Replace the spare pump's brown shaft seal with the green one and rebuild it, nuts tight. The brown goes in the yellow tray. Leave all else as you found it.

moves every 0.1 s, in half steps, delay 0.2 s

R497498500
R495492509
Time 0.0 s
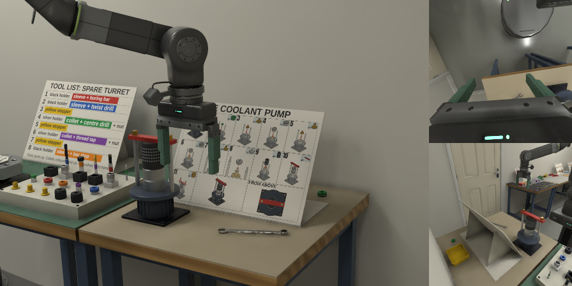C515 R483592544500600500420500560110e399495536

R493480524
R486464546
R479452566
R469448585
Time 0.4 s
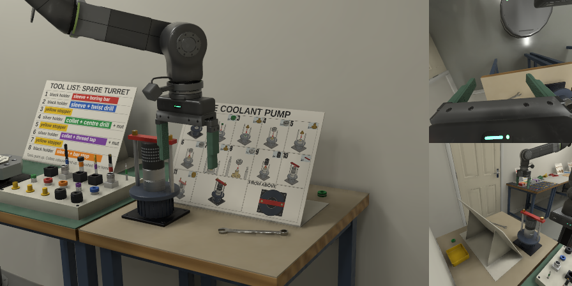C515 R482589548500600500420500560110e398495537

R462448596
R455454599
R449464602
R441474601
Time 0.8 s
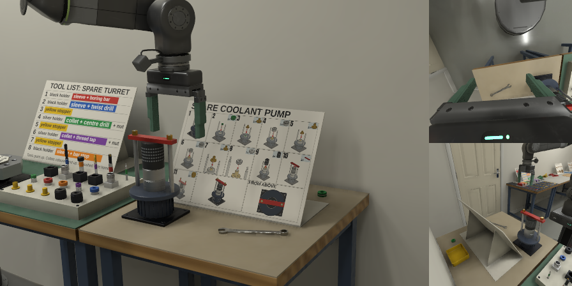C515 R475578567500600499420500560110e391494539

R434482599
R430490591
R431496583
R440498565
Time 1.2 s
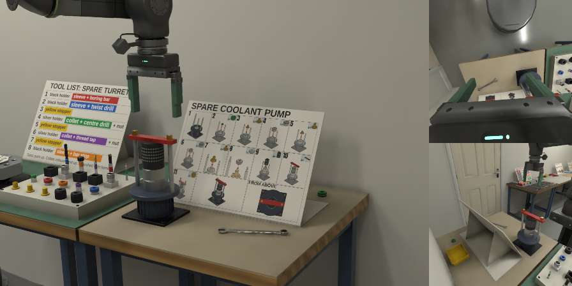C515 R462572589500600499420501560110e386493541

R454498545
R473500524
R489500509
hold
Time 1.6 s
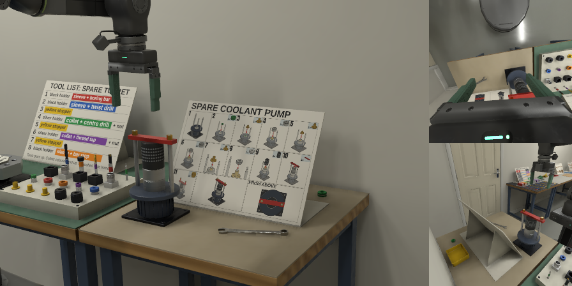C515 R451572601500600499420501560110e383493542

hold
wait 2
B500499501
B499496503
B498493507
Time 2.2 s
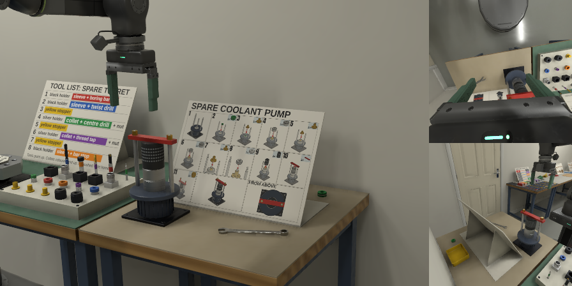C515 R450572602500600500420500560110e383493542

B497489511
B495485514
B494482517
B494479521
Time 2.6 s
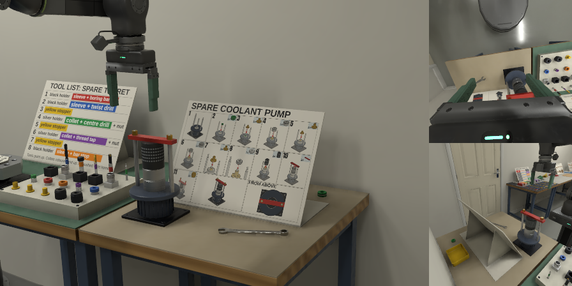C515 R450572602500600500419500558110e384493540

B493475525
B492471528
B491468531
B491465534
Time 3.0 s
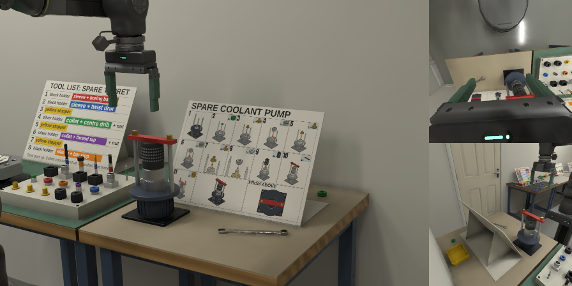C515 R450572599500600500415500553110e388493534

B490462537
B489459540
B488456543
B487453545
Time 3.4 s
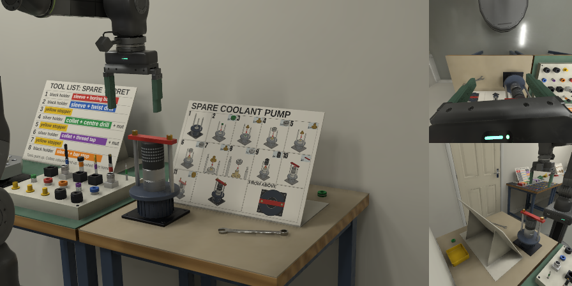C515 R452572596500600500410500544110e396493524

B487450548
B487447551
B486444553
B485442555
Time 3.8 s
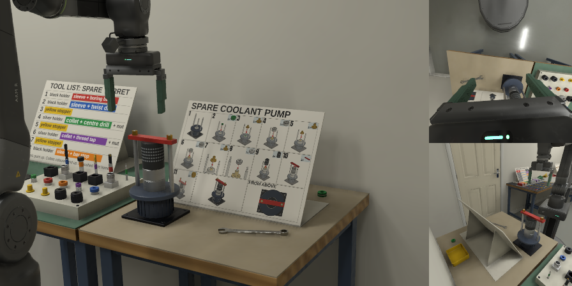C515 R453572591500600500405500531110e408493512

B485441558
B485439560
B485436562
B484434563
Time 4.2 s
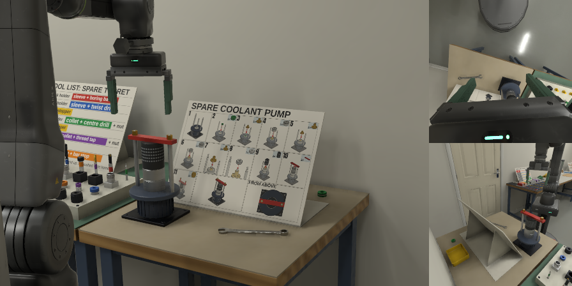C515 R457572585500600500401500515110e426493501

B483433564
B483432566
B484430567
B483429568
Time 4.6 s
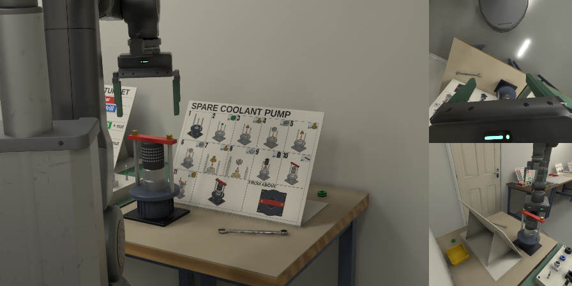C515 R461572580500600500400500496110e447493491

B483428569
B483428570
B483427570
B482427571
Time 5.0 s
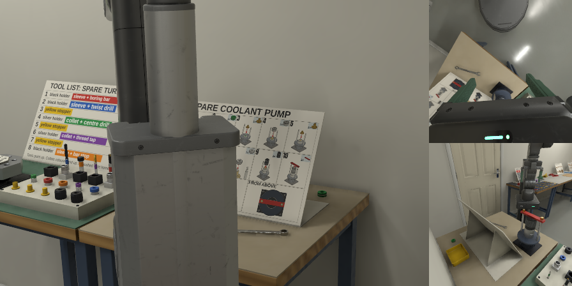C515 R467572575500600500403500475110e472493485

B482427571
B483427570
B483426570
B483427570
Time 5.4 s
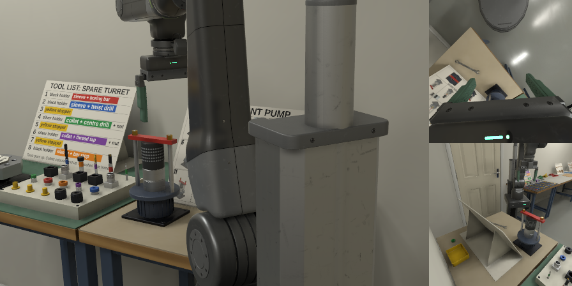C515 R474572572500600500411500455110e498493485

B483428570
B483429569
B483430568
B483431566
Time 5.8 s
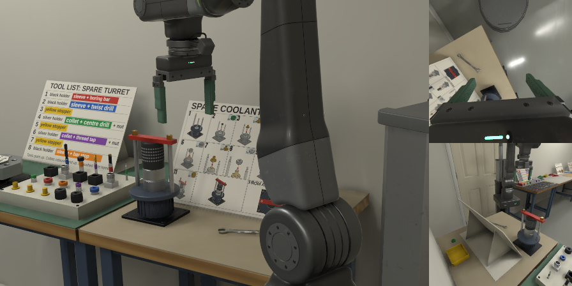C515 R482572570500600500423500437110e524493490

B483432565
B484433564
B484435563
B485437561
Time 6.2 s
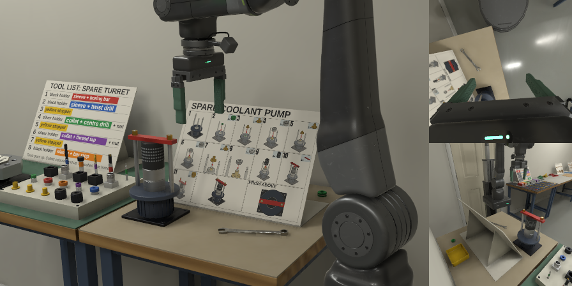C515 R490572570500600500437500422110e547493500

B485439559
B485441556
B485444554
B486446552
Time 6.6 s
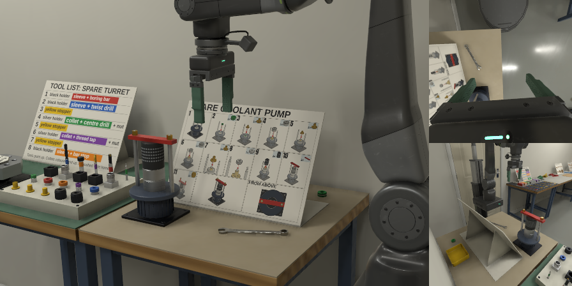C515 R497572571500600500453500412110e566493514

B487449550
B488451548
B488454545
B489457542
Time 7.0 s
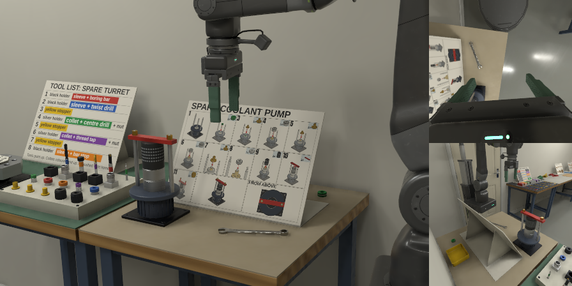C515 R502572573500600500468500405110e580493528

B489460538
B490463536
B491466533
B492470529
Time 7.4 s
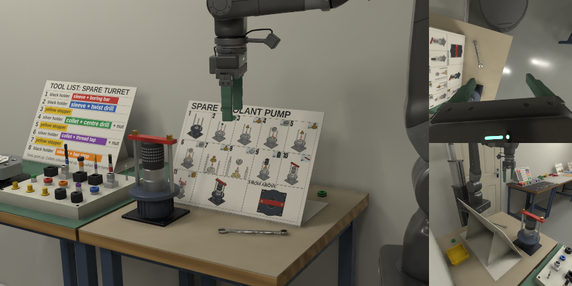C515 R506572576500600500480500402110e589493540

B492473526
B493476523
B494480520
B495484516
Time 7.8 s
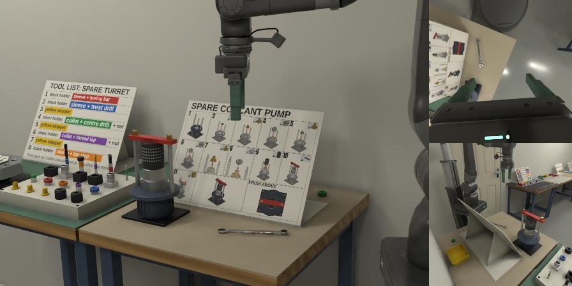C515 R509572578500600500489500401110e595493550

B496487513
B497491509
B498494505
hold
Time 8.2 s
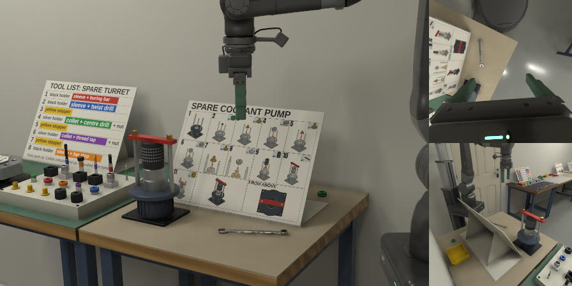C515 R510572579500600500495500400110e598493556

hold
hold
E498500
E482498
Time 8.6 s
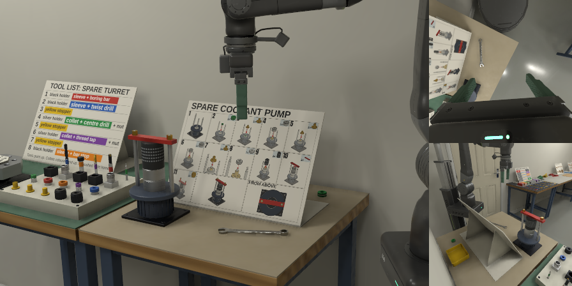C515 R511572579500600500495500400110e598493557

E452496
E418493
E391491
E379490
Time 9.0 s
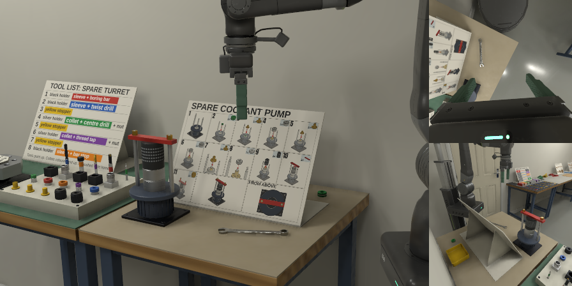C515 R511572579500600500495500400110e598493557

E385491
E408493
E443495
hold
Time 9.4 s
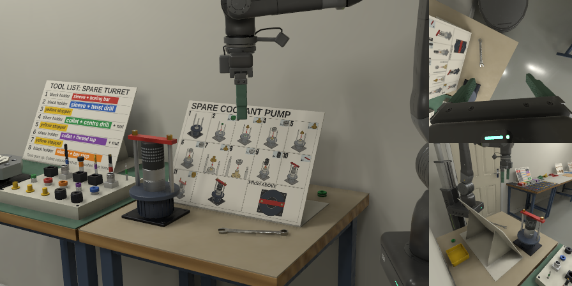C515 R511572579500600500495500400110e598493557

hold
hold
hold
hold
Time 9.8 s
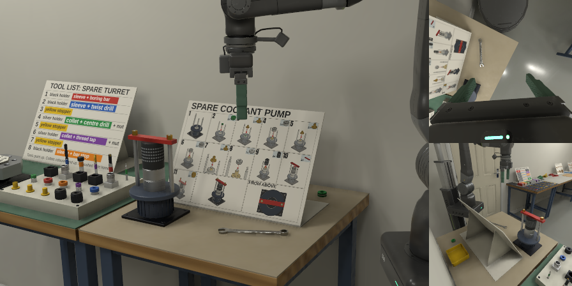C515 R511572579500600500495500400110e598493557

hold
R512500516500504500500
R526500537500506500500
R544498562500510500500
R555498583500516500500
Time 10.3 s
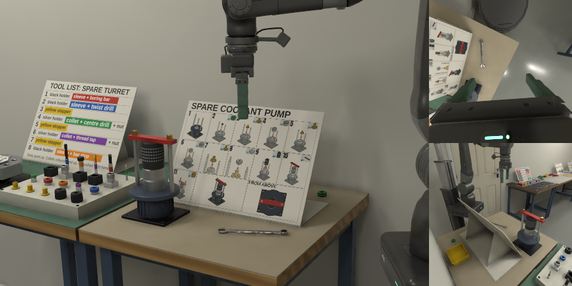C515 R512572582500600500494500400110e599493557

R564498597500518500500
R567500602501518498500
R569500603503518500500
R570498605503518500500
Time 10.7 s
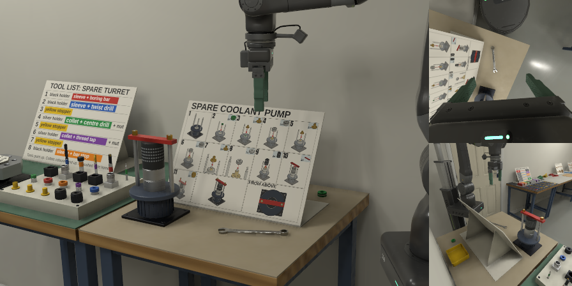C515 R525572600500600499482499402110e604492559

R570498605501518498500
R569500603501520498500
R569500603501520498500
R570498605501518498500
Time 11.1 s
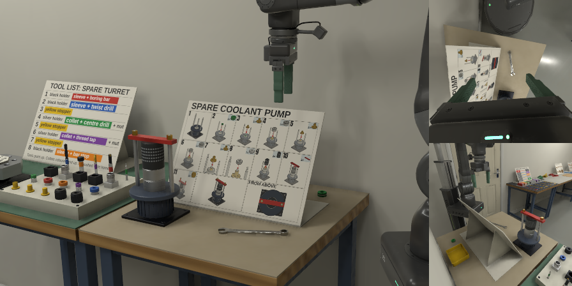C515 R540572623500600500469499405110e606492562

R569500606501518498500
R568500605503520500500
R564498599501518498500
R560498590501516498500
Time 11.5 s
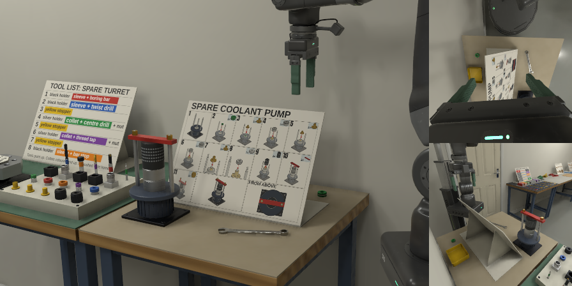C515 R555572646500600499456499410110e603493569

R545500569501512498500
R533500545501508498500
R516498522
R503498505503502500500
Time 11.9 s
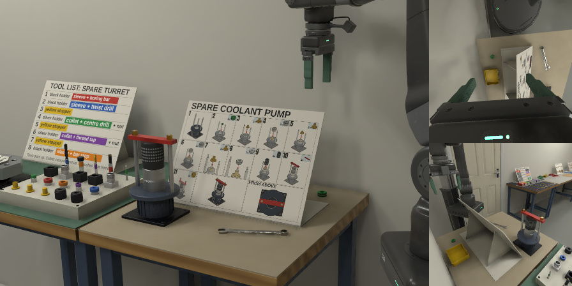C515 R566572664500600499446499416110e600495579

hold
R500500497500500500500
hold
R501496498500502500460
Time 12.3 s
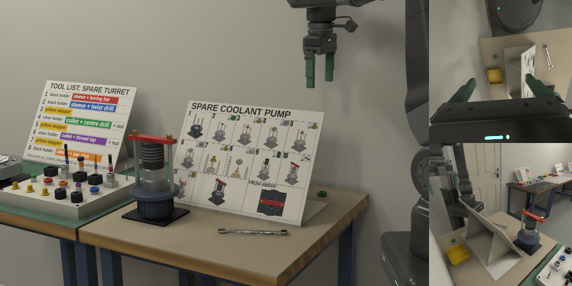C515 R567572666500600500445500416110e600495581

R500478497500512500460
R500456497499524502460
R500428500499540504500
R502410501499550504460
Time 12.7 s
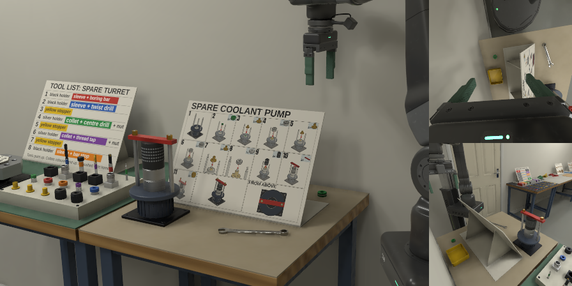C515 R567569666500600500440500420099e600495581

R505418504497544503468
R506444508497536503500
R506488511499530502500
R508530512499530502500
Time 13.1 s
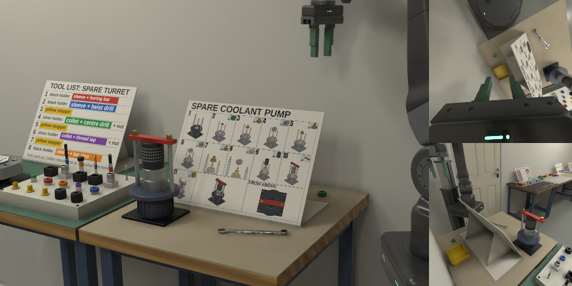C515 R568552667497600499417497444038e601495580

R508570512497542503500
R508598512495556503500
R506616511495566503500
R506624508495570503500
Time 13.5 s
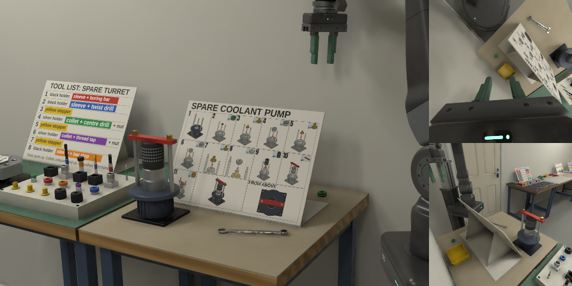C515 R569562670495600498405494471038e601496583

R506624505495572503500
R505624504495572503500
R502626504492570503500
R502626504492570503500
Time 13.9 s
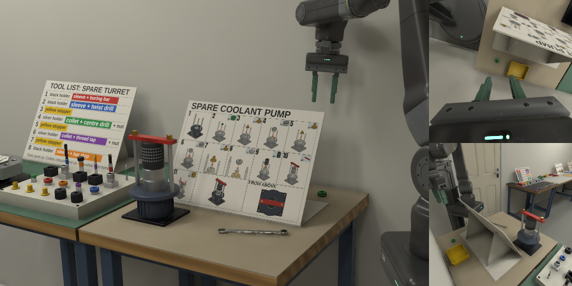C515 R571589673491600497403492524038e599498589

R503624503490572502500
R503622500490572502500
R502620501490568502500
R500610500490562502500
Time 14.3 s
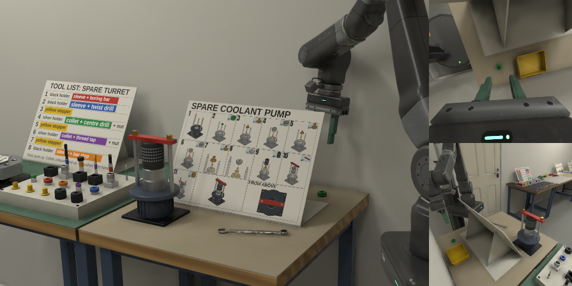C515 R571617674487599495430495571038e595503601

R501584498493548502500
R501554498496532502500
R500526497497516500500
R500506497500506500500
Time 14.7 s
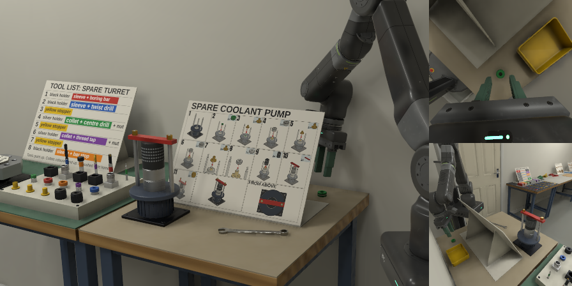C515 R571639674484599494465500594038e591512614

hold
R501498498
R501502498
R500514500
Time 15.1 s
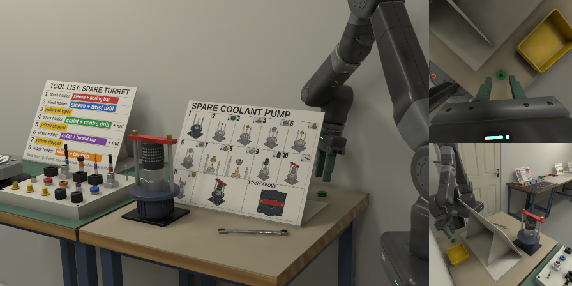C515 R571641674483598495470500595038e590513616

R500526500
R501538498
R500542497
R500534497
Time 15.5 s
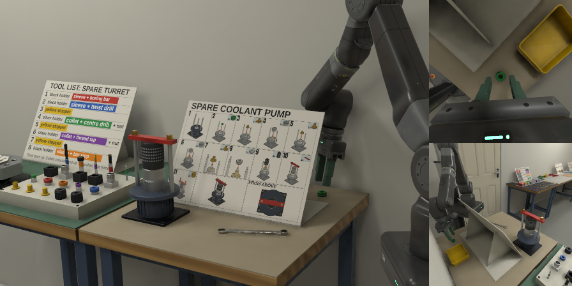C515 R571645674483598495470500595038e589515618

R500522497
R500510497
hold
hold
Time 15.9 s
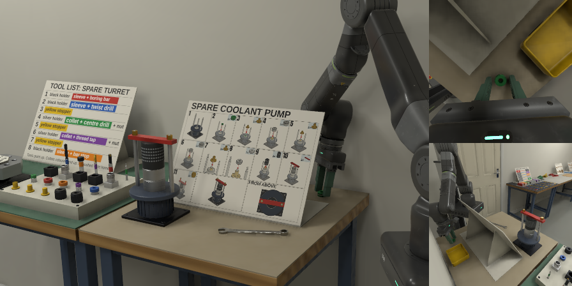C515 R571652674483598494469500595038e587519622

R501498498500500500462
hold
hold
hold
hold
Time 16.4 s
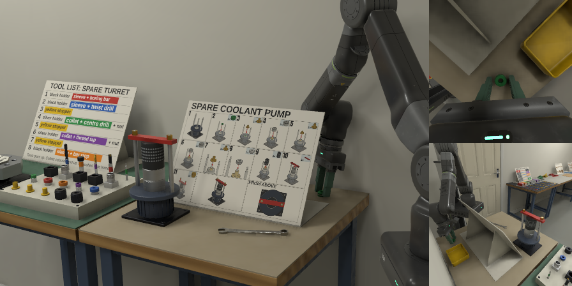C515 R571652674483598494469500595026e587519622

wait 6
R500498497
hold
hold
R501498498
R501494498
R501476498500496500500
R500452497500494500500
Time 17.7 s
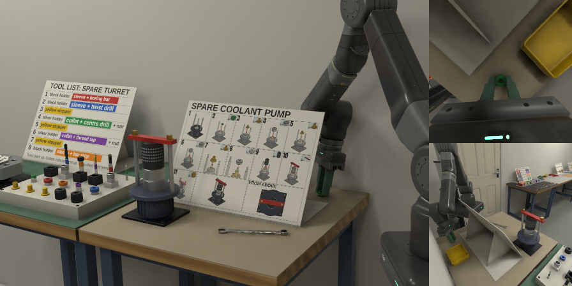C515 R571652674483598494469500595023e587519622

R498422496500488500500
R498394493500480500500
R495378488500476500500
R492374482500476500500
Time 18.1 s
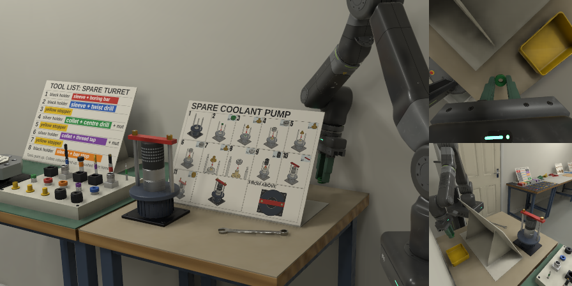C515 R571639673484598493463500593023e590514616

R487374475500476500500
R484374470498476499500
R481376462498476499500
R476382455500474500500
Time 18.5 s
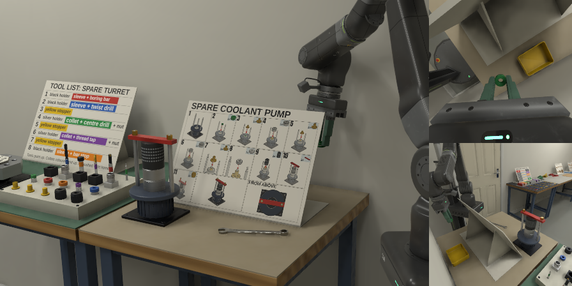C515 R569611669485599491446499584023e595503600

R470388444499474502500
R465394434497476500500
R458402423498476499500
R453414414500476500500
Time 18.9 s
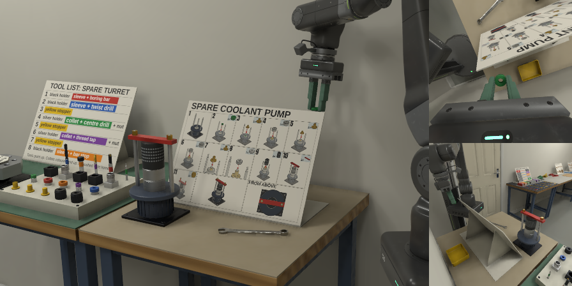C515 R563586659487599488431500573023e599497585

R447432403499476502500
R442450396499474502500
R439474390497474500500
R438496386497476500500
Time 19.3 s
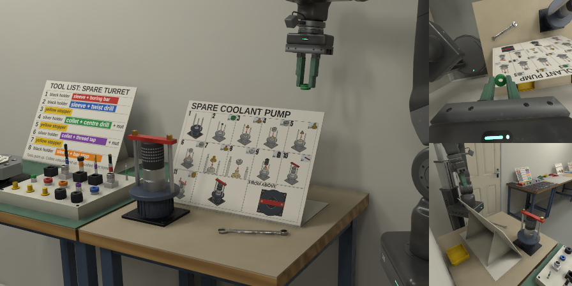C515 R552568639490599487419500559023e604493570

R439522388499476502500
R441544392499476502500
R446568401499476502500
R452586412499476502500
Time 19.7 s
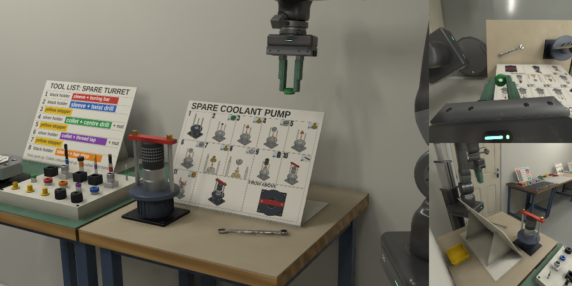C515 R539569615493599485409500542023e608492561

R460600427499476502500
R466612438500476500500
R473620452500476500500
R479626463499474502500
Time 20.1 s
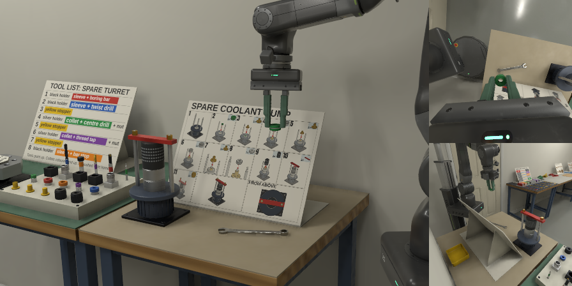C515 R530588598496599483403500525023e604492561

R487628475499476502500
R493626483500478500500
R499614492500484500500
R500600497502492501500
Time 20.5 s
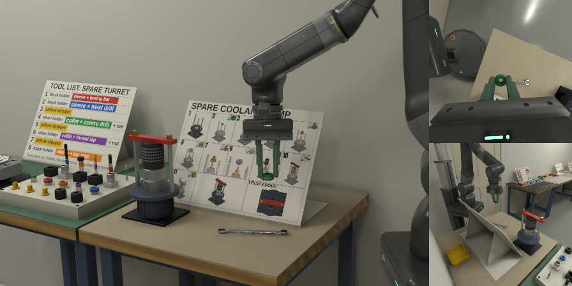C515 R526615591499598482400500506023e588495565

R501590498
R503586500
R503580500
R503572500500500500500
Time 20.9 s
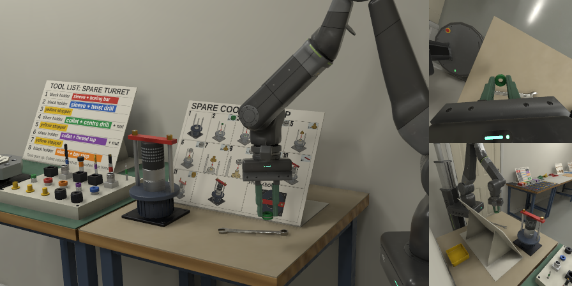C515 R525637590500599483400500500023e571502569

R501550498
R501528498
R503512500
hold
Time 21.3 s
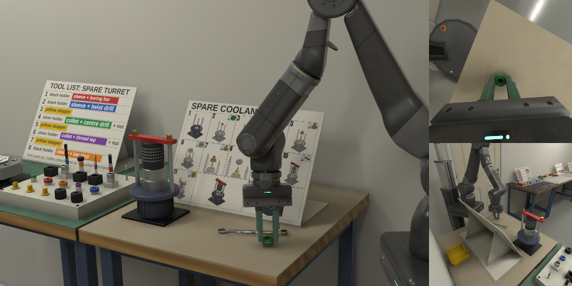C515 R525651590500599483400500501023e558510573

hold
hold
R501500498500500500514
hold
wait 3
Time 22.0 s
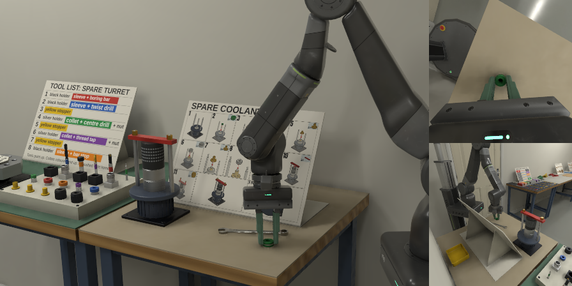C515 R525652590500598483400500500023e557511574

hold
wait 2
R500480500502494501540
R499456502502484504540
R502428501505464507540
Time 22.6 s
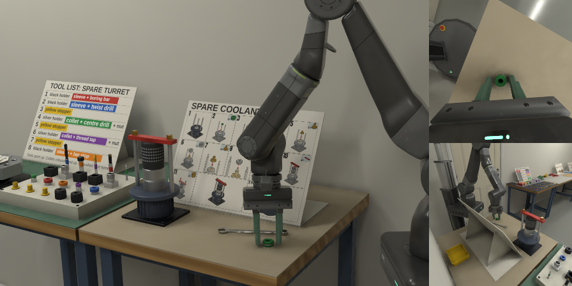C515 R525652590500598483400500500037e557511574

R503404500506446508540
R501388498508432509540
R501382498509426508526
R503380500509426508500
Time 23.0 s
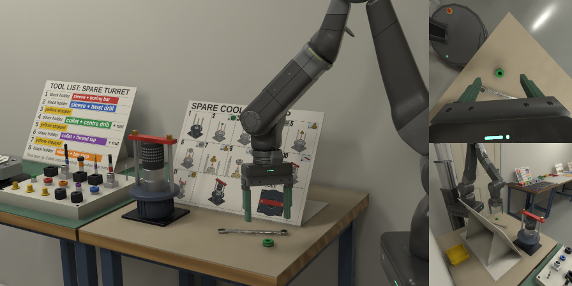C515 R525634590500599486405495469095e569503569

R503380500508426507500
R500378500509424505500
R500380500509424502500
R501386498509428502500
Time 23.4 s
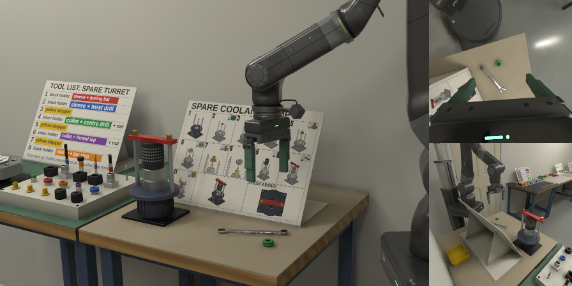C515 R525608590499600493437494422110e590495562

R500396500507436501500
R500420500506450500500
R500448500503466500500
R500474500501482498500
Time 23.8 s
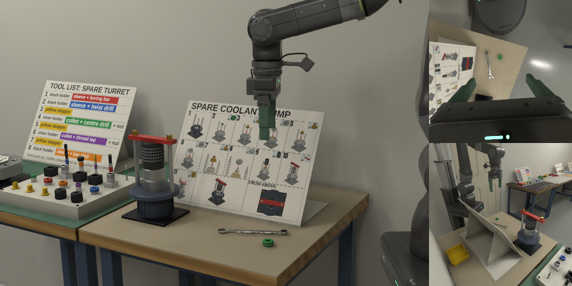C515 R525584590500600499484499401110e604492558

hold
R498500499500500500500
hold
R501500498
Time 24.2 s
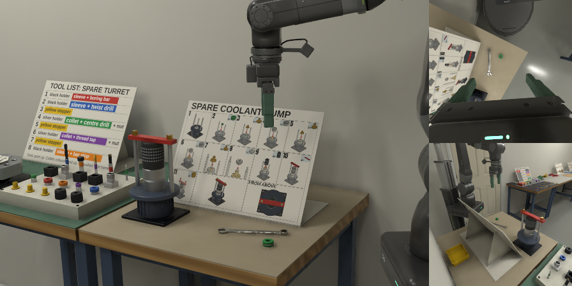C515 R525579591500600500496500400110e607492558

B500502498
B501506493
B503511488
B504515483
B505519478
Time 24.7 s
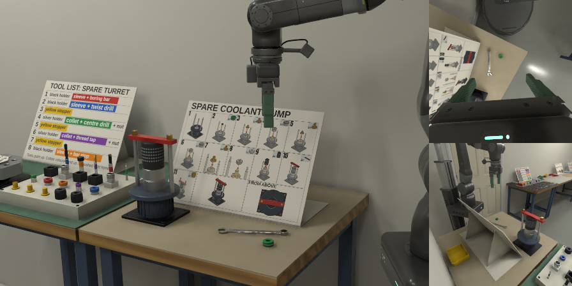C515 R526579591500600500495500400110e607492557

B506523473
B508527468
B509532463
B510536459
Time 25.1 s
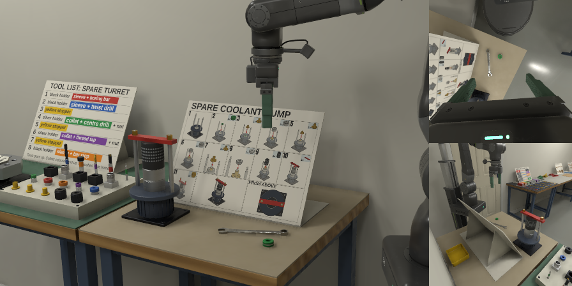C515 R525579589500600500488500401110e604492550

B511539455
B512542451
B514546447
B515549443
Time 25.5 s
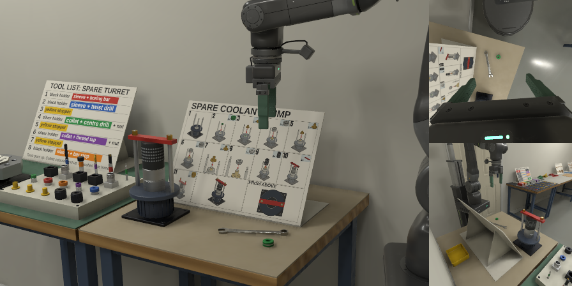C515 R525579587500600500476500403110e598492539

B516552439
B517555435
B518557432
B519560430
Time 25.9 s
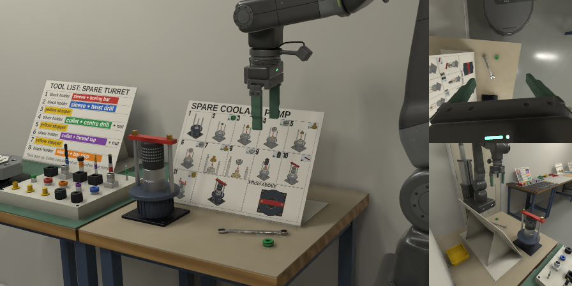C515 R524579584500600500459500409110e588492524

B519562428
B520564425
B521566422
B522567421
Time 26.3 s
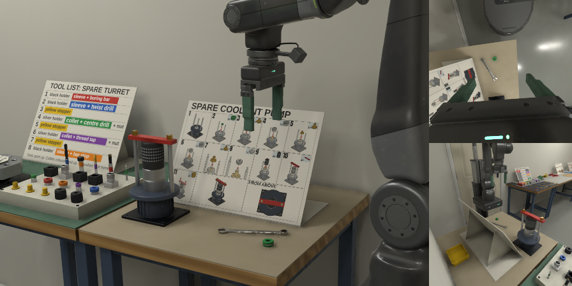C515 R522579581500600500441500419110e572492508

B522568420
B522569418
B523570417
B523571417
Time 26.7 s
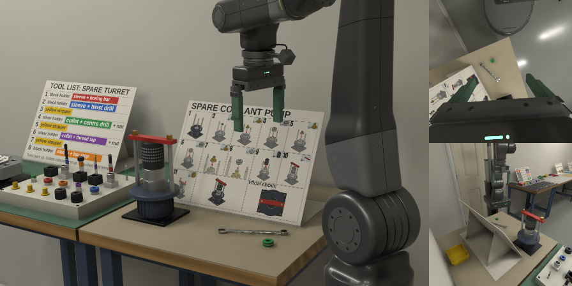C515 R519579578500600500423500436110e550492495

B523571417
B523571417
B523571417
B523570417
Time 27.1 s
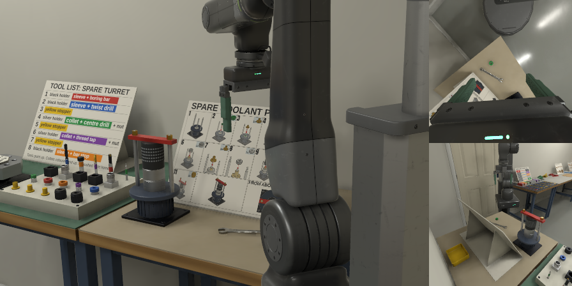C515 R515579575500600500410500457110e525492488

B523569418
B522568420
B521567422
B521565423
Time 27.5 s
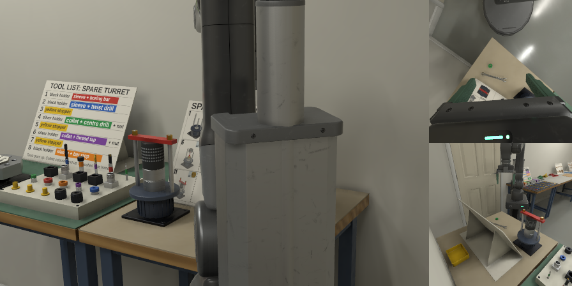C515 R511579574500600500402500482110e498492487

B520564425
B519562428
B518559430
B518557433
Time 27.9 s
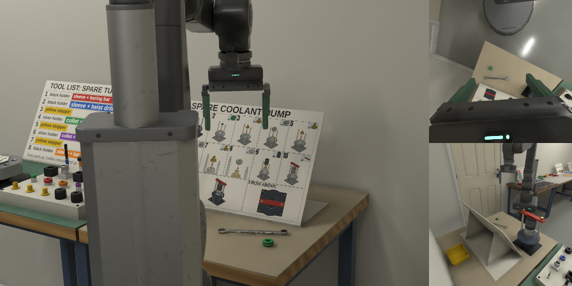C515 R507579573500600500400500505110e474492492

B517554437
B516551440
B514548443
B513545447
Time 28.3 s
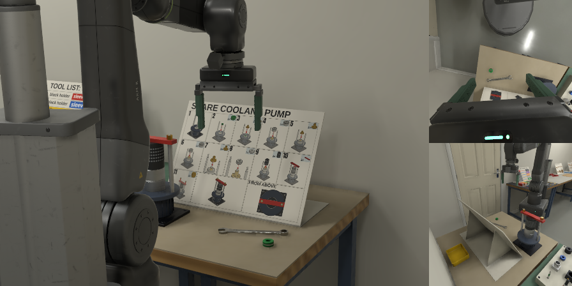C515 R503579574500600500403500525110e454492501

B512542452
B511538456
B510534460
B508531465
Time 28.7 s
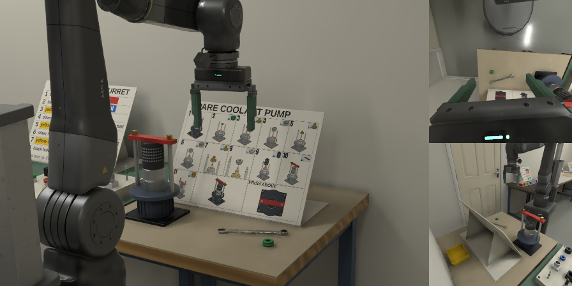C515 R501579575500600500409500541110e440492511

B507527469
B506522474
B505518479
B504514484
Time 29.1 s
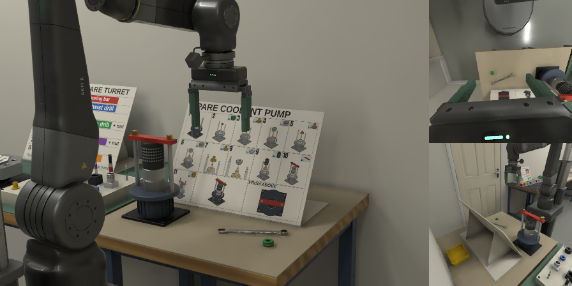C515 R499579576500600500414500551110e432492519

B502510489
B501505494
hold
hold
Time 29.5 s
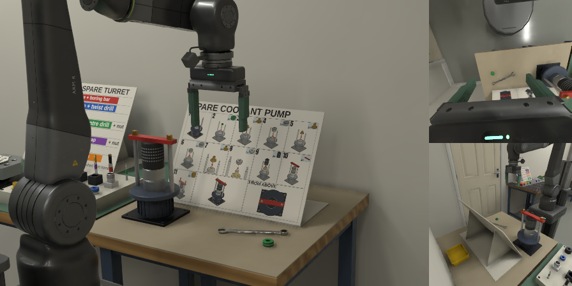C515 R498579577500600500417500555110e428492523

hold
hold
E501500
E515500
E542500
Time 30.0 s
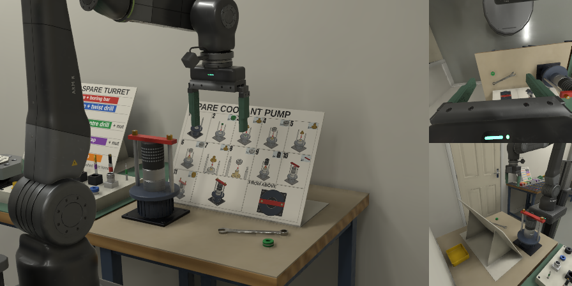C515 R498579576500600500417500555110e428492523

E575500
E606500
E628500
E636500
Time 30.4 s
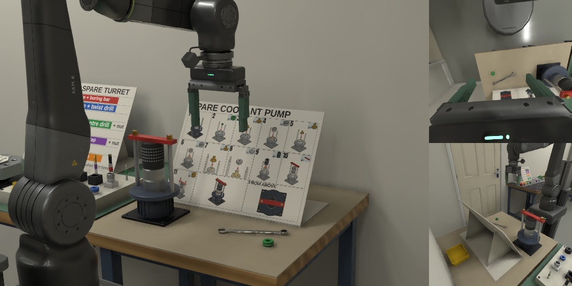C515 R498579576500600500417500555110e428492523

E630500
E609500
E576500
hold
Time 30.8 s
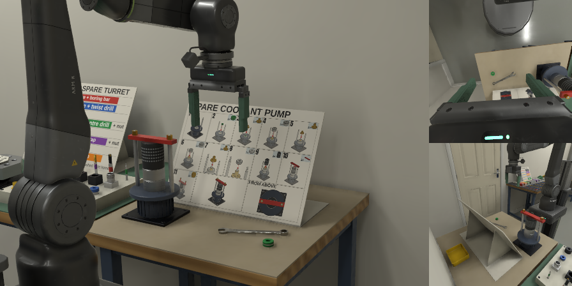C515 R498579576500600500417500555110e428492523

hold
hold
hold
hold
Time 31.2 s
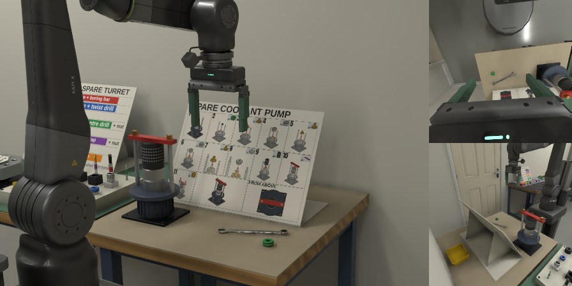C515 R498579576500600500417500555110e428492523

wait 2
R485498515
R467496534
R444492557500498500500
R426490576
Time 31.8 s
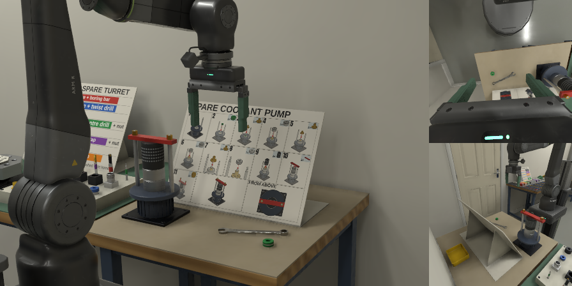C515 R497579578500600500417500555110e428492523

R416490587
R412490593500498500500
R410490594
R410492594501498502500
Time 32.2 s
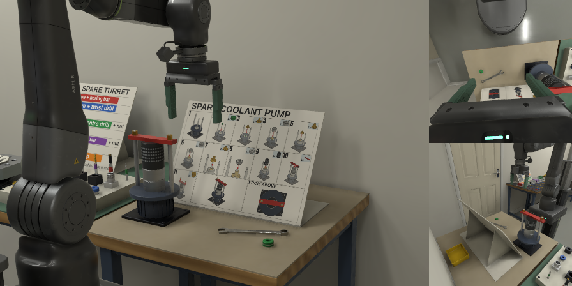C515 R483577593500600500416501555110e426492525

R410492594
R410494594501498502500
R413498591
R422502585503498501500
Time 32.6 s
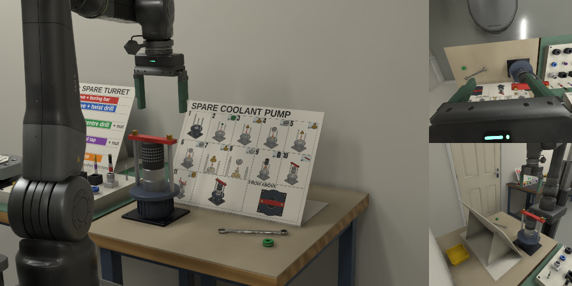C515 R463576614501600499416501554110e426493533

R441506563
R461510541501498502500
R482506519
hold
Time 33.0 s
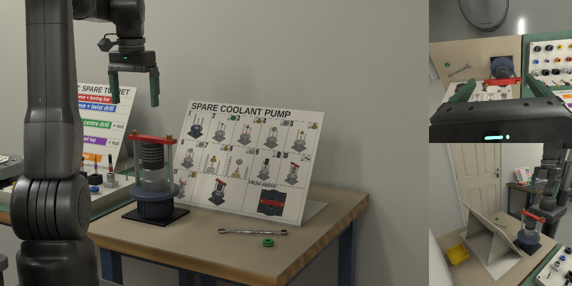C515 R446576632501600499415501552110e424495545

hold
hold
hold
hold
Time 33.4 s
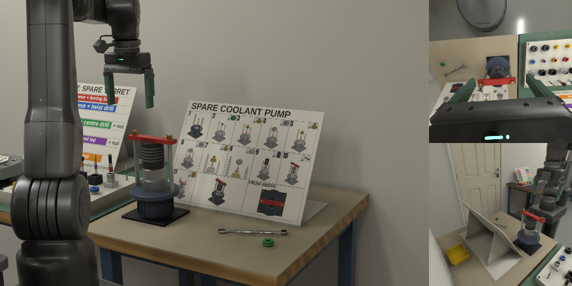C515 R444577634500600499414500552110e423496547

R501500497
R502500495
hold
R501498497
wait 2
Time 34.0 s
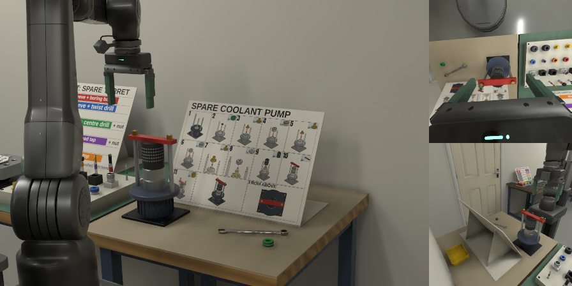C515 R444577634500600500415500552110e424496547

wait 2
R499498498e500510496
Re499516494
Re499520494
R501496497e499522494
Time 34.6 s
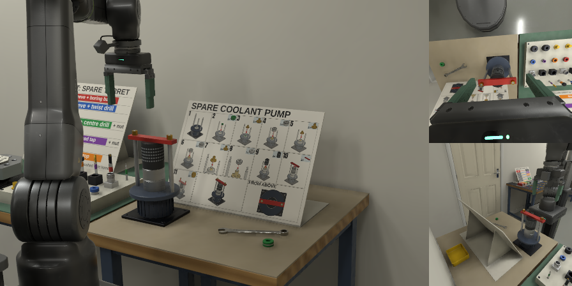C515 R444577634500600500415500552110e424496547

Re499528494
Re499532494
Re499534494
Re499536494
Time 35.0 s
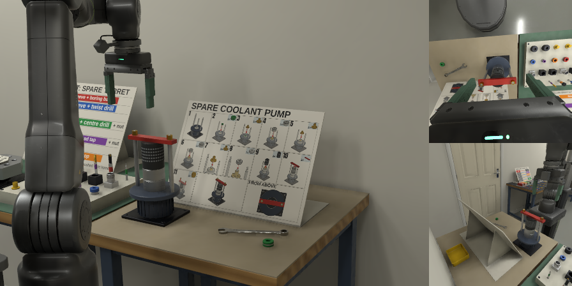C515 R444577634500600500415500552110e423502545

Re500538496
Re500540496
Re499540498
Re499540498
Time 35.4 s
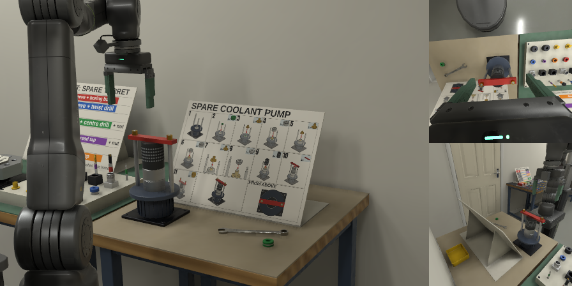C515 R444577634500600500415500552110e423509544

Re500540500
Re500540500
Re501540502
Re501540502
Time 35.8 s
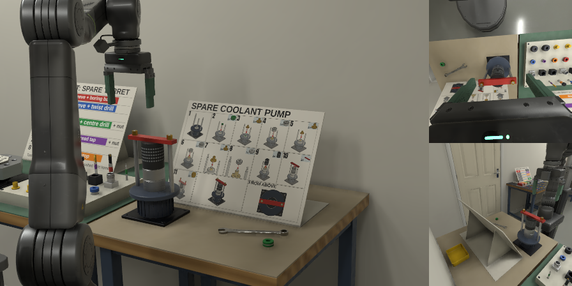C515 R444577634500600500415500552110e423518544

Re499540503
Re500540504
Re500538504
Re500530504
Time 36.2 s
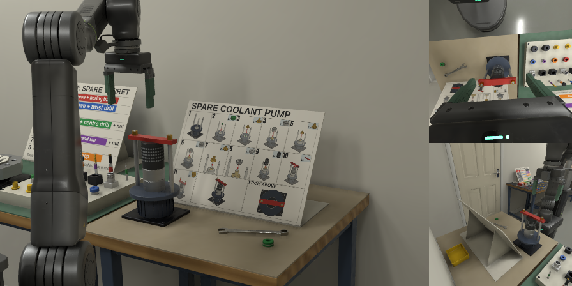C515 R444577634500600500415500552110e423527544

R499502498e499522503
Re501516502
hold
hold
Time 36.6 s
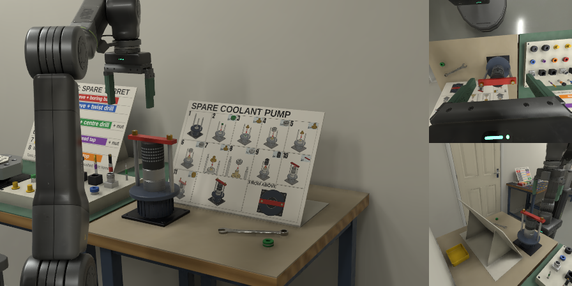C515 R444577634500600500415500552110e423534545

hold
hold
hold
R502502504502516499460
R501506513502536499460
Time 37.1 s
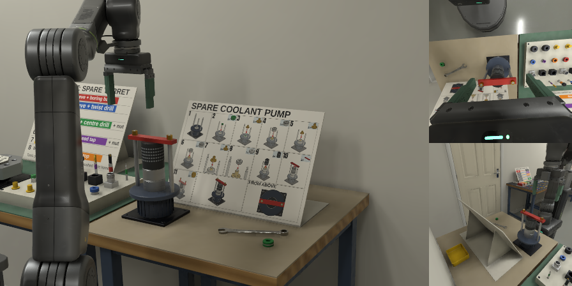C515 R444577634500600500415500552110e423535545

R499512522500558500460
R500518529500576500500
R498522531501590502500
R499522533503596501460
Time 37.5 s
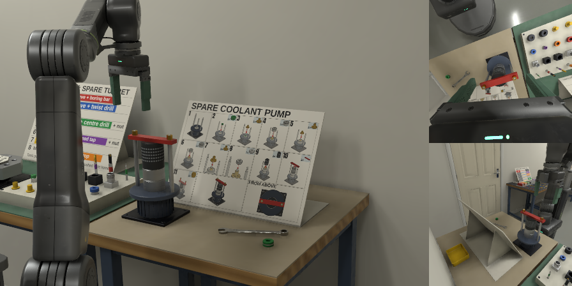C515 R444579638500600500437500577106e424536548

R501526532502600499460
R500530530500600500460
R499530527501600502460
R498532525501600502465
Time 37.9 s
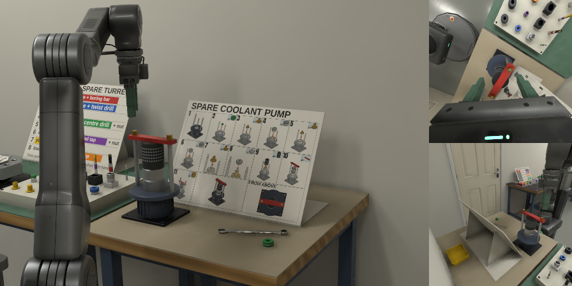C515 R444585645500600500505500600069e424538555

R499534518500596500500
R501534513502588499500
R501528506502568499500
R500522500500546500500
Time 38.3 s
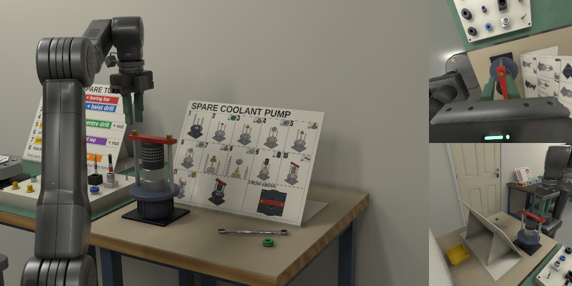C515 R444592651500600500571500571024e424540560

R499522498500524500500
R501520497502508499476
R501512497
hold
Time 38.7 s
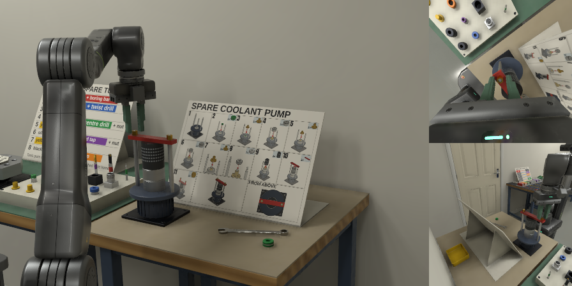C515 R444598652500600500588500547014e424540561

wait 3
R502506499498466501500
R502506499498428501500
R504506498500402500500
R504506498500388500500
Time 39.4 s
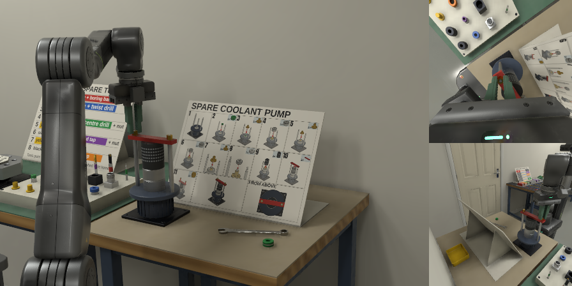C515 R444598652500600501584500555012e424540561

R504506498499382498500
R504506498499382498500
R504506498499380498500
R504506498499380498500
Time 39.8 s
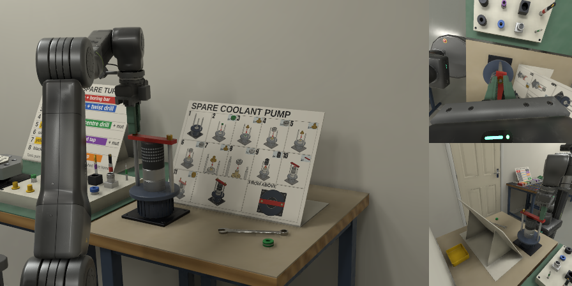C515 R443598651500600500519500598012e424540561

R504506498499380498500
R502506499499380498500
R502506499499380498500
R502506499500380500500
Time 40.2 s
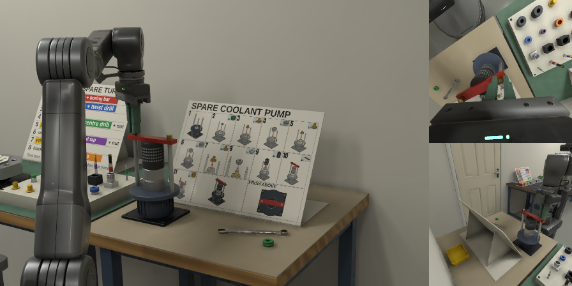C515 R443598651500600500436500577012e424540561

R502506499500382500500
R502506499501382497500
R502506499501380497500
R502506499500380500500
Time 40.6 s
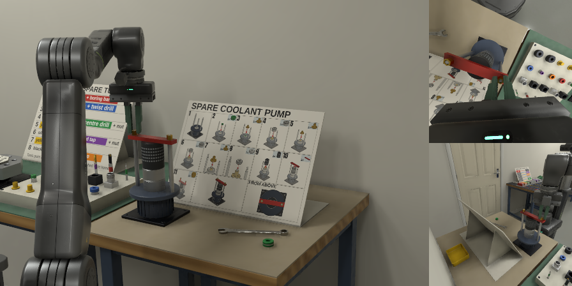C515 R444598651500600500400500498012e424540561

R502506499500380500500
R502506499499380498500
R502506499499380498500
R502506499499380498500
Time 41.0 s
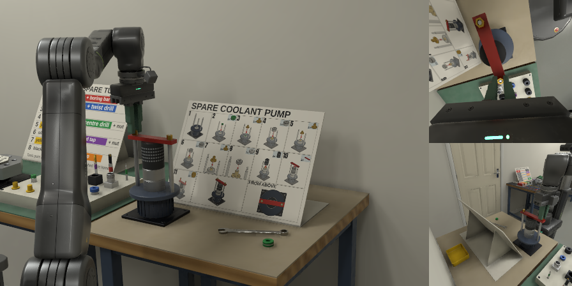C515 R444598651500600501439500421012e424540561

R502506499500380500500
R502506499500380500500
R502506499502380499500
R502506499501384497500
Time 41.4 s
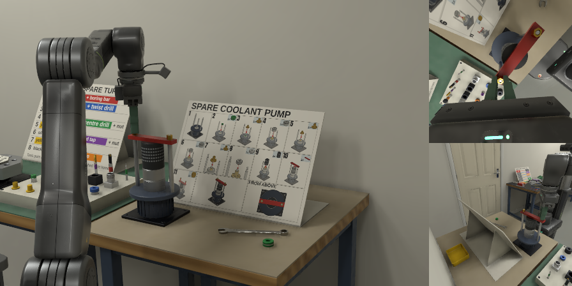C515 R444598651500600500523500403012e424540561

R502506499499396498500
R502506499500416500510
R502506499500450500509
hold
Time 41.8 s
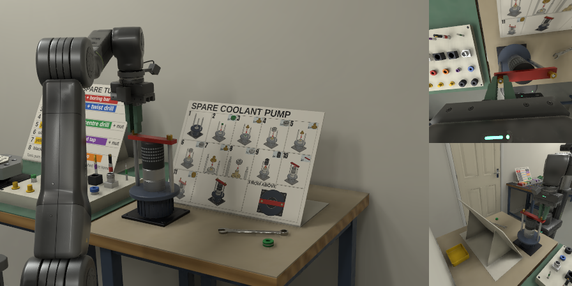C515 R444598652500600500588500453012e424540561

hold
hold
hold
hold
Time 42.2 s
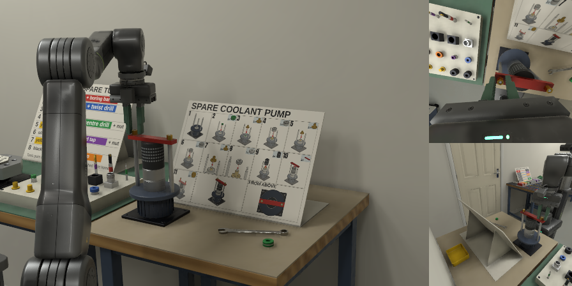C515 R444599652500600500596500473021e424540561

hold
R498498496500542500500
R498498495500586500500
R498498495500606500500
R500498496500612500500
R501500497500616500500
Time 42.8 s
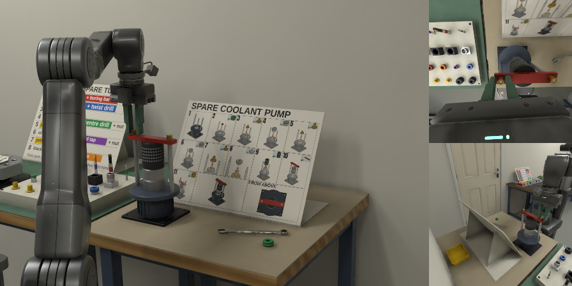C515 R444599651500600500583500444021e424540561

R501500497500618500500
R499498498500618500500
R499498498500618500500
R501498497500618500500
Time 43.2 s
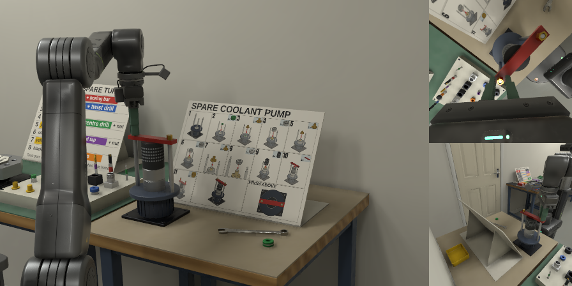C515 R444599651500600500511500401021e424540561

R501498497500618500500
R501498497500618500500
R501500497500616500500
R501498497500616500500
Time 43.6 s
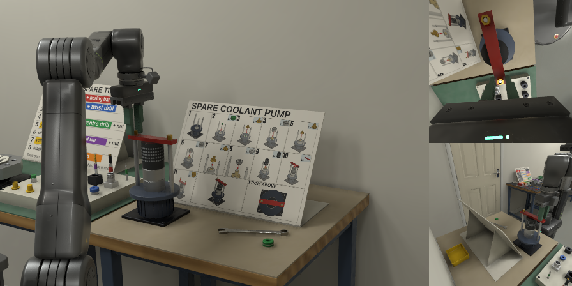C515 R444599651500600500429500430021e424540561

R499498498500618500500
R499498498502618499500
R500500496502618499500
R500498496501618502500
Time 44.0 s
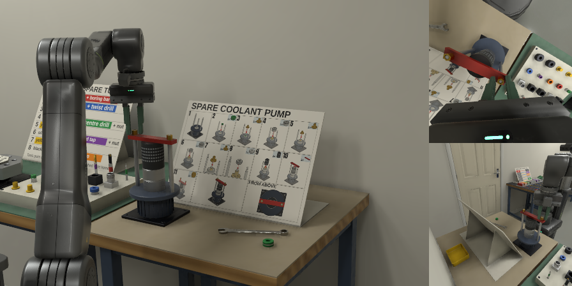C515 R444599651500600500401500511021e424540561

R501498497501618502500
R501498497500618500500
R499498498500616500500
R499498498500616500500
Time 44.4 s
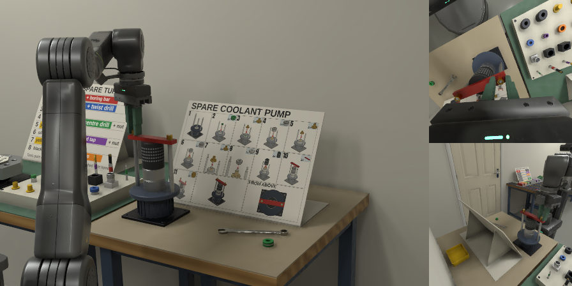C515 R444599651500600500447500585021e424540561

R501500497500616500500
R501498497502612499500
R501498497502598499479
R498498496500558500500
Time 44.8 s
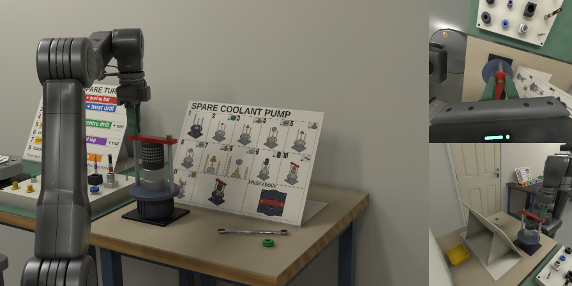C515 R444599651500600500532500595021e424540561

R499498498500520500500
hold
hold
hold
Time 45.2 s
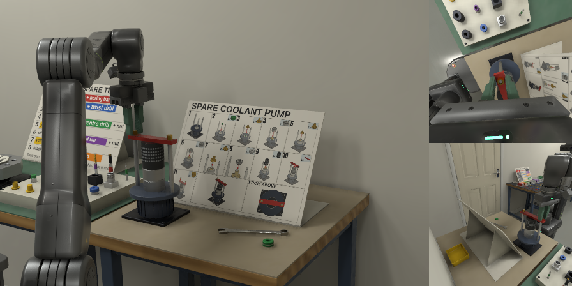C515 R443599651500600500571500570021e424540561

hold
hold
R500500496501458502500
R500498496501414502500
R500498496500392500500
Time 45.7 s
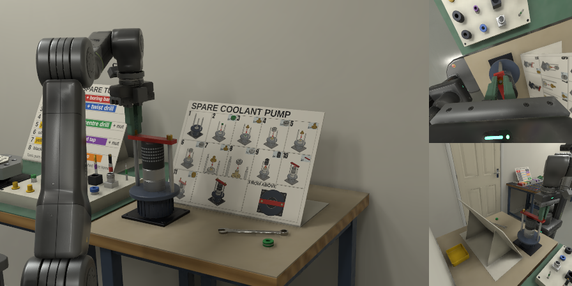C515 R443599652500600500568500573012e424540561

R501498497500386500500
R501498497500384500500
R501498497500382500500
R501498497500382500500
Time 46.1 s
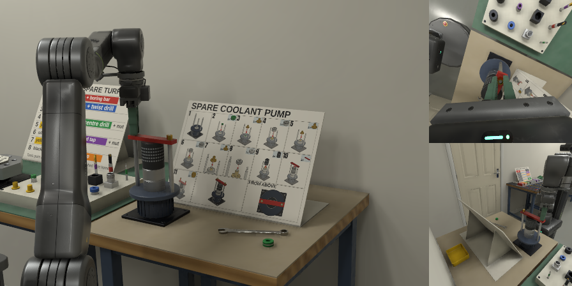C515 R443599651500600500493500600012e424540561

R501498497500382500500
R501498497500382500500
R501498497500382500500
R501498497500382500500
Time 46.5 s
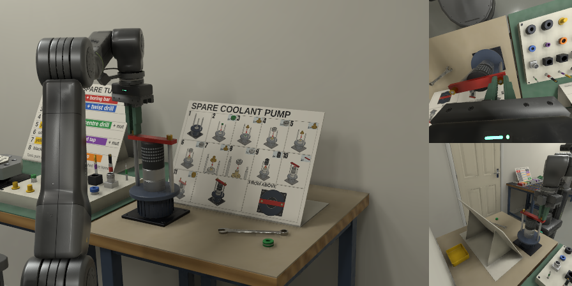C515 R444599651500600500418500557012e424540561

R499498498500384500500
R499498498500384500500
R499498498500382500500
R499498498500382500500
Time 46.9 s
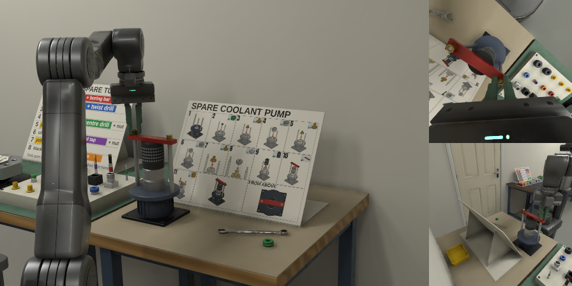C515 R444599651500600500404500472012e424540561

R499498498500382500500
R499498498500382500500
R499498498500382500500
R499498498500382500500
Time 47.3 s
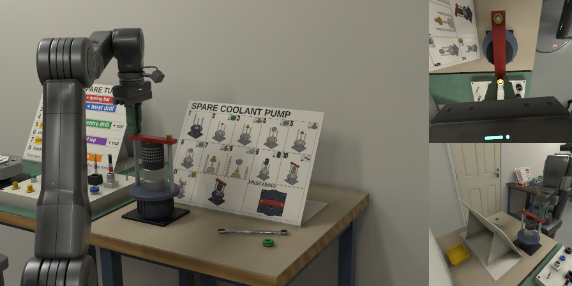C515 R444599651500600500462500408012e424540561

R498498496500382500500
R498498496500384500500
R498498496500384500500
R498498496500390500500
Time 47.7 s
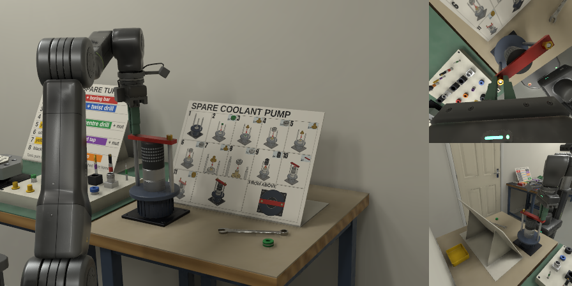C515 R444599651500600500548500412012e424540561

R498500496500402500510
R498500496500440500509
hold
R501498497500498500500
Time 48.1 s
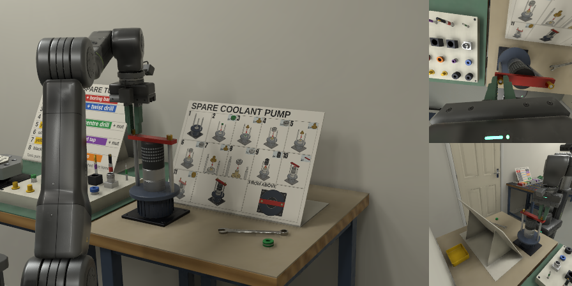C515 R444599652500600500595500470014e424540561

hold
hold
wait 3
R501498497500534500500
R501498497501570502500
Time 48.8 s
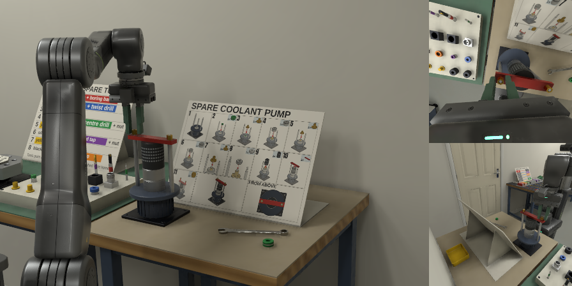C515 R444599651500600500596500473021e424540561

R500498496501596502500
R500498496500610500500
R499498498500616500500
R499498498500618500500
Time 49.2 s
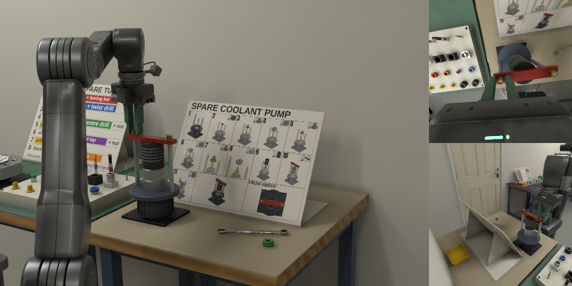C515 R444599651500600500575500434021e424540561

R501498497500618500500
R501498497500618500500
R501498497500618500500
R499498498500616500500
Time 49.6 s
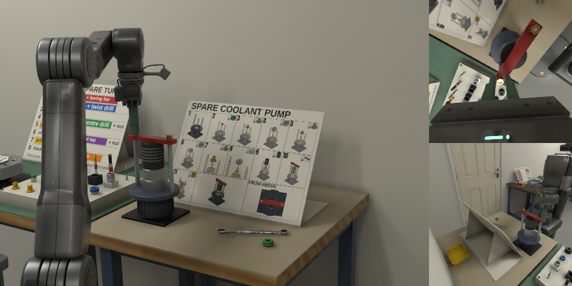C515 R444599651500600500496500400021e424540561

R499500498500616500500
R501500497500618500500
R501498497501618502500
R501498497501618502500
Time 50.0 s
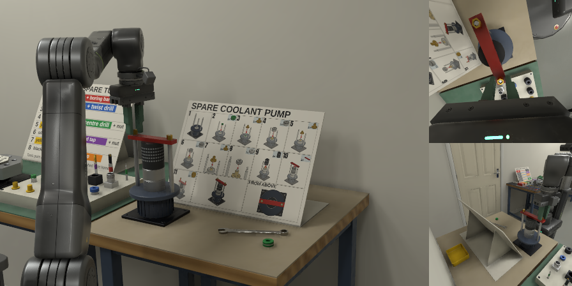C515 R444599651500600500420500440021e424540561

R500498496500618500500
R498498496500618500500
R499498498500618500500
R501498497500614500500
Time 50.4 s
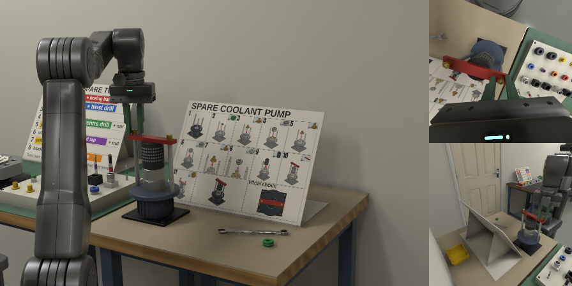C515 R444599651500600500403500526021e424540561

R501498497501602502500
R501498497501582502479
R501498497500548500500
hold
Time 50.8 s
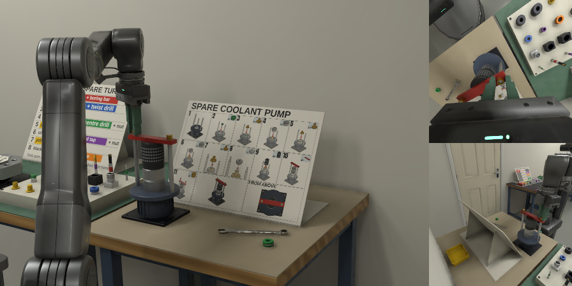C515 R444599651500600500455500589021e424540561

hold
hold
hold
hold
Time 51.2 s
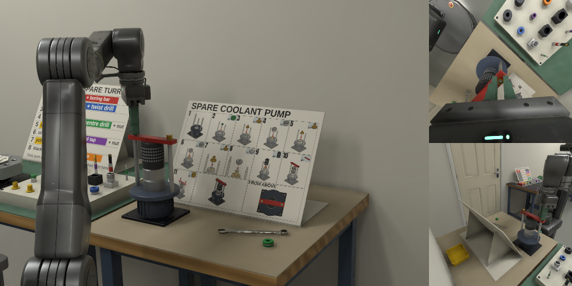C515 R444599651500600500475500597012e424540561

hold
R498498496500466500500
R498498496500430500500
R498498496500404500500
R498498496500390500500
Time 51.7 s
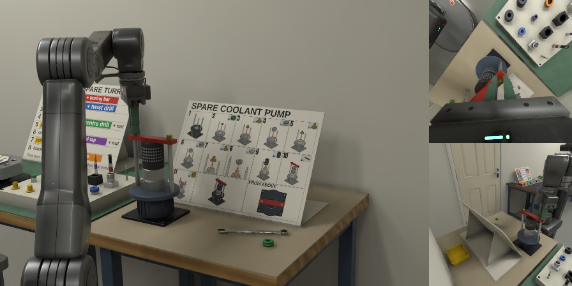C515 R444599651500600500465500594012e424540561

R500498496500384500500
R500498496500382500500
R500498496500382500500
R500498496500382500500
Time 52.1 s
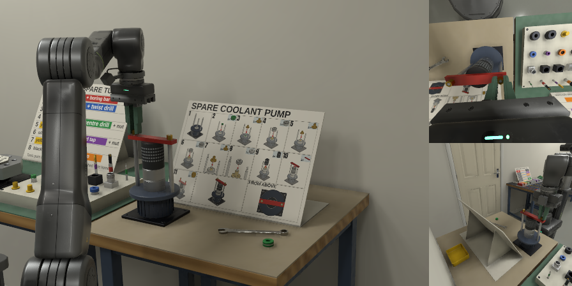C515 R444598652500600500409500541012e424540561

R500498496500382500500
R500498496500382500500
R500498496500382500500
R500498496502382499500
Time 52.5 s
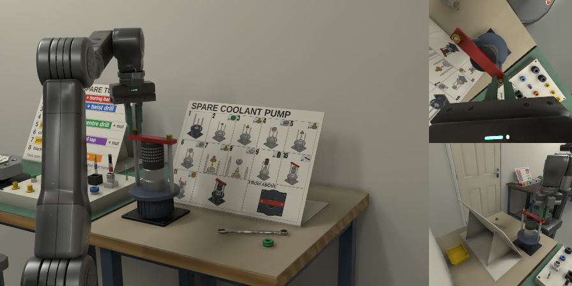C515 R444598652500600500411500455012e424540561

R501498497500382500500
R501498497500382500500
R501498497500382500500
R501498497500382500500
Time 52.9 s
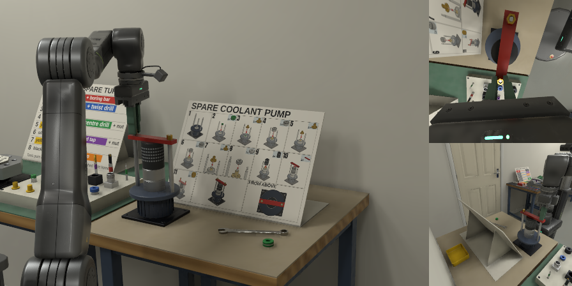C515 R443598651500600500480500402012e424540561

R501498497502382499500
R501498497502386499500
R501498497500398500500
R501498497500416500510
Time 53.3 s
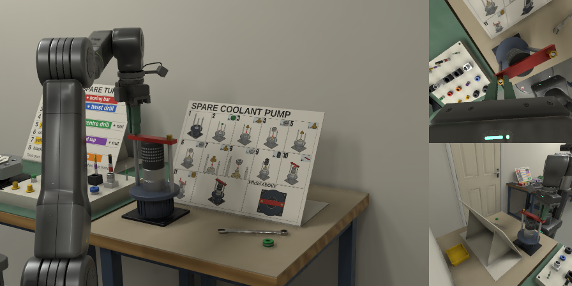C515 R444598651500600500564500423012e424540561

R501498497500452500509
hold
R499498498502498499500
hold
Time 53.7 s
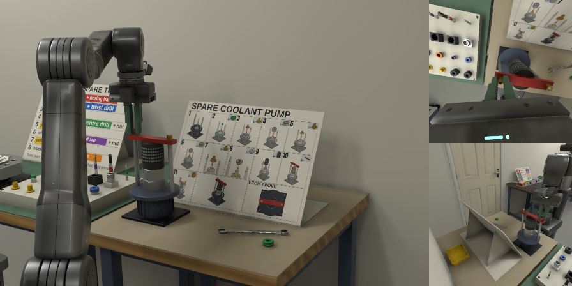C515 R444598651500600500596500473012e424540561

hold
hold
hold
R501500497500534500500
R501500497500572500500
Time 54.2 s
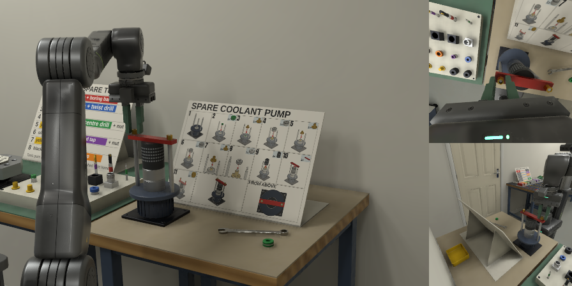C515 R443598651500600500596500474021e424540561

R501498497501596502500
R501498497501610502500
R501498497500616500500
R499498498500618500500
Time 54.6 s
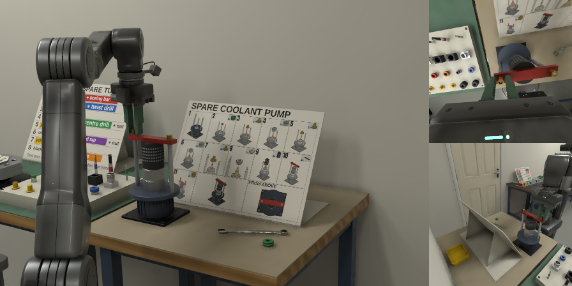C515 R444598651500600500575500434021e424540561

R498498496500618500500
R500498496500618500500
R501498497500618500500
R501498497500616500500
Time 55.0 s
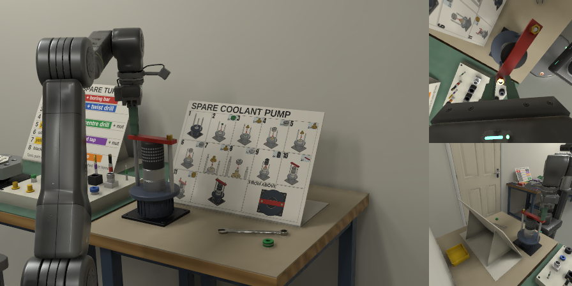C515 R443598651500600500495500400021e424540561

R501498497501616502500
R499498498501618502500
R501498497500618500500
R501500497498618501500
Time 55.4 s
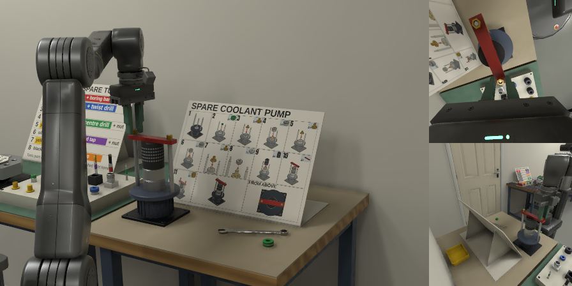C515 R444598651500600500420500441021e424540561

R499498498500618500500
R499498498500618500500
R500498496500616500500
R501498497501614502500
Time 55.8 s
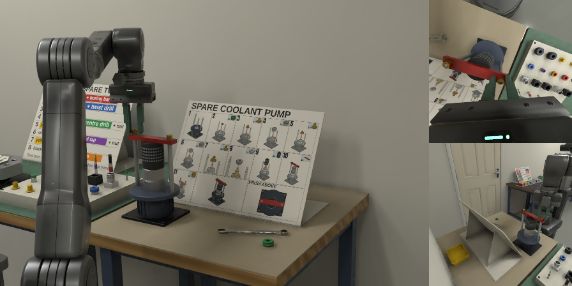C515 R444598652500600500403500526021e424540561

R501498497501602502500
R501498497500584500479
R501498497500548500500
R498498496500516500500
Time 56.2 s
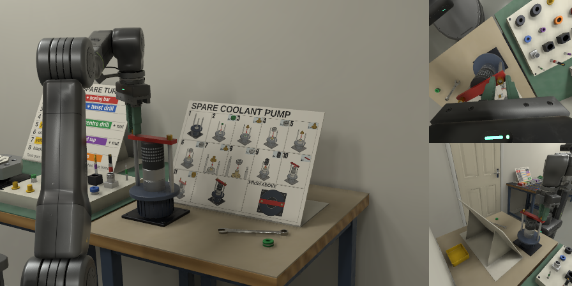C515 R444598651500600500455500589021e424540561

hold
hold
hold
hold
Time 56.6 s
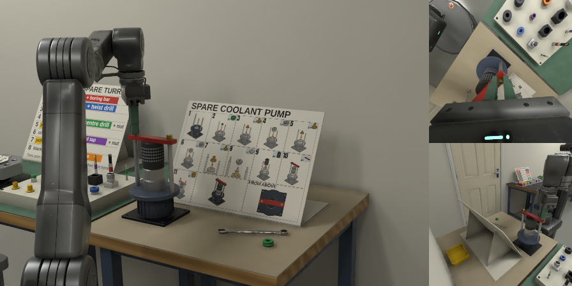C515 R444598651500600500475500597012e424540561

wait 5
R500498496500466500500
R500498496500432500500
R500498496500408500500
R498498496500390500500
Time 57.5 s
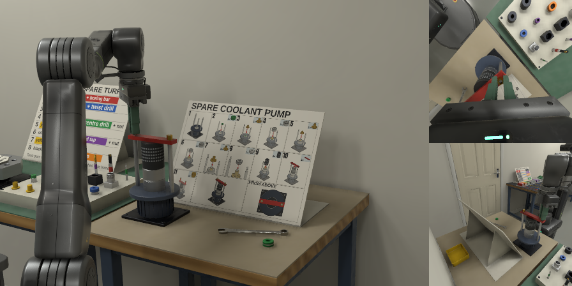C515 R444598651500600500459500591012e424540561

R498498496500382500500
R498496496500382500500
R498496496500382500500
R498496496500382500500
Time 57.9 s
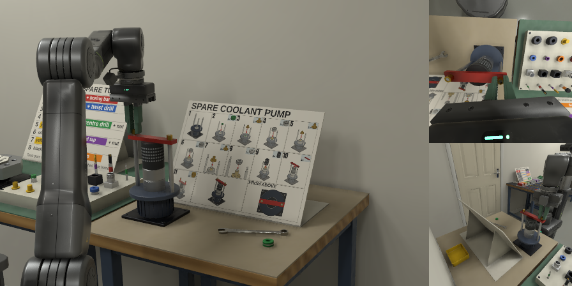C515 R444598651500600500405500532012e424540561

R498496496500382500500
R498496496501382502500
R498496496501382502500
R498496496500382500500
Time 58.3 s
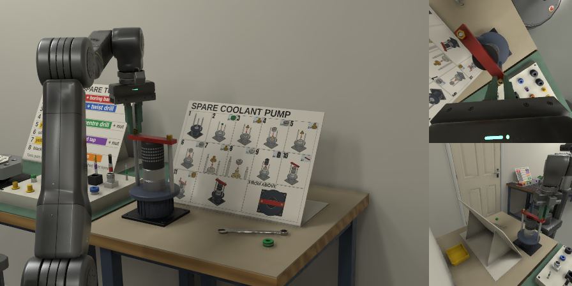C515 R444598651500600500416500446012e424540561

R498496496500382500500
R498496496500382500500
R498494496500382500500
R498494496500382500500
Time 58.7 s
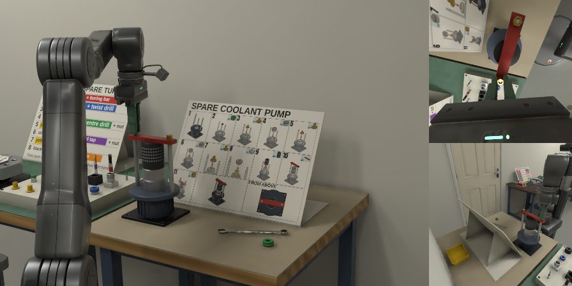C515 R444598651500600500489500401012e424540561

R498494496500382500500
R498494496500384500500
R498494496500398500500
R498494496500420500500
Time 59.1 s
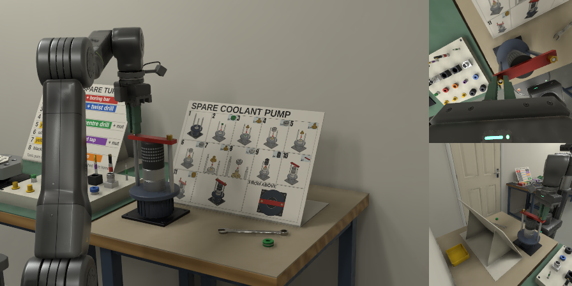C515 R444598651500600500570500429012e424540561

R498494496500454500500
hold
hold
hold
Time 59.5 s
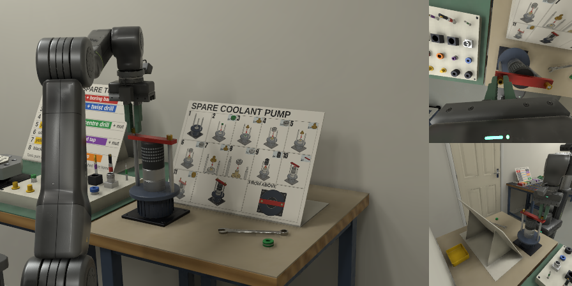C515 R443598651500600500596500470012e424540561

R500484496501506502500
R500470489501518502500
R502478469500540500500
R505498447500562500500
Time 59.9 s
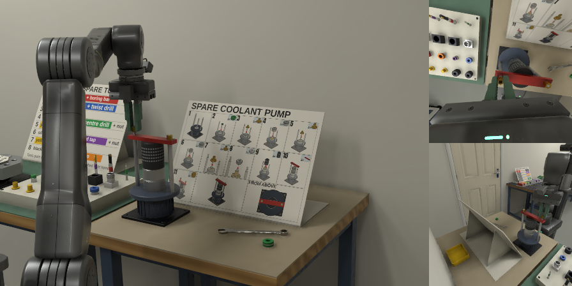C515 R444596651500600500594500467012e424540560

R507524431500582500500
R506544425500598500500
R506556425498604501500
R505562428498606501500
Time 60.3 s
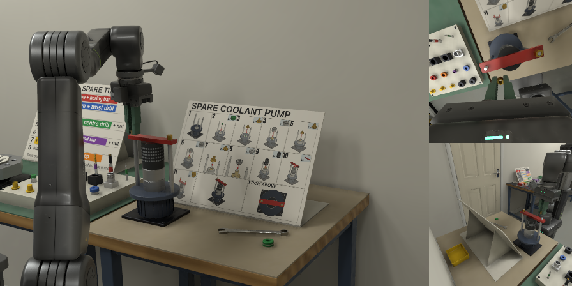C515 R444598639500600500566500424012e424536551

R504570435500606500500
R504574439500606500500
R504576444500606500500
R504578450500606500500
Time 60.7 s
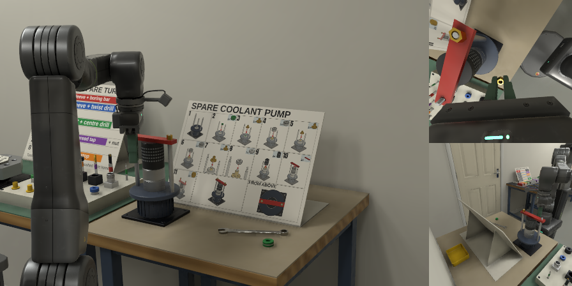C515 R445613625500600500491500400012e423533538

R505582456498606501500
R504586463498606501500
R501588473500604500500
R500586480500596500500
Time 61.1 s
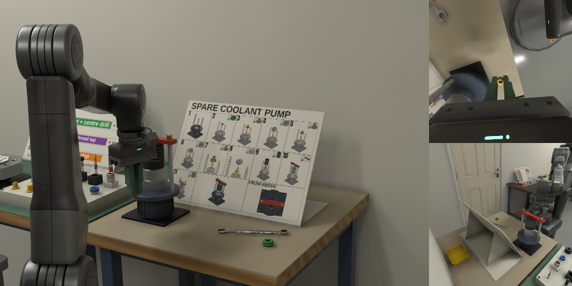C515 R446631614499600500422500438012e423532534

R501572488500574500500
R500556496500550500500
R499540498500524500500
R499526498500508500500
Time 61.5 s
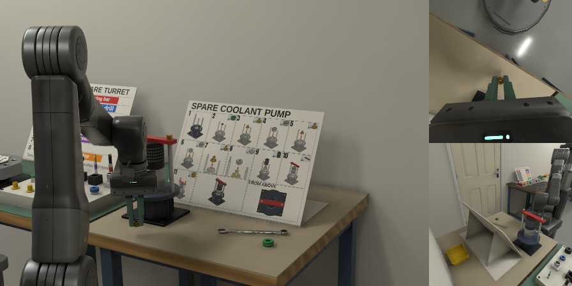C515 R447648611500600500400500497012e424533540

hold
R501502497
hold
hold
R499502498500498500512
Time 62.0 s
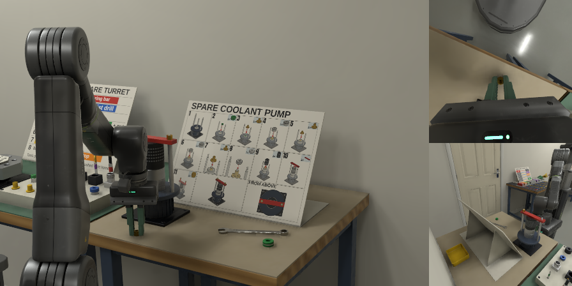C515 R446653611500600500400500504012e424534544

hold
hold
hold
hold
hold
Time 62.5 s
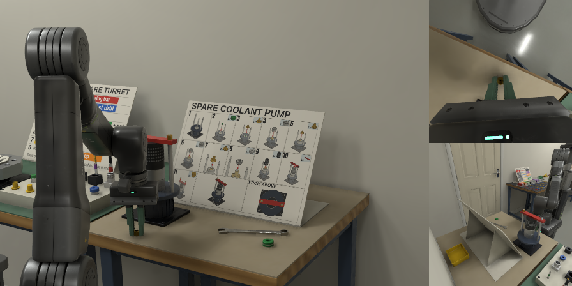C515 R446653611500600500400500504018e424534543

R502498499
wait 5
R501500502
hold
hold
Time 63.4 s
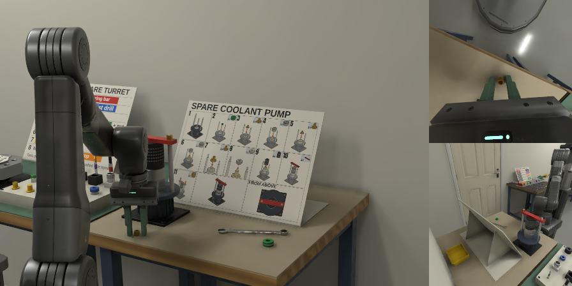C515 R447653611500600500400500503024e424534544

hold
R500480500500510500500
R500456500500524500500
R503432501500552500500
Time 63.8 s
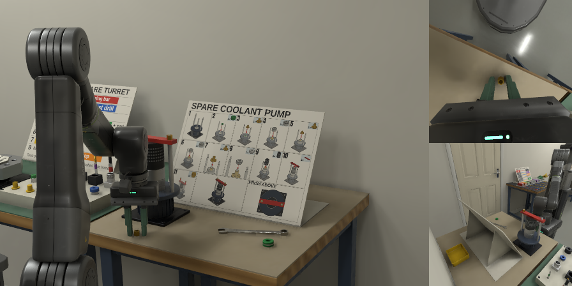C515 R447653611500600500400500504024e424534544

R506414504500582500500
R509402511500598500500
R514396518500604500500
R521396523498606501500
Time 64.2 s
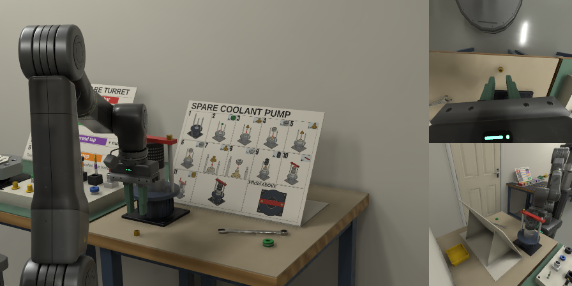C515 R447637612500600500413500549024e424533536

R526400528498608501500
R529402535500608500500
R533406540500608500500
R540412546500608500500
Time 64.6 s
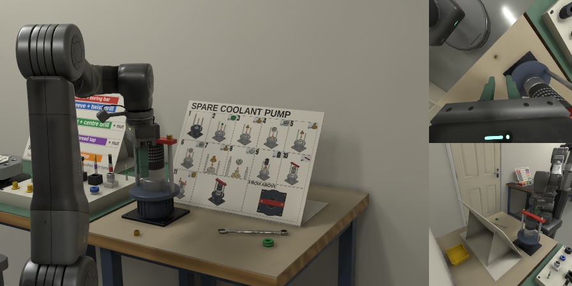C515 R452614618500600500476500597024e424532532

R542420551500606500500
R547436556500598500500
R547460556500588500500
R536498543500574500500
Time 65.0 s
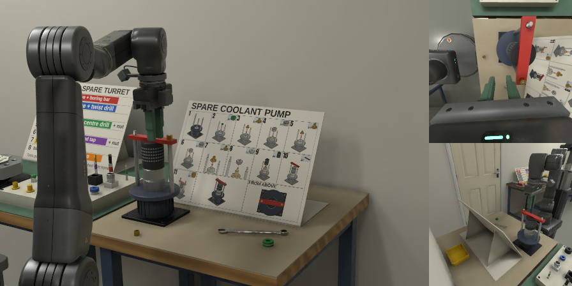C515 R461595628500600500553500585024e426534540

R522530525500558500500
R509538511500532500500
R503530501502510499476
R499516498
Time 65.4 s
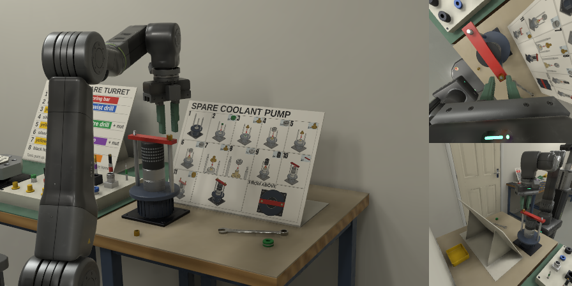C515 R467596636500600500588501548024e430537551

hold
hold
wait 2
R499498498500476500500
R499498498500450500500
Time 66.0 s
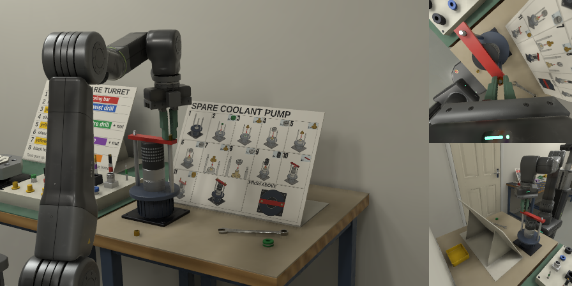C515 R467599637500600500588500547012e430537552

R499498498500420500500
R499498498500396500500
R499498498500384500500
R499498498500382500500
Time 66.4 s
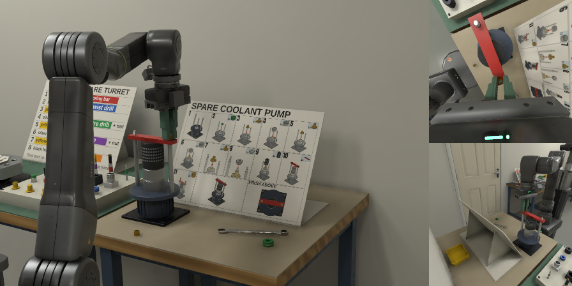C515 R467599637500600500566500575012e430537552

R499498498500382500500
R499498498500382500500
R499498498500382500500
R499498498500384500500
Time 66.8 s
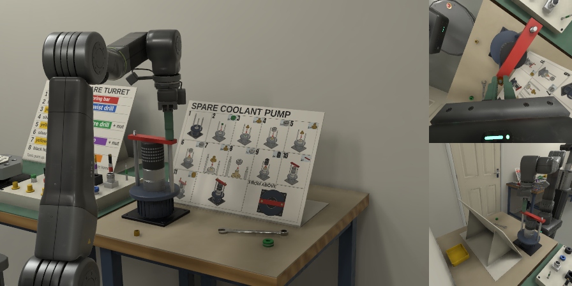C515 R467599637500600500484500599012e430537552

R499498498500384500500
R499498498500382500500
R499498498500382500500
R499498498500382500500
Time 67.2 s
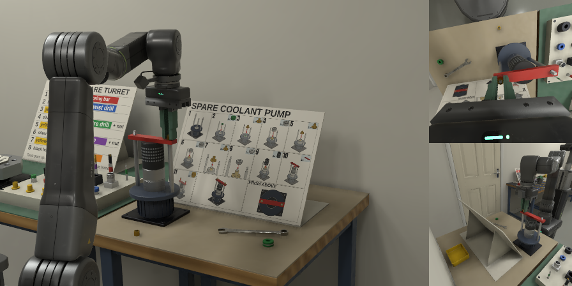C515 R467599637500600500413500550012e430537552

R499498498500382500500
R499498498500382500500
R499498498500382500500
R499498498500382500500
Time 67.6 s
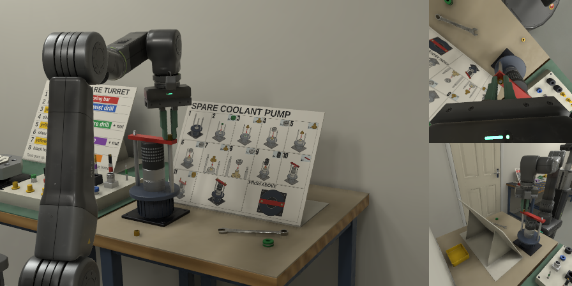C515 R467599637500600500407500463012e430537552

R499498498500384500500
R499498498500384500500
R499498498500382500500
R499498498500382500500
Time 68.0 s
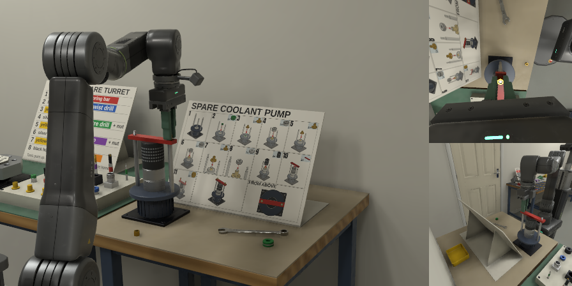C515 R467599637500600500470500405012e430537552

R499498498500382500500
R500498500500386500500
R500498500500408500500
R500498500500436500510
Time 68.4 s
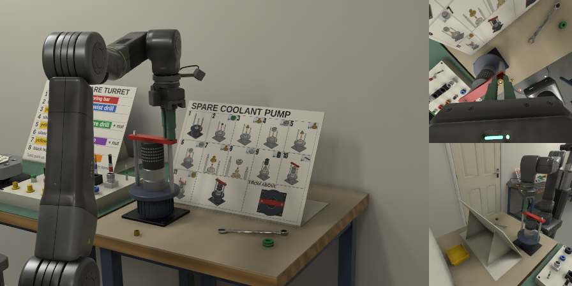C515 R467599637500600500556500417012e430537552

R500498500500468500509
R500498500500490500500
hold
hold
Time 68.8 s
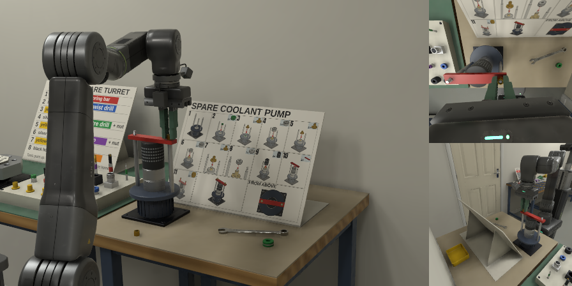C515 R467599637500600500589500455012e430537552

hold
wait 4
R500498496
hold
hold
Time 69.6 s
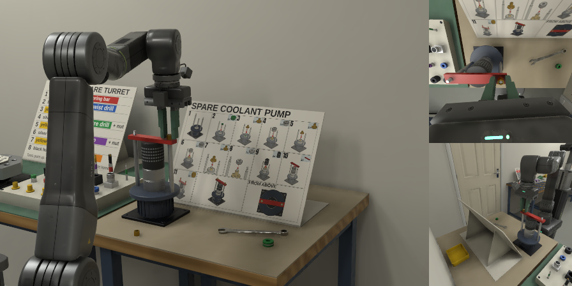C515 R467599637500600500589500455021e430537552

R498500496
hold
R499498498500506500500
R499498498500542500500
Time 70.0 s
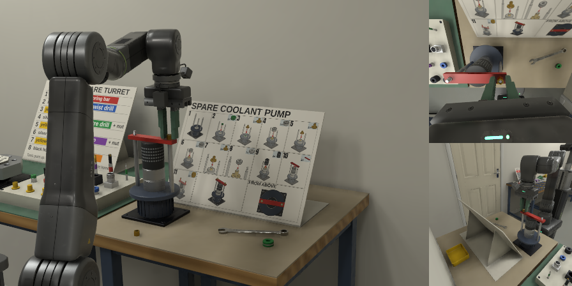C515 R467599636500600500589500455021e430537552

R499500498501582502500
R499500498500606500500
R501498497500614500500
R499498498500616500500
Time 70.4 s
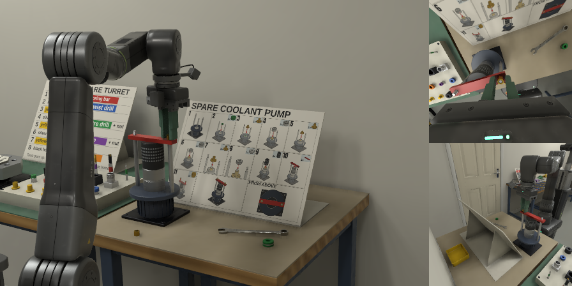C515 R467599636499600500563500423021e430537552

R501498497500618500500
R499498498500618500500
R499498498500618500500
R499500498500618500500
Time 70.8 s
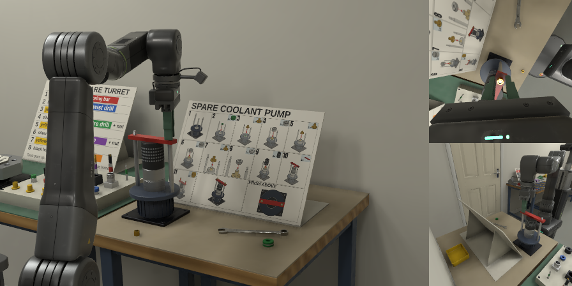C515 R467599636500600500480500402021e430537552

R499500498500616500500
R499498498500616500500
R501498497500618500500
R501498497500618500500
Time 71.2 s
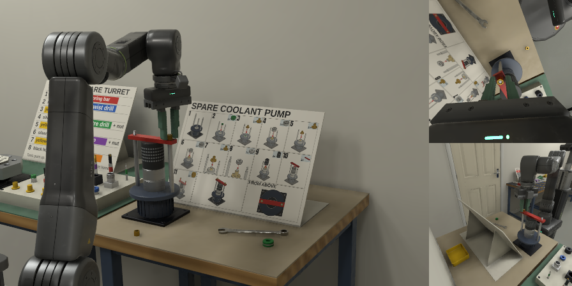C515 R467599637500600500411500454021e430537551

R499498498500618500500
R499498498500618500500
R499500498501618502500
R501500497501618502500
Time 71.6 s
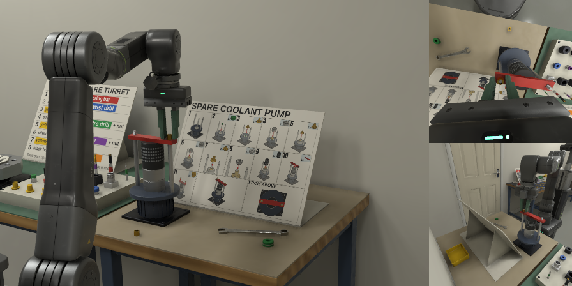C515 R467599637500600500409500541021e430537551

R501498497500616500500
R499498498500616500500
R499498498500618500500
R499498498500618500500
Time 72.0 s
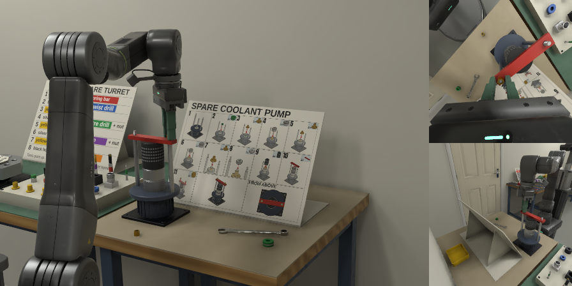C515 R467599637500600500474500597021e430537552

R499500498500616500500
R499500498500610500500
R499498498500598500479
R499498498500560500500
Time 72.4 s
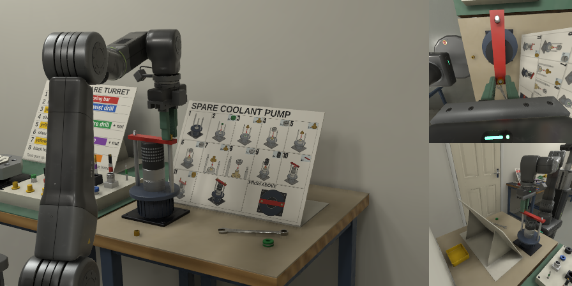C515 R467599637500600500558500581021e430537552

hold
R500498496502502499500
hold
hold
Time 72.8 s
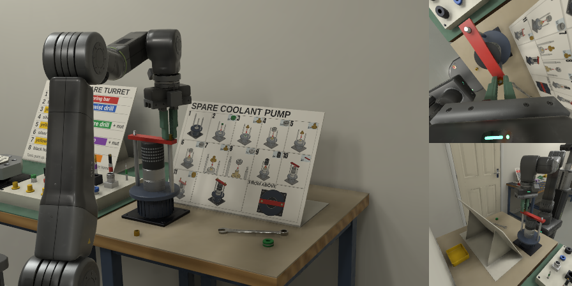C515 R467599637500600500584500555012e430537552

R500498496500456500500
R500498496500414500500
R500498496500394500500
R501498497500384500500
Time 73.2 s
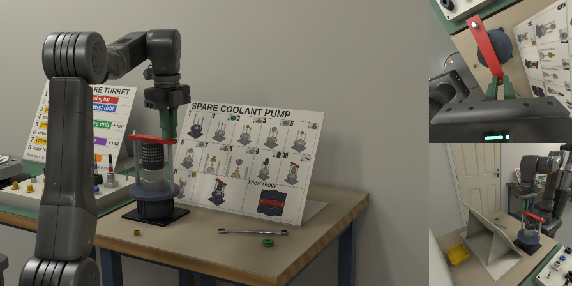C515 R467599637500600500569500572012e430537552

R501498497500380500500
R501498497500382500500
R501498497500384500500
R501498497500382500500
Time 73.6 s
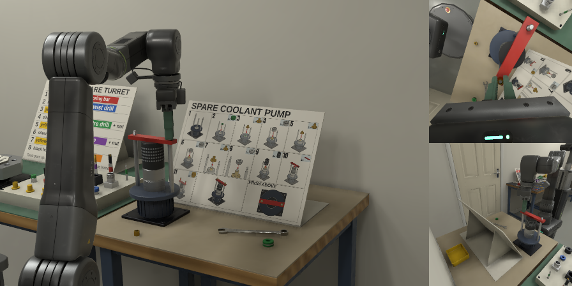C515 R467599637500600500490500600012e430537552

R501498497500382500500
R499498498500382500500
R499498498500382500500
R499498498500382500500
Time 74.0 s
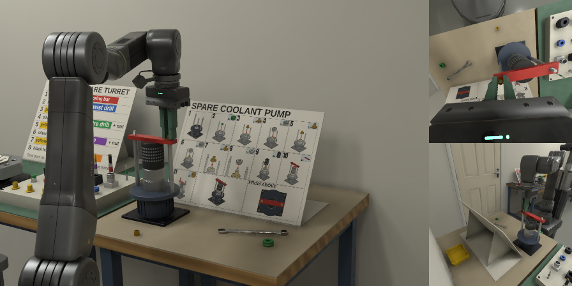C515 R467599636500600500416500555012e430537552

R499498498500382500500
R499498498500384500500
R499498498501384502500
R499498498501382502500
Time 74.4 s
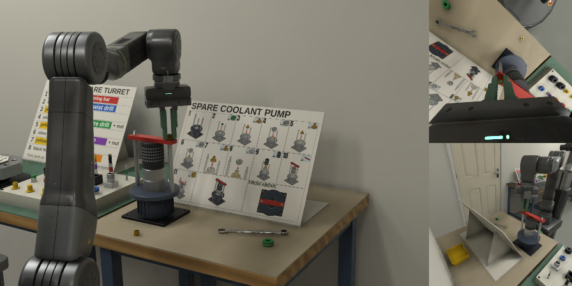C515 R467599636500600500405500469012e430537552

R499498498500382500500
R499498498500382500500
R499498498500382500500
R499498498500382500500
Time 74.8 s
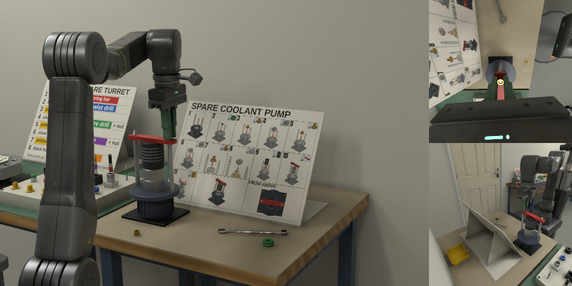C515 R467599637500600500464500407012e430537552

R498498496500382500500
R498498496500384500500
R498498496500390500500
R498498496500402500510
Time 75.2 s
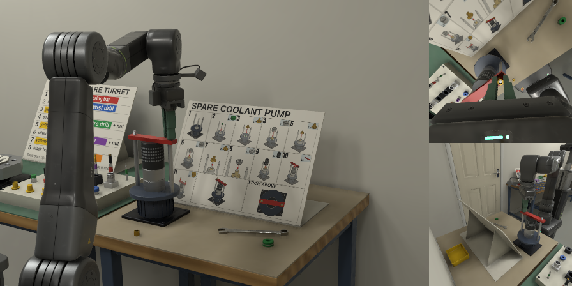C515 R467599637500600500551500414012e430537552

R498498496500442500509
R498498496500480500500
hold
hold
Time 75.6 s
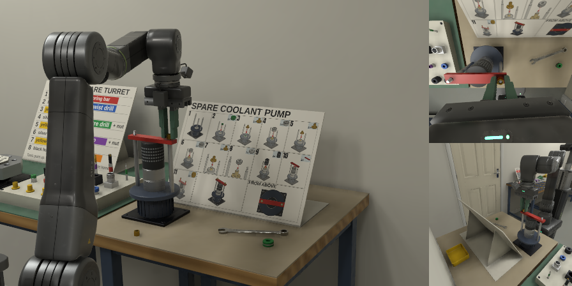C515 R467599637500600500589500455022e430537552

hold
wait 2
R501500497500542500500
R501500497500586500500
R499498498500608500500
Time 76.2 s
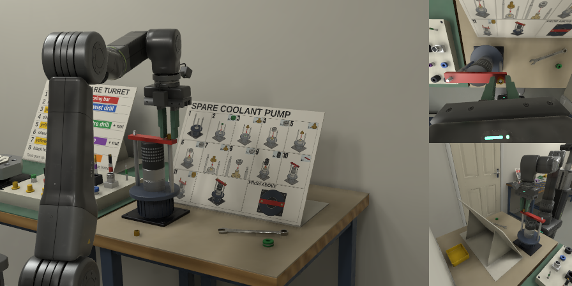C515 R467599636500600500589500455021e430537552

R499498498500614500500
R499498498500616500500
R499498498500618500500
R499498498500618500500
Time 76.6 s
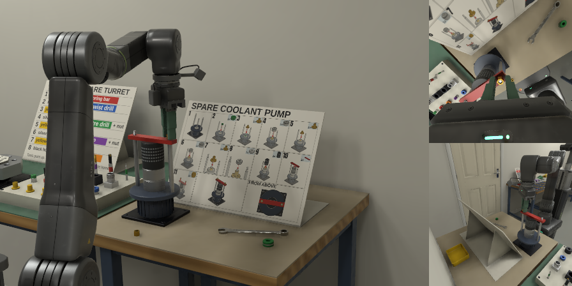C515 R467599637500600500535500406021e430537552

R501498497500618500500
R501500497500618500500
R499500498500618500500
R499498498500618500500
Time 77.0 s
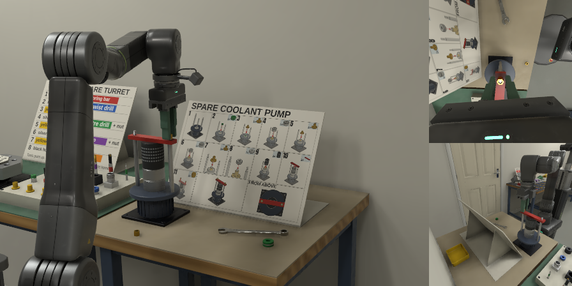C515 R467599637500600500449500414021e430537552

R499498498500618500500
R499498498500616500500
R499498498501616502500
R501498497501618502500
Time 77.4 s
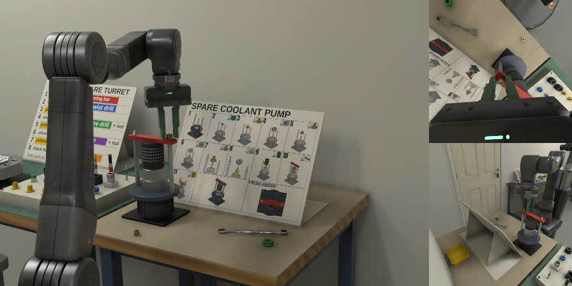C515 R467599637500600500401500486021e430537552

R501500497500618500500
R499500498500618500500
R499498498500618500500
R499498498500618500500
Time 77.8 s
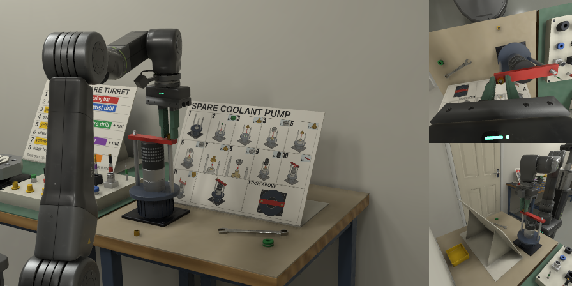C515 R467599637500600500427500568021e430537552

R499498498500616500500
R499498498500616500500
R501498497500616500500
R501500497500612500500
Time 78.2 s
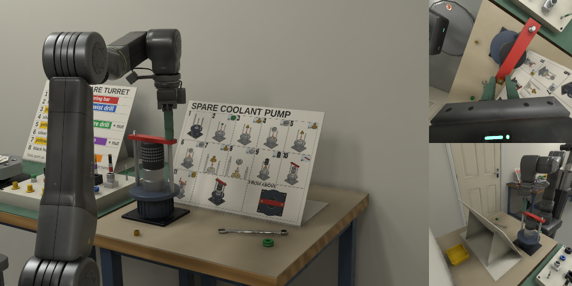C515 R467599637500600500507500600021e430537552

R499500498500598500479
R498498496502558499500
R498498496502520499500
hold
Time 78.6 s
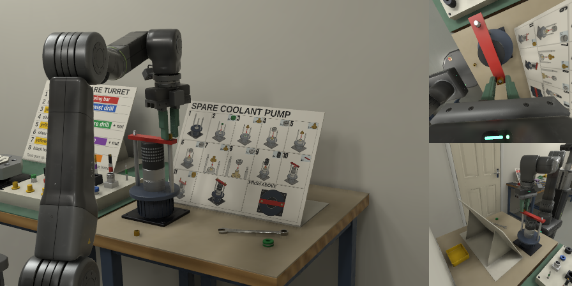C515 R467599637500600499578500562021e430537552

hold
hold
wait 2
R499498498500458500500
R499498498500414500500
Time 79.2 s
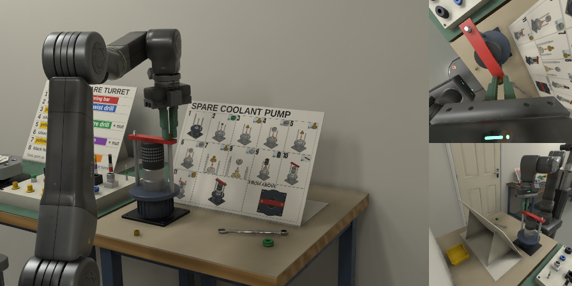C515 R467599637500600500584500555012e430537552

R499498498500392500500
R499498498500386500500
R499498498500384500500
R499498498500382500500
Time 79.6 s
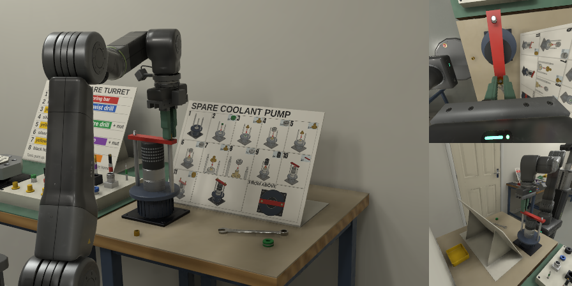C515 R467599637500600500544500590012e430537552

R499498498500382500500
R499498498500382500500
R499498498500382500500
R498498496500384500500
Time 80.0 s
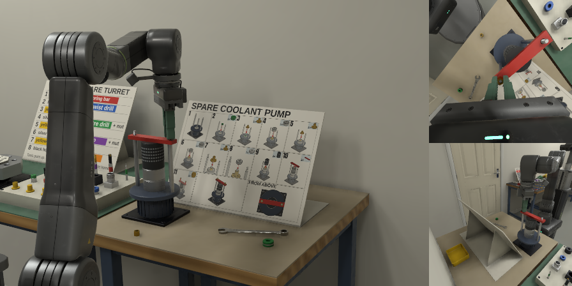C515 R467599637500600500458500591012e430537552

R498498496500384500500
R498498496500382500500
R498498496500382500500
R501498497500382500500
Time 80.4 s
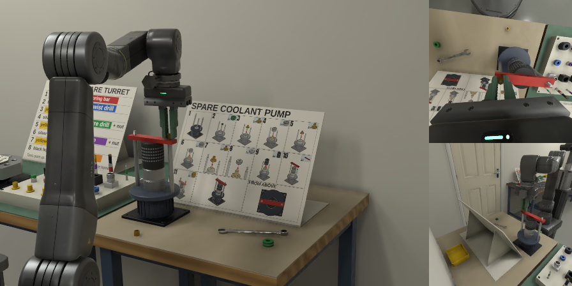C515 R467598637500600500403500525012e430537552

R501498497500382500500
R501498497502382499500
R501498497502382499500
R501498497500384500500
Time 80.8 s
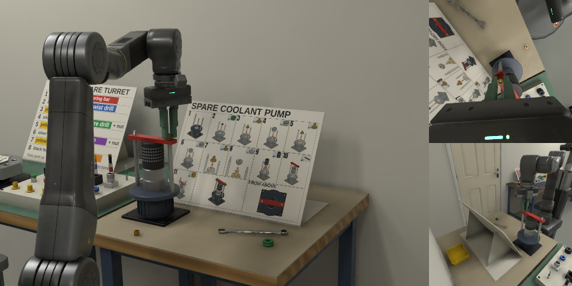C515 R467598637500600500420500439012e430537552

R501498497500384500500
R501498497502382499500
R501498497502382499500
R501498497502384499500
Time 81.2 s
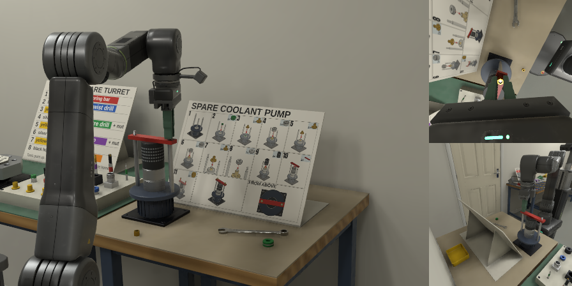C515 R467598637500600500497500400012e430537552

R501498497502390499500
R501498497500402500510
R499498498500440500509
hold
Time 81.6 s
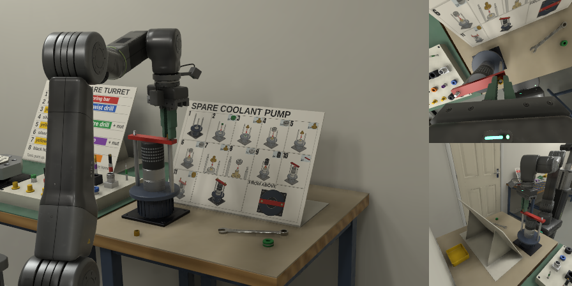C515 R467598637500600500574500433012e430537552

hold
hold
hold
hold
hold
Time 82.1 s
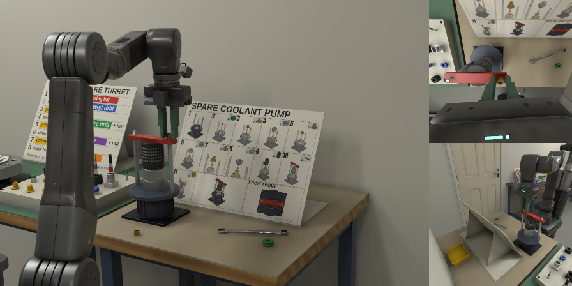C515 R467598637500600500589500455021e430537552

R501500497502534499500
R501500497502570499500
R499498498500594500500
R499498498500610500500
R499498498500616500500
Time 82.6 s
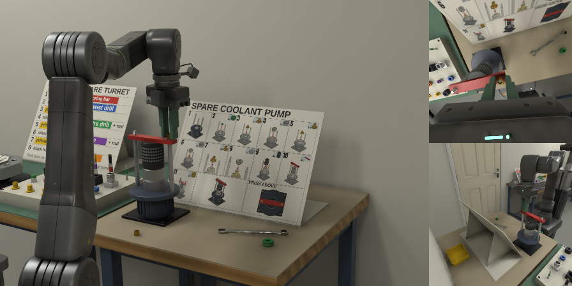C515 R467598636500600500568500427021e430537551

R499498498501618502500
R499500498501618502500
R501500497500618500500
R501498497500616500500
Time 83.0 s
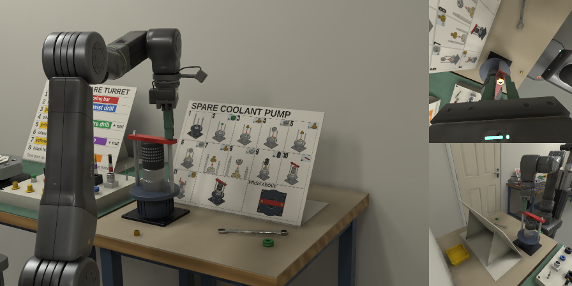C515 R467598637500600500487500401021e430537552

R499498498500616500500
R499498498500618500500
R499498498500618500500
R499498498500618500500
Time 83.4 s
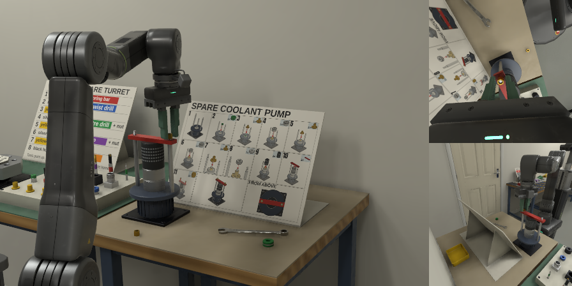C515 R467598637500600500415500447021e430537551

R499500498501618502500
R501500497501618502500
R501498497500618500500
R499498498500616500500
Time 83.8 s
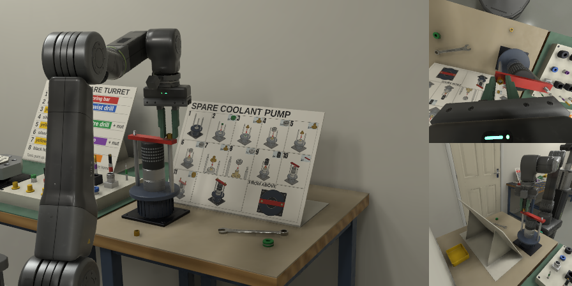C515 R467598637500600501406500534021e430537551

R499498498501614502500
R499498498501602502500
R499498498500582500479
R499500498500548500500
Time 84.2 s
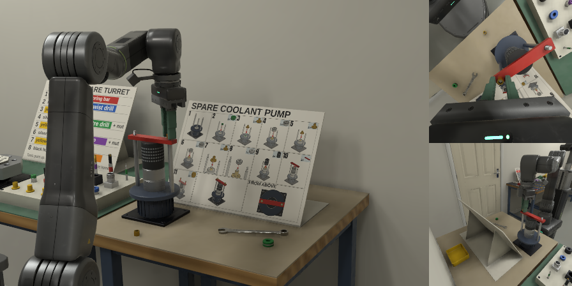C515 R467598637500600500465500594021e430537552

hold
R500498496500502500500
hold
hold
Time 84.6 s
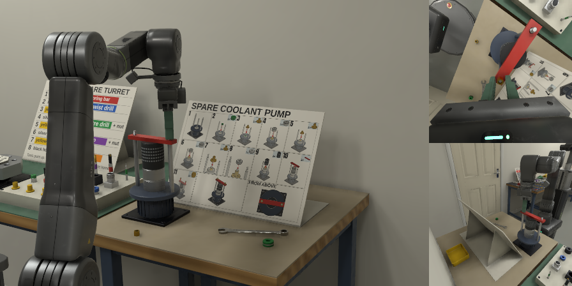C515 R467598637500600500494500600014e430537552

hold
hold
R499498498500466500500
R499498498500428500500
R499496498500404500500
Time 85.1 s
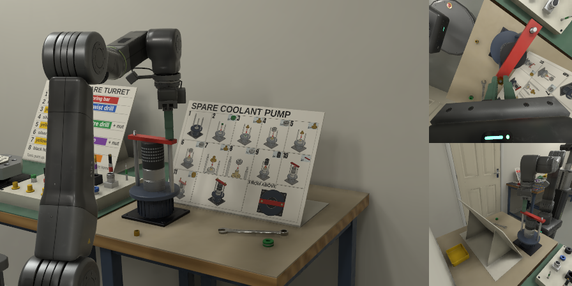C515 R467598637500600500494500600012e430537552

R499496498500390500500
R499496498500384500500
R501496497500382500500
R501496497500382500500
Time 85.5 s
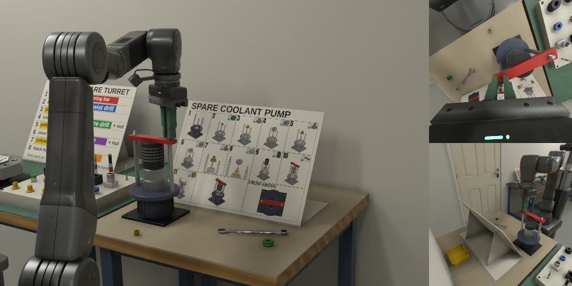C515 R467598637500600500433500574012e430537552

R499496498502382499500
R499496498502382499500
R499494498500382500500
R499494498500382500500
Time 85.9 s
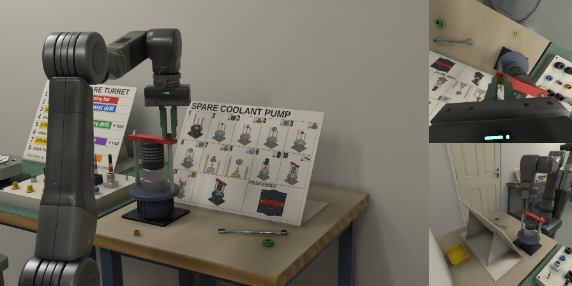C515 R467598637500600500400500494012e430537552

R499494498502384499500
R499494498502384499500
R499494498500384500500
R499494498500396500500
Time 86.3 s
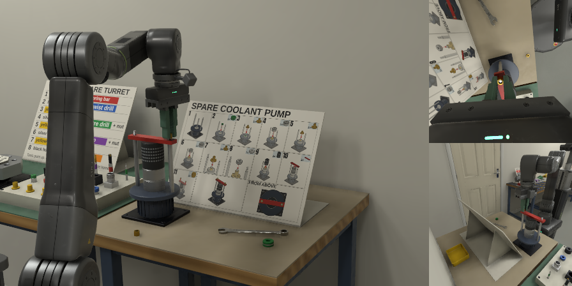C515 R467598637500600500442500418012e430537552

R499494498502416499500
R499494498500452500500
R500498496500484500500
R501500497
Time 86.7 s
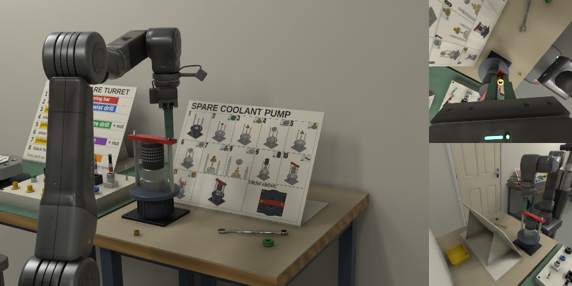C515 R467598637500600500515500401012e430537552

hold
R499496498
R500478496500496500500
R500458489500492500500
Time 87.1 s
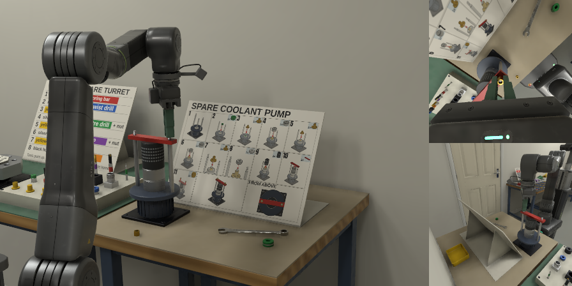C515 R467598637500600500522500403012e430537552

R504448463500486500500
R507456438500480500500
R510494419501476502500
R510540419500476500500
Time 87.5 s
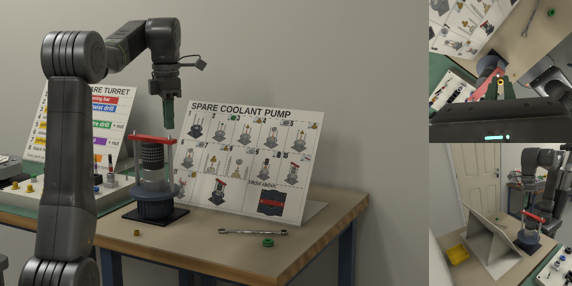C515 R468590634500600500529500404012e430536549

R507572447500480500500
R503586477500486500500
R501592493
R499590498
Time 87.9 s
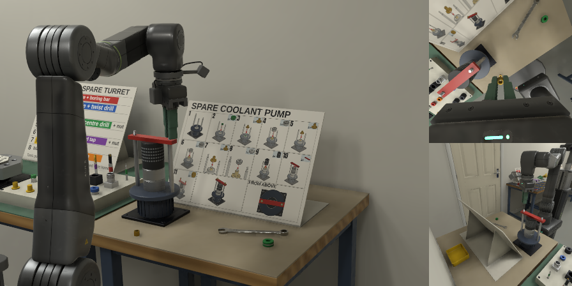C515 R470597618500600501544501410012e428533536

R498586501
R499586498
R499588498
R499590498
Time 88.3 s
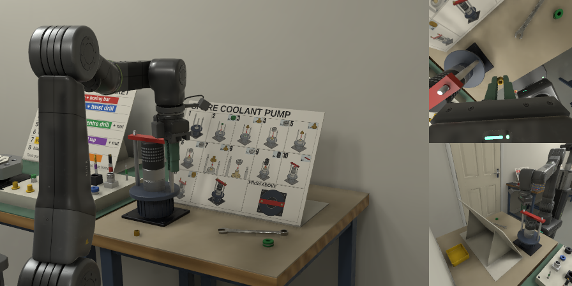C515 R470617618500600500547500412012e429533539

R500622489485500500500
R505502507499500498500
hold
hold
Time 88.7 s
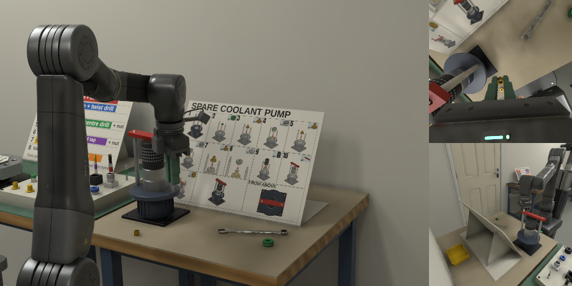C515 R470623619500599510547509412012e429533538

hold
hold
R499502498
R499500498
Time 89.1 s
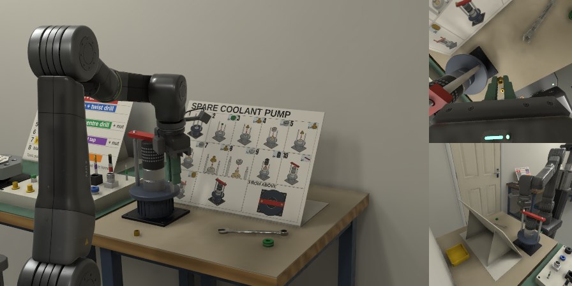C515 R470623620500599511547509412012e429533537

R499498498
R499494498
R500486496
R503480488496500502500
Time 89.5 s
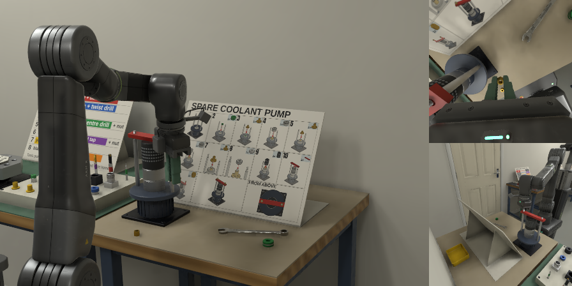C515 R470622620500600510547509412012e429533537

R507486475494500501500
R508506468489500500500
R507538475489500500500
R505568487489500500500
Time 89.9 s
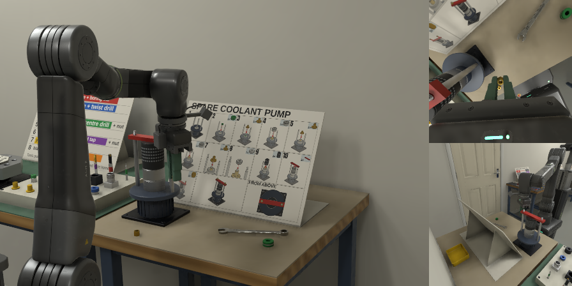C515 R471620616500600506547505412012e428533536

R502588495493500499500
R498596496496500500500
R498588496
R499574498
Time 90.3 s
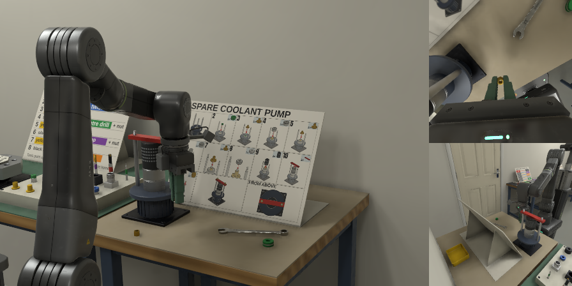C515 R472636614500600499547499412012e431534542

R499550498
R499530498
R499518498
R499514498
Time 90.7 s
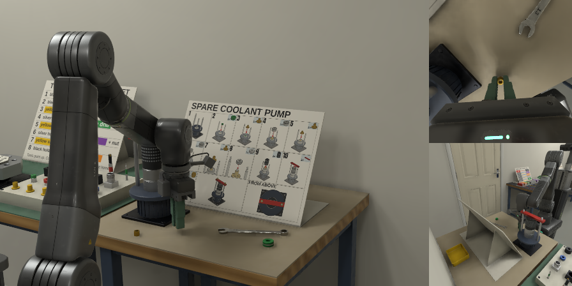C515 R472650614499600498547499412012e433537550

R499508498
hold
hold
R499500498500500500512
hold
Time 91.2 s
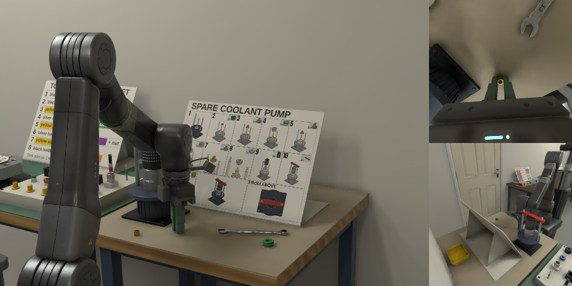C515 R472653614500600499547499412012e434537552

hold
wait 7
R500500500
hold
R500498500
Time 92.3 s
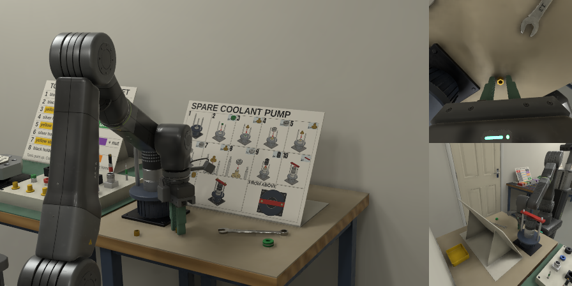C515 R472653614500600499547499412024e434537552

hold
hold
R500496500502500499516
R500480500502502499500
R500458500502508499500
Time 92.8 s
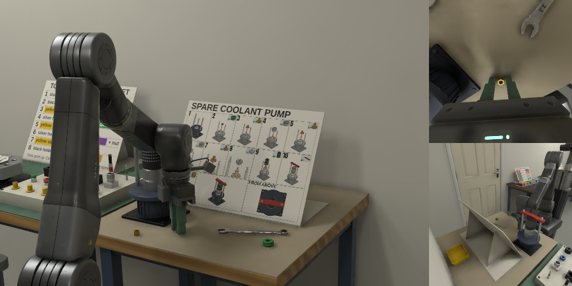C515 R472653614500600499547499412024e434538552

R500426500500520500500
R499400503500532500500
R496384506500538500500
R493378510500540500500
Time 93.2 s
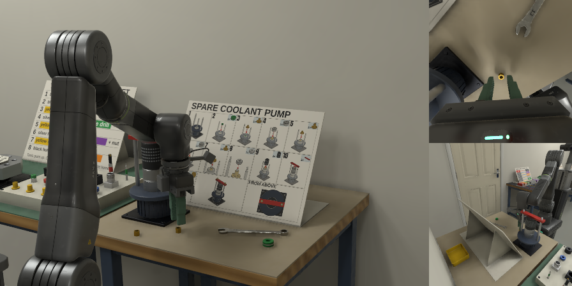C515 R472644614500600500540500408039e432536547

R489376516500542500500
R486378522500542500500
R481382532498540501500
R477388543498540501500
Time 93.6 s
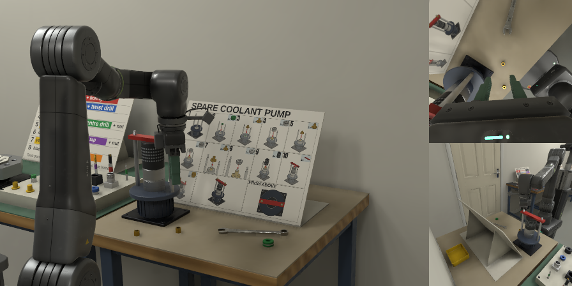C515 R471617617500600500511500401040e429533538

R467402558500542500500
R458422573500542500500
R453466582500538500500
R455512581500534500500
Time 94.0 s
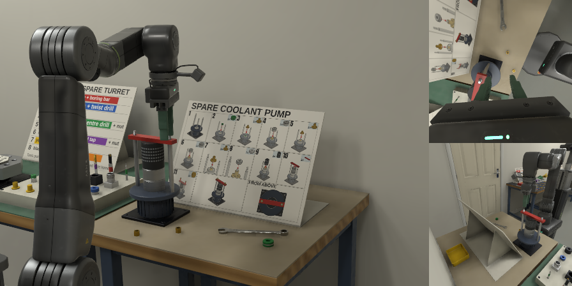C515 R465593626500600500479500402040e428534541

R466548561501532502500
R480566535501528502500
R490554513500516500500
R496534502500506500460
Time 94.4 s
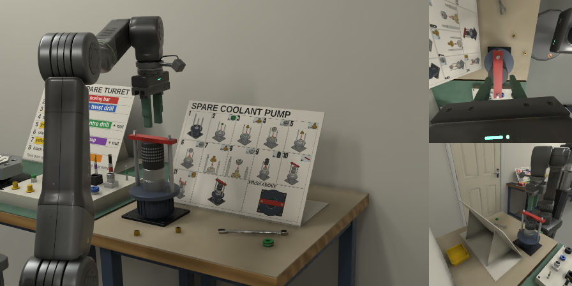C515 R456593642500600499454500411040e427538555

R499516498
R501504497
hold
hold
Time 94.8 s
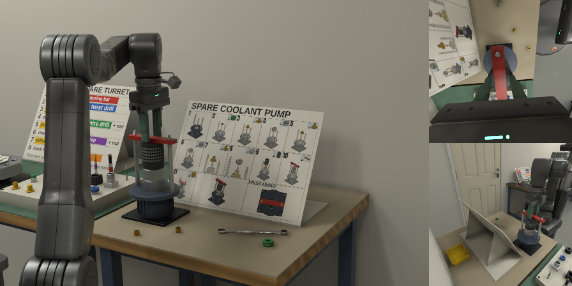C515 R455602644500600499447499415035e427539556

hold
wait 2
R501478497
R502460495
R511456484
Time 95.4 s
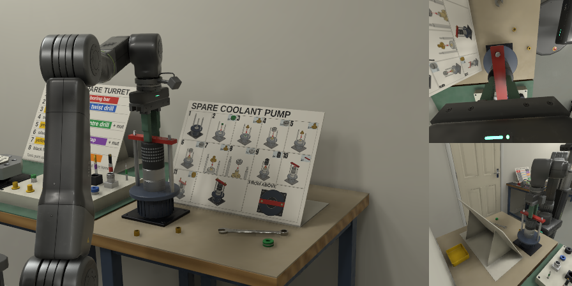C515 R455601644500600499447499415023e427539556

R524464470
R545480443
R561500421
R572518405
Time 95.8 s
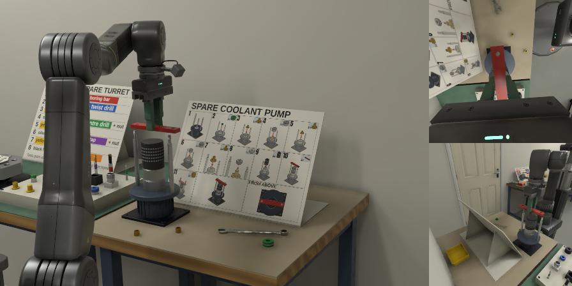C515 R459593640500600499447499415023e428538554

R573532402
R572542405
R572548409
R568554411
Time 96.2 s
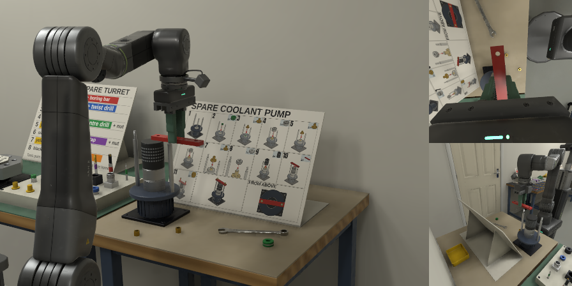C515 R474599620500600500447500415023e430534541

R567562414
R564570417
R560578423
R554586430
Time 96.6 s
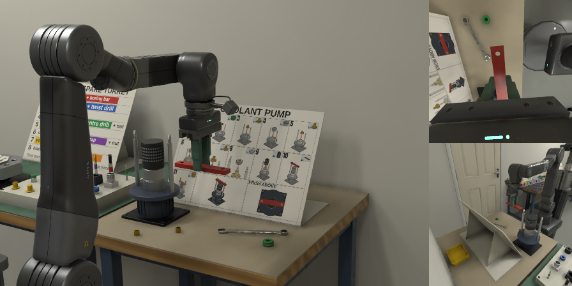C515 R490612601499600500447500415023e431532533

R548596440
R537604451
R528608464
R516594478
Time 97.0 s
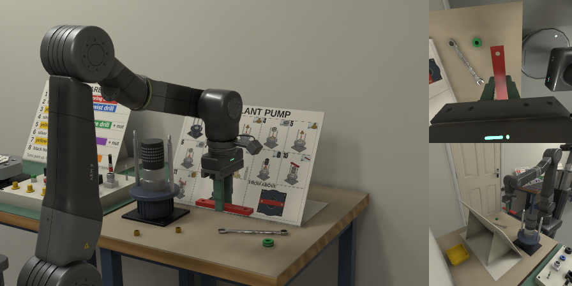C515 R501632586499600500447499415023e435533533

R507574490
R501550497
R498530501
R497512499
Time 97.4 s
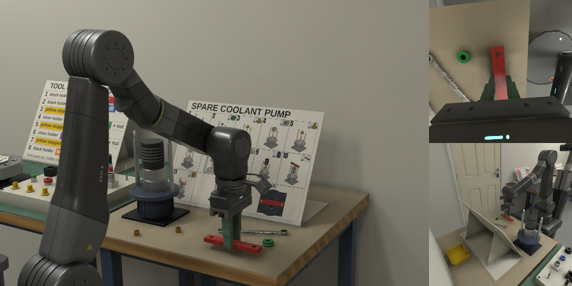C515 R504651582500600499447499415023e443535540

hold
hold
hold
R500502500500500500517
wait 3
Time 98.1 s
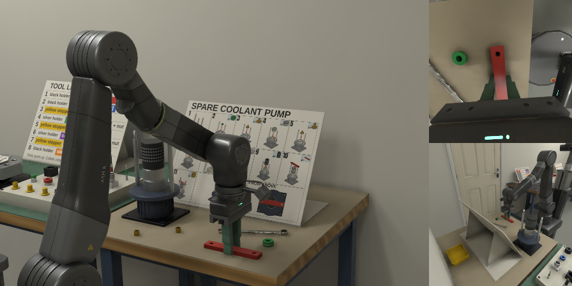C515 R504653582500600500447500415023e445536542

hold
hold
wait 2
R498478501500500500534
R495452504
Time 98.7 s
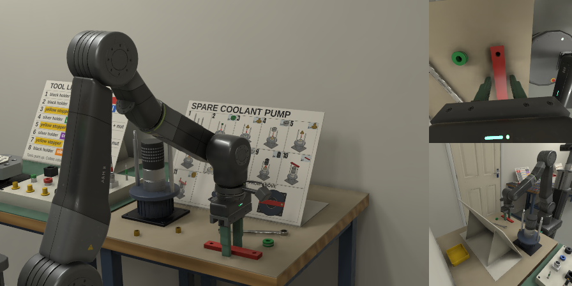C515 R504653582500600500447500415040e445536542

R484426518
R470408535
R455400552
R448404565
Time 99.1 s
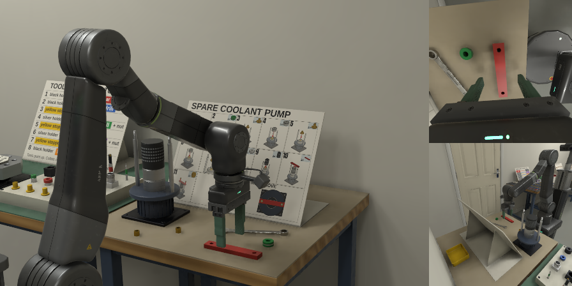C515 R503644584500600500447500415074e440535538

R443412573
R438418578
R433424582
R432428584
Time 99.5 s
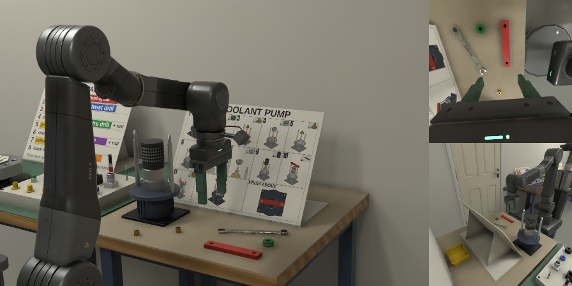C515 R492623598501600499447500415074e433533534

R429434588
R428440591
R427448593
R426456594
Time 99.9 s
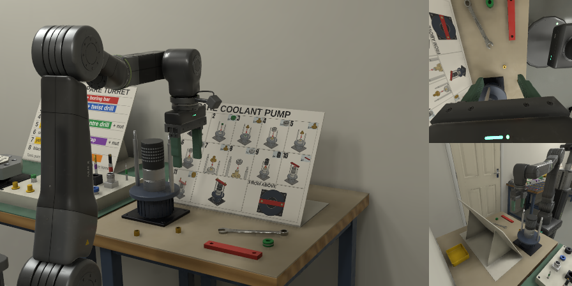C515 R477607616501600499447500415074e430533538

R428474589
R436496578
R457526552
R480550524
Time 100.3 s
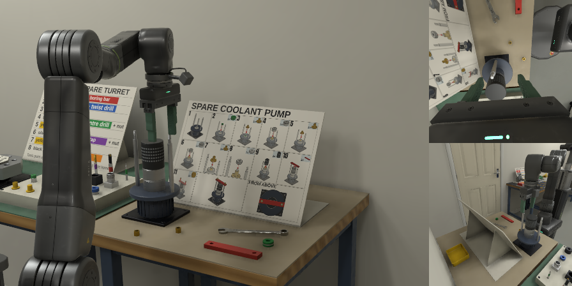C515 R461598636501600499447500415074e428536550

R494548507
R500534500503500501460
R501516497503500501460
R500502496500500500460
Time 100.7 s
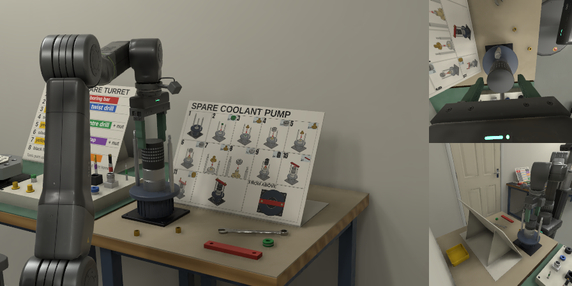C515 R455606644500600499447499415074e427539557

R498498496500500500500
R499498498500500500460
R501498497500500500490
R501498497500500500490
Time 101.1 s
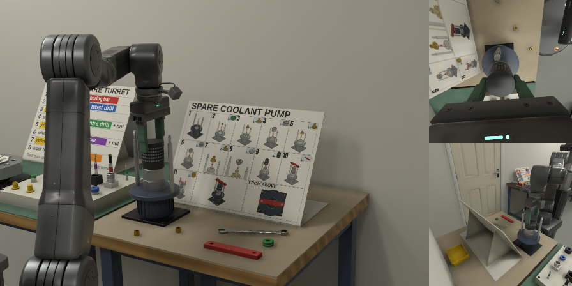C515 R455608644500600500447500415057e427539557

R501498497500500500490
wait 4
R499478498
R499456498
R499434498
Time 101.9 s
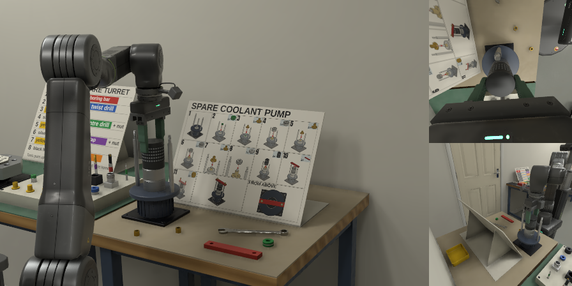C515 R455608644500600499447499415057e427539557

R500420496500504500500
R505412487500522500500
R513416475500544500500
R527438447500558500500
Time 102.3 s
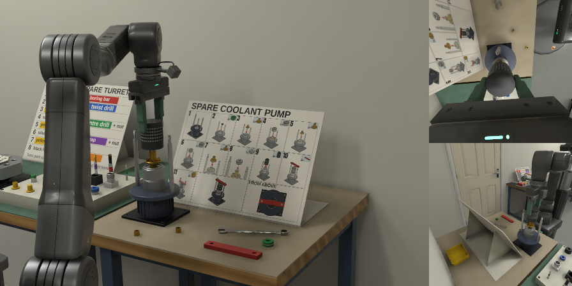C515 R455592644500600500444500417057e427538556

R541468419500566500500
R549506402500574500500
R550538399500578500500
R547562407500578500500
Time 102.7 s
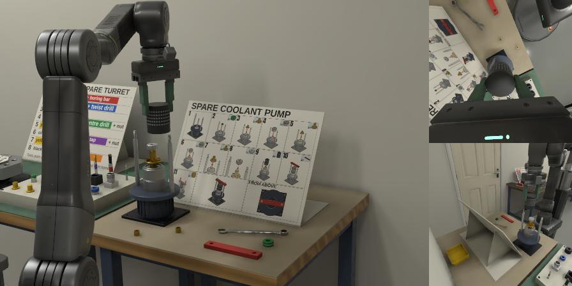C515 R462582631500600500413500451057e428536548

R542574416499578498500
R535588426499580498500
R530596434500580500500
R527604447500578500500
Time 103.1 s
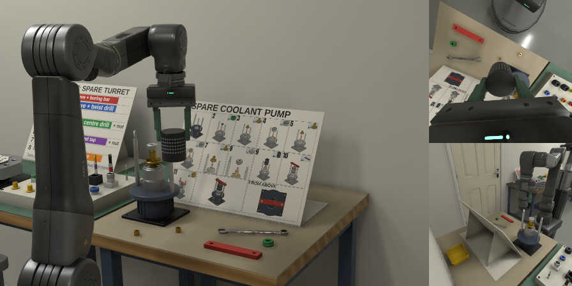C515 R472597611500600500400500509057e427532532

R523610457500578500500
R515614469500578500500
R510610478499574498500
R505592487499556498500
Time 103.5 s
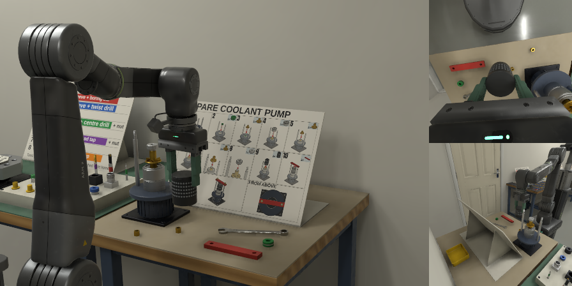C515 R478621600500600500423499564057e427532528

R500570496500536500500
R499546498500518500500
R499526498500506500500
R499510498
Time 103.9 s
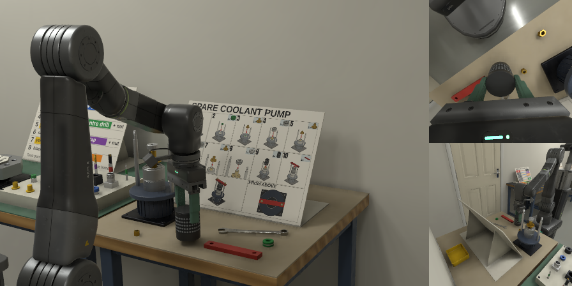C515 R479640598500600500452500588057e431533535

hold
hold
R500502500500500500517
hold
hold
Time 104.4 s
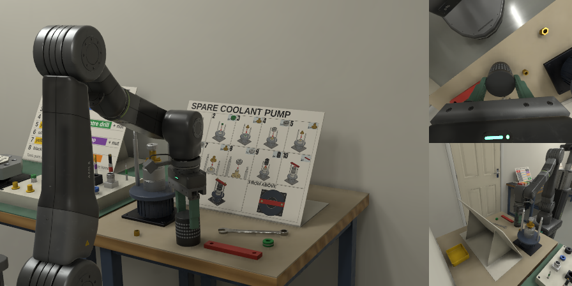C515 R479642598500600500453500588057e431533536

hold
hold
hold
R499478498500506500500
R498454501500516500500
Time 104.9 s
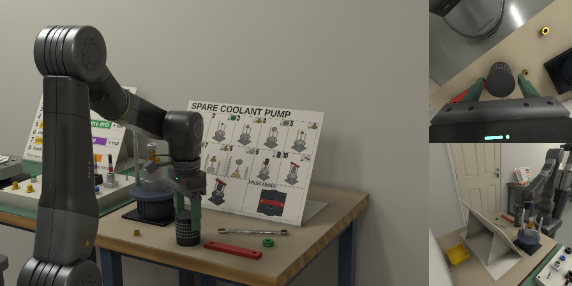C515 R479642598500600500453500588074e432533537

R494426511500538500500
R488406523500560500468
R479394538500574500500
R473394549500578500500
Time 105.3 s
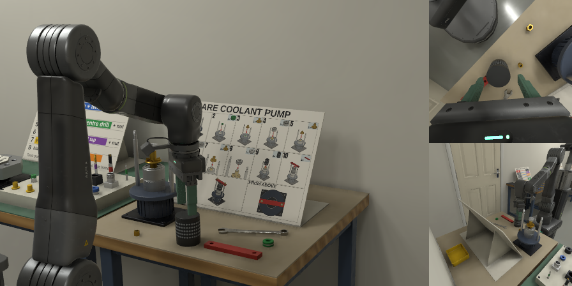C515 R478630600500600500473500596074e429532533

R468398560500580500500
R464404568500580500500
R460412579500580500500
R457422587501580502500
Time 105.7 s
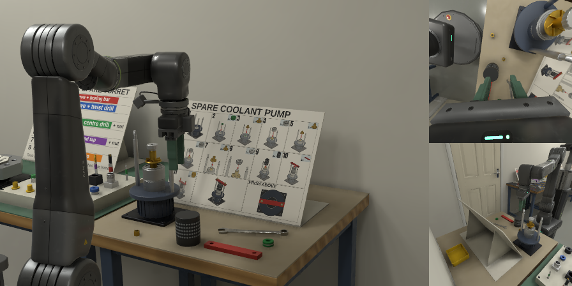C515 R472607612500600500531500595042e427532531

R453438593501580502500
R451460596500578500500
R454500588500572500500
R463538571501564502500
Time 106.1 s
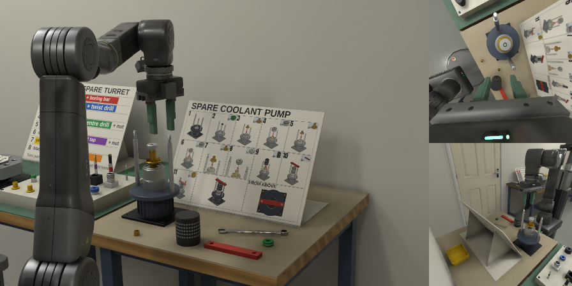C515 R462591631500600500580500560042e428534543

R479564542501556502500
R488572518502548499500
R495556504502528499500
R499534498500510500460
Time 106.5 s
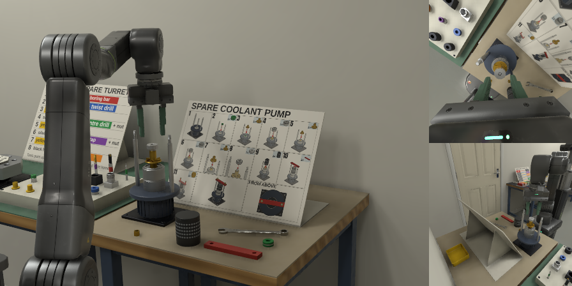C515 R456601644500600499598500518042e427538556

R501516497500502500460
R501504497503500501460
R499498498503498501467
R499498498500498500500
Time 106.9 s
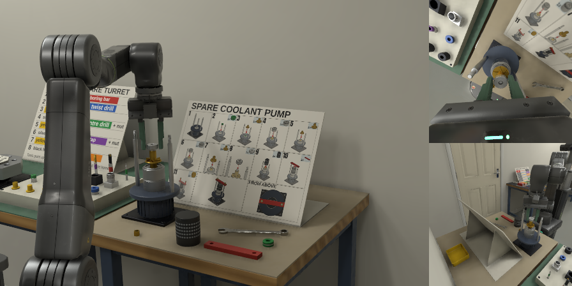C515 R455607644500600499600500509029e427539557

hold
hold
R499498498500474500500
R499498498500444500500
R499498498500416500500
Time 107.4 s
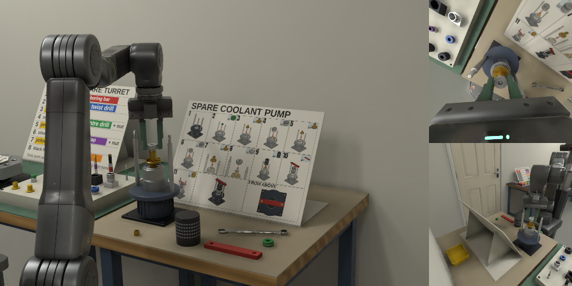C515 R455607644500600500600500509028e427539557

R499498498500394500500
R499498498500384500500
R499498498500382500500
R501498497500382500500
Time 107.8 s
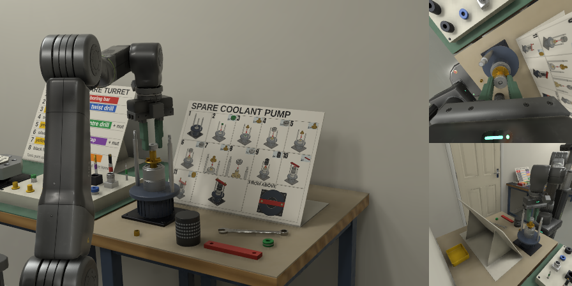C515 R455607644500600500577500564028e427539556

R501498497500382500500
R500498500500382500500
R500498500500382500500
R500498500500382500500
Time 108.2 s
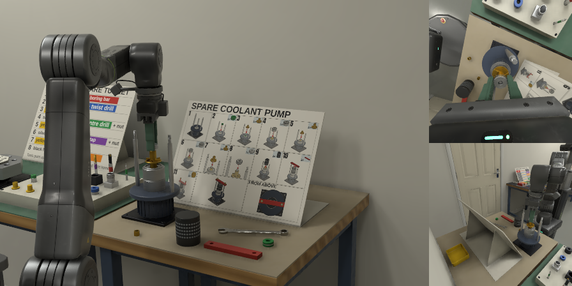C515 R455607644500600500498500600028e427538556

R500498500500384500500
R500498500500384500500
R500498500500382500500
R500498500500382500500
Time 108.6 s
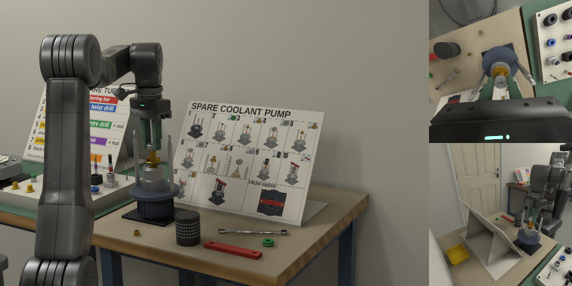C515 R455607644500600500421500562028e427538556

R500498500500382500500
R498498501500382500500
R498498501500382500500
R498498501500382500500
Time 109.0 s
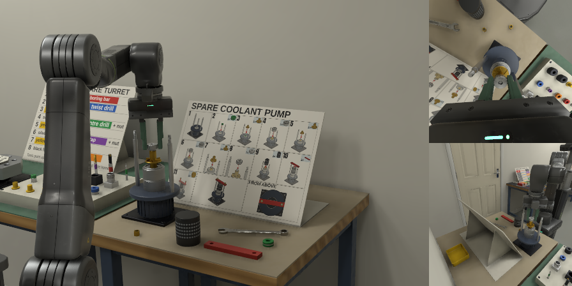C515 R456607644500600500403500477028e427538556

R498498501500382500500
R497498499500382500500
R497498499500382500500
R497498499500382500500
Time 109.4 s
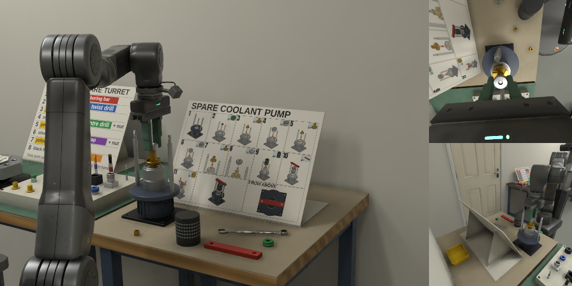C515 R456607644500600500457500410028e427538556

R497498499500382500500
R497498499500382500500
R497498497500386500500
R497498497500406500500
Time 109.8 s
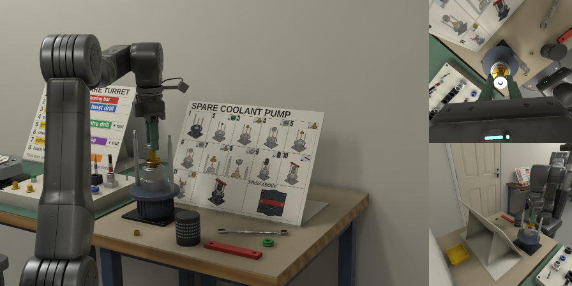C515 R456607644500600500544500410028e427538556

R497498497500432500510
R497498497500462500509
hold
hold
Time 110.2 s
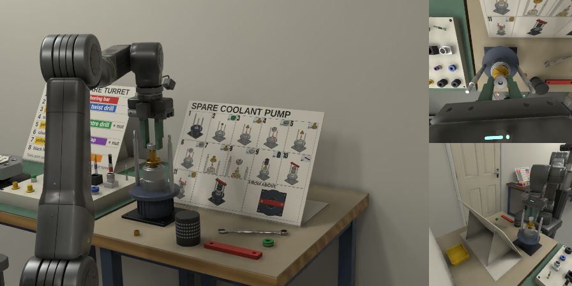C515 R456607644500600500592500460028e427538556

hold
hold
hold
R501498497
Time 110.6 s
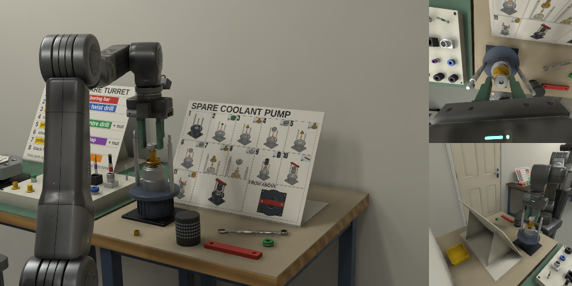C515 R455607644500600500594500465037e427538556

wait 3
R501498497500530500500
R501498497500564500500
R501498497500592500500
R501500497500608500500
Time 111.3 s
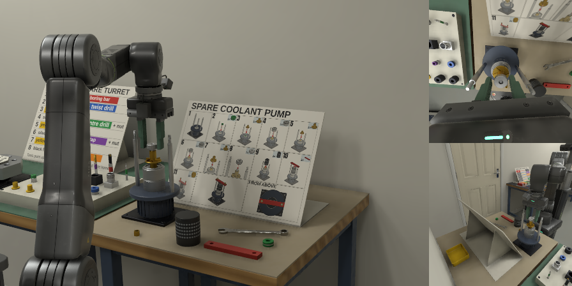C515 R455607644500600500590500457037e427538556

R499500498500616500500
R499498498500618500500
R499498498500618500500
R501498497500618500500
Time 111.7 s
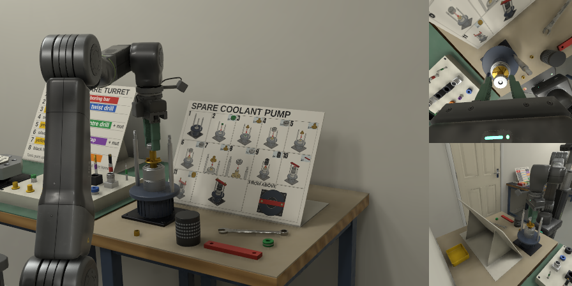C515 R455607644500600500534500406037e427539556

R501498497500618500500
R501498497500616500500
R499498498500616500500
R499498498500618500500
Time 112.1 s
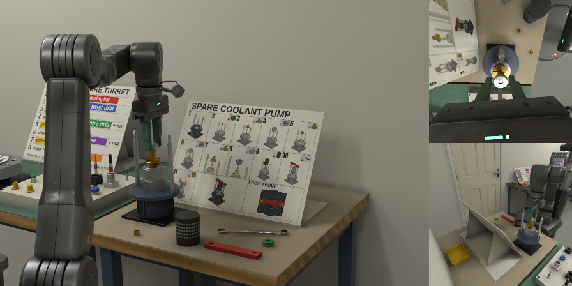C515 R456607644500600500448500415037e427538556

R499498498500618500500
R501500497500618500500
R501500497500618500500
R499498498500618500500
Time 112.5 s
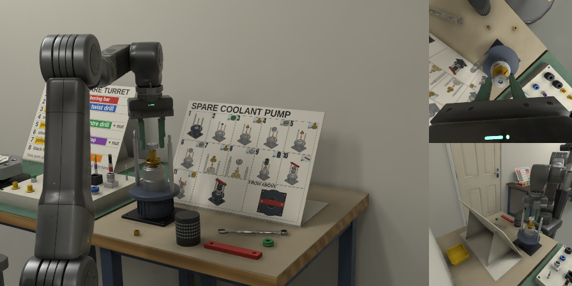C515 R455607644500600500401500487037e427539556

R498498496500616500500
R498498496500616500500
R501498497500618500500
R501498497500616500500
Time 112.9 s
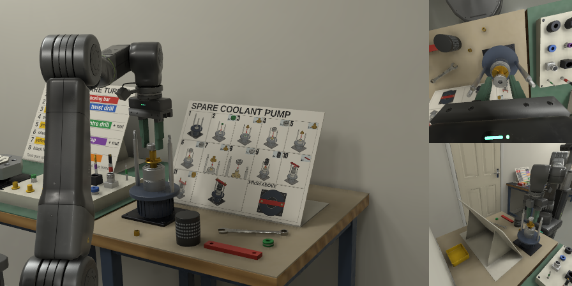C515 R455607644500600500428500569037e427539557

R499498498502598499500
R499498498502576499463
R499498498501544502500
R501500497
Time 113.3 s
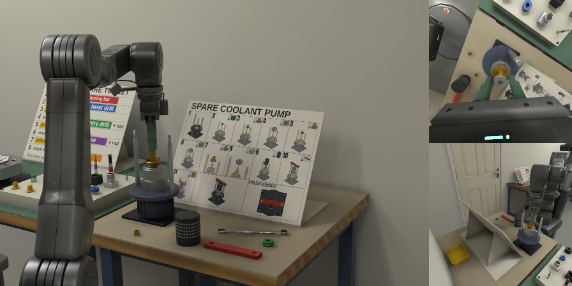C515 R455607644500600500503500600037e427539556

hold
hold
hold
R501500497500470500500
R501500497500436500500
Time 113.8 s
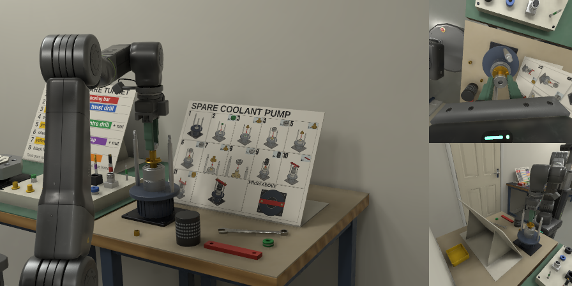C515 R455607644499600500522500598029e427539556

R501500497502408499500
R502500499502392499500
R502500499502384499500
R502500499502382499500
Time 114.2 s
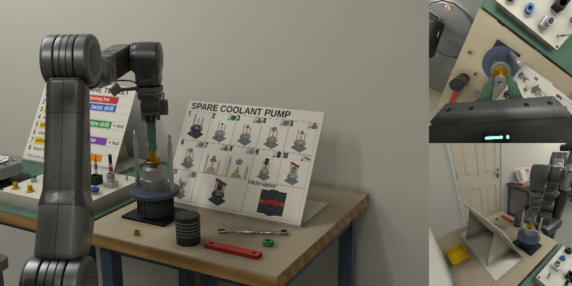C515 R455607644500600500480500598029e427539556

R500500500502382499500
R500500500500382500500
R500500500501382502500
R500500500501382502500
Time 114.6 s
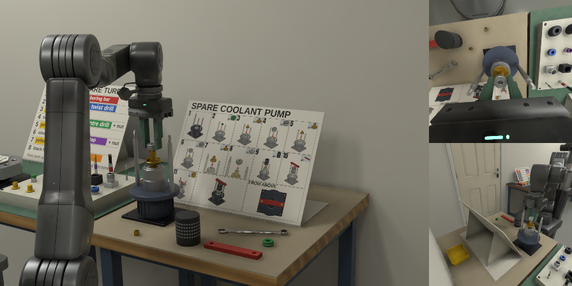C515 R455607644500600499411500546029e427539556

R500500500501382502500
R500500500501382502500
R500500500501384502500
R500500500501384502500
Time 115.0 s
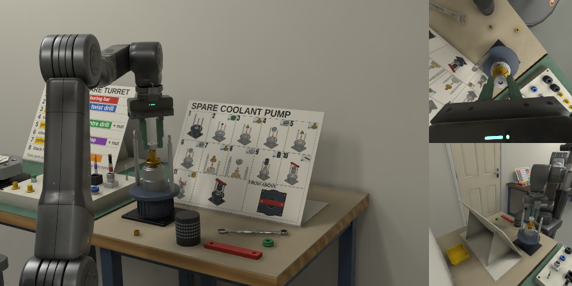C515 R456607644500600500409500460029e427539556

R497500499501382502500
R497500499501382502500
R497500499498382501500
R499500498498382501500
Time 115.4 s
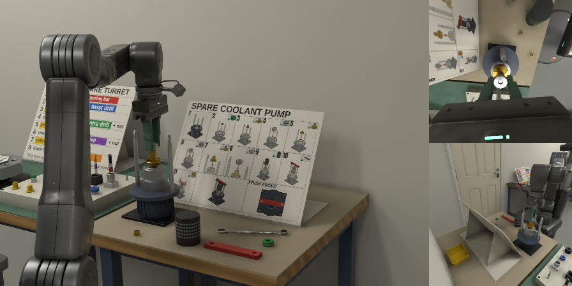C515 R456607644500600500474500404029e427538556

R499500498498382501500
R499500498498386501500
R499500498498402501500
R499500498500422500510
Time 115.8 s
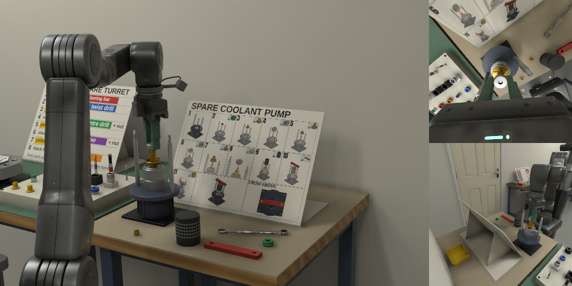C515 R456607644500600500559500419029e427538556

R499500498500456500508
hold
R499500498500498500500
hold
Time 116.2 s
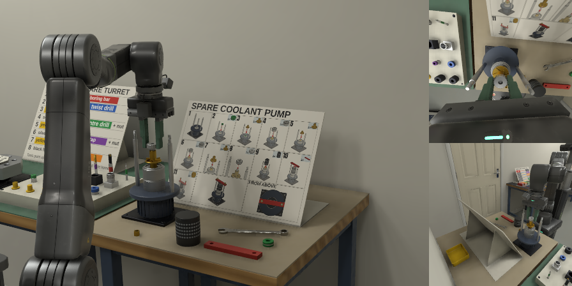C515 R456607644500600500593500464029e427538556

hold
hold
R500498496500532500500
R500496496500564500500
R501498497500590500500
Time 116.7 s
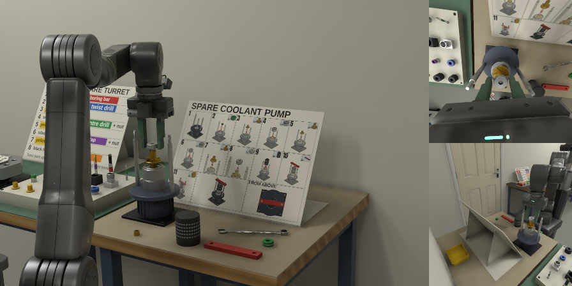C515 R455607644500600500594500465037e427539556

R499498498500608500500
R499498498500616500500
R499498498500618500500
R501500497500618500500
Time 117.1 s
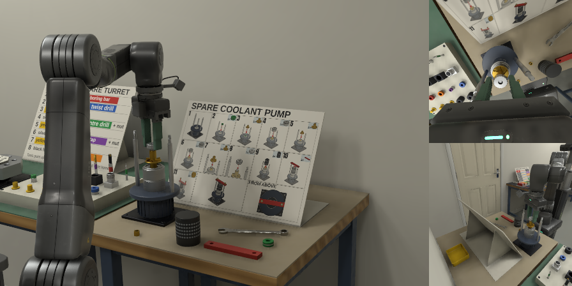C515 R455607644500600500554500416037e427538556

R501500497500618500500
R499498498500618500500
R499498498500618500500
R501498497500618500500
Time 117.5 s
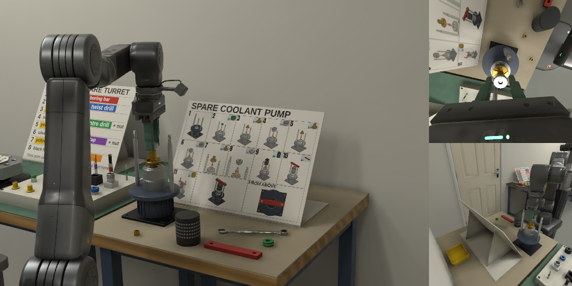C515 R456607644500600500468500405037e427538556

R501498497500616500500
R499498498500616500500
R499498498500618500500
R499500498500618500500
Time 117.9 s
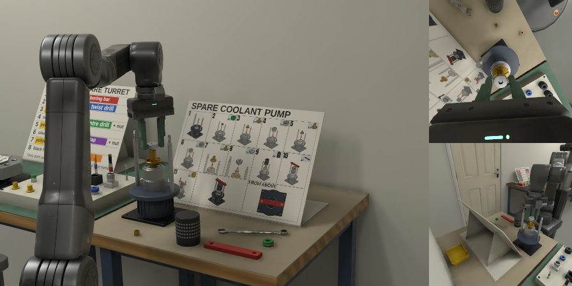C515 R456607644500600500406500466037e427538556

R501500497501618502500
R501498497501618502500
R500498496500618500500
R498498496500616500500
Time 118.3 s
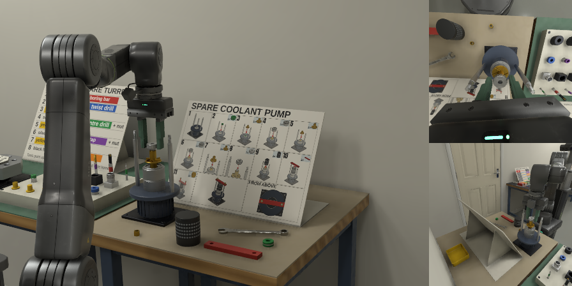C515 R455607644500600500414500552037e427539556

R499498498500614500500
R499498498500598500500
R499500498500576500463
R501498497500544500500
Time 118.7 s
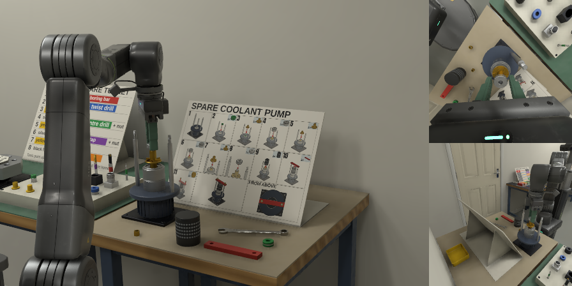C515 R455607644500600500486500599037e427538556

hold
hold
hold
hold
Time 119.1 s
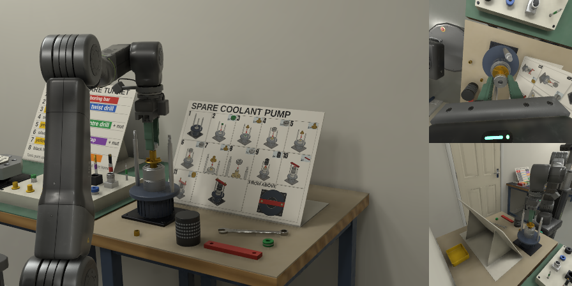C515 R456607644500600500522501598029e427539556

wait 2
R499498498500470500500
R499498498500436500500
R499498498502410499500
R499498498501392502500
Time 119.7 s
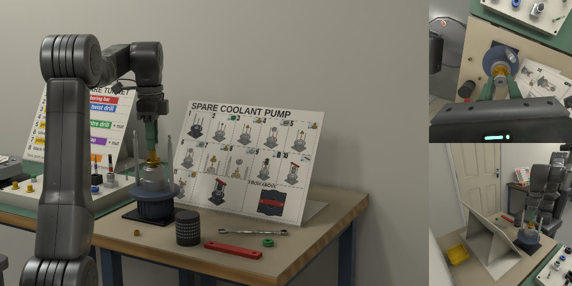C515 R456607644500600499506501600028e427539557

R499498498501384502500
R499498498502382499500
R499498498500382500500
R499498498500382500500
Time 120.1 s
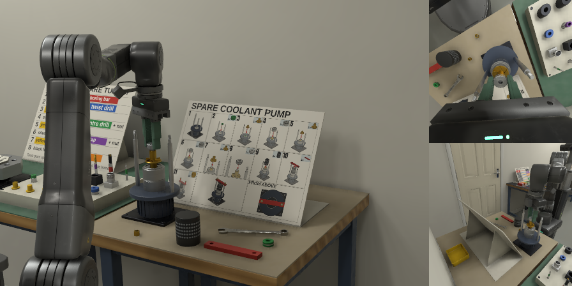C515 R455607644500600500432500573028e427539556

R499498498501382502500
R499498498501382502500
R499498498500382500500
R499498498500382500500
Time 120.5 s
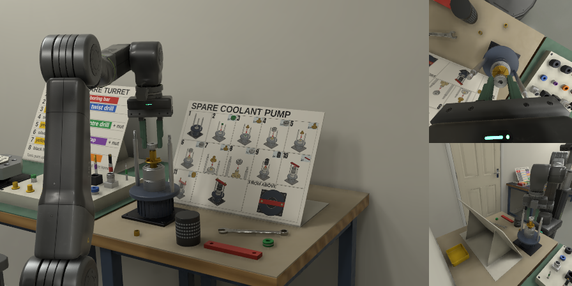C515 R455607644500600500400500492028e427539556

R499498498501384502500
R499498498501384502500
R499498498500382500500
R499498498500382500500
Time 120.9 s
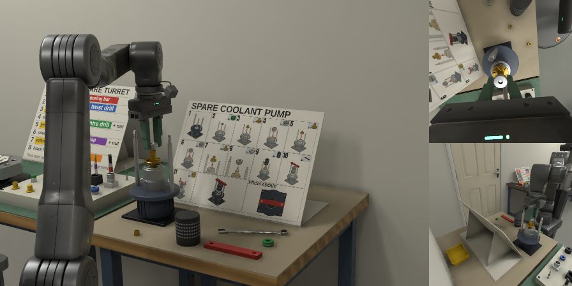C515 R455607644500600500443500418028e427538556

R499498498500382500500
R499498498500382500500
R499498498500382500500
R499498498500386500500
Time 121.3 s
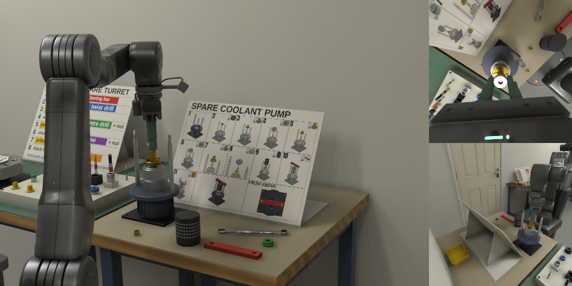C515 R455607644500600500529500404028e427538556

R499498498500402500500
R499498498500422500510
R499498498500456500509
R499498498500486500500
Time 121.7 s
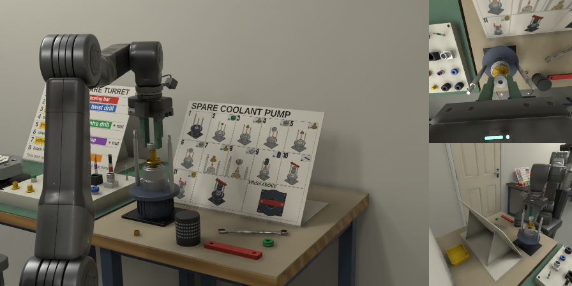C515 R455606644500600500588500453028e427538556

hold
R501500497
hold
hold
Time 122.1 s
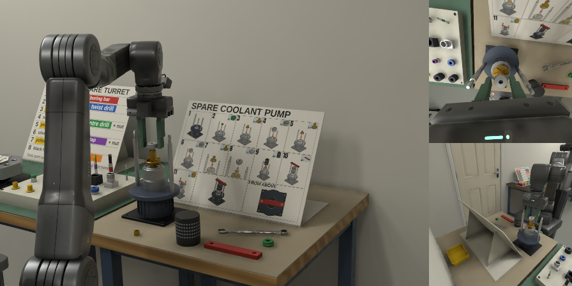C515 R455606644500600500594500465037e427538556

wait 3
R499498498500530500500
R501498497500564500500
R501498497500590500500
R501498497500608500500
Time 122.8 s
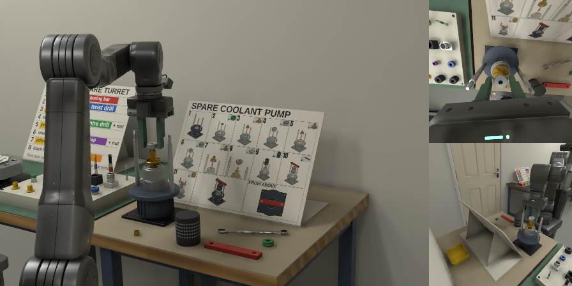C515 R455607644500600500590500456037e427538556

R499498498500616500500
R499498498500618500500
R499498498500618500500
R499498498500618500500
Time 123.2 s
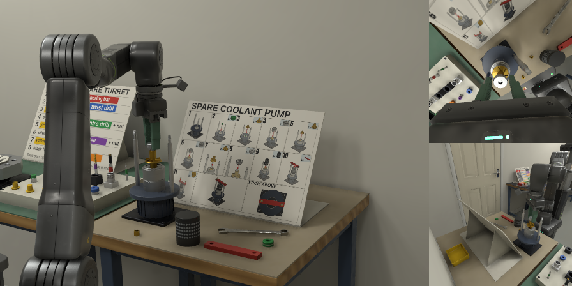C515 R456606644500600500534500406037e427538556

R501498497500618500500
R501498497500618500500
R501500497500618500500
R499500498500616500500
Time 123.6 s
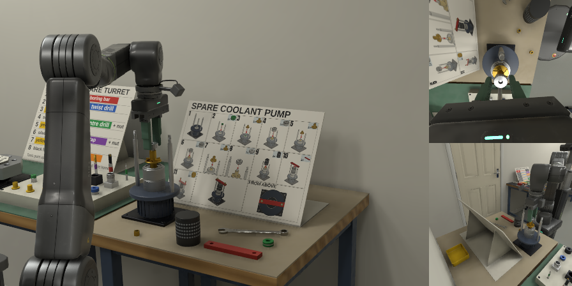C515 R455606644500600500448500415037e427538556

R499498498500616500500
R499498498500618500500
R501498497500618500500
R501498497500618500500
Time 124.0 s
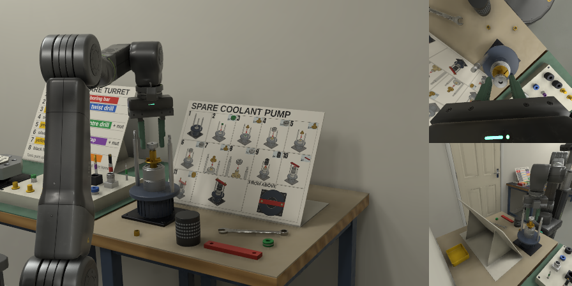C515 R455606644500600500401500487037e427539556

R498498496500618500500
R498498496500616500500
R499498498500616500500
R501498497500614500500
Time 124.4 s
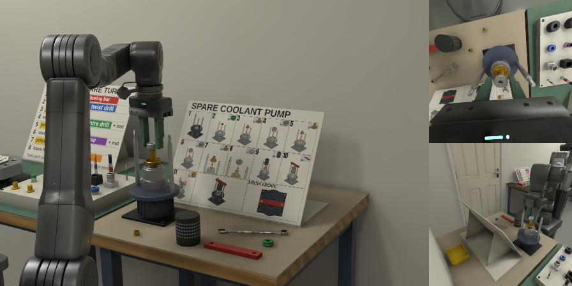C515 R455606644500600500428500570037e427539556

R501500497502600499500
R501498497502578499463
R499498498500542500500
R499500498500514500500
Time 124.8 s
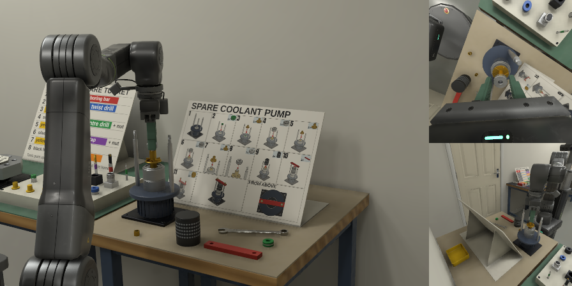C515 R456607644500600500503500600037e427538556

hold
hold
hold
hold
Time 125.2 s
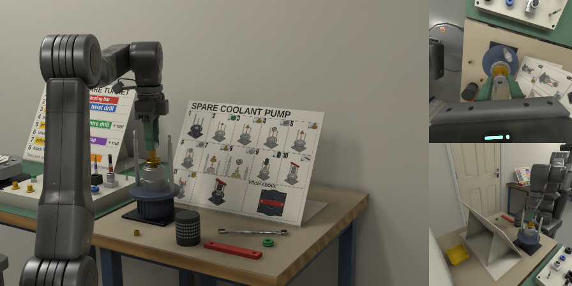C515 R455607644500600500522500597029e427538556

hold
R501496497501468502500
R501496497501436502500
R501496497500410500500
R499496498500392500500
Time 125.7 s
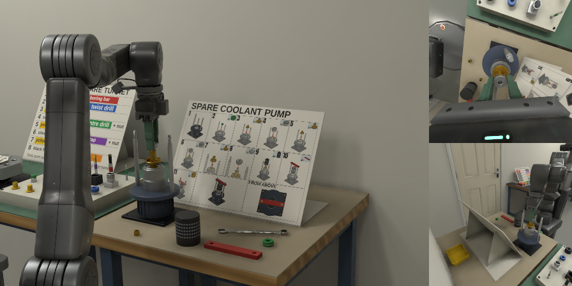C515 R455607644500600500513500599028e427538556

R499496498500384500500
R499496498500382500500
R499496498500382500500
R499496498501382502500
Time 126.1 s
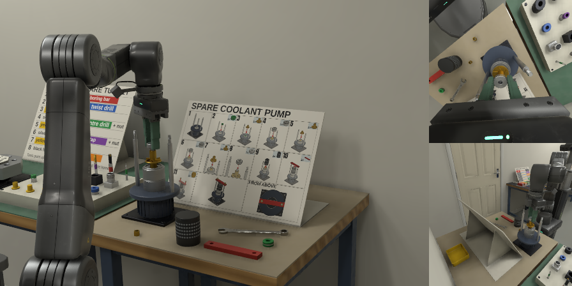C515 R455607644500600500440500580028e427539556

R499496498501382502500
R499494498500382500500
R499494498500382500500
R499494498501382502500
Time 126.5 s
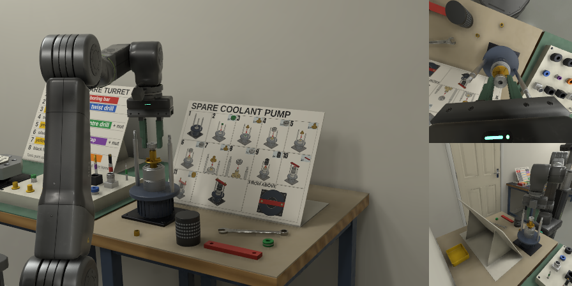C515 R455607644500600500400500503028e427538556

R499494498501384502500
R499494498500384500500
R499494498500382500500
R499494498500382500500
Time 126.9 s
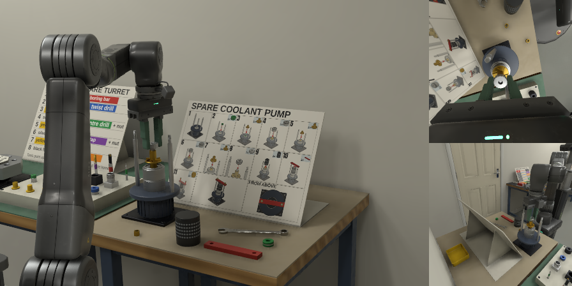C515 R455606644500600500435500424028e427538556

R499494498500382500500
R499494498500382500500
R499494498500382500500
R499492498500386500500
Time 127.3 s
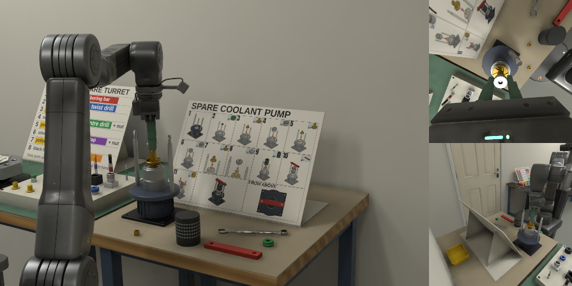C515 R456606644500600500518500402028e427538556

R499494498500402500500
R501498497500424500500
R501500497500456500500
hold
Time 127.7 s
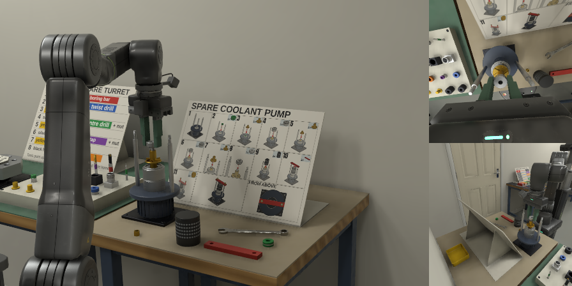C515 R455606644500600500585500447028e427538556

hold
hold
hold
hold
R500496496
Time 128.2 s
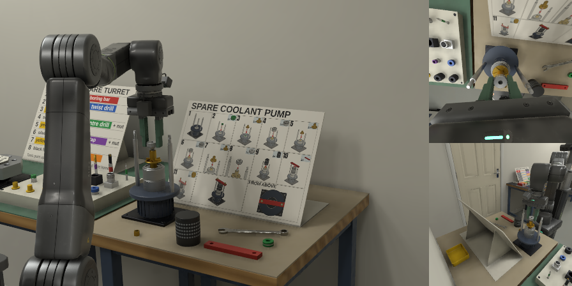C515 R456606644500600500593500464028e427538556

hold
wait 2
R501476497500502500500
R504450494500506500500
R518428477500514500500
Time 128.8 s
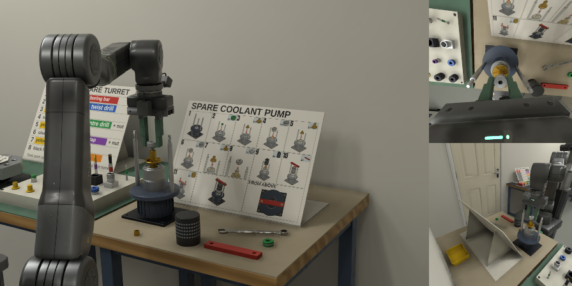C515 R456606644500600500593500464028e427538556

R537424460500520500500
R561452436500524500500
R577494418500528500500
R580536414500530500500
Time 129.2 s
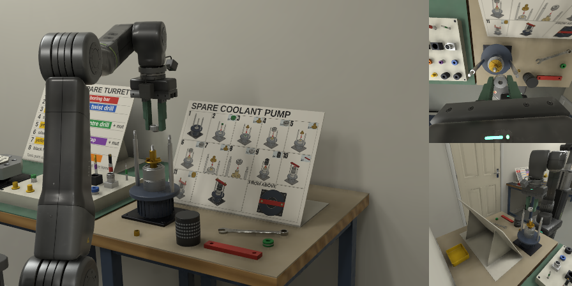C515 R460592640500600500590500456028e428537552

R574570424500528500500
R560596438499528498500
R549608448499530498500
R537618460499528498500
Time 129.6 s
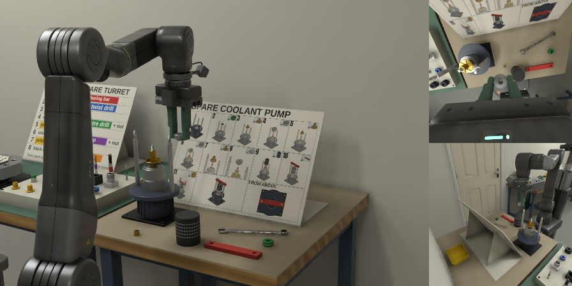C515 R476599623499600500578501437028e431534542

R528624468500528500500
R519626479500528500500
R513624485499528498500
R507606490499522498500
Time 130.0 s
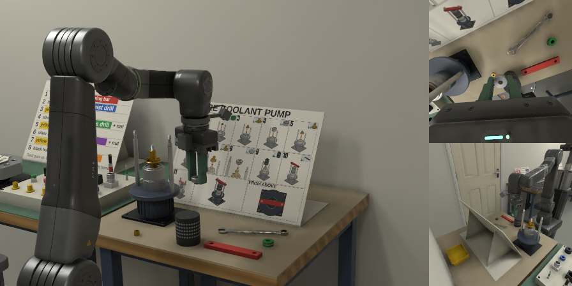C515 R485625613499600500562500422028e434535543

R502582495502516499500
R499554498
R499532498
R497512499500500500500
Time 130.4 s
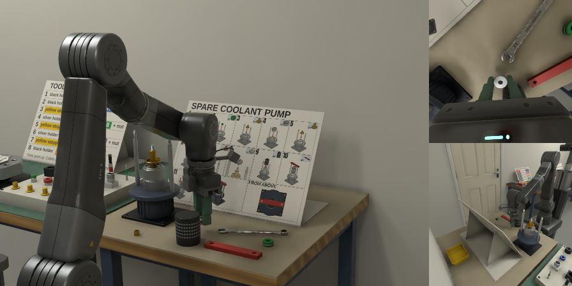C515 R487648611500600500548500412028e439538551

hold
R499500498
hold
R499500498500500500514
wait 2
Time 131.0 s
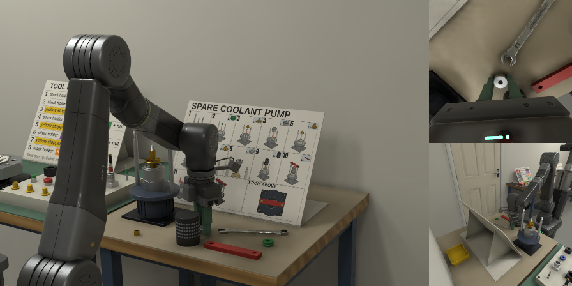C515 R487652611500600500547500412028e440539553

hold
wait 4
R498500501
hold
hold
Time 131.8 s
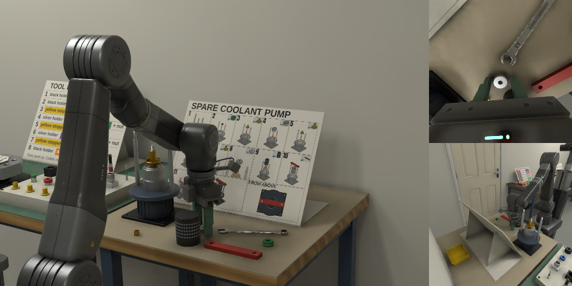C515 R487653611500600500547500412042e440539553

hold
R499478498502498499500
R497452499504496498500
R495422504508492494500
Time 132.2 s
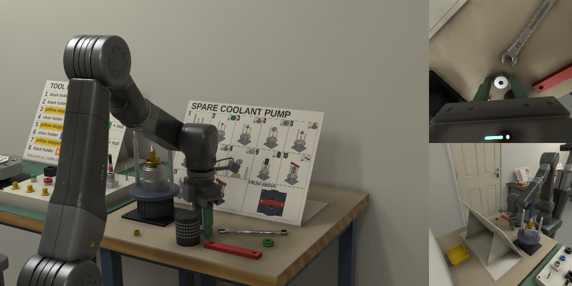C515 R487652612500600500547500412042e440539554

R490400511511486491490
R481386517513482490500
R476382524515482489500
R468384532514482487500
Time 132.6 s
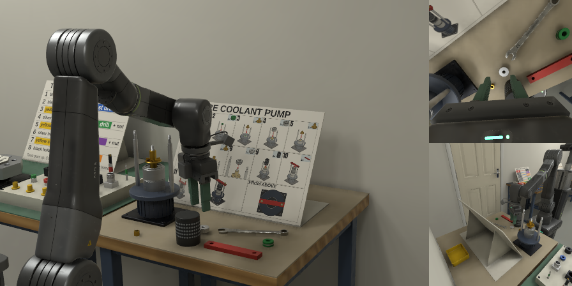C515 R486634614505600507554503416042e435535544

R462386538514482487500
R457392545514480487500
R452396550514480487500
R444404557514482487500
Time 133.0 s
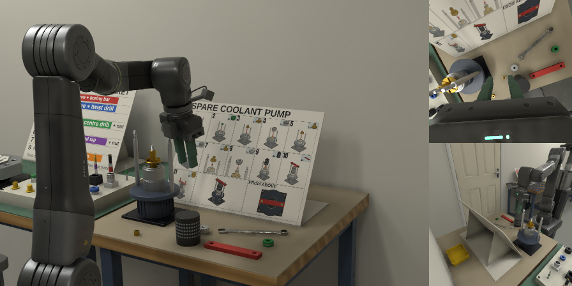C515 R478608621512597519566506425032e428532532

R440418562513484485500
R437450565511484486500
R438486562510486489500
R450540550510486487500
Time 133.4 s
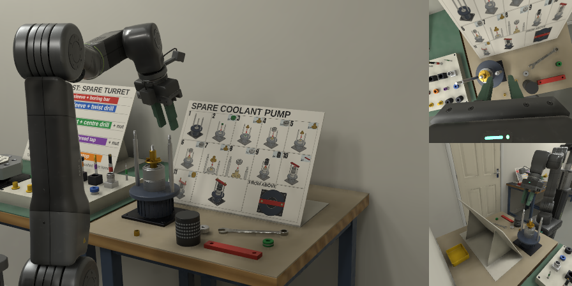C515 R466589634520593530576505435032e424532529

R467580534511486486500
R484592518510486489500
R493584505507490490500
R499562498
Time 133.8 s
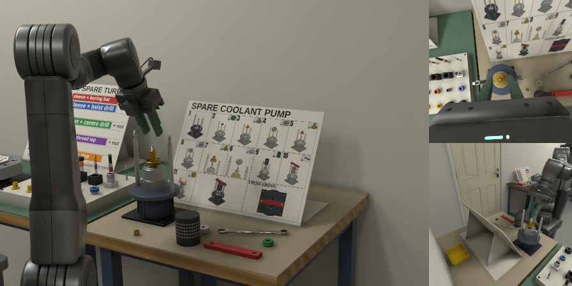C515 R456599644525589539583501444032e423532532

R499538498502498499468
R501516497
R501504497
hold
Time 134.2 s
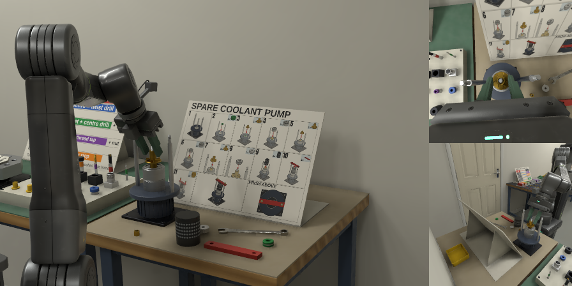C515 R456611645526587542585500447030e422532534

hold
hold
R501480497
R501458497
R499436498
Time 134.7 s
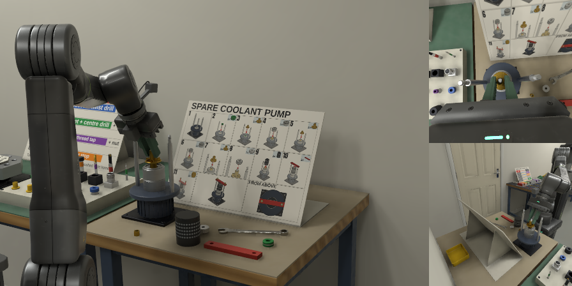C515 R456611644526587542585500447017e422532534

R498428495
R490442483
R481470467
R469514450
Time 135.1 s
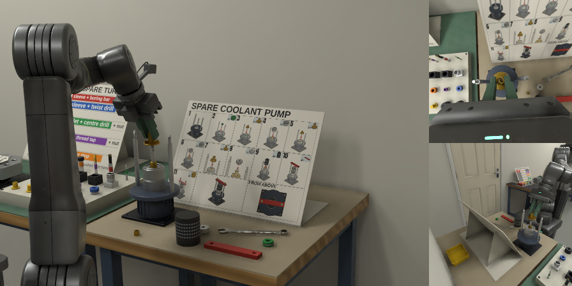C515 R455598644526587542585500447017e422532531

R464554437
R463584440
R468598446
R474608455500500500500
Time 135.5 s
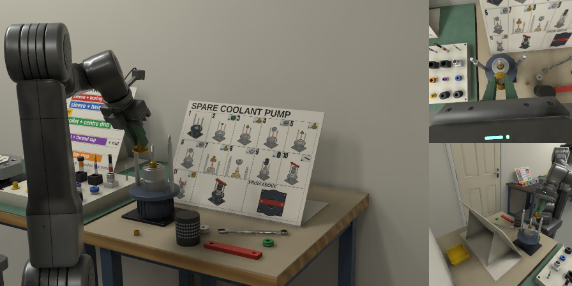C515 R448604633526587542585500447017e422531521

R479612461
R483614472
R488610483
R493592490
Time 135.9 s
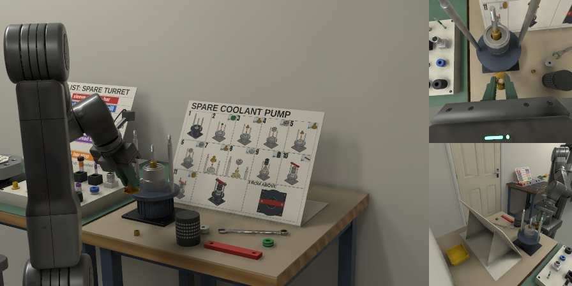C515 R443628623527586542585500447017e422531519

R498570495
R501546497
R502528499
hold
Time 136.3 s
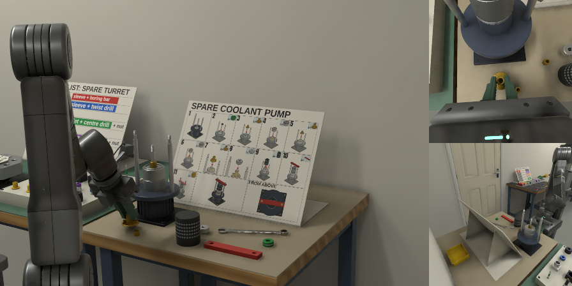C515 R441647622527587542585500447017e420532531

R500502500
R500500500
hold
R500500500500500500515
hold
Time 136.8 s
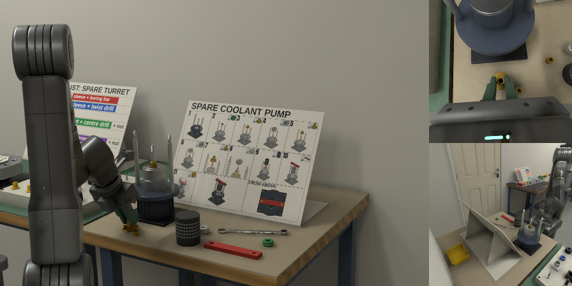C515 R442649622526587542585500447017e420532534

hold
hold
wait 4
R502482499500500500534
R503462503
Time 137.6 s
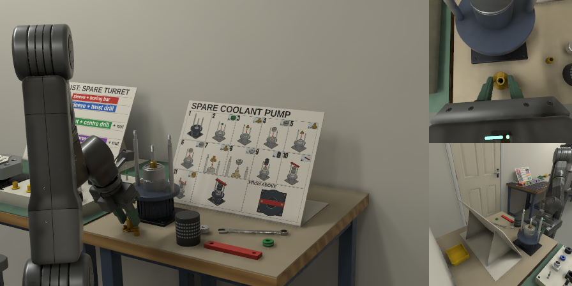C515 R442649622526587542585500447032e420532534

R509436511
R515416524
R526408539
R535410555
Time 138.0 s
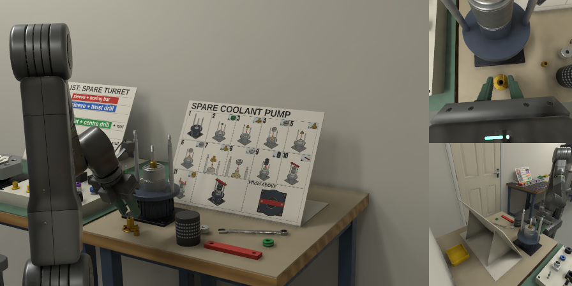C515 R442641623526587543585500447032e421531529

R542418565
R542432567
R537456558
R529482546
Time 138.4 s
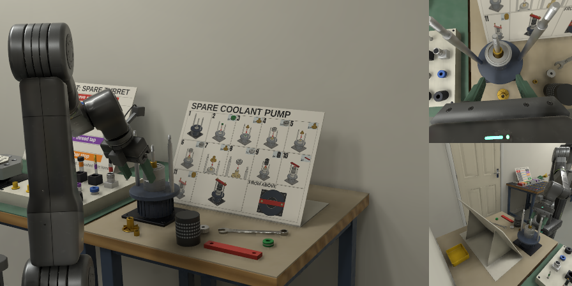C515 R449622634526587542585500447066e422531528

R518514525
R506538508
R500538500
R500526500502500499460
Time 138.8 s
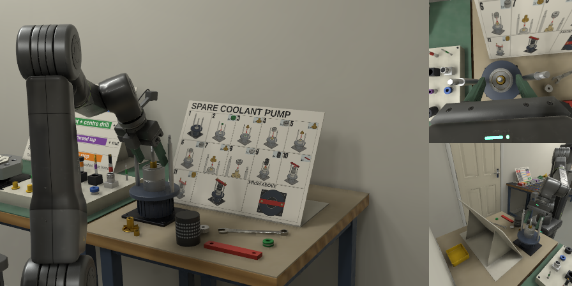C515 R456618644526587542585500447066e423533536

R501512497500500500460
R501504497500500500460
hold
R499498498500500500460
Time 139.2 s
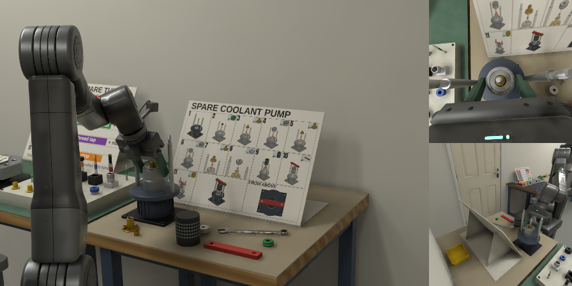C515 R456624645526587542585500447066e423533539

R499498498500500500490
R499498498500500500490
R499498498500500500490
hold
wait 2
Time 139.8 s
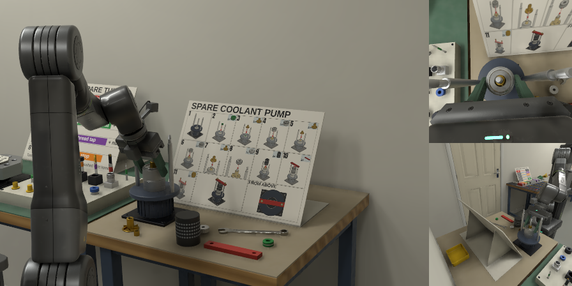C515 R456624644527587542585500447057e423533539

hold
R502478499
R502456499
R499434498
R499418498
R499412498
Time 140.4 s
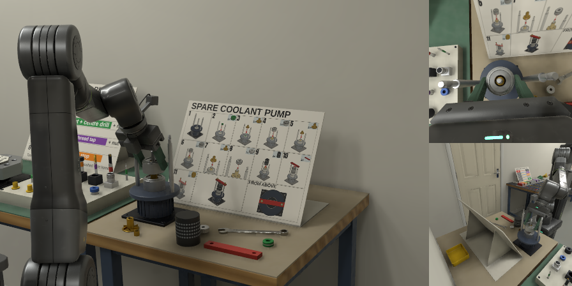C515 R456618645526587542585500447057e423533537

R503410497
R511404491
R521394484
R535392471
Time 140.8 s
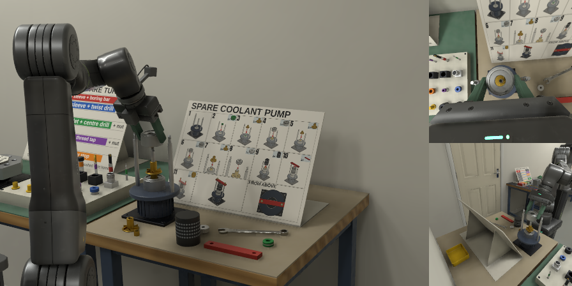C515 R456599644526587542585500447057e422532531

R550404460
R557438455
R559482456
R553536461
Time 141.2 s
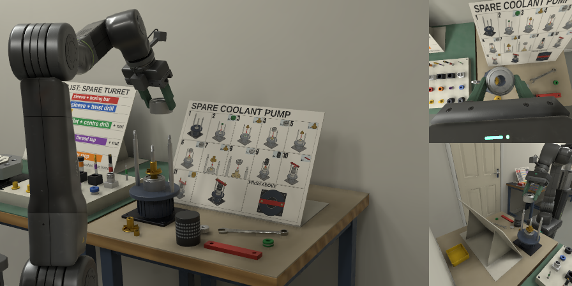C515 R465577638526587542585500447057e423531525

R544580465
R533606475
R524614481
R516620486
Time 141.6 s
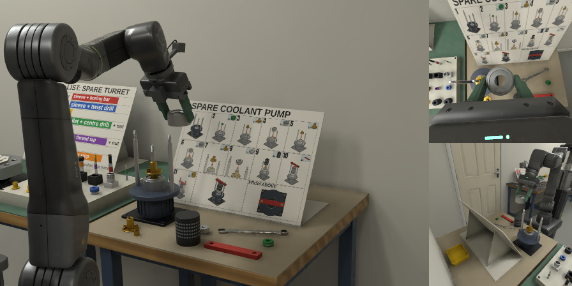C515 R476588630526587542585500447057e423531521

R510622489
R508622492
R506620493
R502620495
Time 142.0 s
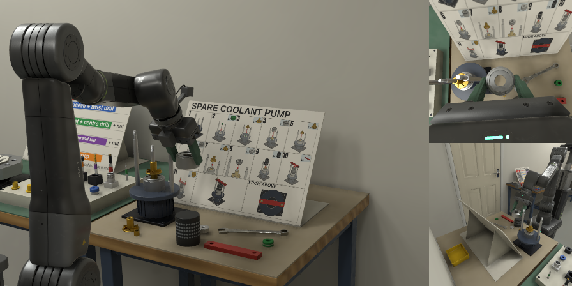C515 R479615627526587542585500447057e424531525

R500614496
R501596497
R499572498
R499546498
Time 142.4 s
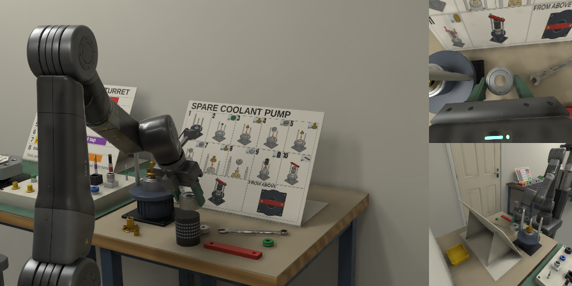C515 R480641626526587542585500447057e428533537

R499526498
R499510498
hold
hold
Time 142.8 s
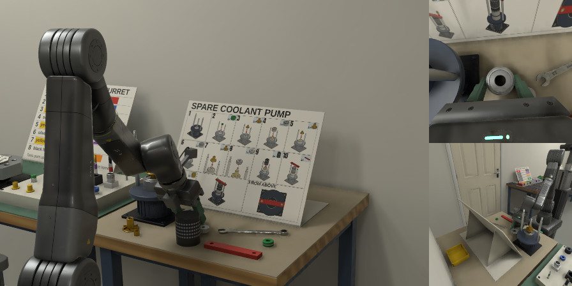C515 R480650627526587542585500447057e431535545

R499502498500500500510
R499502498500500500509
hold
hold
hold
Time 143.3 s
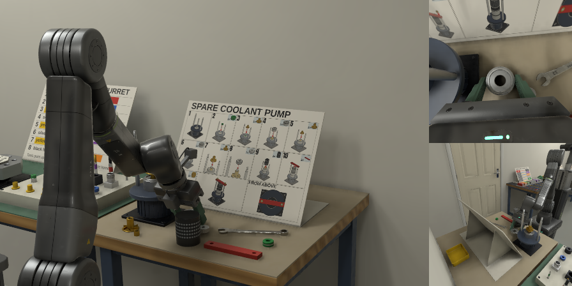C515 R480650626526587542585500447067e431535545

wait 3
R500478500
R500454500
R499424498
R499400498500500500466
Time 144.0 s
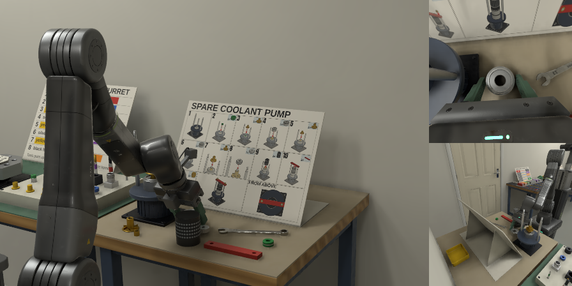C515 R480649627526587542585500447066e431535544

R498384501
R495378504
R493376505
R492376506
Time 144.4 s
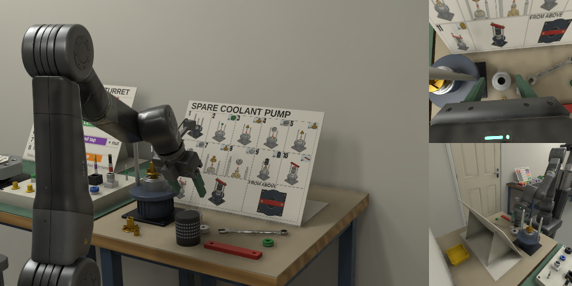C515 R480629627527587542585500447066e426532531

R490376507
R486376508
R483378512
R477382517
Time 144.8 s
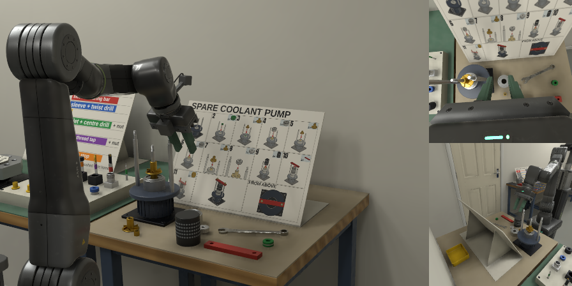C515 R478601628526587542585500447032e423531522

R469390524
R461404530
R453446536
R449494538
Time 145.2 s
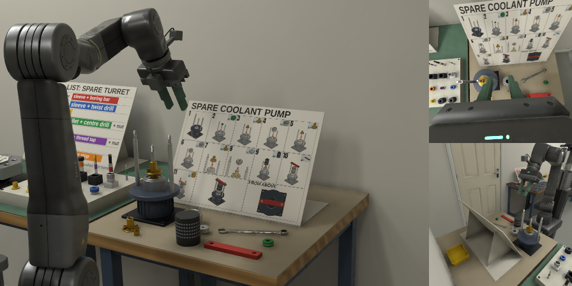C515 R473575632527587542585500447032e423531522

R453546536
R459586531
R468612523
R477620517
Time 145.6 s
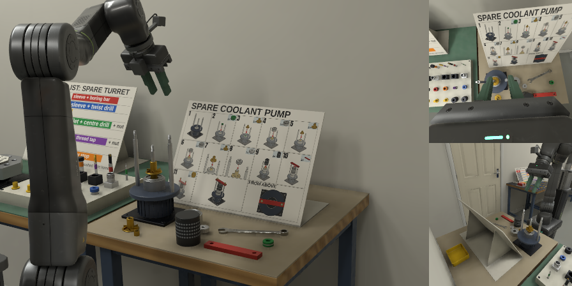C515 R462572640527587542585499447032e423531527

R484620509
R491618504
R495604502
R497586499
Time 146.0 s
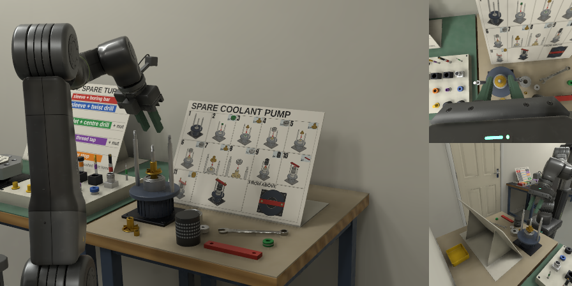C515 R457598644527587542585499447032e422532531

R499558498
R499532498503500501468
R499514498
R501504497500500500500
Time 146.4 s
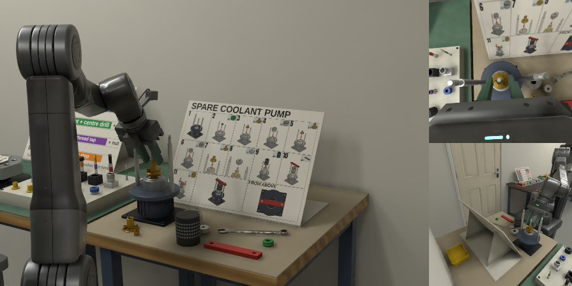C515 R456617644527587542585500447032e423533536

hold
hold
hold
R502480499
R502458499
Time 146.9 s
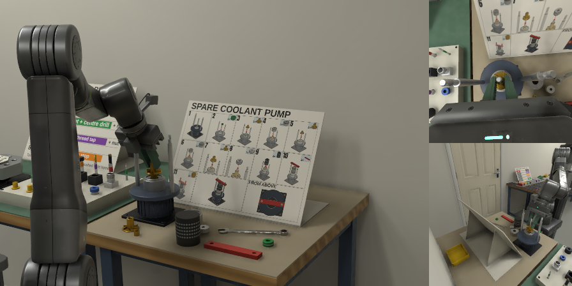C515 R456619644526586543585500447017e423533536

R499436498
R499422498
R499412498
R498412496
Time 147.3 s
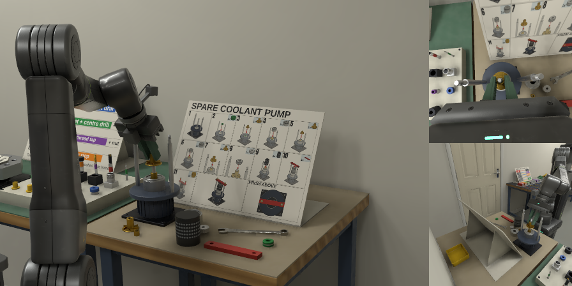C515 R456611644526587542585500447017e422532534

R488418492
R475434487
R460476478
R448520471
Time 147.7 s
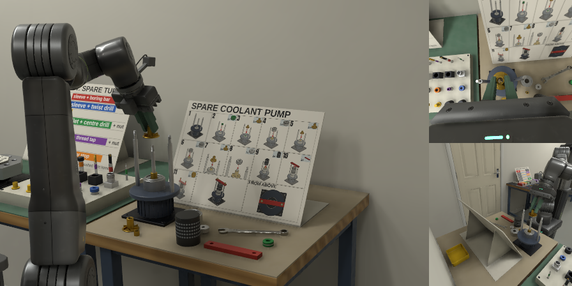C515 R455593644526587543585500447017e422532529

R441560469
R441586469
R446602471
R451608473
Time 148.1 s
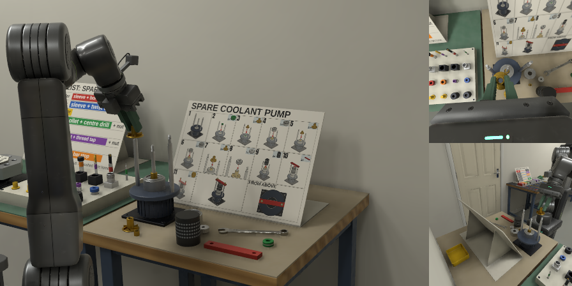C515 R444595638527586543585500447017e421531523

R459612477
R465614480
R474612485
R480608489
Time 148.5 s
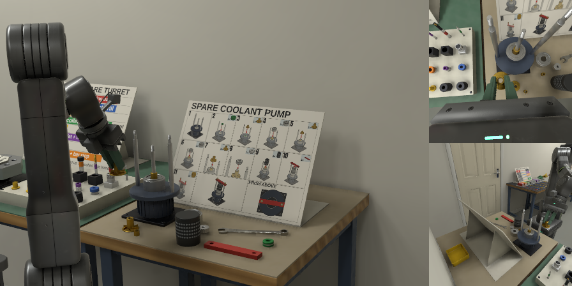C515 R433619633527586543585500447017e420531524

R488592492
R496570495
R500544496
R501526497
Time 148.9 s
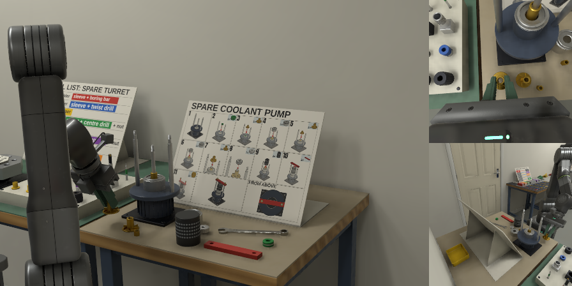C515 R428642631527587542585500447017e417533536

hold
R500502500
hold
hold
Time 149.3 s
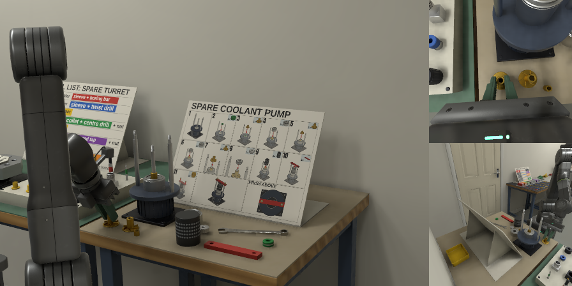C515 R428649630526586543585500447017e416534541

R502502499500500500515
hold
hold
hold
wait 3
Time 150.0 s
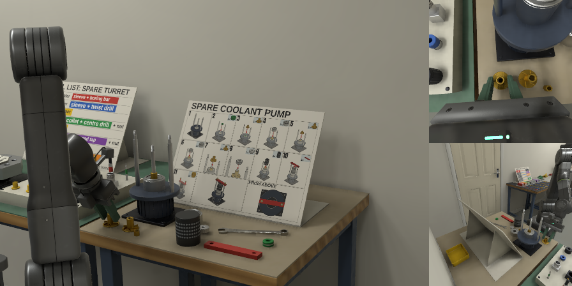C515 R428649630526586543585500447032e416534541

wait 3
R502498499
hold
hold
R502500499
hold
R502496499500500500534
R500478500
R503454501
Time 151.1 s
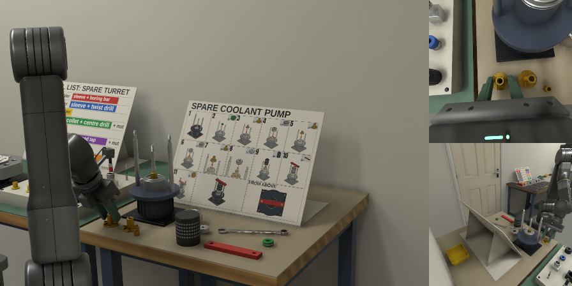C515 R428649630526586543585500447032e416534541

R511422504
R521398508
R530384513
R534378518
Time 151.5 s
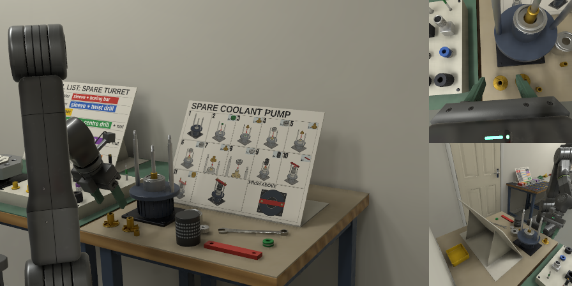C515 R430637631526586543585500447066e418532534

R539378520
R545380522
R553388525
R556402528
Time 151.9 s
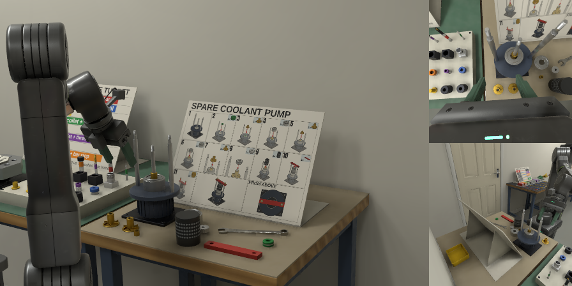C515 R438610635526587543585500447066e421531523

R556440528
R553484527
R543538523
R531584517
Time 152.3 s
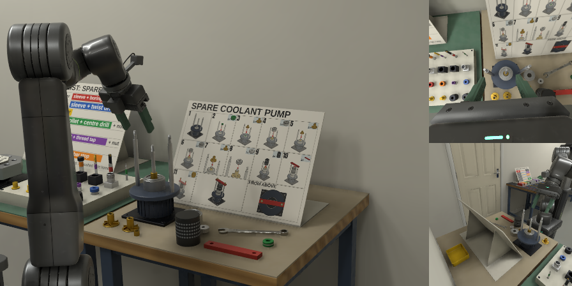C515 R450593641526587543585500447066e422531525

R519612509
R512622503
R504612500
R501592497
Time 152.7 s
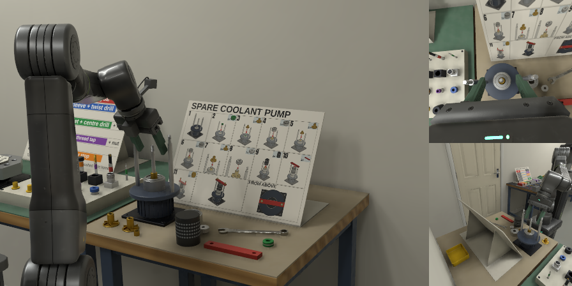C515 R456612645526587542585500447066e422532533

R499562498500500500500
R499538498500500500460
R501516497500500500460
R501504497500500500460
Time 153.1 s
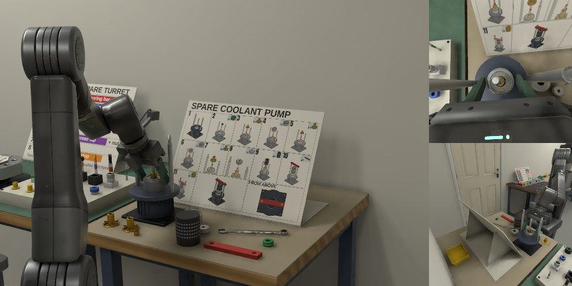C515 R456630645526587542585500447066e423534542

hold
hold
R499498498500500500490
R499498498500500500490
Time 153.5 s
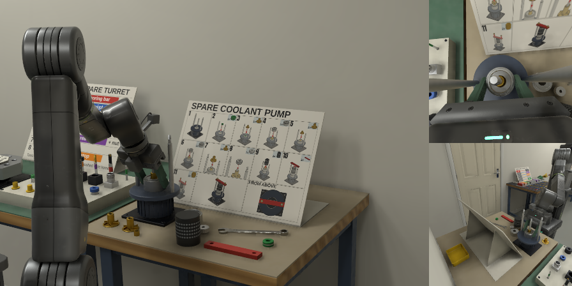C515 R456631645527587542585500447057e423534543

R499498498500500500490
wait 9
R499478498
R499456498
R500434496
R501418497
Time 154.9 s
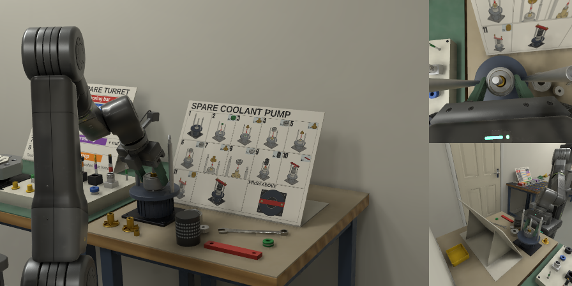C515 R456629645526587542585500447057e423534542

R499412498
R499412498
R499412498
R501412497500502500500
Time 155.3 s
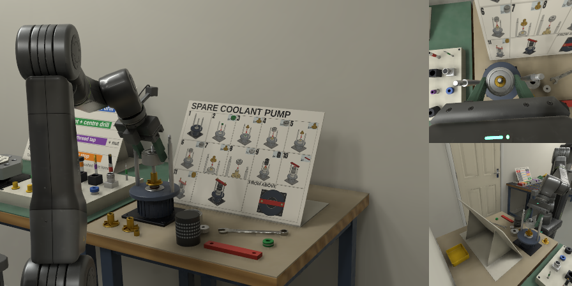C515 R456611644526587542585500447057e422532535

R503416488500506500500
R504428474500508500500
R506468454500508500500
R510512439502508499500
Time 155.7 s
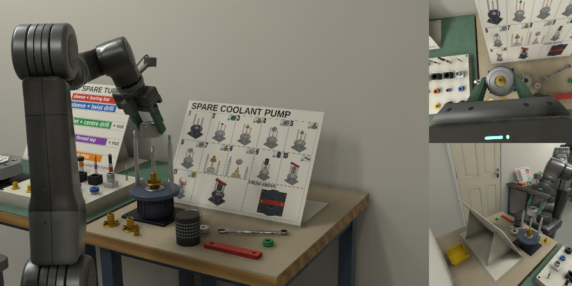C515 R456593643528587541583500445057e422532530

R511556430502508499500
R510584428500510500500
R510600432498512501500
R509606437500512500500
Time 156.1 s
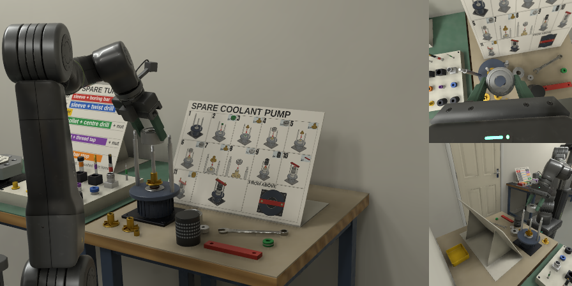C515 R458599629530586540580500440057e422531519

R508610444500512500500
R506610449500512500500
R506612458500512500500
R505610467500510500500
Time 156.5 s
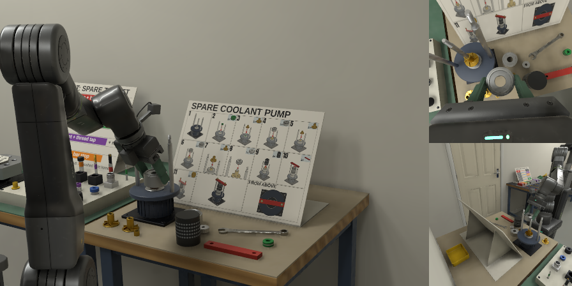C515 R460623616534587537574500432057e422531514

R502594479498508501500
R500572491500506500500
R501546497
R499528498
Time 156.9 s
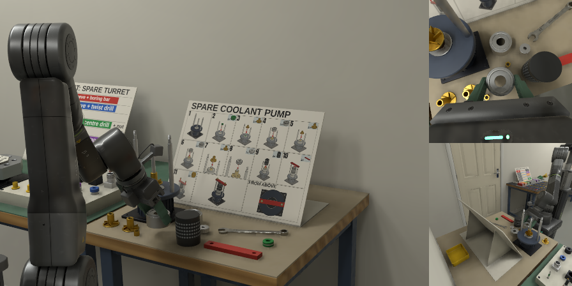C515 R461645610536587534569500427057e423531525

R499512498
hold
hold
R501502497500500500510
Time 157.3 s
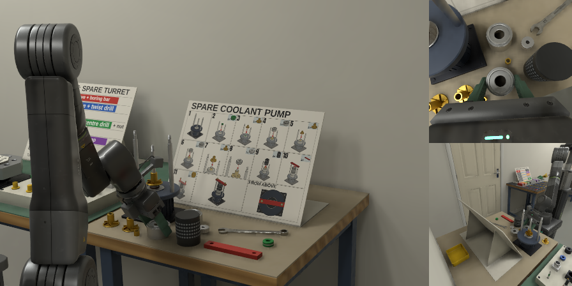C515 R461650610537586534568500427057e423532532

R501502497500500500509
hold
hold
hold
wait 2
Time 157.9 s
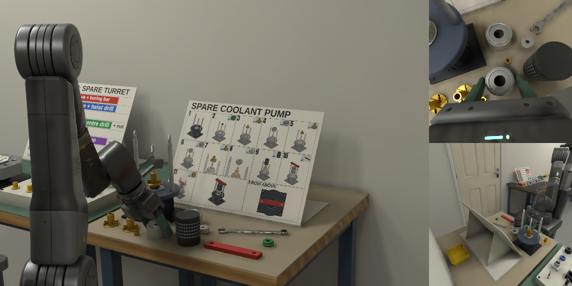C515 R461651610537586534568500427066e423532532

hold
R499476503
R501450506500498500500
R498420514500494500500
R496396526500490500466
R494382536500490500500
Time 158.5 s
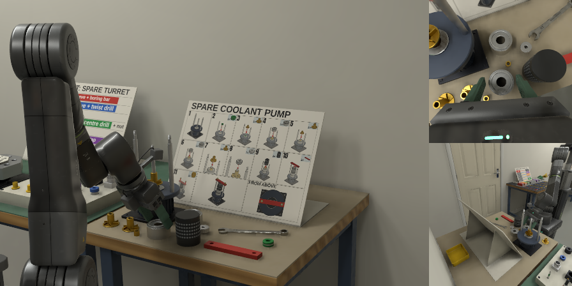C515 R461643611536586535569500428066e423531527

R493380544498490501500
R492382556498488501500
R493386562500488500500
R491398569500490500500
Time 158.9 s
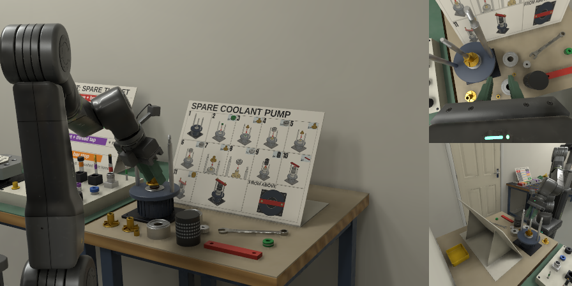C515 R459618620533587537575500434032e422531516

R491418574500490500500
R490464572500492500500
R493512562502494499500
R493566544502492499500
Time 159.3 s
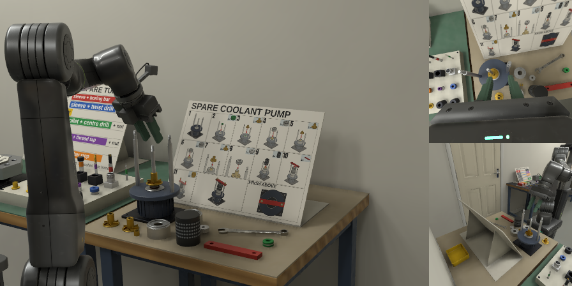C515 R457598635530587540580500440032e422531522

R497602528502490499500
R499608513500492500500
R499594503500494500500
R499566498
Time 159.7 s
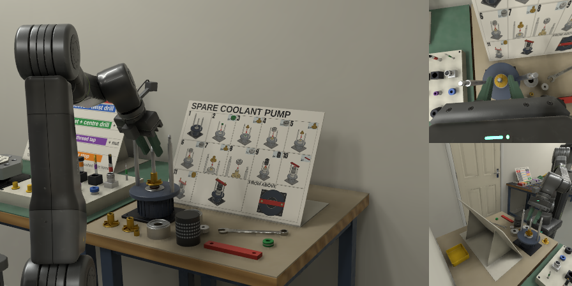C515 R456614644528587541583500445032e422532534

R500540496502498499468
R501518497
hold
hold
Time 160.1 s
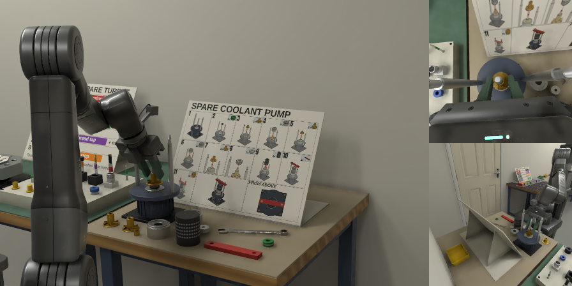C515 R456627644527587542585500447032e423533540

R499498498
hold
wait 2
R501476497
R501452497
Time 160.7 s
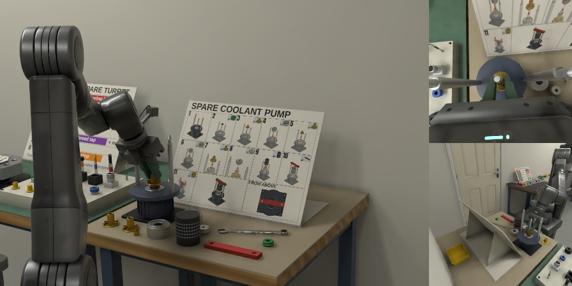C515 R456627644527586542585500447017e423533540

R499432498
R499418498
R501410497
R501408497
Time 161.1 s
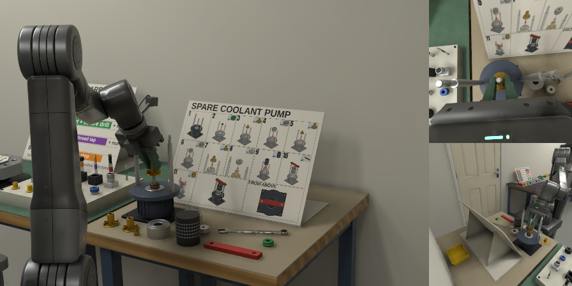C515 R456618645527586542585500447017e423533536

R505402498
R512398497
R534406494
R556426488
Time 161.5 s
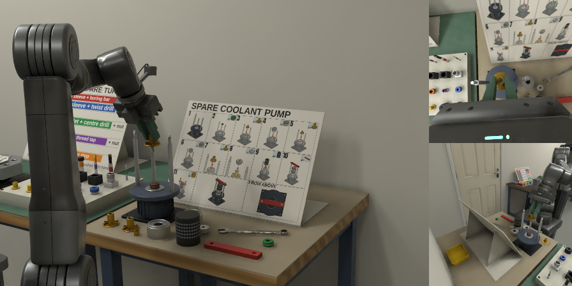C515 R456598644527586542585500447017e422532531

R579474485
R591526484500500500500
R589570485
R576594484
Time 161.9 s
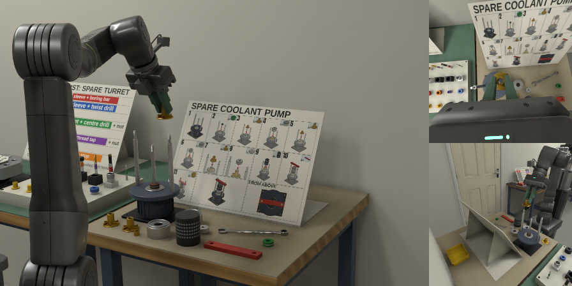C515 R467583642527587543585500447017e424532530

R560610487
R546618491
R535622491
R527624492
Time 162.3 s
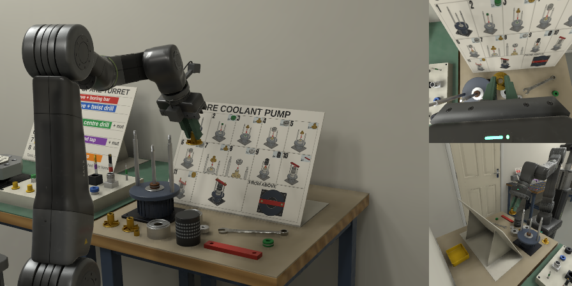C515 R485602639526587542585500447017e427532534

R517624495
R511620495
R505602496
R501578497
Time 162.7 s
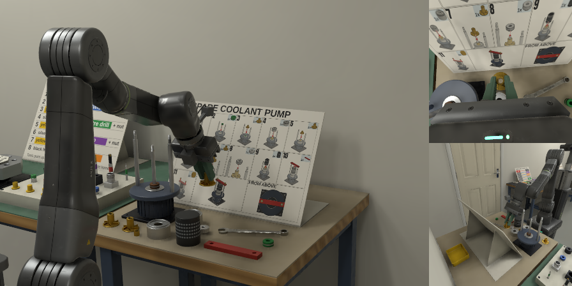C515 R491630638526587542585500447017e432535545

R499550498
R499528498
R497512497
R497502499
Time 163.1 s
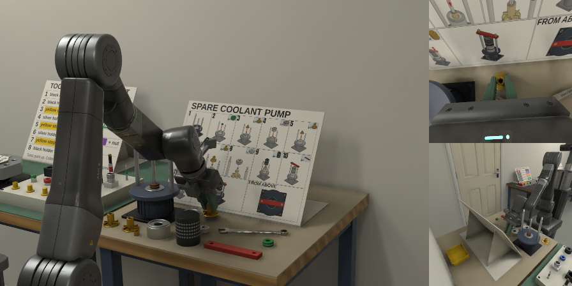C515 R492648638527587542585500447017e436539554

hold
hold
R499502498500500500515
hold
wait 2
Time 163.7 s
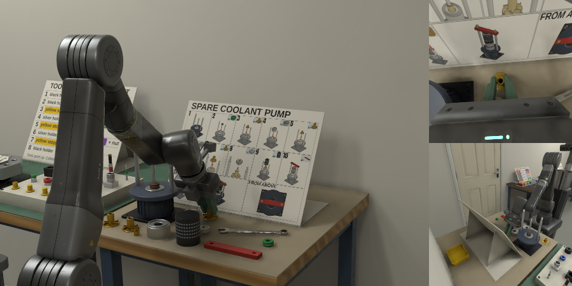C515 R492649638527586543585500447017e437539555

hold
hold
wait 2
R500478500500500500506
R500452500
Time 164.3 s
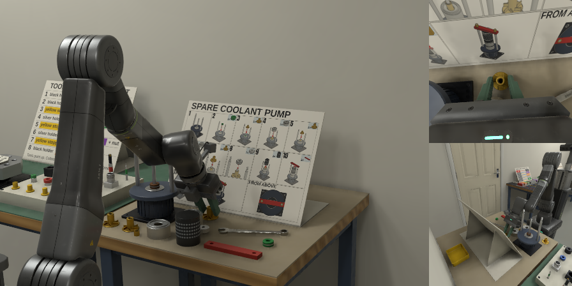C515 R492650638527587542585500447032e437539555

R497422499
R495402498
R489386500
R486378502
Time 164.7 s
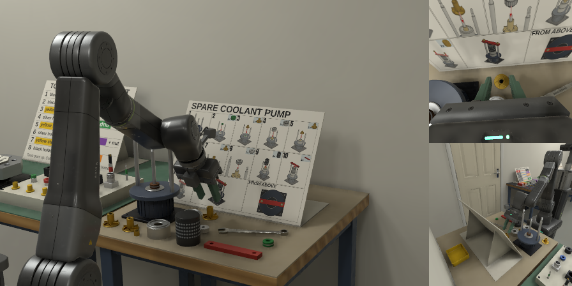C515 R492637638527586543585500447038e435537550

R479376503
R475378502
R467382506
R459384507
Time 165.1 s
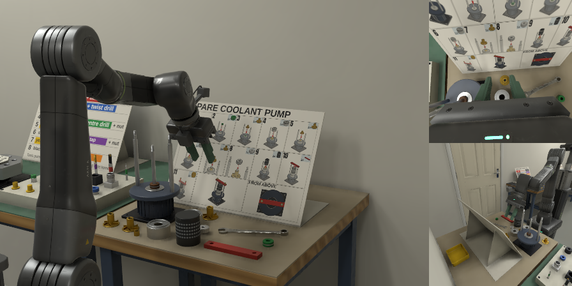C515 R488611639527586543585500447038e429533538

R446392511
R433406512
R427444513
R425488513
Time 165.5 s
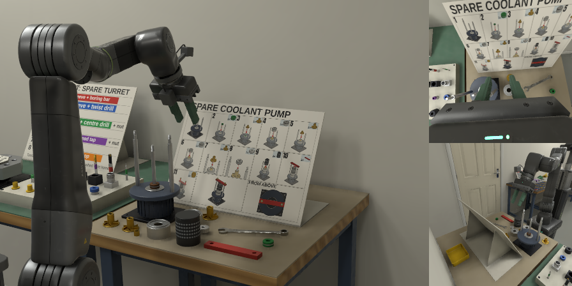C515 R478586641527586542585500447038e426532532

R431542513
R444586512
R459610507
R473618503
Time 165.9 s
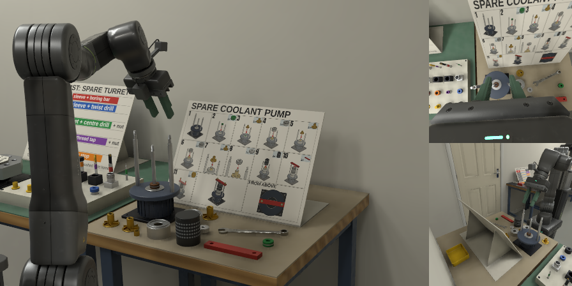C515 R462588644527586542585499447038e423532530

R483622501
R489620500
R494604501
R497584499
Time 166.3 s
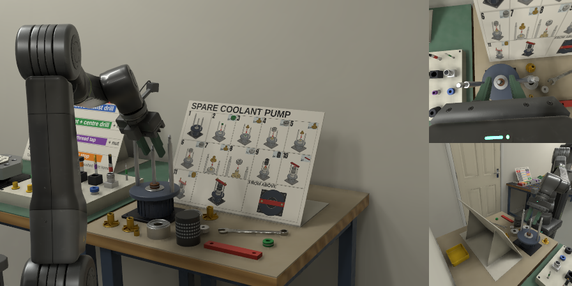C515 R457615645527587542585499447038e423532534

R499556498
R501534497501500502462
R500514496
R499504498500500500500
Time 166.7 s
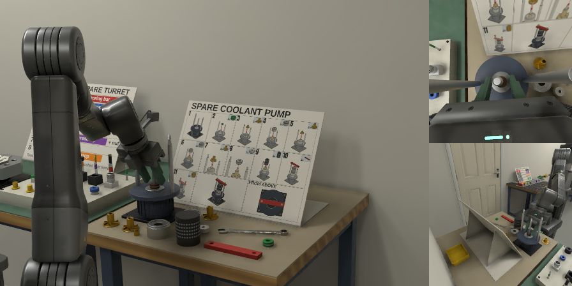C515 R456631645527587542585500447038e423534542

hold
hold
hold
hold
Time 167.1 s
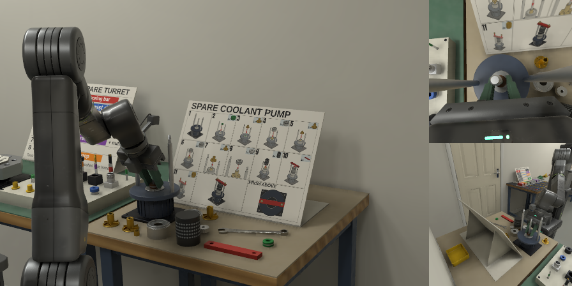C515 R456632645526587542585500447024e423534543

hold
R502478499
R502456499
R500434500
R500420500
R500412500
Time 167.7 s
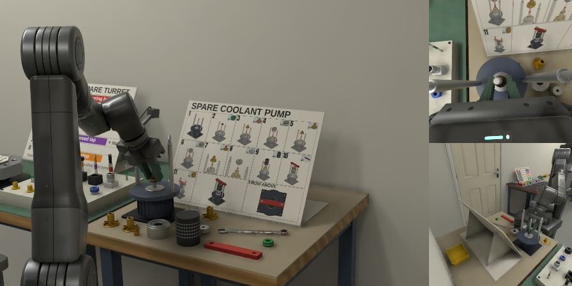C515 R456626645526587542585500447024e423534541

R500412500
R502410499500502500500
R503410497500504500500
R513406485500510500500
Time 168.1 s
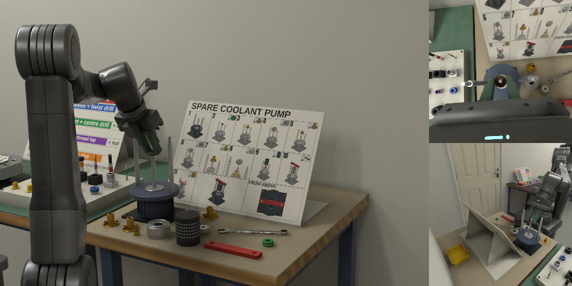C515 R456607645526587542585500447024e422532534

R531406471500514500500
R555436452500516500500
R574476435500516500500
R581514427499516498500
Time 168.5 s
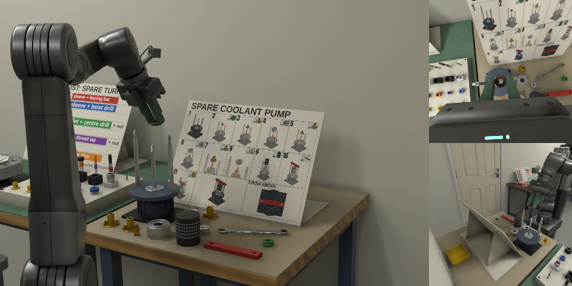C515 R461587641529587540580501440024e423531528

R582542424499518498500
R580562428500518500500
R577570431500518500500
R572578435499518498500
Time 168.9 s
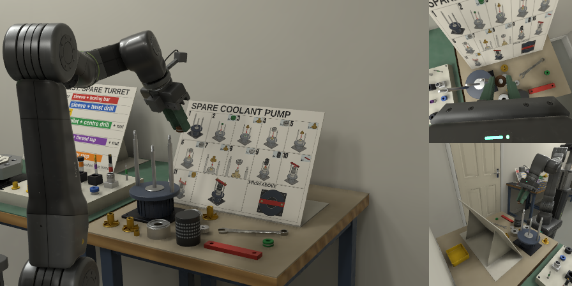C515 R478592625534587536572500431024e423531520

R568584437499518498500
R565590439499518498500
R562594442500518500500
R558598448500518500500
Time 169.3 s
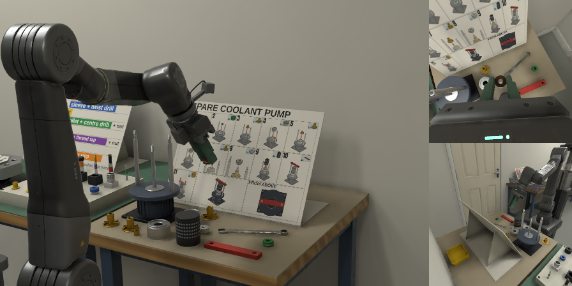C515 R494610611539587532562501422024e423531519

R555600452499518498500
R547604457499516498500
R537606464500516500500
R523592477500512500500
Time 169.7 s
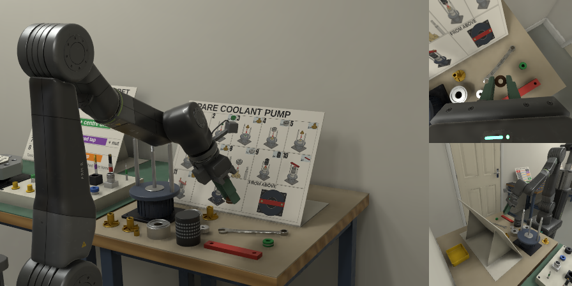C515 R507631600543587526551500414024e428531526

R510574489500508500500
R502548495
R499528498
R498512501
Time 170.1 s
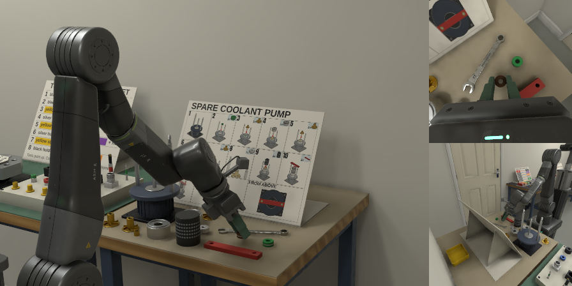C515 R511650595545587522544500410024e437534538

hold
hold
R499502498500500500514
hold
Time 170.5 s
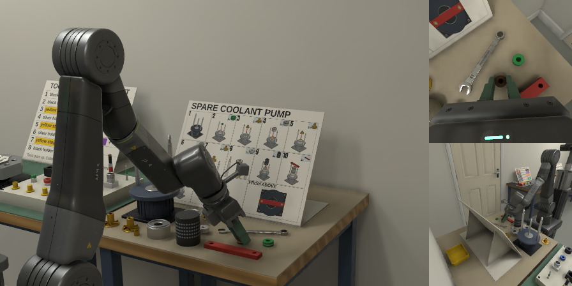C515 R511652595545587522544500410024e439535540

hold
hold
hold
hold
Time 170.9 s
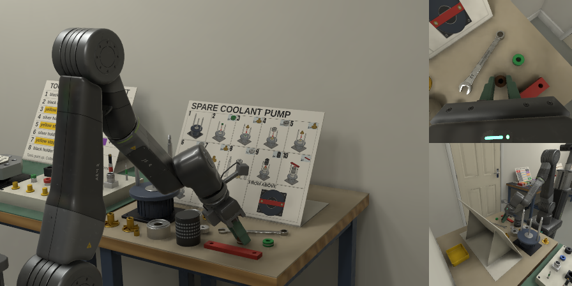C515 R511652595545586522544500410029e439535540

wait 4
R498500501
hold
hold
hold
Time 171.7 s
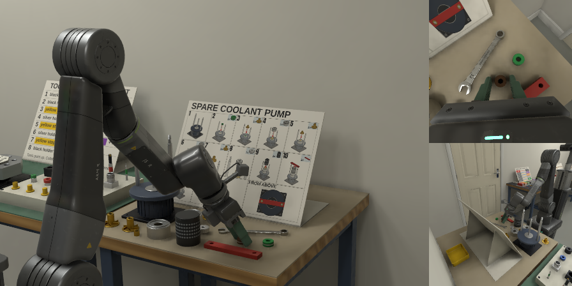C515 R511652595545587522544500410038e439535540

R504478498500498500500
R511458495500494500500
R540446487500488500500
R566448477500484500500
R567466479500484500500
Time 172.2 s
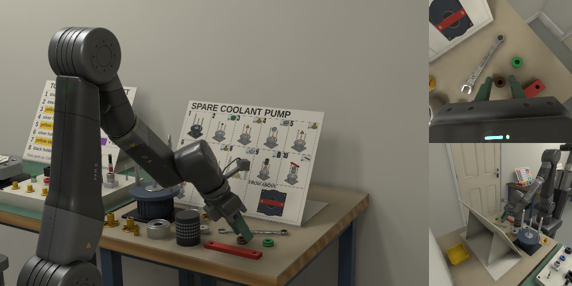C515 R512648595544587523546500411038e437534537

R550488485500488500500
R526500491
R507500497499498498500
hold
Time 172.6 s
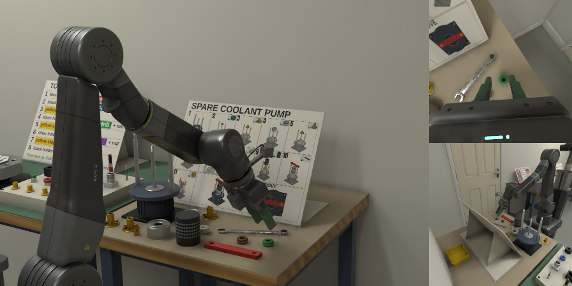C515 R525641591541587528555501417038e440534535

hold
R499512498
R497528499
R498540501
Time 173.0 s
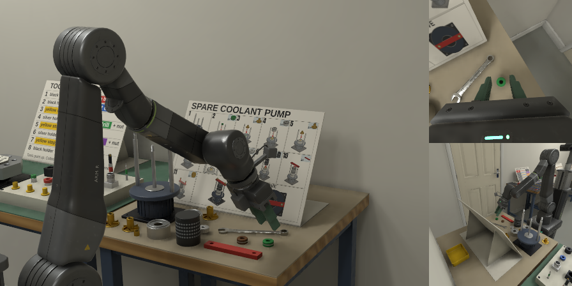C515 R526641591541587528556500417038e440534535

R498542501
R497536499
R497522499
R497510499
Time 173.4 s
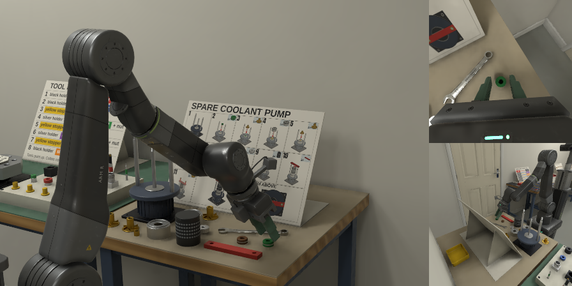C515 R526649591541587528556500417038e444535539

hold
hold
R500498500500500500462
hold
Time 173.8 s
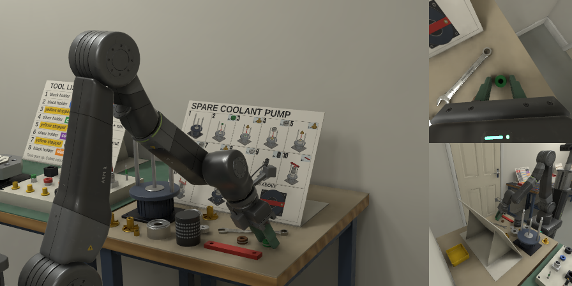C515 R526652591541587528556500417038e446536541

hold
hold
hold
hold
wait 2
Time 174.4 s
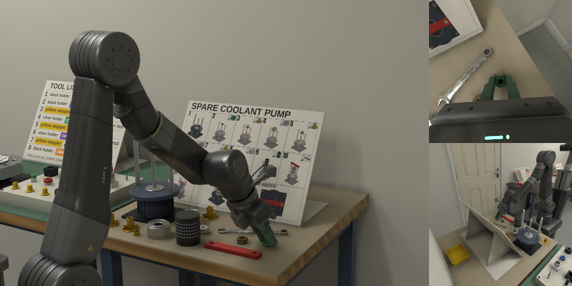C515 R526652591541587528556500417024e446536541

R497478499
R495452502500498500500
R483422512500494500500
R468402523500490500500
R452394534500488500500
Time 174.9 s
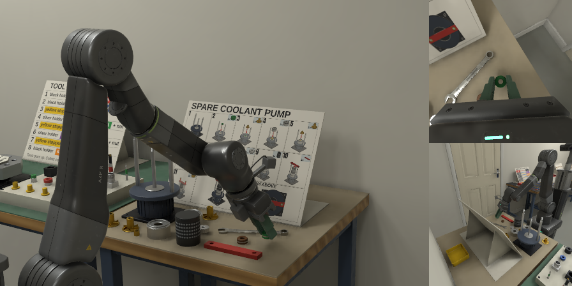C515 R525645591541587529557500418024e443535538

R439398544500486500500
R429406553500486500500
R424412560501486502500
R421418563501486502500
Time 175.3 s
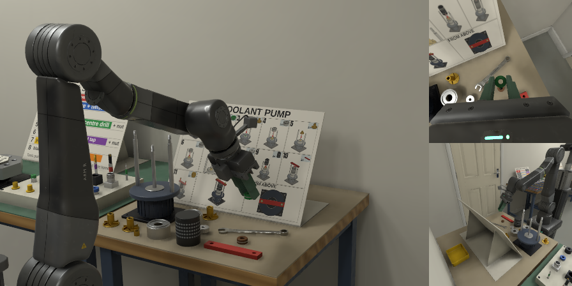C515 R514622600539586532564500424024e430532527

R417424565500486500500
R412430567500486500500
R409436571501486502500
R407444572501488502500
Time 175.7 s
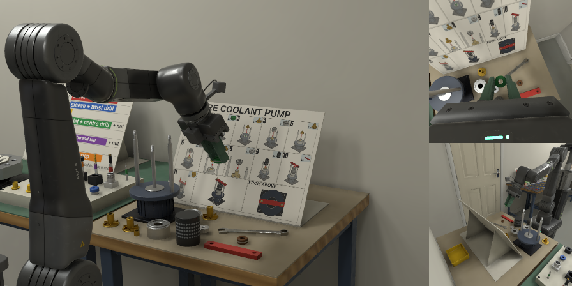C515 R496605614536586536572499430024e424531521

R404452575501488502500
R401462579501486502500
R401476579500486500500
R409504571500486500500
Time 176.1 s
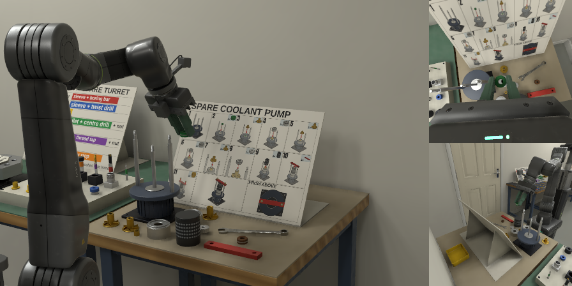C515 R476593629532587539578500438024e423531521

R420530562501488502500
R450544540501490502500
R478546519
R495530504
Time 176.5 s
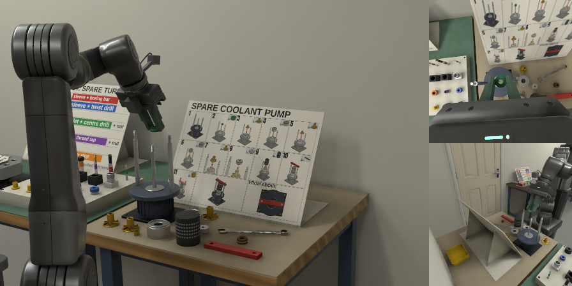C515 R457595644528587541584499445024e423532529

hold
R501500497500498500500
hold
hold
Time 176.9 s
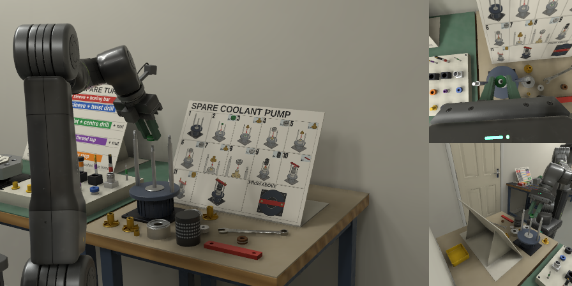C515 R456600645527587542584500447024e422532532

R499512498
R499524498
R500530500
R502536499
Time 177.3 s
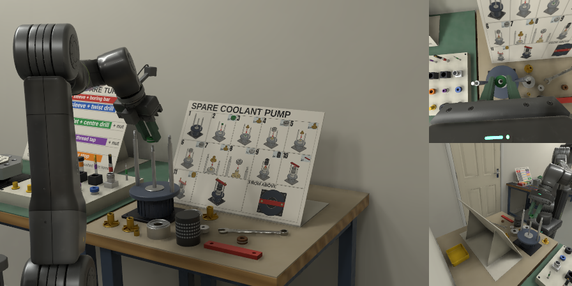C515 R456602645527587542585500447024e422532532

R502554499
R499572498
R500596500
R500582500
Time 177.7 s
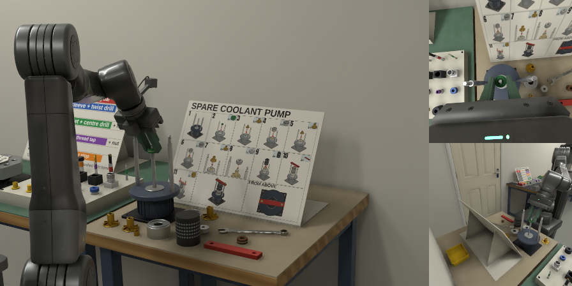C515 R456611645527586542585500447024e422532534

R500566500
R500552500
R500536500
R499524498
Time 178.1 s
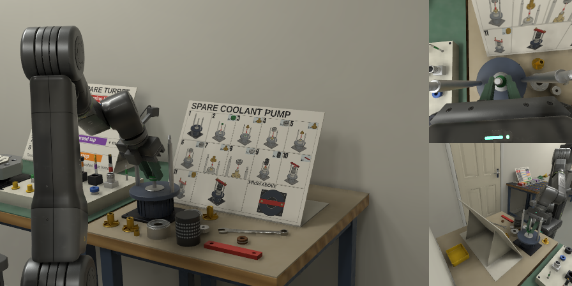C515 R456628645527587542585500447024e423534541

R499512498
hold
hold
R500504500498500501514
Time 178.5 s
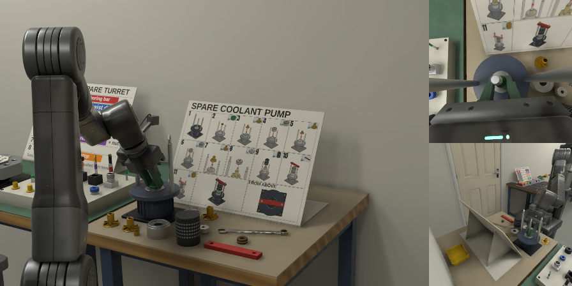C515 R456632645527586543585500447024e423534543

hold
hold
hold
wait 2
R500482500500500500494
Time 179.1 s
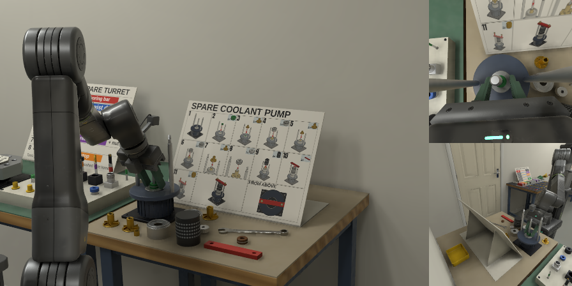C515 R456633645527587542585500447038e423534544

R500458500
R502422499
R505398498
R511382495
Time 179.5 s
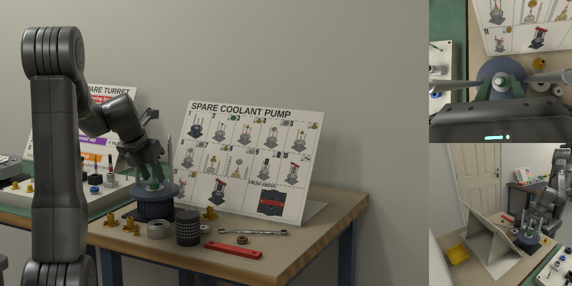C515 R456627645526587542585500447036e423534542

R515378495
R527378492
R542388490
R558420488
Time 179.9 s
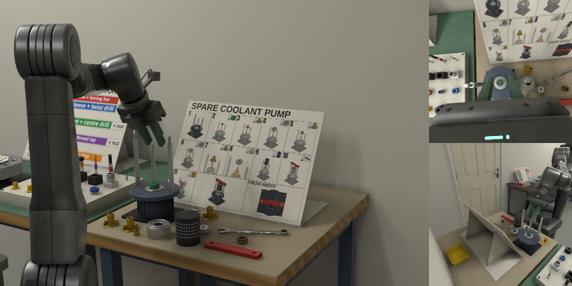C515 R458601645526587542585500447032e423532533

R572462486
R580518484
R580564484
R570594485
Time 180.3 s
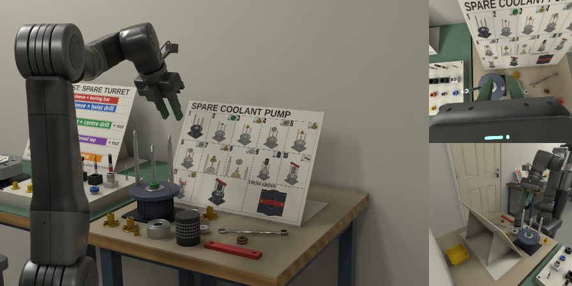C515 R472587642526587542585500447032e424532531

R558608488
R545616489
R535618491
R524614494
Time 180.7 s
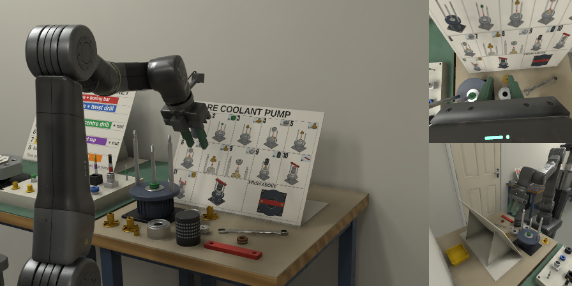C515 R487608639526587542585500447032e428533535

R515608495
R509582496
R503554497
R498526496
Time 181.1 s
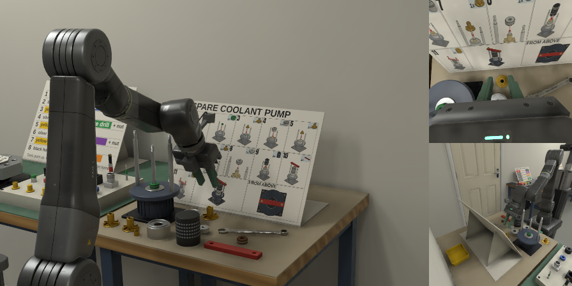C515 R492633638526587542585500447032e433535545

hold
hold
hold
R500498500
hold
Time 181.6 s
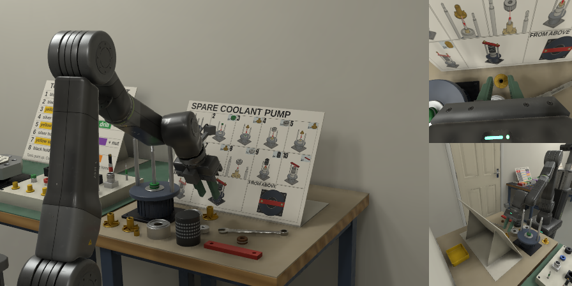C515 R492638638526587542585500447032e434536549

R499506498
R499520498
R500534500
R500542500
R499540498
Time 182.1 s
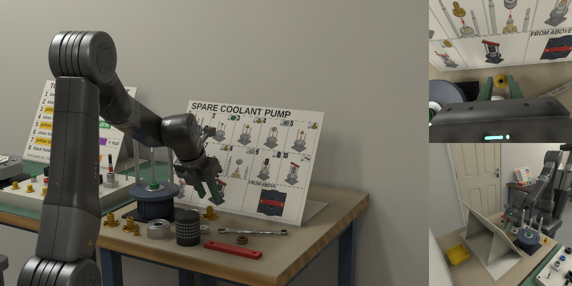C515 R492640638527587542585500447032e435537550

R499528498
R499516498
hold
R499500498
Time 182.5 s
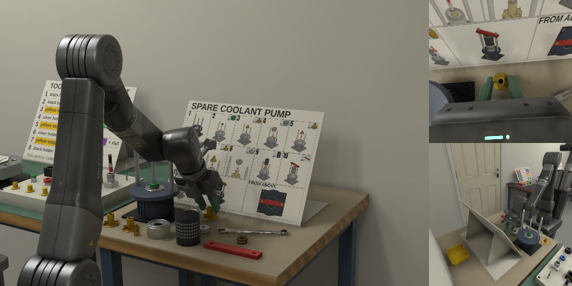C515 R492648638526587542585500447032e437539555

R499498498500500500468
hold
hold
hold
hold
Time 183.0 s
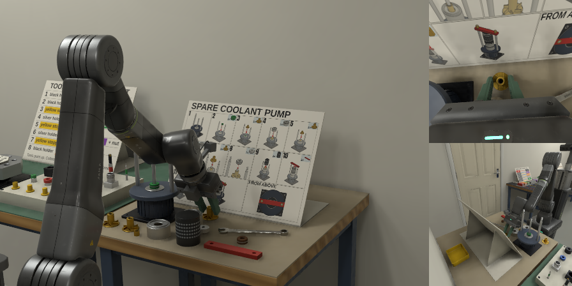C515 R492649638526587542585500447032e437539555

hold
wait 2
R499478498
R499452498
R497422497
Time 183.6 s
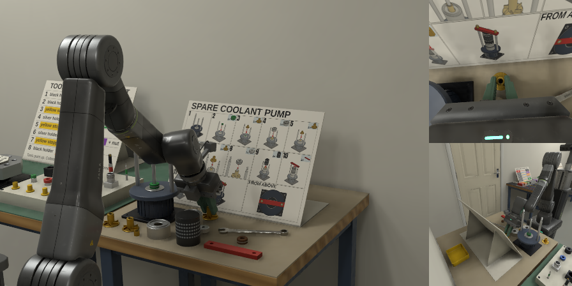C515 R492649638526587542585500447017e437539555

R496398500
R491382500
R485376500
R477374503
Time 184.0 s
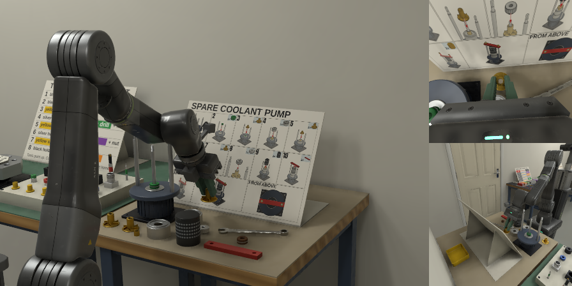C515 R491634638527587542585500447017e433536546

R469376505
R455384507
R441394511
R420416516
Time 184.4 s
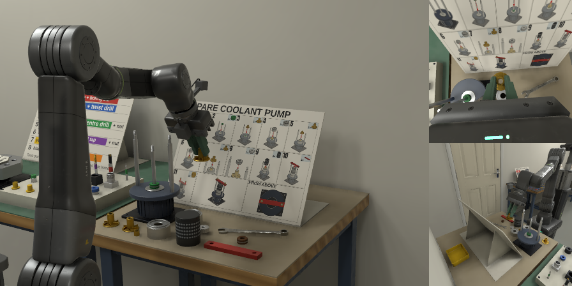C515 R487607639527587542585500447017e428533536

R402446517
R401492518
R411532515
R441548511
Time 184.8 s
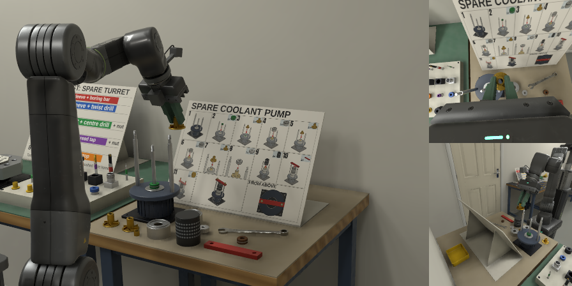C515 R470588642527587542585499447017e424532530

R471544504
R491526500
hold
hold
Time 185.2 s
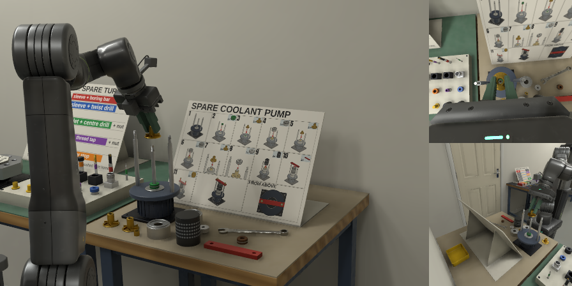C515 R456597645527587542585499447017e422532531

hold
hold
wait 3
R501510497
R501520497
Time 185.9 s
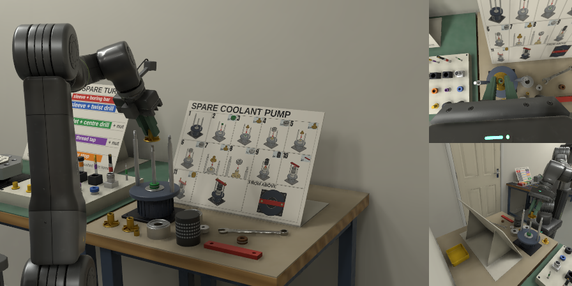C515 R456598645526587542585500447017e422532531

R502526499
R501532497
R499548498
R499564498
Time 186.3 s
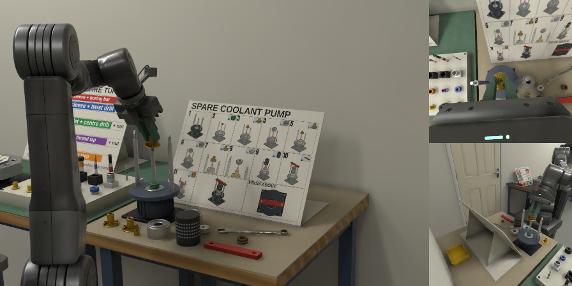C515 R456602645527587542585500447017e422532532

R502576499
R502574499
R499562498
R499546498
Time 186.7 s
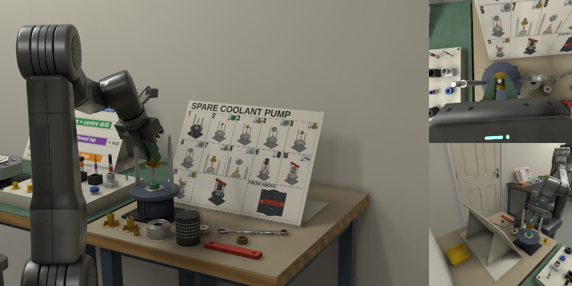C515 R456617645527587542585500447017e423532536

R501530497
R501520497
R499510498
hold
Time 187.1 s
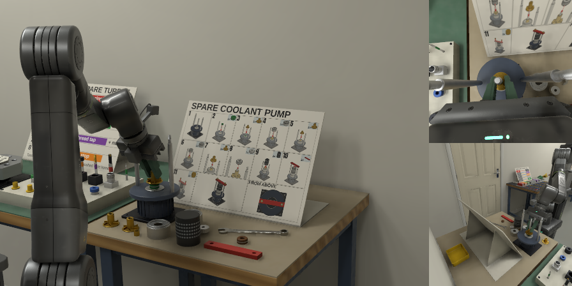C515 R456626645526587542585500447017e423533540

hold
R499502498500500500515
hold
hold
hold
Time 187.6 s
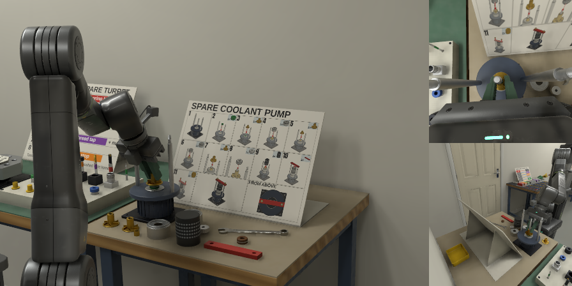C515 R456627645527586542585500447017e423533540

hold
R502498499
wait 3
R499478498501502502500
R499454498
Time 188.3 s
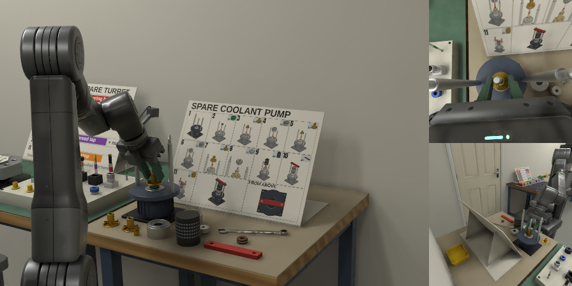C515 R456627645527587542585500447032e423534541

R500424496500504500500
R501400493500508500500
R502384486500510500500
R504384479500510500500
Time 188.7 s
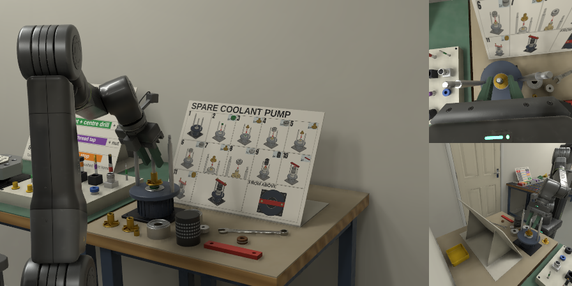C515 R456615644527587542583500445032e423533536

R504408465500508500500
R507442451500508500534
R509496437500508500500
R511544430499508498500
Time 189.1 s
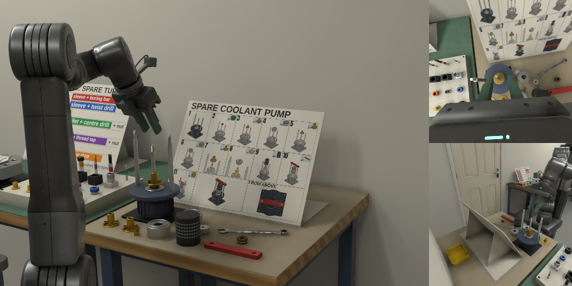C515 R457593638530587540580501439032e422531527

R510580432499508498500
R509600435500510500500
R508612440500510500500
R507612447500510500500
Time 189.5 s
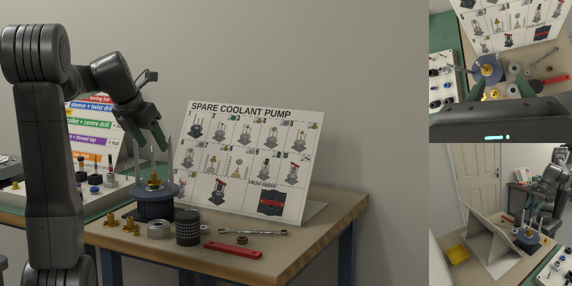C515 R459604624533586538575500434066e422531515

R507610456500510500500
R505602463500510500500
R501580473
R500554485498504501500
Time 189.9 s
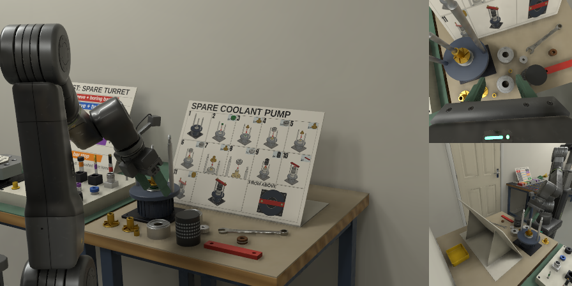C515 R460629613536586535570500429066e422531515

R501528493
hold
hold
hold
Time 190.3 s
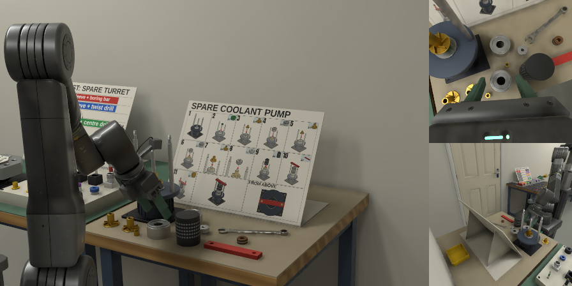C515 R461639610537587534568500427066e422531521

R500512500
R500528500
R501540502
R500544500
R499536498
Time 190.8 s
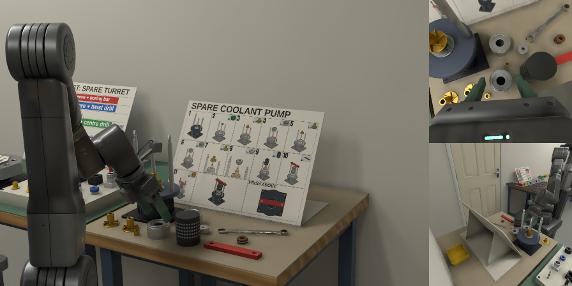C515 R460642610537587534568500427066e422531524

R499524498
hold
R500502500
hold
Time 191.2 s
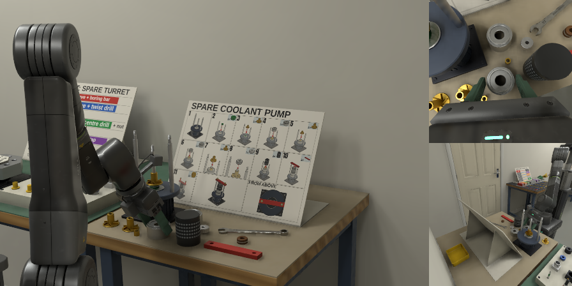C515 R460650610537587534568500427066e423532531

R500500500500500500460
R500500500500500500460
R502498499500500500460
hold
R500500500500500500460
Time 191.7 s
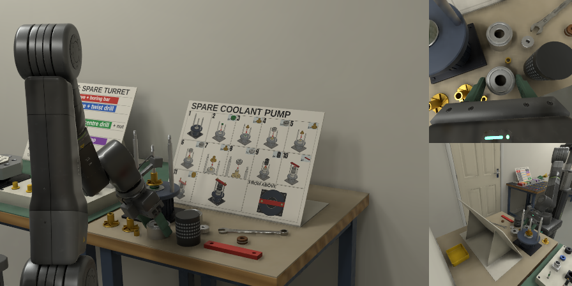C515 R460650610537587534568500427063e423532532

R500500500502500499490
R499498498502500499490
R499500498500500500490
R500500500
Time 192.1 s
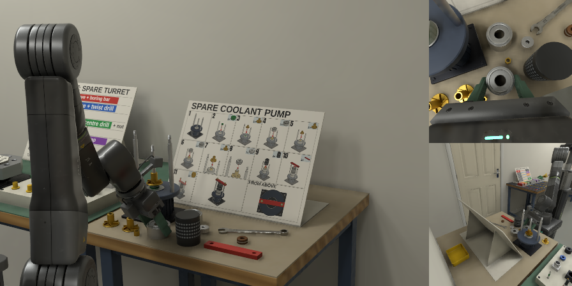C515 R460650610537586534568500427057e423532531

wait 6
R501500502
hold
hold
R503478501
R503454501500498500500
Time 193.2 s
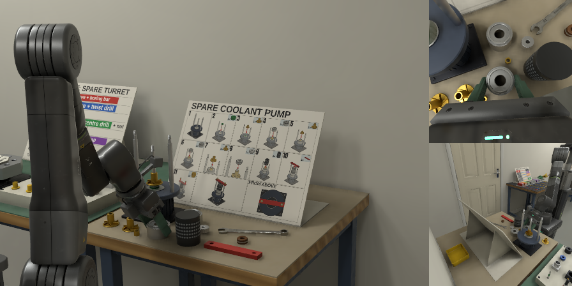C515 R460650610537587534568500427057e423532532

R500424504500494500500
R497402512500490500500
R495388524500488500500
R494384536500486500500
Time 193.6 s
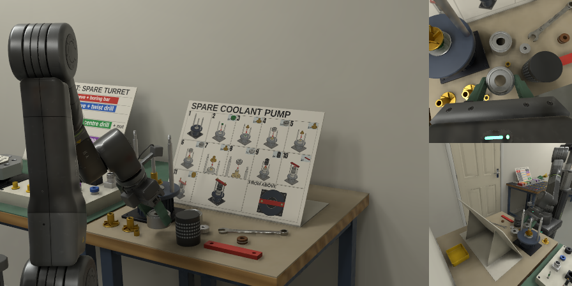C515 R461641611536587535570500428057e422531523

R493386549500486500500
R494390560500488500500
R492400571500488500500
R490412581502486499500
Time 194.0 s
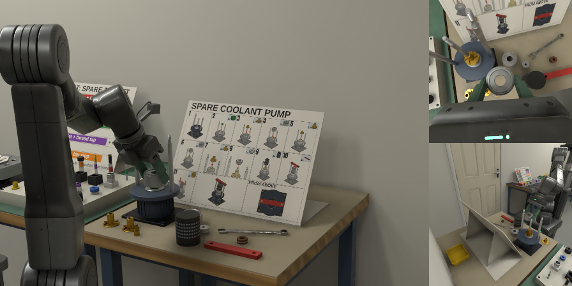C515 R459616618532587538577500436057e422531513

R490434585502488499500
R490458581502490499500
R492492560500492500500
R495516533
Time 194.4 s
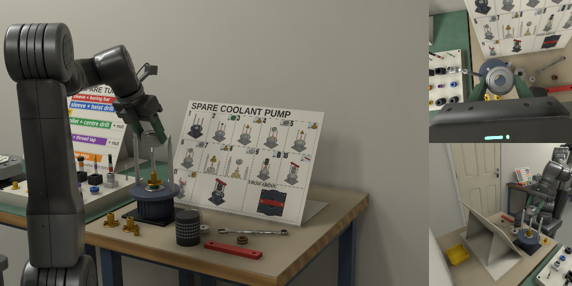C515 R457597635528587541582500443057e422531523

R499516512502498499500
hold
hold
hold
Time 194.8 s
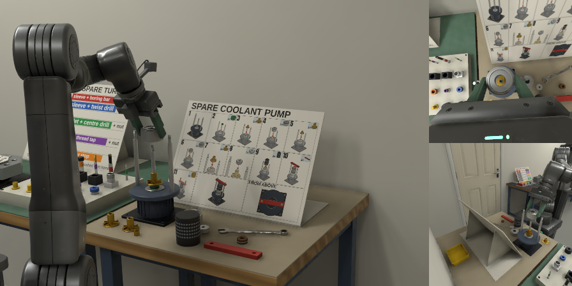C515 R456599645527587542584500446057e422532531

hold
hold
hold
R500498496
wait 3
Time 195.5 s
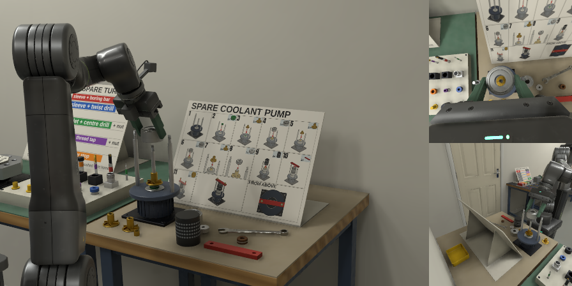C515 R456598644527587542585500447057e422532531

R499512498
R499530498
R500550500
R500562500
R499570498
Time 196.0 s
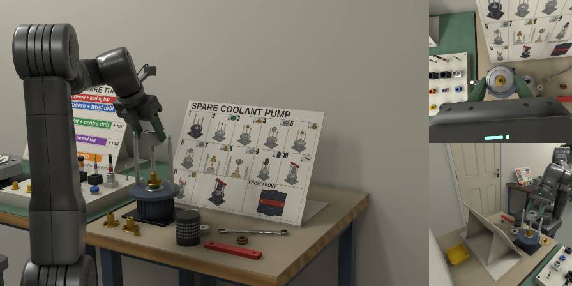C515 R456602644527587542585500447057e422532531

R501572497
R499570498
R499566498
R499552498
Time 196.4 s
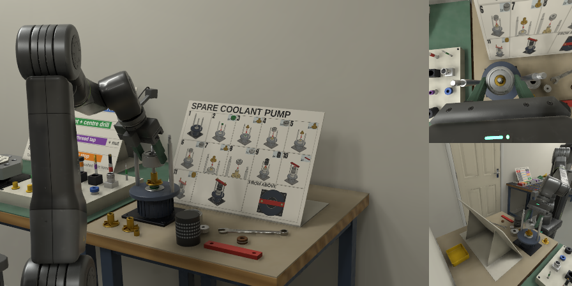C515 R456617644527587542585500447057e423533536

R501538497
R501526497
R499518498
hold
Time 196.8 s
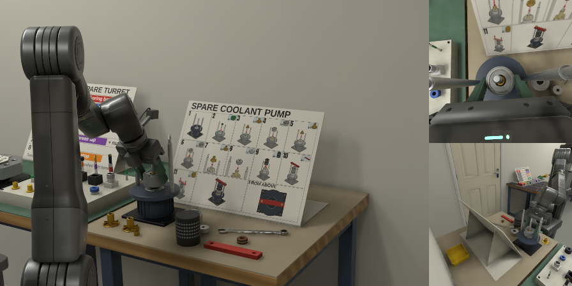C515 R456629644527587542585500447057e423534541

hold
R501502497501500502510
R501502497501500502509
R501502497500500500500
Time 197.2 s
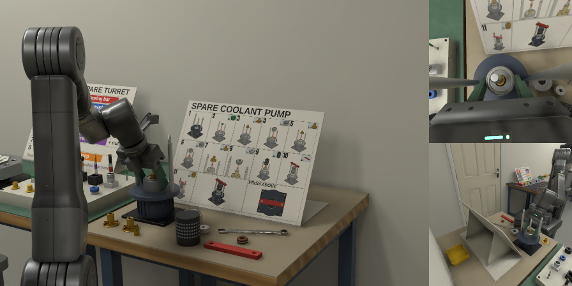C515 R456631644527587542585500447057e423534543

hold
hold
hold
hold
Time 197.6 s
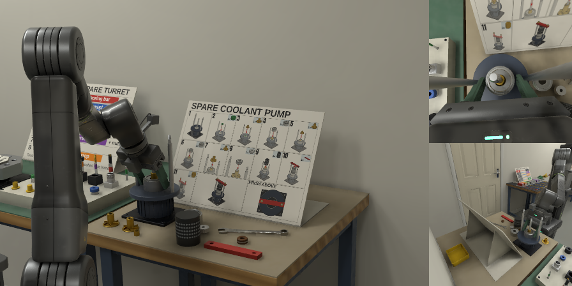C515 R456632644527587542585500447066e423534542

hold
R499478498
R499450498
R499418498
R497392497500500500466
R490376493
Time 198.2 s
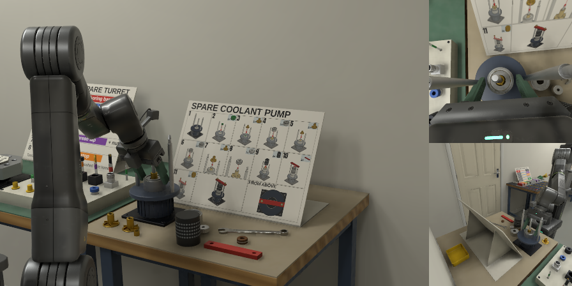C515 R456627644527587543585500447066e423533540

R483374490
R471388484
R457412477
R446464471
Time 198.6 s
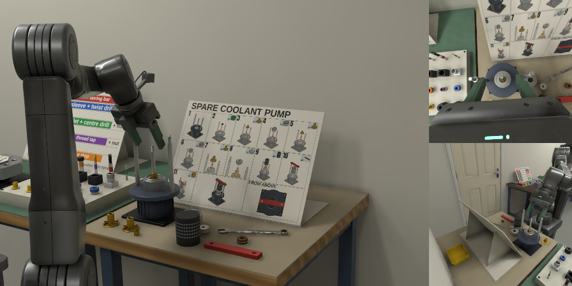C515 R454601643527586543585500447055e422532530

R438518468
R438568468
R441602471
R452618475
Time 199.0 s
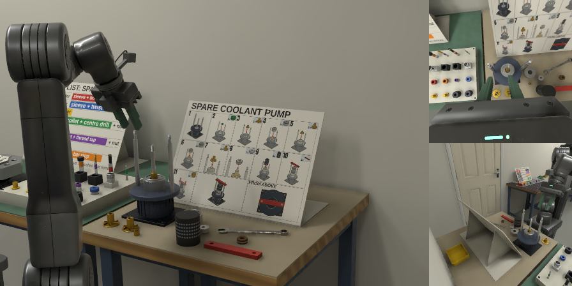C515 R442593637527586543585500447032e421531521

R461622480
R471620484
R479614487
R488588492
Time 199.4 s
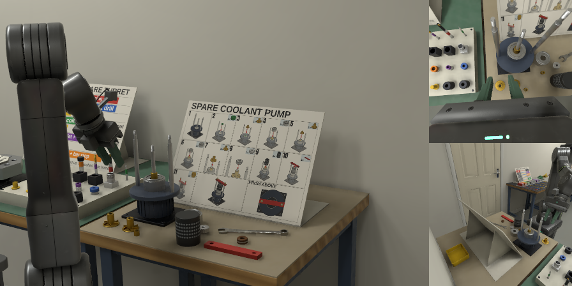C515 R431617632527586543584500447032e421531523

R494558496
R498530496
hold
hold
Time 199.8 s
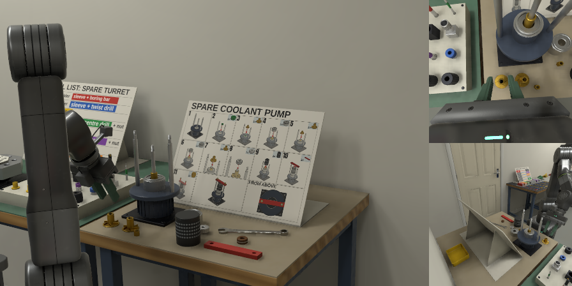C515 R428637630527586542585500447032e418532532

hold
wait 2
R503498501
hold
hold
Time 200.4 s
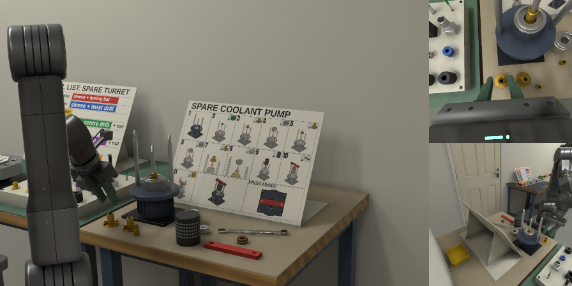C515 R428638630527587543585500447032e418532533

R500500500
hold
R500502500
R501514497
R501528497
R502538499
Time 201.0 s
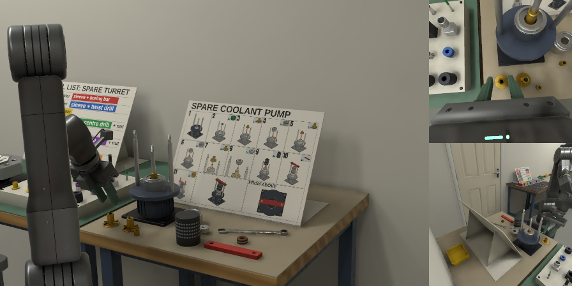C515 R428638631527587543585500447032e418532533

R500542500
R499536498
R499524498
hold
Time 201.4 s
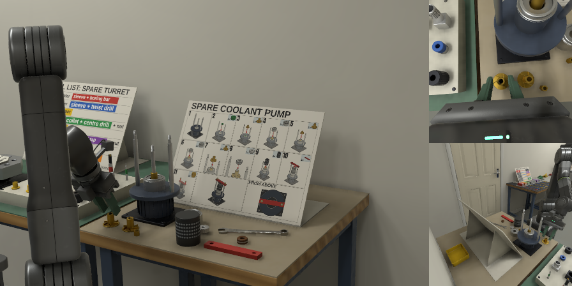C515 R428646631527587542585500447032e416533539

R502502499
hold
R502500499500498500468
hold
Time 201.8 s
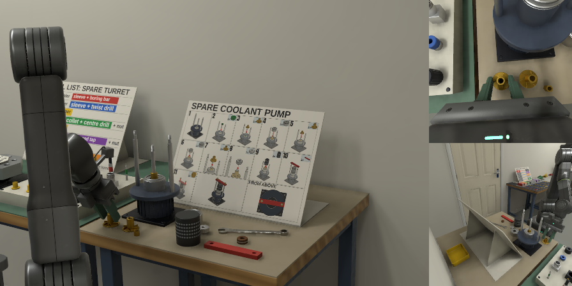C515 R428649630527586543585500447032e416534541

R499498498500500500500
R499498498
hold
hold
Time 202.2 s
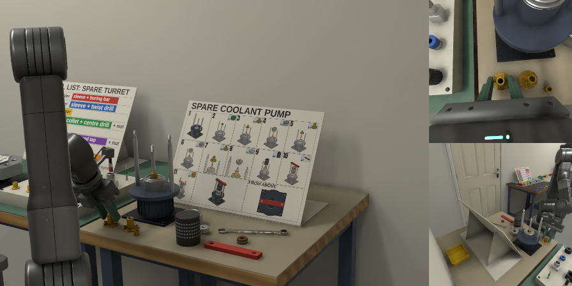C515 R428649630526587543585500447021e416534541

hold
hold
R502480499
R503456501
R507428501
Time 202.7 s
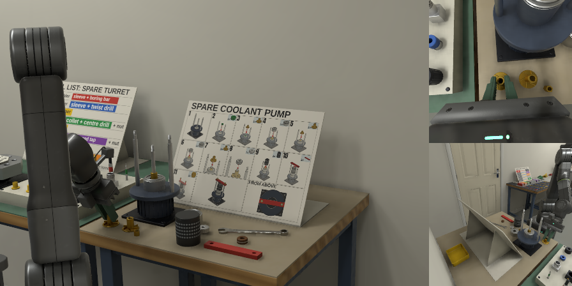C515 R428649630526587542585500447017e416534541

R513408505
R525394511
R535388515
R544390520
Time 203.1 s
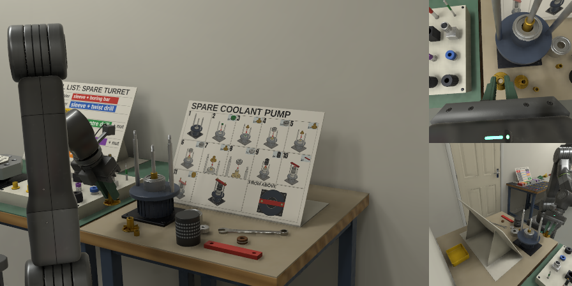C515 R430632632526587543585500447017e418532531

R553396525
R562402532
R567408534
R567430532
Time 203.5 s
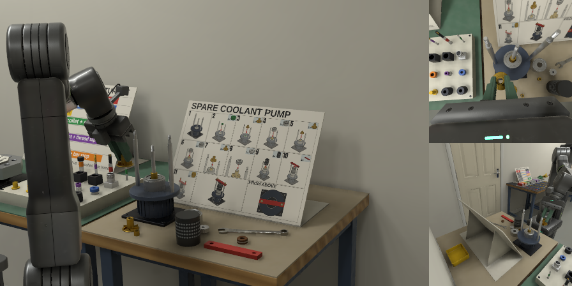C515 R440608637526587543585500447017e421531524

R559454531
R543486523
R525510511
R511512504
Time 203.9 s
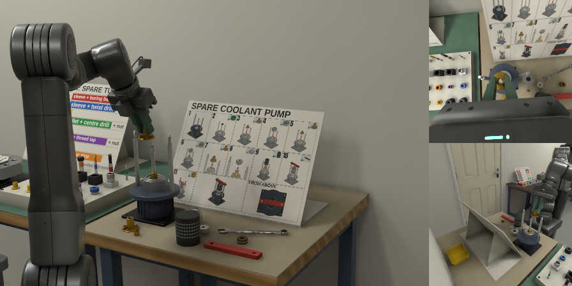C515 R454595644526587542585500447017e422531528

hold
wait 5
R498498496
hold
hold
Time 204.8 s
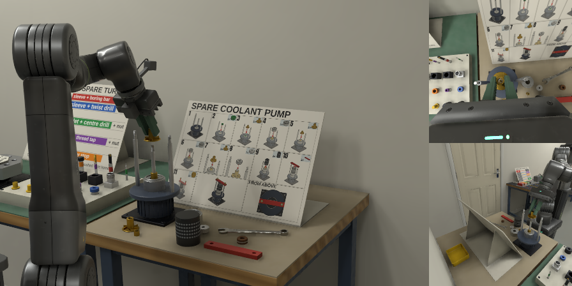C515 R456597645526587543585500447017e422532531

hold
R502512499
R502524499
R501530497
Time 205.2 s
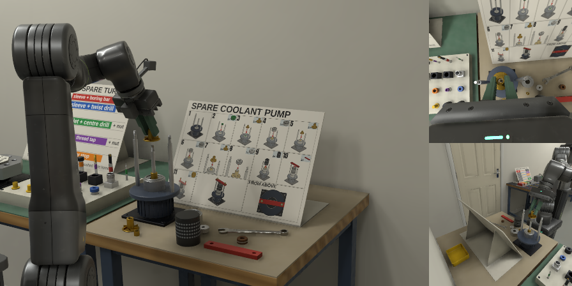C515 R456597645526587543585500447017e422532531

R501532497
R499548498
R499564498
R499562498
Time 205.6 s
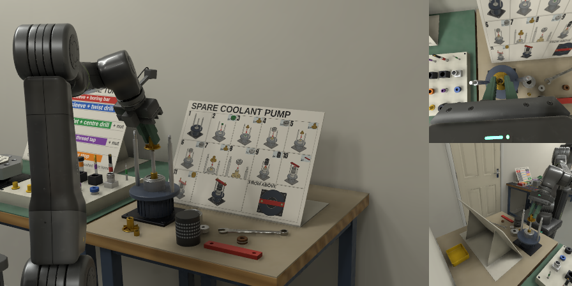C515 R456604644526587543585500447017e422532532

R501550497
R499534498
R499522498
R499510498
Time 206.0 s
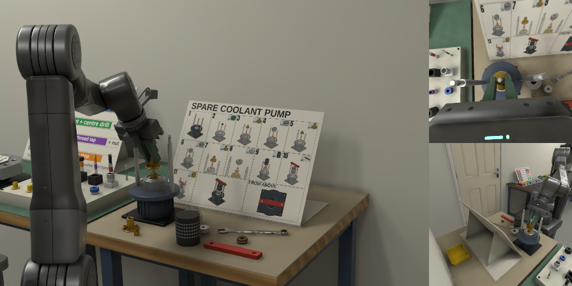C515 R456617645526587543585500447017e423533536

hold
hold
R501504497498500501515
hold
hold
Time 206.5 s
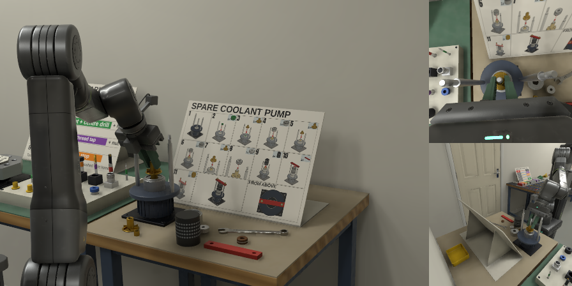C515 R456619645526586543585500447017e423533537

hold
R500502500
hold
hold
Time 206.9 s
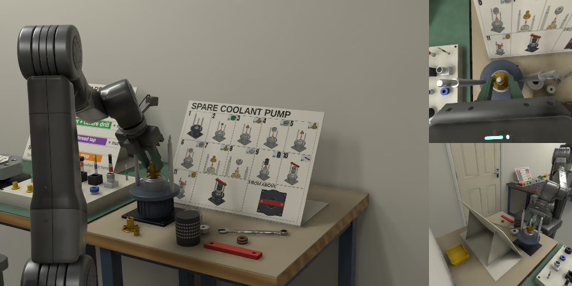C515 R456620644526587542585500447032e423533537

hold
R501478497
R503454497
R508426492
R516406486
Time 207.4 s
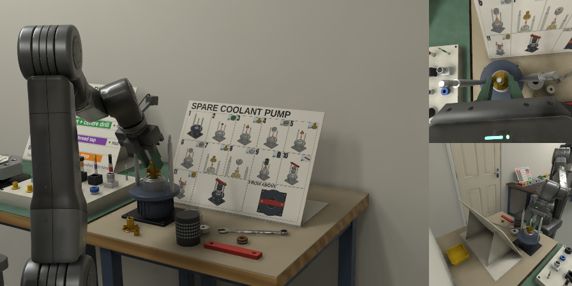C515 R456618645526587542585500447032e423533536

R526392480
R534388474
R544398465
R554416459500500500534
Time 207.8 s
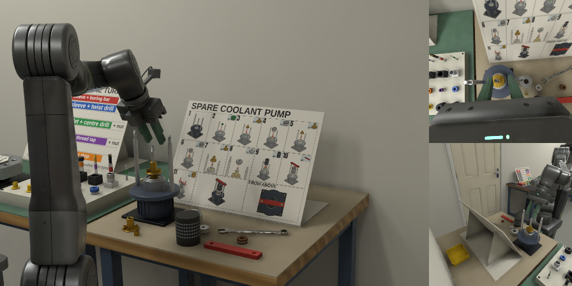C515 R459599642526587542585500447032e423532529

R556458458
R553504461
R545558467
R536594473
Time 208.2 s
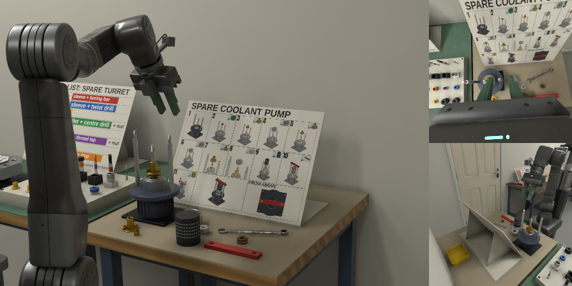C515 R470582634526587543585501447032e423531522

R524612481
R516618486
R511620491
R508620494
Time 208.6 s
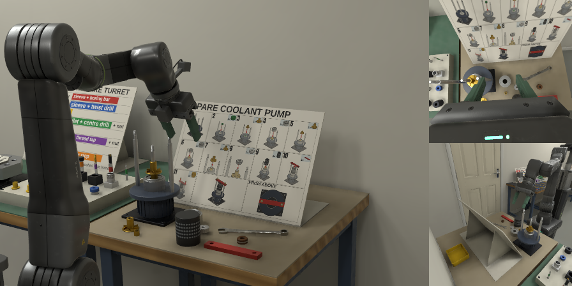C515 R478600628526587542585500447066e423531522

R505614496
R501604497
R500580496
R501552497
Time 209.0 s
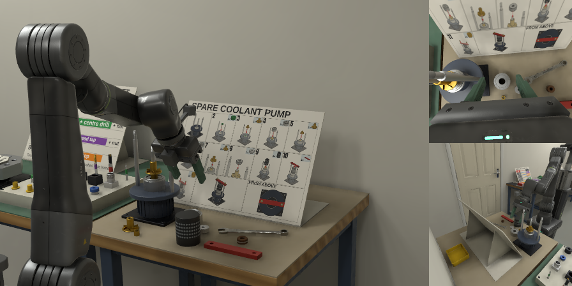C515 R480626627526587542585500447066e426532530

R499524498
R499508498
hold
R500498500
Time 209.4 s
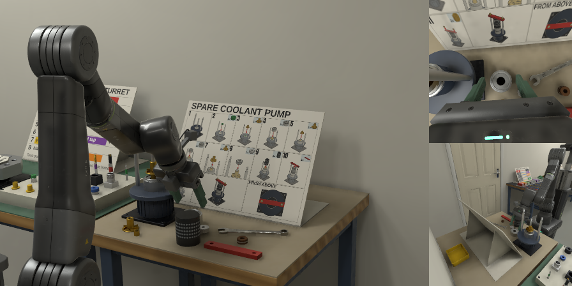C515 R480639627526587542585500447066e428533537

hold
hold
R499512498
R500528500
R500540500
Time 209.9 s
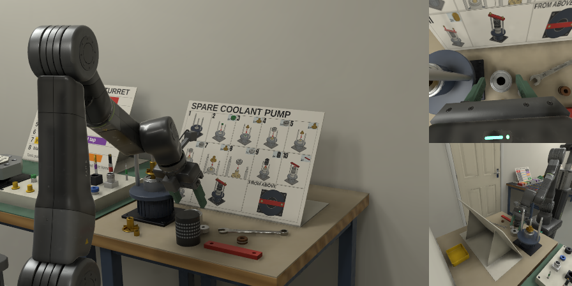C515 R480639627526587542585500447066e428533537

R499544498
R499536498
R499524498
hold
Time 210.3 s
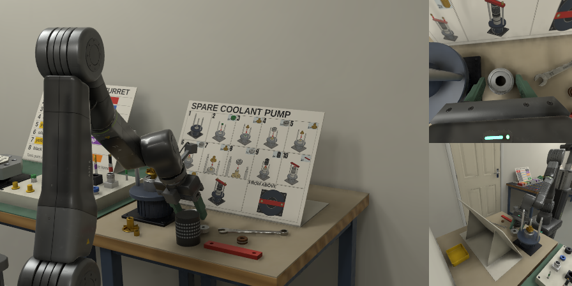C515 R480648627526587542585500447066e430534543

R500502500
hold
R499500498502500499460
R499498498502500499460
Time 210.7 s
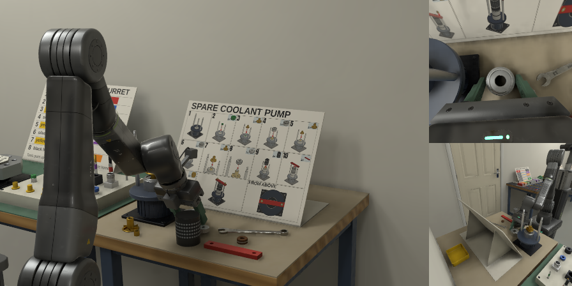C515 R480650627526587542585500447066e431535545

R499498498500502500460
R500498500500500500460
R500498500500500500490
R499498498500500500490
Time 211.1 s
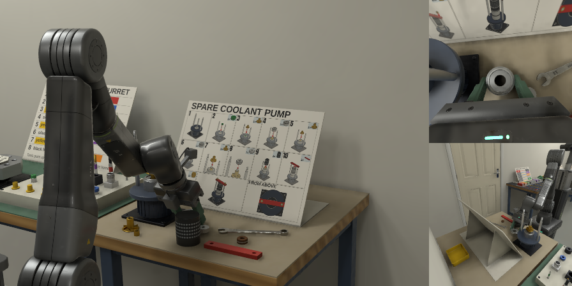C515 R480650627526587543585500447057e431535545

R499498498500500500490
hold
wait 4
R499476498
R499450498
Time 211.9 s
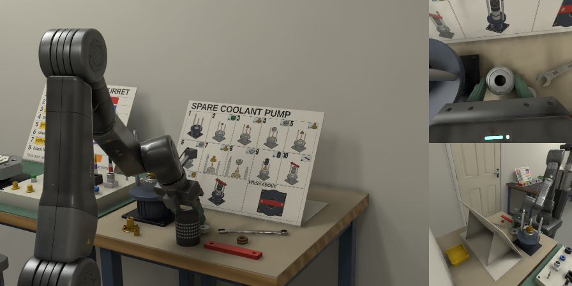C515 R480650627526587542585500447057e431535545

R499418498
R498392501
R496376502
R495370502
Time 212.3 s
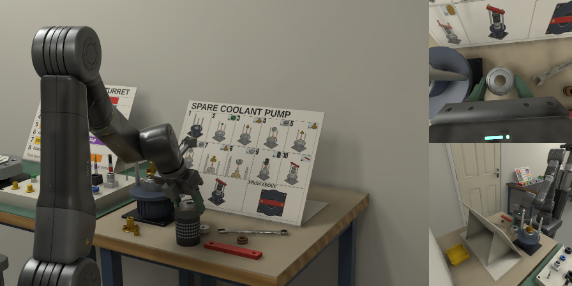C515 R480640627526587542585500447057e429533538

R493368505
R490368507
R485370511
R479374516
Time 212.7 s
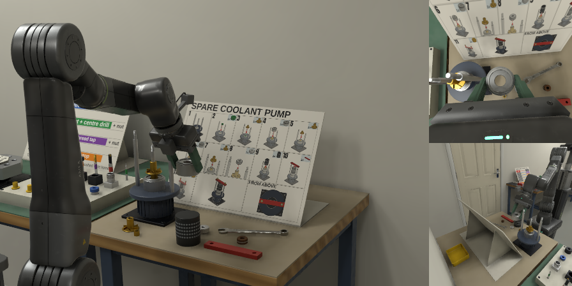C515 R479613627526587543585500447057e424531525

R467388523
R455408533
R446460541
R440512546
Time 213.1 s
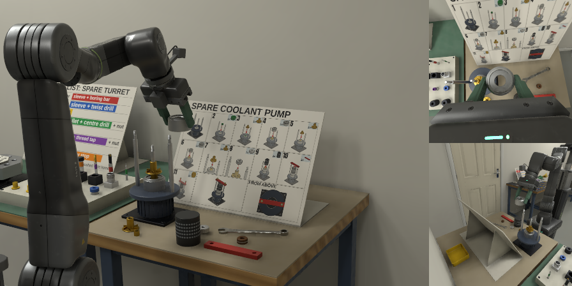C515 R474586631526587542585500447057e423531521

R441558544
R447580539
R463574525
R480552513
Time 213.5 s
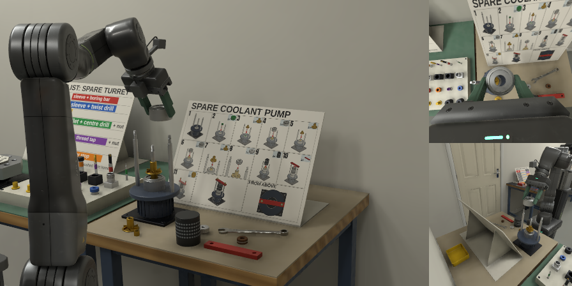C515 R461586640527587542585500447057e423531527

R493526503
R497508499
hold
hold
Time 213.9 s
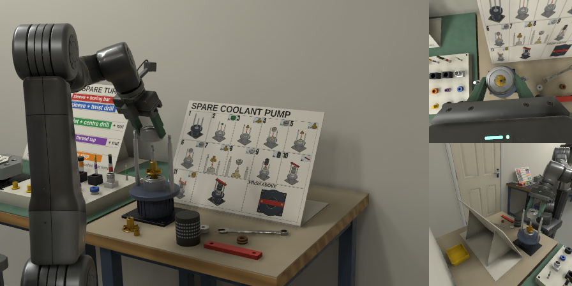C515 R456598645526587542585500447057e422532531

R501512497
R503530497
R501552497
R499564498
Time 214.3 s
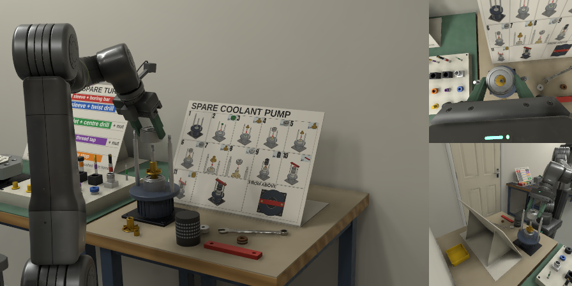C515 R455600644526587543585500447057e422532531

R499570498
R501568497
R502554499
R499540498
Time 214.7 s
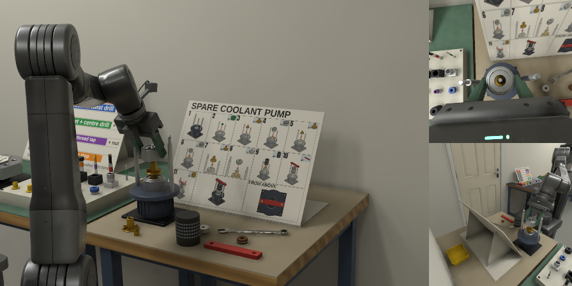C515 R456613644526587542585500447057e422532534

R499528498
R501518497
R501506497
hold
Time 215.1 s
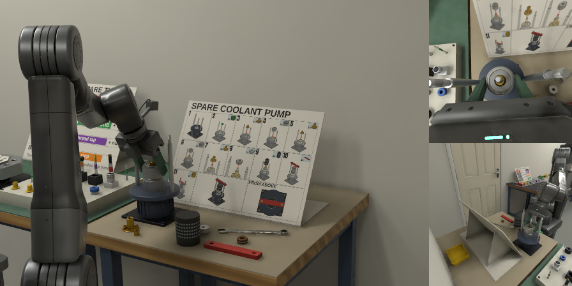C515 R456623644526587542585500447057e423533538

R499502498
hold
R499502498500500500510
R499502498500500500509
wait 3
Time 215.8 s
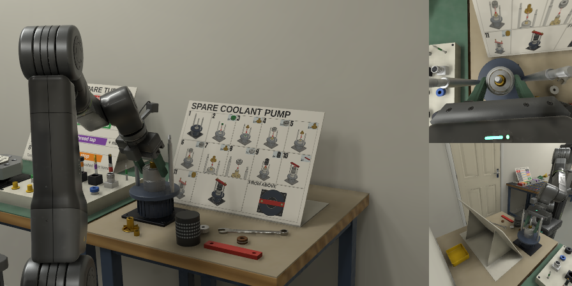C515 R456624644527586543585500447057e423533539

hold
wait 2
R501480497
R501456497
R498428495
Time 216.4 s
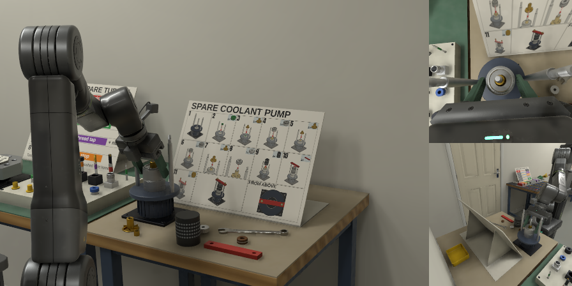C515 R456624644526586543585500447066e423533539

R493414490500500500466
R485424476
R479454463
R473500453
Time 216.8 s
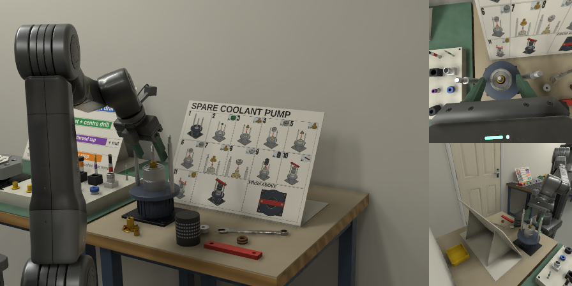C515 R455611643526586543585500447066e422532532

R467544445
R464578444
R468596446
R473602453
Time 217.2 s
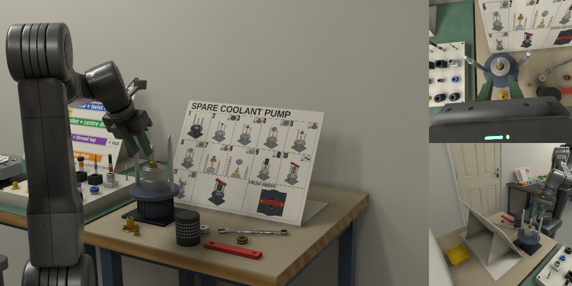C515 R449610633527586543585500447032e422531522

R477596462
R485576476
R492552486
R498526495
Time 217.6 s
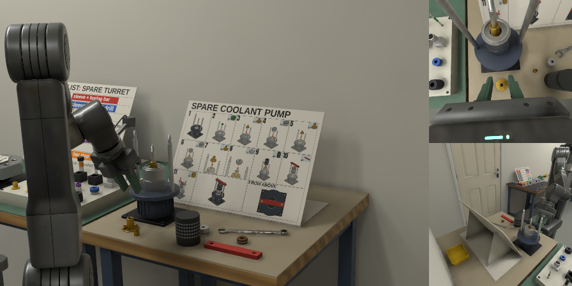C515 R443631623527586543585500447032e421531522

hold
hold
hold
hold
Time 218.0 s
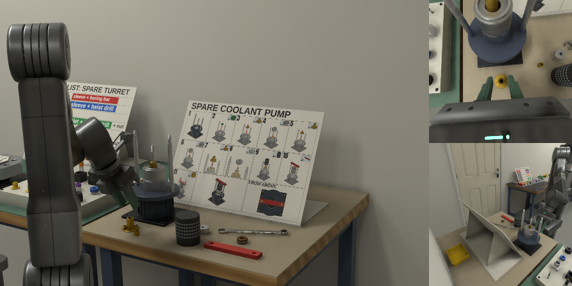C515 R442638622526586543585500447032e421531525

hold
R502500499
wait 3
R500514500
R500528500
R500540500
R502544499
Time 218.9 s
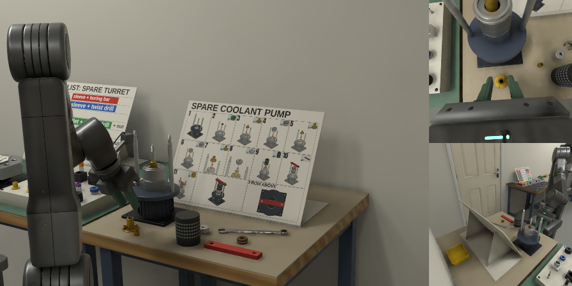C515 R442639622526586543585500447032e421531526

R501536497
R499522498
R499512498
hold
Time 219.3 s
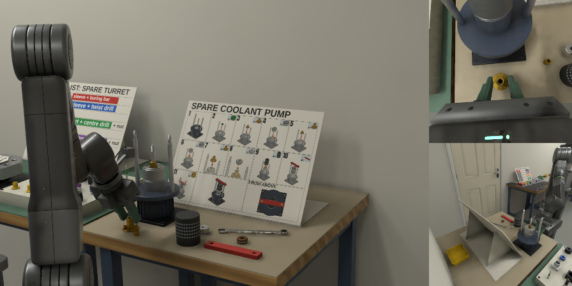C515 R442648622527587543585500447032e420532533

hold
R500498500500500500468
hold
hold
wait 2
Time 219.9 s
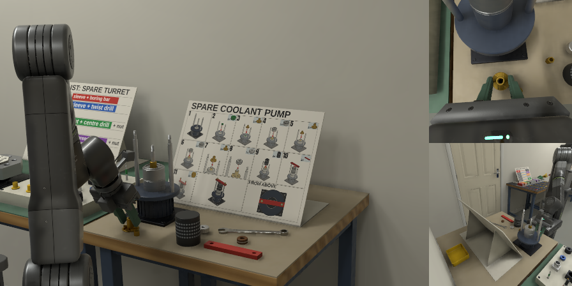C515 R442649622527587542585500447032e420532535

hold
hold
hold
R502480499
R503458501
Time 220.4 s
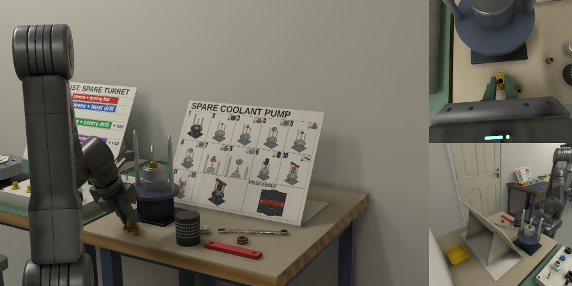C515 R442649622527587542585500447017e420532535

R503430503
R505408507
R508394514
R514388522
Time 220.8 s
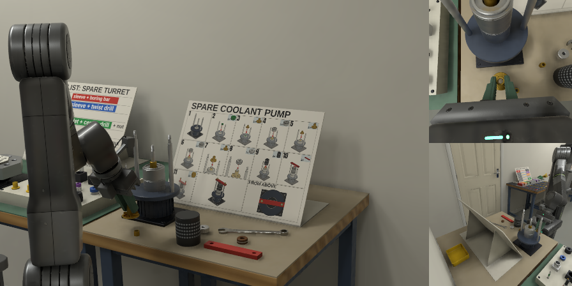C515 R442638623526586543585500447017e421531527

R521388532
R527392541
R533400549
R536408556
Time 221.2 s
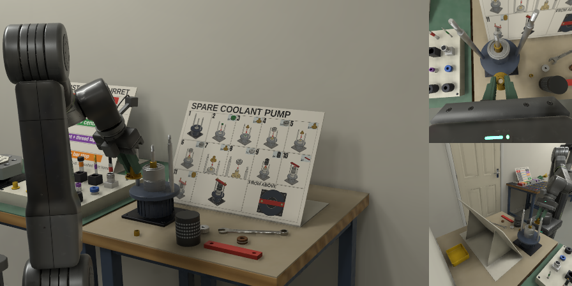C515 R446614628526587543585500447017e422531518

R537430558
R535456555
R526488539
R513512520
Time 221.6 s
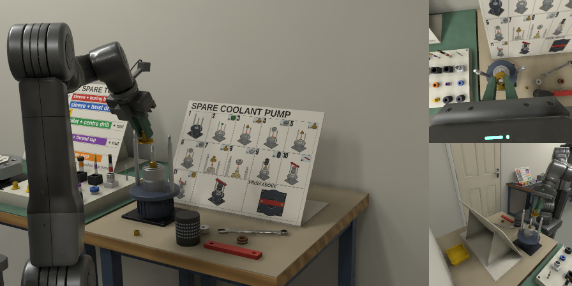C515 R453596640526587542585500447017e422531525

R505512507
hold
hold
hold
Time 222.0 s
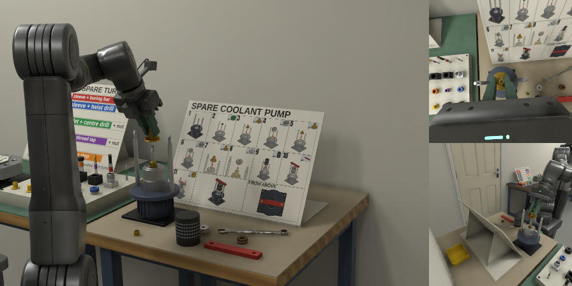C515 R456597645526587542585500447017e422532531

R500500500
R500502500
R499510498
R499520498
R499530498
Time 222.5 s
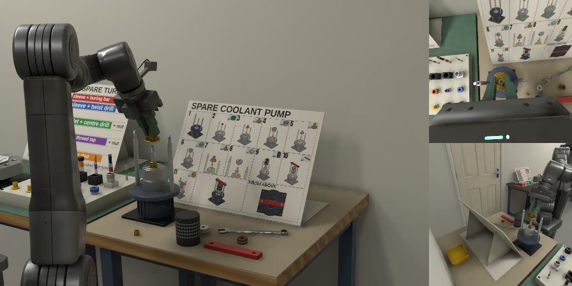C515 R456598645527587542585500447017e422532531

R501536497
R501540497
R499542498
R500538500
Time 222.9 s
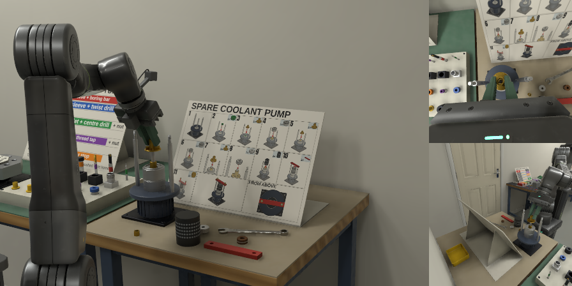C515 R456605645527587543585500447017e422532532

R500524500
R499510498
hold
hold
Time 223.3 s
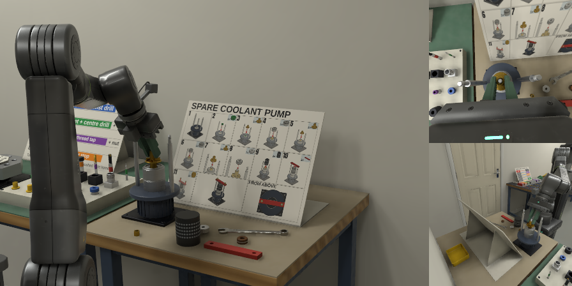C515 R456612645527586543585500447017e422532534

R502504499498500501515
hold
hold
hold
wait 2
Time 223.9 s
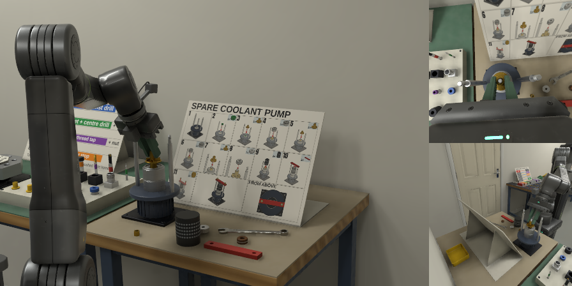C515 R456612645527586543585500447017e422532534

hold
R499498498
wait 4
R501476497499502503510
R502450495498504505500
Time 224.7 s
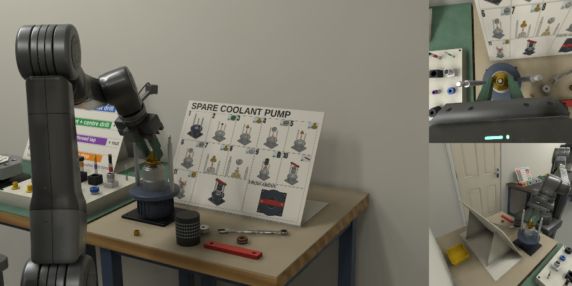C515 R456612645527587542585500447032e422532535

R511420486493510510500
R526406471489514514500
R551422447488518518500
R571454427488518518500
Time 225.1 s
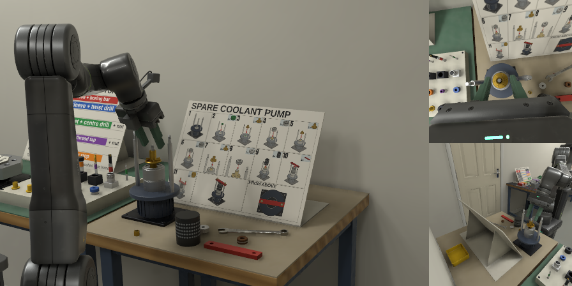C515 R457602644525589539583502444042e423532533

R579502417486520517500
R577546418483520516500
R571580427483520516500
R560600438485522515500
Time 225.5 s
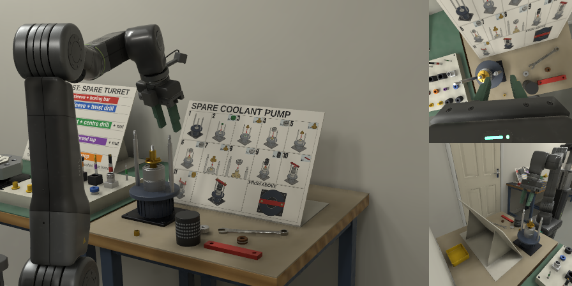C515 R470593629517595528573507432042e425531528

R546614451484522514500
R533620461481522513500
R523622472481520513500
R516614482485518511500
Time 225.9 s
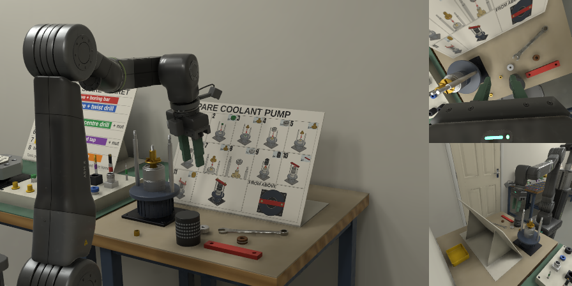C515 R484613616508599515561507421042e429532533

R509588490488516507500
R501558493491510504500
R498528496496504502500
R497508499
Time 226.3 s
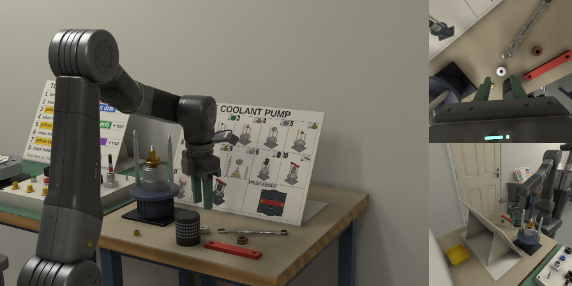C515 R488637612501600502549501413042e436536546

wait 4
R499498498
hold
hold
R497512497
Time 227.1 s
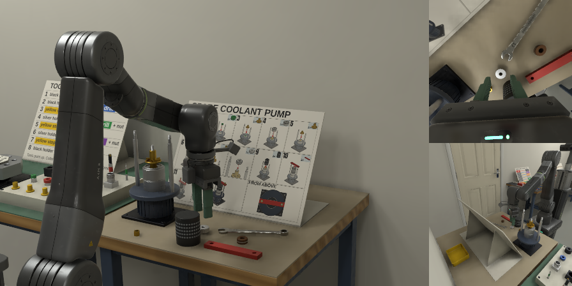C515 R487641612500600500547500412042e438537548

R497528497
R499540498
R500544500
R499536498
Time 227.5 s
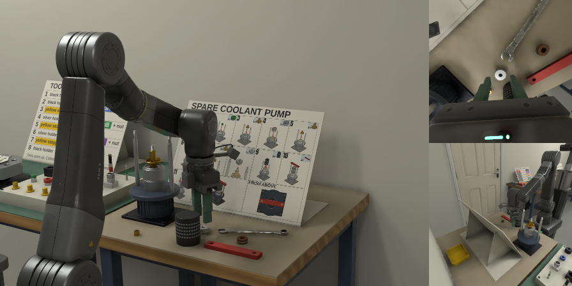C515 R487645611500600500547500412042e438537549

R499522498
R499508498
R499502498
hold
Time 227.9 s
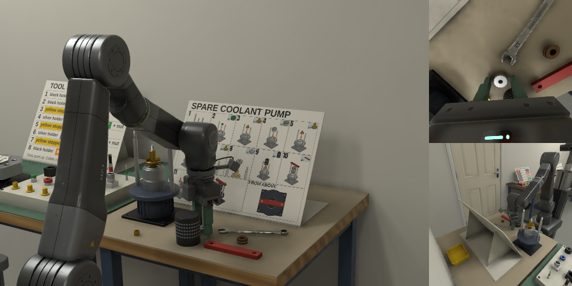C515 R487652611500600500547500412042e440539553

R499498498500500500460
R499498498500500500460
R499498498500500500460
R499498498500500500463
hold
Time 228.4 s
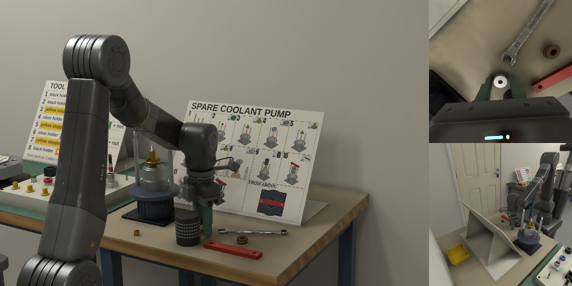C515 R487652611500600500547500412029e440539553

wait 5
R500476500500498500500
R498450501500494500500
R496418502500486500500
R493394505500478500500
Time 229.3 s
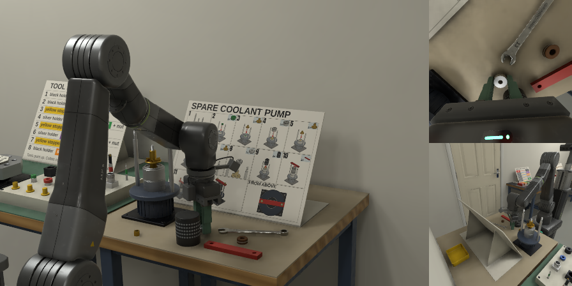C515 R487650611500600500548500412028e440538552

R487378510500472500500
R479374518500470500500
R471376528500470500500
R463380536500470500500
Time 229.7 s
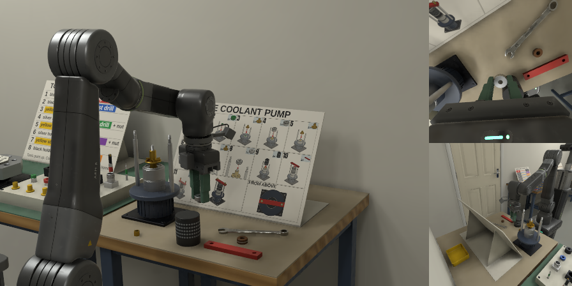C515 R486629613500600500561500420028e435535544

R453390547498472501500
R441402559498472501500
R429424573501470502500
R422450580501470502500
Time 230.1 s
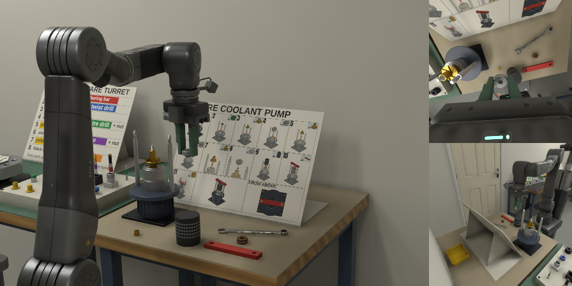C515 R478602621501600500577500436028e431534541

R421492579500472500500
R430528570500476500500
R456544544501482502500
R480546520501486502500
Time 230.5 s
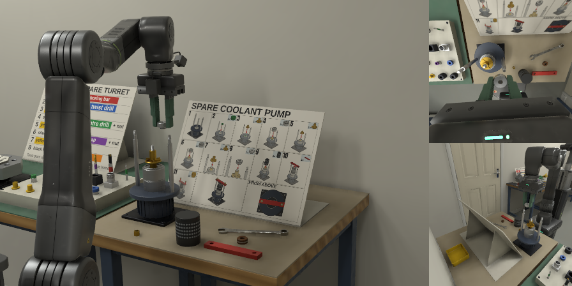C515 R462592637501600500589499455028e428537551

R495528502
hold
hold
hold
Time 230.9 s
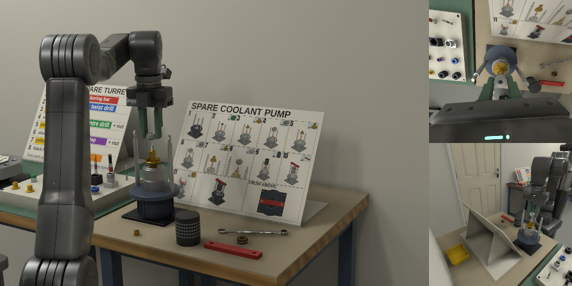C515 R455600644500600499593500464028e427538556

hold
hold
hold
R501500497
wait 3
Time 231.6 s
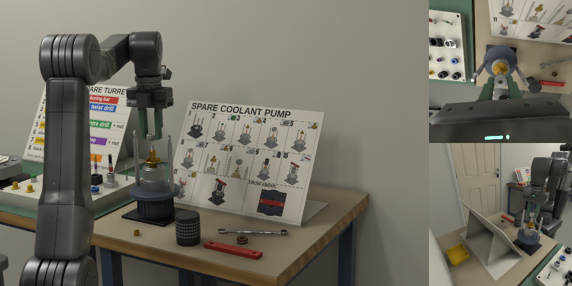C515 R455601644500600500593500464028e427538556

R500506496
R500516496
R499520498
R499518498
R499516498
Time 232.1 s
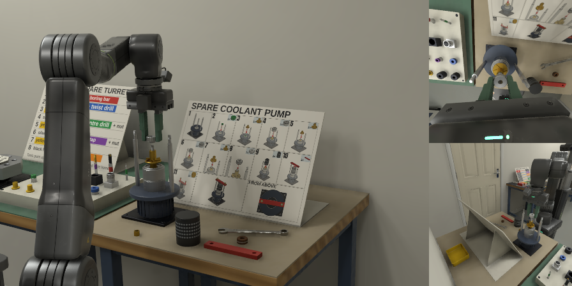C515 R455602644500600500593500464028e427538556

R501512497
R501506497
R500502496
hold
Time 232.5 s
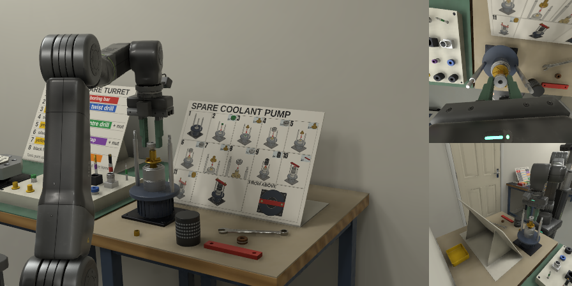C515 R455606644500600500593500464028e427538556

hold
R500502496500526500500
R500502496500556500500
R500502496500584500500
R500502496500606500500
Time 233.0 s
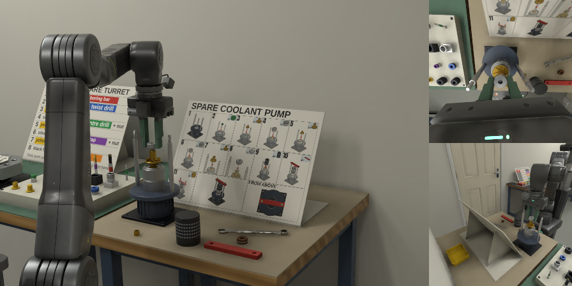C515 R455606644500600500588500452028e427538556

R500502496500618500500
R500502496500620500500
R500502496500618500500
R502502495500618500500
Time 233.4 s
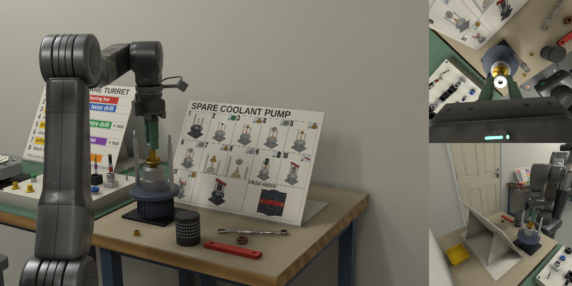C515 R455606644500600500527500404028e427538556

R502502495500620500500
R502502495500620500500
R502502495500618500500
R502502495500618500500
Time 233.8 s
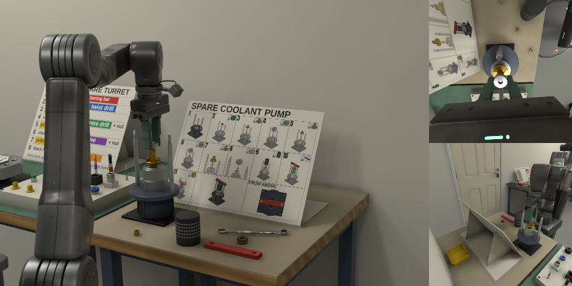C515 R455606644500600500442500418028e427538556

R500502496498620501500
R499502494498620501500
R499502494500620500500
R499502494500618500500
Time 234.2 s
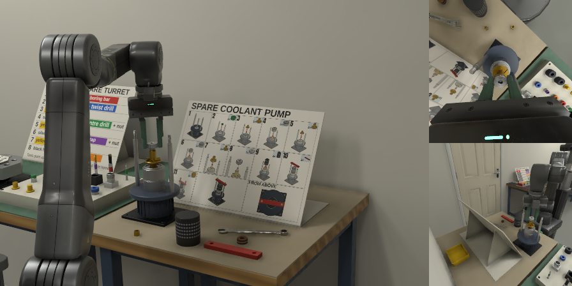C515 R455606644500600500400500494028e427538556

R499502494500618500500
R499502494501620502500
R499502494501620502500
R499502494501618502500
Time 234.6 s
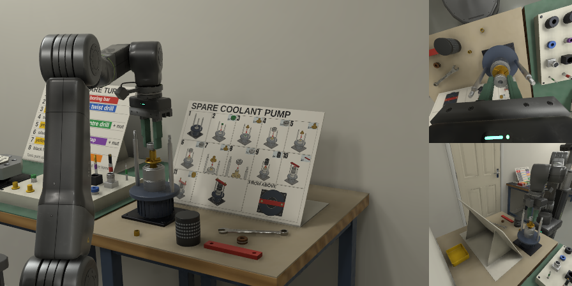C515 R456607644501600500433500574028e427538556

R500502496501618502500
R500500496501620502500
R498500496501620502500
R498500496501618502500
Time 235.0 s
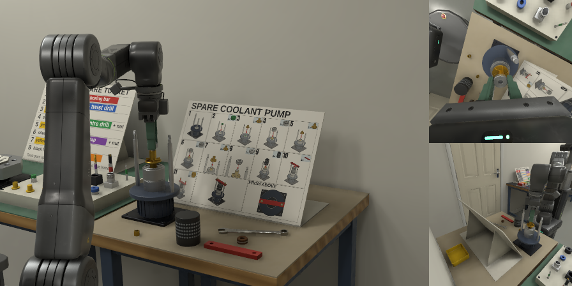C515 R456607644501600500515500599028e427538556

R498500496501618502500
R498500496500616500500
R500500496500594500500
R501502497502568499510
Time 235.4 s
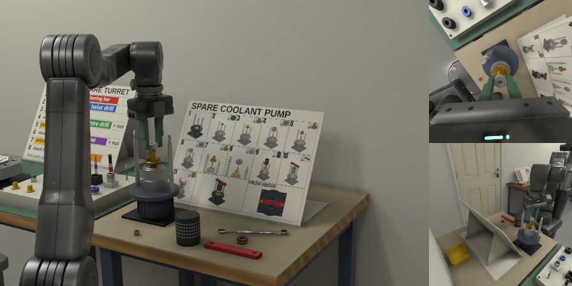C515 R456607644500600500587500550028e427538556

R501500497500538500509
hold
R499500498
R499498498502500499500
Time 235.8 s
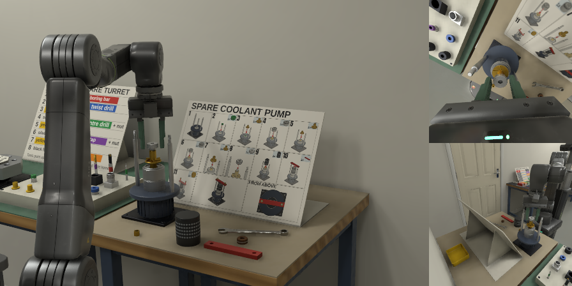C515 R456607644500600499600500509038e427538556

hold
hold
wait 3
R500500496500480500500
R500500496500454500500
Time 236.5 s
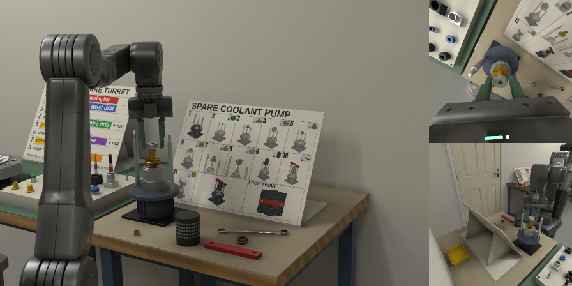C515 R456607644500600500600500509037e427538556

R499498498500422500500
R499498498500396500500
R499498498500386500500
R501498497500384500500
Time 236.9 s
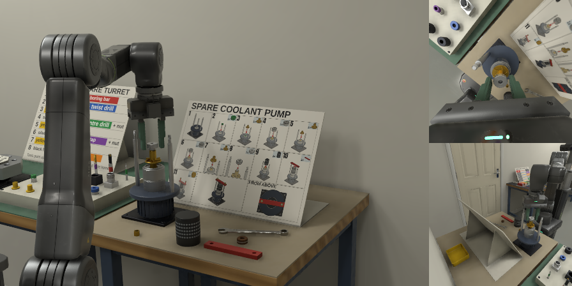C515 R456607644500600500591500542037e427538556

R501498497500382500500
R501498497500382500500
R499498498500382500500
R499498498500382500500
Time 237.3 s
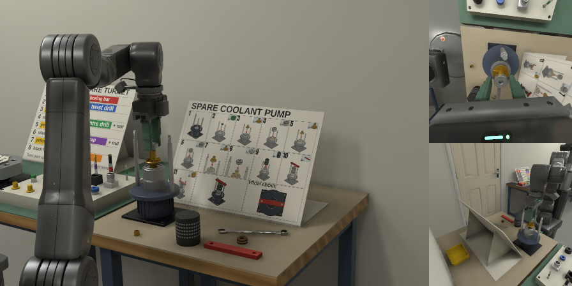C515 R456607644500600500526500597037e427538556

R499500498500382500500
R501500497500384500500
R501498497500384500500
R499498498500382500500
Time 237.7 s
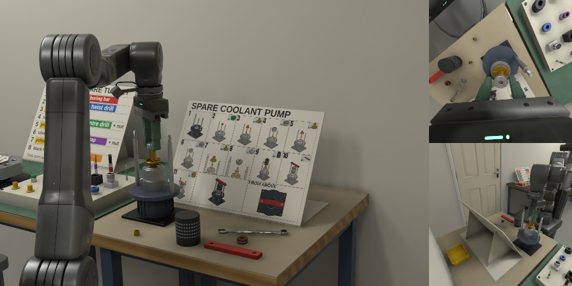C515 R455607644500600500441500581037e427538556

R499498498500382500500
R499498498500382500500
R501498497500382500500
R501498497500382500500
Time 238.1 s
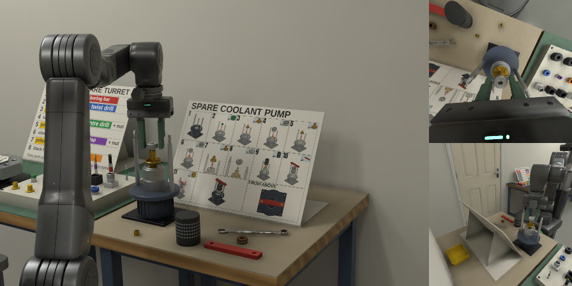C515 R455607644500600500400500505037e427538556

R501498497500384500500
R499498498500384500500
R499498498500382500500
R499498498502386499500
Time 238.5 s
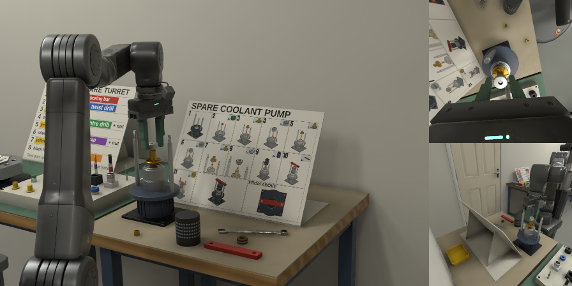C515 R456607644500600500434500425037e427538556

R501498497502412499500
R500498496500442500463
R499500498500470500500
R499500498
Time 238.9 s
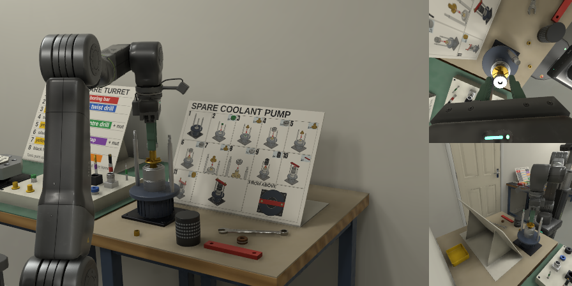C515 R456607644500600500508500400037e427538556

hold
hold
hold
hold
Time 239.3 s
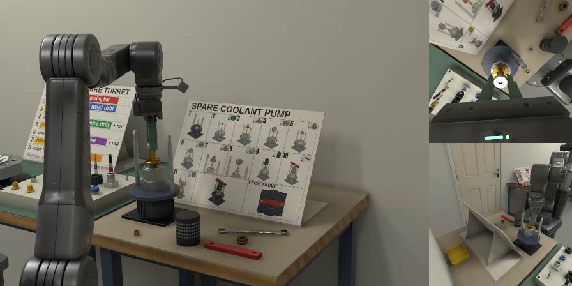C515 R455607644500600500521500402028e427538556

hold
R500498496500520500500
R500498496500546500500
R500498496500578500500
R500498496500604500500
R500498496500618500500
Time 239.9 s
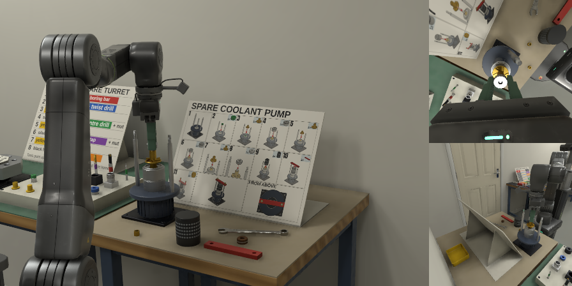C515 R455607644500600500498500400028e427538556

R500498496500620500500
R500498496500620500500
R500498496500620500500
R500498496500620500500
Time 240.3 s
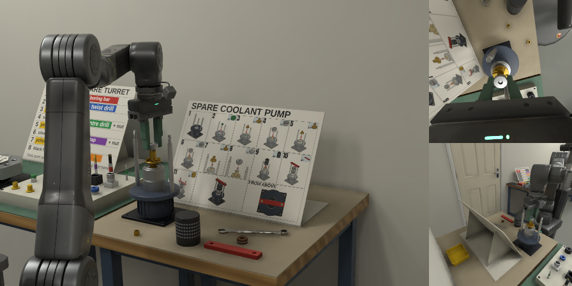C515 R455607644500600500423500437028e427538556

R500498496500620500500
R500498496500620500500
R500498496500620500500
R500498496500620500500
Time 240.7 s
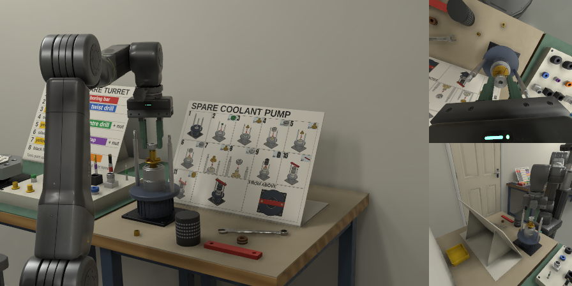C515 R455607644500600500402500521028e427538556

R500498496500620500500
R500498496500620500500
R500498496500620500500
R500498496500620500500
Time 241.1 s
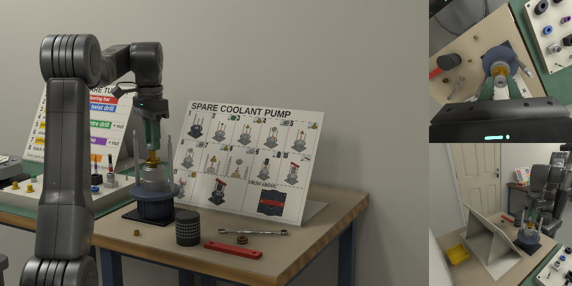C515 R455607644500600500455500589028e427538556

R500498496500618500500
R500498496500618500500
R500498496500620500500
R500498496500620500500
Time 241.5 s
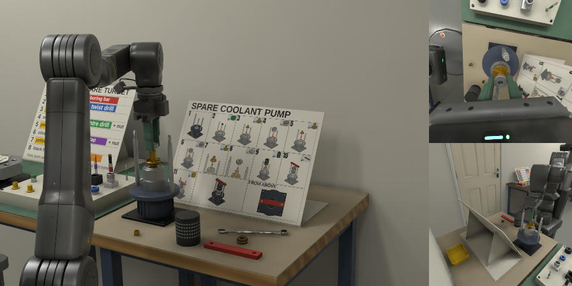C515 R455607644500600500541500591028e427538556

R500498496500616500500
R500498496500592500500
R500498496500562500510
R500498496500532500509
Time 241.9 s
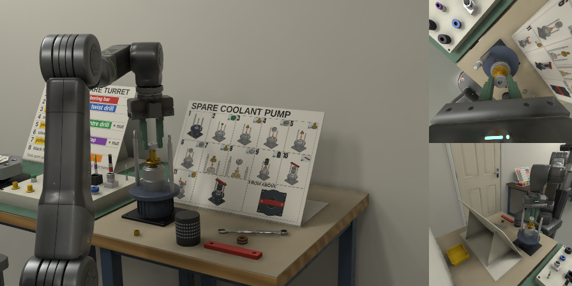C515 R455607644500600500596500529028e427538556

hold
hold
hold
hold
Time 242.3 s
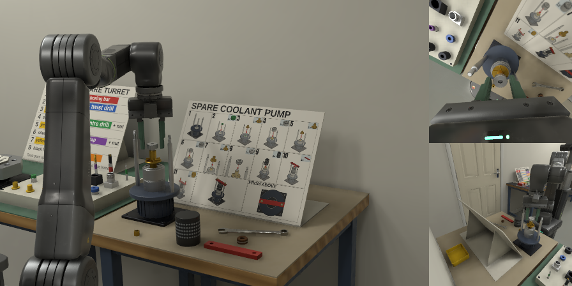C515 R456607644500600500600500509037e427538556

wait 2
R499498498500480500500
R499498498500456500500
R499500498500424500500
R499500498500396500500
R501498497500384500500
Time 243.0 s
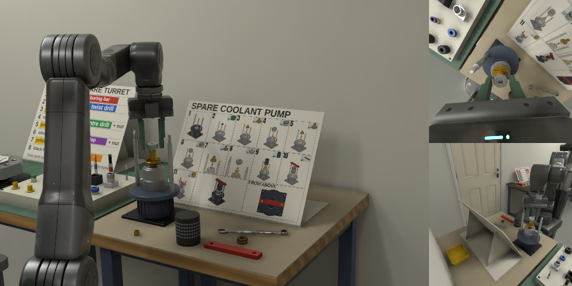C515 R455607644500600500597500525037e427538556

R501498497500382500500
R501498497500382500500
R499498498500384500500
R499498498500384500500
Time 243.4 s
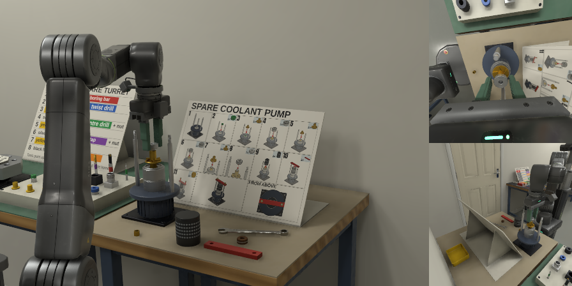C515 R456607644500600500546500589037e427538556

R499498498500382500500
R501498497500382500500
R501498497500382500500
R501498497500382500500
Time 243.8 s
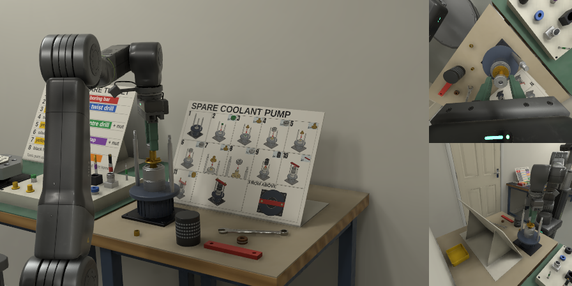C515 R455607644500600500460500592037e427538556

R499500498500382500500
R499500498500384500500
R499498498500384500500
R501498497500382500500
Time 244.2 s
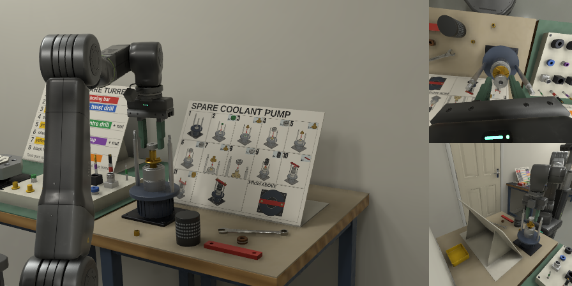C515 R456607644500600500404500526037e427538556

R501498497500382500500
R499498498500382500500
R499498498500382500500
R501500497500382500500
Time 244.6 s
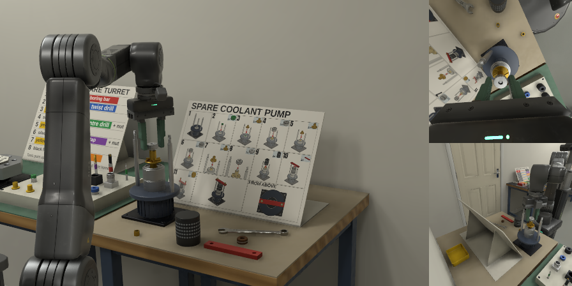C515 R456607644500600500419500442037e427538556

R501500497500388500500
R499498498500412500500
R499498498502442499463
R501498497502470499500
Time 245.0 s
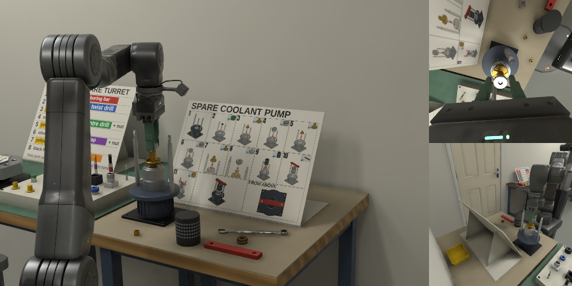C515 R456607644500600500493500400037e427539556

R500498496
hold
R499498498
hold
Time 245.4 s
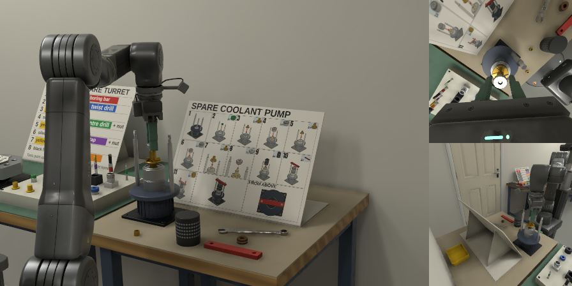C515 R456607644500600500521500402035e427538556

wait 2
R500498496500520500500
R500498496500546500500
R500498496500578500500
R498498496500604500500
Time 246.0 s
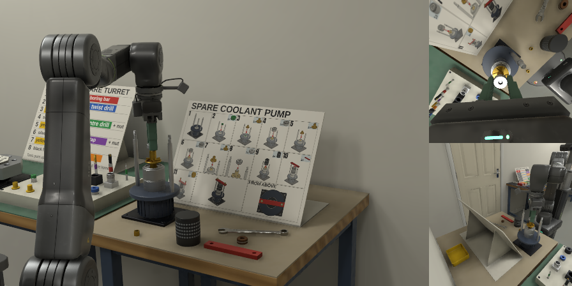C515 R456607644500600500515500401028e427538556

R498498496500616500500
R498498496500618500500
R501498497500618500500
R501498497501618502500
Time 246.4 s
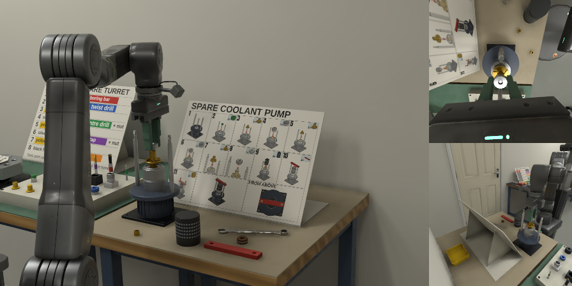C515 R456607644500600500447500415028e427538556

R501498497501618502500
R499498498500618500500
R499498498500618500500
R499498498501618502500
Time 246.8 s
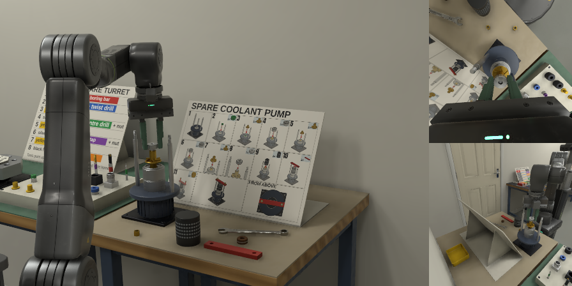C515 R455607644500600500401500488028e427538556

R501498497501618502500
R501498497500618500500
R501498497500618500500
R501498497500618500500
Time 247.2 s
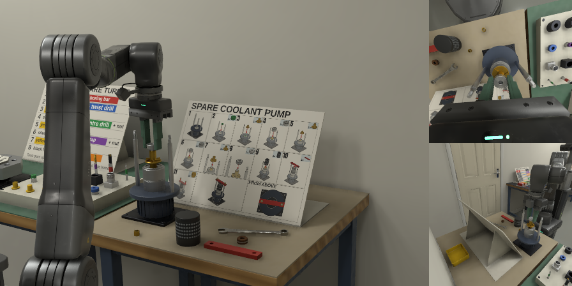C515 R455607644500600500429500570028e427538556

R501498497502618499500
R501498497502618499500
R501498497502618499500
R501498497502618499500
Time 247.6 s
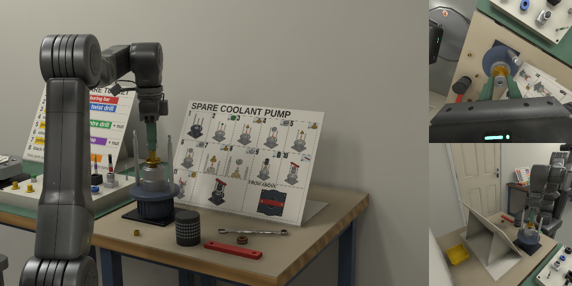C515 R455607644500600500510500599028e427539556

R501498497502618499500
R500498496500612500500
R500498496500588500500
R500498496500558500510
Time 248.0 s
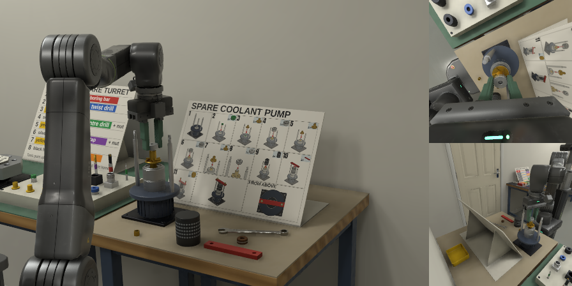C515 R455607644500600500584500554028e427539556

R500498496500530500509
hold
hold
hold
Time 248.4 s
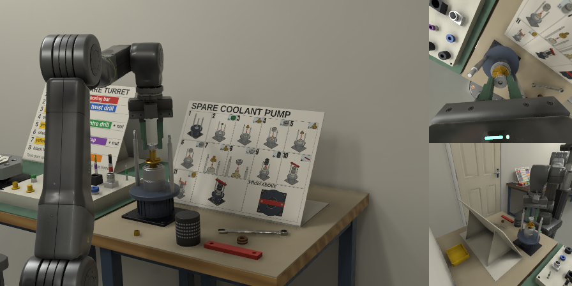C515 R455607644500600500600500509028e427538556

hold
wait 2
R499498498500480500500
R499498498502454499500
R499500498502424499500
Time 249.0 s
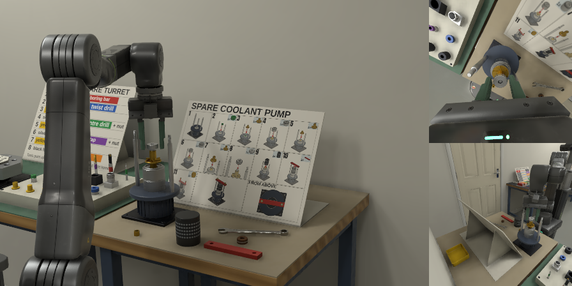C515 R456607644500600500600500509037e427538556

R499498498500398500500
R500498500500384500500
R501498497500382500500
R501498497500382500500
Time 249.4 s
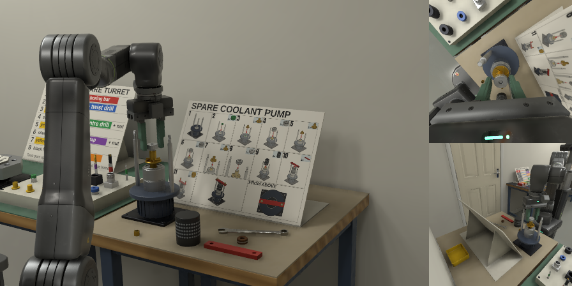C515 R455607644500600500580500559037e427538556

R501498497500382500500
R499500498500384500500
R499500498500384500500
R499498498500382500500
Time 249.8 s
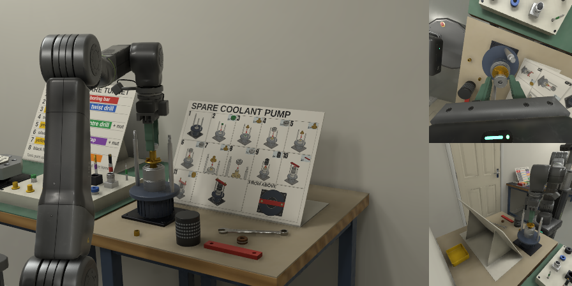C515 R455607644500600500504500600037e427538556

R501498497500382500500
R500498496500382500500
R501498497500382500500
R499498498500382500500
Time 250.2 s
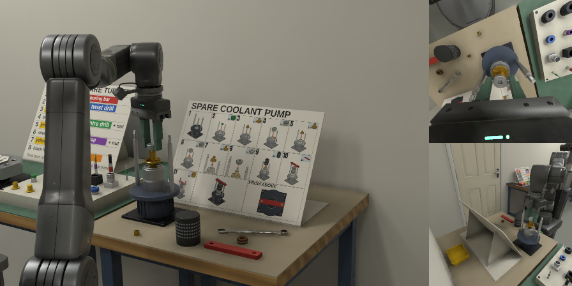C515 R455607644500600500425500566037e427539556

R499500498500382500500
R499498498502384499500
R501498497502384499500
R500498496500382500500
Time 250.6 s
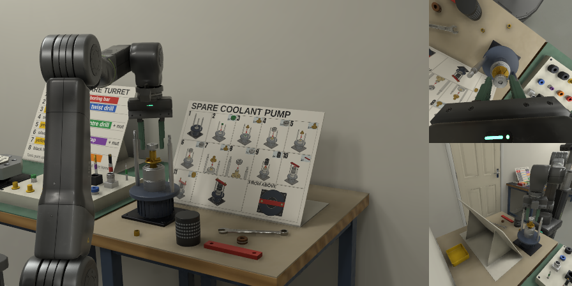C515 R455607644500600500402500482037e427539556

R499498498500382500500
R499498498500382500500
R501500497500388500500
R501500497500412500500
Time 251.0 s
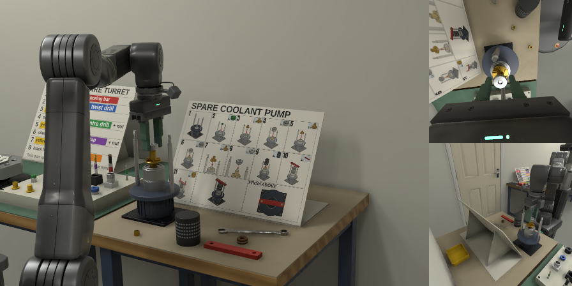C515 R455607644500600500452500412037e427538556

R499498498502440499463
R499498498502470499500
hold
hold
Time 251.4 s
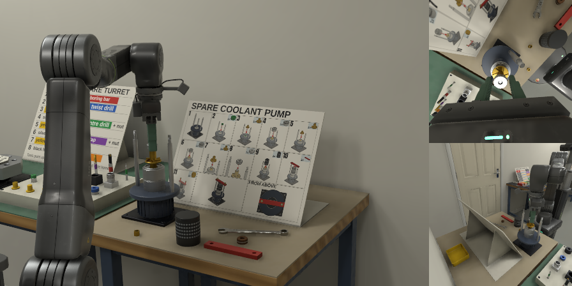C515 R455607644500600500517500402037e427538556

hold
hold
R501498497500500500500
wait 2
R501498497500520500500
R501498497500546500500
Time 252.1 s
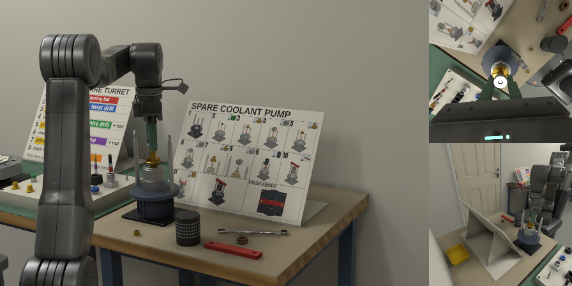C515 R455607644500600500521500402028e427538556

R501498497500576500500
R501498497500602500500
R501498497500616500500
R501498497500618500500
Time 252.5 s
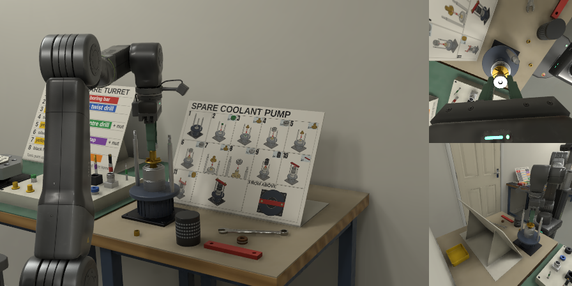C515 R455607644500600500488500401028e427538556

R501498497500618500500
R500498496500618500500
R500498496500618500500
R500498496500618500500
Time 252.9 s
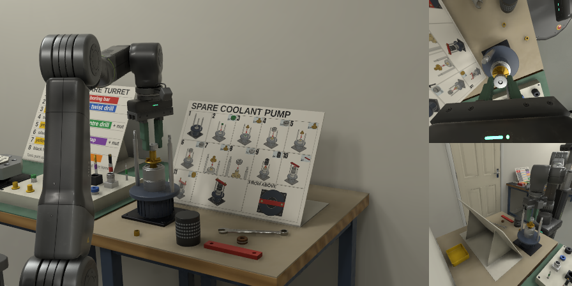C515 R455607644500600500415500447028e427538556

R500498496500616500500
R500498496500616500500
R498498496500618500500
R498498496500618500500
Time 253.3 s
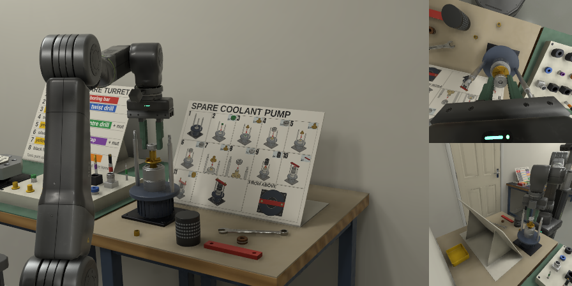C515 R455607644500600500405500532028e427538556

R498498496500618500500
R498498496500618500500
R498498496500618500500
R498498496500618500500
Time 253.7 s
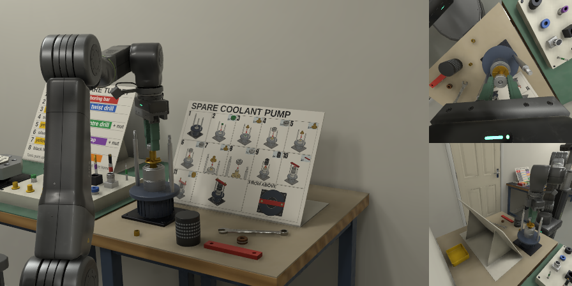C515 R456607644500600500466500594028e427539556

R499498498500618500500
R499496498500618500500
R499498498502618499500
R499498498502616499500
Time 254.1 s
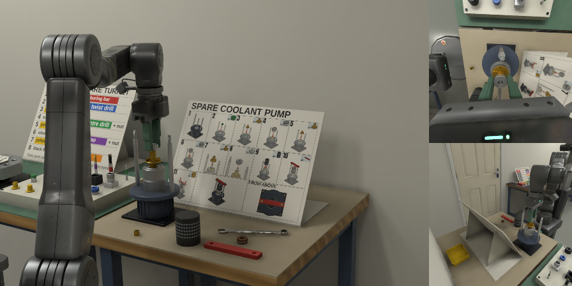C515 R456607644500600500552500586028e427539556

R500498496500594500500
R500498496500564500500
R498498496500534500500
R499498498500516500500
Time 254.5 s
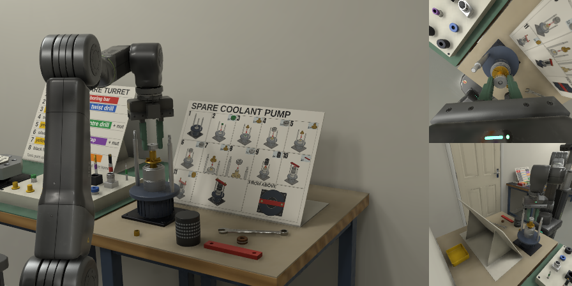C515 R455607644500600500597500524029e427538556

hold
hold
R499498498500506500514
hold
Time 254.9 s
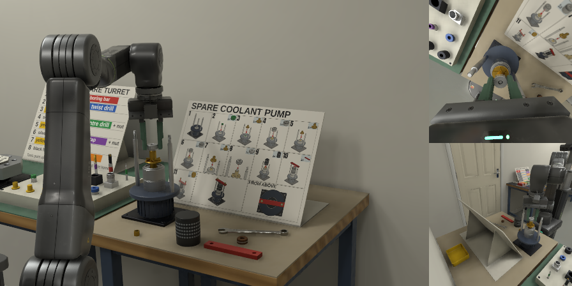C515 R455607644500600500599500511028e427538556

hold
hold
hold
hold
R501478497500494500532
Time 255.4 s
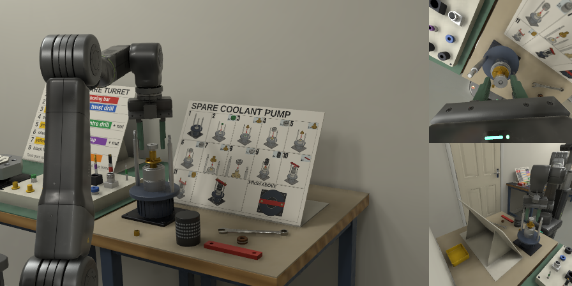C515 R455607644500600500600500509042e427539556

R502456495500482500500
R506434484502462499500
R514424468500442500500
R527442442500432500500
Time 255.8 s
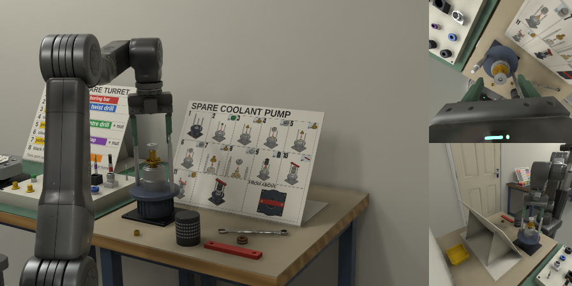C515 R456603644500600500599500515074e427538556

R540476421500428500500
R547512407500422500500
R547540403500418500500
R545560408500416500500
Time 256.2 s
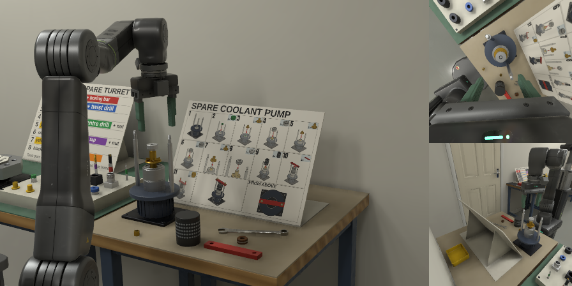C515 R461592633500600500580500560074e428535546

R541572414500414500500
R538582422497414499500
R536586427499416498500
R529588441499420498500
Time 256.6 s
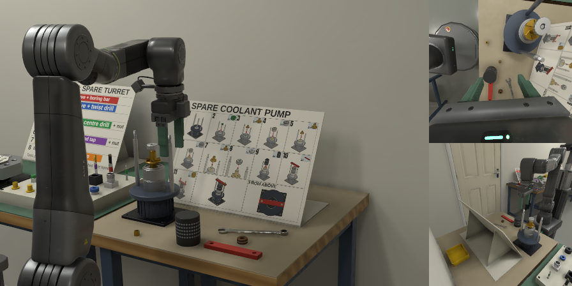C515 R471604613500600501529499596074e427532532

R521586454499428498500
R514570472500444500500
R507548486500462500500
R500524496499480498500
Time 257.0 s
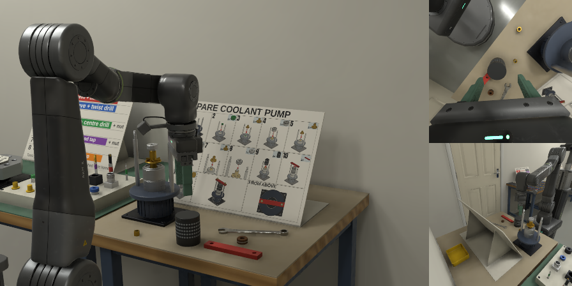C515 R478624600500600500470500595074e428532529

R499508498
hold
R500498500
hold
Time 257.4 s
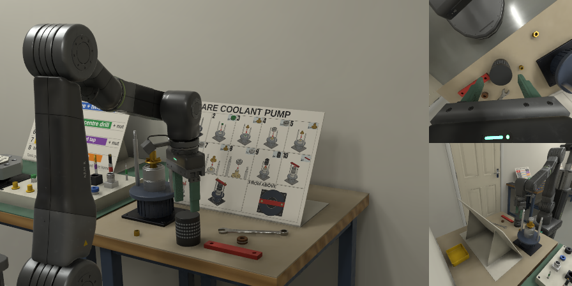C515 R478630598500600500453500588074e429532531

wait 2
R499498503
hold
R500500500
hold
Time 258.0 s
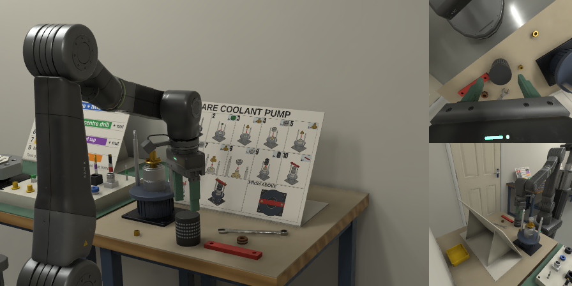C515 R478630598500600500453500588074e429532531

R499500498
R499508498
R499520498
R499534498
R499544498
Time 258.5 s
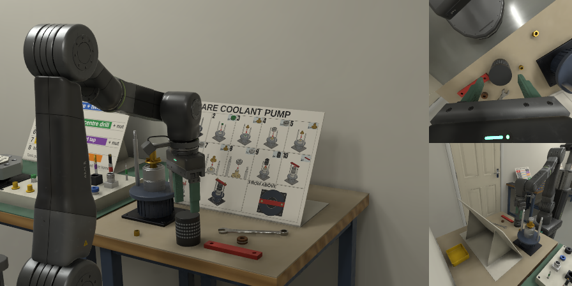C515 R478632598500600500453500588074e429532531

R500540500
R500528500
R499516498
hold
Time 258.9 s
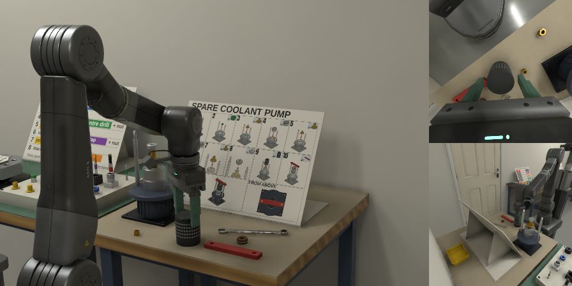C515 R478640598500600500453500588074e431533535

hold
R500500500500500500460
R500500500500500500460
R499498498500500500460
R499498498500500500460
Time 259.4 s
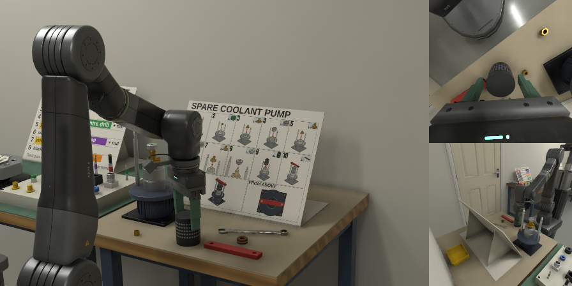C515 R478642598500600500453500588074e431533536

R499500498500500500490
R500500500500500500490
R500498500500500500490
hold
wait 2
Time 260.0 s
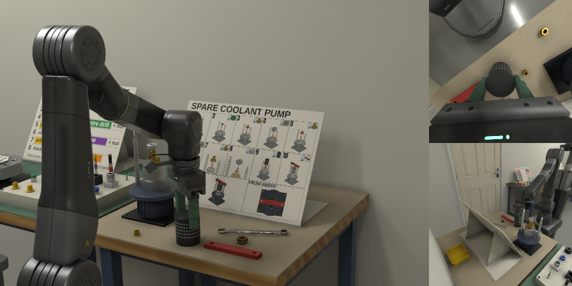C515 R479642598500600500453500588057e431533536

hold
R499480498500494500500
R500456500500484500500
R496428506500464500500
R492408512500444500500
R486392524500430500500
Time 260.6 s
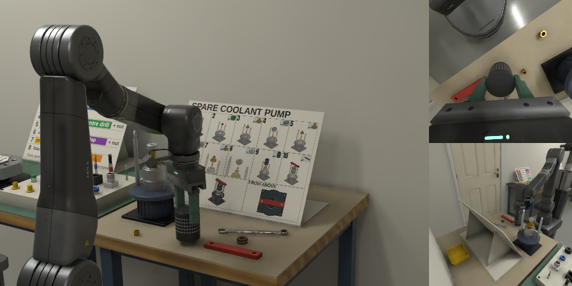C515 R479637598500600500448500586057e430533534

R482388534500424500500
R478392545500422500500
R473396553498422501500
R468402562498424501500
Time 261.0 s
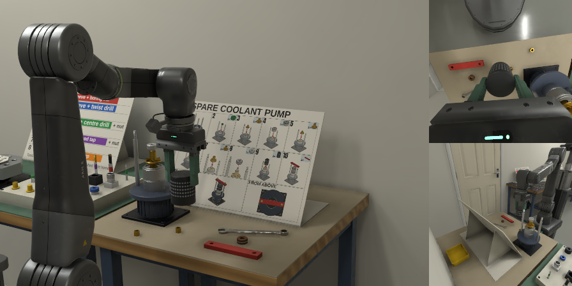C515 R476615603501600500414500550057e427532528

R466408567501424502500
R463416575501422502500
R458426584500422500500
R453444593500424500500
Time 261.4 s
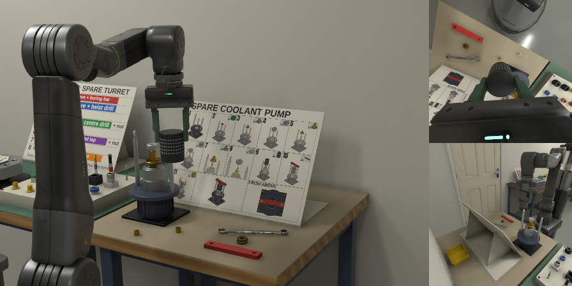C515 R469593616500600500400500494057e427532534

R453466593500428500500
R460504579500436500500
R471536559501444502500
R484548533503456501500
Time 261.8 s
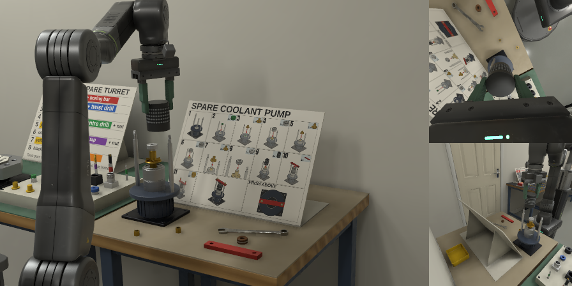C515 R460580635500600499420500440057e428536550

R494544511503468501500
R498524501502484499500
R501506497500496500500
hold
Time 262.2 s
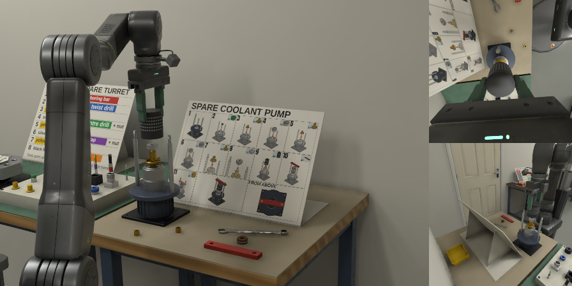C515 R456589644500600500445500416057e427539556

R501498497500500500500
R499500498
R499514498
R500532496
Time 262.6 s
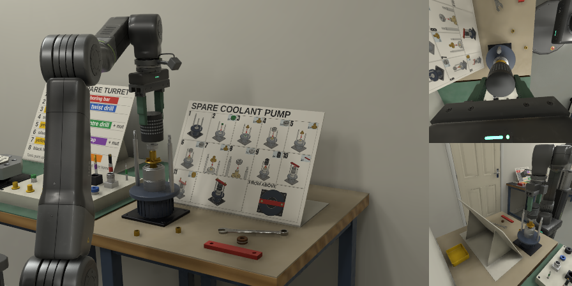C515 R456590644500600500447500415057e427539556

R500550496
R501560497
R499554498
R499542498
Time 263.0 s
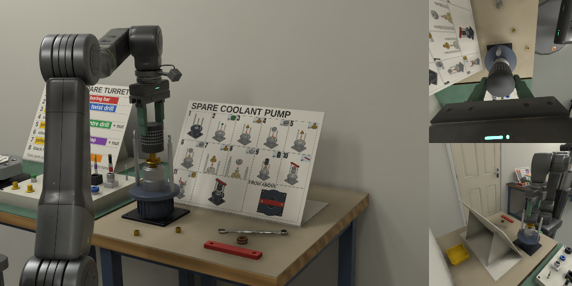C515 R456599644500600500447500415057e427538556

R499528498
R501520497
hold
hold
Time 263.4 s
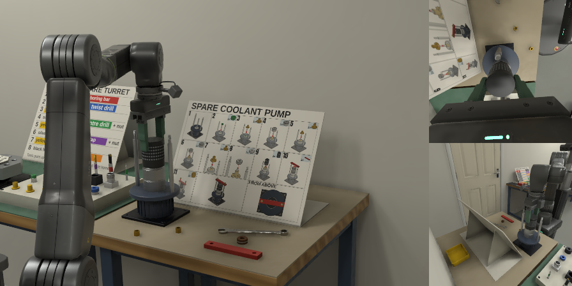C515 R456607644500600500447500415057e427539557

R499502498
hold
R499502498500500500517
hold
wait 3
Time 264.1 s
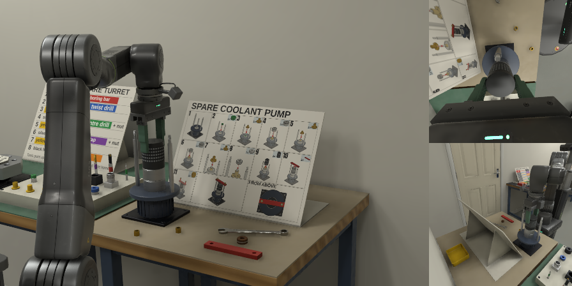C515 R456608644500600500447500415063e427539557

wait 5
R500498496
hold
hold
hold
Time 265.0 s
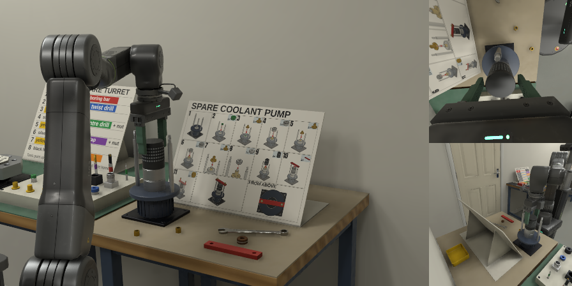C515 R456608644500600500447500415074e427539556

R501478497
R505458491
R520450471
R538456448
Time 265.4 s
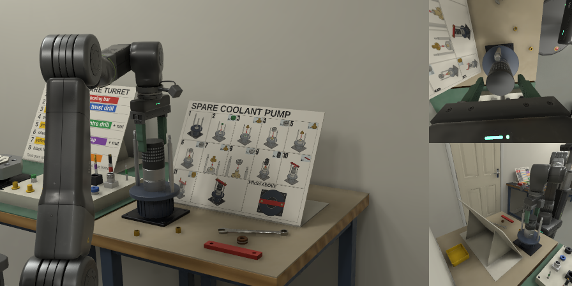C515 R456605644500600500447500415074e427538556

R556480425
R570510410
R574530404
R573542407500500500466
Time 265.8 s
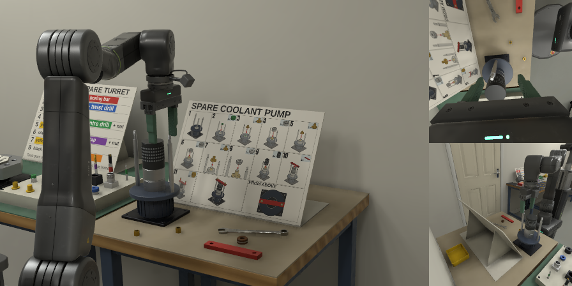C515 R466599631500600500447500415074e429536548

R570550410
R568556411
R566560412
R565564414
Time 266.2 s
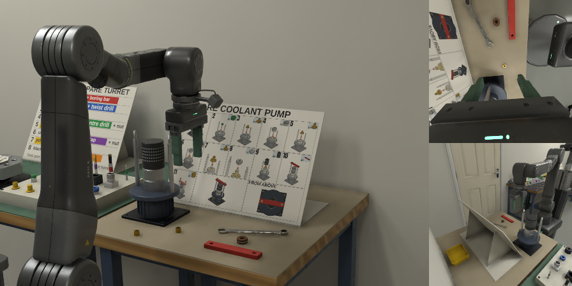C515 R481609611499600501447500415074e430533537

R563570420
R560576423
R554580430
R547578442
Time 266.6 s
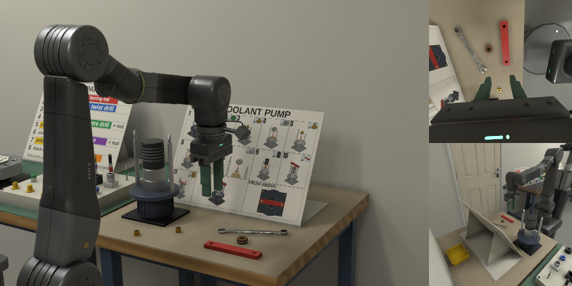C515 R495624593499600501447500415040e433533533

R529564461
R515548480
R505524491
R501508497
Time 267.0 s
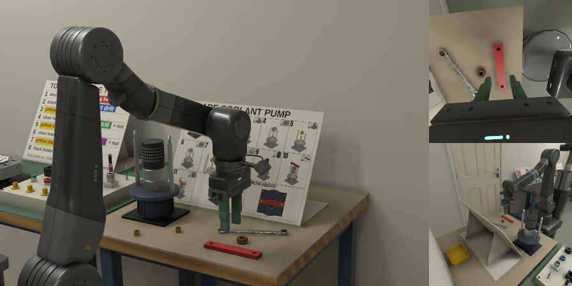C515 R504639582499600500447500415040e439534535

hold
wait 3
R499500503
hold
hold
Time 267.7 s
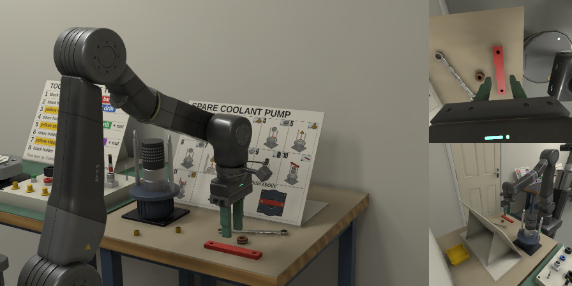C515 R504642582500600500447500415040e440534536

hold
R497512499
R497528499
R498540501
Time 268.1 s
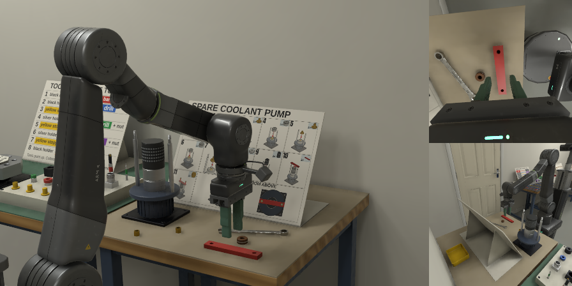C515 R504642582500600500447500415040e440534537

R500542500
R499534498
R499522498
R497510499
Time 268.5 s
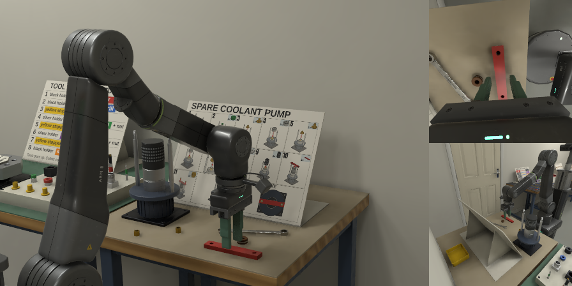C515 R504650582500600500447500415040e443536540

hold
hold
R500500500499500498460
hold
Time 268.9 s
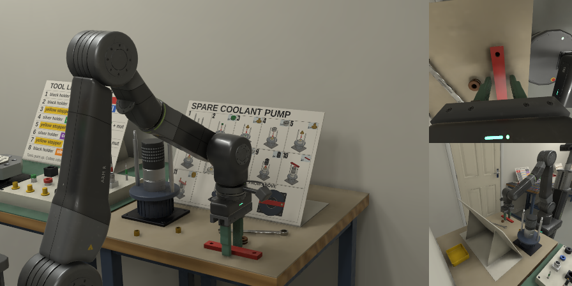C515 R504653582500600500447500415040e445536541

hold
hold
hold
hold
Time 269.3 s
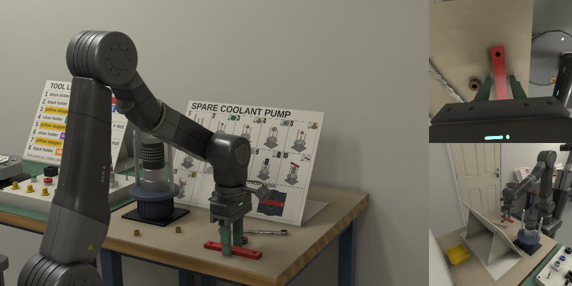C515 R504653582500600500447500415040e445536541

hold
hold
R497476499
R496450502
R489420514
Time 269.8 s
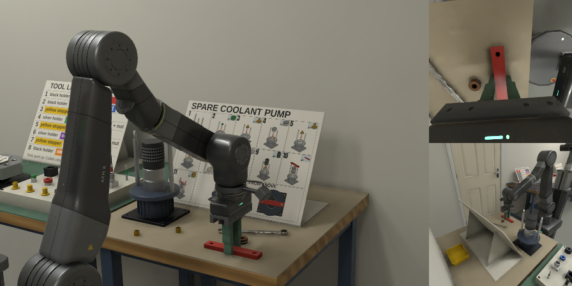C515 R504653582500600500447500415023e445536541

R477400528
R464392542
R453396556
R445402568
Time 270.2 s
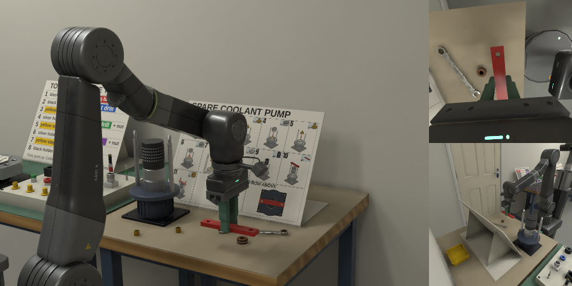C515 R502637586501600500447500415023e438534535

R441410574
R436418578
R432424584
R429432588501498502500
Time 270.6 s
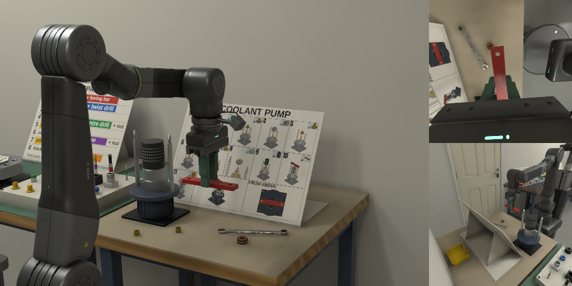C515 R490615600501600499447500415023e431532532

R428438591
R427444591
R426450594
R426462594
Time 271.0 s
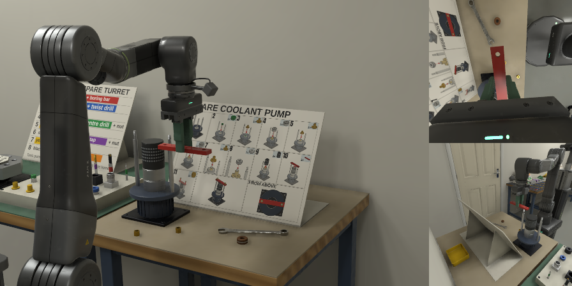C515 R475600618501600500448500415023e430533538

R429476588
R448496565
R467514539
R486514517
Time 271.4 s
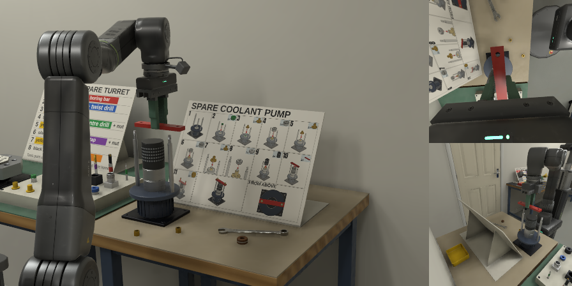C515 R459591639501600499447500415023e428537552

hold
hold
hold
hold
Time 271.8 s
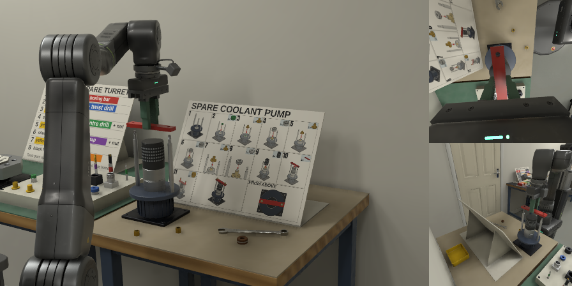C515 R455593644500600500448500415023e427538556

hold
R500498496
R502496495
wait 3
R499510498
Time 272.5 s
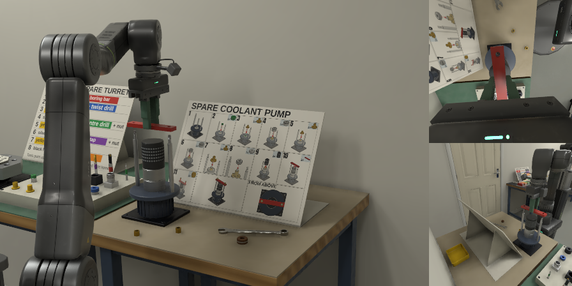C515 R455593644500600500448500415023e427538556

R499520498
R499522498
R501520497
R500518496
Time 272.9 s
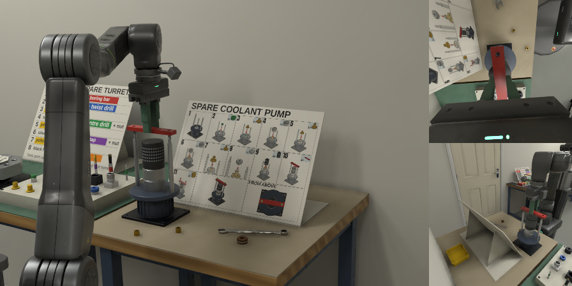C515 R455596644500600500448500415023e427538556

R498516496
R498514496
R498514496500500500500
R500508496
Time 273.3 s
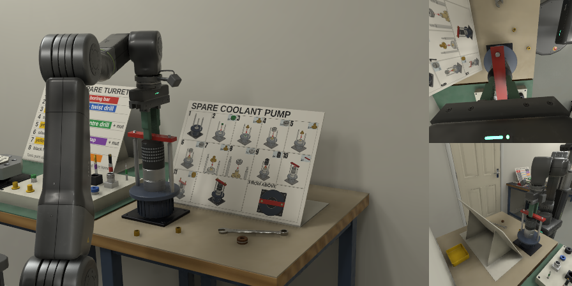C515 R455601644500600500447500415023e427538556

hold
hold
R499504498500500500517
hold
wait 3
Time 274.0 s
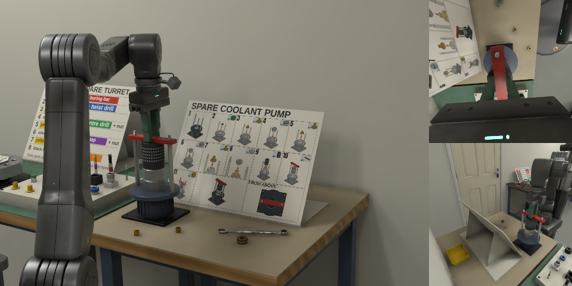C515 R455602644501600500447500415023e427538556

hold
R501500497
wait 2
R502478495500494500500
R507456486500488500500
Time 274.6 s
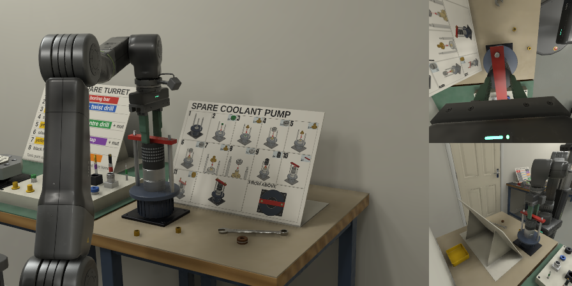C515 R455602644500600500447500415040e427538556

R522442455500474500500
R539446426500460500484
R550482406500454500500
R551532403500452500500
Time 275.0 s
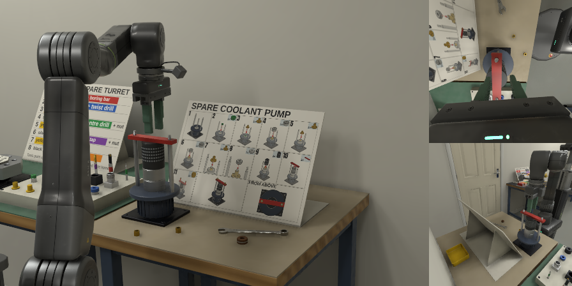C515 R459593638500600500460500408040e427537552

R543576420500450500500
R532604440500450500500
R522620460499450498500
R514624472499450498500
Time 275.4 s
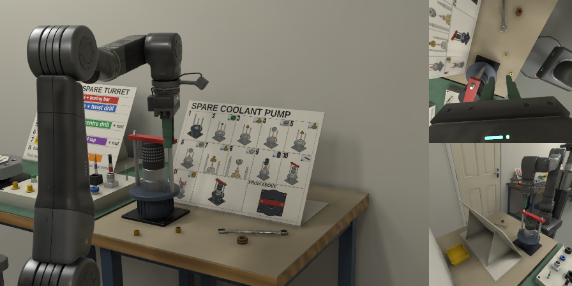C515 R469603619499600500496500400024e428533538

R508624483499452498500
R506616489500456500500
R504590494502466499500
R501558497502476499500
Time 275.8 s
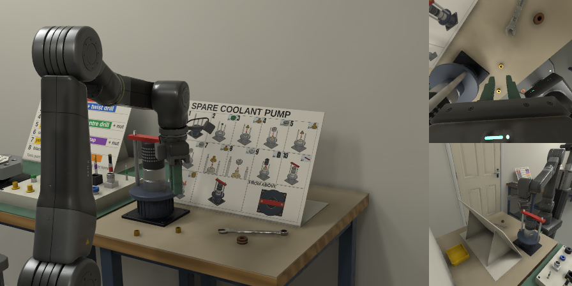C515 R472630614500600499533500406024e430534540

R499528498
hold
R499498498500500500500
hold
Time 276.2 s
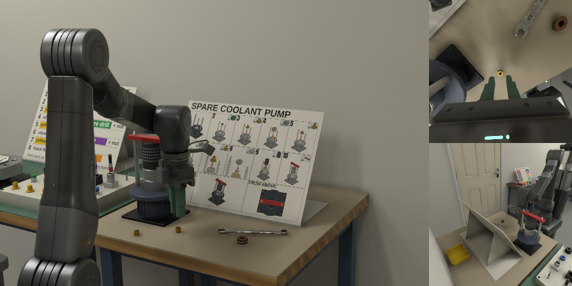C515 R472642614500600500546500411024e432535545

R499502498
R499514498
R500526500
R500538500
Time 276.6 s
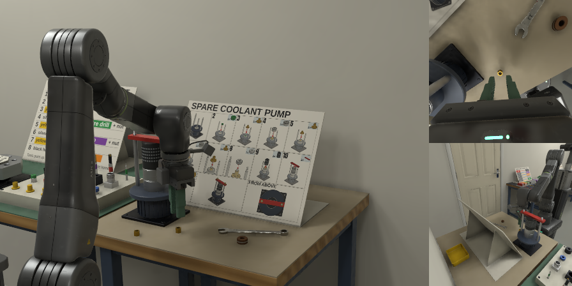C515 R472642613500600500546500411024e432535545

R499544498
R499536498
R499522498
R499510498
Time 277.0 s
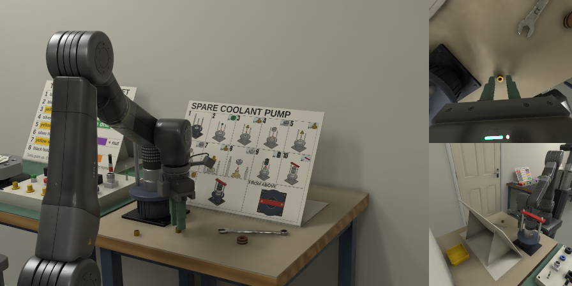C515 R472651614500600500546500411024e433537550

hold
hold
R499498498500500500476
hold
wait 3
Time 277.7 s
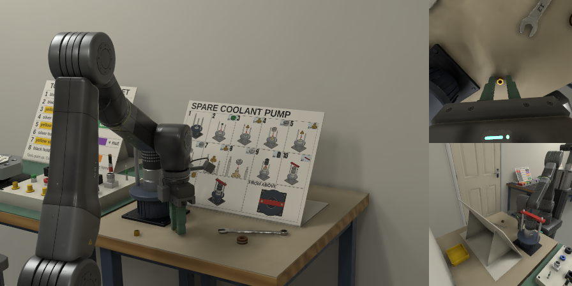C515 R472653614500600500546500411024e434537551

hold
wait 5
R498500501
hold
hold
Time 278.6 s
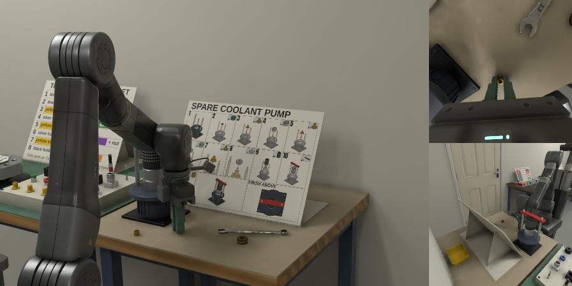C515 R472653614500600500546500411012e434537551

hold
R499480498500498500500
R499458498500494500500
R500430500502488499500
R499406503500482500500
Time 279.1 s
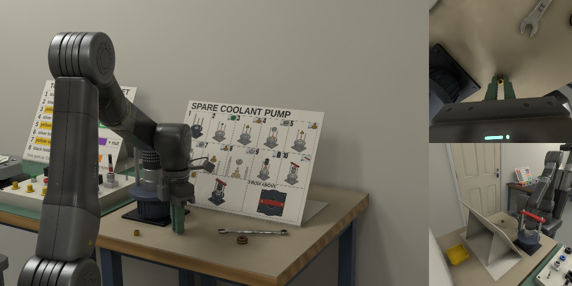C515 R472651614500600500547500412012e433537551

R498390505500476500500
R498384510500474500500
R496382517500474500500
R493384525498474501500
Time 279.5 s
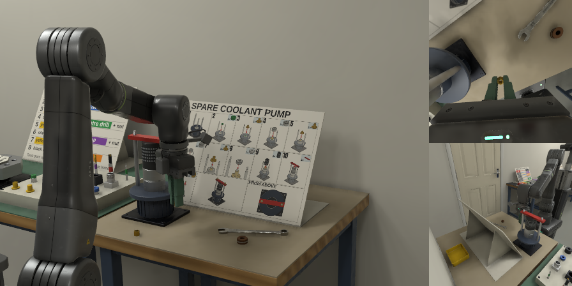C515 R472632615500600500558500419012e430534541

R492390536498474501500
R491396548500474500500
R487412560500476500500
R487436569500478500500
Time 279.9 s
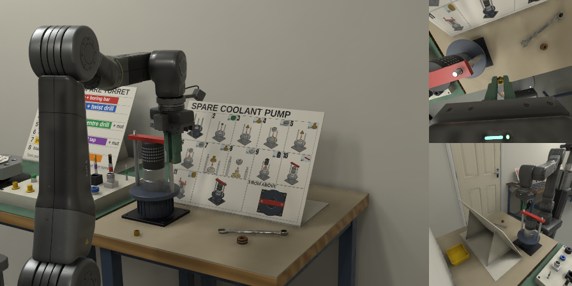C515 R470607620500600500573500432012e429533539

R488470562500482500500
R491498543500488500500
R494506522501494502500
hold
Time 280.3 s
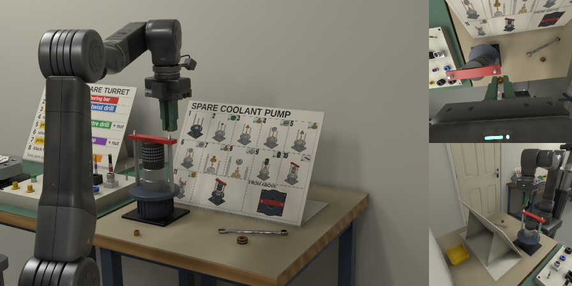C515 R468593634501600500583500445012e430536549

hold
hold
R499510498
R501522497
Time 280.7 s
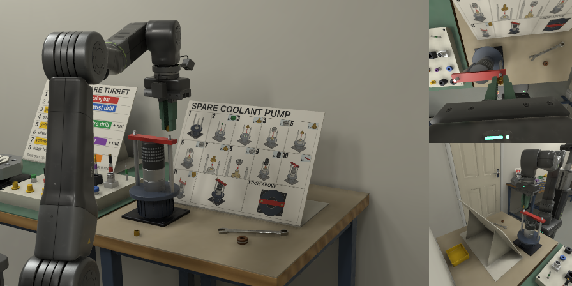C515 R467593637500600500585500447012e430537552

R501524497
R499520498
R499510498
R499504498
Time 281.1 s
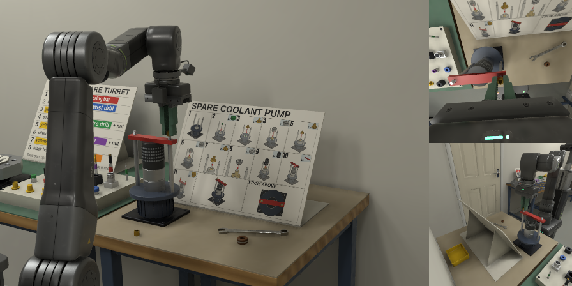C515 R467597637500600500585500447012e430537552

hold
hold
R499504498500520500500
R499504498500546500500
R499504498500578500500
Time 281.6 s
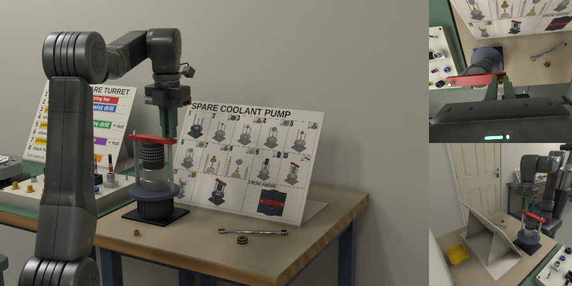C515 R467598637500600500584500445012e430537552

R499504498500604500500
R499504498500616500500
R499504498500618500500
R499504498500620500500
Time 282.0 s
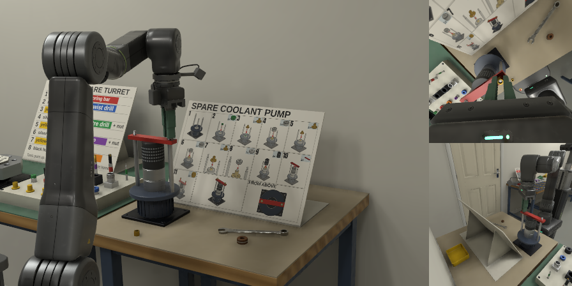C515 R467598637500600500535500406012e430537552

R499502498500620500500
R499502498500618500500
R499502498500618500500
R499502498500620500500
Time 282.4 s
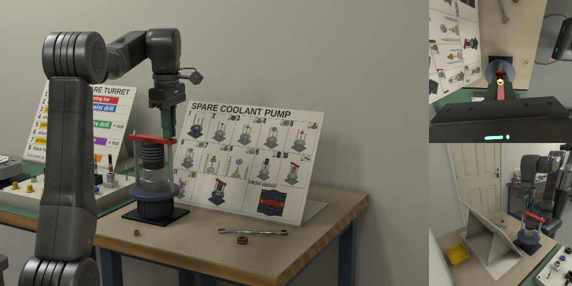C515 R467598637500600500449500414012e430537552

R499502498500620500500
R498502496500618500500
R498502496500618500500
R498502496500620500500
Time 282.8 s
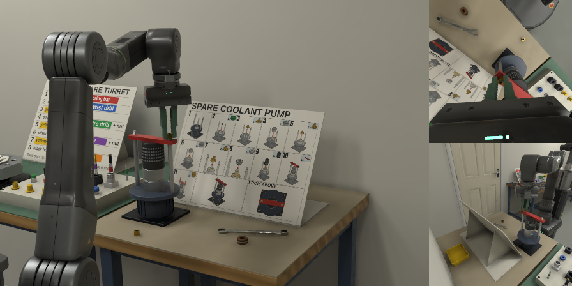C515 R467598637500600500401500486012e430537552

R499502498501620502500
R499502498500618500500
R499502498500618500500
R499502498500620500500
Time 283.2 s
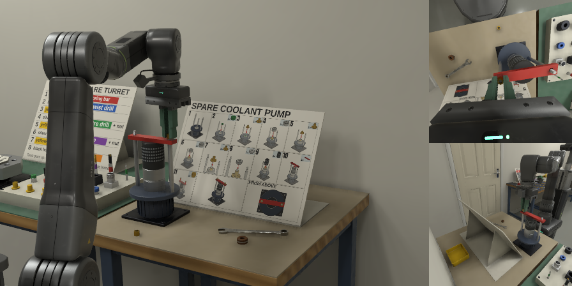C515 R467598637500600500427500569012e430537552

R499502498500620500500
R499502498502618499500
R499502498502618499500
R499502498500618500500
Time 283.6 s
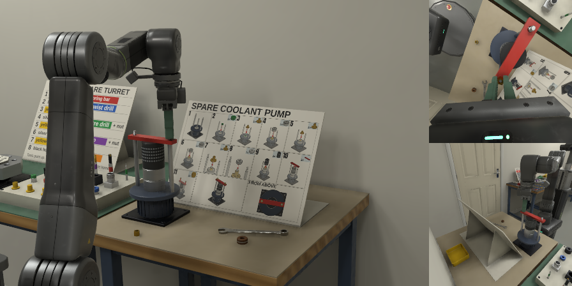C515 R467598637500600500508500600012e430537552

R499500498500620500500
R499500498502620499500
R499500498502614499500
R499500498500588500500
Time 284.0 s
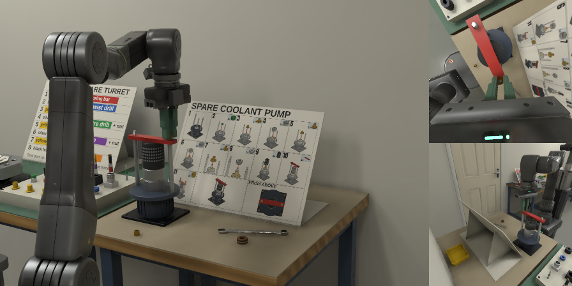C515 R467598637500600500583500556012e430537552

R499500498500560500510
R499500498500530500509
R499500498500510500500
hold
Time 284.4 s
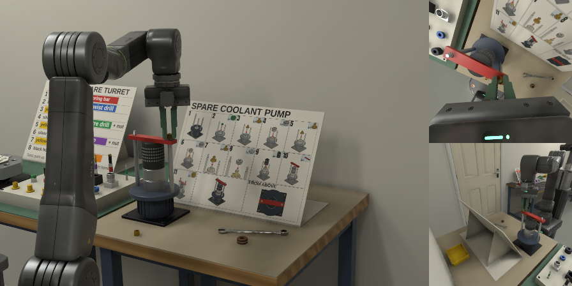C515 R467598637500600500600500500012e430537552

hold
hold
hold
hold
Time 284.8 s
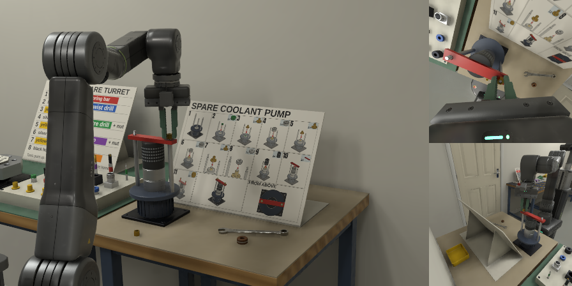C515 R467599637500600500600500498021e430537552

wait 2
R501498497500456500500
R501498497500412500500
R499500498502394499500
R499500498502386499500
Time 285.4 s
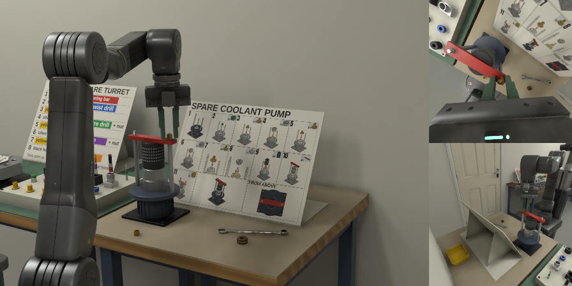C515 R467599637500600500598500521021e430537552

R499498498500382500500
R499498498498382501500
R501498497500384500500
R501498497500384500500
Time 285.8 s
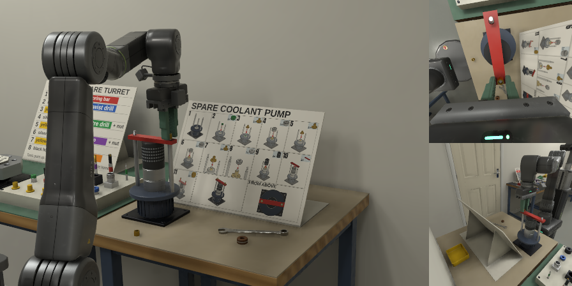C515 R467599637500600500547500588021e430537551

R499498498500382500500
R499500498500382500500
R499498498500382500500
R499498498500382500500
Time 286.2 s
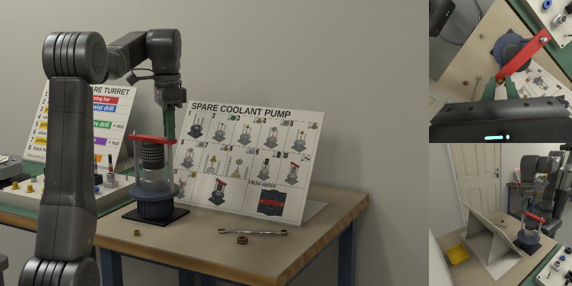C515 R467599637500600500461500592021e430537552

R499498498500382500500
R501498497500382500500
R501498497500384500500
R499500498500384500500
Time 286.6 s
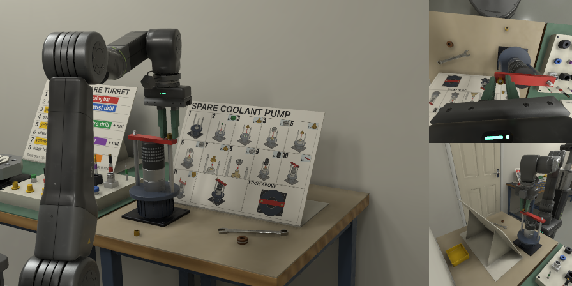C515 R467598637500600500404500527021e430537552

R499500498500382500500
R499498498502382499500
R499498498502382499500
R498498496500382500500
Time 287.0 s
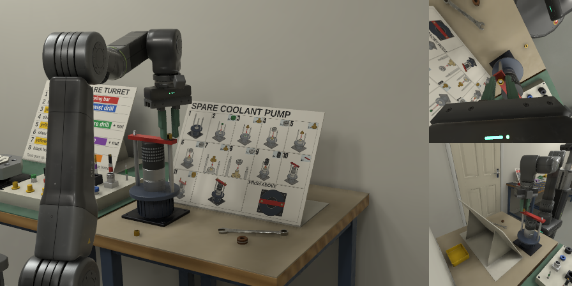C515 R467599637500600500418500442021e430537552

R499498498499382498500
R501498497502384499500
R501498497500390500500
R501498497500404500479
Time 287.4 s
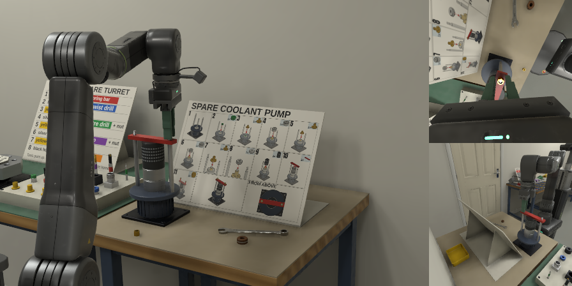C515 R467598637500600500494500400021e430537552

R499500498500442500500
R499498498500480500500
hold
hold
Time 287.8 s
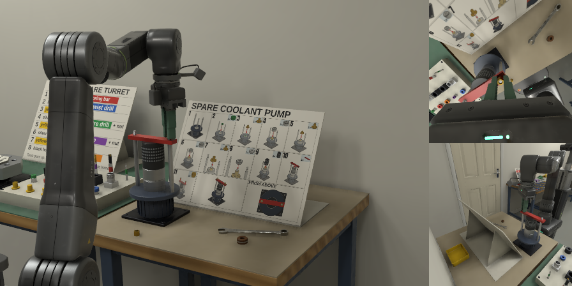C515 R467598637500600500549500413012e430537552

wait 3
R498498496
R498496496
hold
hold
R498496496500542500500
R498496496500586500500
R498496496500606500500
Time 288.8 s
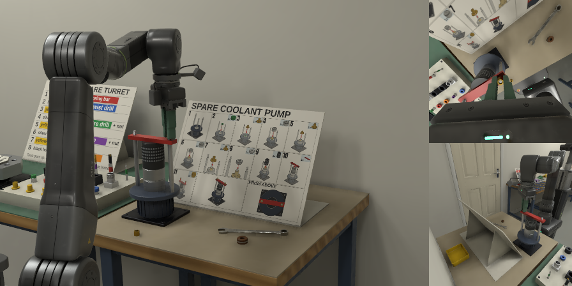C515 R467598637500600500549500413012e430537552

R498498496500614500500
R498498496500618500500
R498498496500620500500
R499496498500620500500
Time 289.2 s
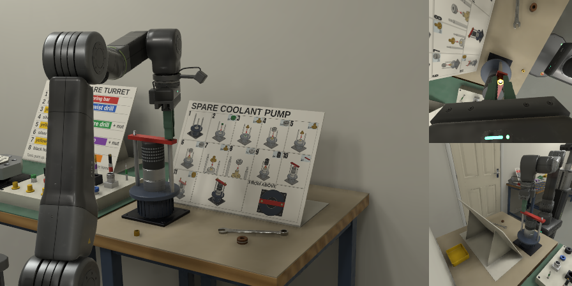C515 R467599637500600500477500403012e430537552

R499496498500618500500
R499496498500618500500
R499496498500618500500
R499496498500618500500
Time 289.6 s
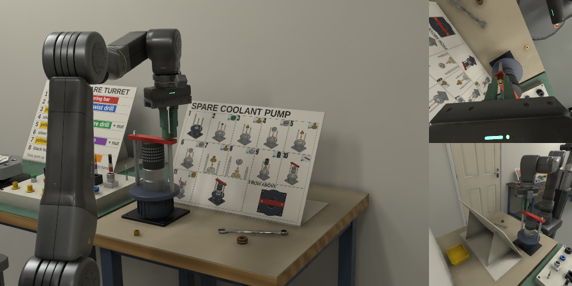C515 R467599637500600500410500457012e430537552

R499496498500618500500
R499496498502618499500
R499496498500618500500
R499496498500618500500
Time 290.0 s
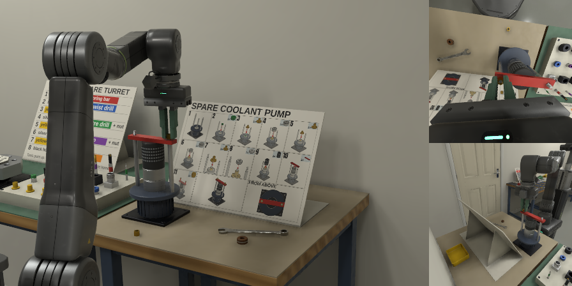C515 R467599637500600500410500544012e430537552

R499496498502618499500
R501496497502616499500
R501496497500616500500
R501496497500618500500
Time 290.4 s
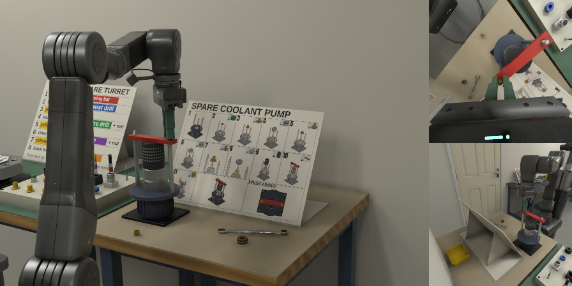C515 R467599637500600500478500598012e430537552

R501496497500618500500
R501498497500618500500
R501498497500616500500
R500496496500610500500
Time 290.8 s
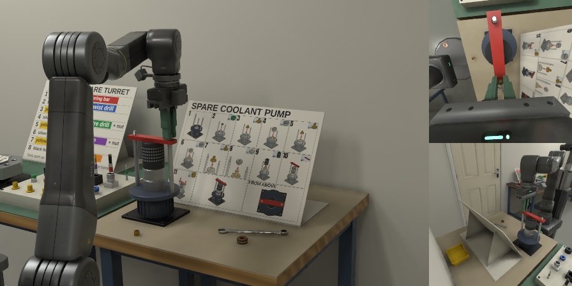C515 R467599637500600500562500579012e430537552

R500496496500598500510
R498496496500560500509
hold
R499498498500502500500
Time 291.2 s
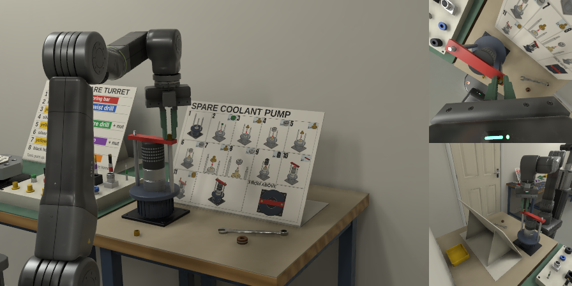C515 R467599637500600500600500508012e430537552

hold
hold
hold
R501500497500458500500
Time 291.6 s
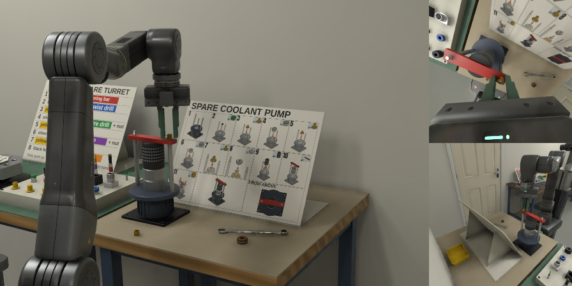C515 R467598637500600500600500499021e430537552

R501500497500414500500
R499498498500392500500
R499498498500386500500
R499498498500384500500
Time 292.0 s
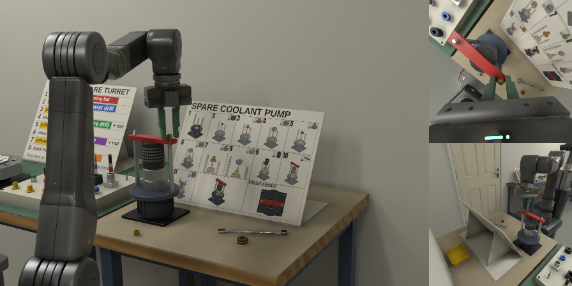C515 R467599637500600500592500540021e430537552

R501498497500382500500
R499498498500382500500
R499500498500382500500
R498500496500382500500
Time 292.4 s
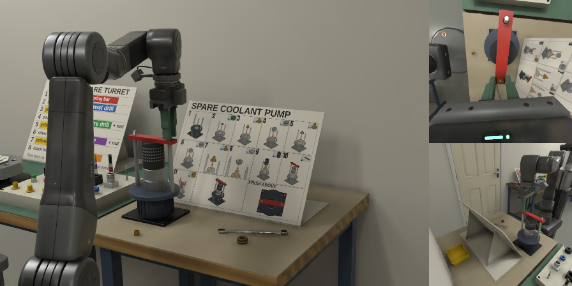C515 R467598637500600500527500596021e430537552

R500498496500382500500
R501498497500384500500
R499498498500384500500
R499498498500382500500
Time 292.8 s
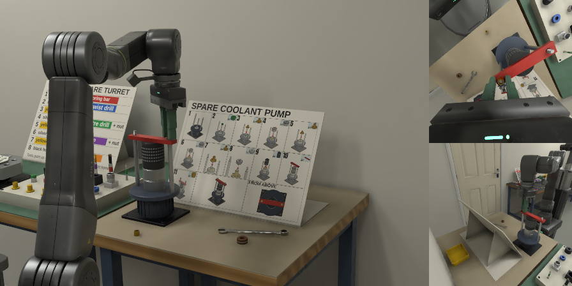C515 R467598636500600500442500581021e430537552

R499498498500382500500
R499500498500382500500
R499500498500382500500
R501498497500382500500
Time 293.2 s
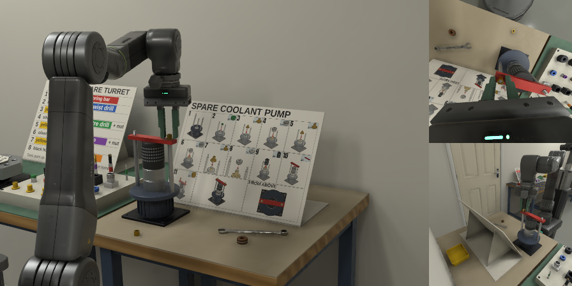C515 R467598637500600500400500506021e430537552

R501498497500384500500
R499498498500384500500
R499498498500382500500
R499498498502382499500
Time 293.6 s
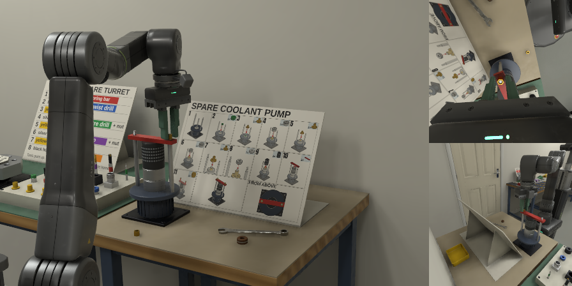C515 R467599636500600500433500426021e430537552

R499498498502384499500
R499498498500390500500
R501500497500402500479
R501500497500440500500
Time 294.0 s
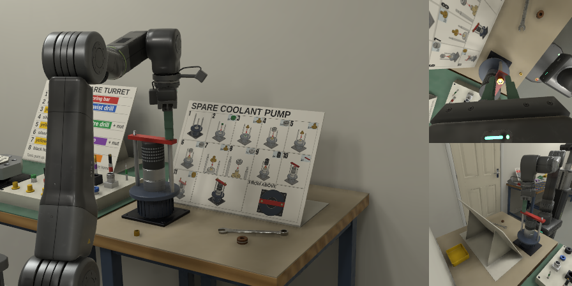C515 R467598637500600500515500401021e430537551

hold
hold
R498498496500500500500
hold
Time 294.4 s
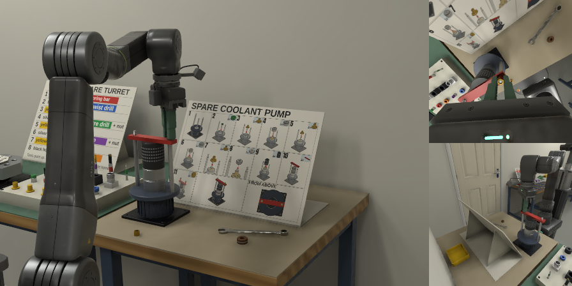C515 R467599637500600500549500413012e430537552

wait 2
R499498498500542500500
R499498498500586500500
R499498498500608500500
R499498498500614500500
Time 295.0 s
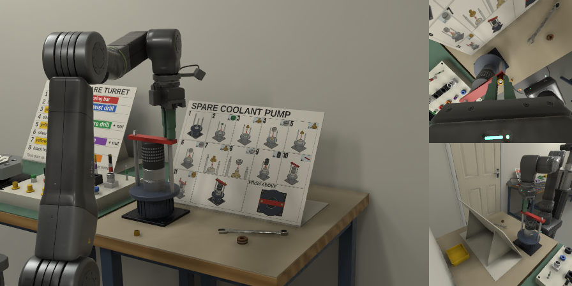C515 R467599637500600500538500407012e430537552

R499498498500616500500
R499498498500618500500
R499498498500618500500
R499498498500618500500
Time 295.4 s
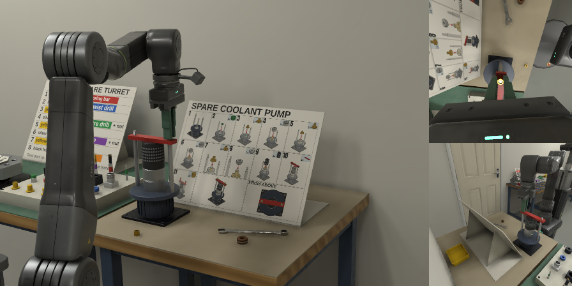C515 R467599637500600500456500410012e430537552

R499498498500618500500
R499498498500618500500
R499498498500618500500
R499498498500618500500
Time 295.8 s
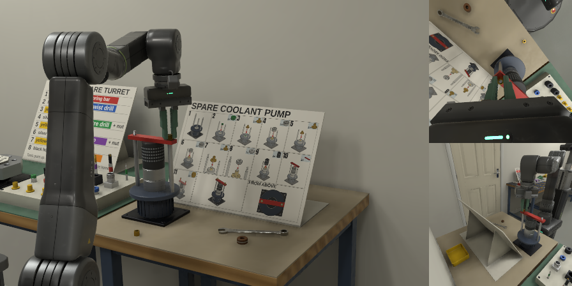C515 R467599637500600500402500479012e430537552

R499498498500616500500
R499498498502616499500
R499498498500618500500
R501498497500618500500
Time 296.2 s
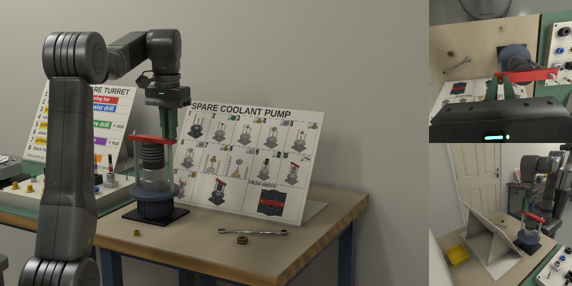C515 R467599637500600500422500563012e430537552

R501498497500618500500
R501498497500618500500
R499498498500618500500
R499498498500618500500
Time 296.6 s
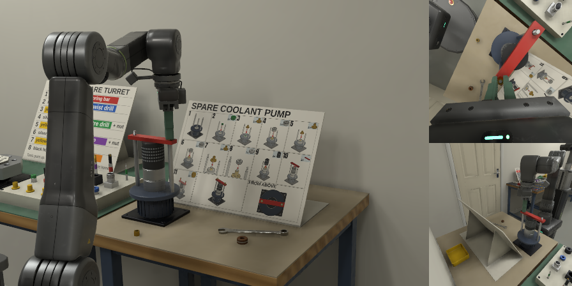C515 R467599637500600500500500600012e430537552

R499498498500616500500
R501498497500616500500
R501498497500612500500
R501498497500598500510
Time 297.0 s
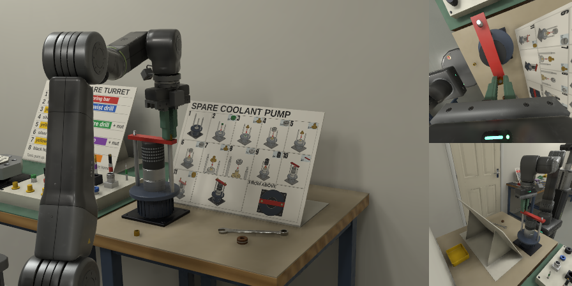C515 R467599637500600500578500563012e430537552

R499498498500558500509
R499498498500520500500
hold
hold
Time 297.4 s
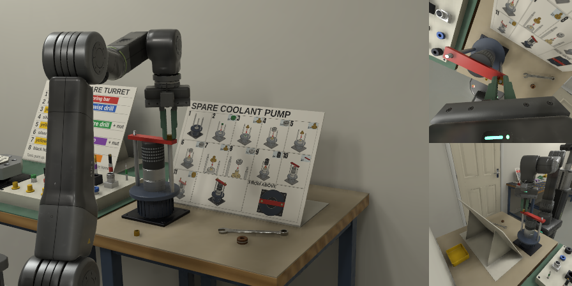C515 R467599637500600500600500500012e430537552

hold
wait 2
R500500496500466500500
R500500496500430500500
R501498497500404500500
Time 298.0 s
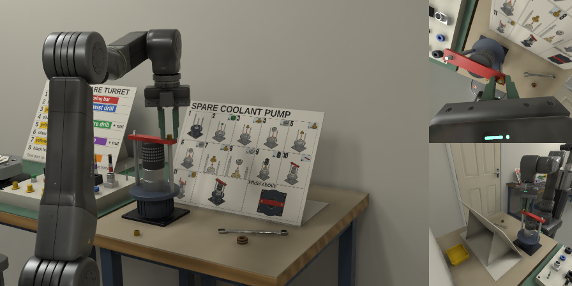C515 R467599637500600500600500499021e430537552

R499498498500390500500
R499498498500384500500
R499498498500382500500
R499498498500382500500
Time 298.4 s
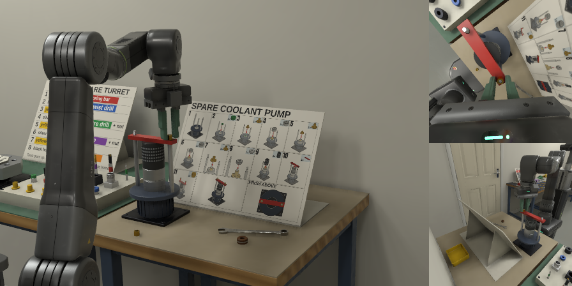C515 R467599636500600500579500561021e430537552

R499500498500382500500
R499500498500382500500
R501498497500382500500
R501498497500384500500
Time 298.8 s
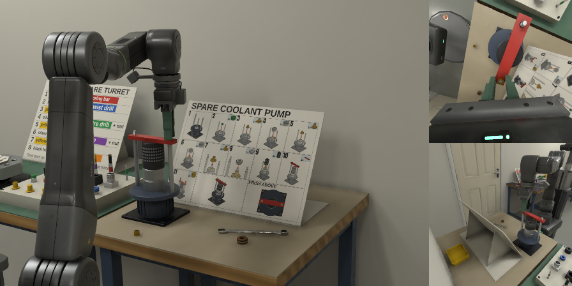C515 R467599637500600500501500600021e430537552

R499498498500384500500
R499498498500382500500
R499498498500382500500
R501498497500382500500
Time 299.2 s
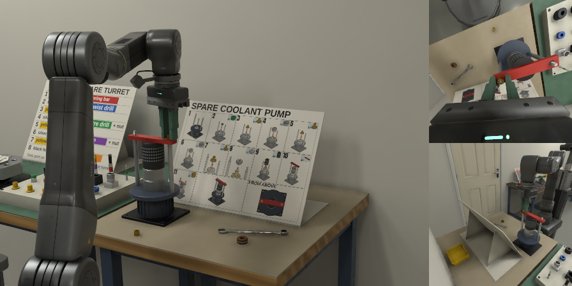C515 R467599637500600500423500564021e430537552

R499500498500382500500
R499500498500382500500
R499498498500386500500
R501498497500398500500
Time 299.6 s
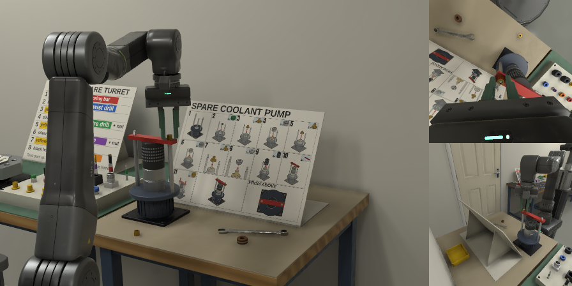C515 R467599637500600500402500480021e430537552

R501498497500418500479
R499498498500452500500
hold
hold
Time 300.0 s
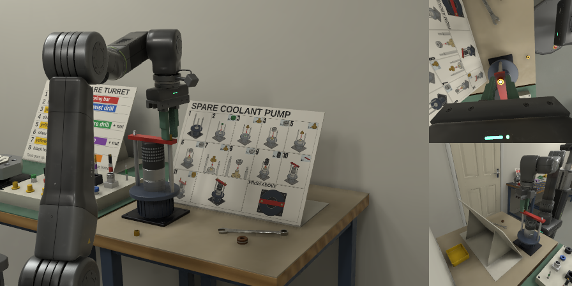C515 R467599637500600500443500418021e430537552

hold
hold
hold
hold
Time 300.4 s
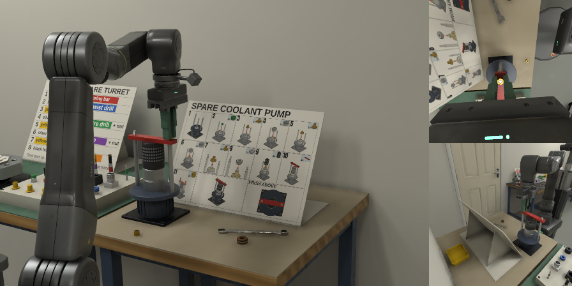C515 R467599637500600500449500414012e430537552

R501500497500536500500
R501500497500574500500
R501500497500596500500
R499500498500610500500
R499500498500616500500
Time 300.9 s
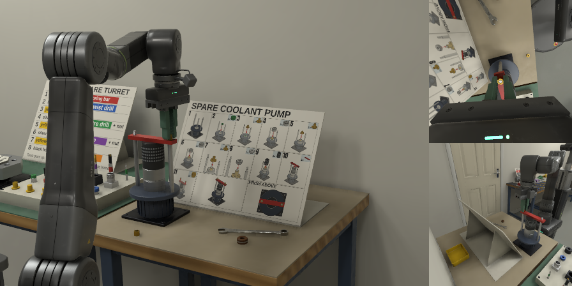C515 R467599637500600500428500431012e430537552

R499500498500618500500
R501500497500618500500
R501500497500618500500
R501500497500618500500
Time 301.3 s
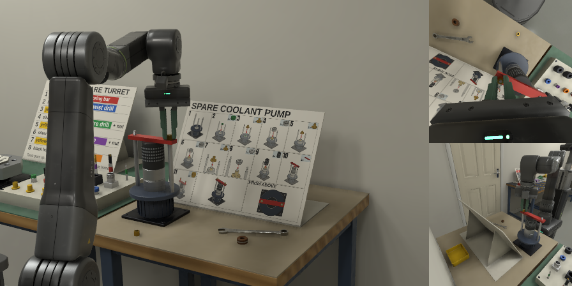C515 R467599637500600500400500510012e430537552

R499500498500616500500
R499500498500616500500
R499500498500618500500
R499500498500618500500
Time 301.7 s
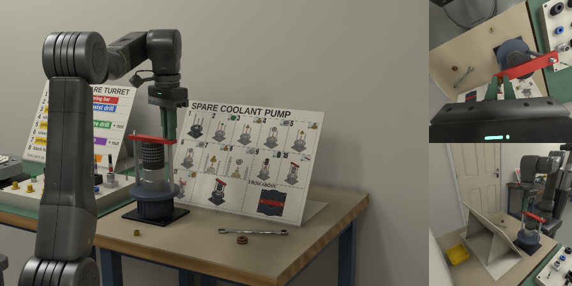C515 R467599637500600500445500584012e430537552

R501500497500616500500
R499500498500604500500
R499500498500586500500
R499500498500552500500
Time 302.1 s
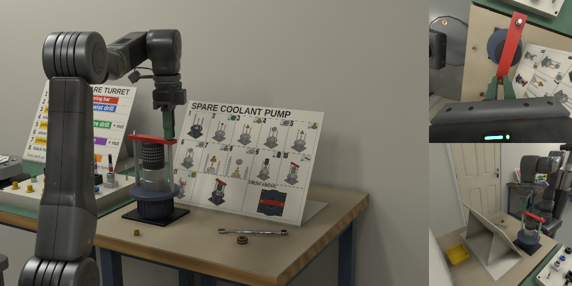C515 R467599637500600500530500596012e430537552

hold
hold
hold
R501500497500504500512
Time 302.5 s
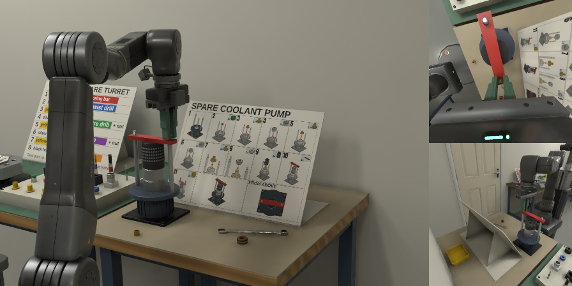C515 R467599637500600500564500577012e430537552

hold
hold
hold
R499498498
hold
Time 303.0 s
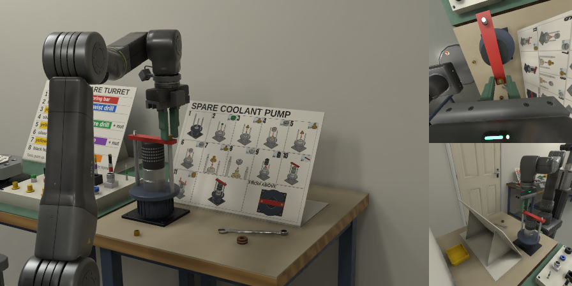C515 R467599637500600500565500576024e430537552

hold
R498480496500494500500
R497464493500484500500
R486462482502466499500
R475474467500448500500
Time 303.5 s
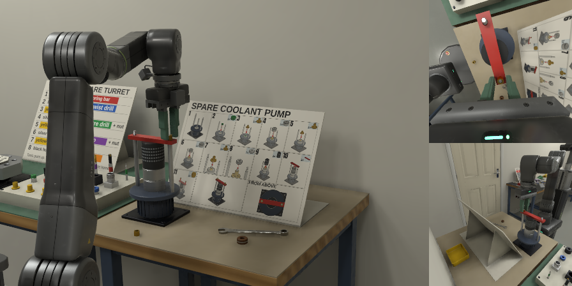C515 R467598637500600500564500577024e430537552

R462504449500428500500
R454538441500414500500
R452562440500406500500
R455576443500402500500
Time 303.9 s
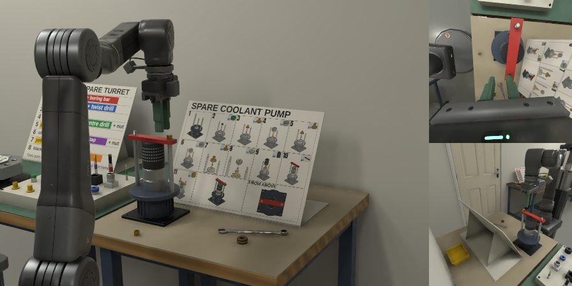C515 R462594630500600500530500595024e428534544

R460584450500400500500
R465588456500400500500
R471594465500400500500
R476596471500402500500
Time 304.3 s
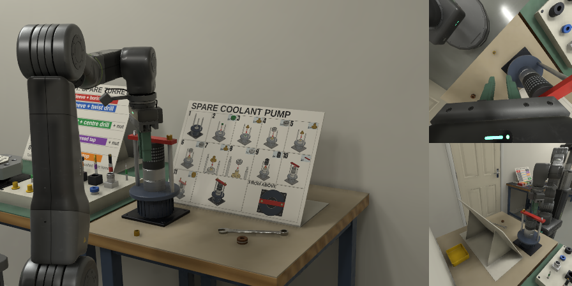C515 R452610618500600500458500591024e424532532

R483594477498408501500
R489586485500416500500
R494564492500434500500
R498542495500456500500
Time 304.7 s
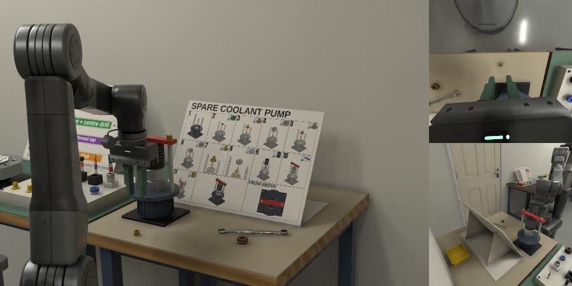C515 R447631612500600500408500539024e423532532

R499522498500478500500
hold
hold
hold
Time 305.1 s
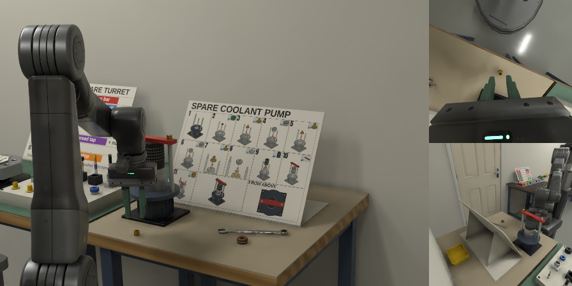C515 R446641610500600500400500504024e424533536

R502512499
R502528499
R500540500500498500500
R499544498
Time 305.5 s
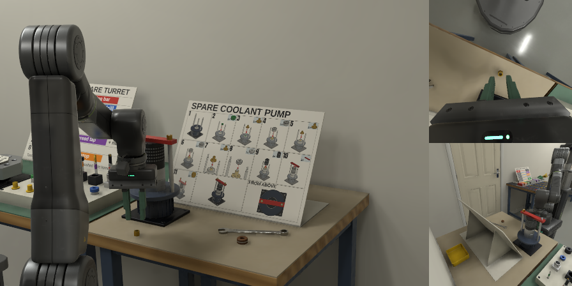C515 R446643611500600500400500504024e424533537

R500536500
R502522499
R501510497
R499502498
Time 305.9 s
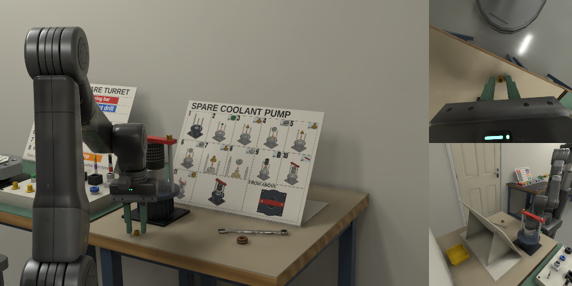C515 R446652611500600500400500503024e424534543

hold
R500498500502500499476
hold
R499500498500500500500
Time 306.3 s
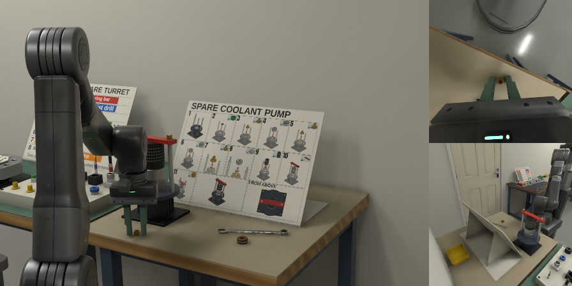C515 R446653611500600500400500503024e424534544

hold
hold
R502498499
hold
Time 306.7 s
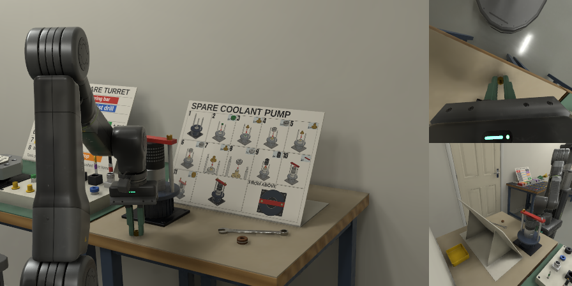C515 R446653611500600500400500503012e424534543

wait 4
R500502500
hold
hold
R500484500500492500500
R500464500500480500500
R501440502500454500500
R500424504500426500500
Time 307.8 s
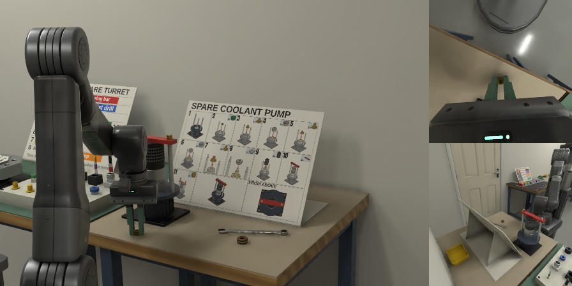C515 R447652611500600500400500501012e424534543

R499414512500410500500
R498410521500402500500
R498410529500400500500
R496412537500400500500
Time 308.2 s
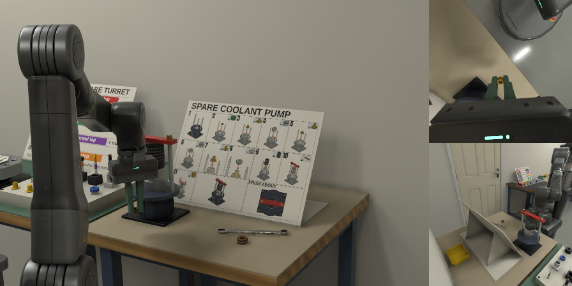C515 R446636612500600501412500453012e423532535

R498416545499400498500
R498422551499398498500
R497426558500398500500
R495430563500400500500
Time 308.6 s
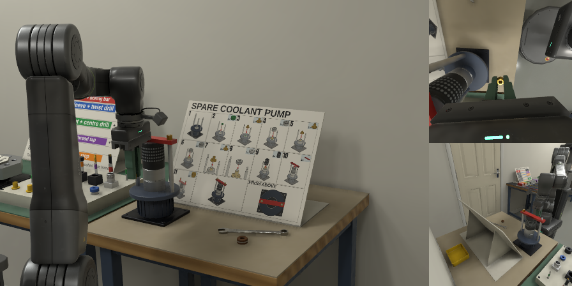C515 R446616620500600500469500405012e423532534

R495436568500400500500
R495442572500400500500
R494452575500404500500
R494464570500414500500
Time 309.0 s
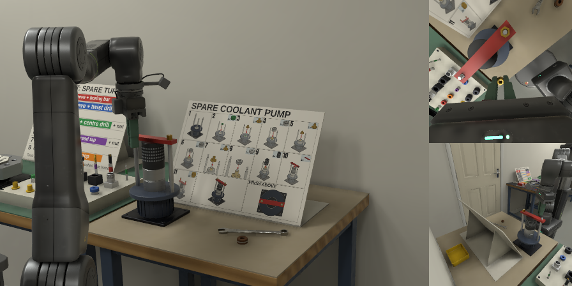C515 R445601634500600500544500410012e423534544

R496482556500434500500
R498498536501456502500
R500502515503478501500
hold
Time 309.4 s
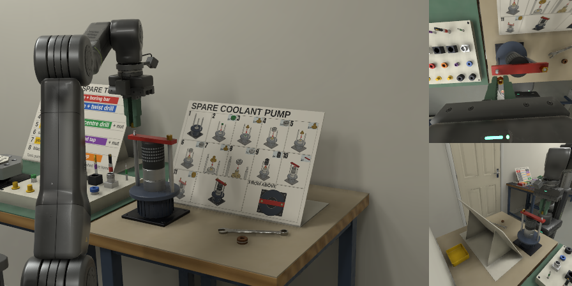C515 R444593649501600499589499454012e424539559

R501498497
R499498498500500500500
hold
R501500497
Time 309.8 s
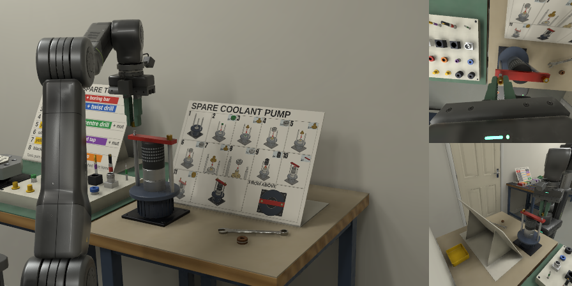C515 R444593651500600500593500462012e424540561

R501510497
R501520497
R499522498
R500520496
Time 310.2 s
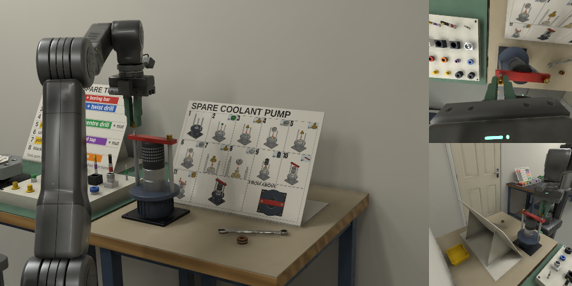C515 R444594652500600500593500463012e424540561

R500510496
hold
hold
R499504498500544500500
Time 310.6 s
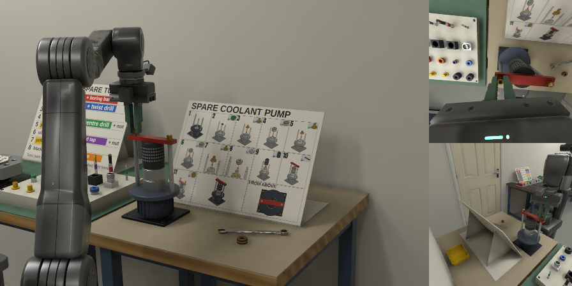C515 R444598652500600500593500463012e424540561

R499504498500590500500
R499504498500610500500
R499504498500616500500
R499504498500618500500
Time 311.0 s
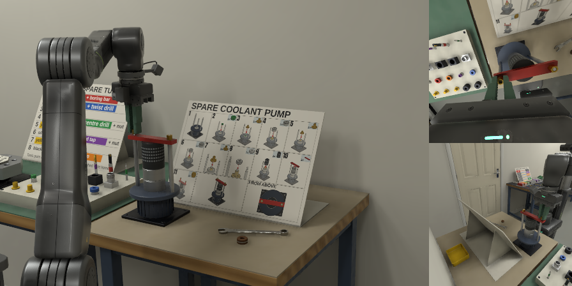C515 R444598651500600500569500427012e424540561

R499504498500618500500
R499502498500618500500
R499502498501620502500
R499502498501620502500
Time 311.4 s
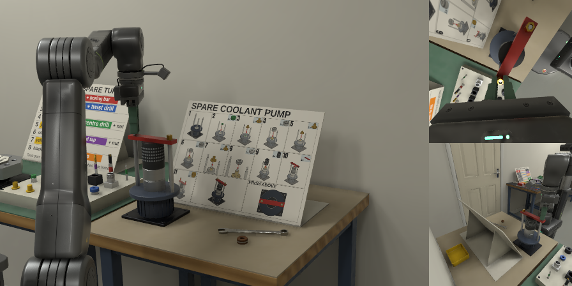C515 R444598651501600500487500401012e424540561

R499502498500618500500
R499502498500618500500
R499502498501620502500
R499502498501620502500
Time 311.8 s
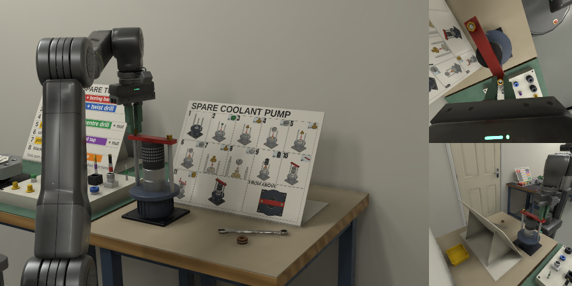C515 R444598651501600500415500448012e424540561

R499502498500618500500
R499502498500618500500
R499502498501618502500
R499502498500620500500
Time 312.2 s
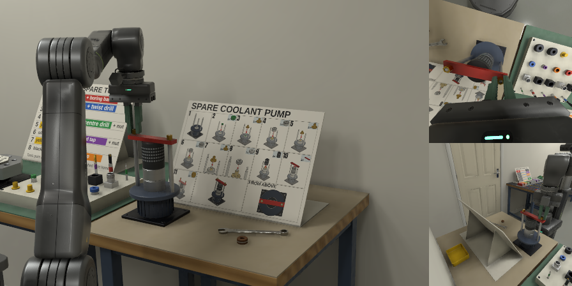C515 R444598651500600500406500534012e424540561

R499502498500620500500
R499502498502618499500
R501502497500618500500
R501502497500620500500
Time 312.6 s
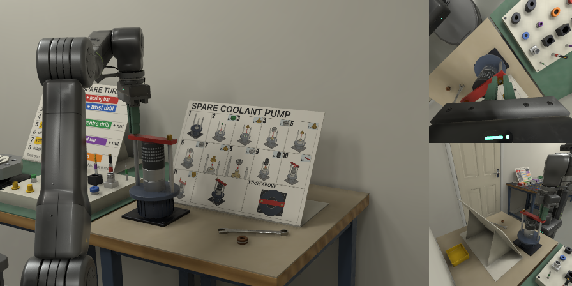C515 R444598651500600500468500595012e424540561

R501502497500620500500
R499502498500618500500
R499502498500618500500
R501502497502614499500
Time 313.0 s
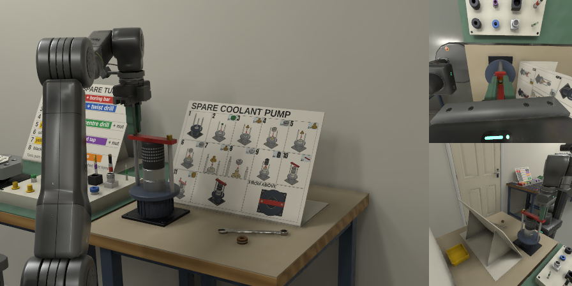C515 R444598651500600500553500584012e424540561

R501502497500602500510
R500502496500562500509
R498502496502522499500
R498502496500504500500
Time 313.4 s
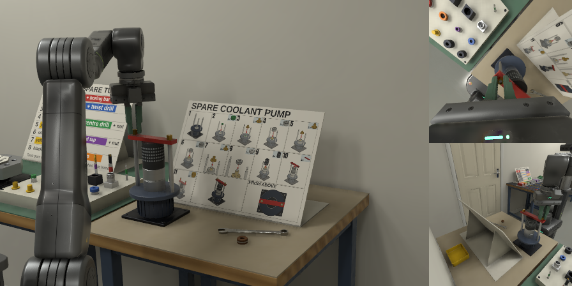C515 R444598652500600500597500523012e424540561

R501500497
hold
hold
hold
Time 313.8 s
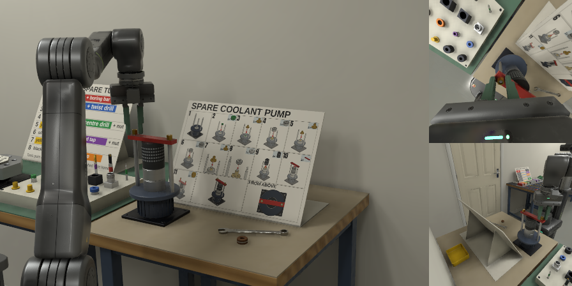C515 R444599651500600500598500519021e424540561

hold
hold
R500498496
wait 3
R499498498500458500500
R499498498500414500500
R500498496500394500500
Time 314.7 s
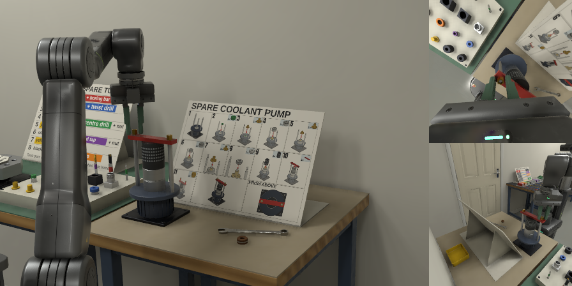C515 R444599651500600500598500519021e424540561

R500498496500386500500
R501498497500382500500
R499498498500382500500
R499498498500384500500
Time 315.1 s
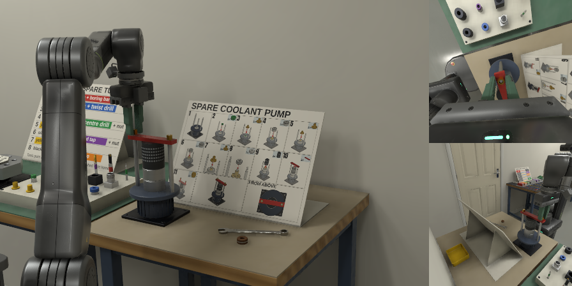C515 R443599651500600500559500580021e424540561

R501498497500382500500
R501498497500382500500
R501498497500382500500
R501498497500382500500
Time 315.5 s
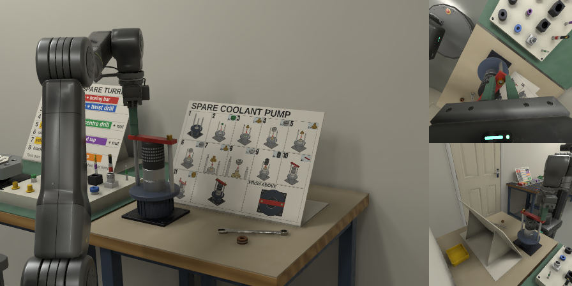C515 R443599651500600500474500597021e424540561

R501498497500384500500
R499498498500384500500
R499498498500382500500
R501498497500382500500
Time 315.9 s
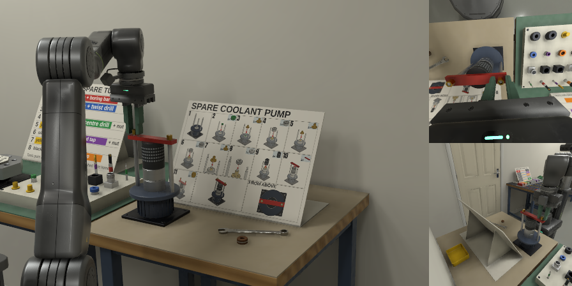C515 R444599651500600500409500541021e424540560

R501498497500382500500
R500498496500382500500
R498498496500382500500
R501498497500382500500
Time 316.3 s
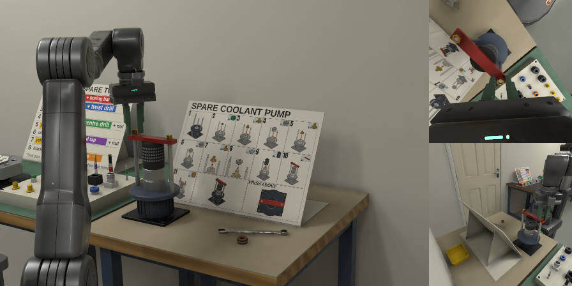C515 R444598651500600500411500454021e424540561

R501498497502384499500
R501498497502384499500
R499498498499384498500
R499498498499388498500
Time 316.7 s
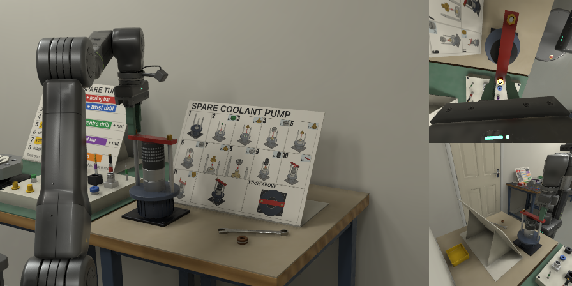C515 R444598651500600500480500402021e424540561

R501498497500402500479
R500498496501442502500
R501498497500480500500
hold
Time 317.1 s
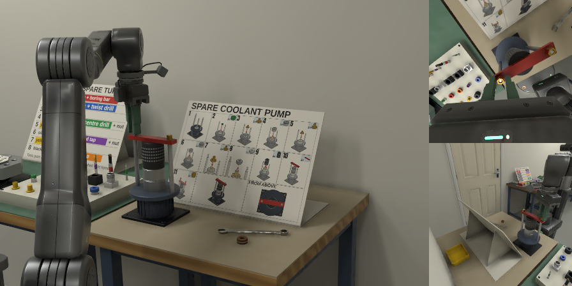C515 R443598651500600500558500419021e424540561

hold
hold
R500498496500544500500
R500500496500586500500
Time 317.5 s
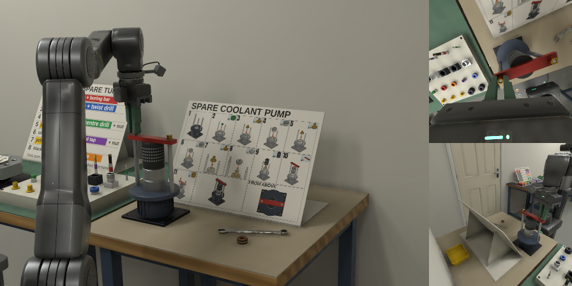C515 R443598651500600500565500424012e424540561

R500500496500606500500
R500500496500614500500
R500500496500618500500
R500500496500620500500
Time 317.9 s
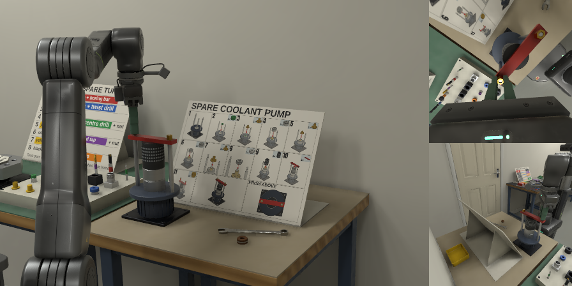C515 R443598651500600500508500400012e424540561

R500500496500618500500
R500498496500618500500
R500498496500618500500
R500498496500618500500
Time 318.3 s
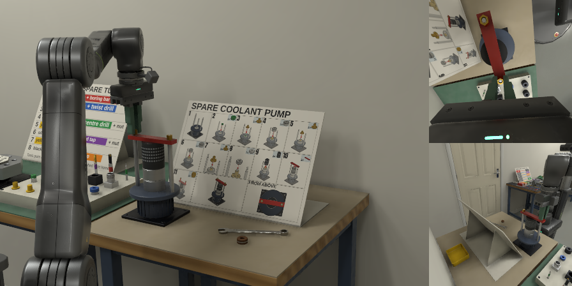C515 R443598652500600500427500431012e424540561

R500498496500620500500
R499498494500620500500
R499498494500618500500
R499500494500618500500
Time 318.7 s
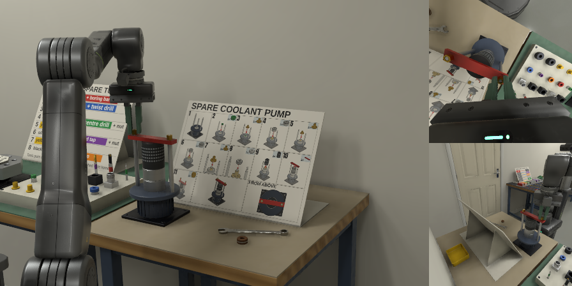C515 R444598652500600500401500514012e424540561

R499500494500618500500
R499500494500618500500
R498500496500618500500
R498500496500618500500
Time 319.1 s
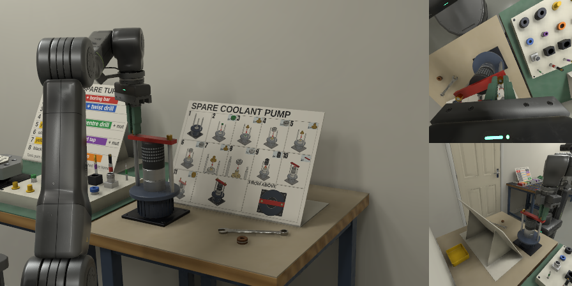C515 R444598652500600500449500586012e424540561

R498500496502618499500
R498500496502618499500
R498500496501618502500
R498500496501618502500
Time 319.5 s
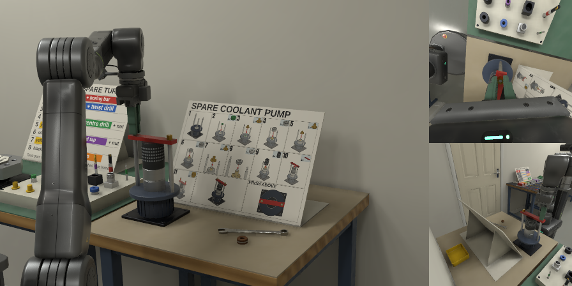C515 R444598651500600500535500594012e424540561

R498500496500612500500
R498498496500598500510
R499498498500560500509
hold
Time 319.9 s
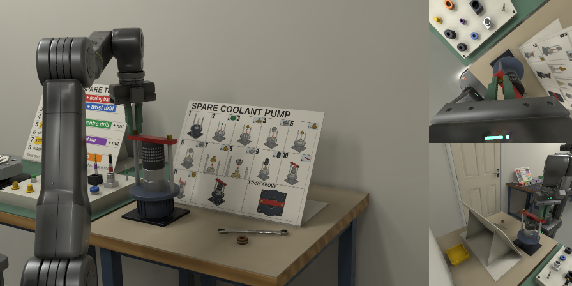C515 R444599651500600500594500535012e424540561

hold
hold
hold
R500500496502458499500
R500500496502414499500
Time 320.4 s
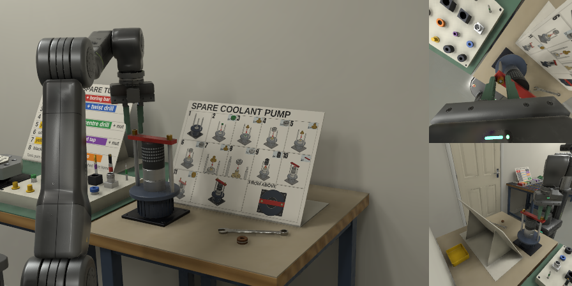C515 R444598651500600500598500519021e424540561

R501498497500394500500
R500498500500386500500
R499498498500382500500
R500498496500382500500
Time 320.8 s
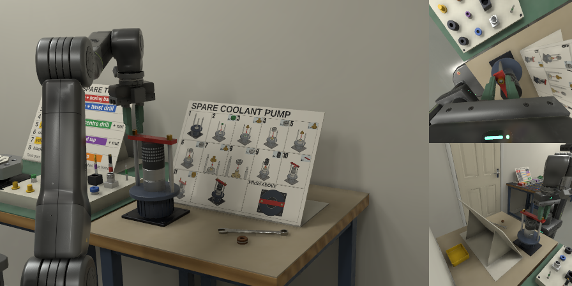C515 R444599651500600500576500565021e424540561

R501498497500382500500
R501498497500382500500
R499498498500384500500
R501498497500384500500
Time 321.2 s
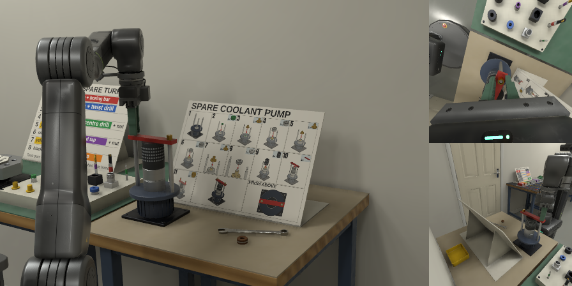C515 R444599651500600500496500600021e424540560

R501498497500382500500
R501498497500382500500
R499498498500382500500
R499498498499382498500
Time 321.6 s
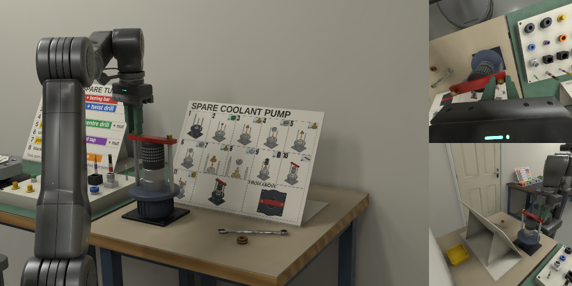C515 R444599651500600500420500560021e424540560

R501498497499382498500
R501500497500382500500
R500500496500384500500
R500498496500384500500
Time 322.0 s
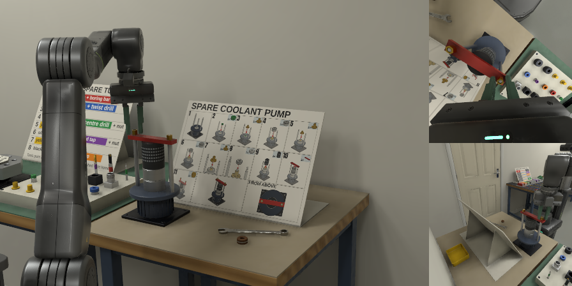C515 R444599651500600500403500475021e424540561

R499498498500382500500
R499498498500382500500
R501498497500382500500
R501498497502384499500
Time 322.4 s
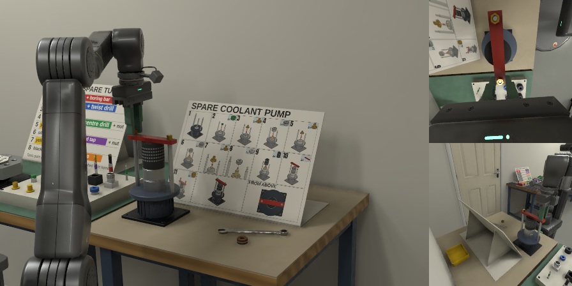C515 R444599651500600500459500409021e424540561

R501498497500390500500
R499498498500402500479
R499498498500440500500
R500498496
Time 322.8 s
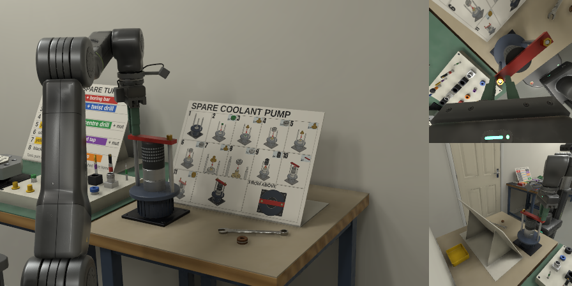C515 R444599651500600500543500410021e424540561

hold
hold
hold
hold
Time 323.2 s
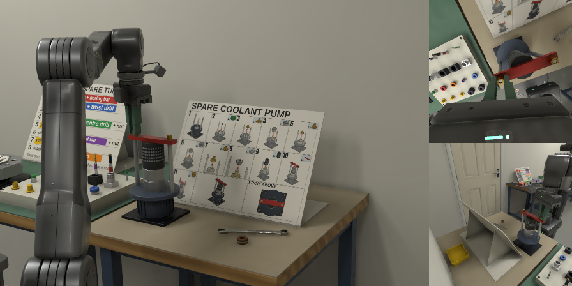C515 R443599651500600500565500424012e424540561

hold
R501498497500542500500
R501498497500586500500
R501498497500606500500
R501498497502614499500
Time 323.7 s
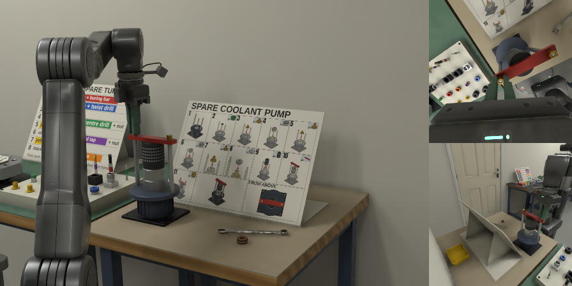C515 R443599651500600500547500412012e424540561

R501498497502618499500
R501498497500618500500
R500498496500618500500
R500498496500618500500
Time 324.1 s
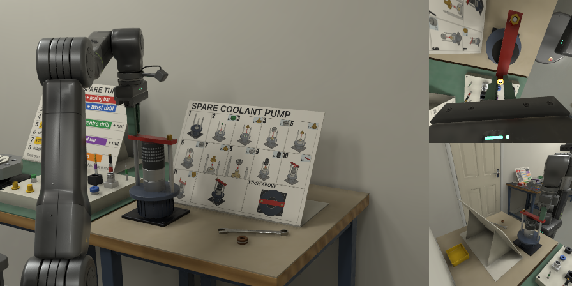C515 R443599652500600500463500407012e424540561

R500498496500616500500
R500498496500616500500
R500498496500618500500
R500498496500618500500
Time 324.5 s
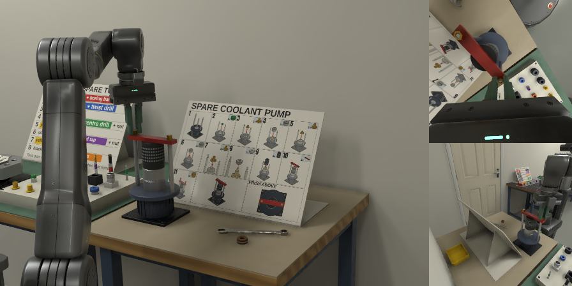C515 R444599652500600500405500470012e424540561

R500498496500618500500
R500498496500618500500
R500498496500618500500
R500498496500618500500
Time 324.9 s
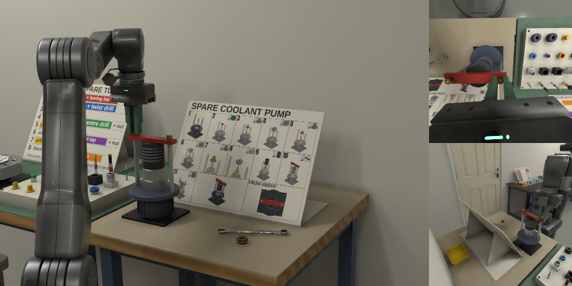C515 R444599652500600500417500556012e424540561

R498498496500616500500
R498498496500616500500
R498498496500618500500
R498498496500618500500
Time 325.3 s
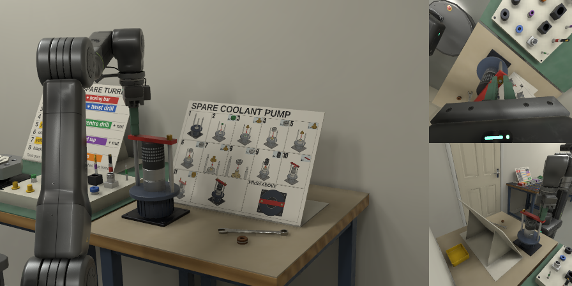C515 R444599651500600500491500600012e424540561

R498498496500618500500
R498498496500616500500
R499498498501610502500
R499498498503598501510
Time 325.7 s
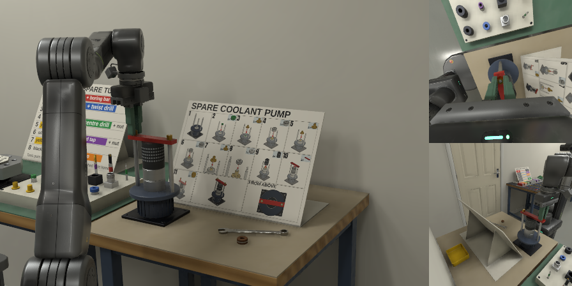C515 R444599651500600500572500569012e424540561

R499498498502558499509
R499498498500520500500
hold
hold
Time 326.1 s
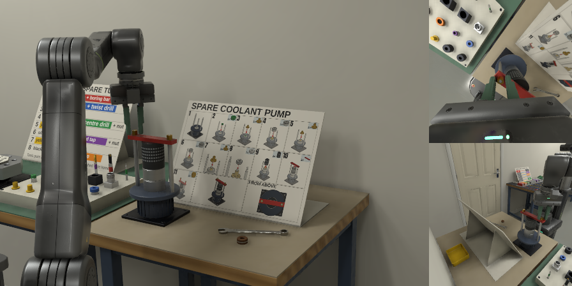C515 R444599651501600500598500519022e424540561

hold
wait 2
R501498497500466500500
R501500497500430500500
R501500497500404500500
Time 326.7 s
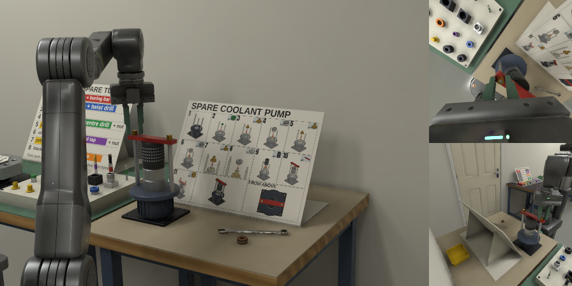C515 R444599651500600500598500522021e424540561

R501498497500390500500
R499498498500384500500
R499498498500382500500
R501498497500382500500
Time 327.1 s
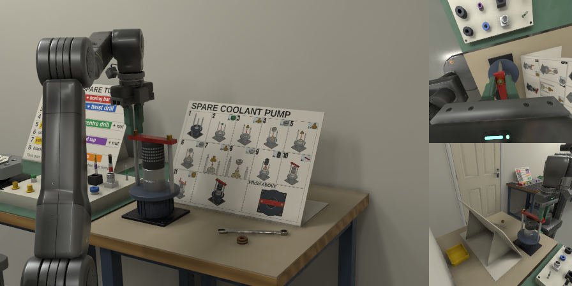C515 R444599651500600500557500582021e424540561

R501498497500382500500
R500498496500382500500
R498498496500382500500
R499498498500384500500
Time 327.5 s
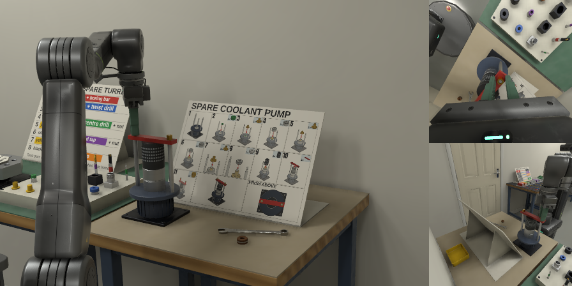C515 R444599651500600500471500596021e424540561

R501498497500384500500
R501498497500382500500
R501498497500382500500
R501498497500382500500
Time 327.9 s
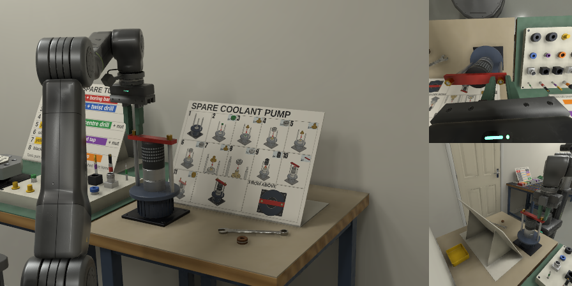C515 R444599651500600500407500538021e424540561

R501498497500382500500
R499498498500382500500
R499498498499386498500
R501500497499398498500
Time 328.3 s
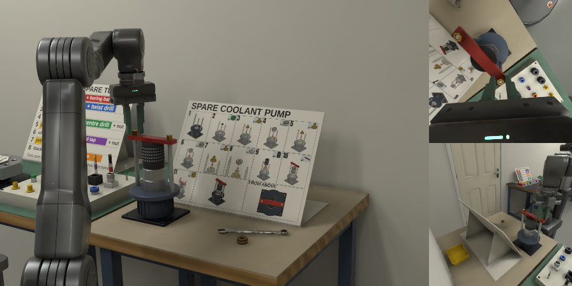C515 R444599651500600500413500451021e424540561

R500500496500418500479
R501498497501452502500
hold
hold
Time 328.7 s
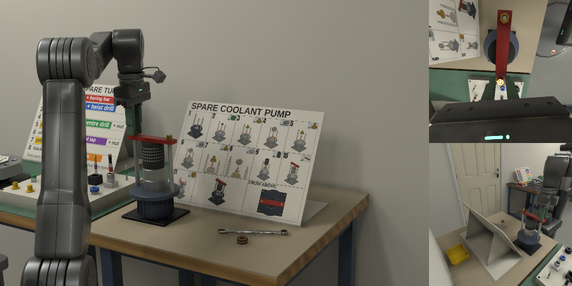C515 R444599651500600500464500407021e424540561

hold
hold
hold
hold
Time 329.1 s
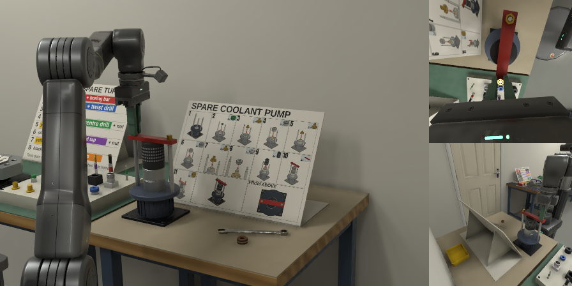C515 R444599651500600500467500406012e424540561

R498500496500536500500
R498500496500576500500
R498500496500600500500
R499500498500612500500
R501500497500616500500
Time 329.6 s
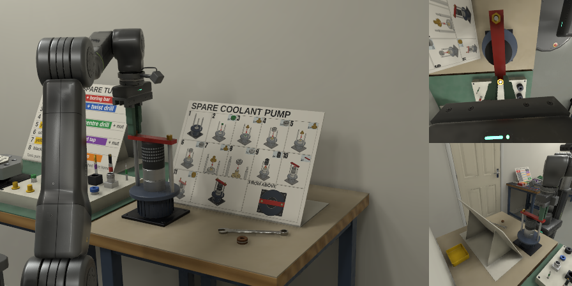C515 R444599651500600500442500418012e424540561

R501500497500616500500
R501500497500616500500
R501500497500618500500
R501498497500618500500
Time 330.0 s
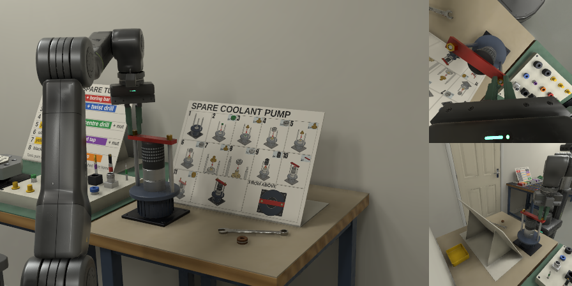C515 R444599651500600500400500491012e424540561

R501498497500618500500
R501498497501618502500
R501498497501618502500
R501498497500618500500
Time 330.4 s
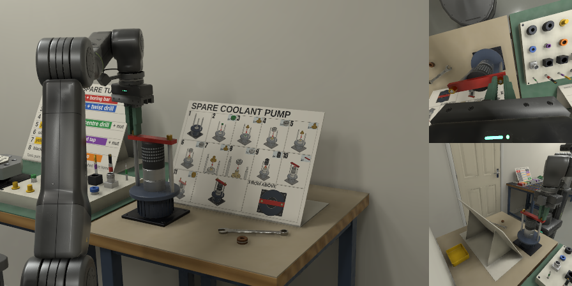C515 R444599651500600500431500572012e424540561

R501498497500616500500
R501498497502606499500
R501500497502588499500
R501500497502552499500
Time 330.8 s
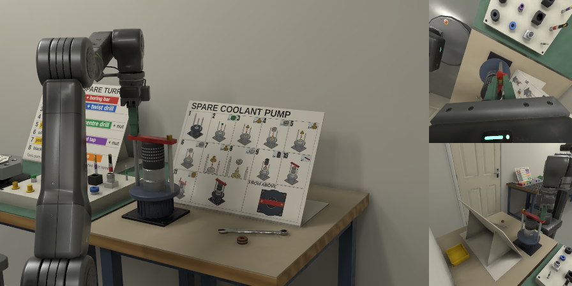C515 R443599651500600500512500599012e424540561

R500500496500520500500
hold
hold
R501500497502504499512
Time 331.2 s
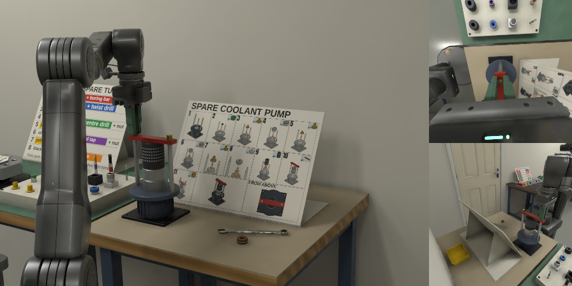C515 R444599651500600500550500587012e424540561

hold
hold
hold
hold
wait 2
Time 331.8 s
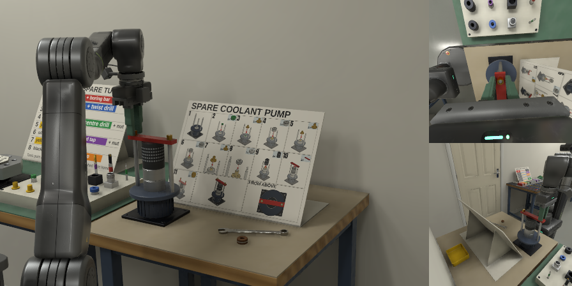C515 R444599651500600500551500586024e424540561

hold
R502476495500498500506
R508454492
R532450477500494500500
R560460463500490500500
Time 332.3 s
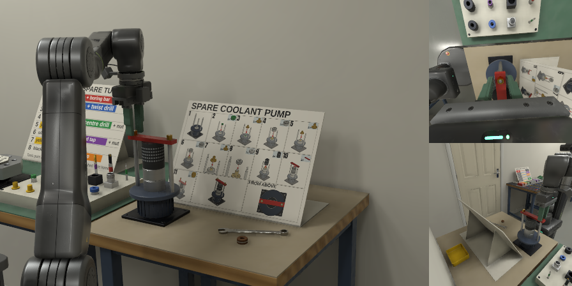C515 R444597651500600500551500586030e424540561

R588486446500490500500
R603514437500488500500
R607534435500486500500
R603546437500486500500
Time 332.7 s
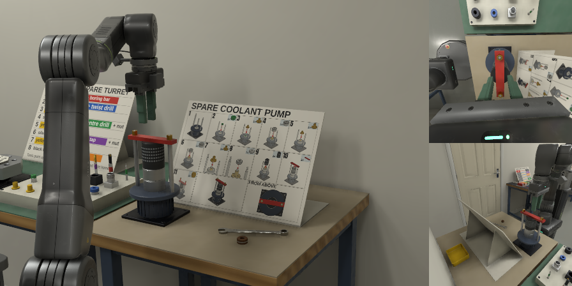C515 R456590644500600500546499589030e427538556

R602554438500488500500
R600560439499488498500
R597564442499486498500
R593568444499486498500
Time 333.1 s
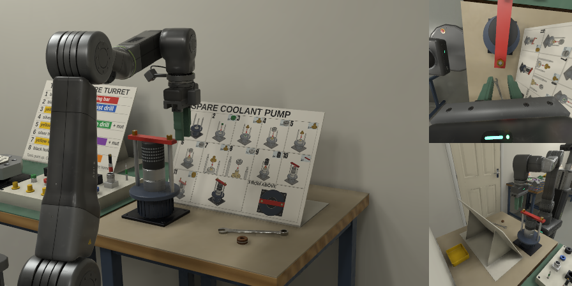C515 R479600631499600501537500593030e434537550

R591574444499488498500
R588578448500488500500
R578582453500488500500
R566582460499488498500
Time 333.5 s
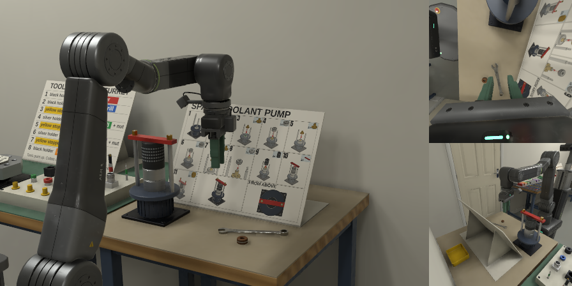C515 R500615618500600500527500596030e441538549

R544568472499490498500
R523550483499494498500
R507524495
R499506498
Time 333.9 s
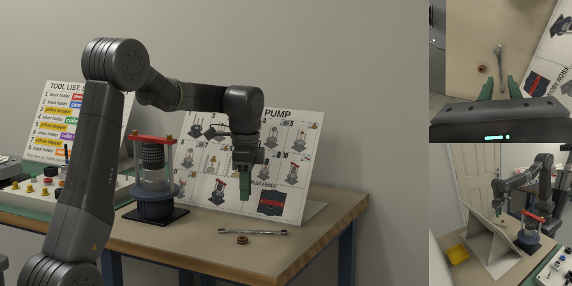C515 R514632610499600500519500598030e450541552

hold
hold
hold
hold
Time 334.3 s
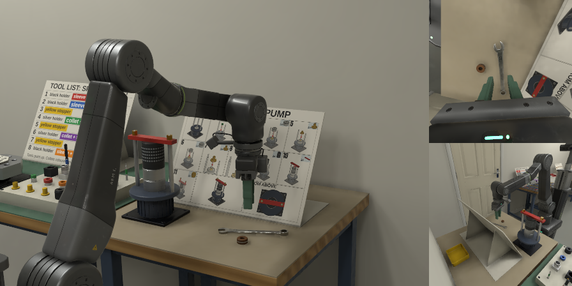C515 R515635609500600500518500598030e451541553

R498498501
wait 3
R497520499
R497544499
R498564501
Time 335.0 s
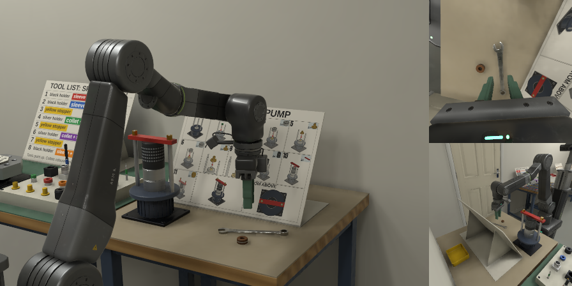C515 R515635609500600500518500598030e451541553

R498570501
R497556499502498499500
R497534499
R499514498
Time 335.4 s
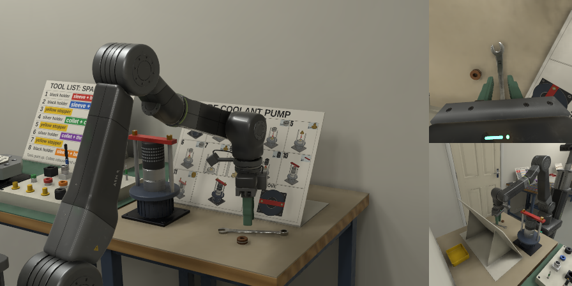C515 R515648610500600500518500598030e454544558

hold
hold
R497498499500500500470
hold
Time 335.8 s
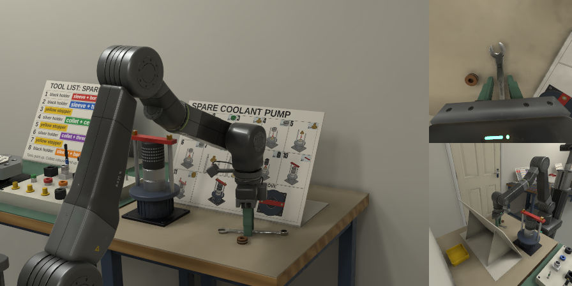C515 R515653610500600500517500599030e455545559

hold
hold
hold
hold
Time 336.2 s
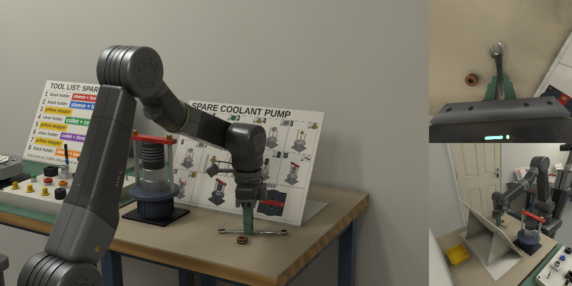C515 R515653610500600500517500599013e455545559

R499480498500490500500
R499456498500474500500
R497432499500444500500
R494418501500414500500
R488406503500398500500
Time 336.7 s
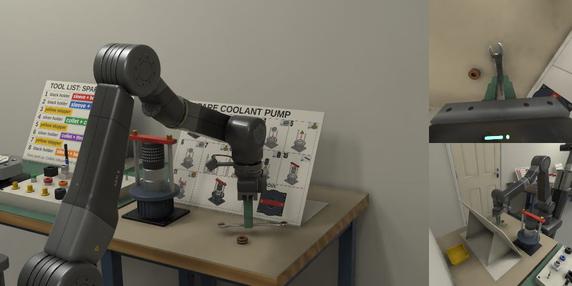C515 R515647610500600500502500600013e454544557

R482402504500392500500
R476402504500388500500
R470404507500388500500
R460408509499390498500
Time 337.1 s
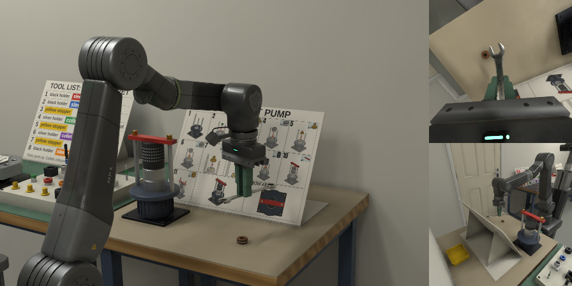C515 R512626610500600501431500573013e448540551

R453412512499388498500
R445418513500388500500
R437424515500388500500
R427432517500388500500
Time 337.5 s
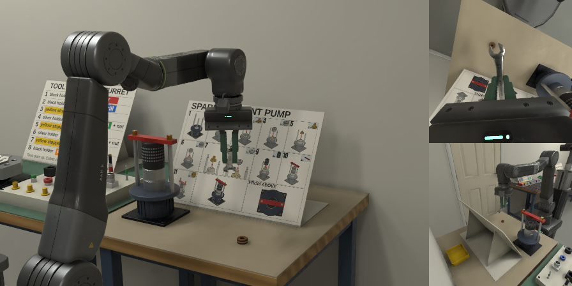C515 R503607613501600500400501496013e441537546

R421442519498390501500
R416452522500390500500
R410462524500388500500
R408470523500388500500
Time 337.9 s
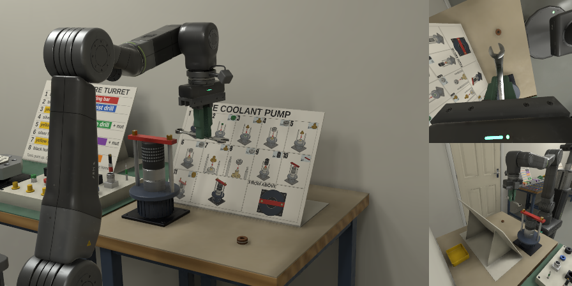C515 R487593617500600500437500422013e434535542

R406480524501390502500
R404492525501390502500
R404502525500388500500
R406510524500388500500
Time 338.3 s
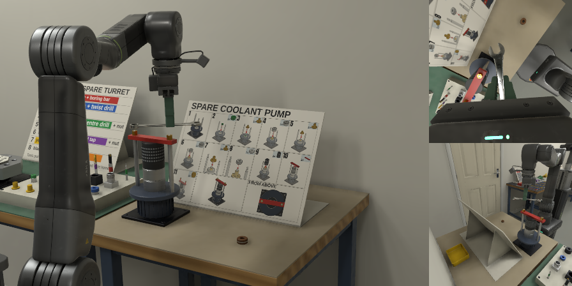C515 R467587623500600500517500401013e428533539

R409520522501392502500
R424532520501402502500
R443538514500418500500
R468536507500448500500
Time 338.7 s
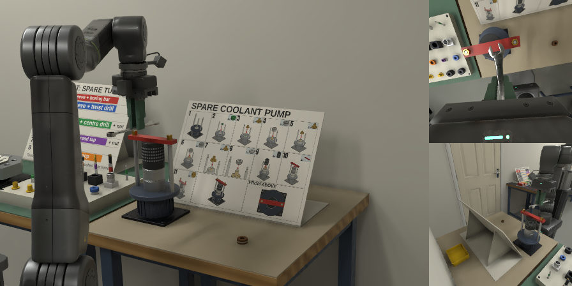C515 R446591628500600500584500446013e424533538

R489530500501478502500
R499516498501494502500
hold
R502498499500500500500
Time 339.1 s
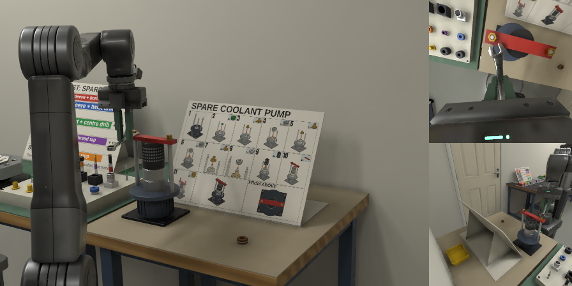C515 R440598630500600500597500476013e422533539

hold
R500500500
R500500504
R500500511
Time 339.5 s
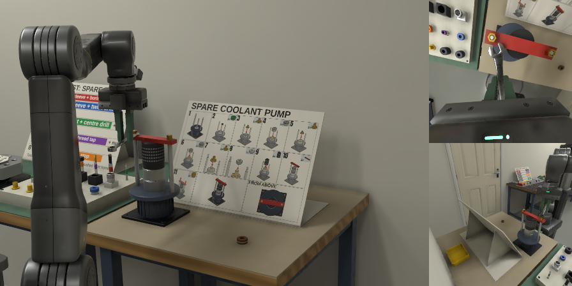C515 R440598630500600500597500477013e422533539

R500498515500502500500
R498498516
R499498518
R500500524
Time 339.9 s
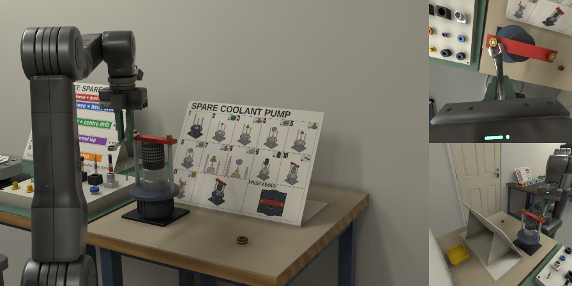C515 R440599632500600499597500475013e422534542

R501500526
hold
hold
R503502516
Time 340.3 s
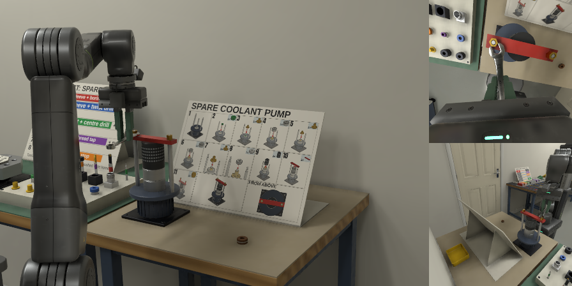C515 R440598632500600497597499474013e422535545

R502502510
R503500501
R502500495
R501498488
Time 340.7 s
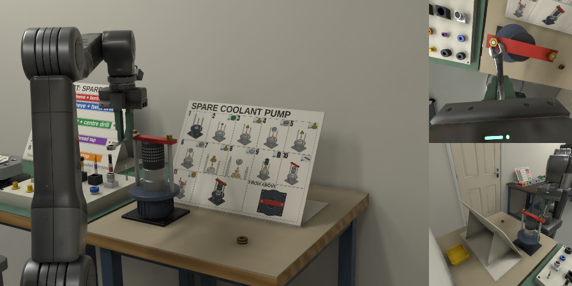C515 R440599632500600498597500475013e422534543

R501498482
R501498487
R499498494
hold
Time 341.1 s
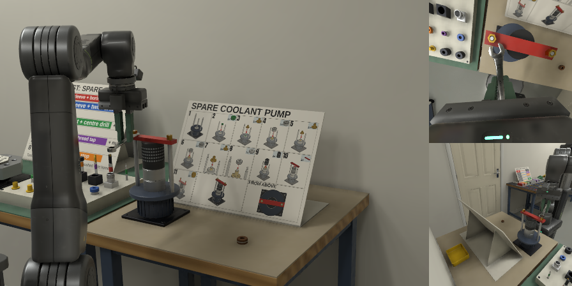C515 R440599630500600500597500476013e422533540

hold
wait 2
R501500497
R503500497
hold
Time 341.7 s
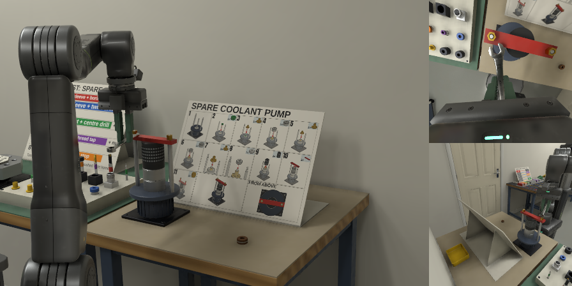C515 R440599630500600500597500476013e422533539

hold
hold
R501498506
R499498513500498500500
R498498516
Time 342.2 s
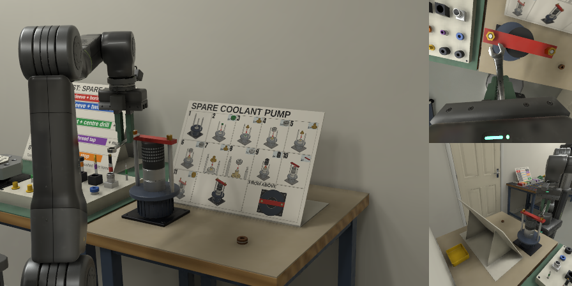C515 R440599630500600500597500476013e422533539

R498498516
R499498518
R499500518
R500500509
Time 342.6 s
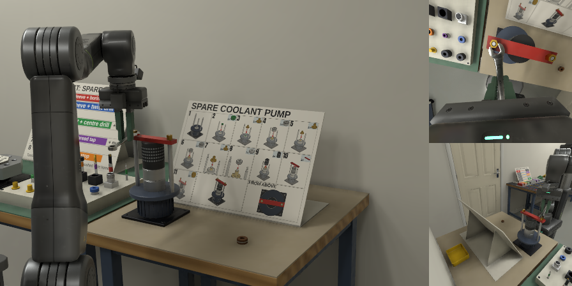C515 R440598634500600500597500476013e422534542

hold
hold
R492496501500516500500
R482496504500532500500
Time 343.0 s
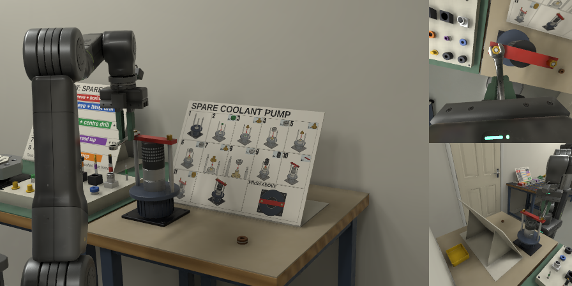C515 R440599636500600500597500476013e422535545

R479498507500538500500
R477498508501540502500
R478498510503540501500
R479498512503540501500
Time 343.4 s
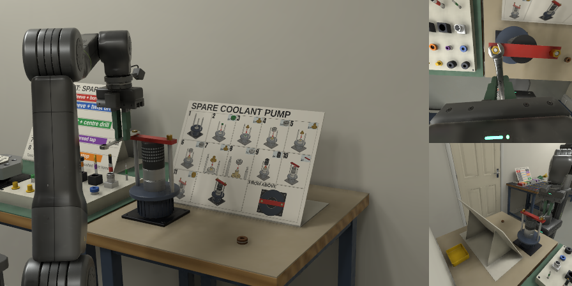C515 R437599636501600499590499457013e422535546

R480498513501542502500
R480498515501542502500
R481498517503542501500
R482498519503542501500
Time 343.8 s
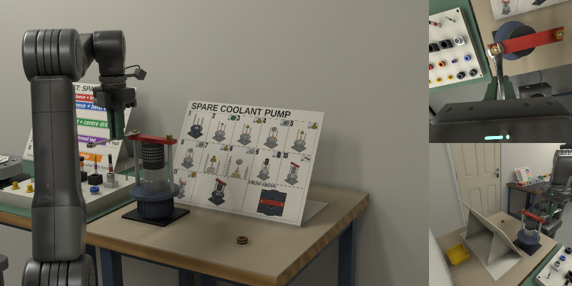C515 R433599639500600499575499433013e421535547

R483498521503542501500
R486498522503544501500
R486498524503544501500
R489498525503544501500
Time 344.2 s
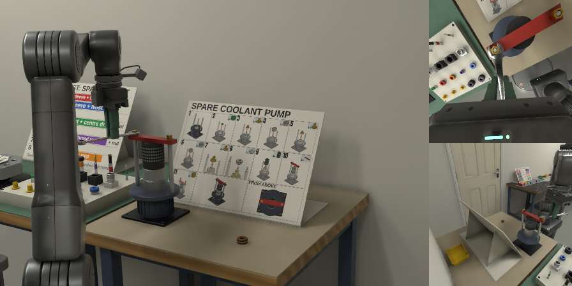C515 R430599642500600499553499415013e420536550

R490498526503544501500
R492498527503544501500
R495498528503544501500
R495498528503544501500
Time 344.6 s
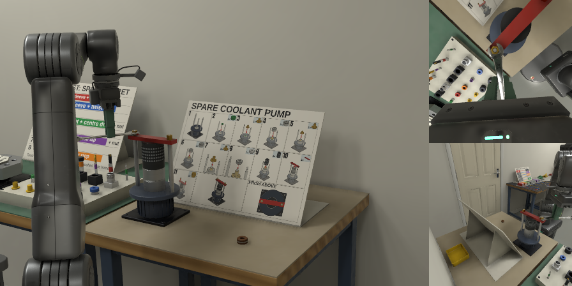C515 R428599646500600499528499404013e419538554

R498498529503546501500
R500498529503544501500
R501498522503530501500
hold
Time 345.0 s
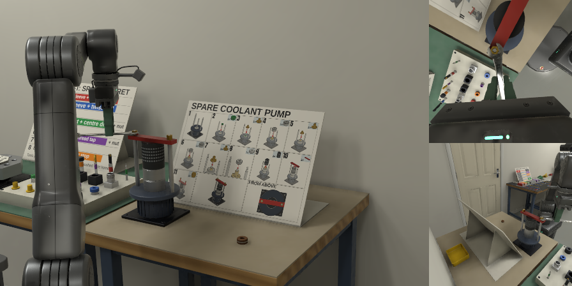C515 R427599650500600499500499400013e419539559

R502498510504510500500
hold
R501498508504506500500
R501498502504494500500
R501496493504482500500
R501484493503484501500
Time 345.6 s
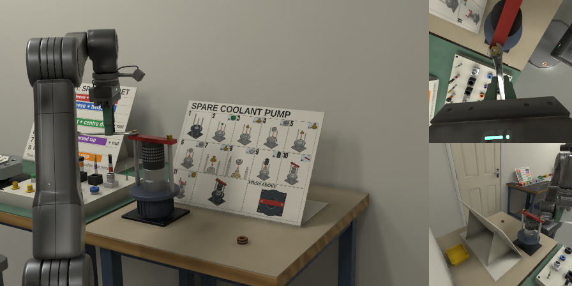C515 R427599651500600499494499400013e419540560

R504470494500488500500
R512460488500482500500
R525456473502468499500
R546460447500452500500
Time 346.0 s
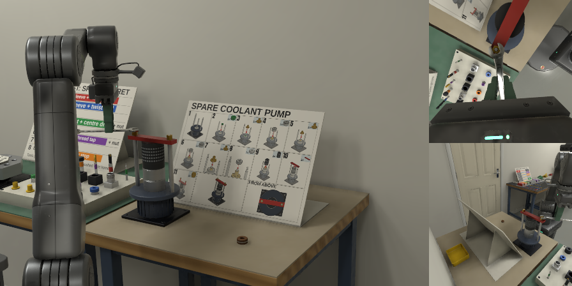C515 R428596650500600500504500400013e419539558

R564470428500440500500
R577484418500436500500
R578494415499434498500
R578506415499432498500
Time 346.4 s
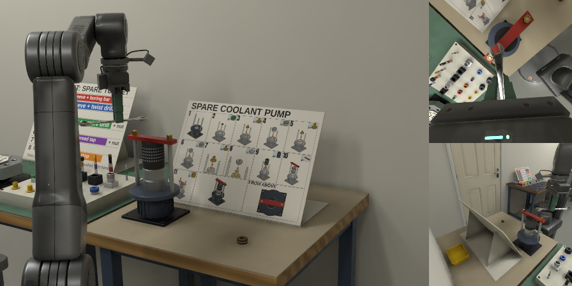C515 R437588641500600500538500407013e422536549

R576518419500434500500
R562532433500440500500
R544542452499450498500
R524540474499470498500
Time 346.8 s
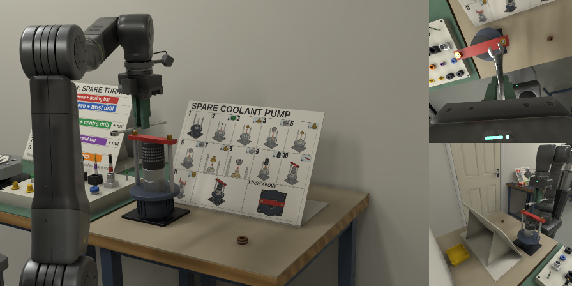C515 R454589622499600500578501437013e425532535

R509530490500488500500
R501516497500496500500
hold
hold
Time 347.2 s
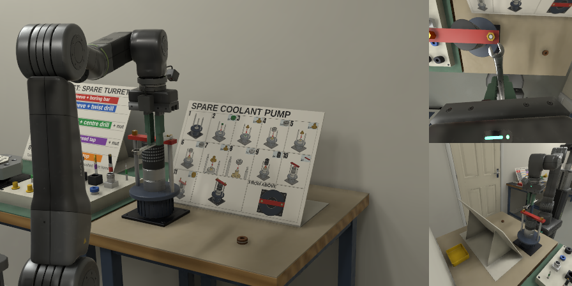C515 R460598616500600500591500458013e425532531

hold
R499498507500502500500
R500500515
R503500516
R503500516
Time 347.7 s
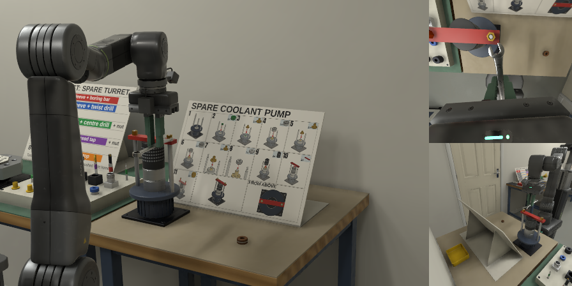C515 R460598616500600500591500458013e425532531

R502498519502500499500
R503498516
R501498508
hold
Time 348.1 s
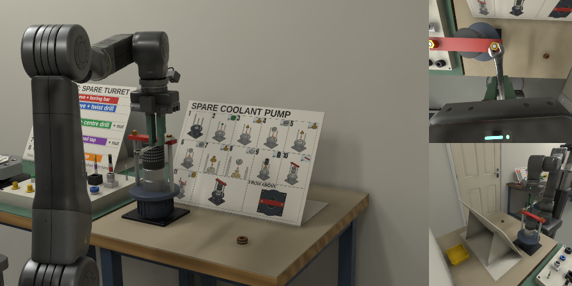C515 R461599621500600500591500458013e426532535

hold
R491500504500516500500
R484500507500532500500
R481498511501538502500
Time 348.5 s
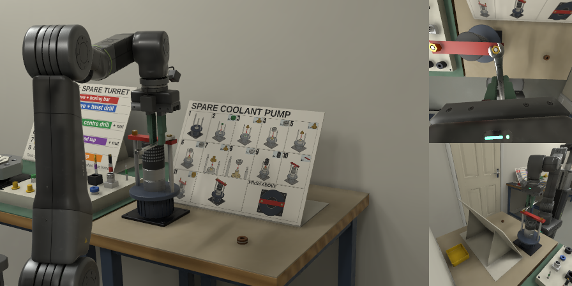C515 R461599622500600500591500458013e426533536

R480498513501540502500
R480498515501540502500
R481498517501542502500
R482498519503542501500
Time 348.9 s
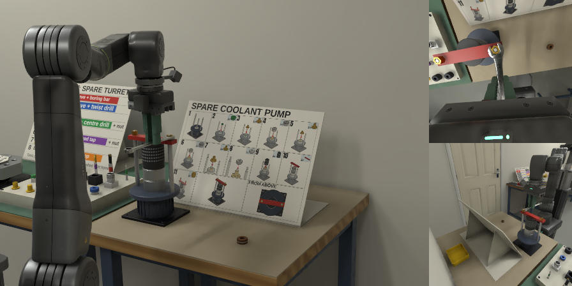C515 R458599623500600500578499437013e426533537

R485500520503542501500
R486498522503542501500
R486498522503542501500
R488498523502544499500
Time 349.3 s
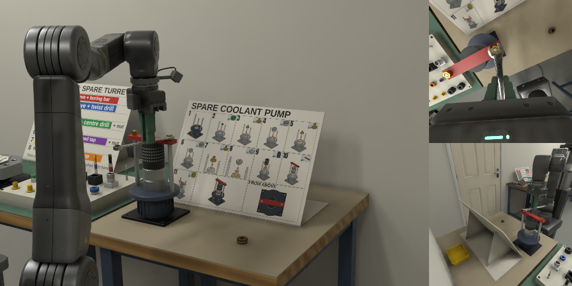C515 R455599627500600499557499418013e425533539

R489498525503544501500
R492498526503544501500
R492500527503544501500
R495500528503544501500
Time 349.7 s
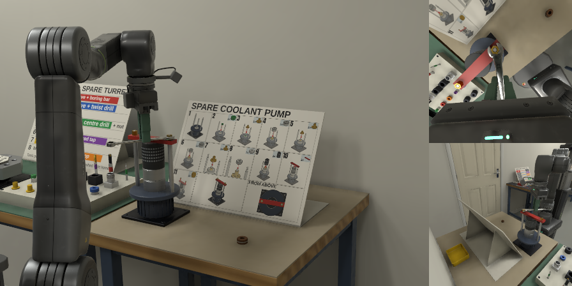C515 R452599630500600499532499405013e425534543

R497500528503544501500
R500500529503544501500
R500500530503546501500
R502500530503546501500
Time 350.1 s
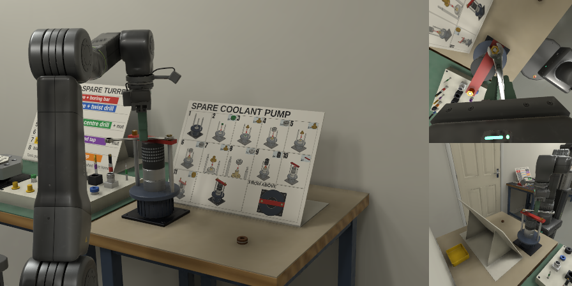C515 R451599635500600499505499400013e425535547

R504500529504544500500
R505500522504530500500
hold
hold
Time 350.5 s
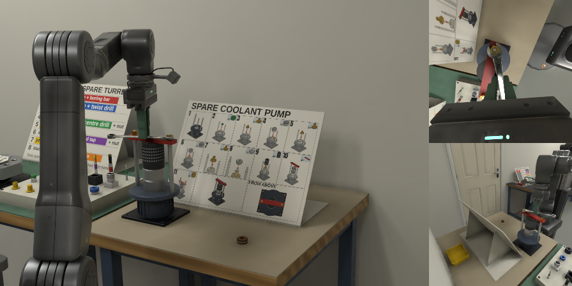C515 R451599639500600499478499402013e426537551

R501500502504498500500
R498496496504486500500
R499484494502488499500
R502468495500498500500
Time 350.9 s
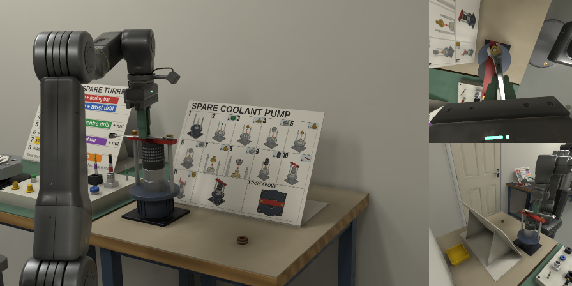C515 R451599639500600499477499403013e426537551

R517456490500524500500
R538454481500552500500
R569468468500578500500
R594490454500594500500
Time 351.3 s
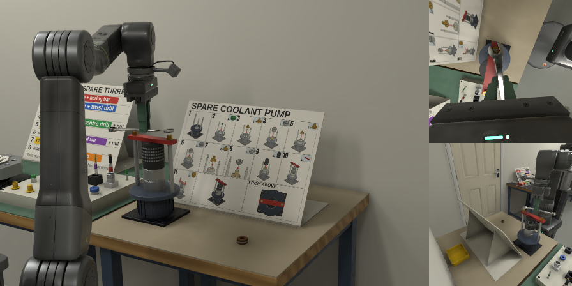C515 R453593638500600500474500403013e426536550

R606514449500600500500
R606530449500604500500
R603546450499604498500
R597556453499604498500
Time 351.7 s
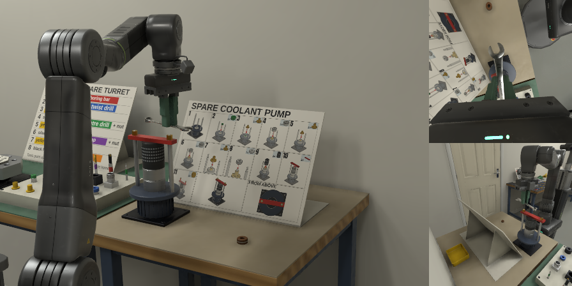C515 R471590630499600500420500440013e431535547

R592566455499604498500
R587574459500604500500
R580584463500604500500
R570592465499604498500
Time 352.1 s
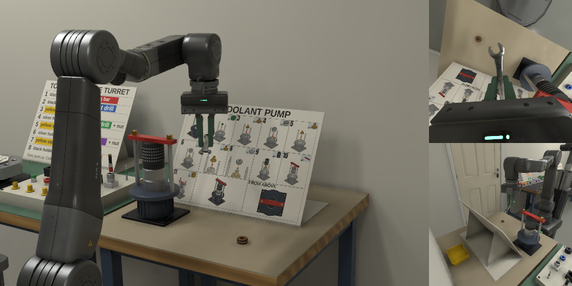C515 R493603620500600500401500516013e437536546

R559600470499604498500
R550604476500604500500
R538610481500604500500
R525610487499598498500
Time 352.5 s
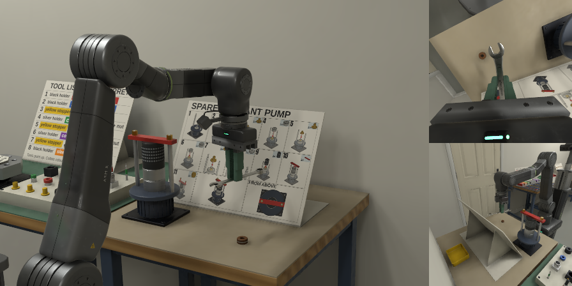C515 R509623612500600500443500582013e445539550

R510592493501574497500
R501570497502550499500
R499546498500526500500
R499528498
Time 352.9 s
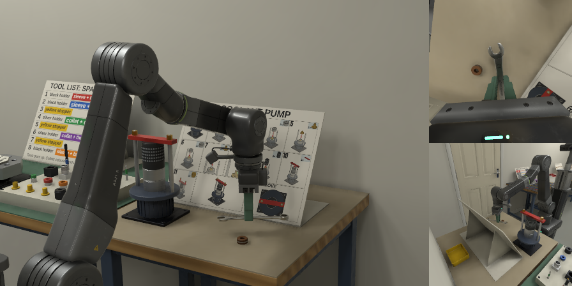C515 R515646610500600500509500600013e453543557

R497510499
R497502499
hold
hold
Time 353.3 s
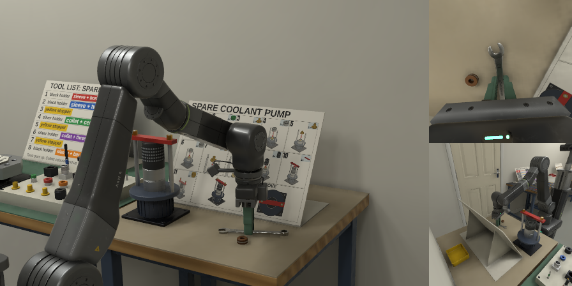C515 R515653610500600500520500598013e455545559

R499502498500500500517
hold
hold
hold
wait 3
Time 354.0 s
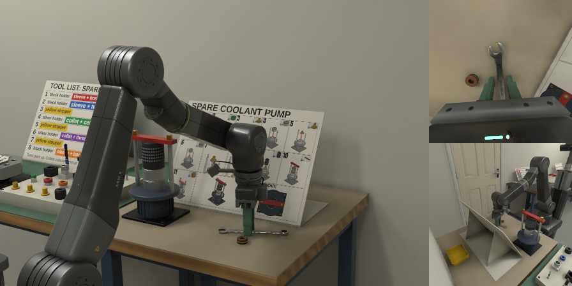C515 R515653609500600500520500598030e455545559

hold
R498498501
R498492501e501490502
R497482499e501478502
R499470498e500470500
R499462498e500464500
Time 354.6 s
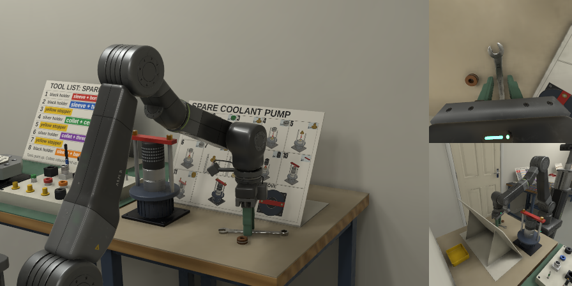C515 R515652610500600500520500598030e455545559

R499454498e499458498
R499448498e497456497
R499450498e497458497
R497456499e500460500
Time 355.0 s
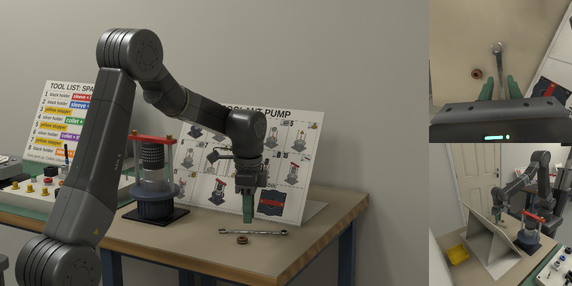C515 R515643610500600500520500598030e455537559

R497458499e500460500
R499460498e500460500
R499458498e500460500
R500460500e501460502
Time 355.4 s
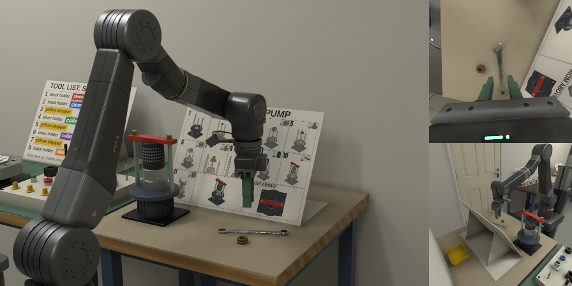C515 R515634610500600500520500598030e455527559

R498458501e501460502
R497460499e500460500
R499458498e499460498
R499460498e500460500
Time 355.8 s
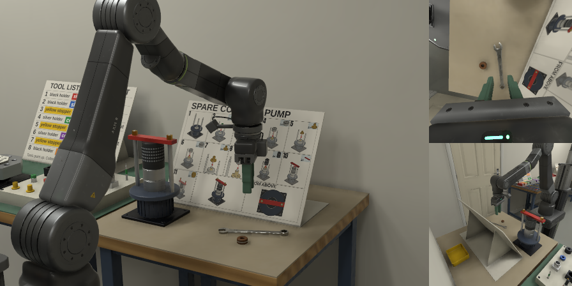C515 R515625610500600500520500598030e455519559

R499458498e500458500
R499460498e501458502
R499456498e500458500
R497458499e500460500
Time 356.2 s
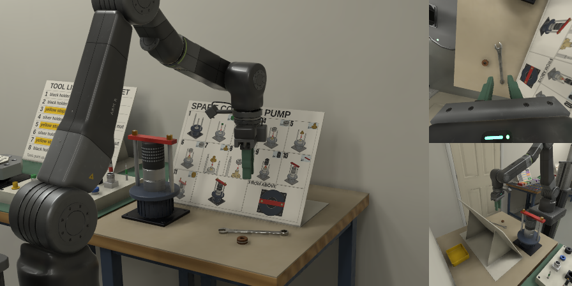C515 R515616610500600500520500598030e455510559

R497458499e500460500
R499458498e500460500
R499460498e500460500
R499460498e501460502
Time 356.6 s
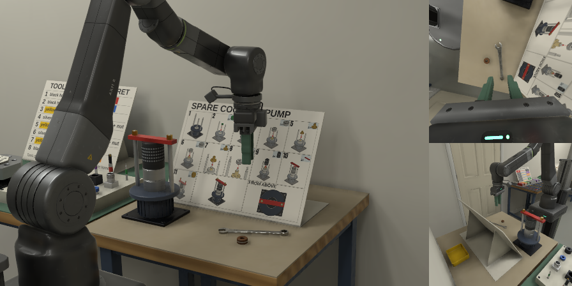C515 R515607610500600500520500598030e455501559

R497458499e500458500
R497456499e500458500
R499460498e501460502
R499466498e503462503
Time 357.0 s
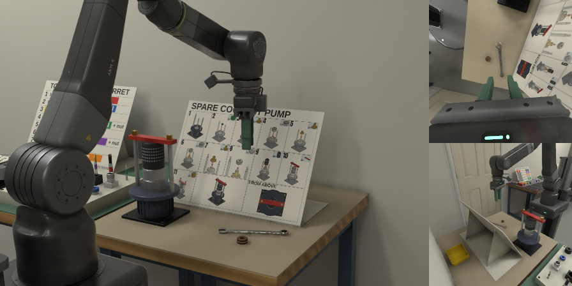C515 R515598610500600500520500598030e455492559

R499476498e504468505
R498486501e502482504
hold
hold
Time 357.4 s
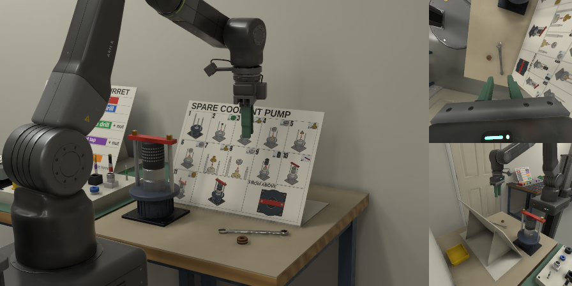C515 R515592610500600500520500598030e455483559

R499496498
hold
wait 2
B499497503
B498493508
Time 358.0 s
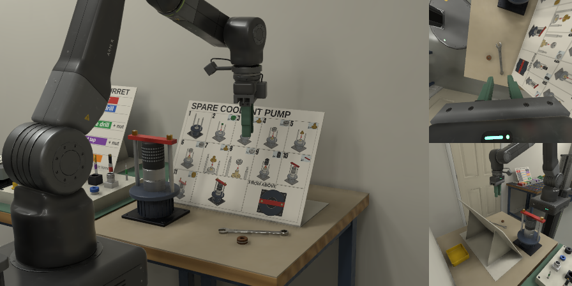C515 R515591610500600500520500598030e455483559

B498488514
B497484519
B495480523
B494476528
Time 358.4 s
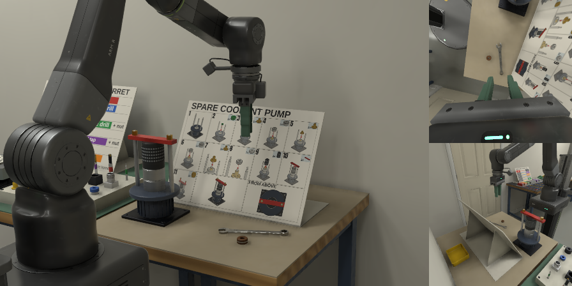C515 R515591610500600500518500598030e456483558

B494471533
B494467538
B493464542
B492460547
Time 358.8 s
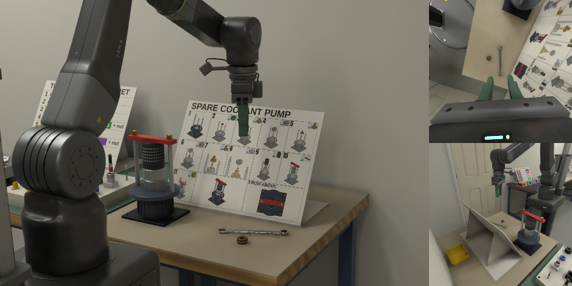C515 R513591611500600500510500600030e459483554

B491456551
B491452555
B490449558
B490446562
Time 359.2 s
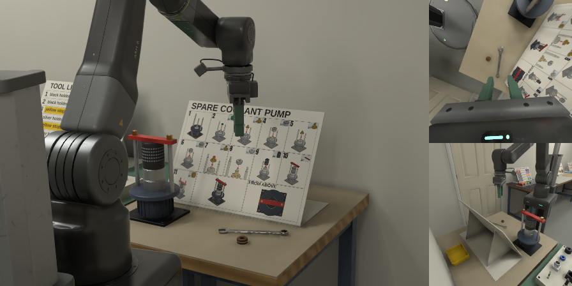C515 R510591611500600500495500600030e464483548

B490443566
B489440569
B489438572
B489436574
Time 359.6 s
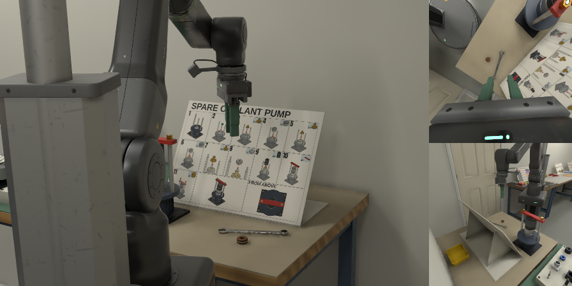C515 R506591612500600500477500597030e473483541

B489434576
B488432579
B488430581
B488428582
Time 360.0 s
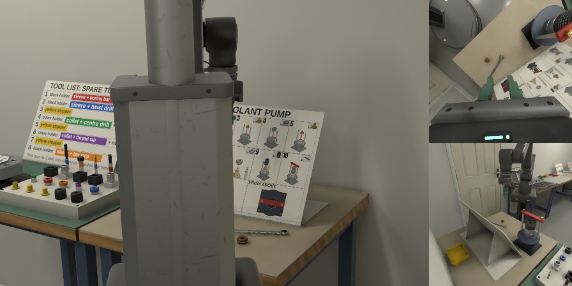C515 R501591611500600500455500590030e485483534

B488428583
B488427584
B488427584
B488426584
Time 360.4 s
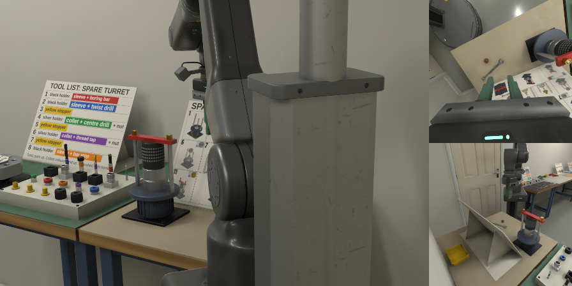C515 R496591609500600500435500576030e499483531

B488426585
B488427585
B488428584
B488428582
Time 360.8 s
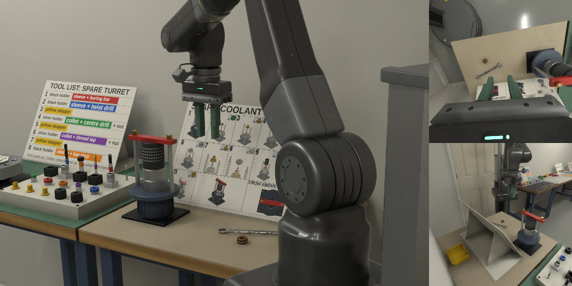C515 R492591605500600500417500556030e515483531

B488429581
B489431580
B489432578
B489434575
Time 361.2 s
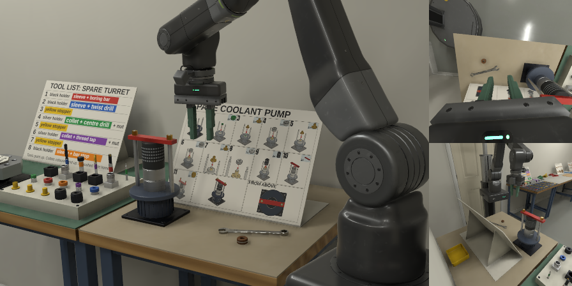C515 R488591601500600500406500534030e529483535

B489437573
B489439571
B489442568
B490444564
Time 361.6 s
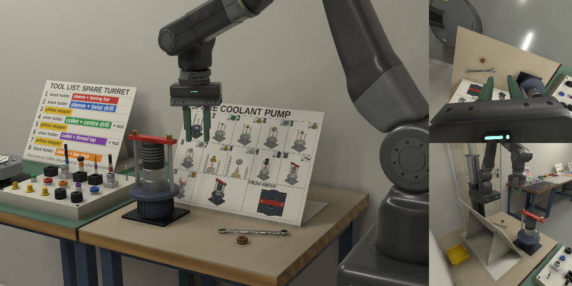C515 R486591597500600500401500511030e541483542

B490447560
B490451557
B491454553
B492457549
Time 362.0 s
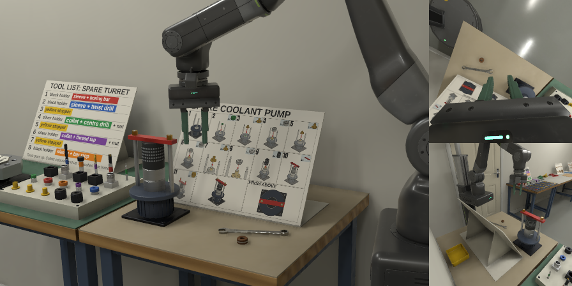C515 R485591592500600500400500491030e550483550

B493461545
B493466541
B493470536
B494473531
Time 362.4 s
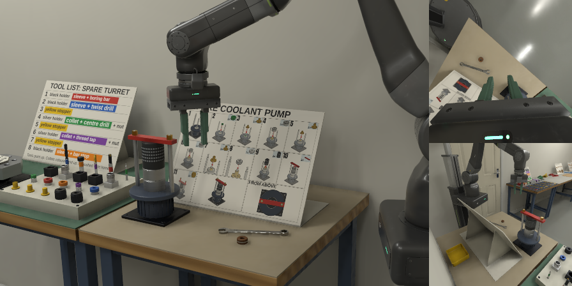C515 R485591589500600500403500476030e556483557

B495477526
B496482521
B497486516
B498490511
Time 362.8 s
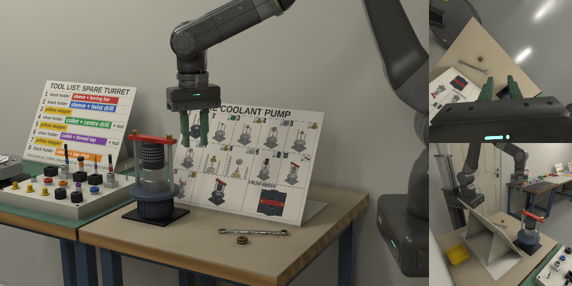C515 R485591587500600500406500466030e559483562

B499495506
hold
hold
hold
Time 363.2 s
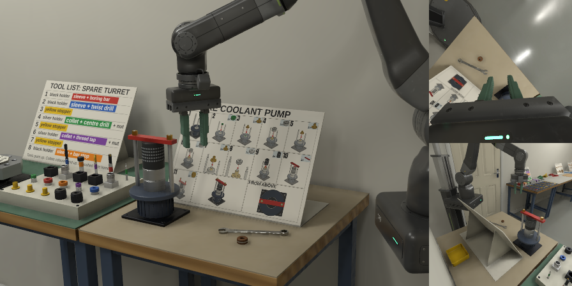C515 R485591586500600500407500463030e560483564

hold
hold
E486500
E459500
E424500
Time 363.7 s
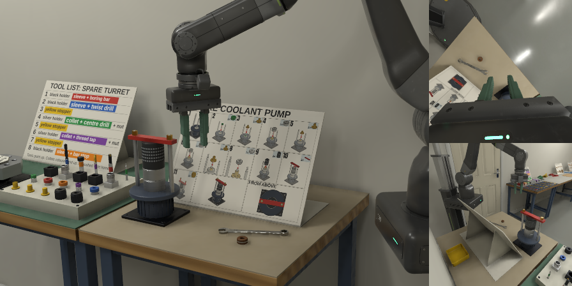C515 R485591586500600500407500463030e560483563

E393500
E371500
E363500
E369500
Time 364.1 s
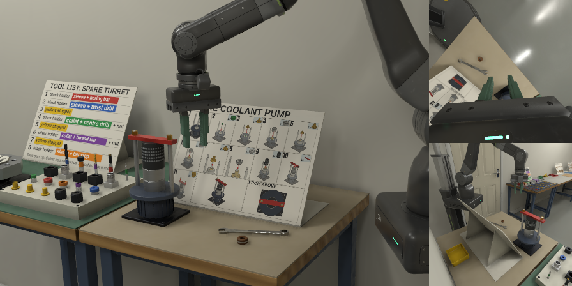C515 R485591586500600500407500463030e560483563

E389500
E420500
hold
hold
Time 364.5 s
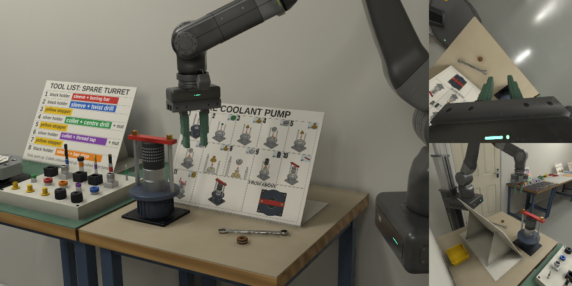C515 R485591586500600500407500463030e560483563

hold
hold
hold
hold
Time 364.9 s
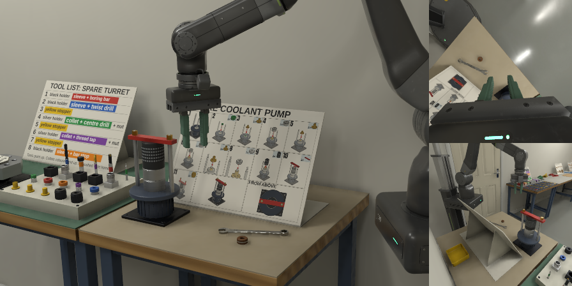C515 R485591586500600500407500463030e560483564

hold
R516496512500496500540
R534492531500494500540
R554486553500490500540
R571482568500484500540
R582478579500482500540
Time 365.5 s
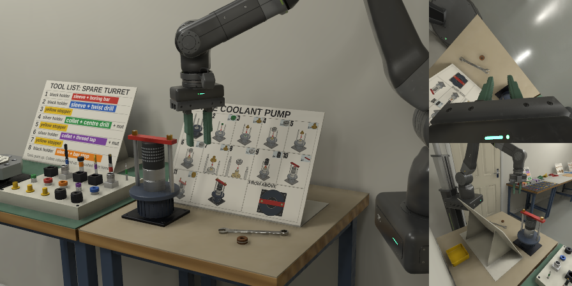C515 R488591589500600500408500461030e562482565

R588478584500482500540
R590480586500482500540
R588480584501480499500
R588478584503480500500
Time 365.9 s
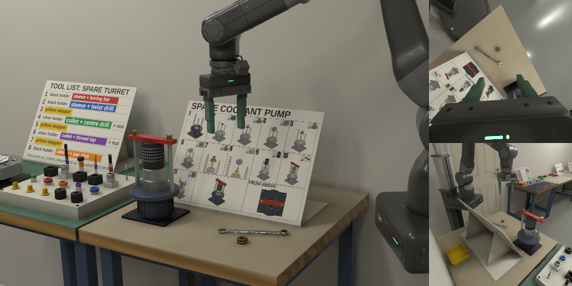C515 R505586606500600499414499449070e574477570

R590478586503480500500
R590478586501480499500
R590478586501482499500
R588478584501482499500
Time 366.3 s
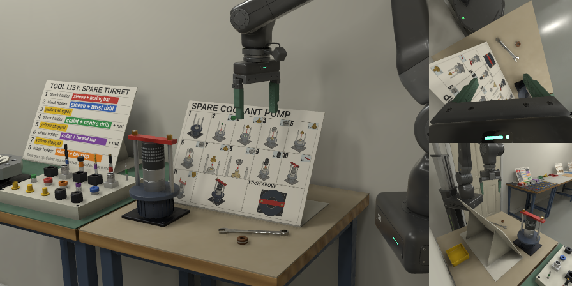C515 R524582625499600500422499437109e585474575

R588478584501480499500
R590478586501480499500
R587478586501482499500
R582480582501482499500
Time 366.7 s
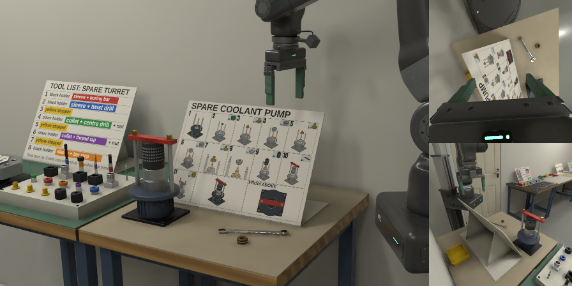C515 R544578643499600499432499426110e592473579

R576482573501484499500
R560484556501488499500
R541490538501492499500
R519494518
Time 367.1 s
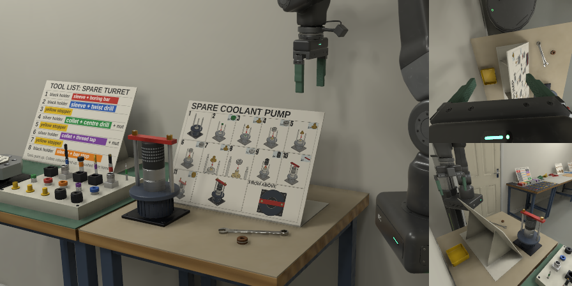C515 R562573661499600499443499418110e595473586

R506498505501498499500
hold
hold
hold
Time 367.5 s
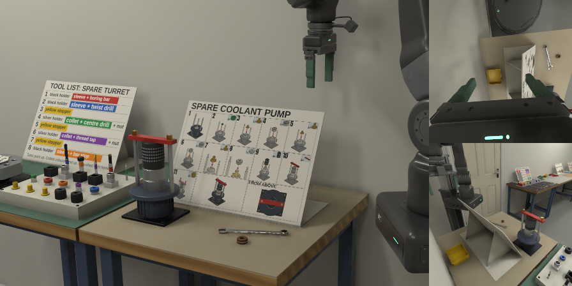C515 R567572667500600500446500416110e596474588

hold
R498498496
R497498494
hold
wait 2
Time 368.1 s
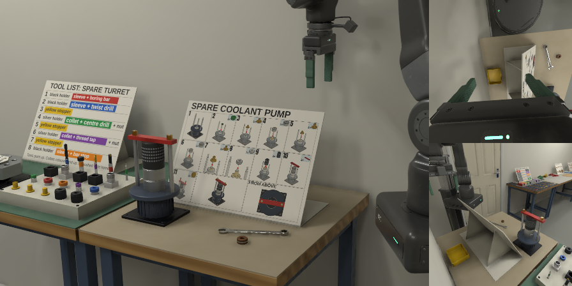C515 R567572666500600500446500416110e596474588

R489500485499506501460
R476502467496514502460
R458516445493526502460
R443534429492534503500
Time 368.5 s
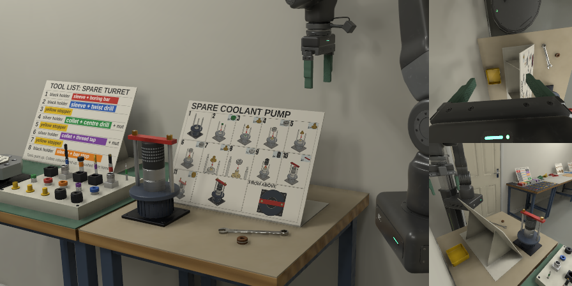C515 R565572664499600499444499417110e596474587

R436548416489540503460
R434554412487544502460
R431560412487544502468
R431564412487544502500
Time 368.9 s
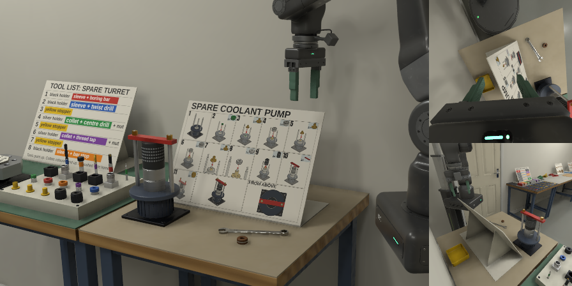C515 R553581649497600493424493436070e593473584

R434566412486544501500
R436568413484542499500
R436570416484542499500
R436572419486544498500
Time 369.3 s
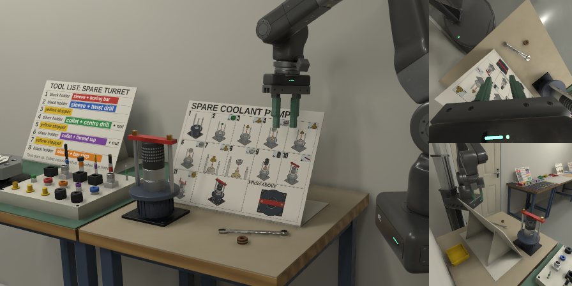C515 R538595630494599484407488465038e586475583

R439576419486544498500
R440578420484544496500
R443582426483542495500
R445588430483542495500
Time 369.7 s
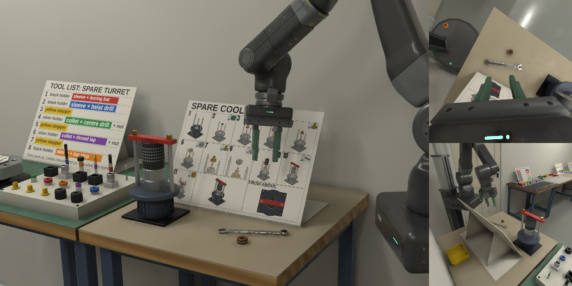C515 R524611612490597477401489499038e572480585

R452592440484540494500
R463588452486536495500
R476572470490528496500
R489552485491520498500
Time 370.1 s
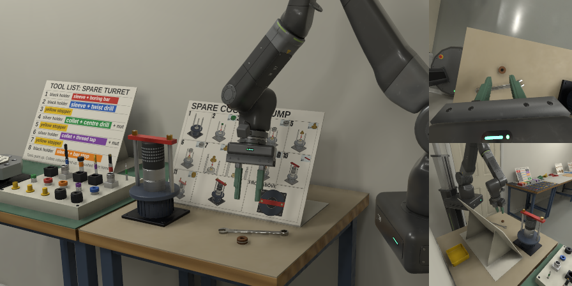C515 R513631598487594469405497530038e554491586

R498526496
R500508500499504501500
hold
hold
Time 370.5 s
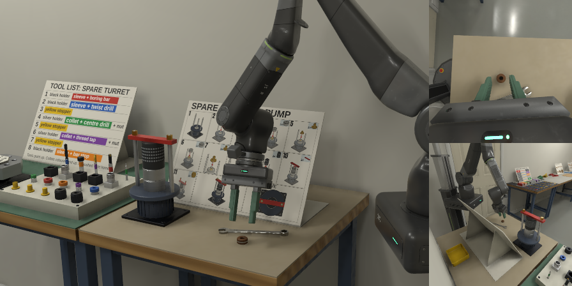C515 R510640595485593466409500541038e545499590

R501512499
R503528497
R503540497
R501542496
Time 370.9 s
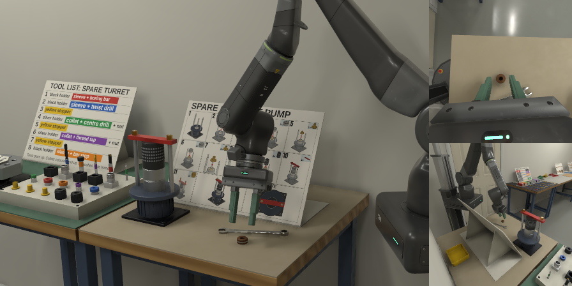C515 R510643595484593466409500542038e544500590

R500534497
R501522499
R503510500
hold
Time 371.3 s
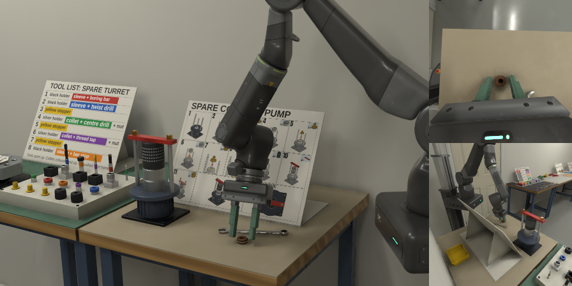C515 R510651594484593466409500542038e538507592

hold
R501498499500500500462
hold
hold
hold
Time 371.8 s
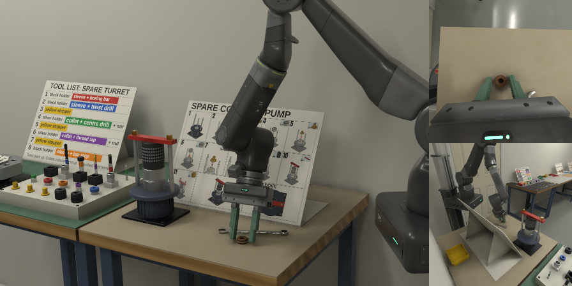C515 R510652595484593466409500542037e538508593

hold
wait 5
R503476500500502500500
R503450500500508500500
R504418504500516500500
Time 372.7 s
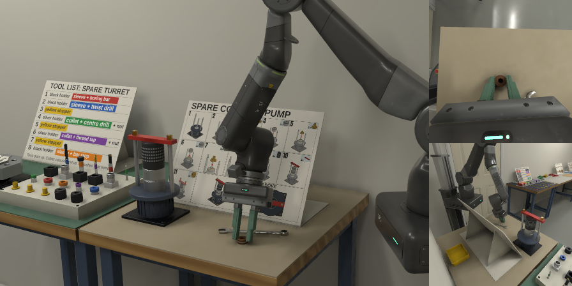C515 R510651595484593466409500542024e538508593

R506394508500524500500
R508380518500530500500
R512376528500532500500
R516378539500534500500
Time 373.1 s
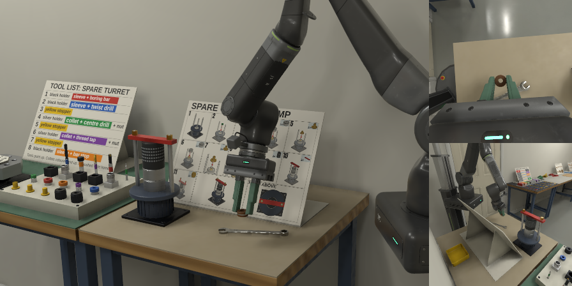C515 R511632596479593468416500555024e549495588

R519382550501534499500
R522390561501532499500
R525396570500532500500
R529406581500534500500
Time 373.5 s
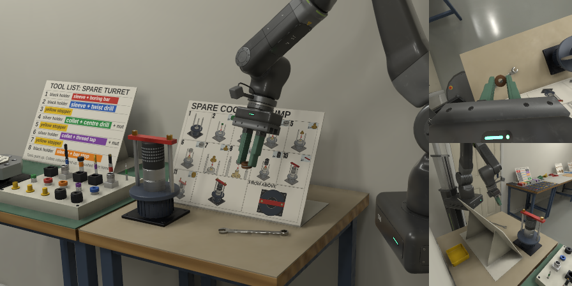C515 R514605606472593475433500574024e572479582

R530414591500534500500
R535428601500532500500
R538440606500532500500
R540458613501532499500
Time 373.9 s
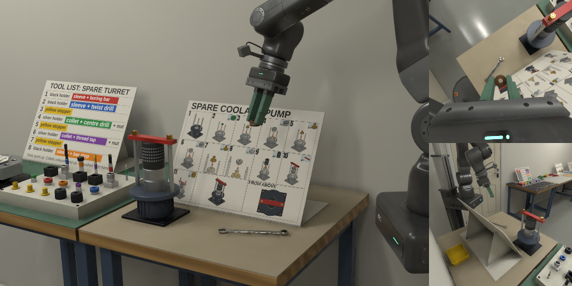C515 R521585625466593482454500589024e587474579

R541474617501532499500
R542494620500534500500
R542510620500534500500
R540532616503534500500
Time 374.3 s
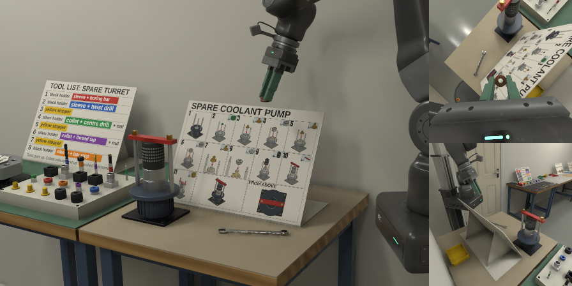C515 R530577651463593491477501597024e591474585

R538552609503532500500
R535572598501532499500
R529588587501534499500
R524604571503534500500
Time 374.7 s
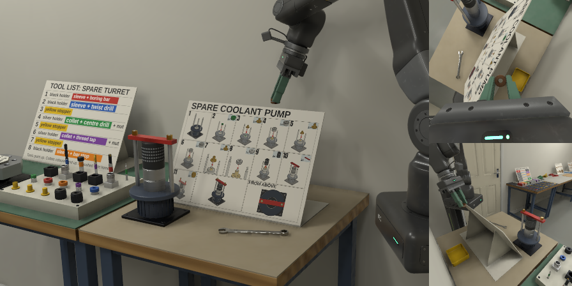C515 R539586676462593500502501600024e588480600

R521614557503534500500
R516620545501534501500
R511624532501532501500
R509624519501532499500
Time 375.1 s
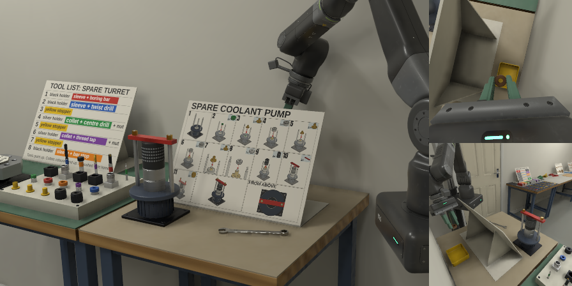C515 R544609691464593510528501596024e584490616

R505616510501530499500
R500590503503522500500
R501560499501516501500
R501530496500508500500
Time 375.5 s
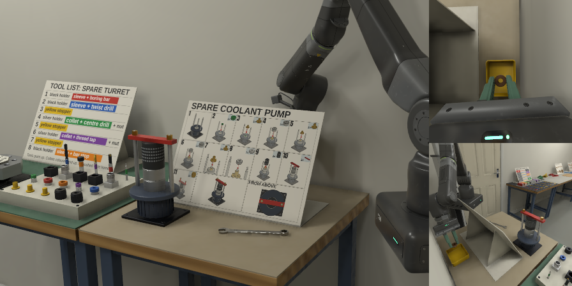C515 R546634696467593518549501587024e577503630

hold
hold
hold
hold
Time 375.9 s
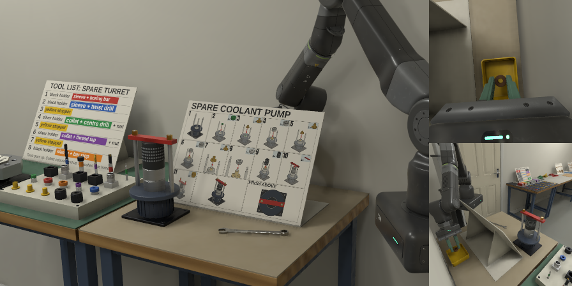C515 R546640696468593520553500585024e575508633

R500514497
R498528496
R498540496
R501542496
R501534499
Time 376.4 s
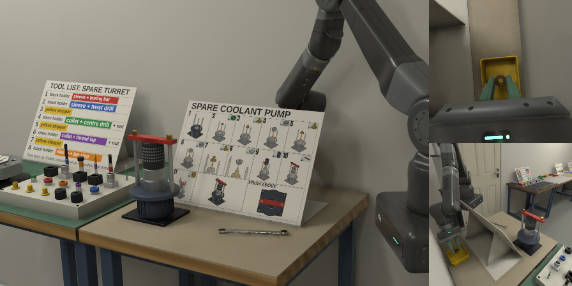C515 R545644696468593520553500585024e574510634

R501522499
R501510499
hold
hold
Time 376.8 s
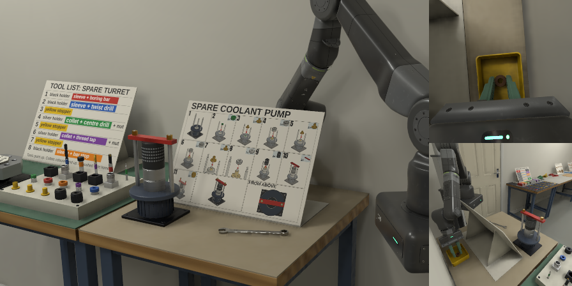C515 R545651696468593520553500585024e572515638

R501502499500500500514
hold
hold
hold
hold
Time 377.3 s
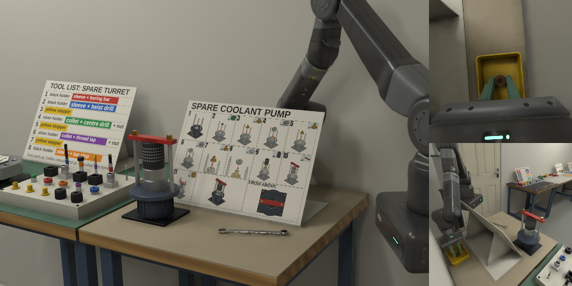C515 R545651696468593520553500585024e572515638

hold
hold
hold
R500474497500500497500
R501448496498500496500
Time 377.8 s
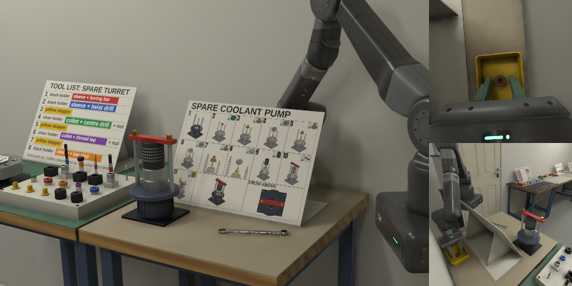C515 R545651696468593520553500585038e572515638

R504416490494500492500
R511394483492500488532
R516378474492500485500
R521374468489500485500
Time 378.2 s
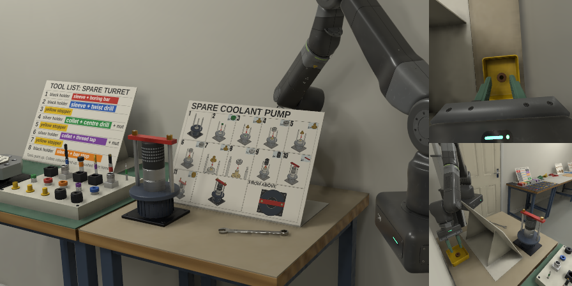C515 R546638695472595517553500585038e573508633

R525374461488500483500
R528376455489500482500
R529378451489500482500
R532382448488500483500
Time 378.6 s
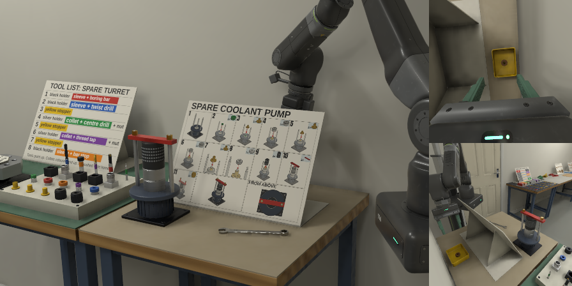C515 R551611687484598510553500585070e580492617

R533392449489500485500
R531406452491500486500
R523436461493500490500
R514466473495500493500
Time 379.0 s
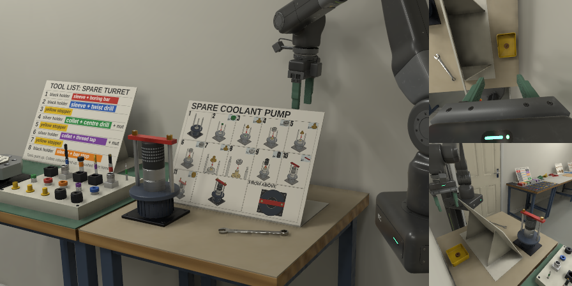C515 R558586677495600503553500585070e587481602

R508486486
hold
hold
hold
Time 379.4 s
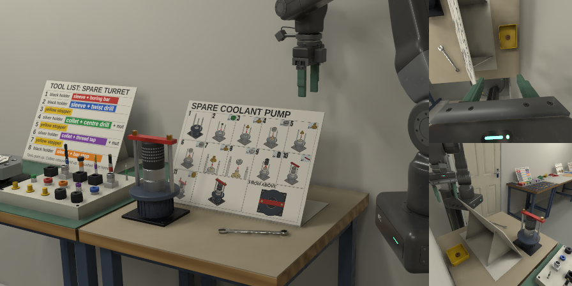C515 R560579672500600501553500585070e591477595

hold
hold
hold
hold
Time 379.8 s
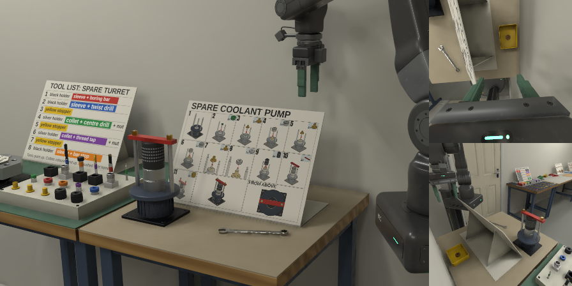C515 R560579672500600500553500585070e590477595

hold
hold
hold
hold
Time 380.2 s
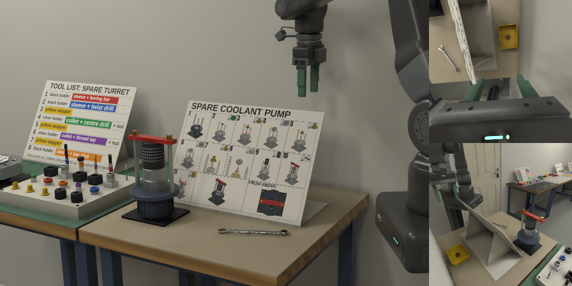C515 R560579672500600500553500585070e591477595

done
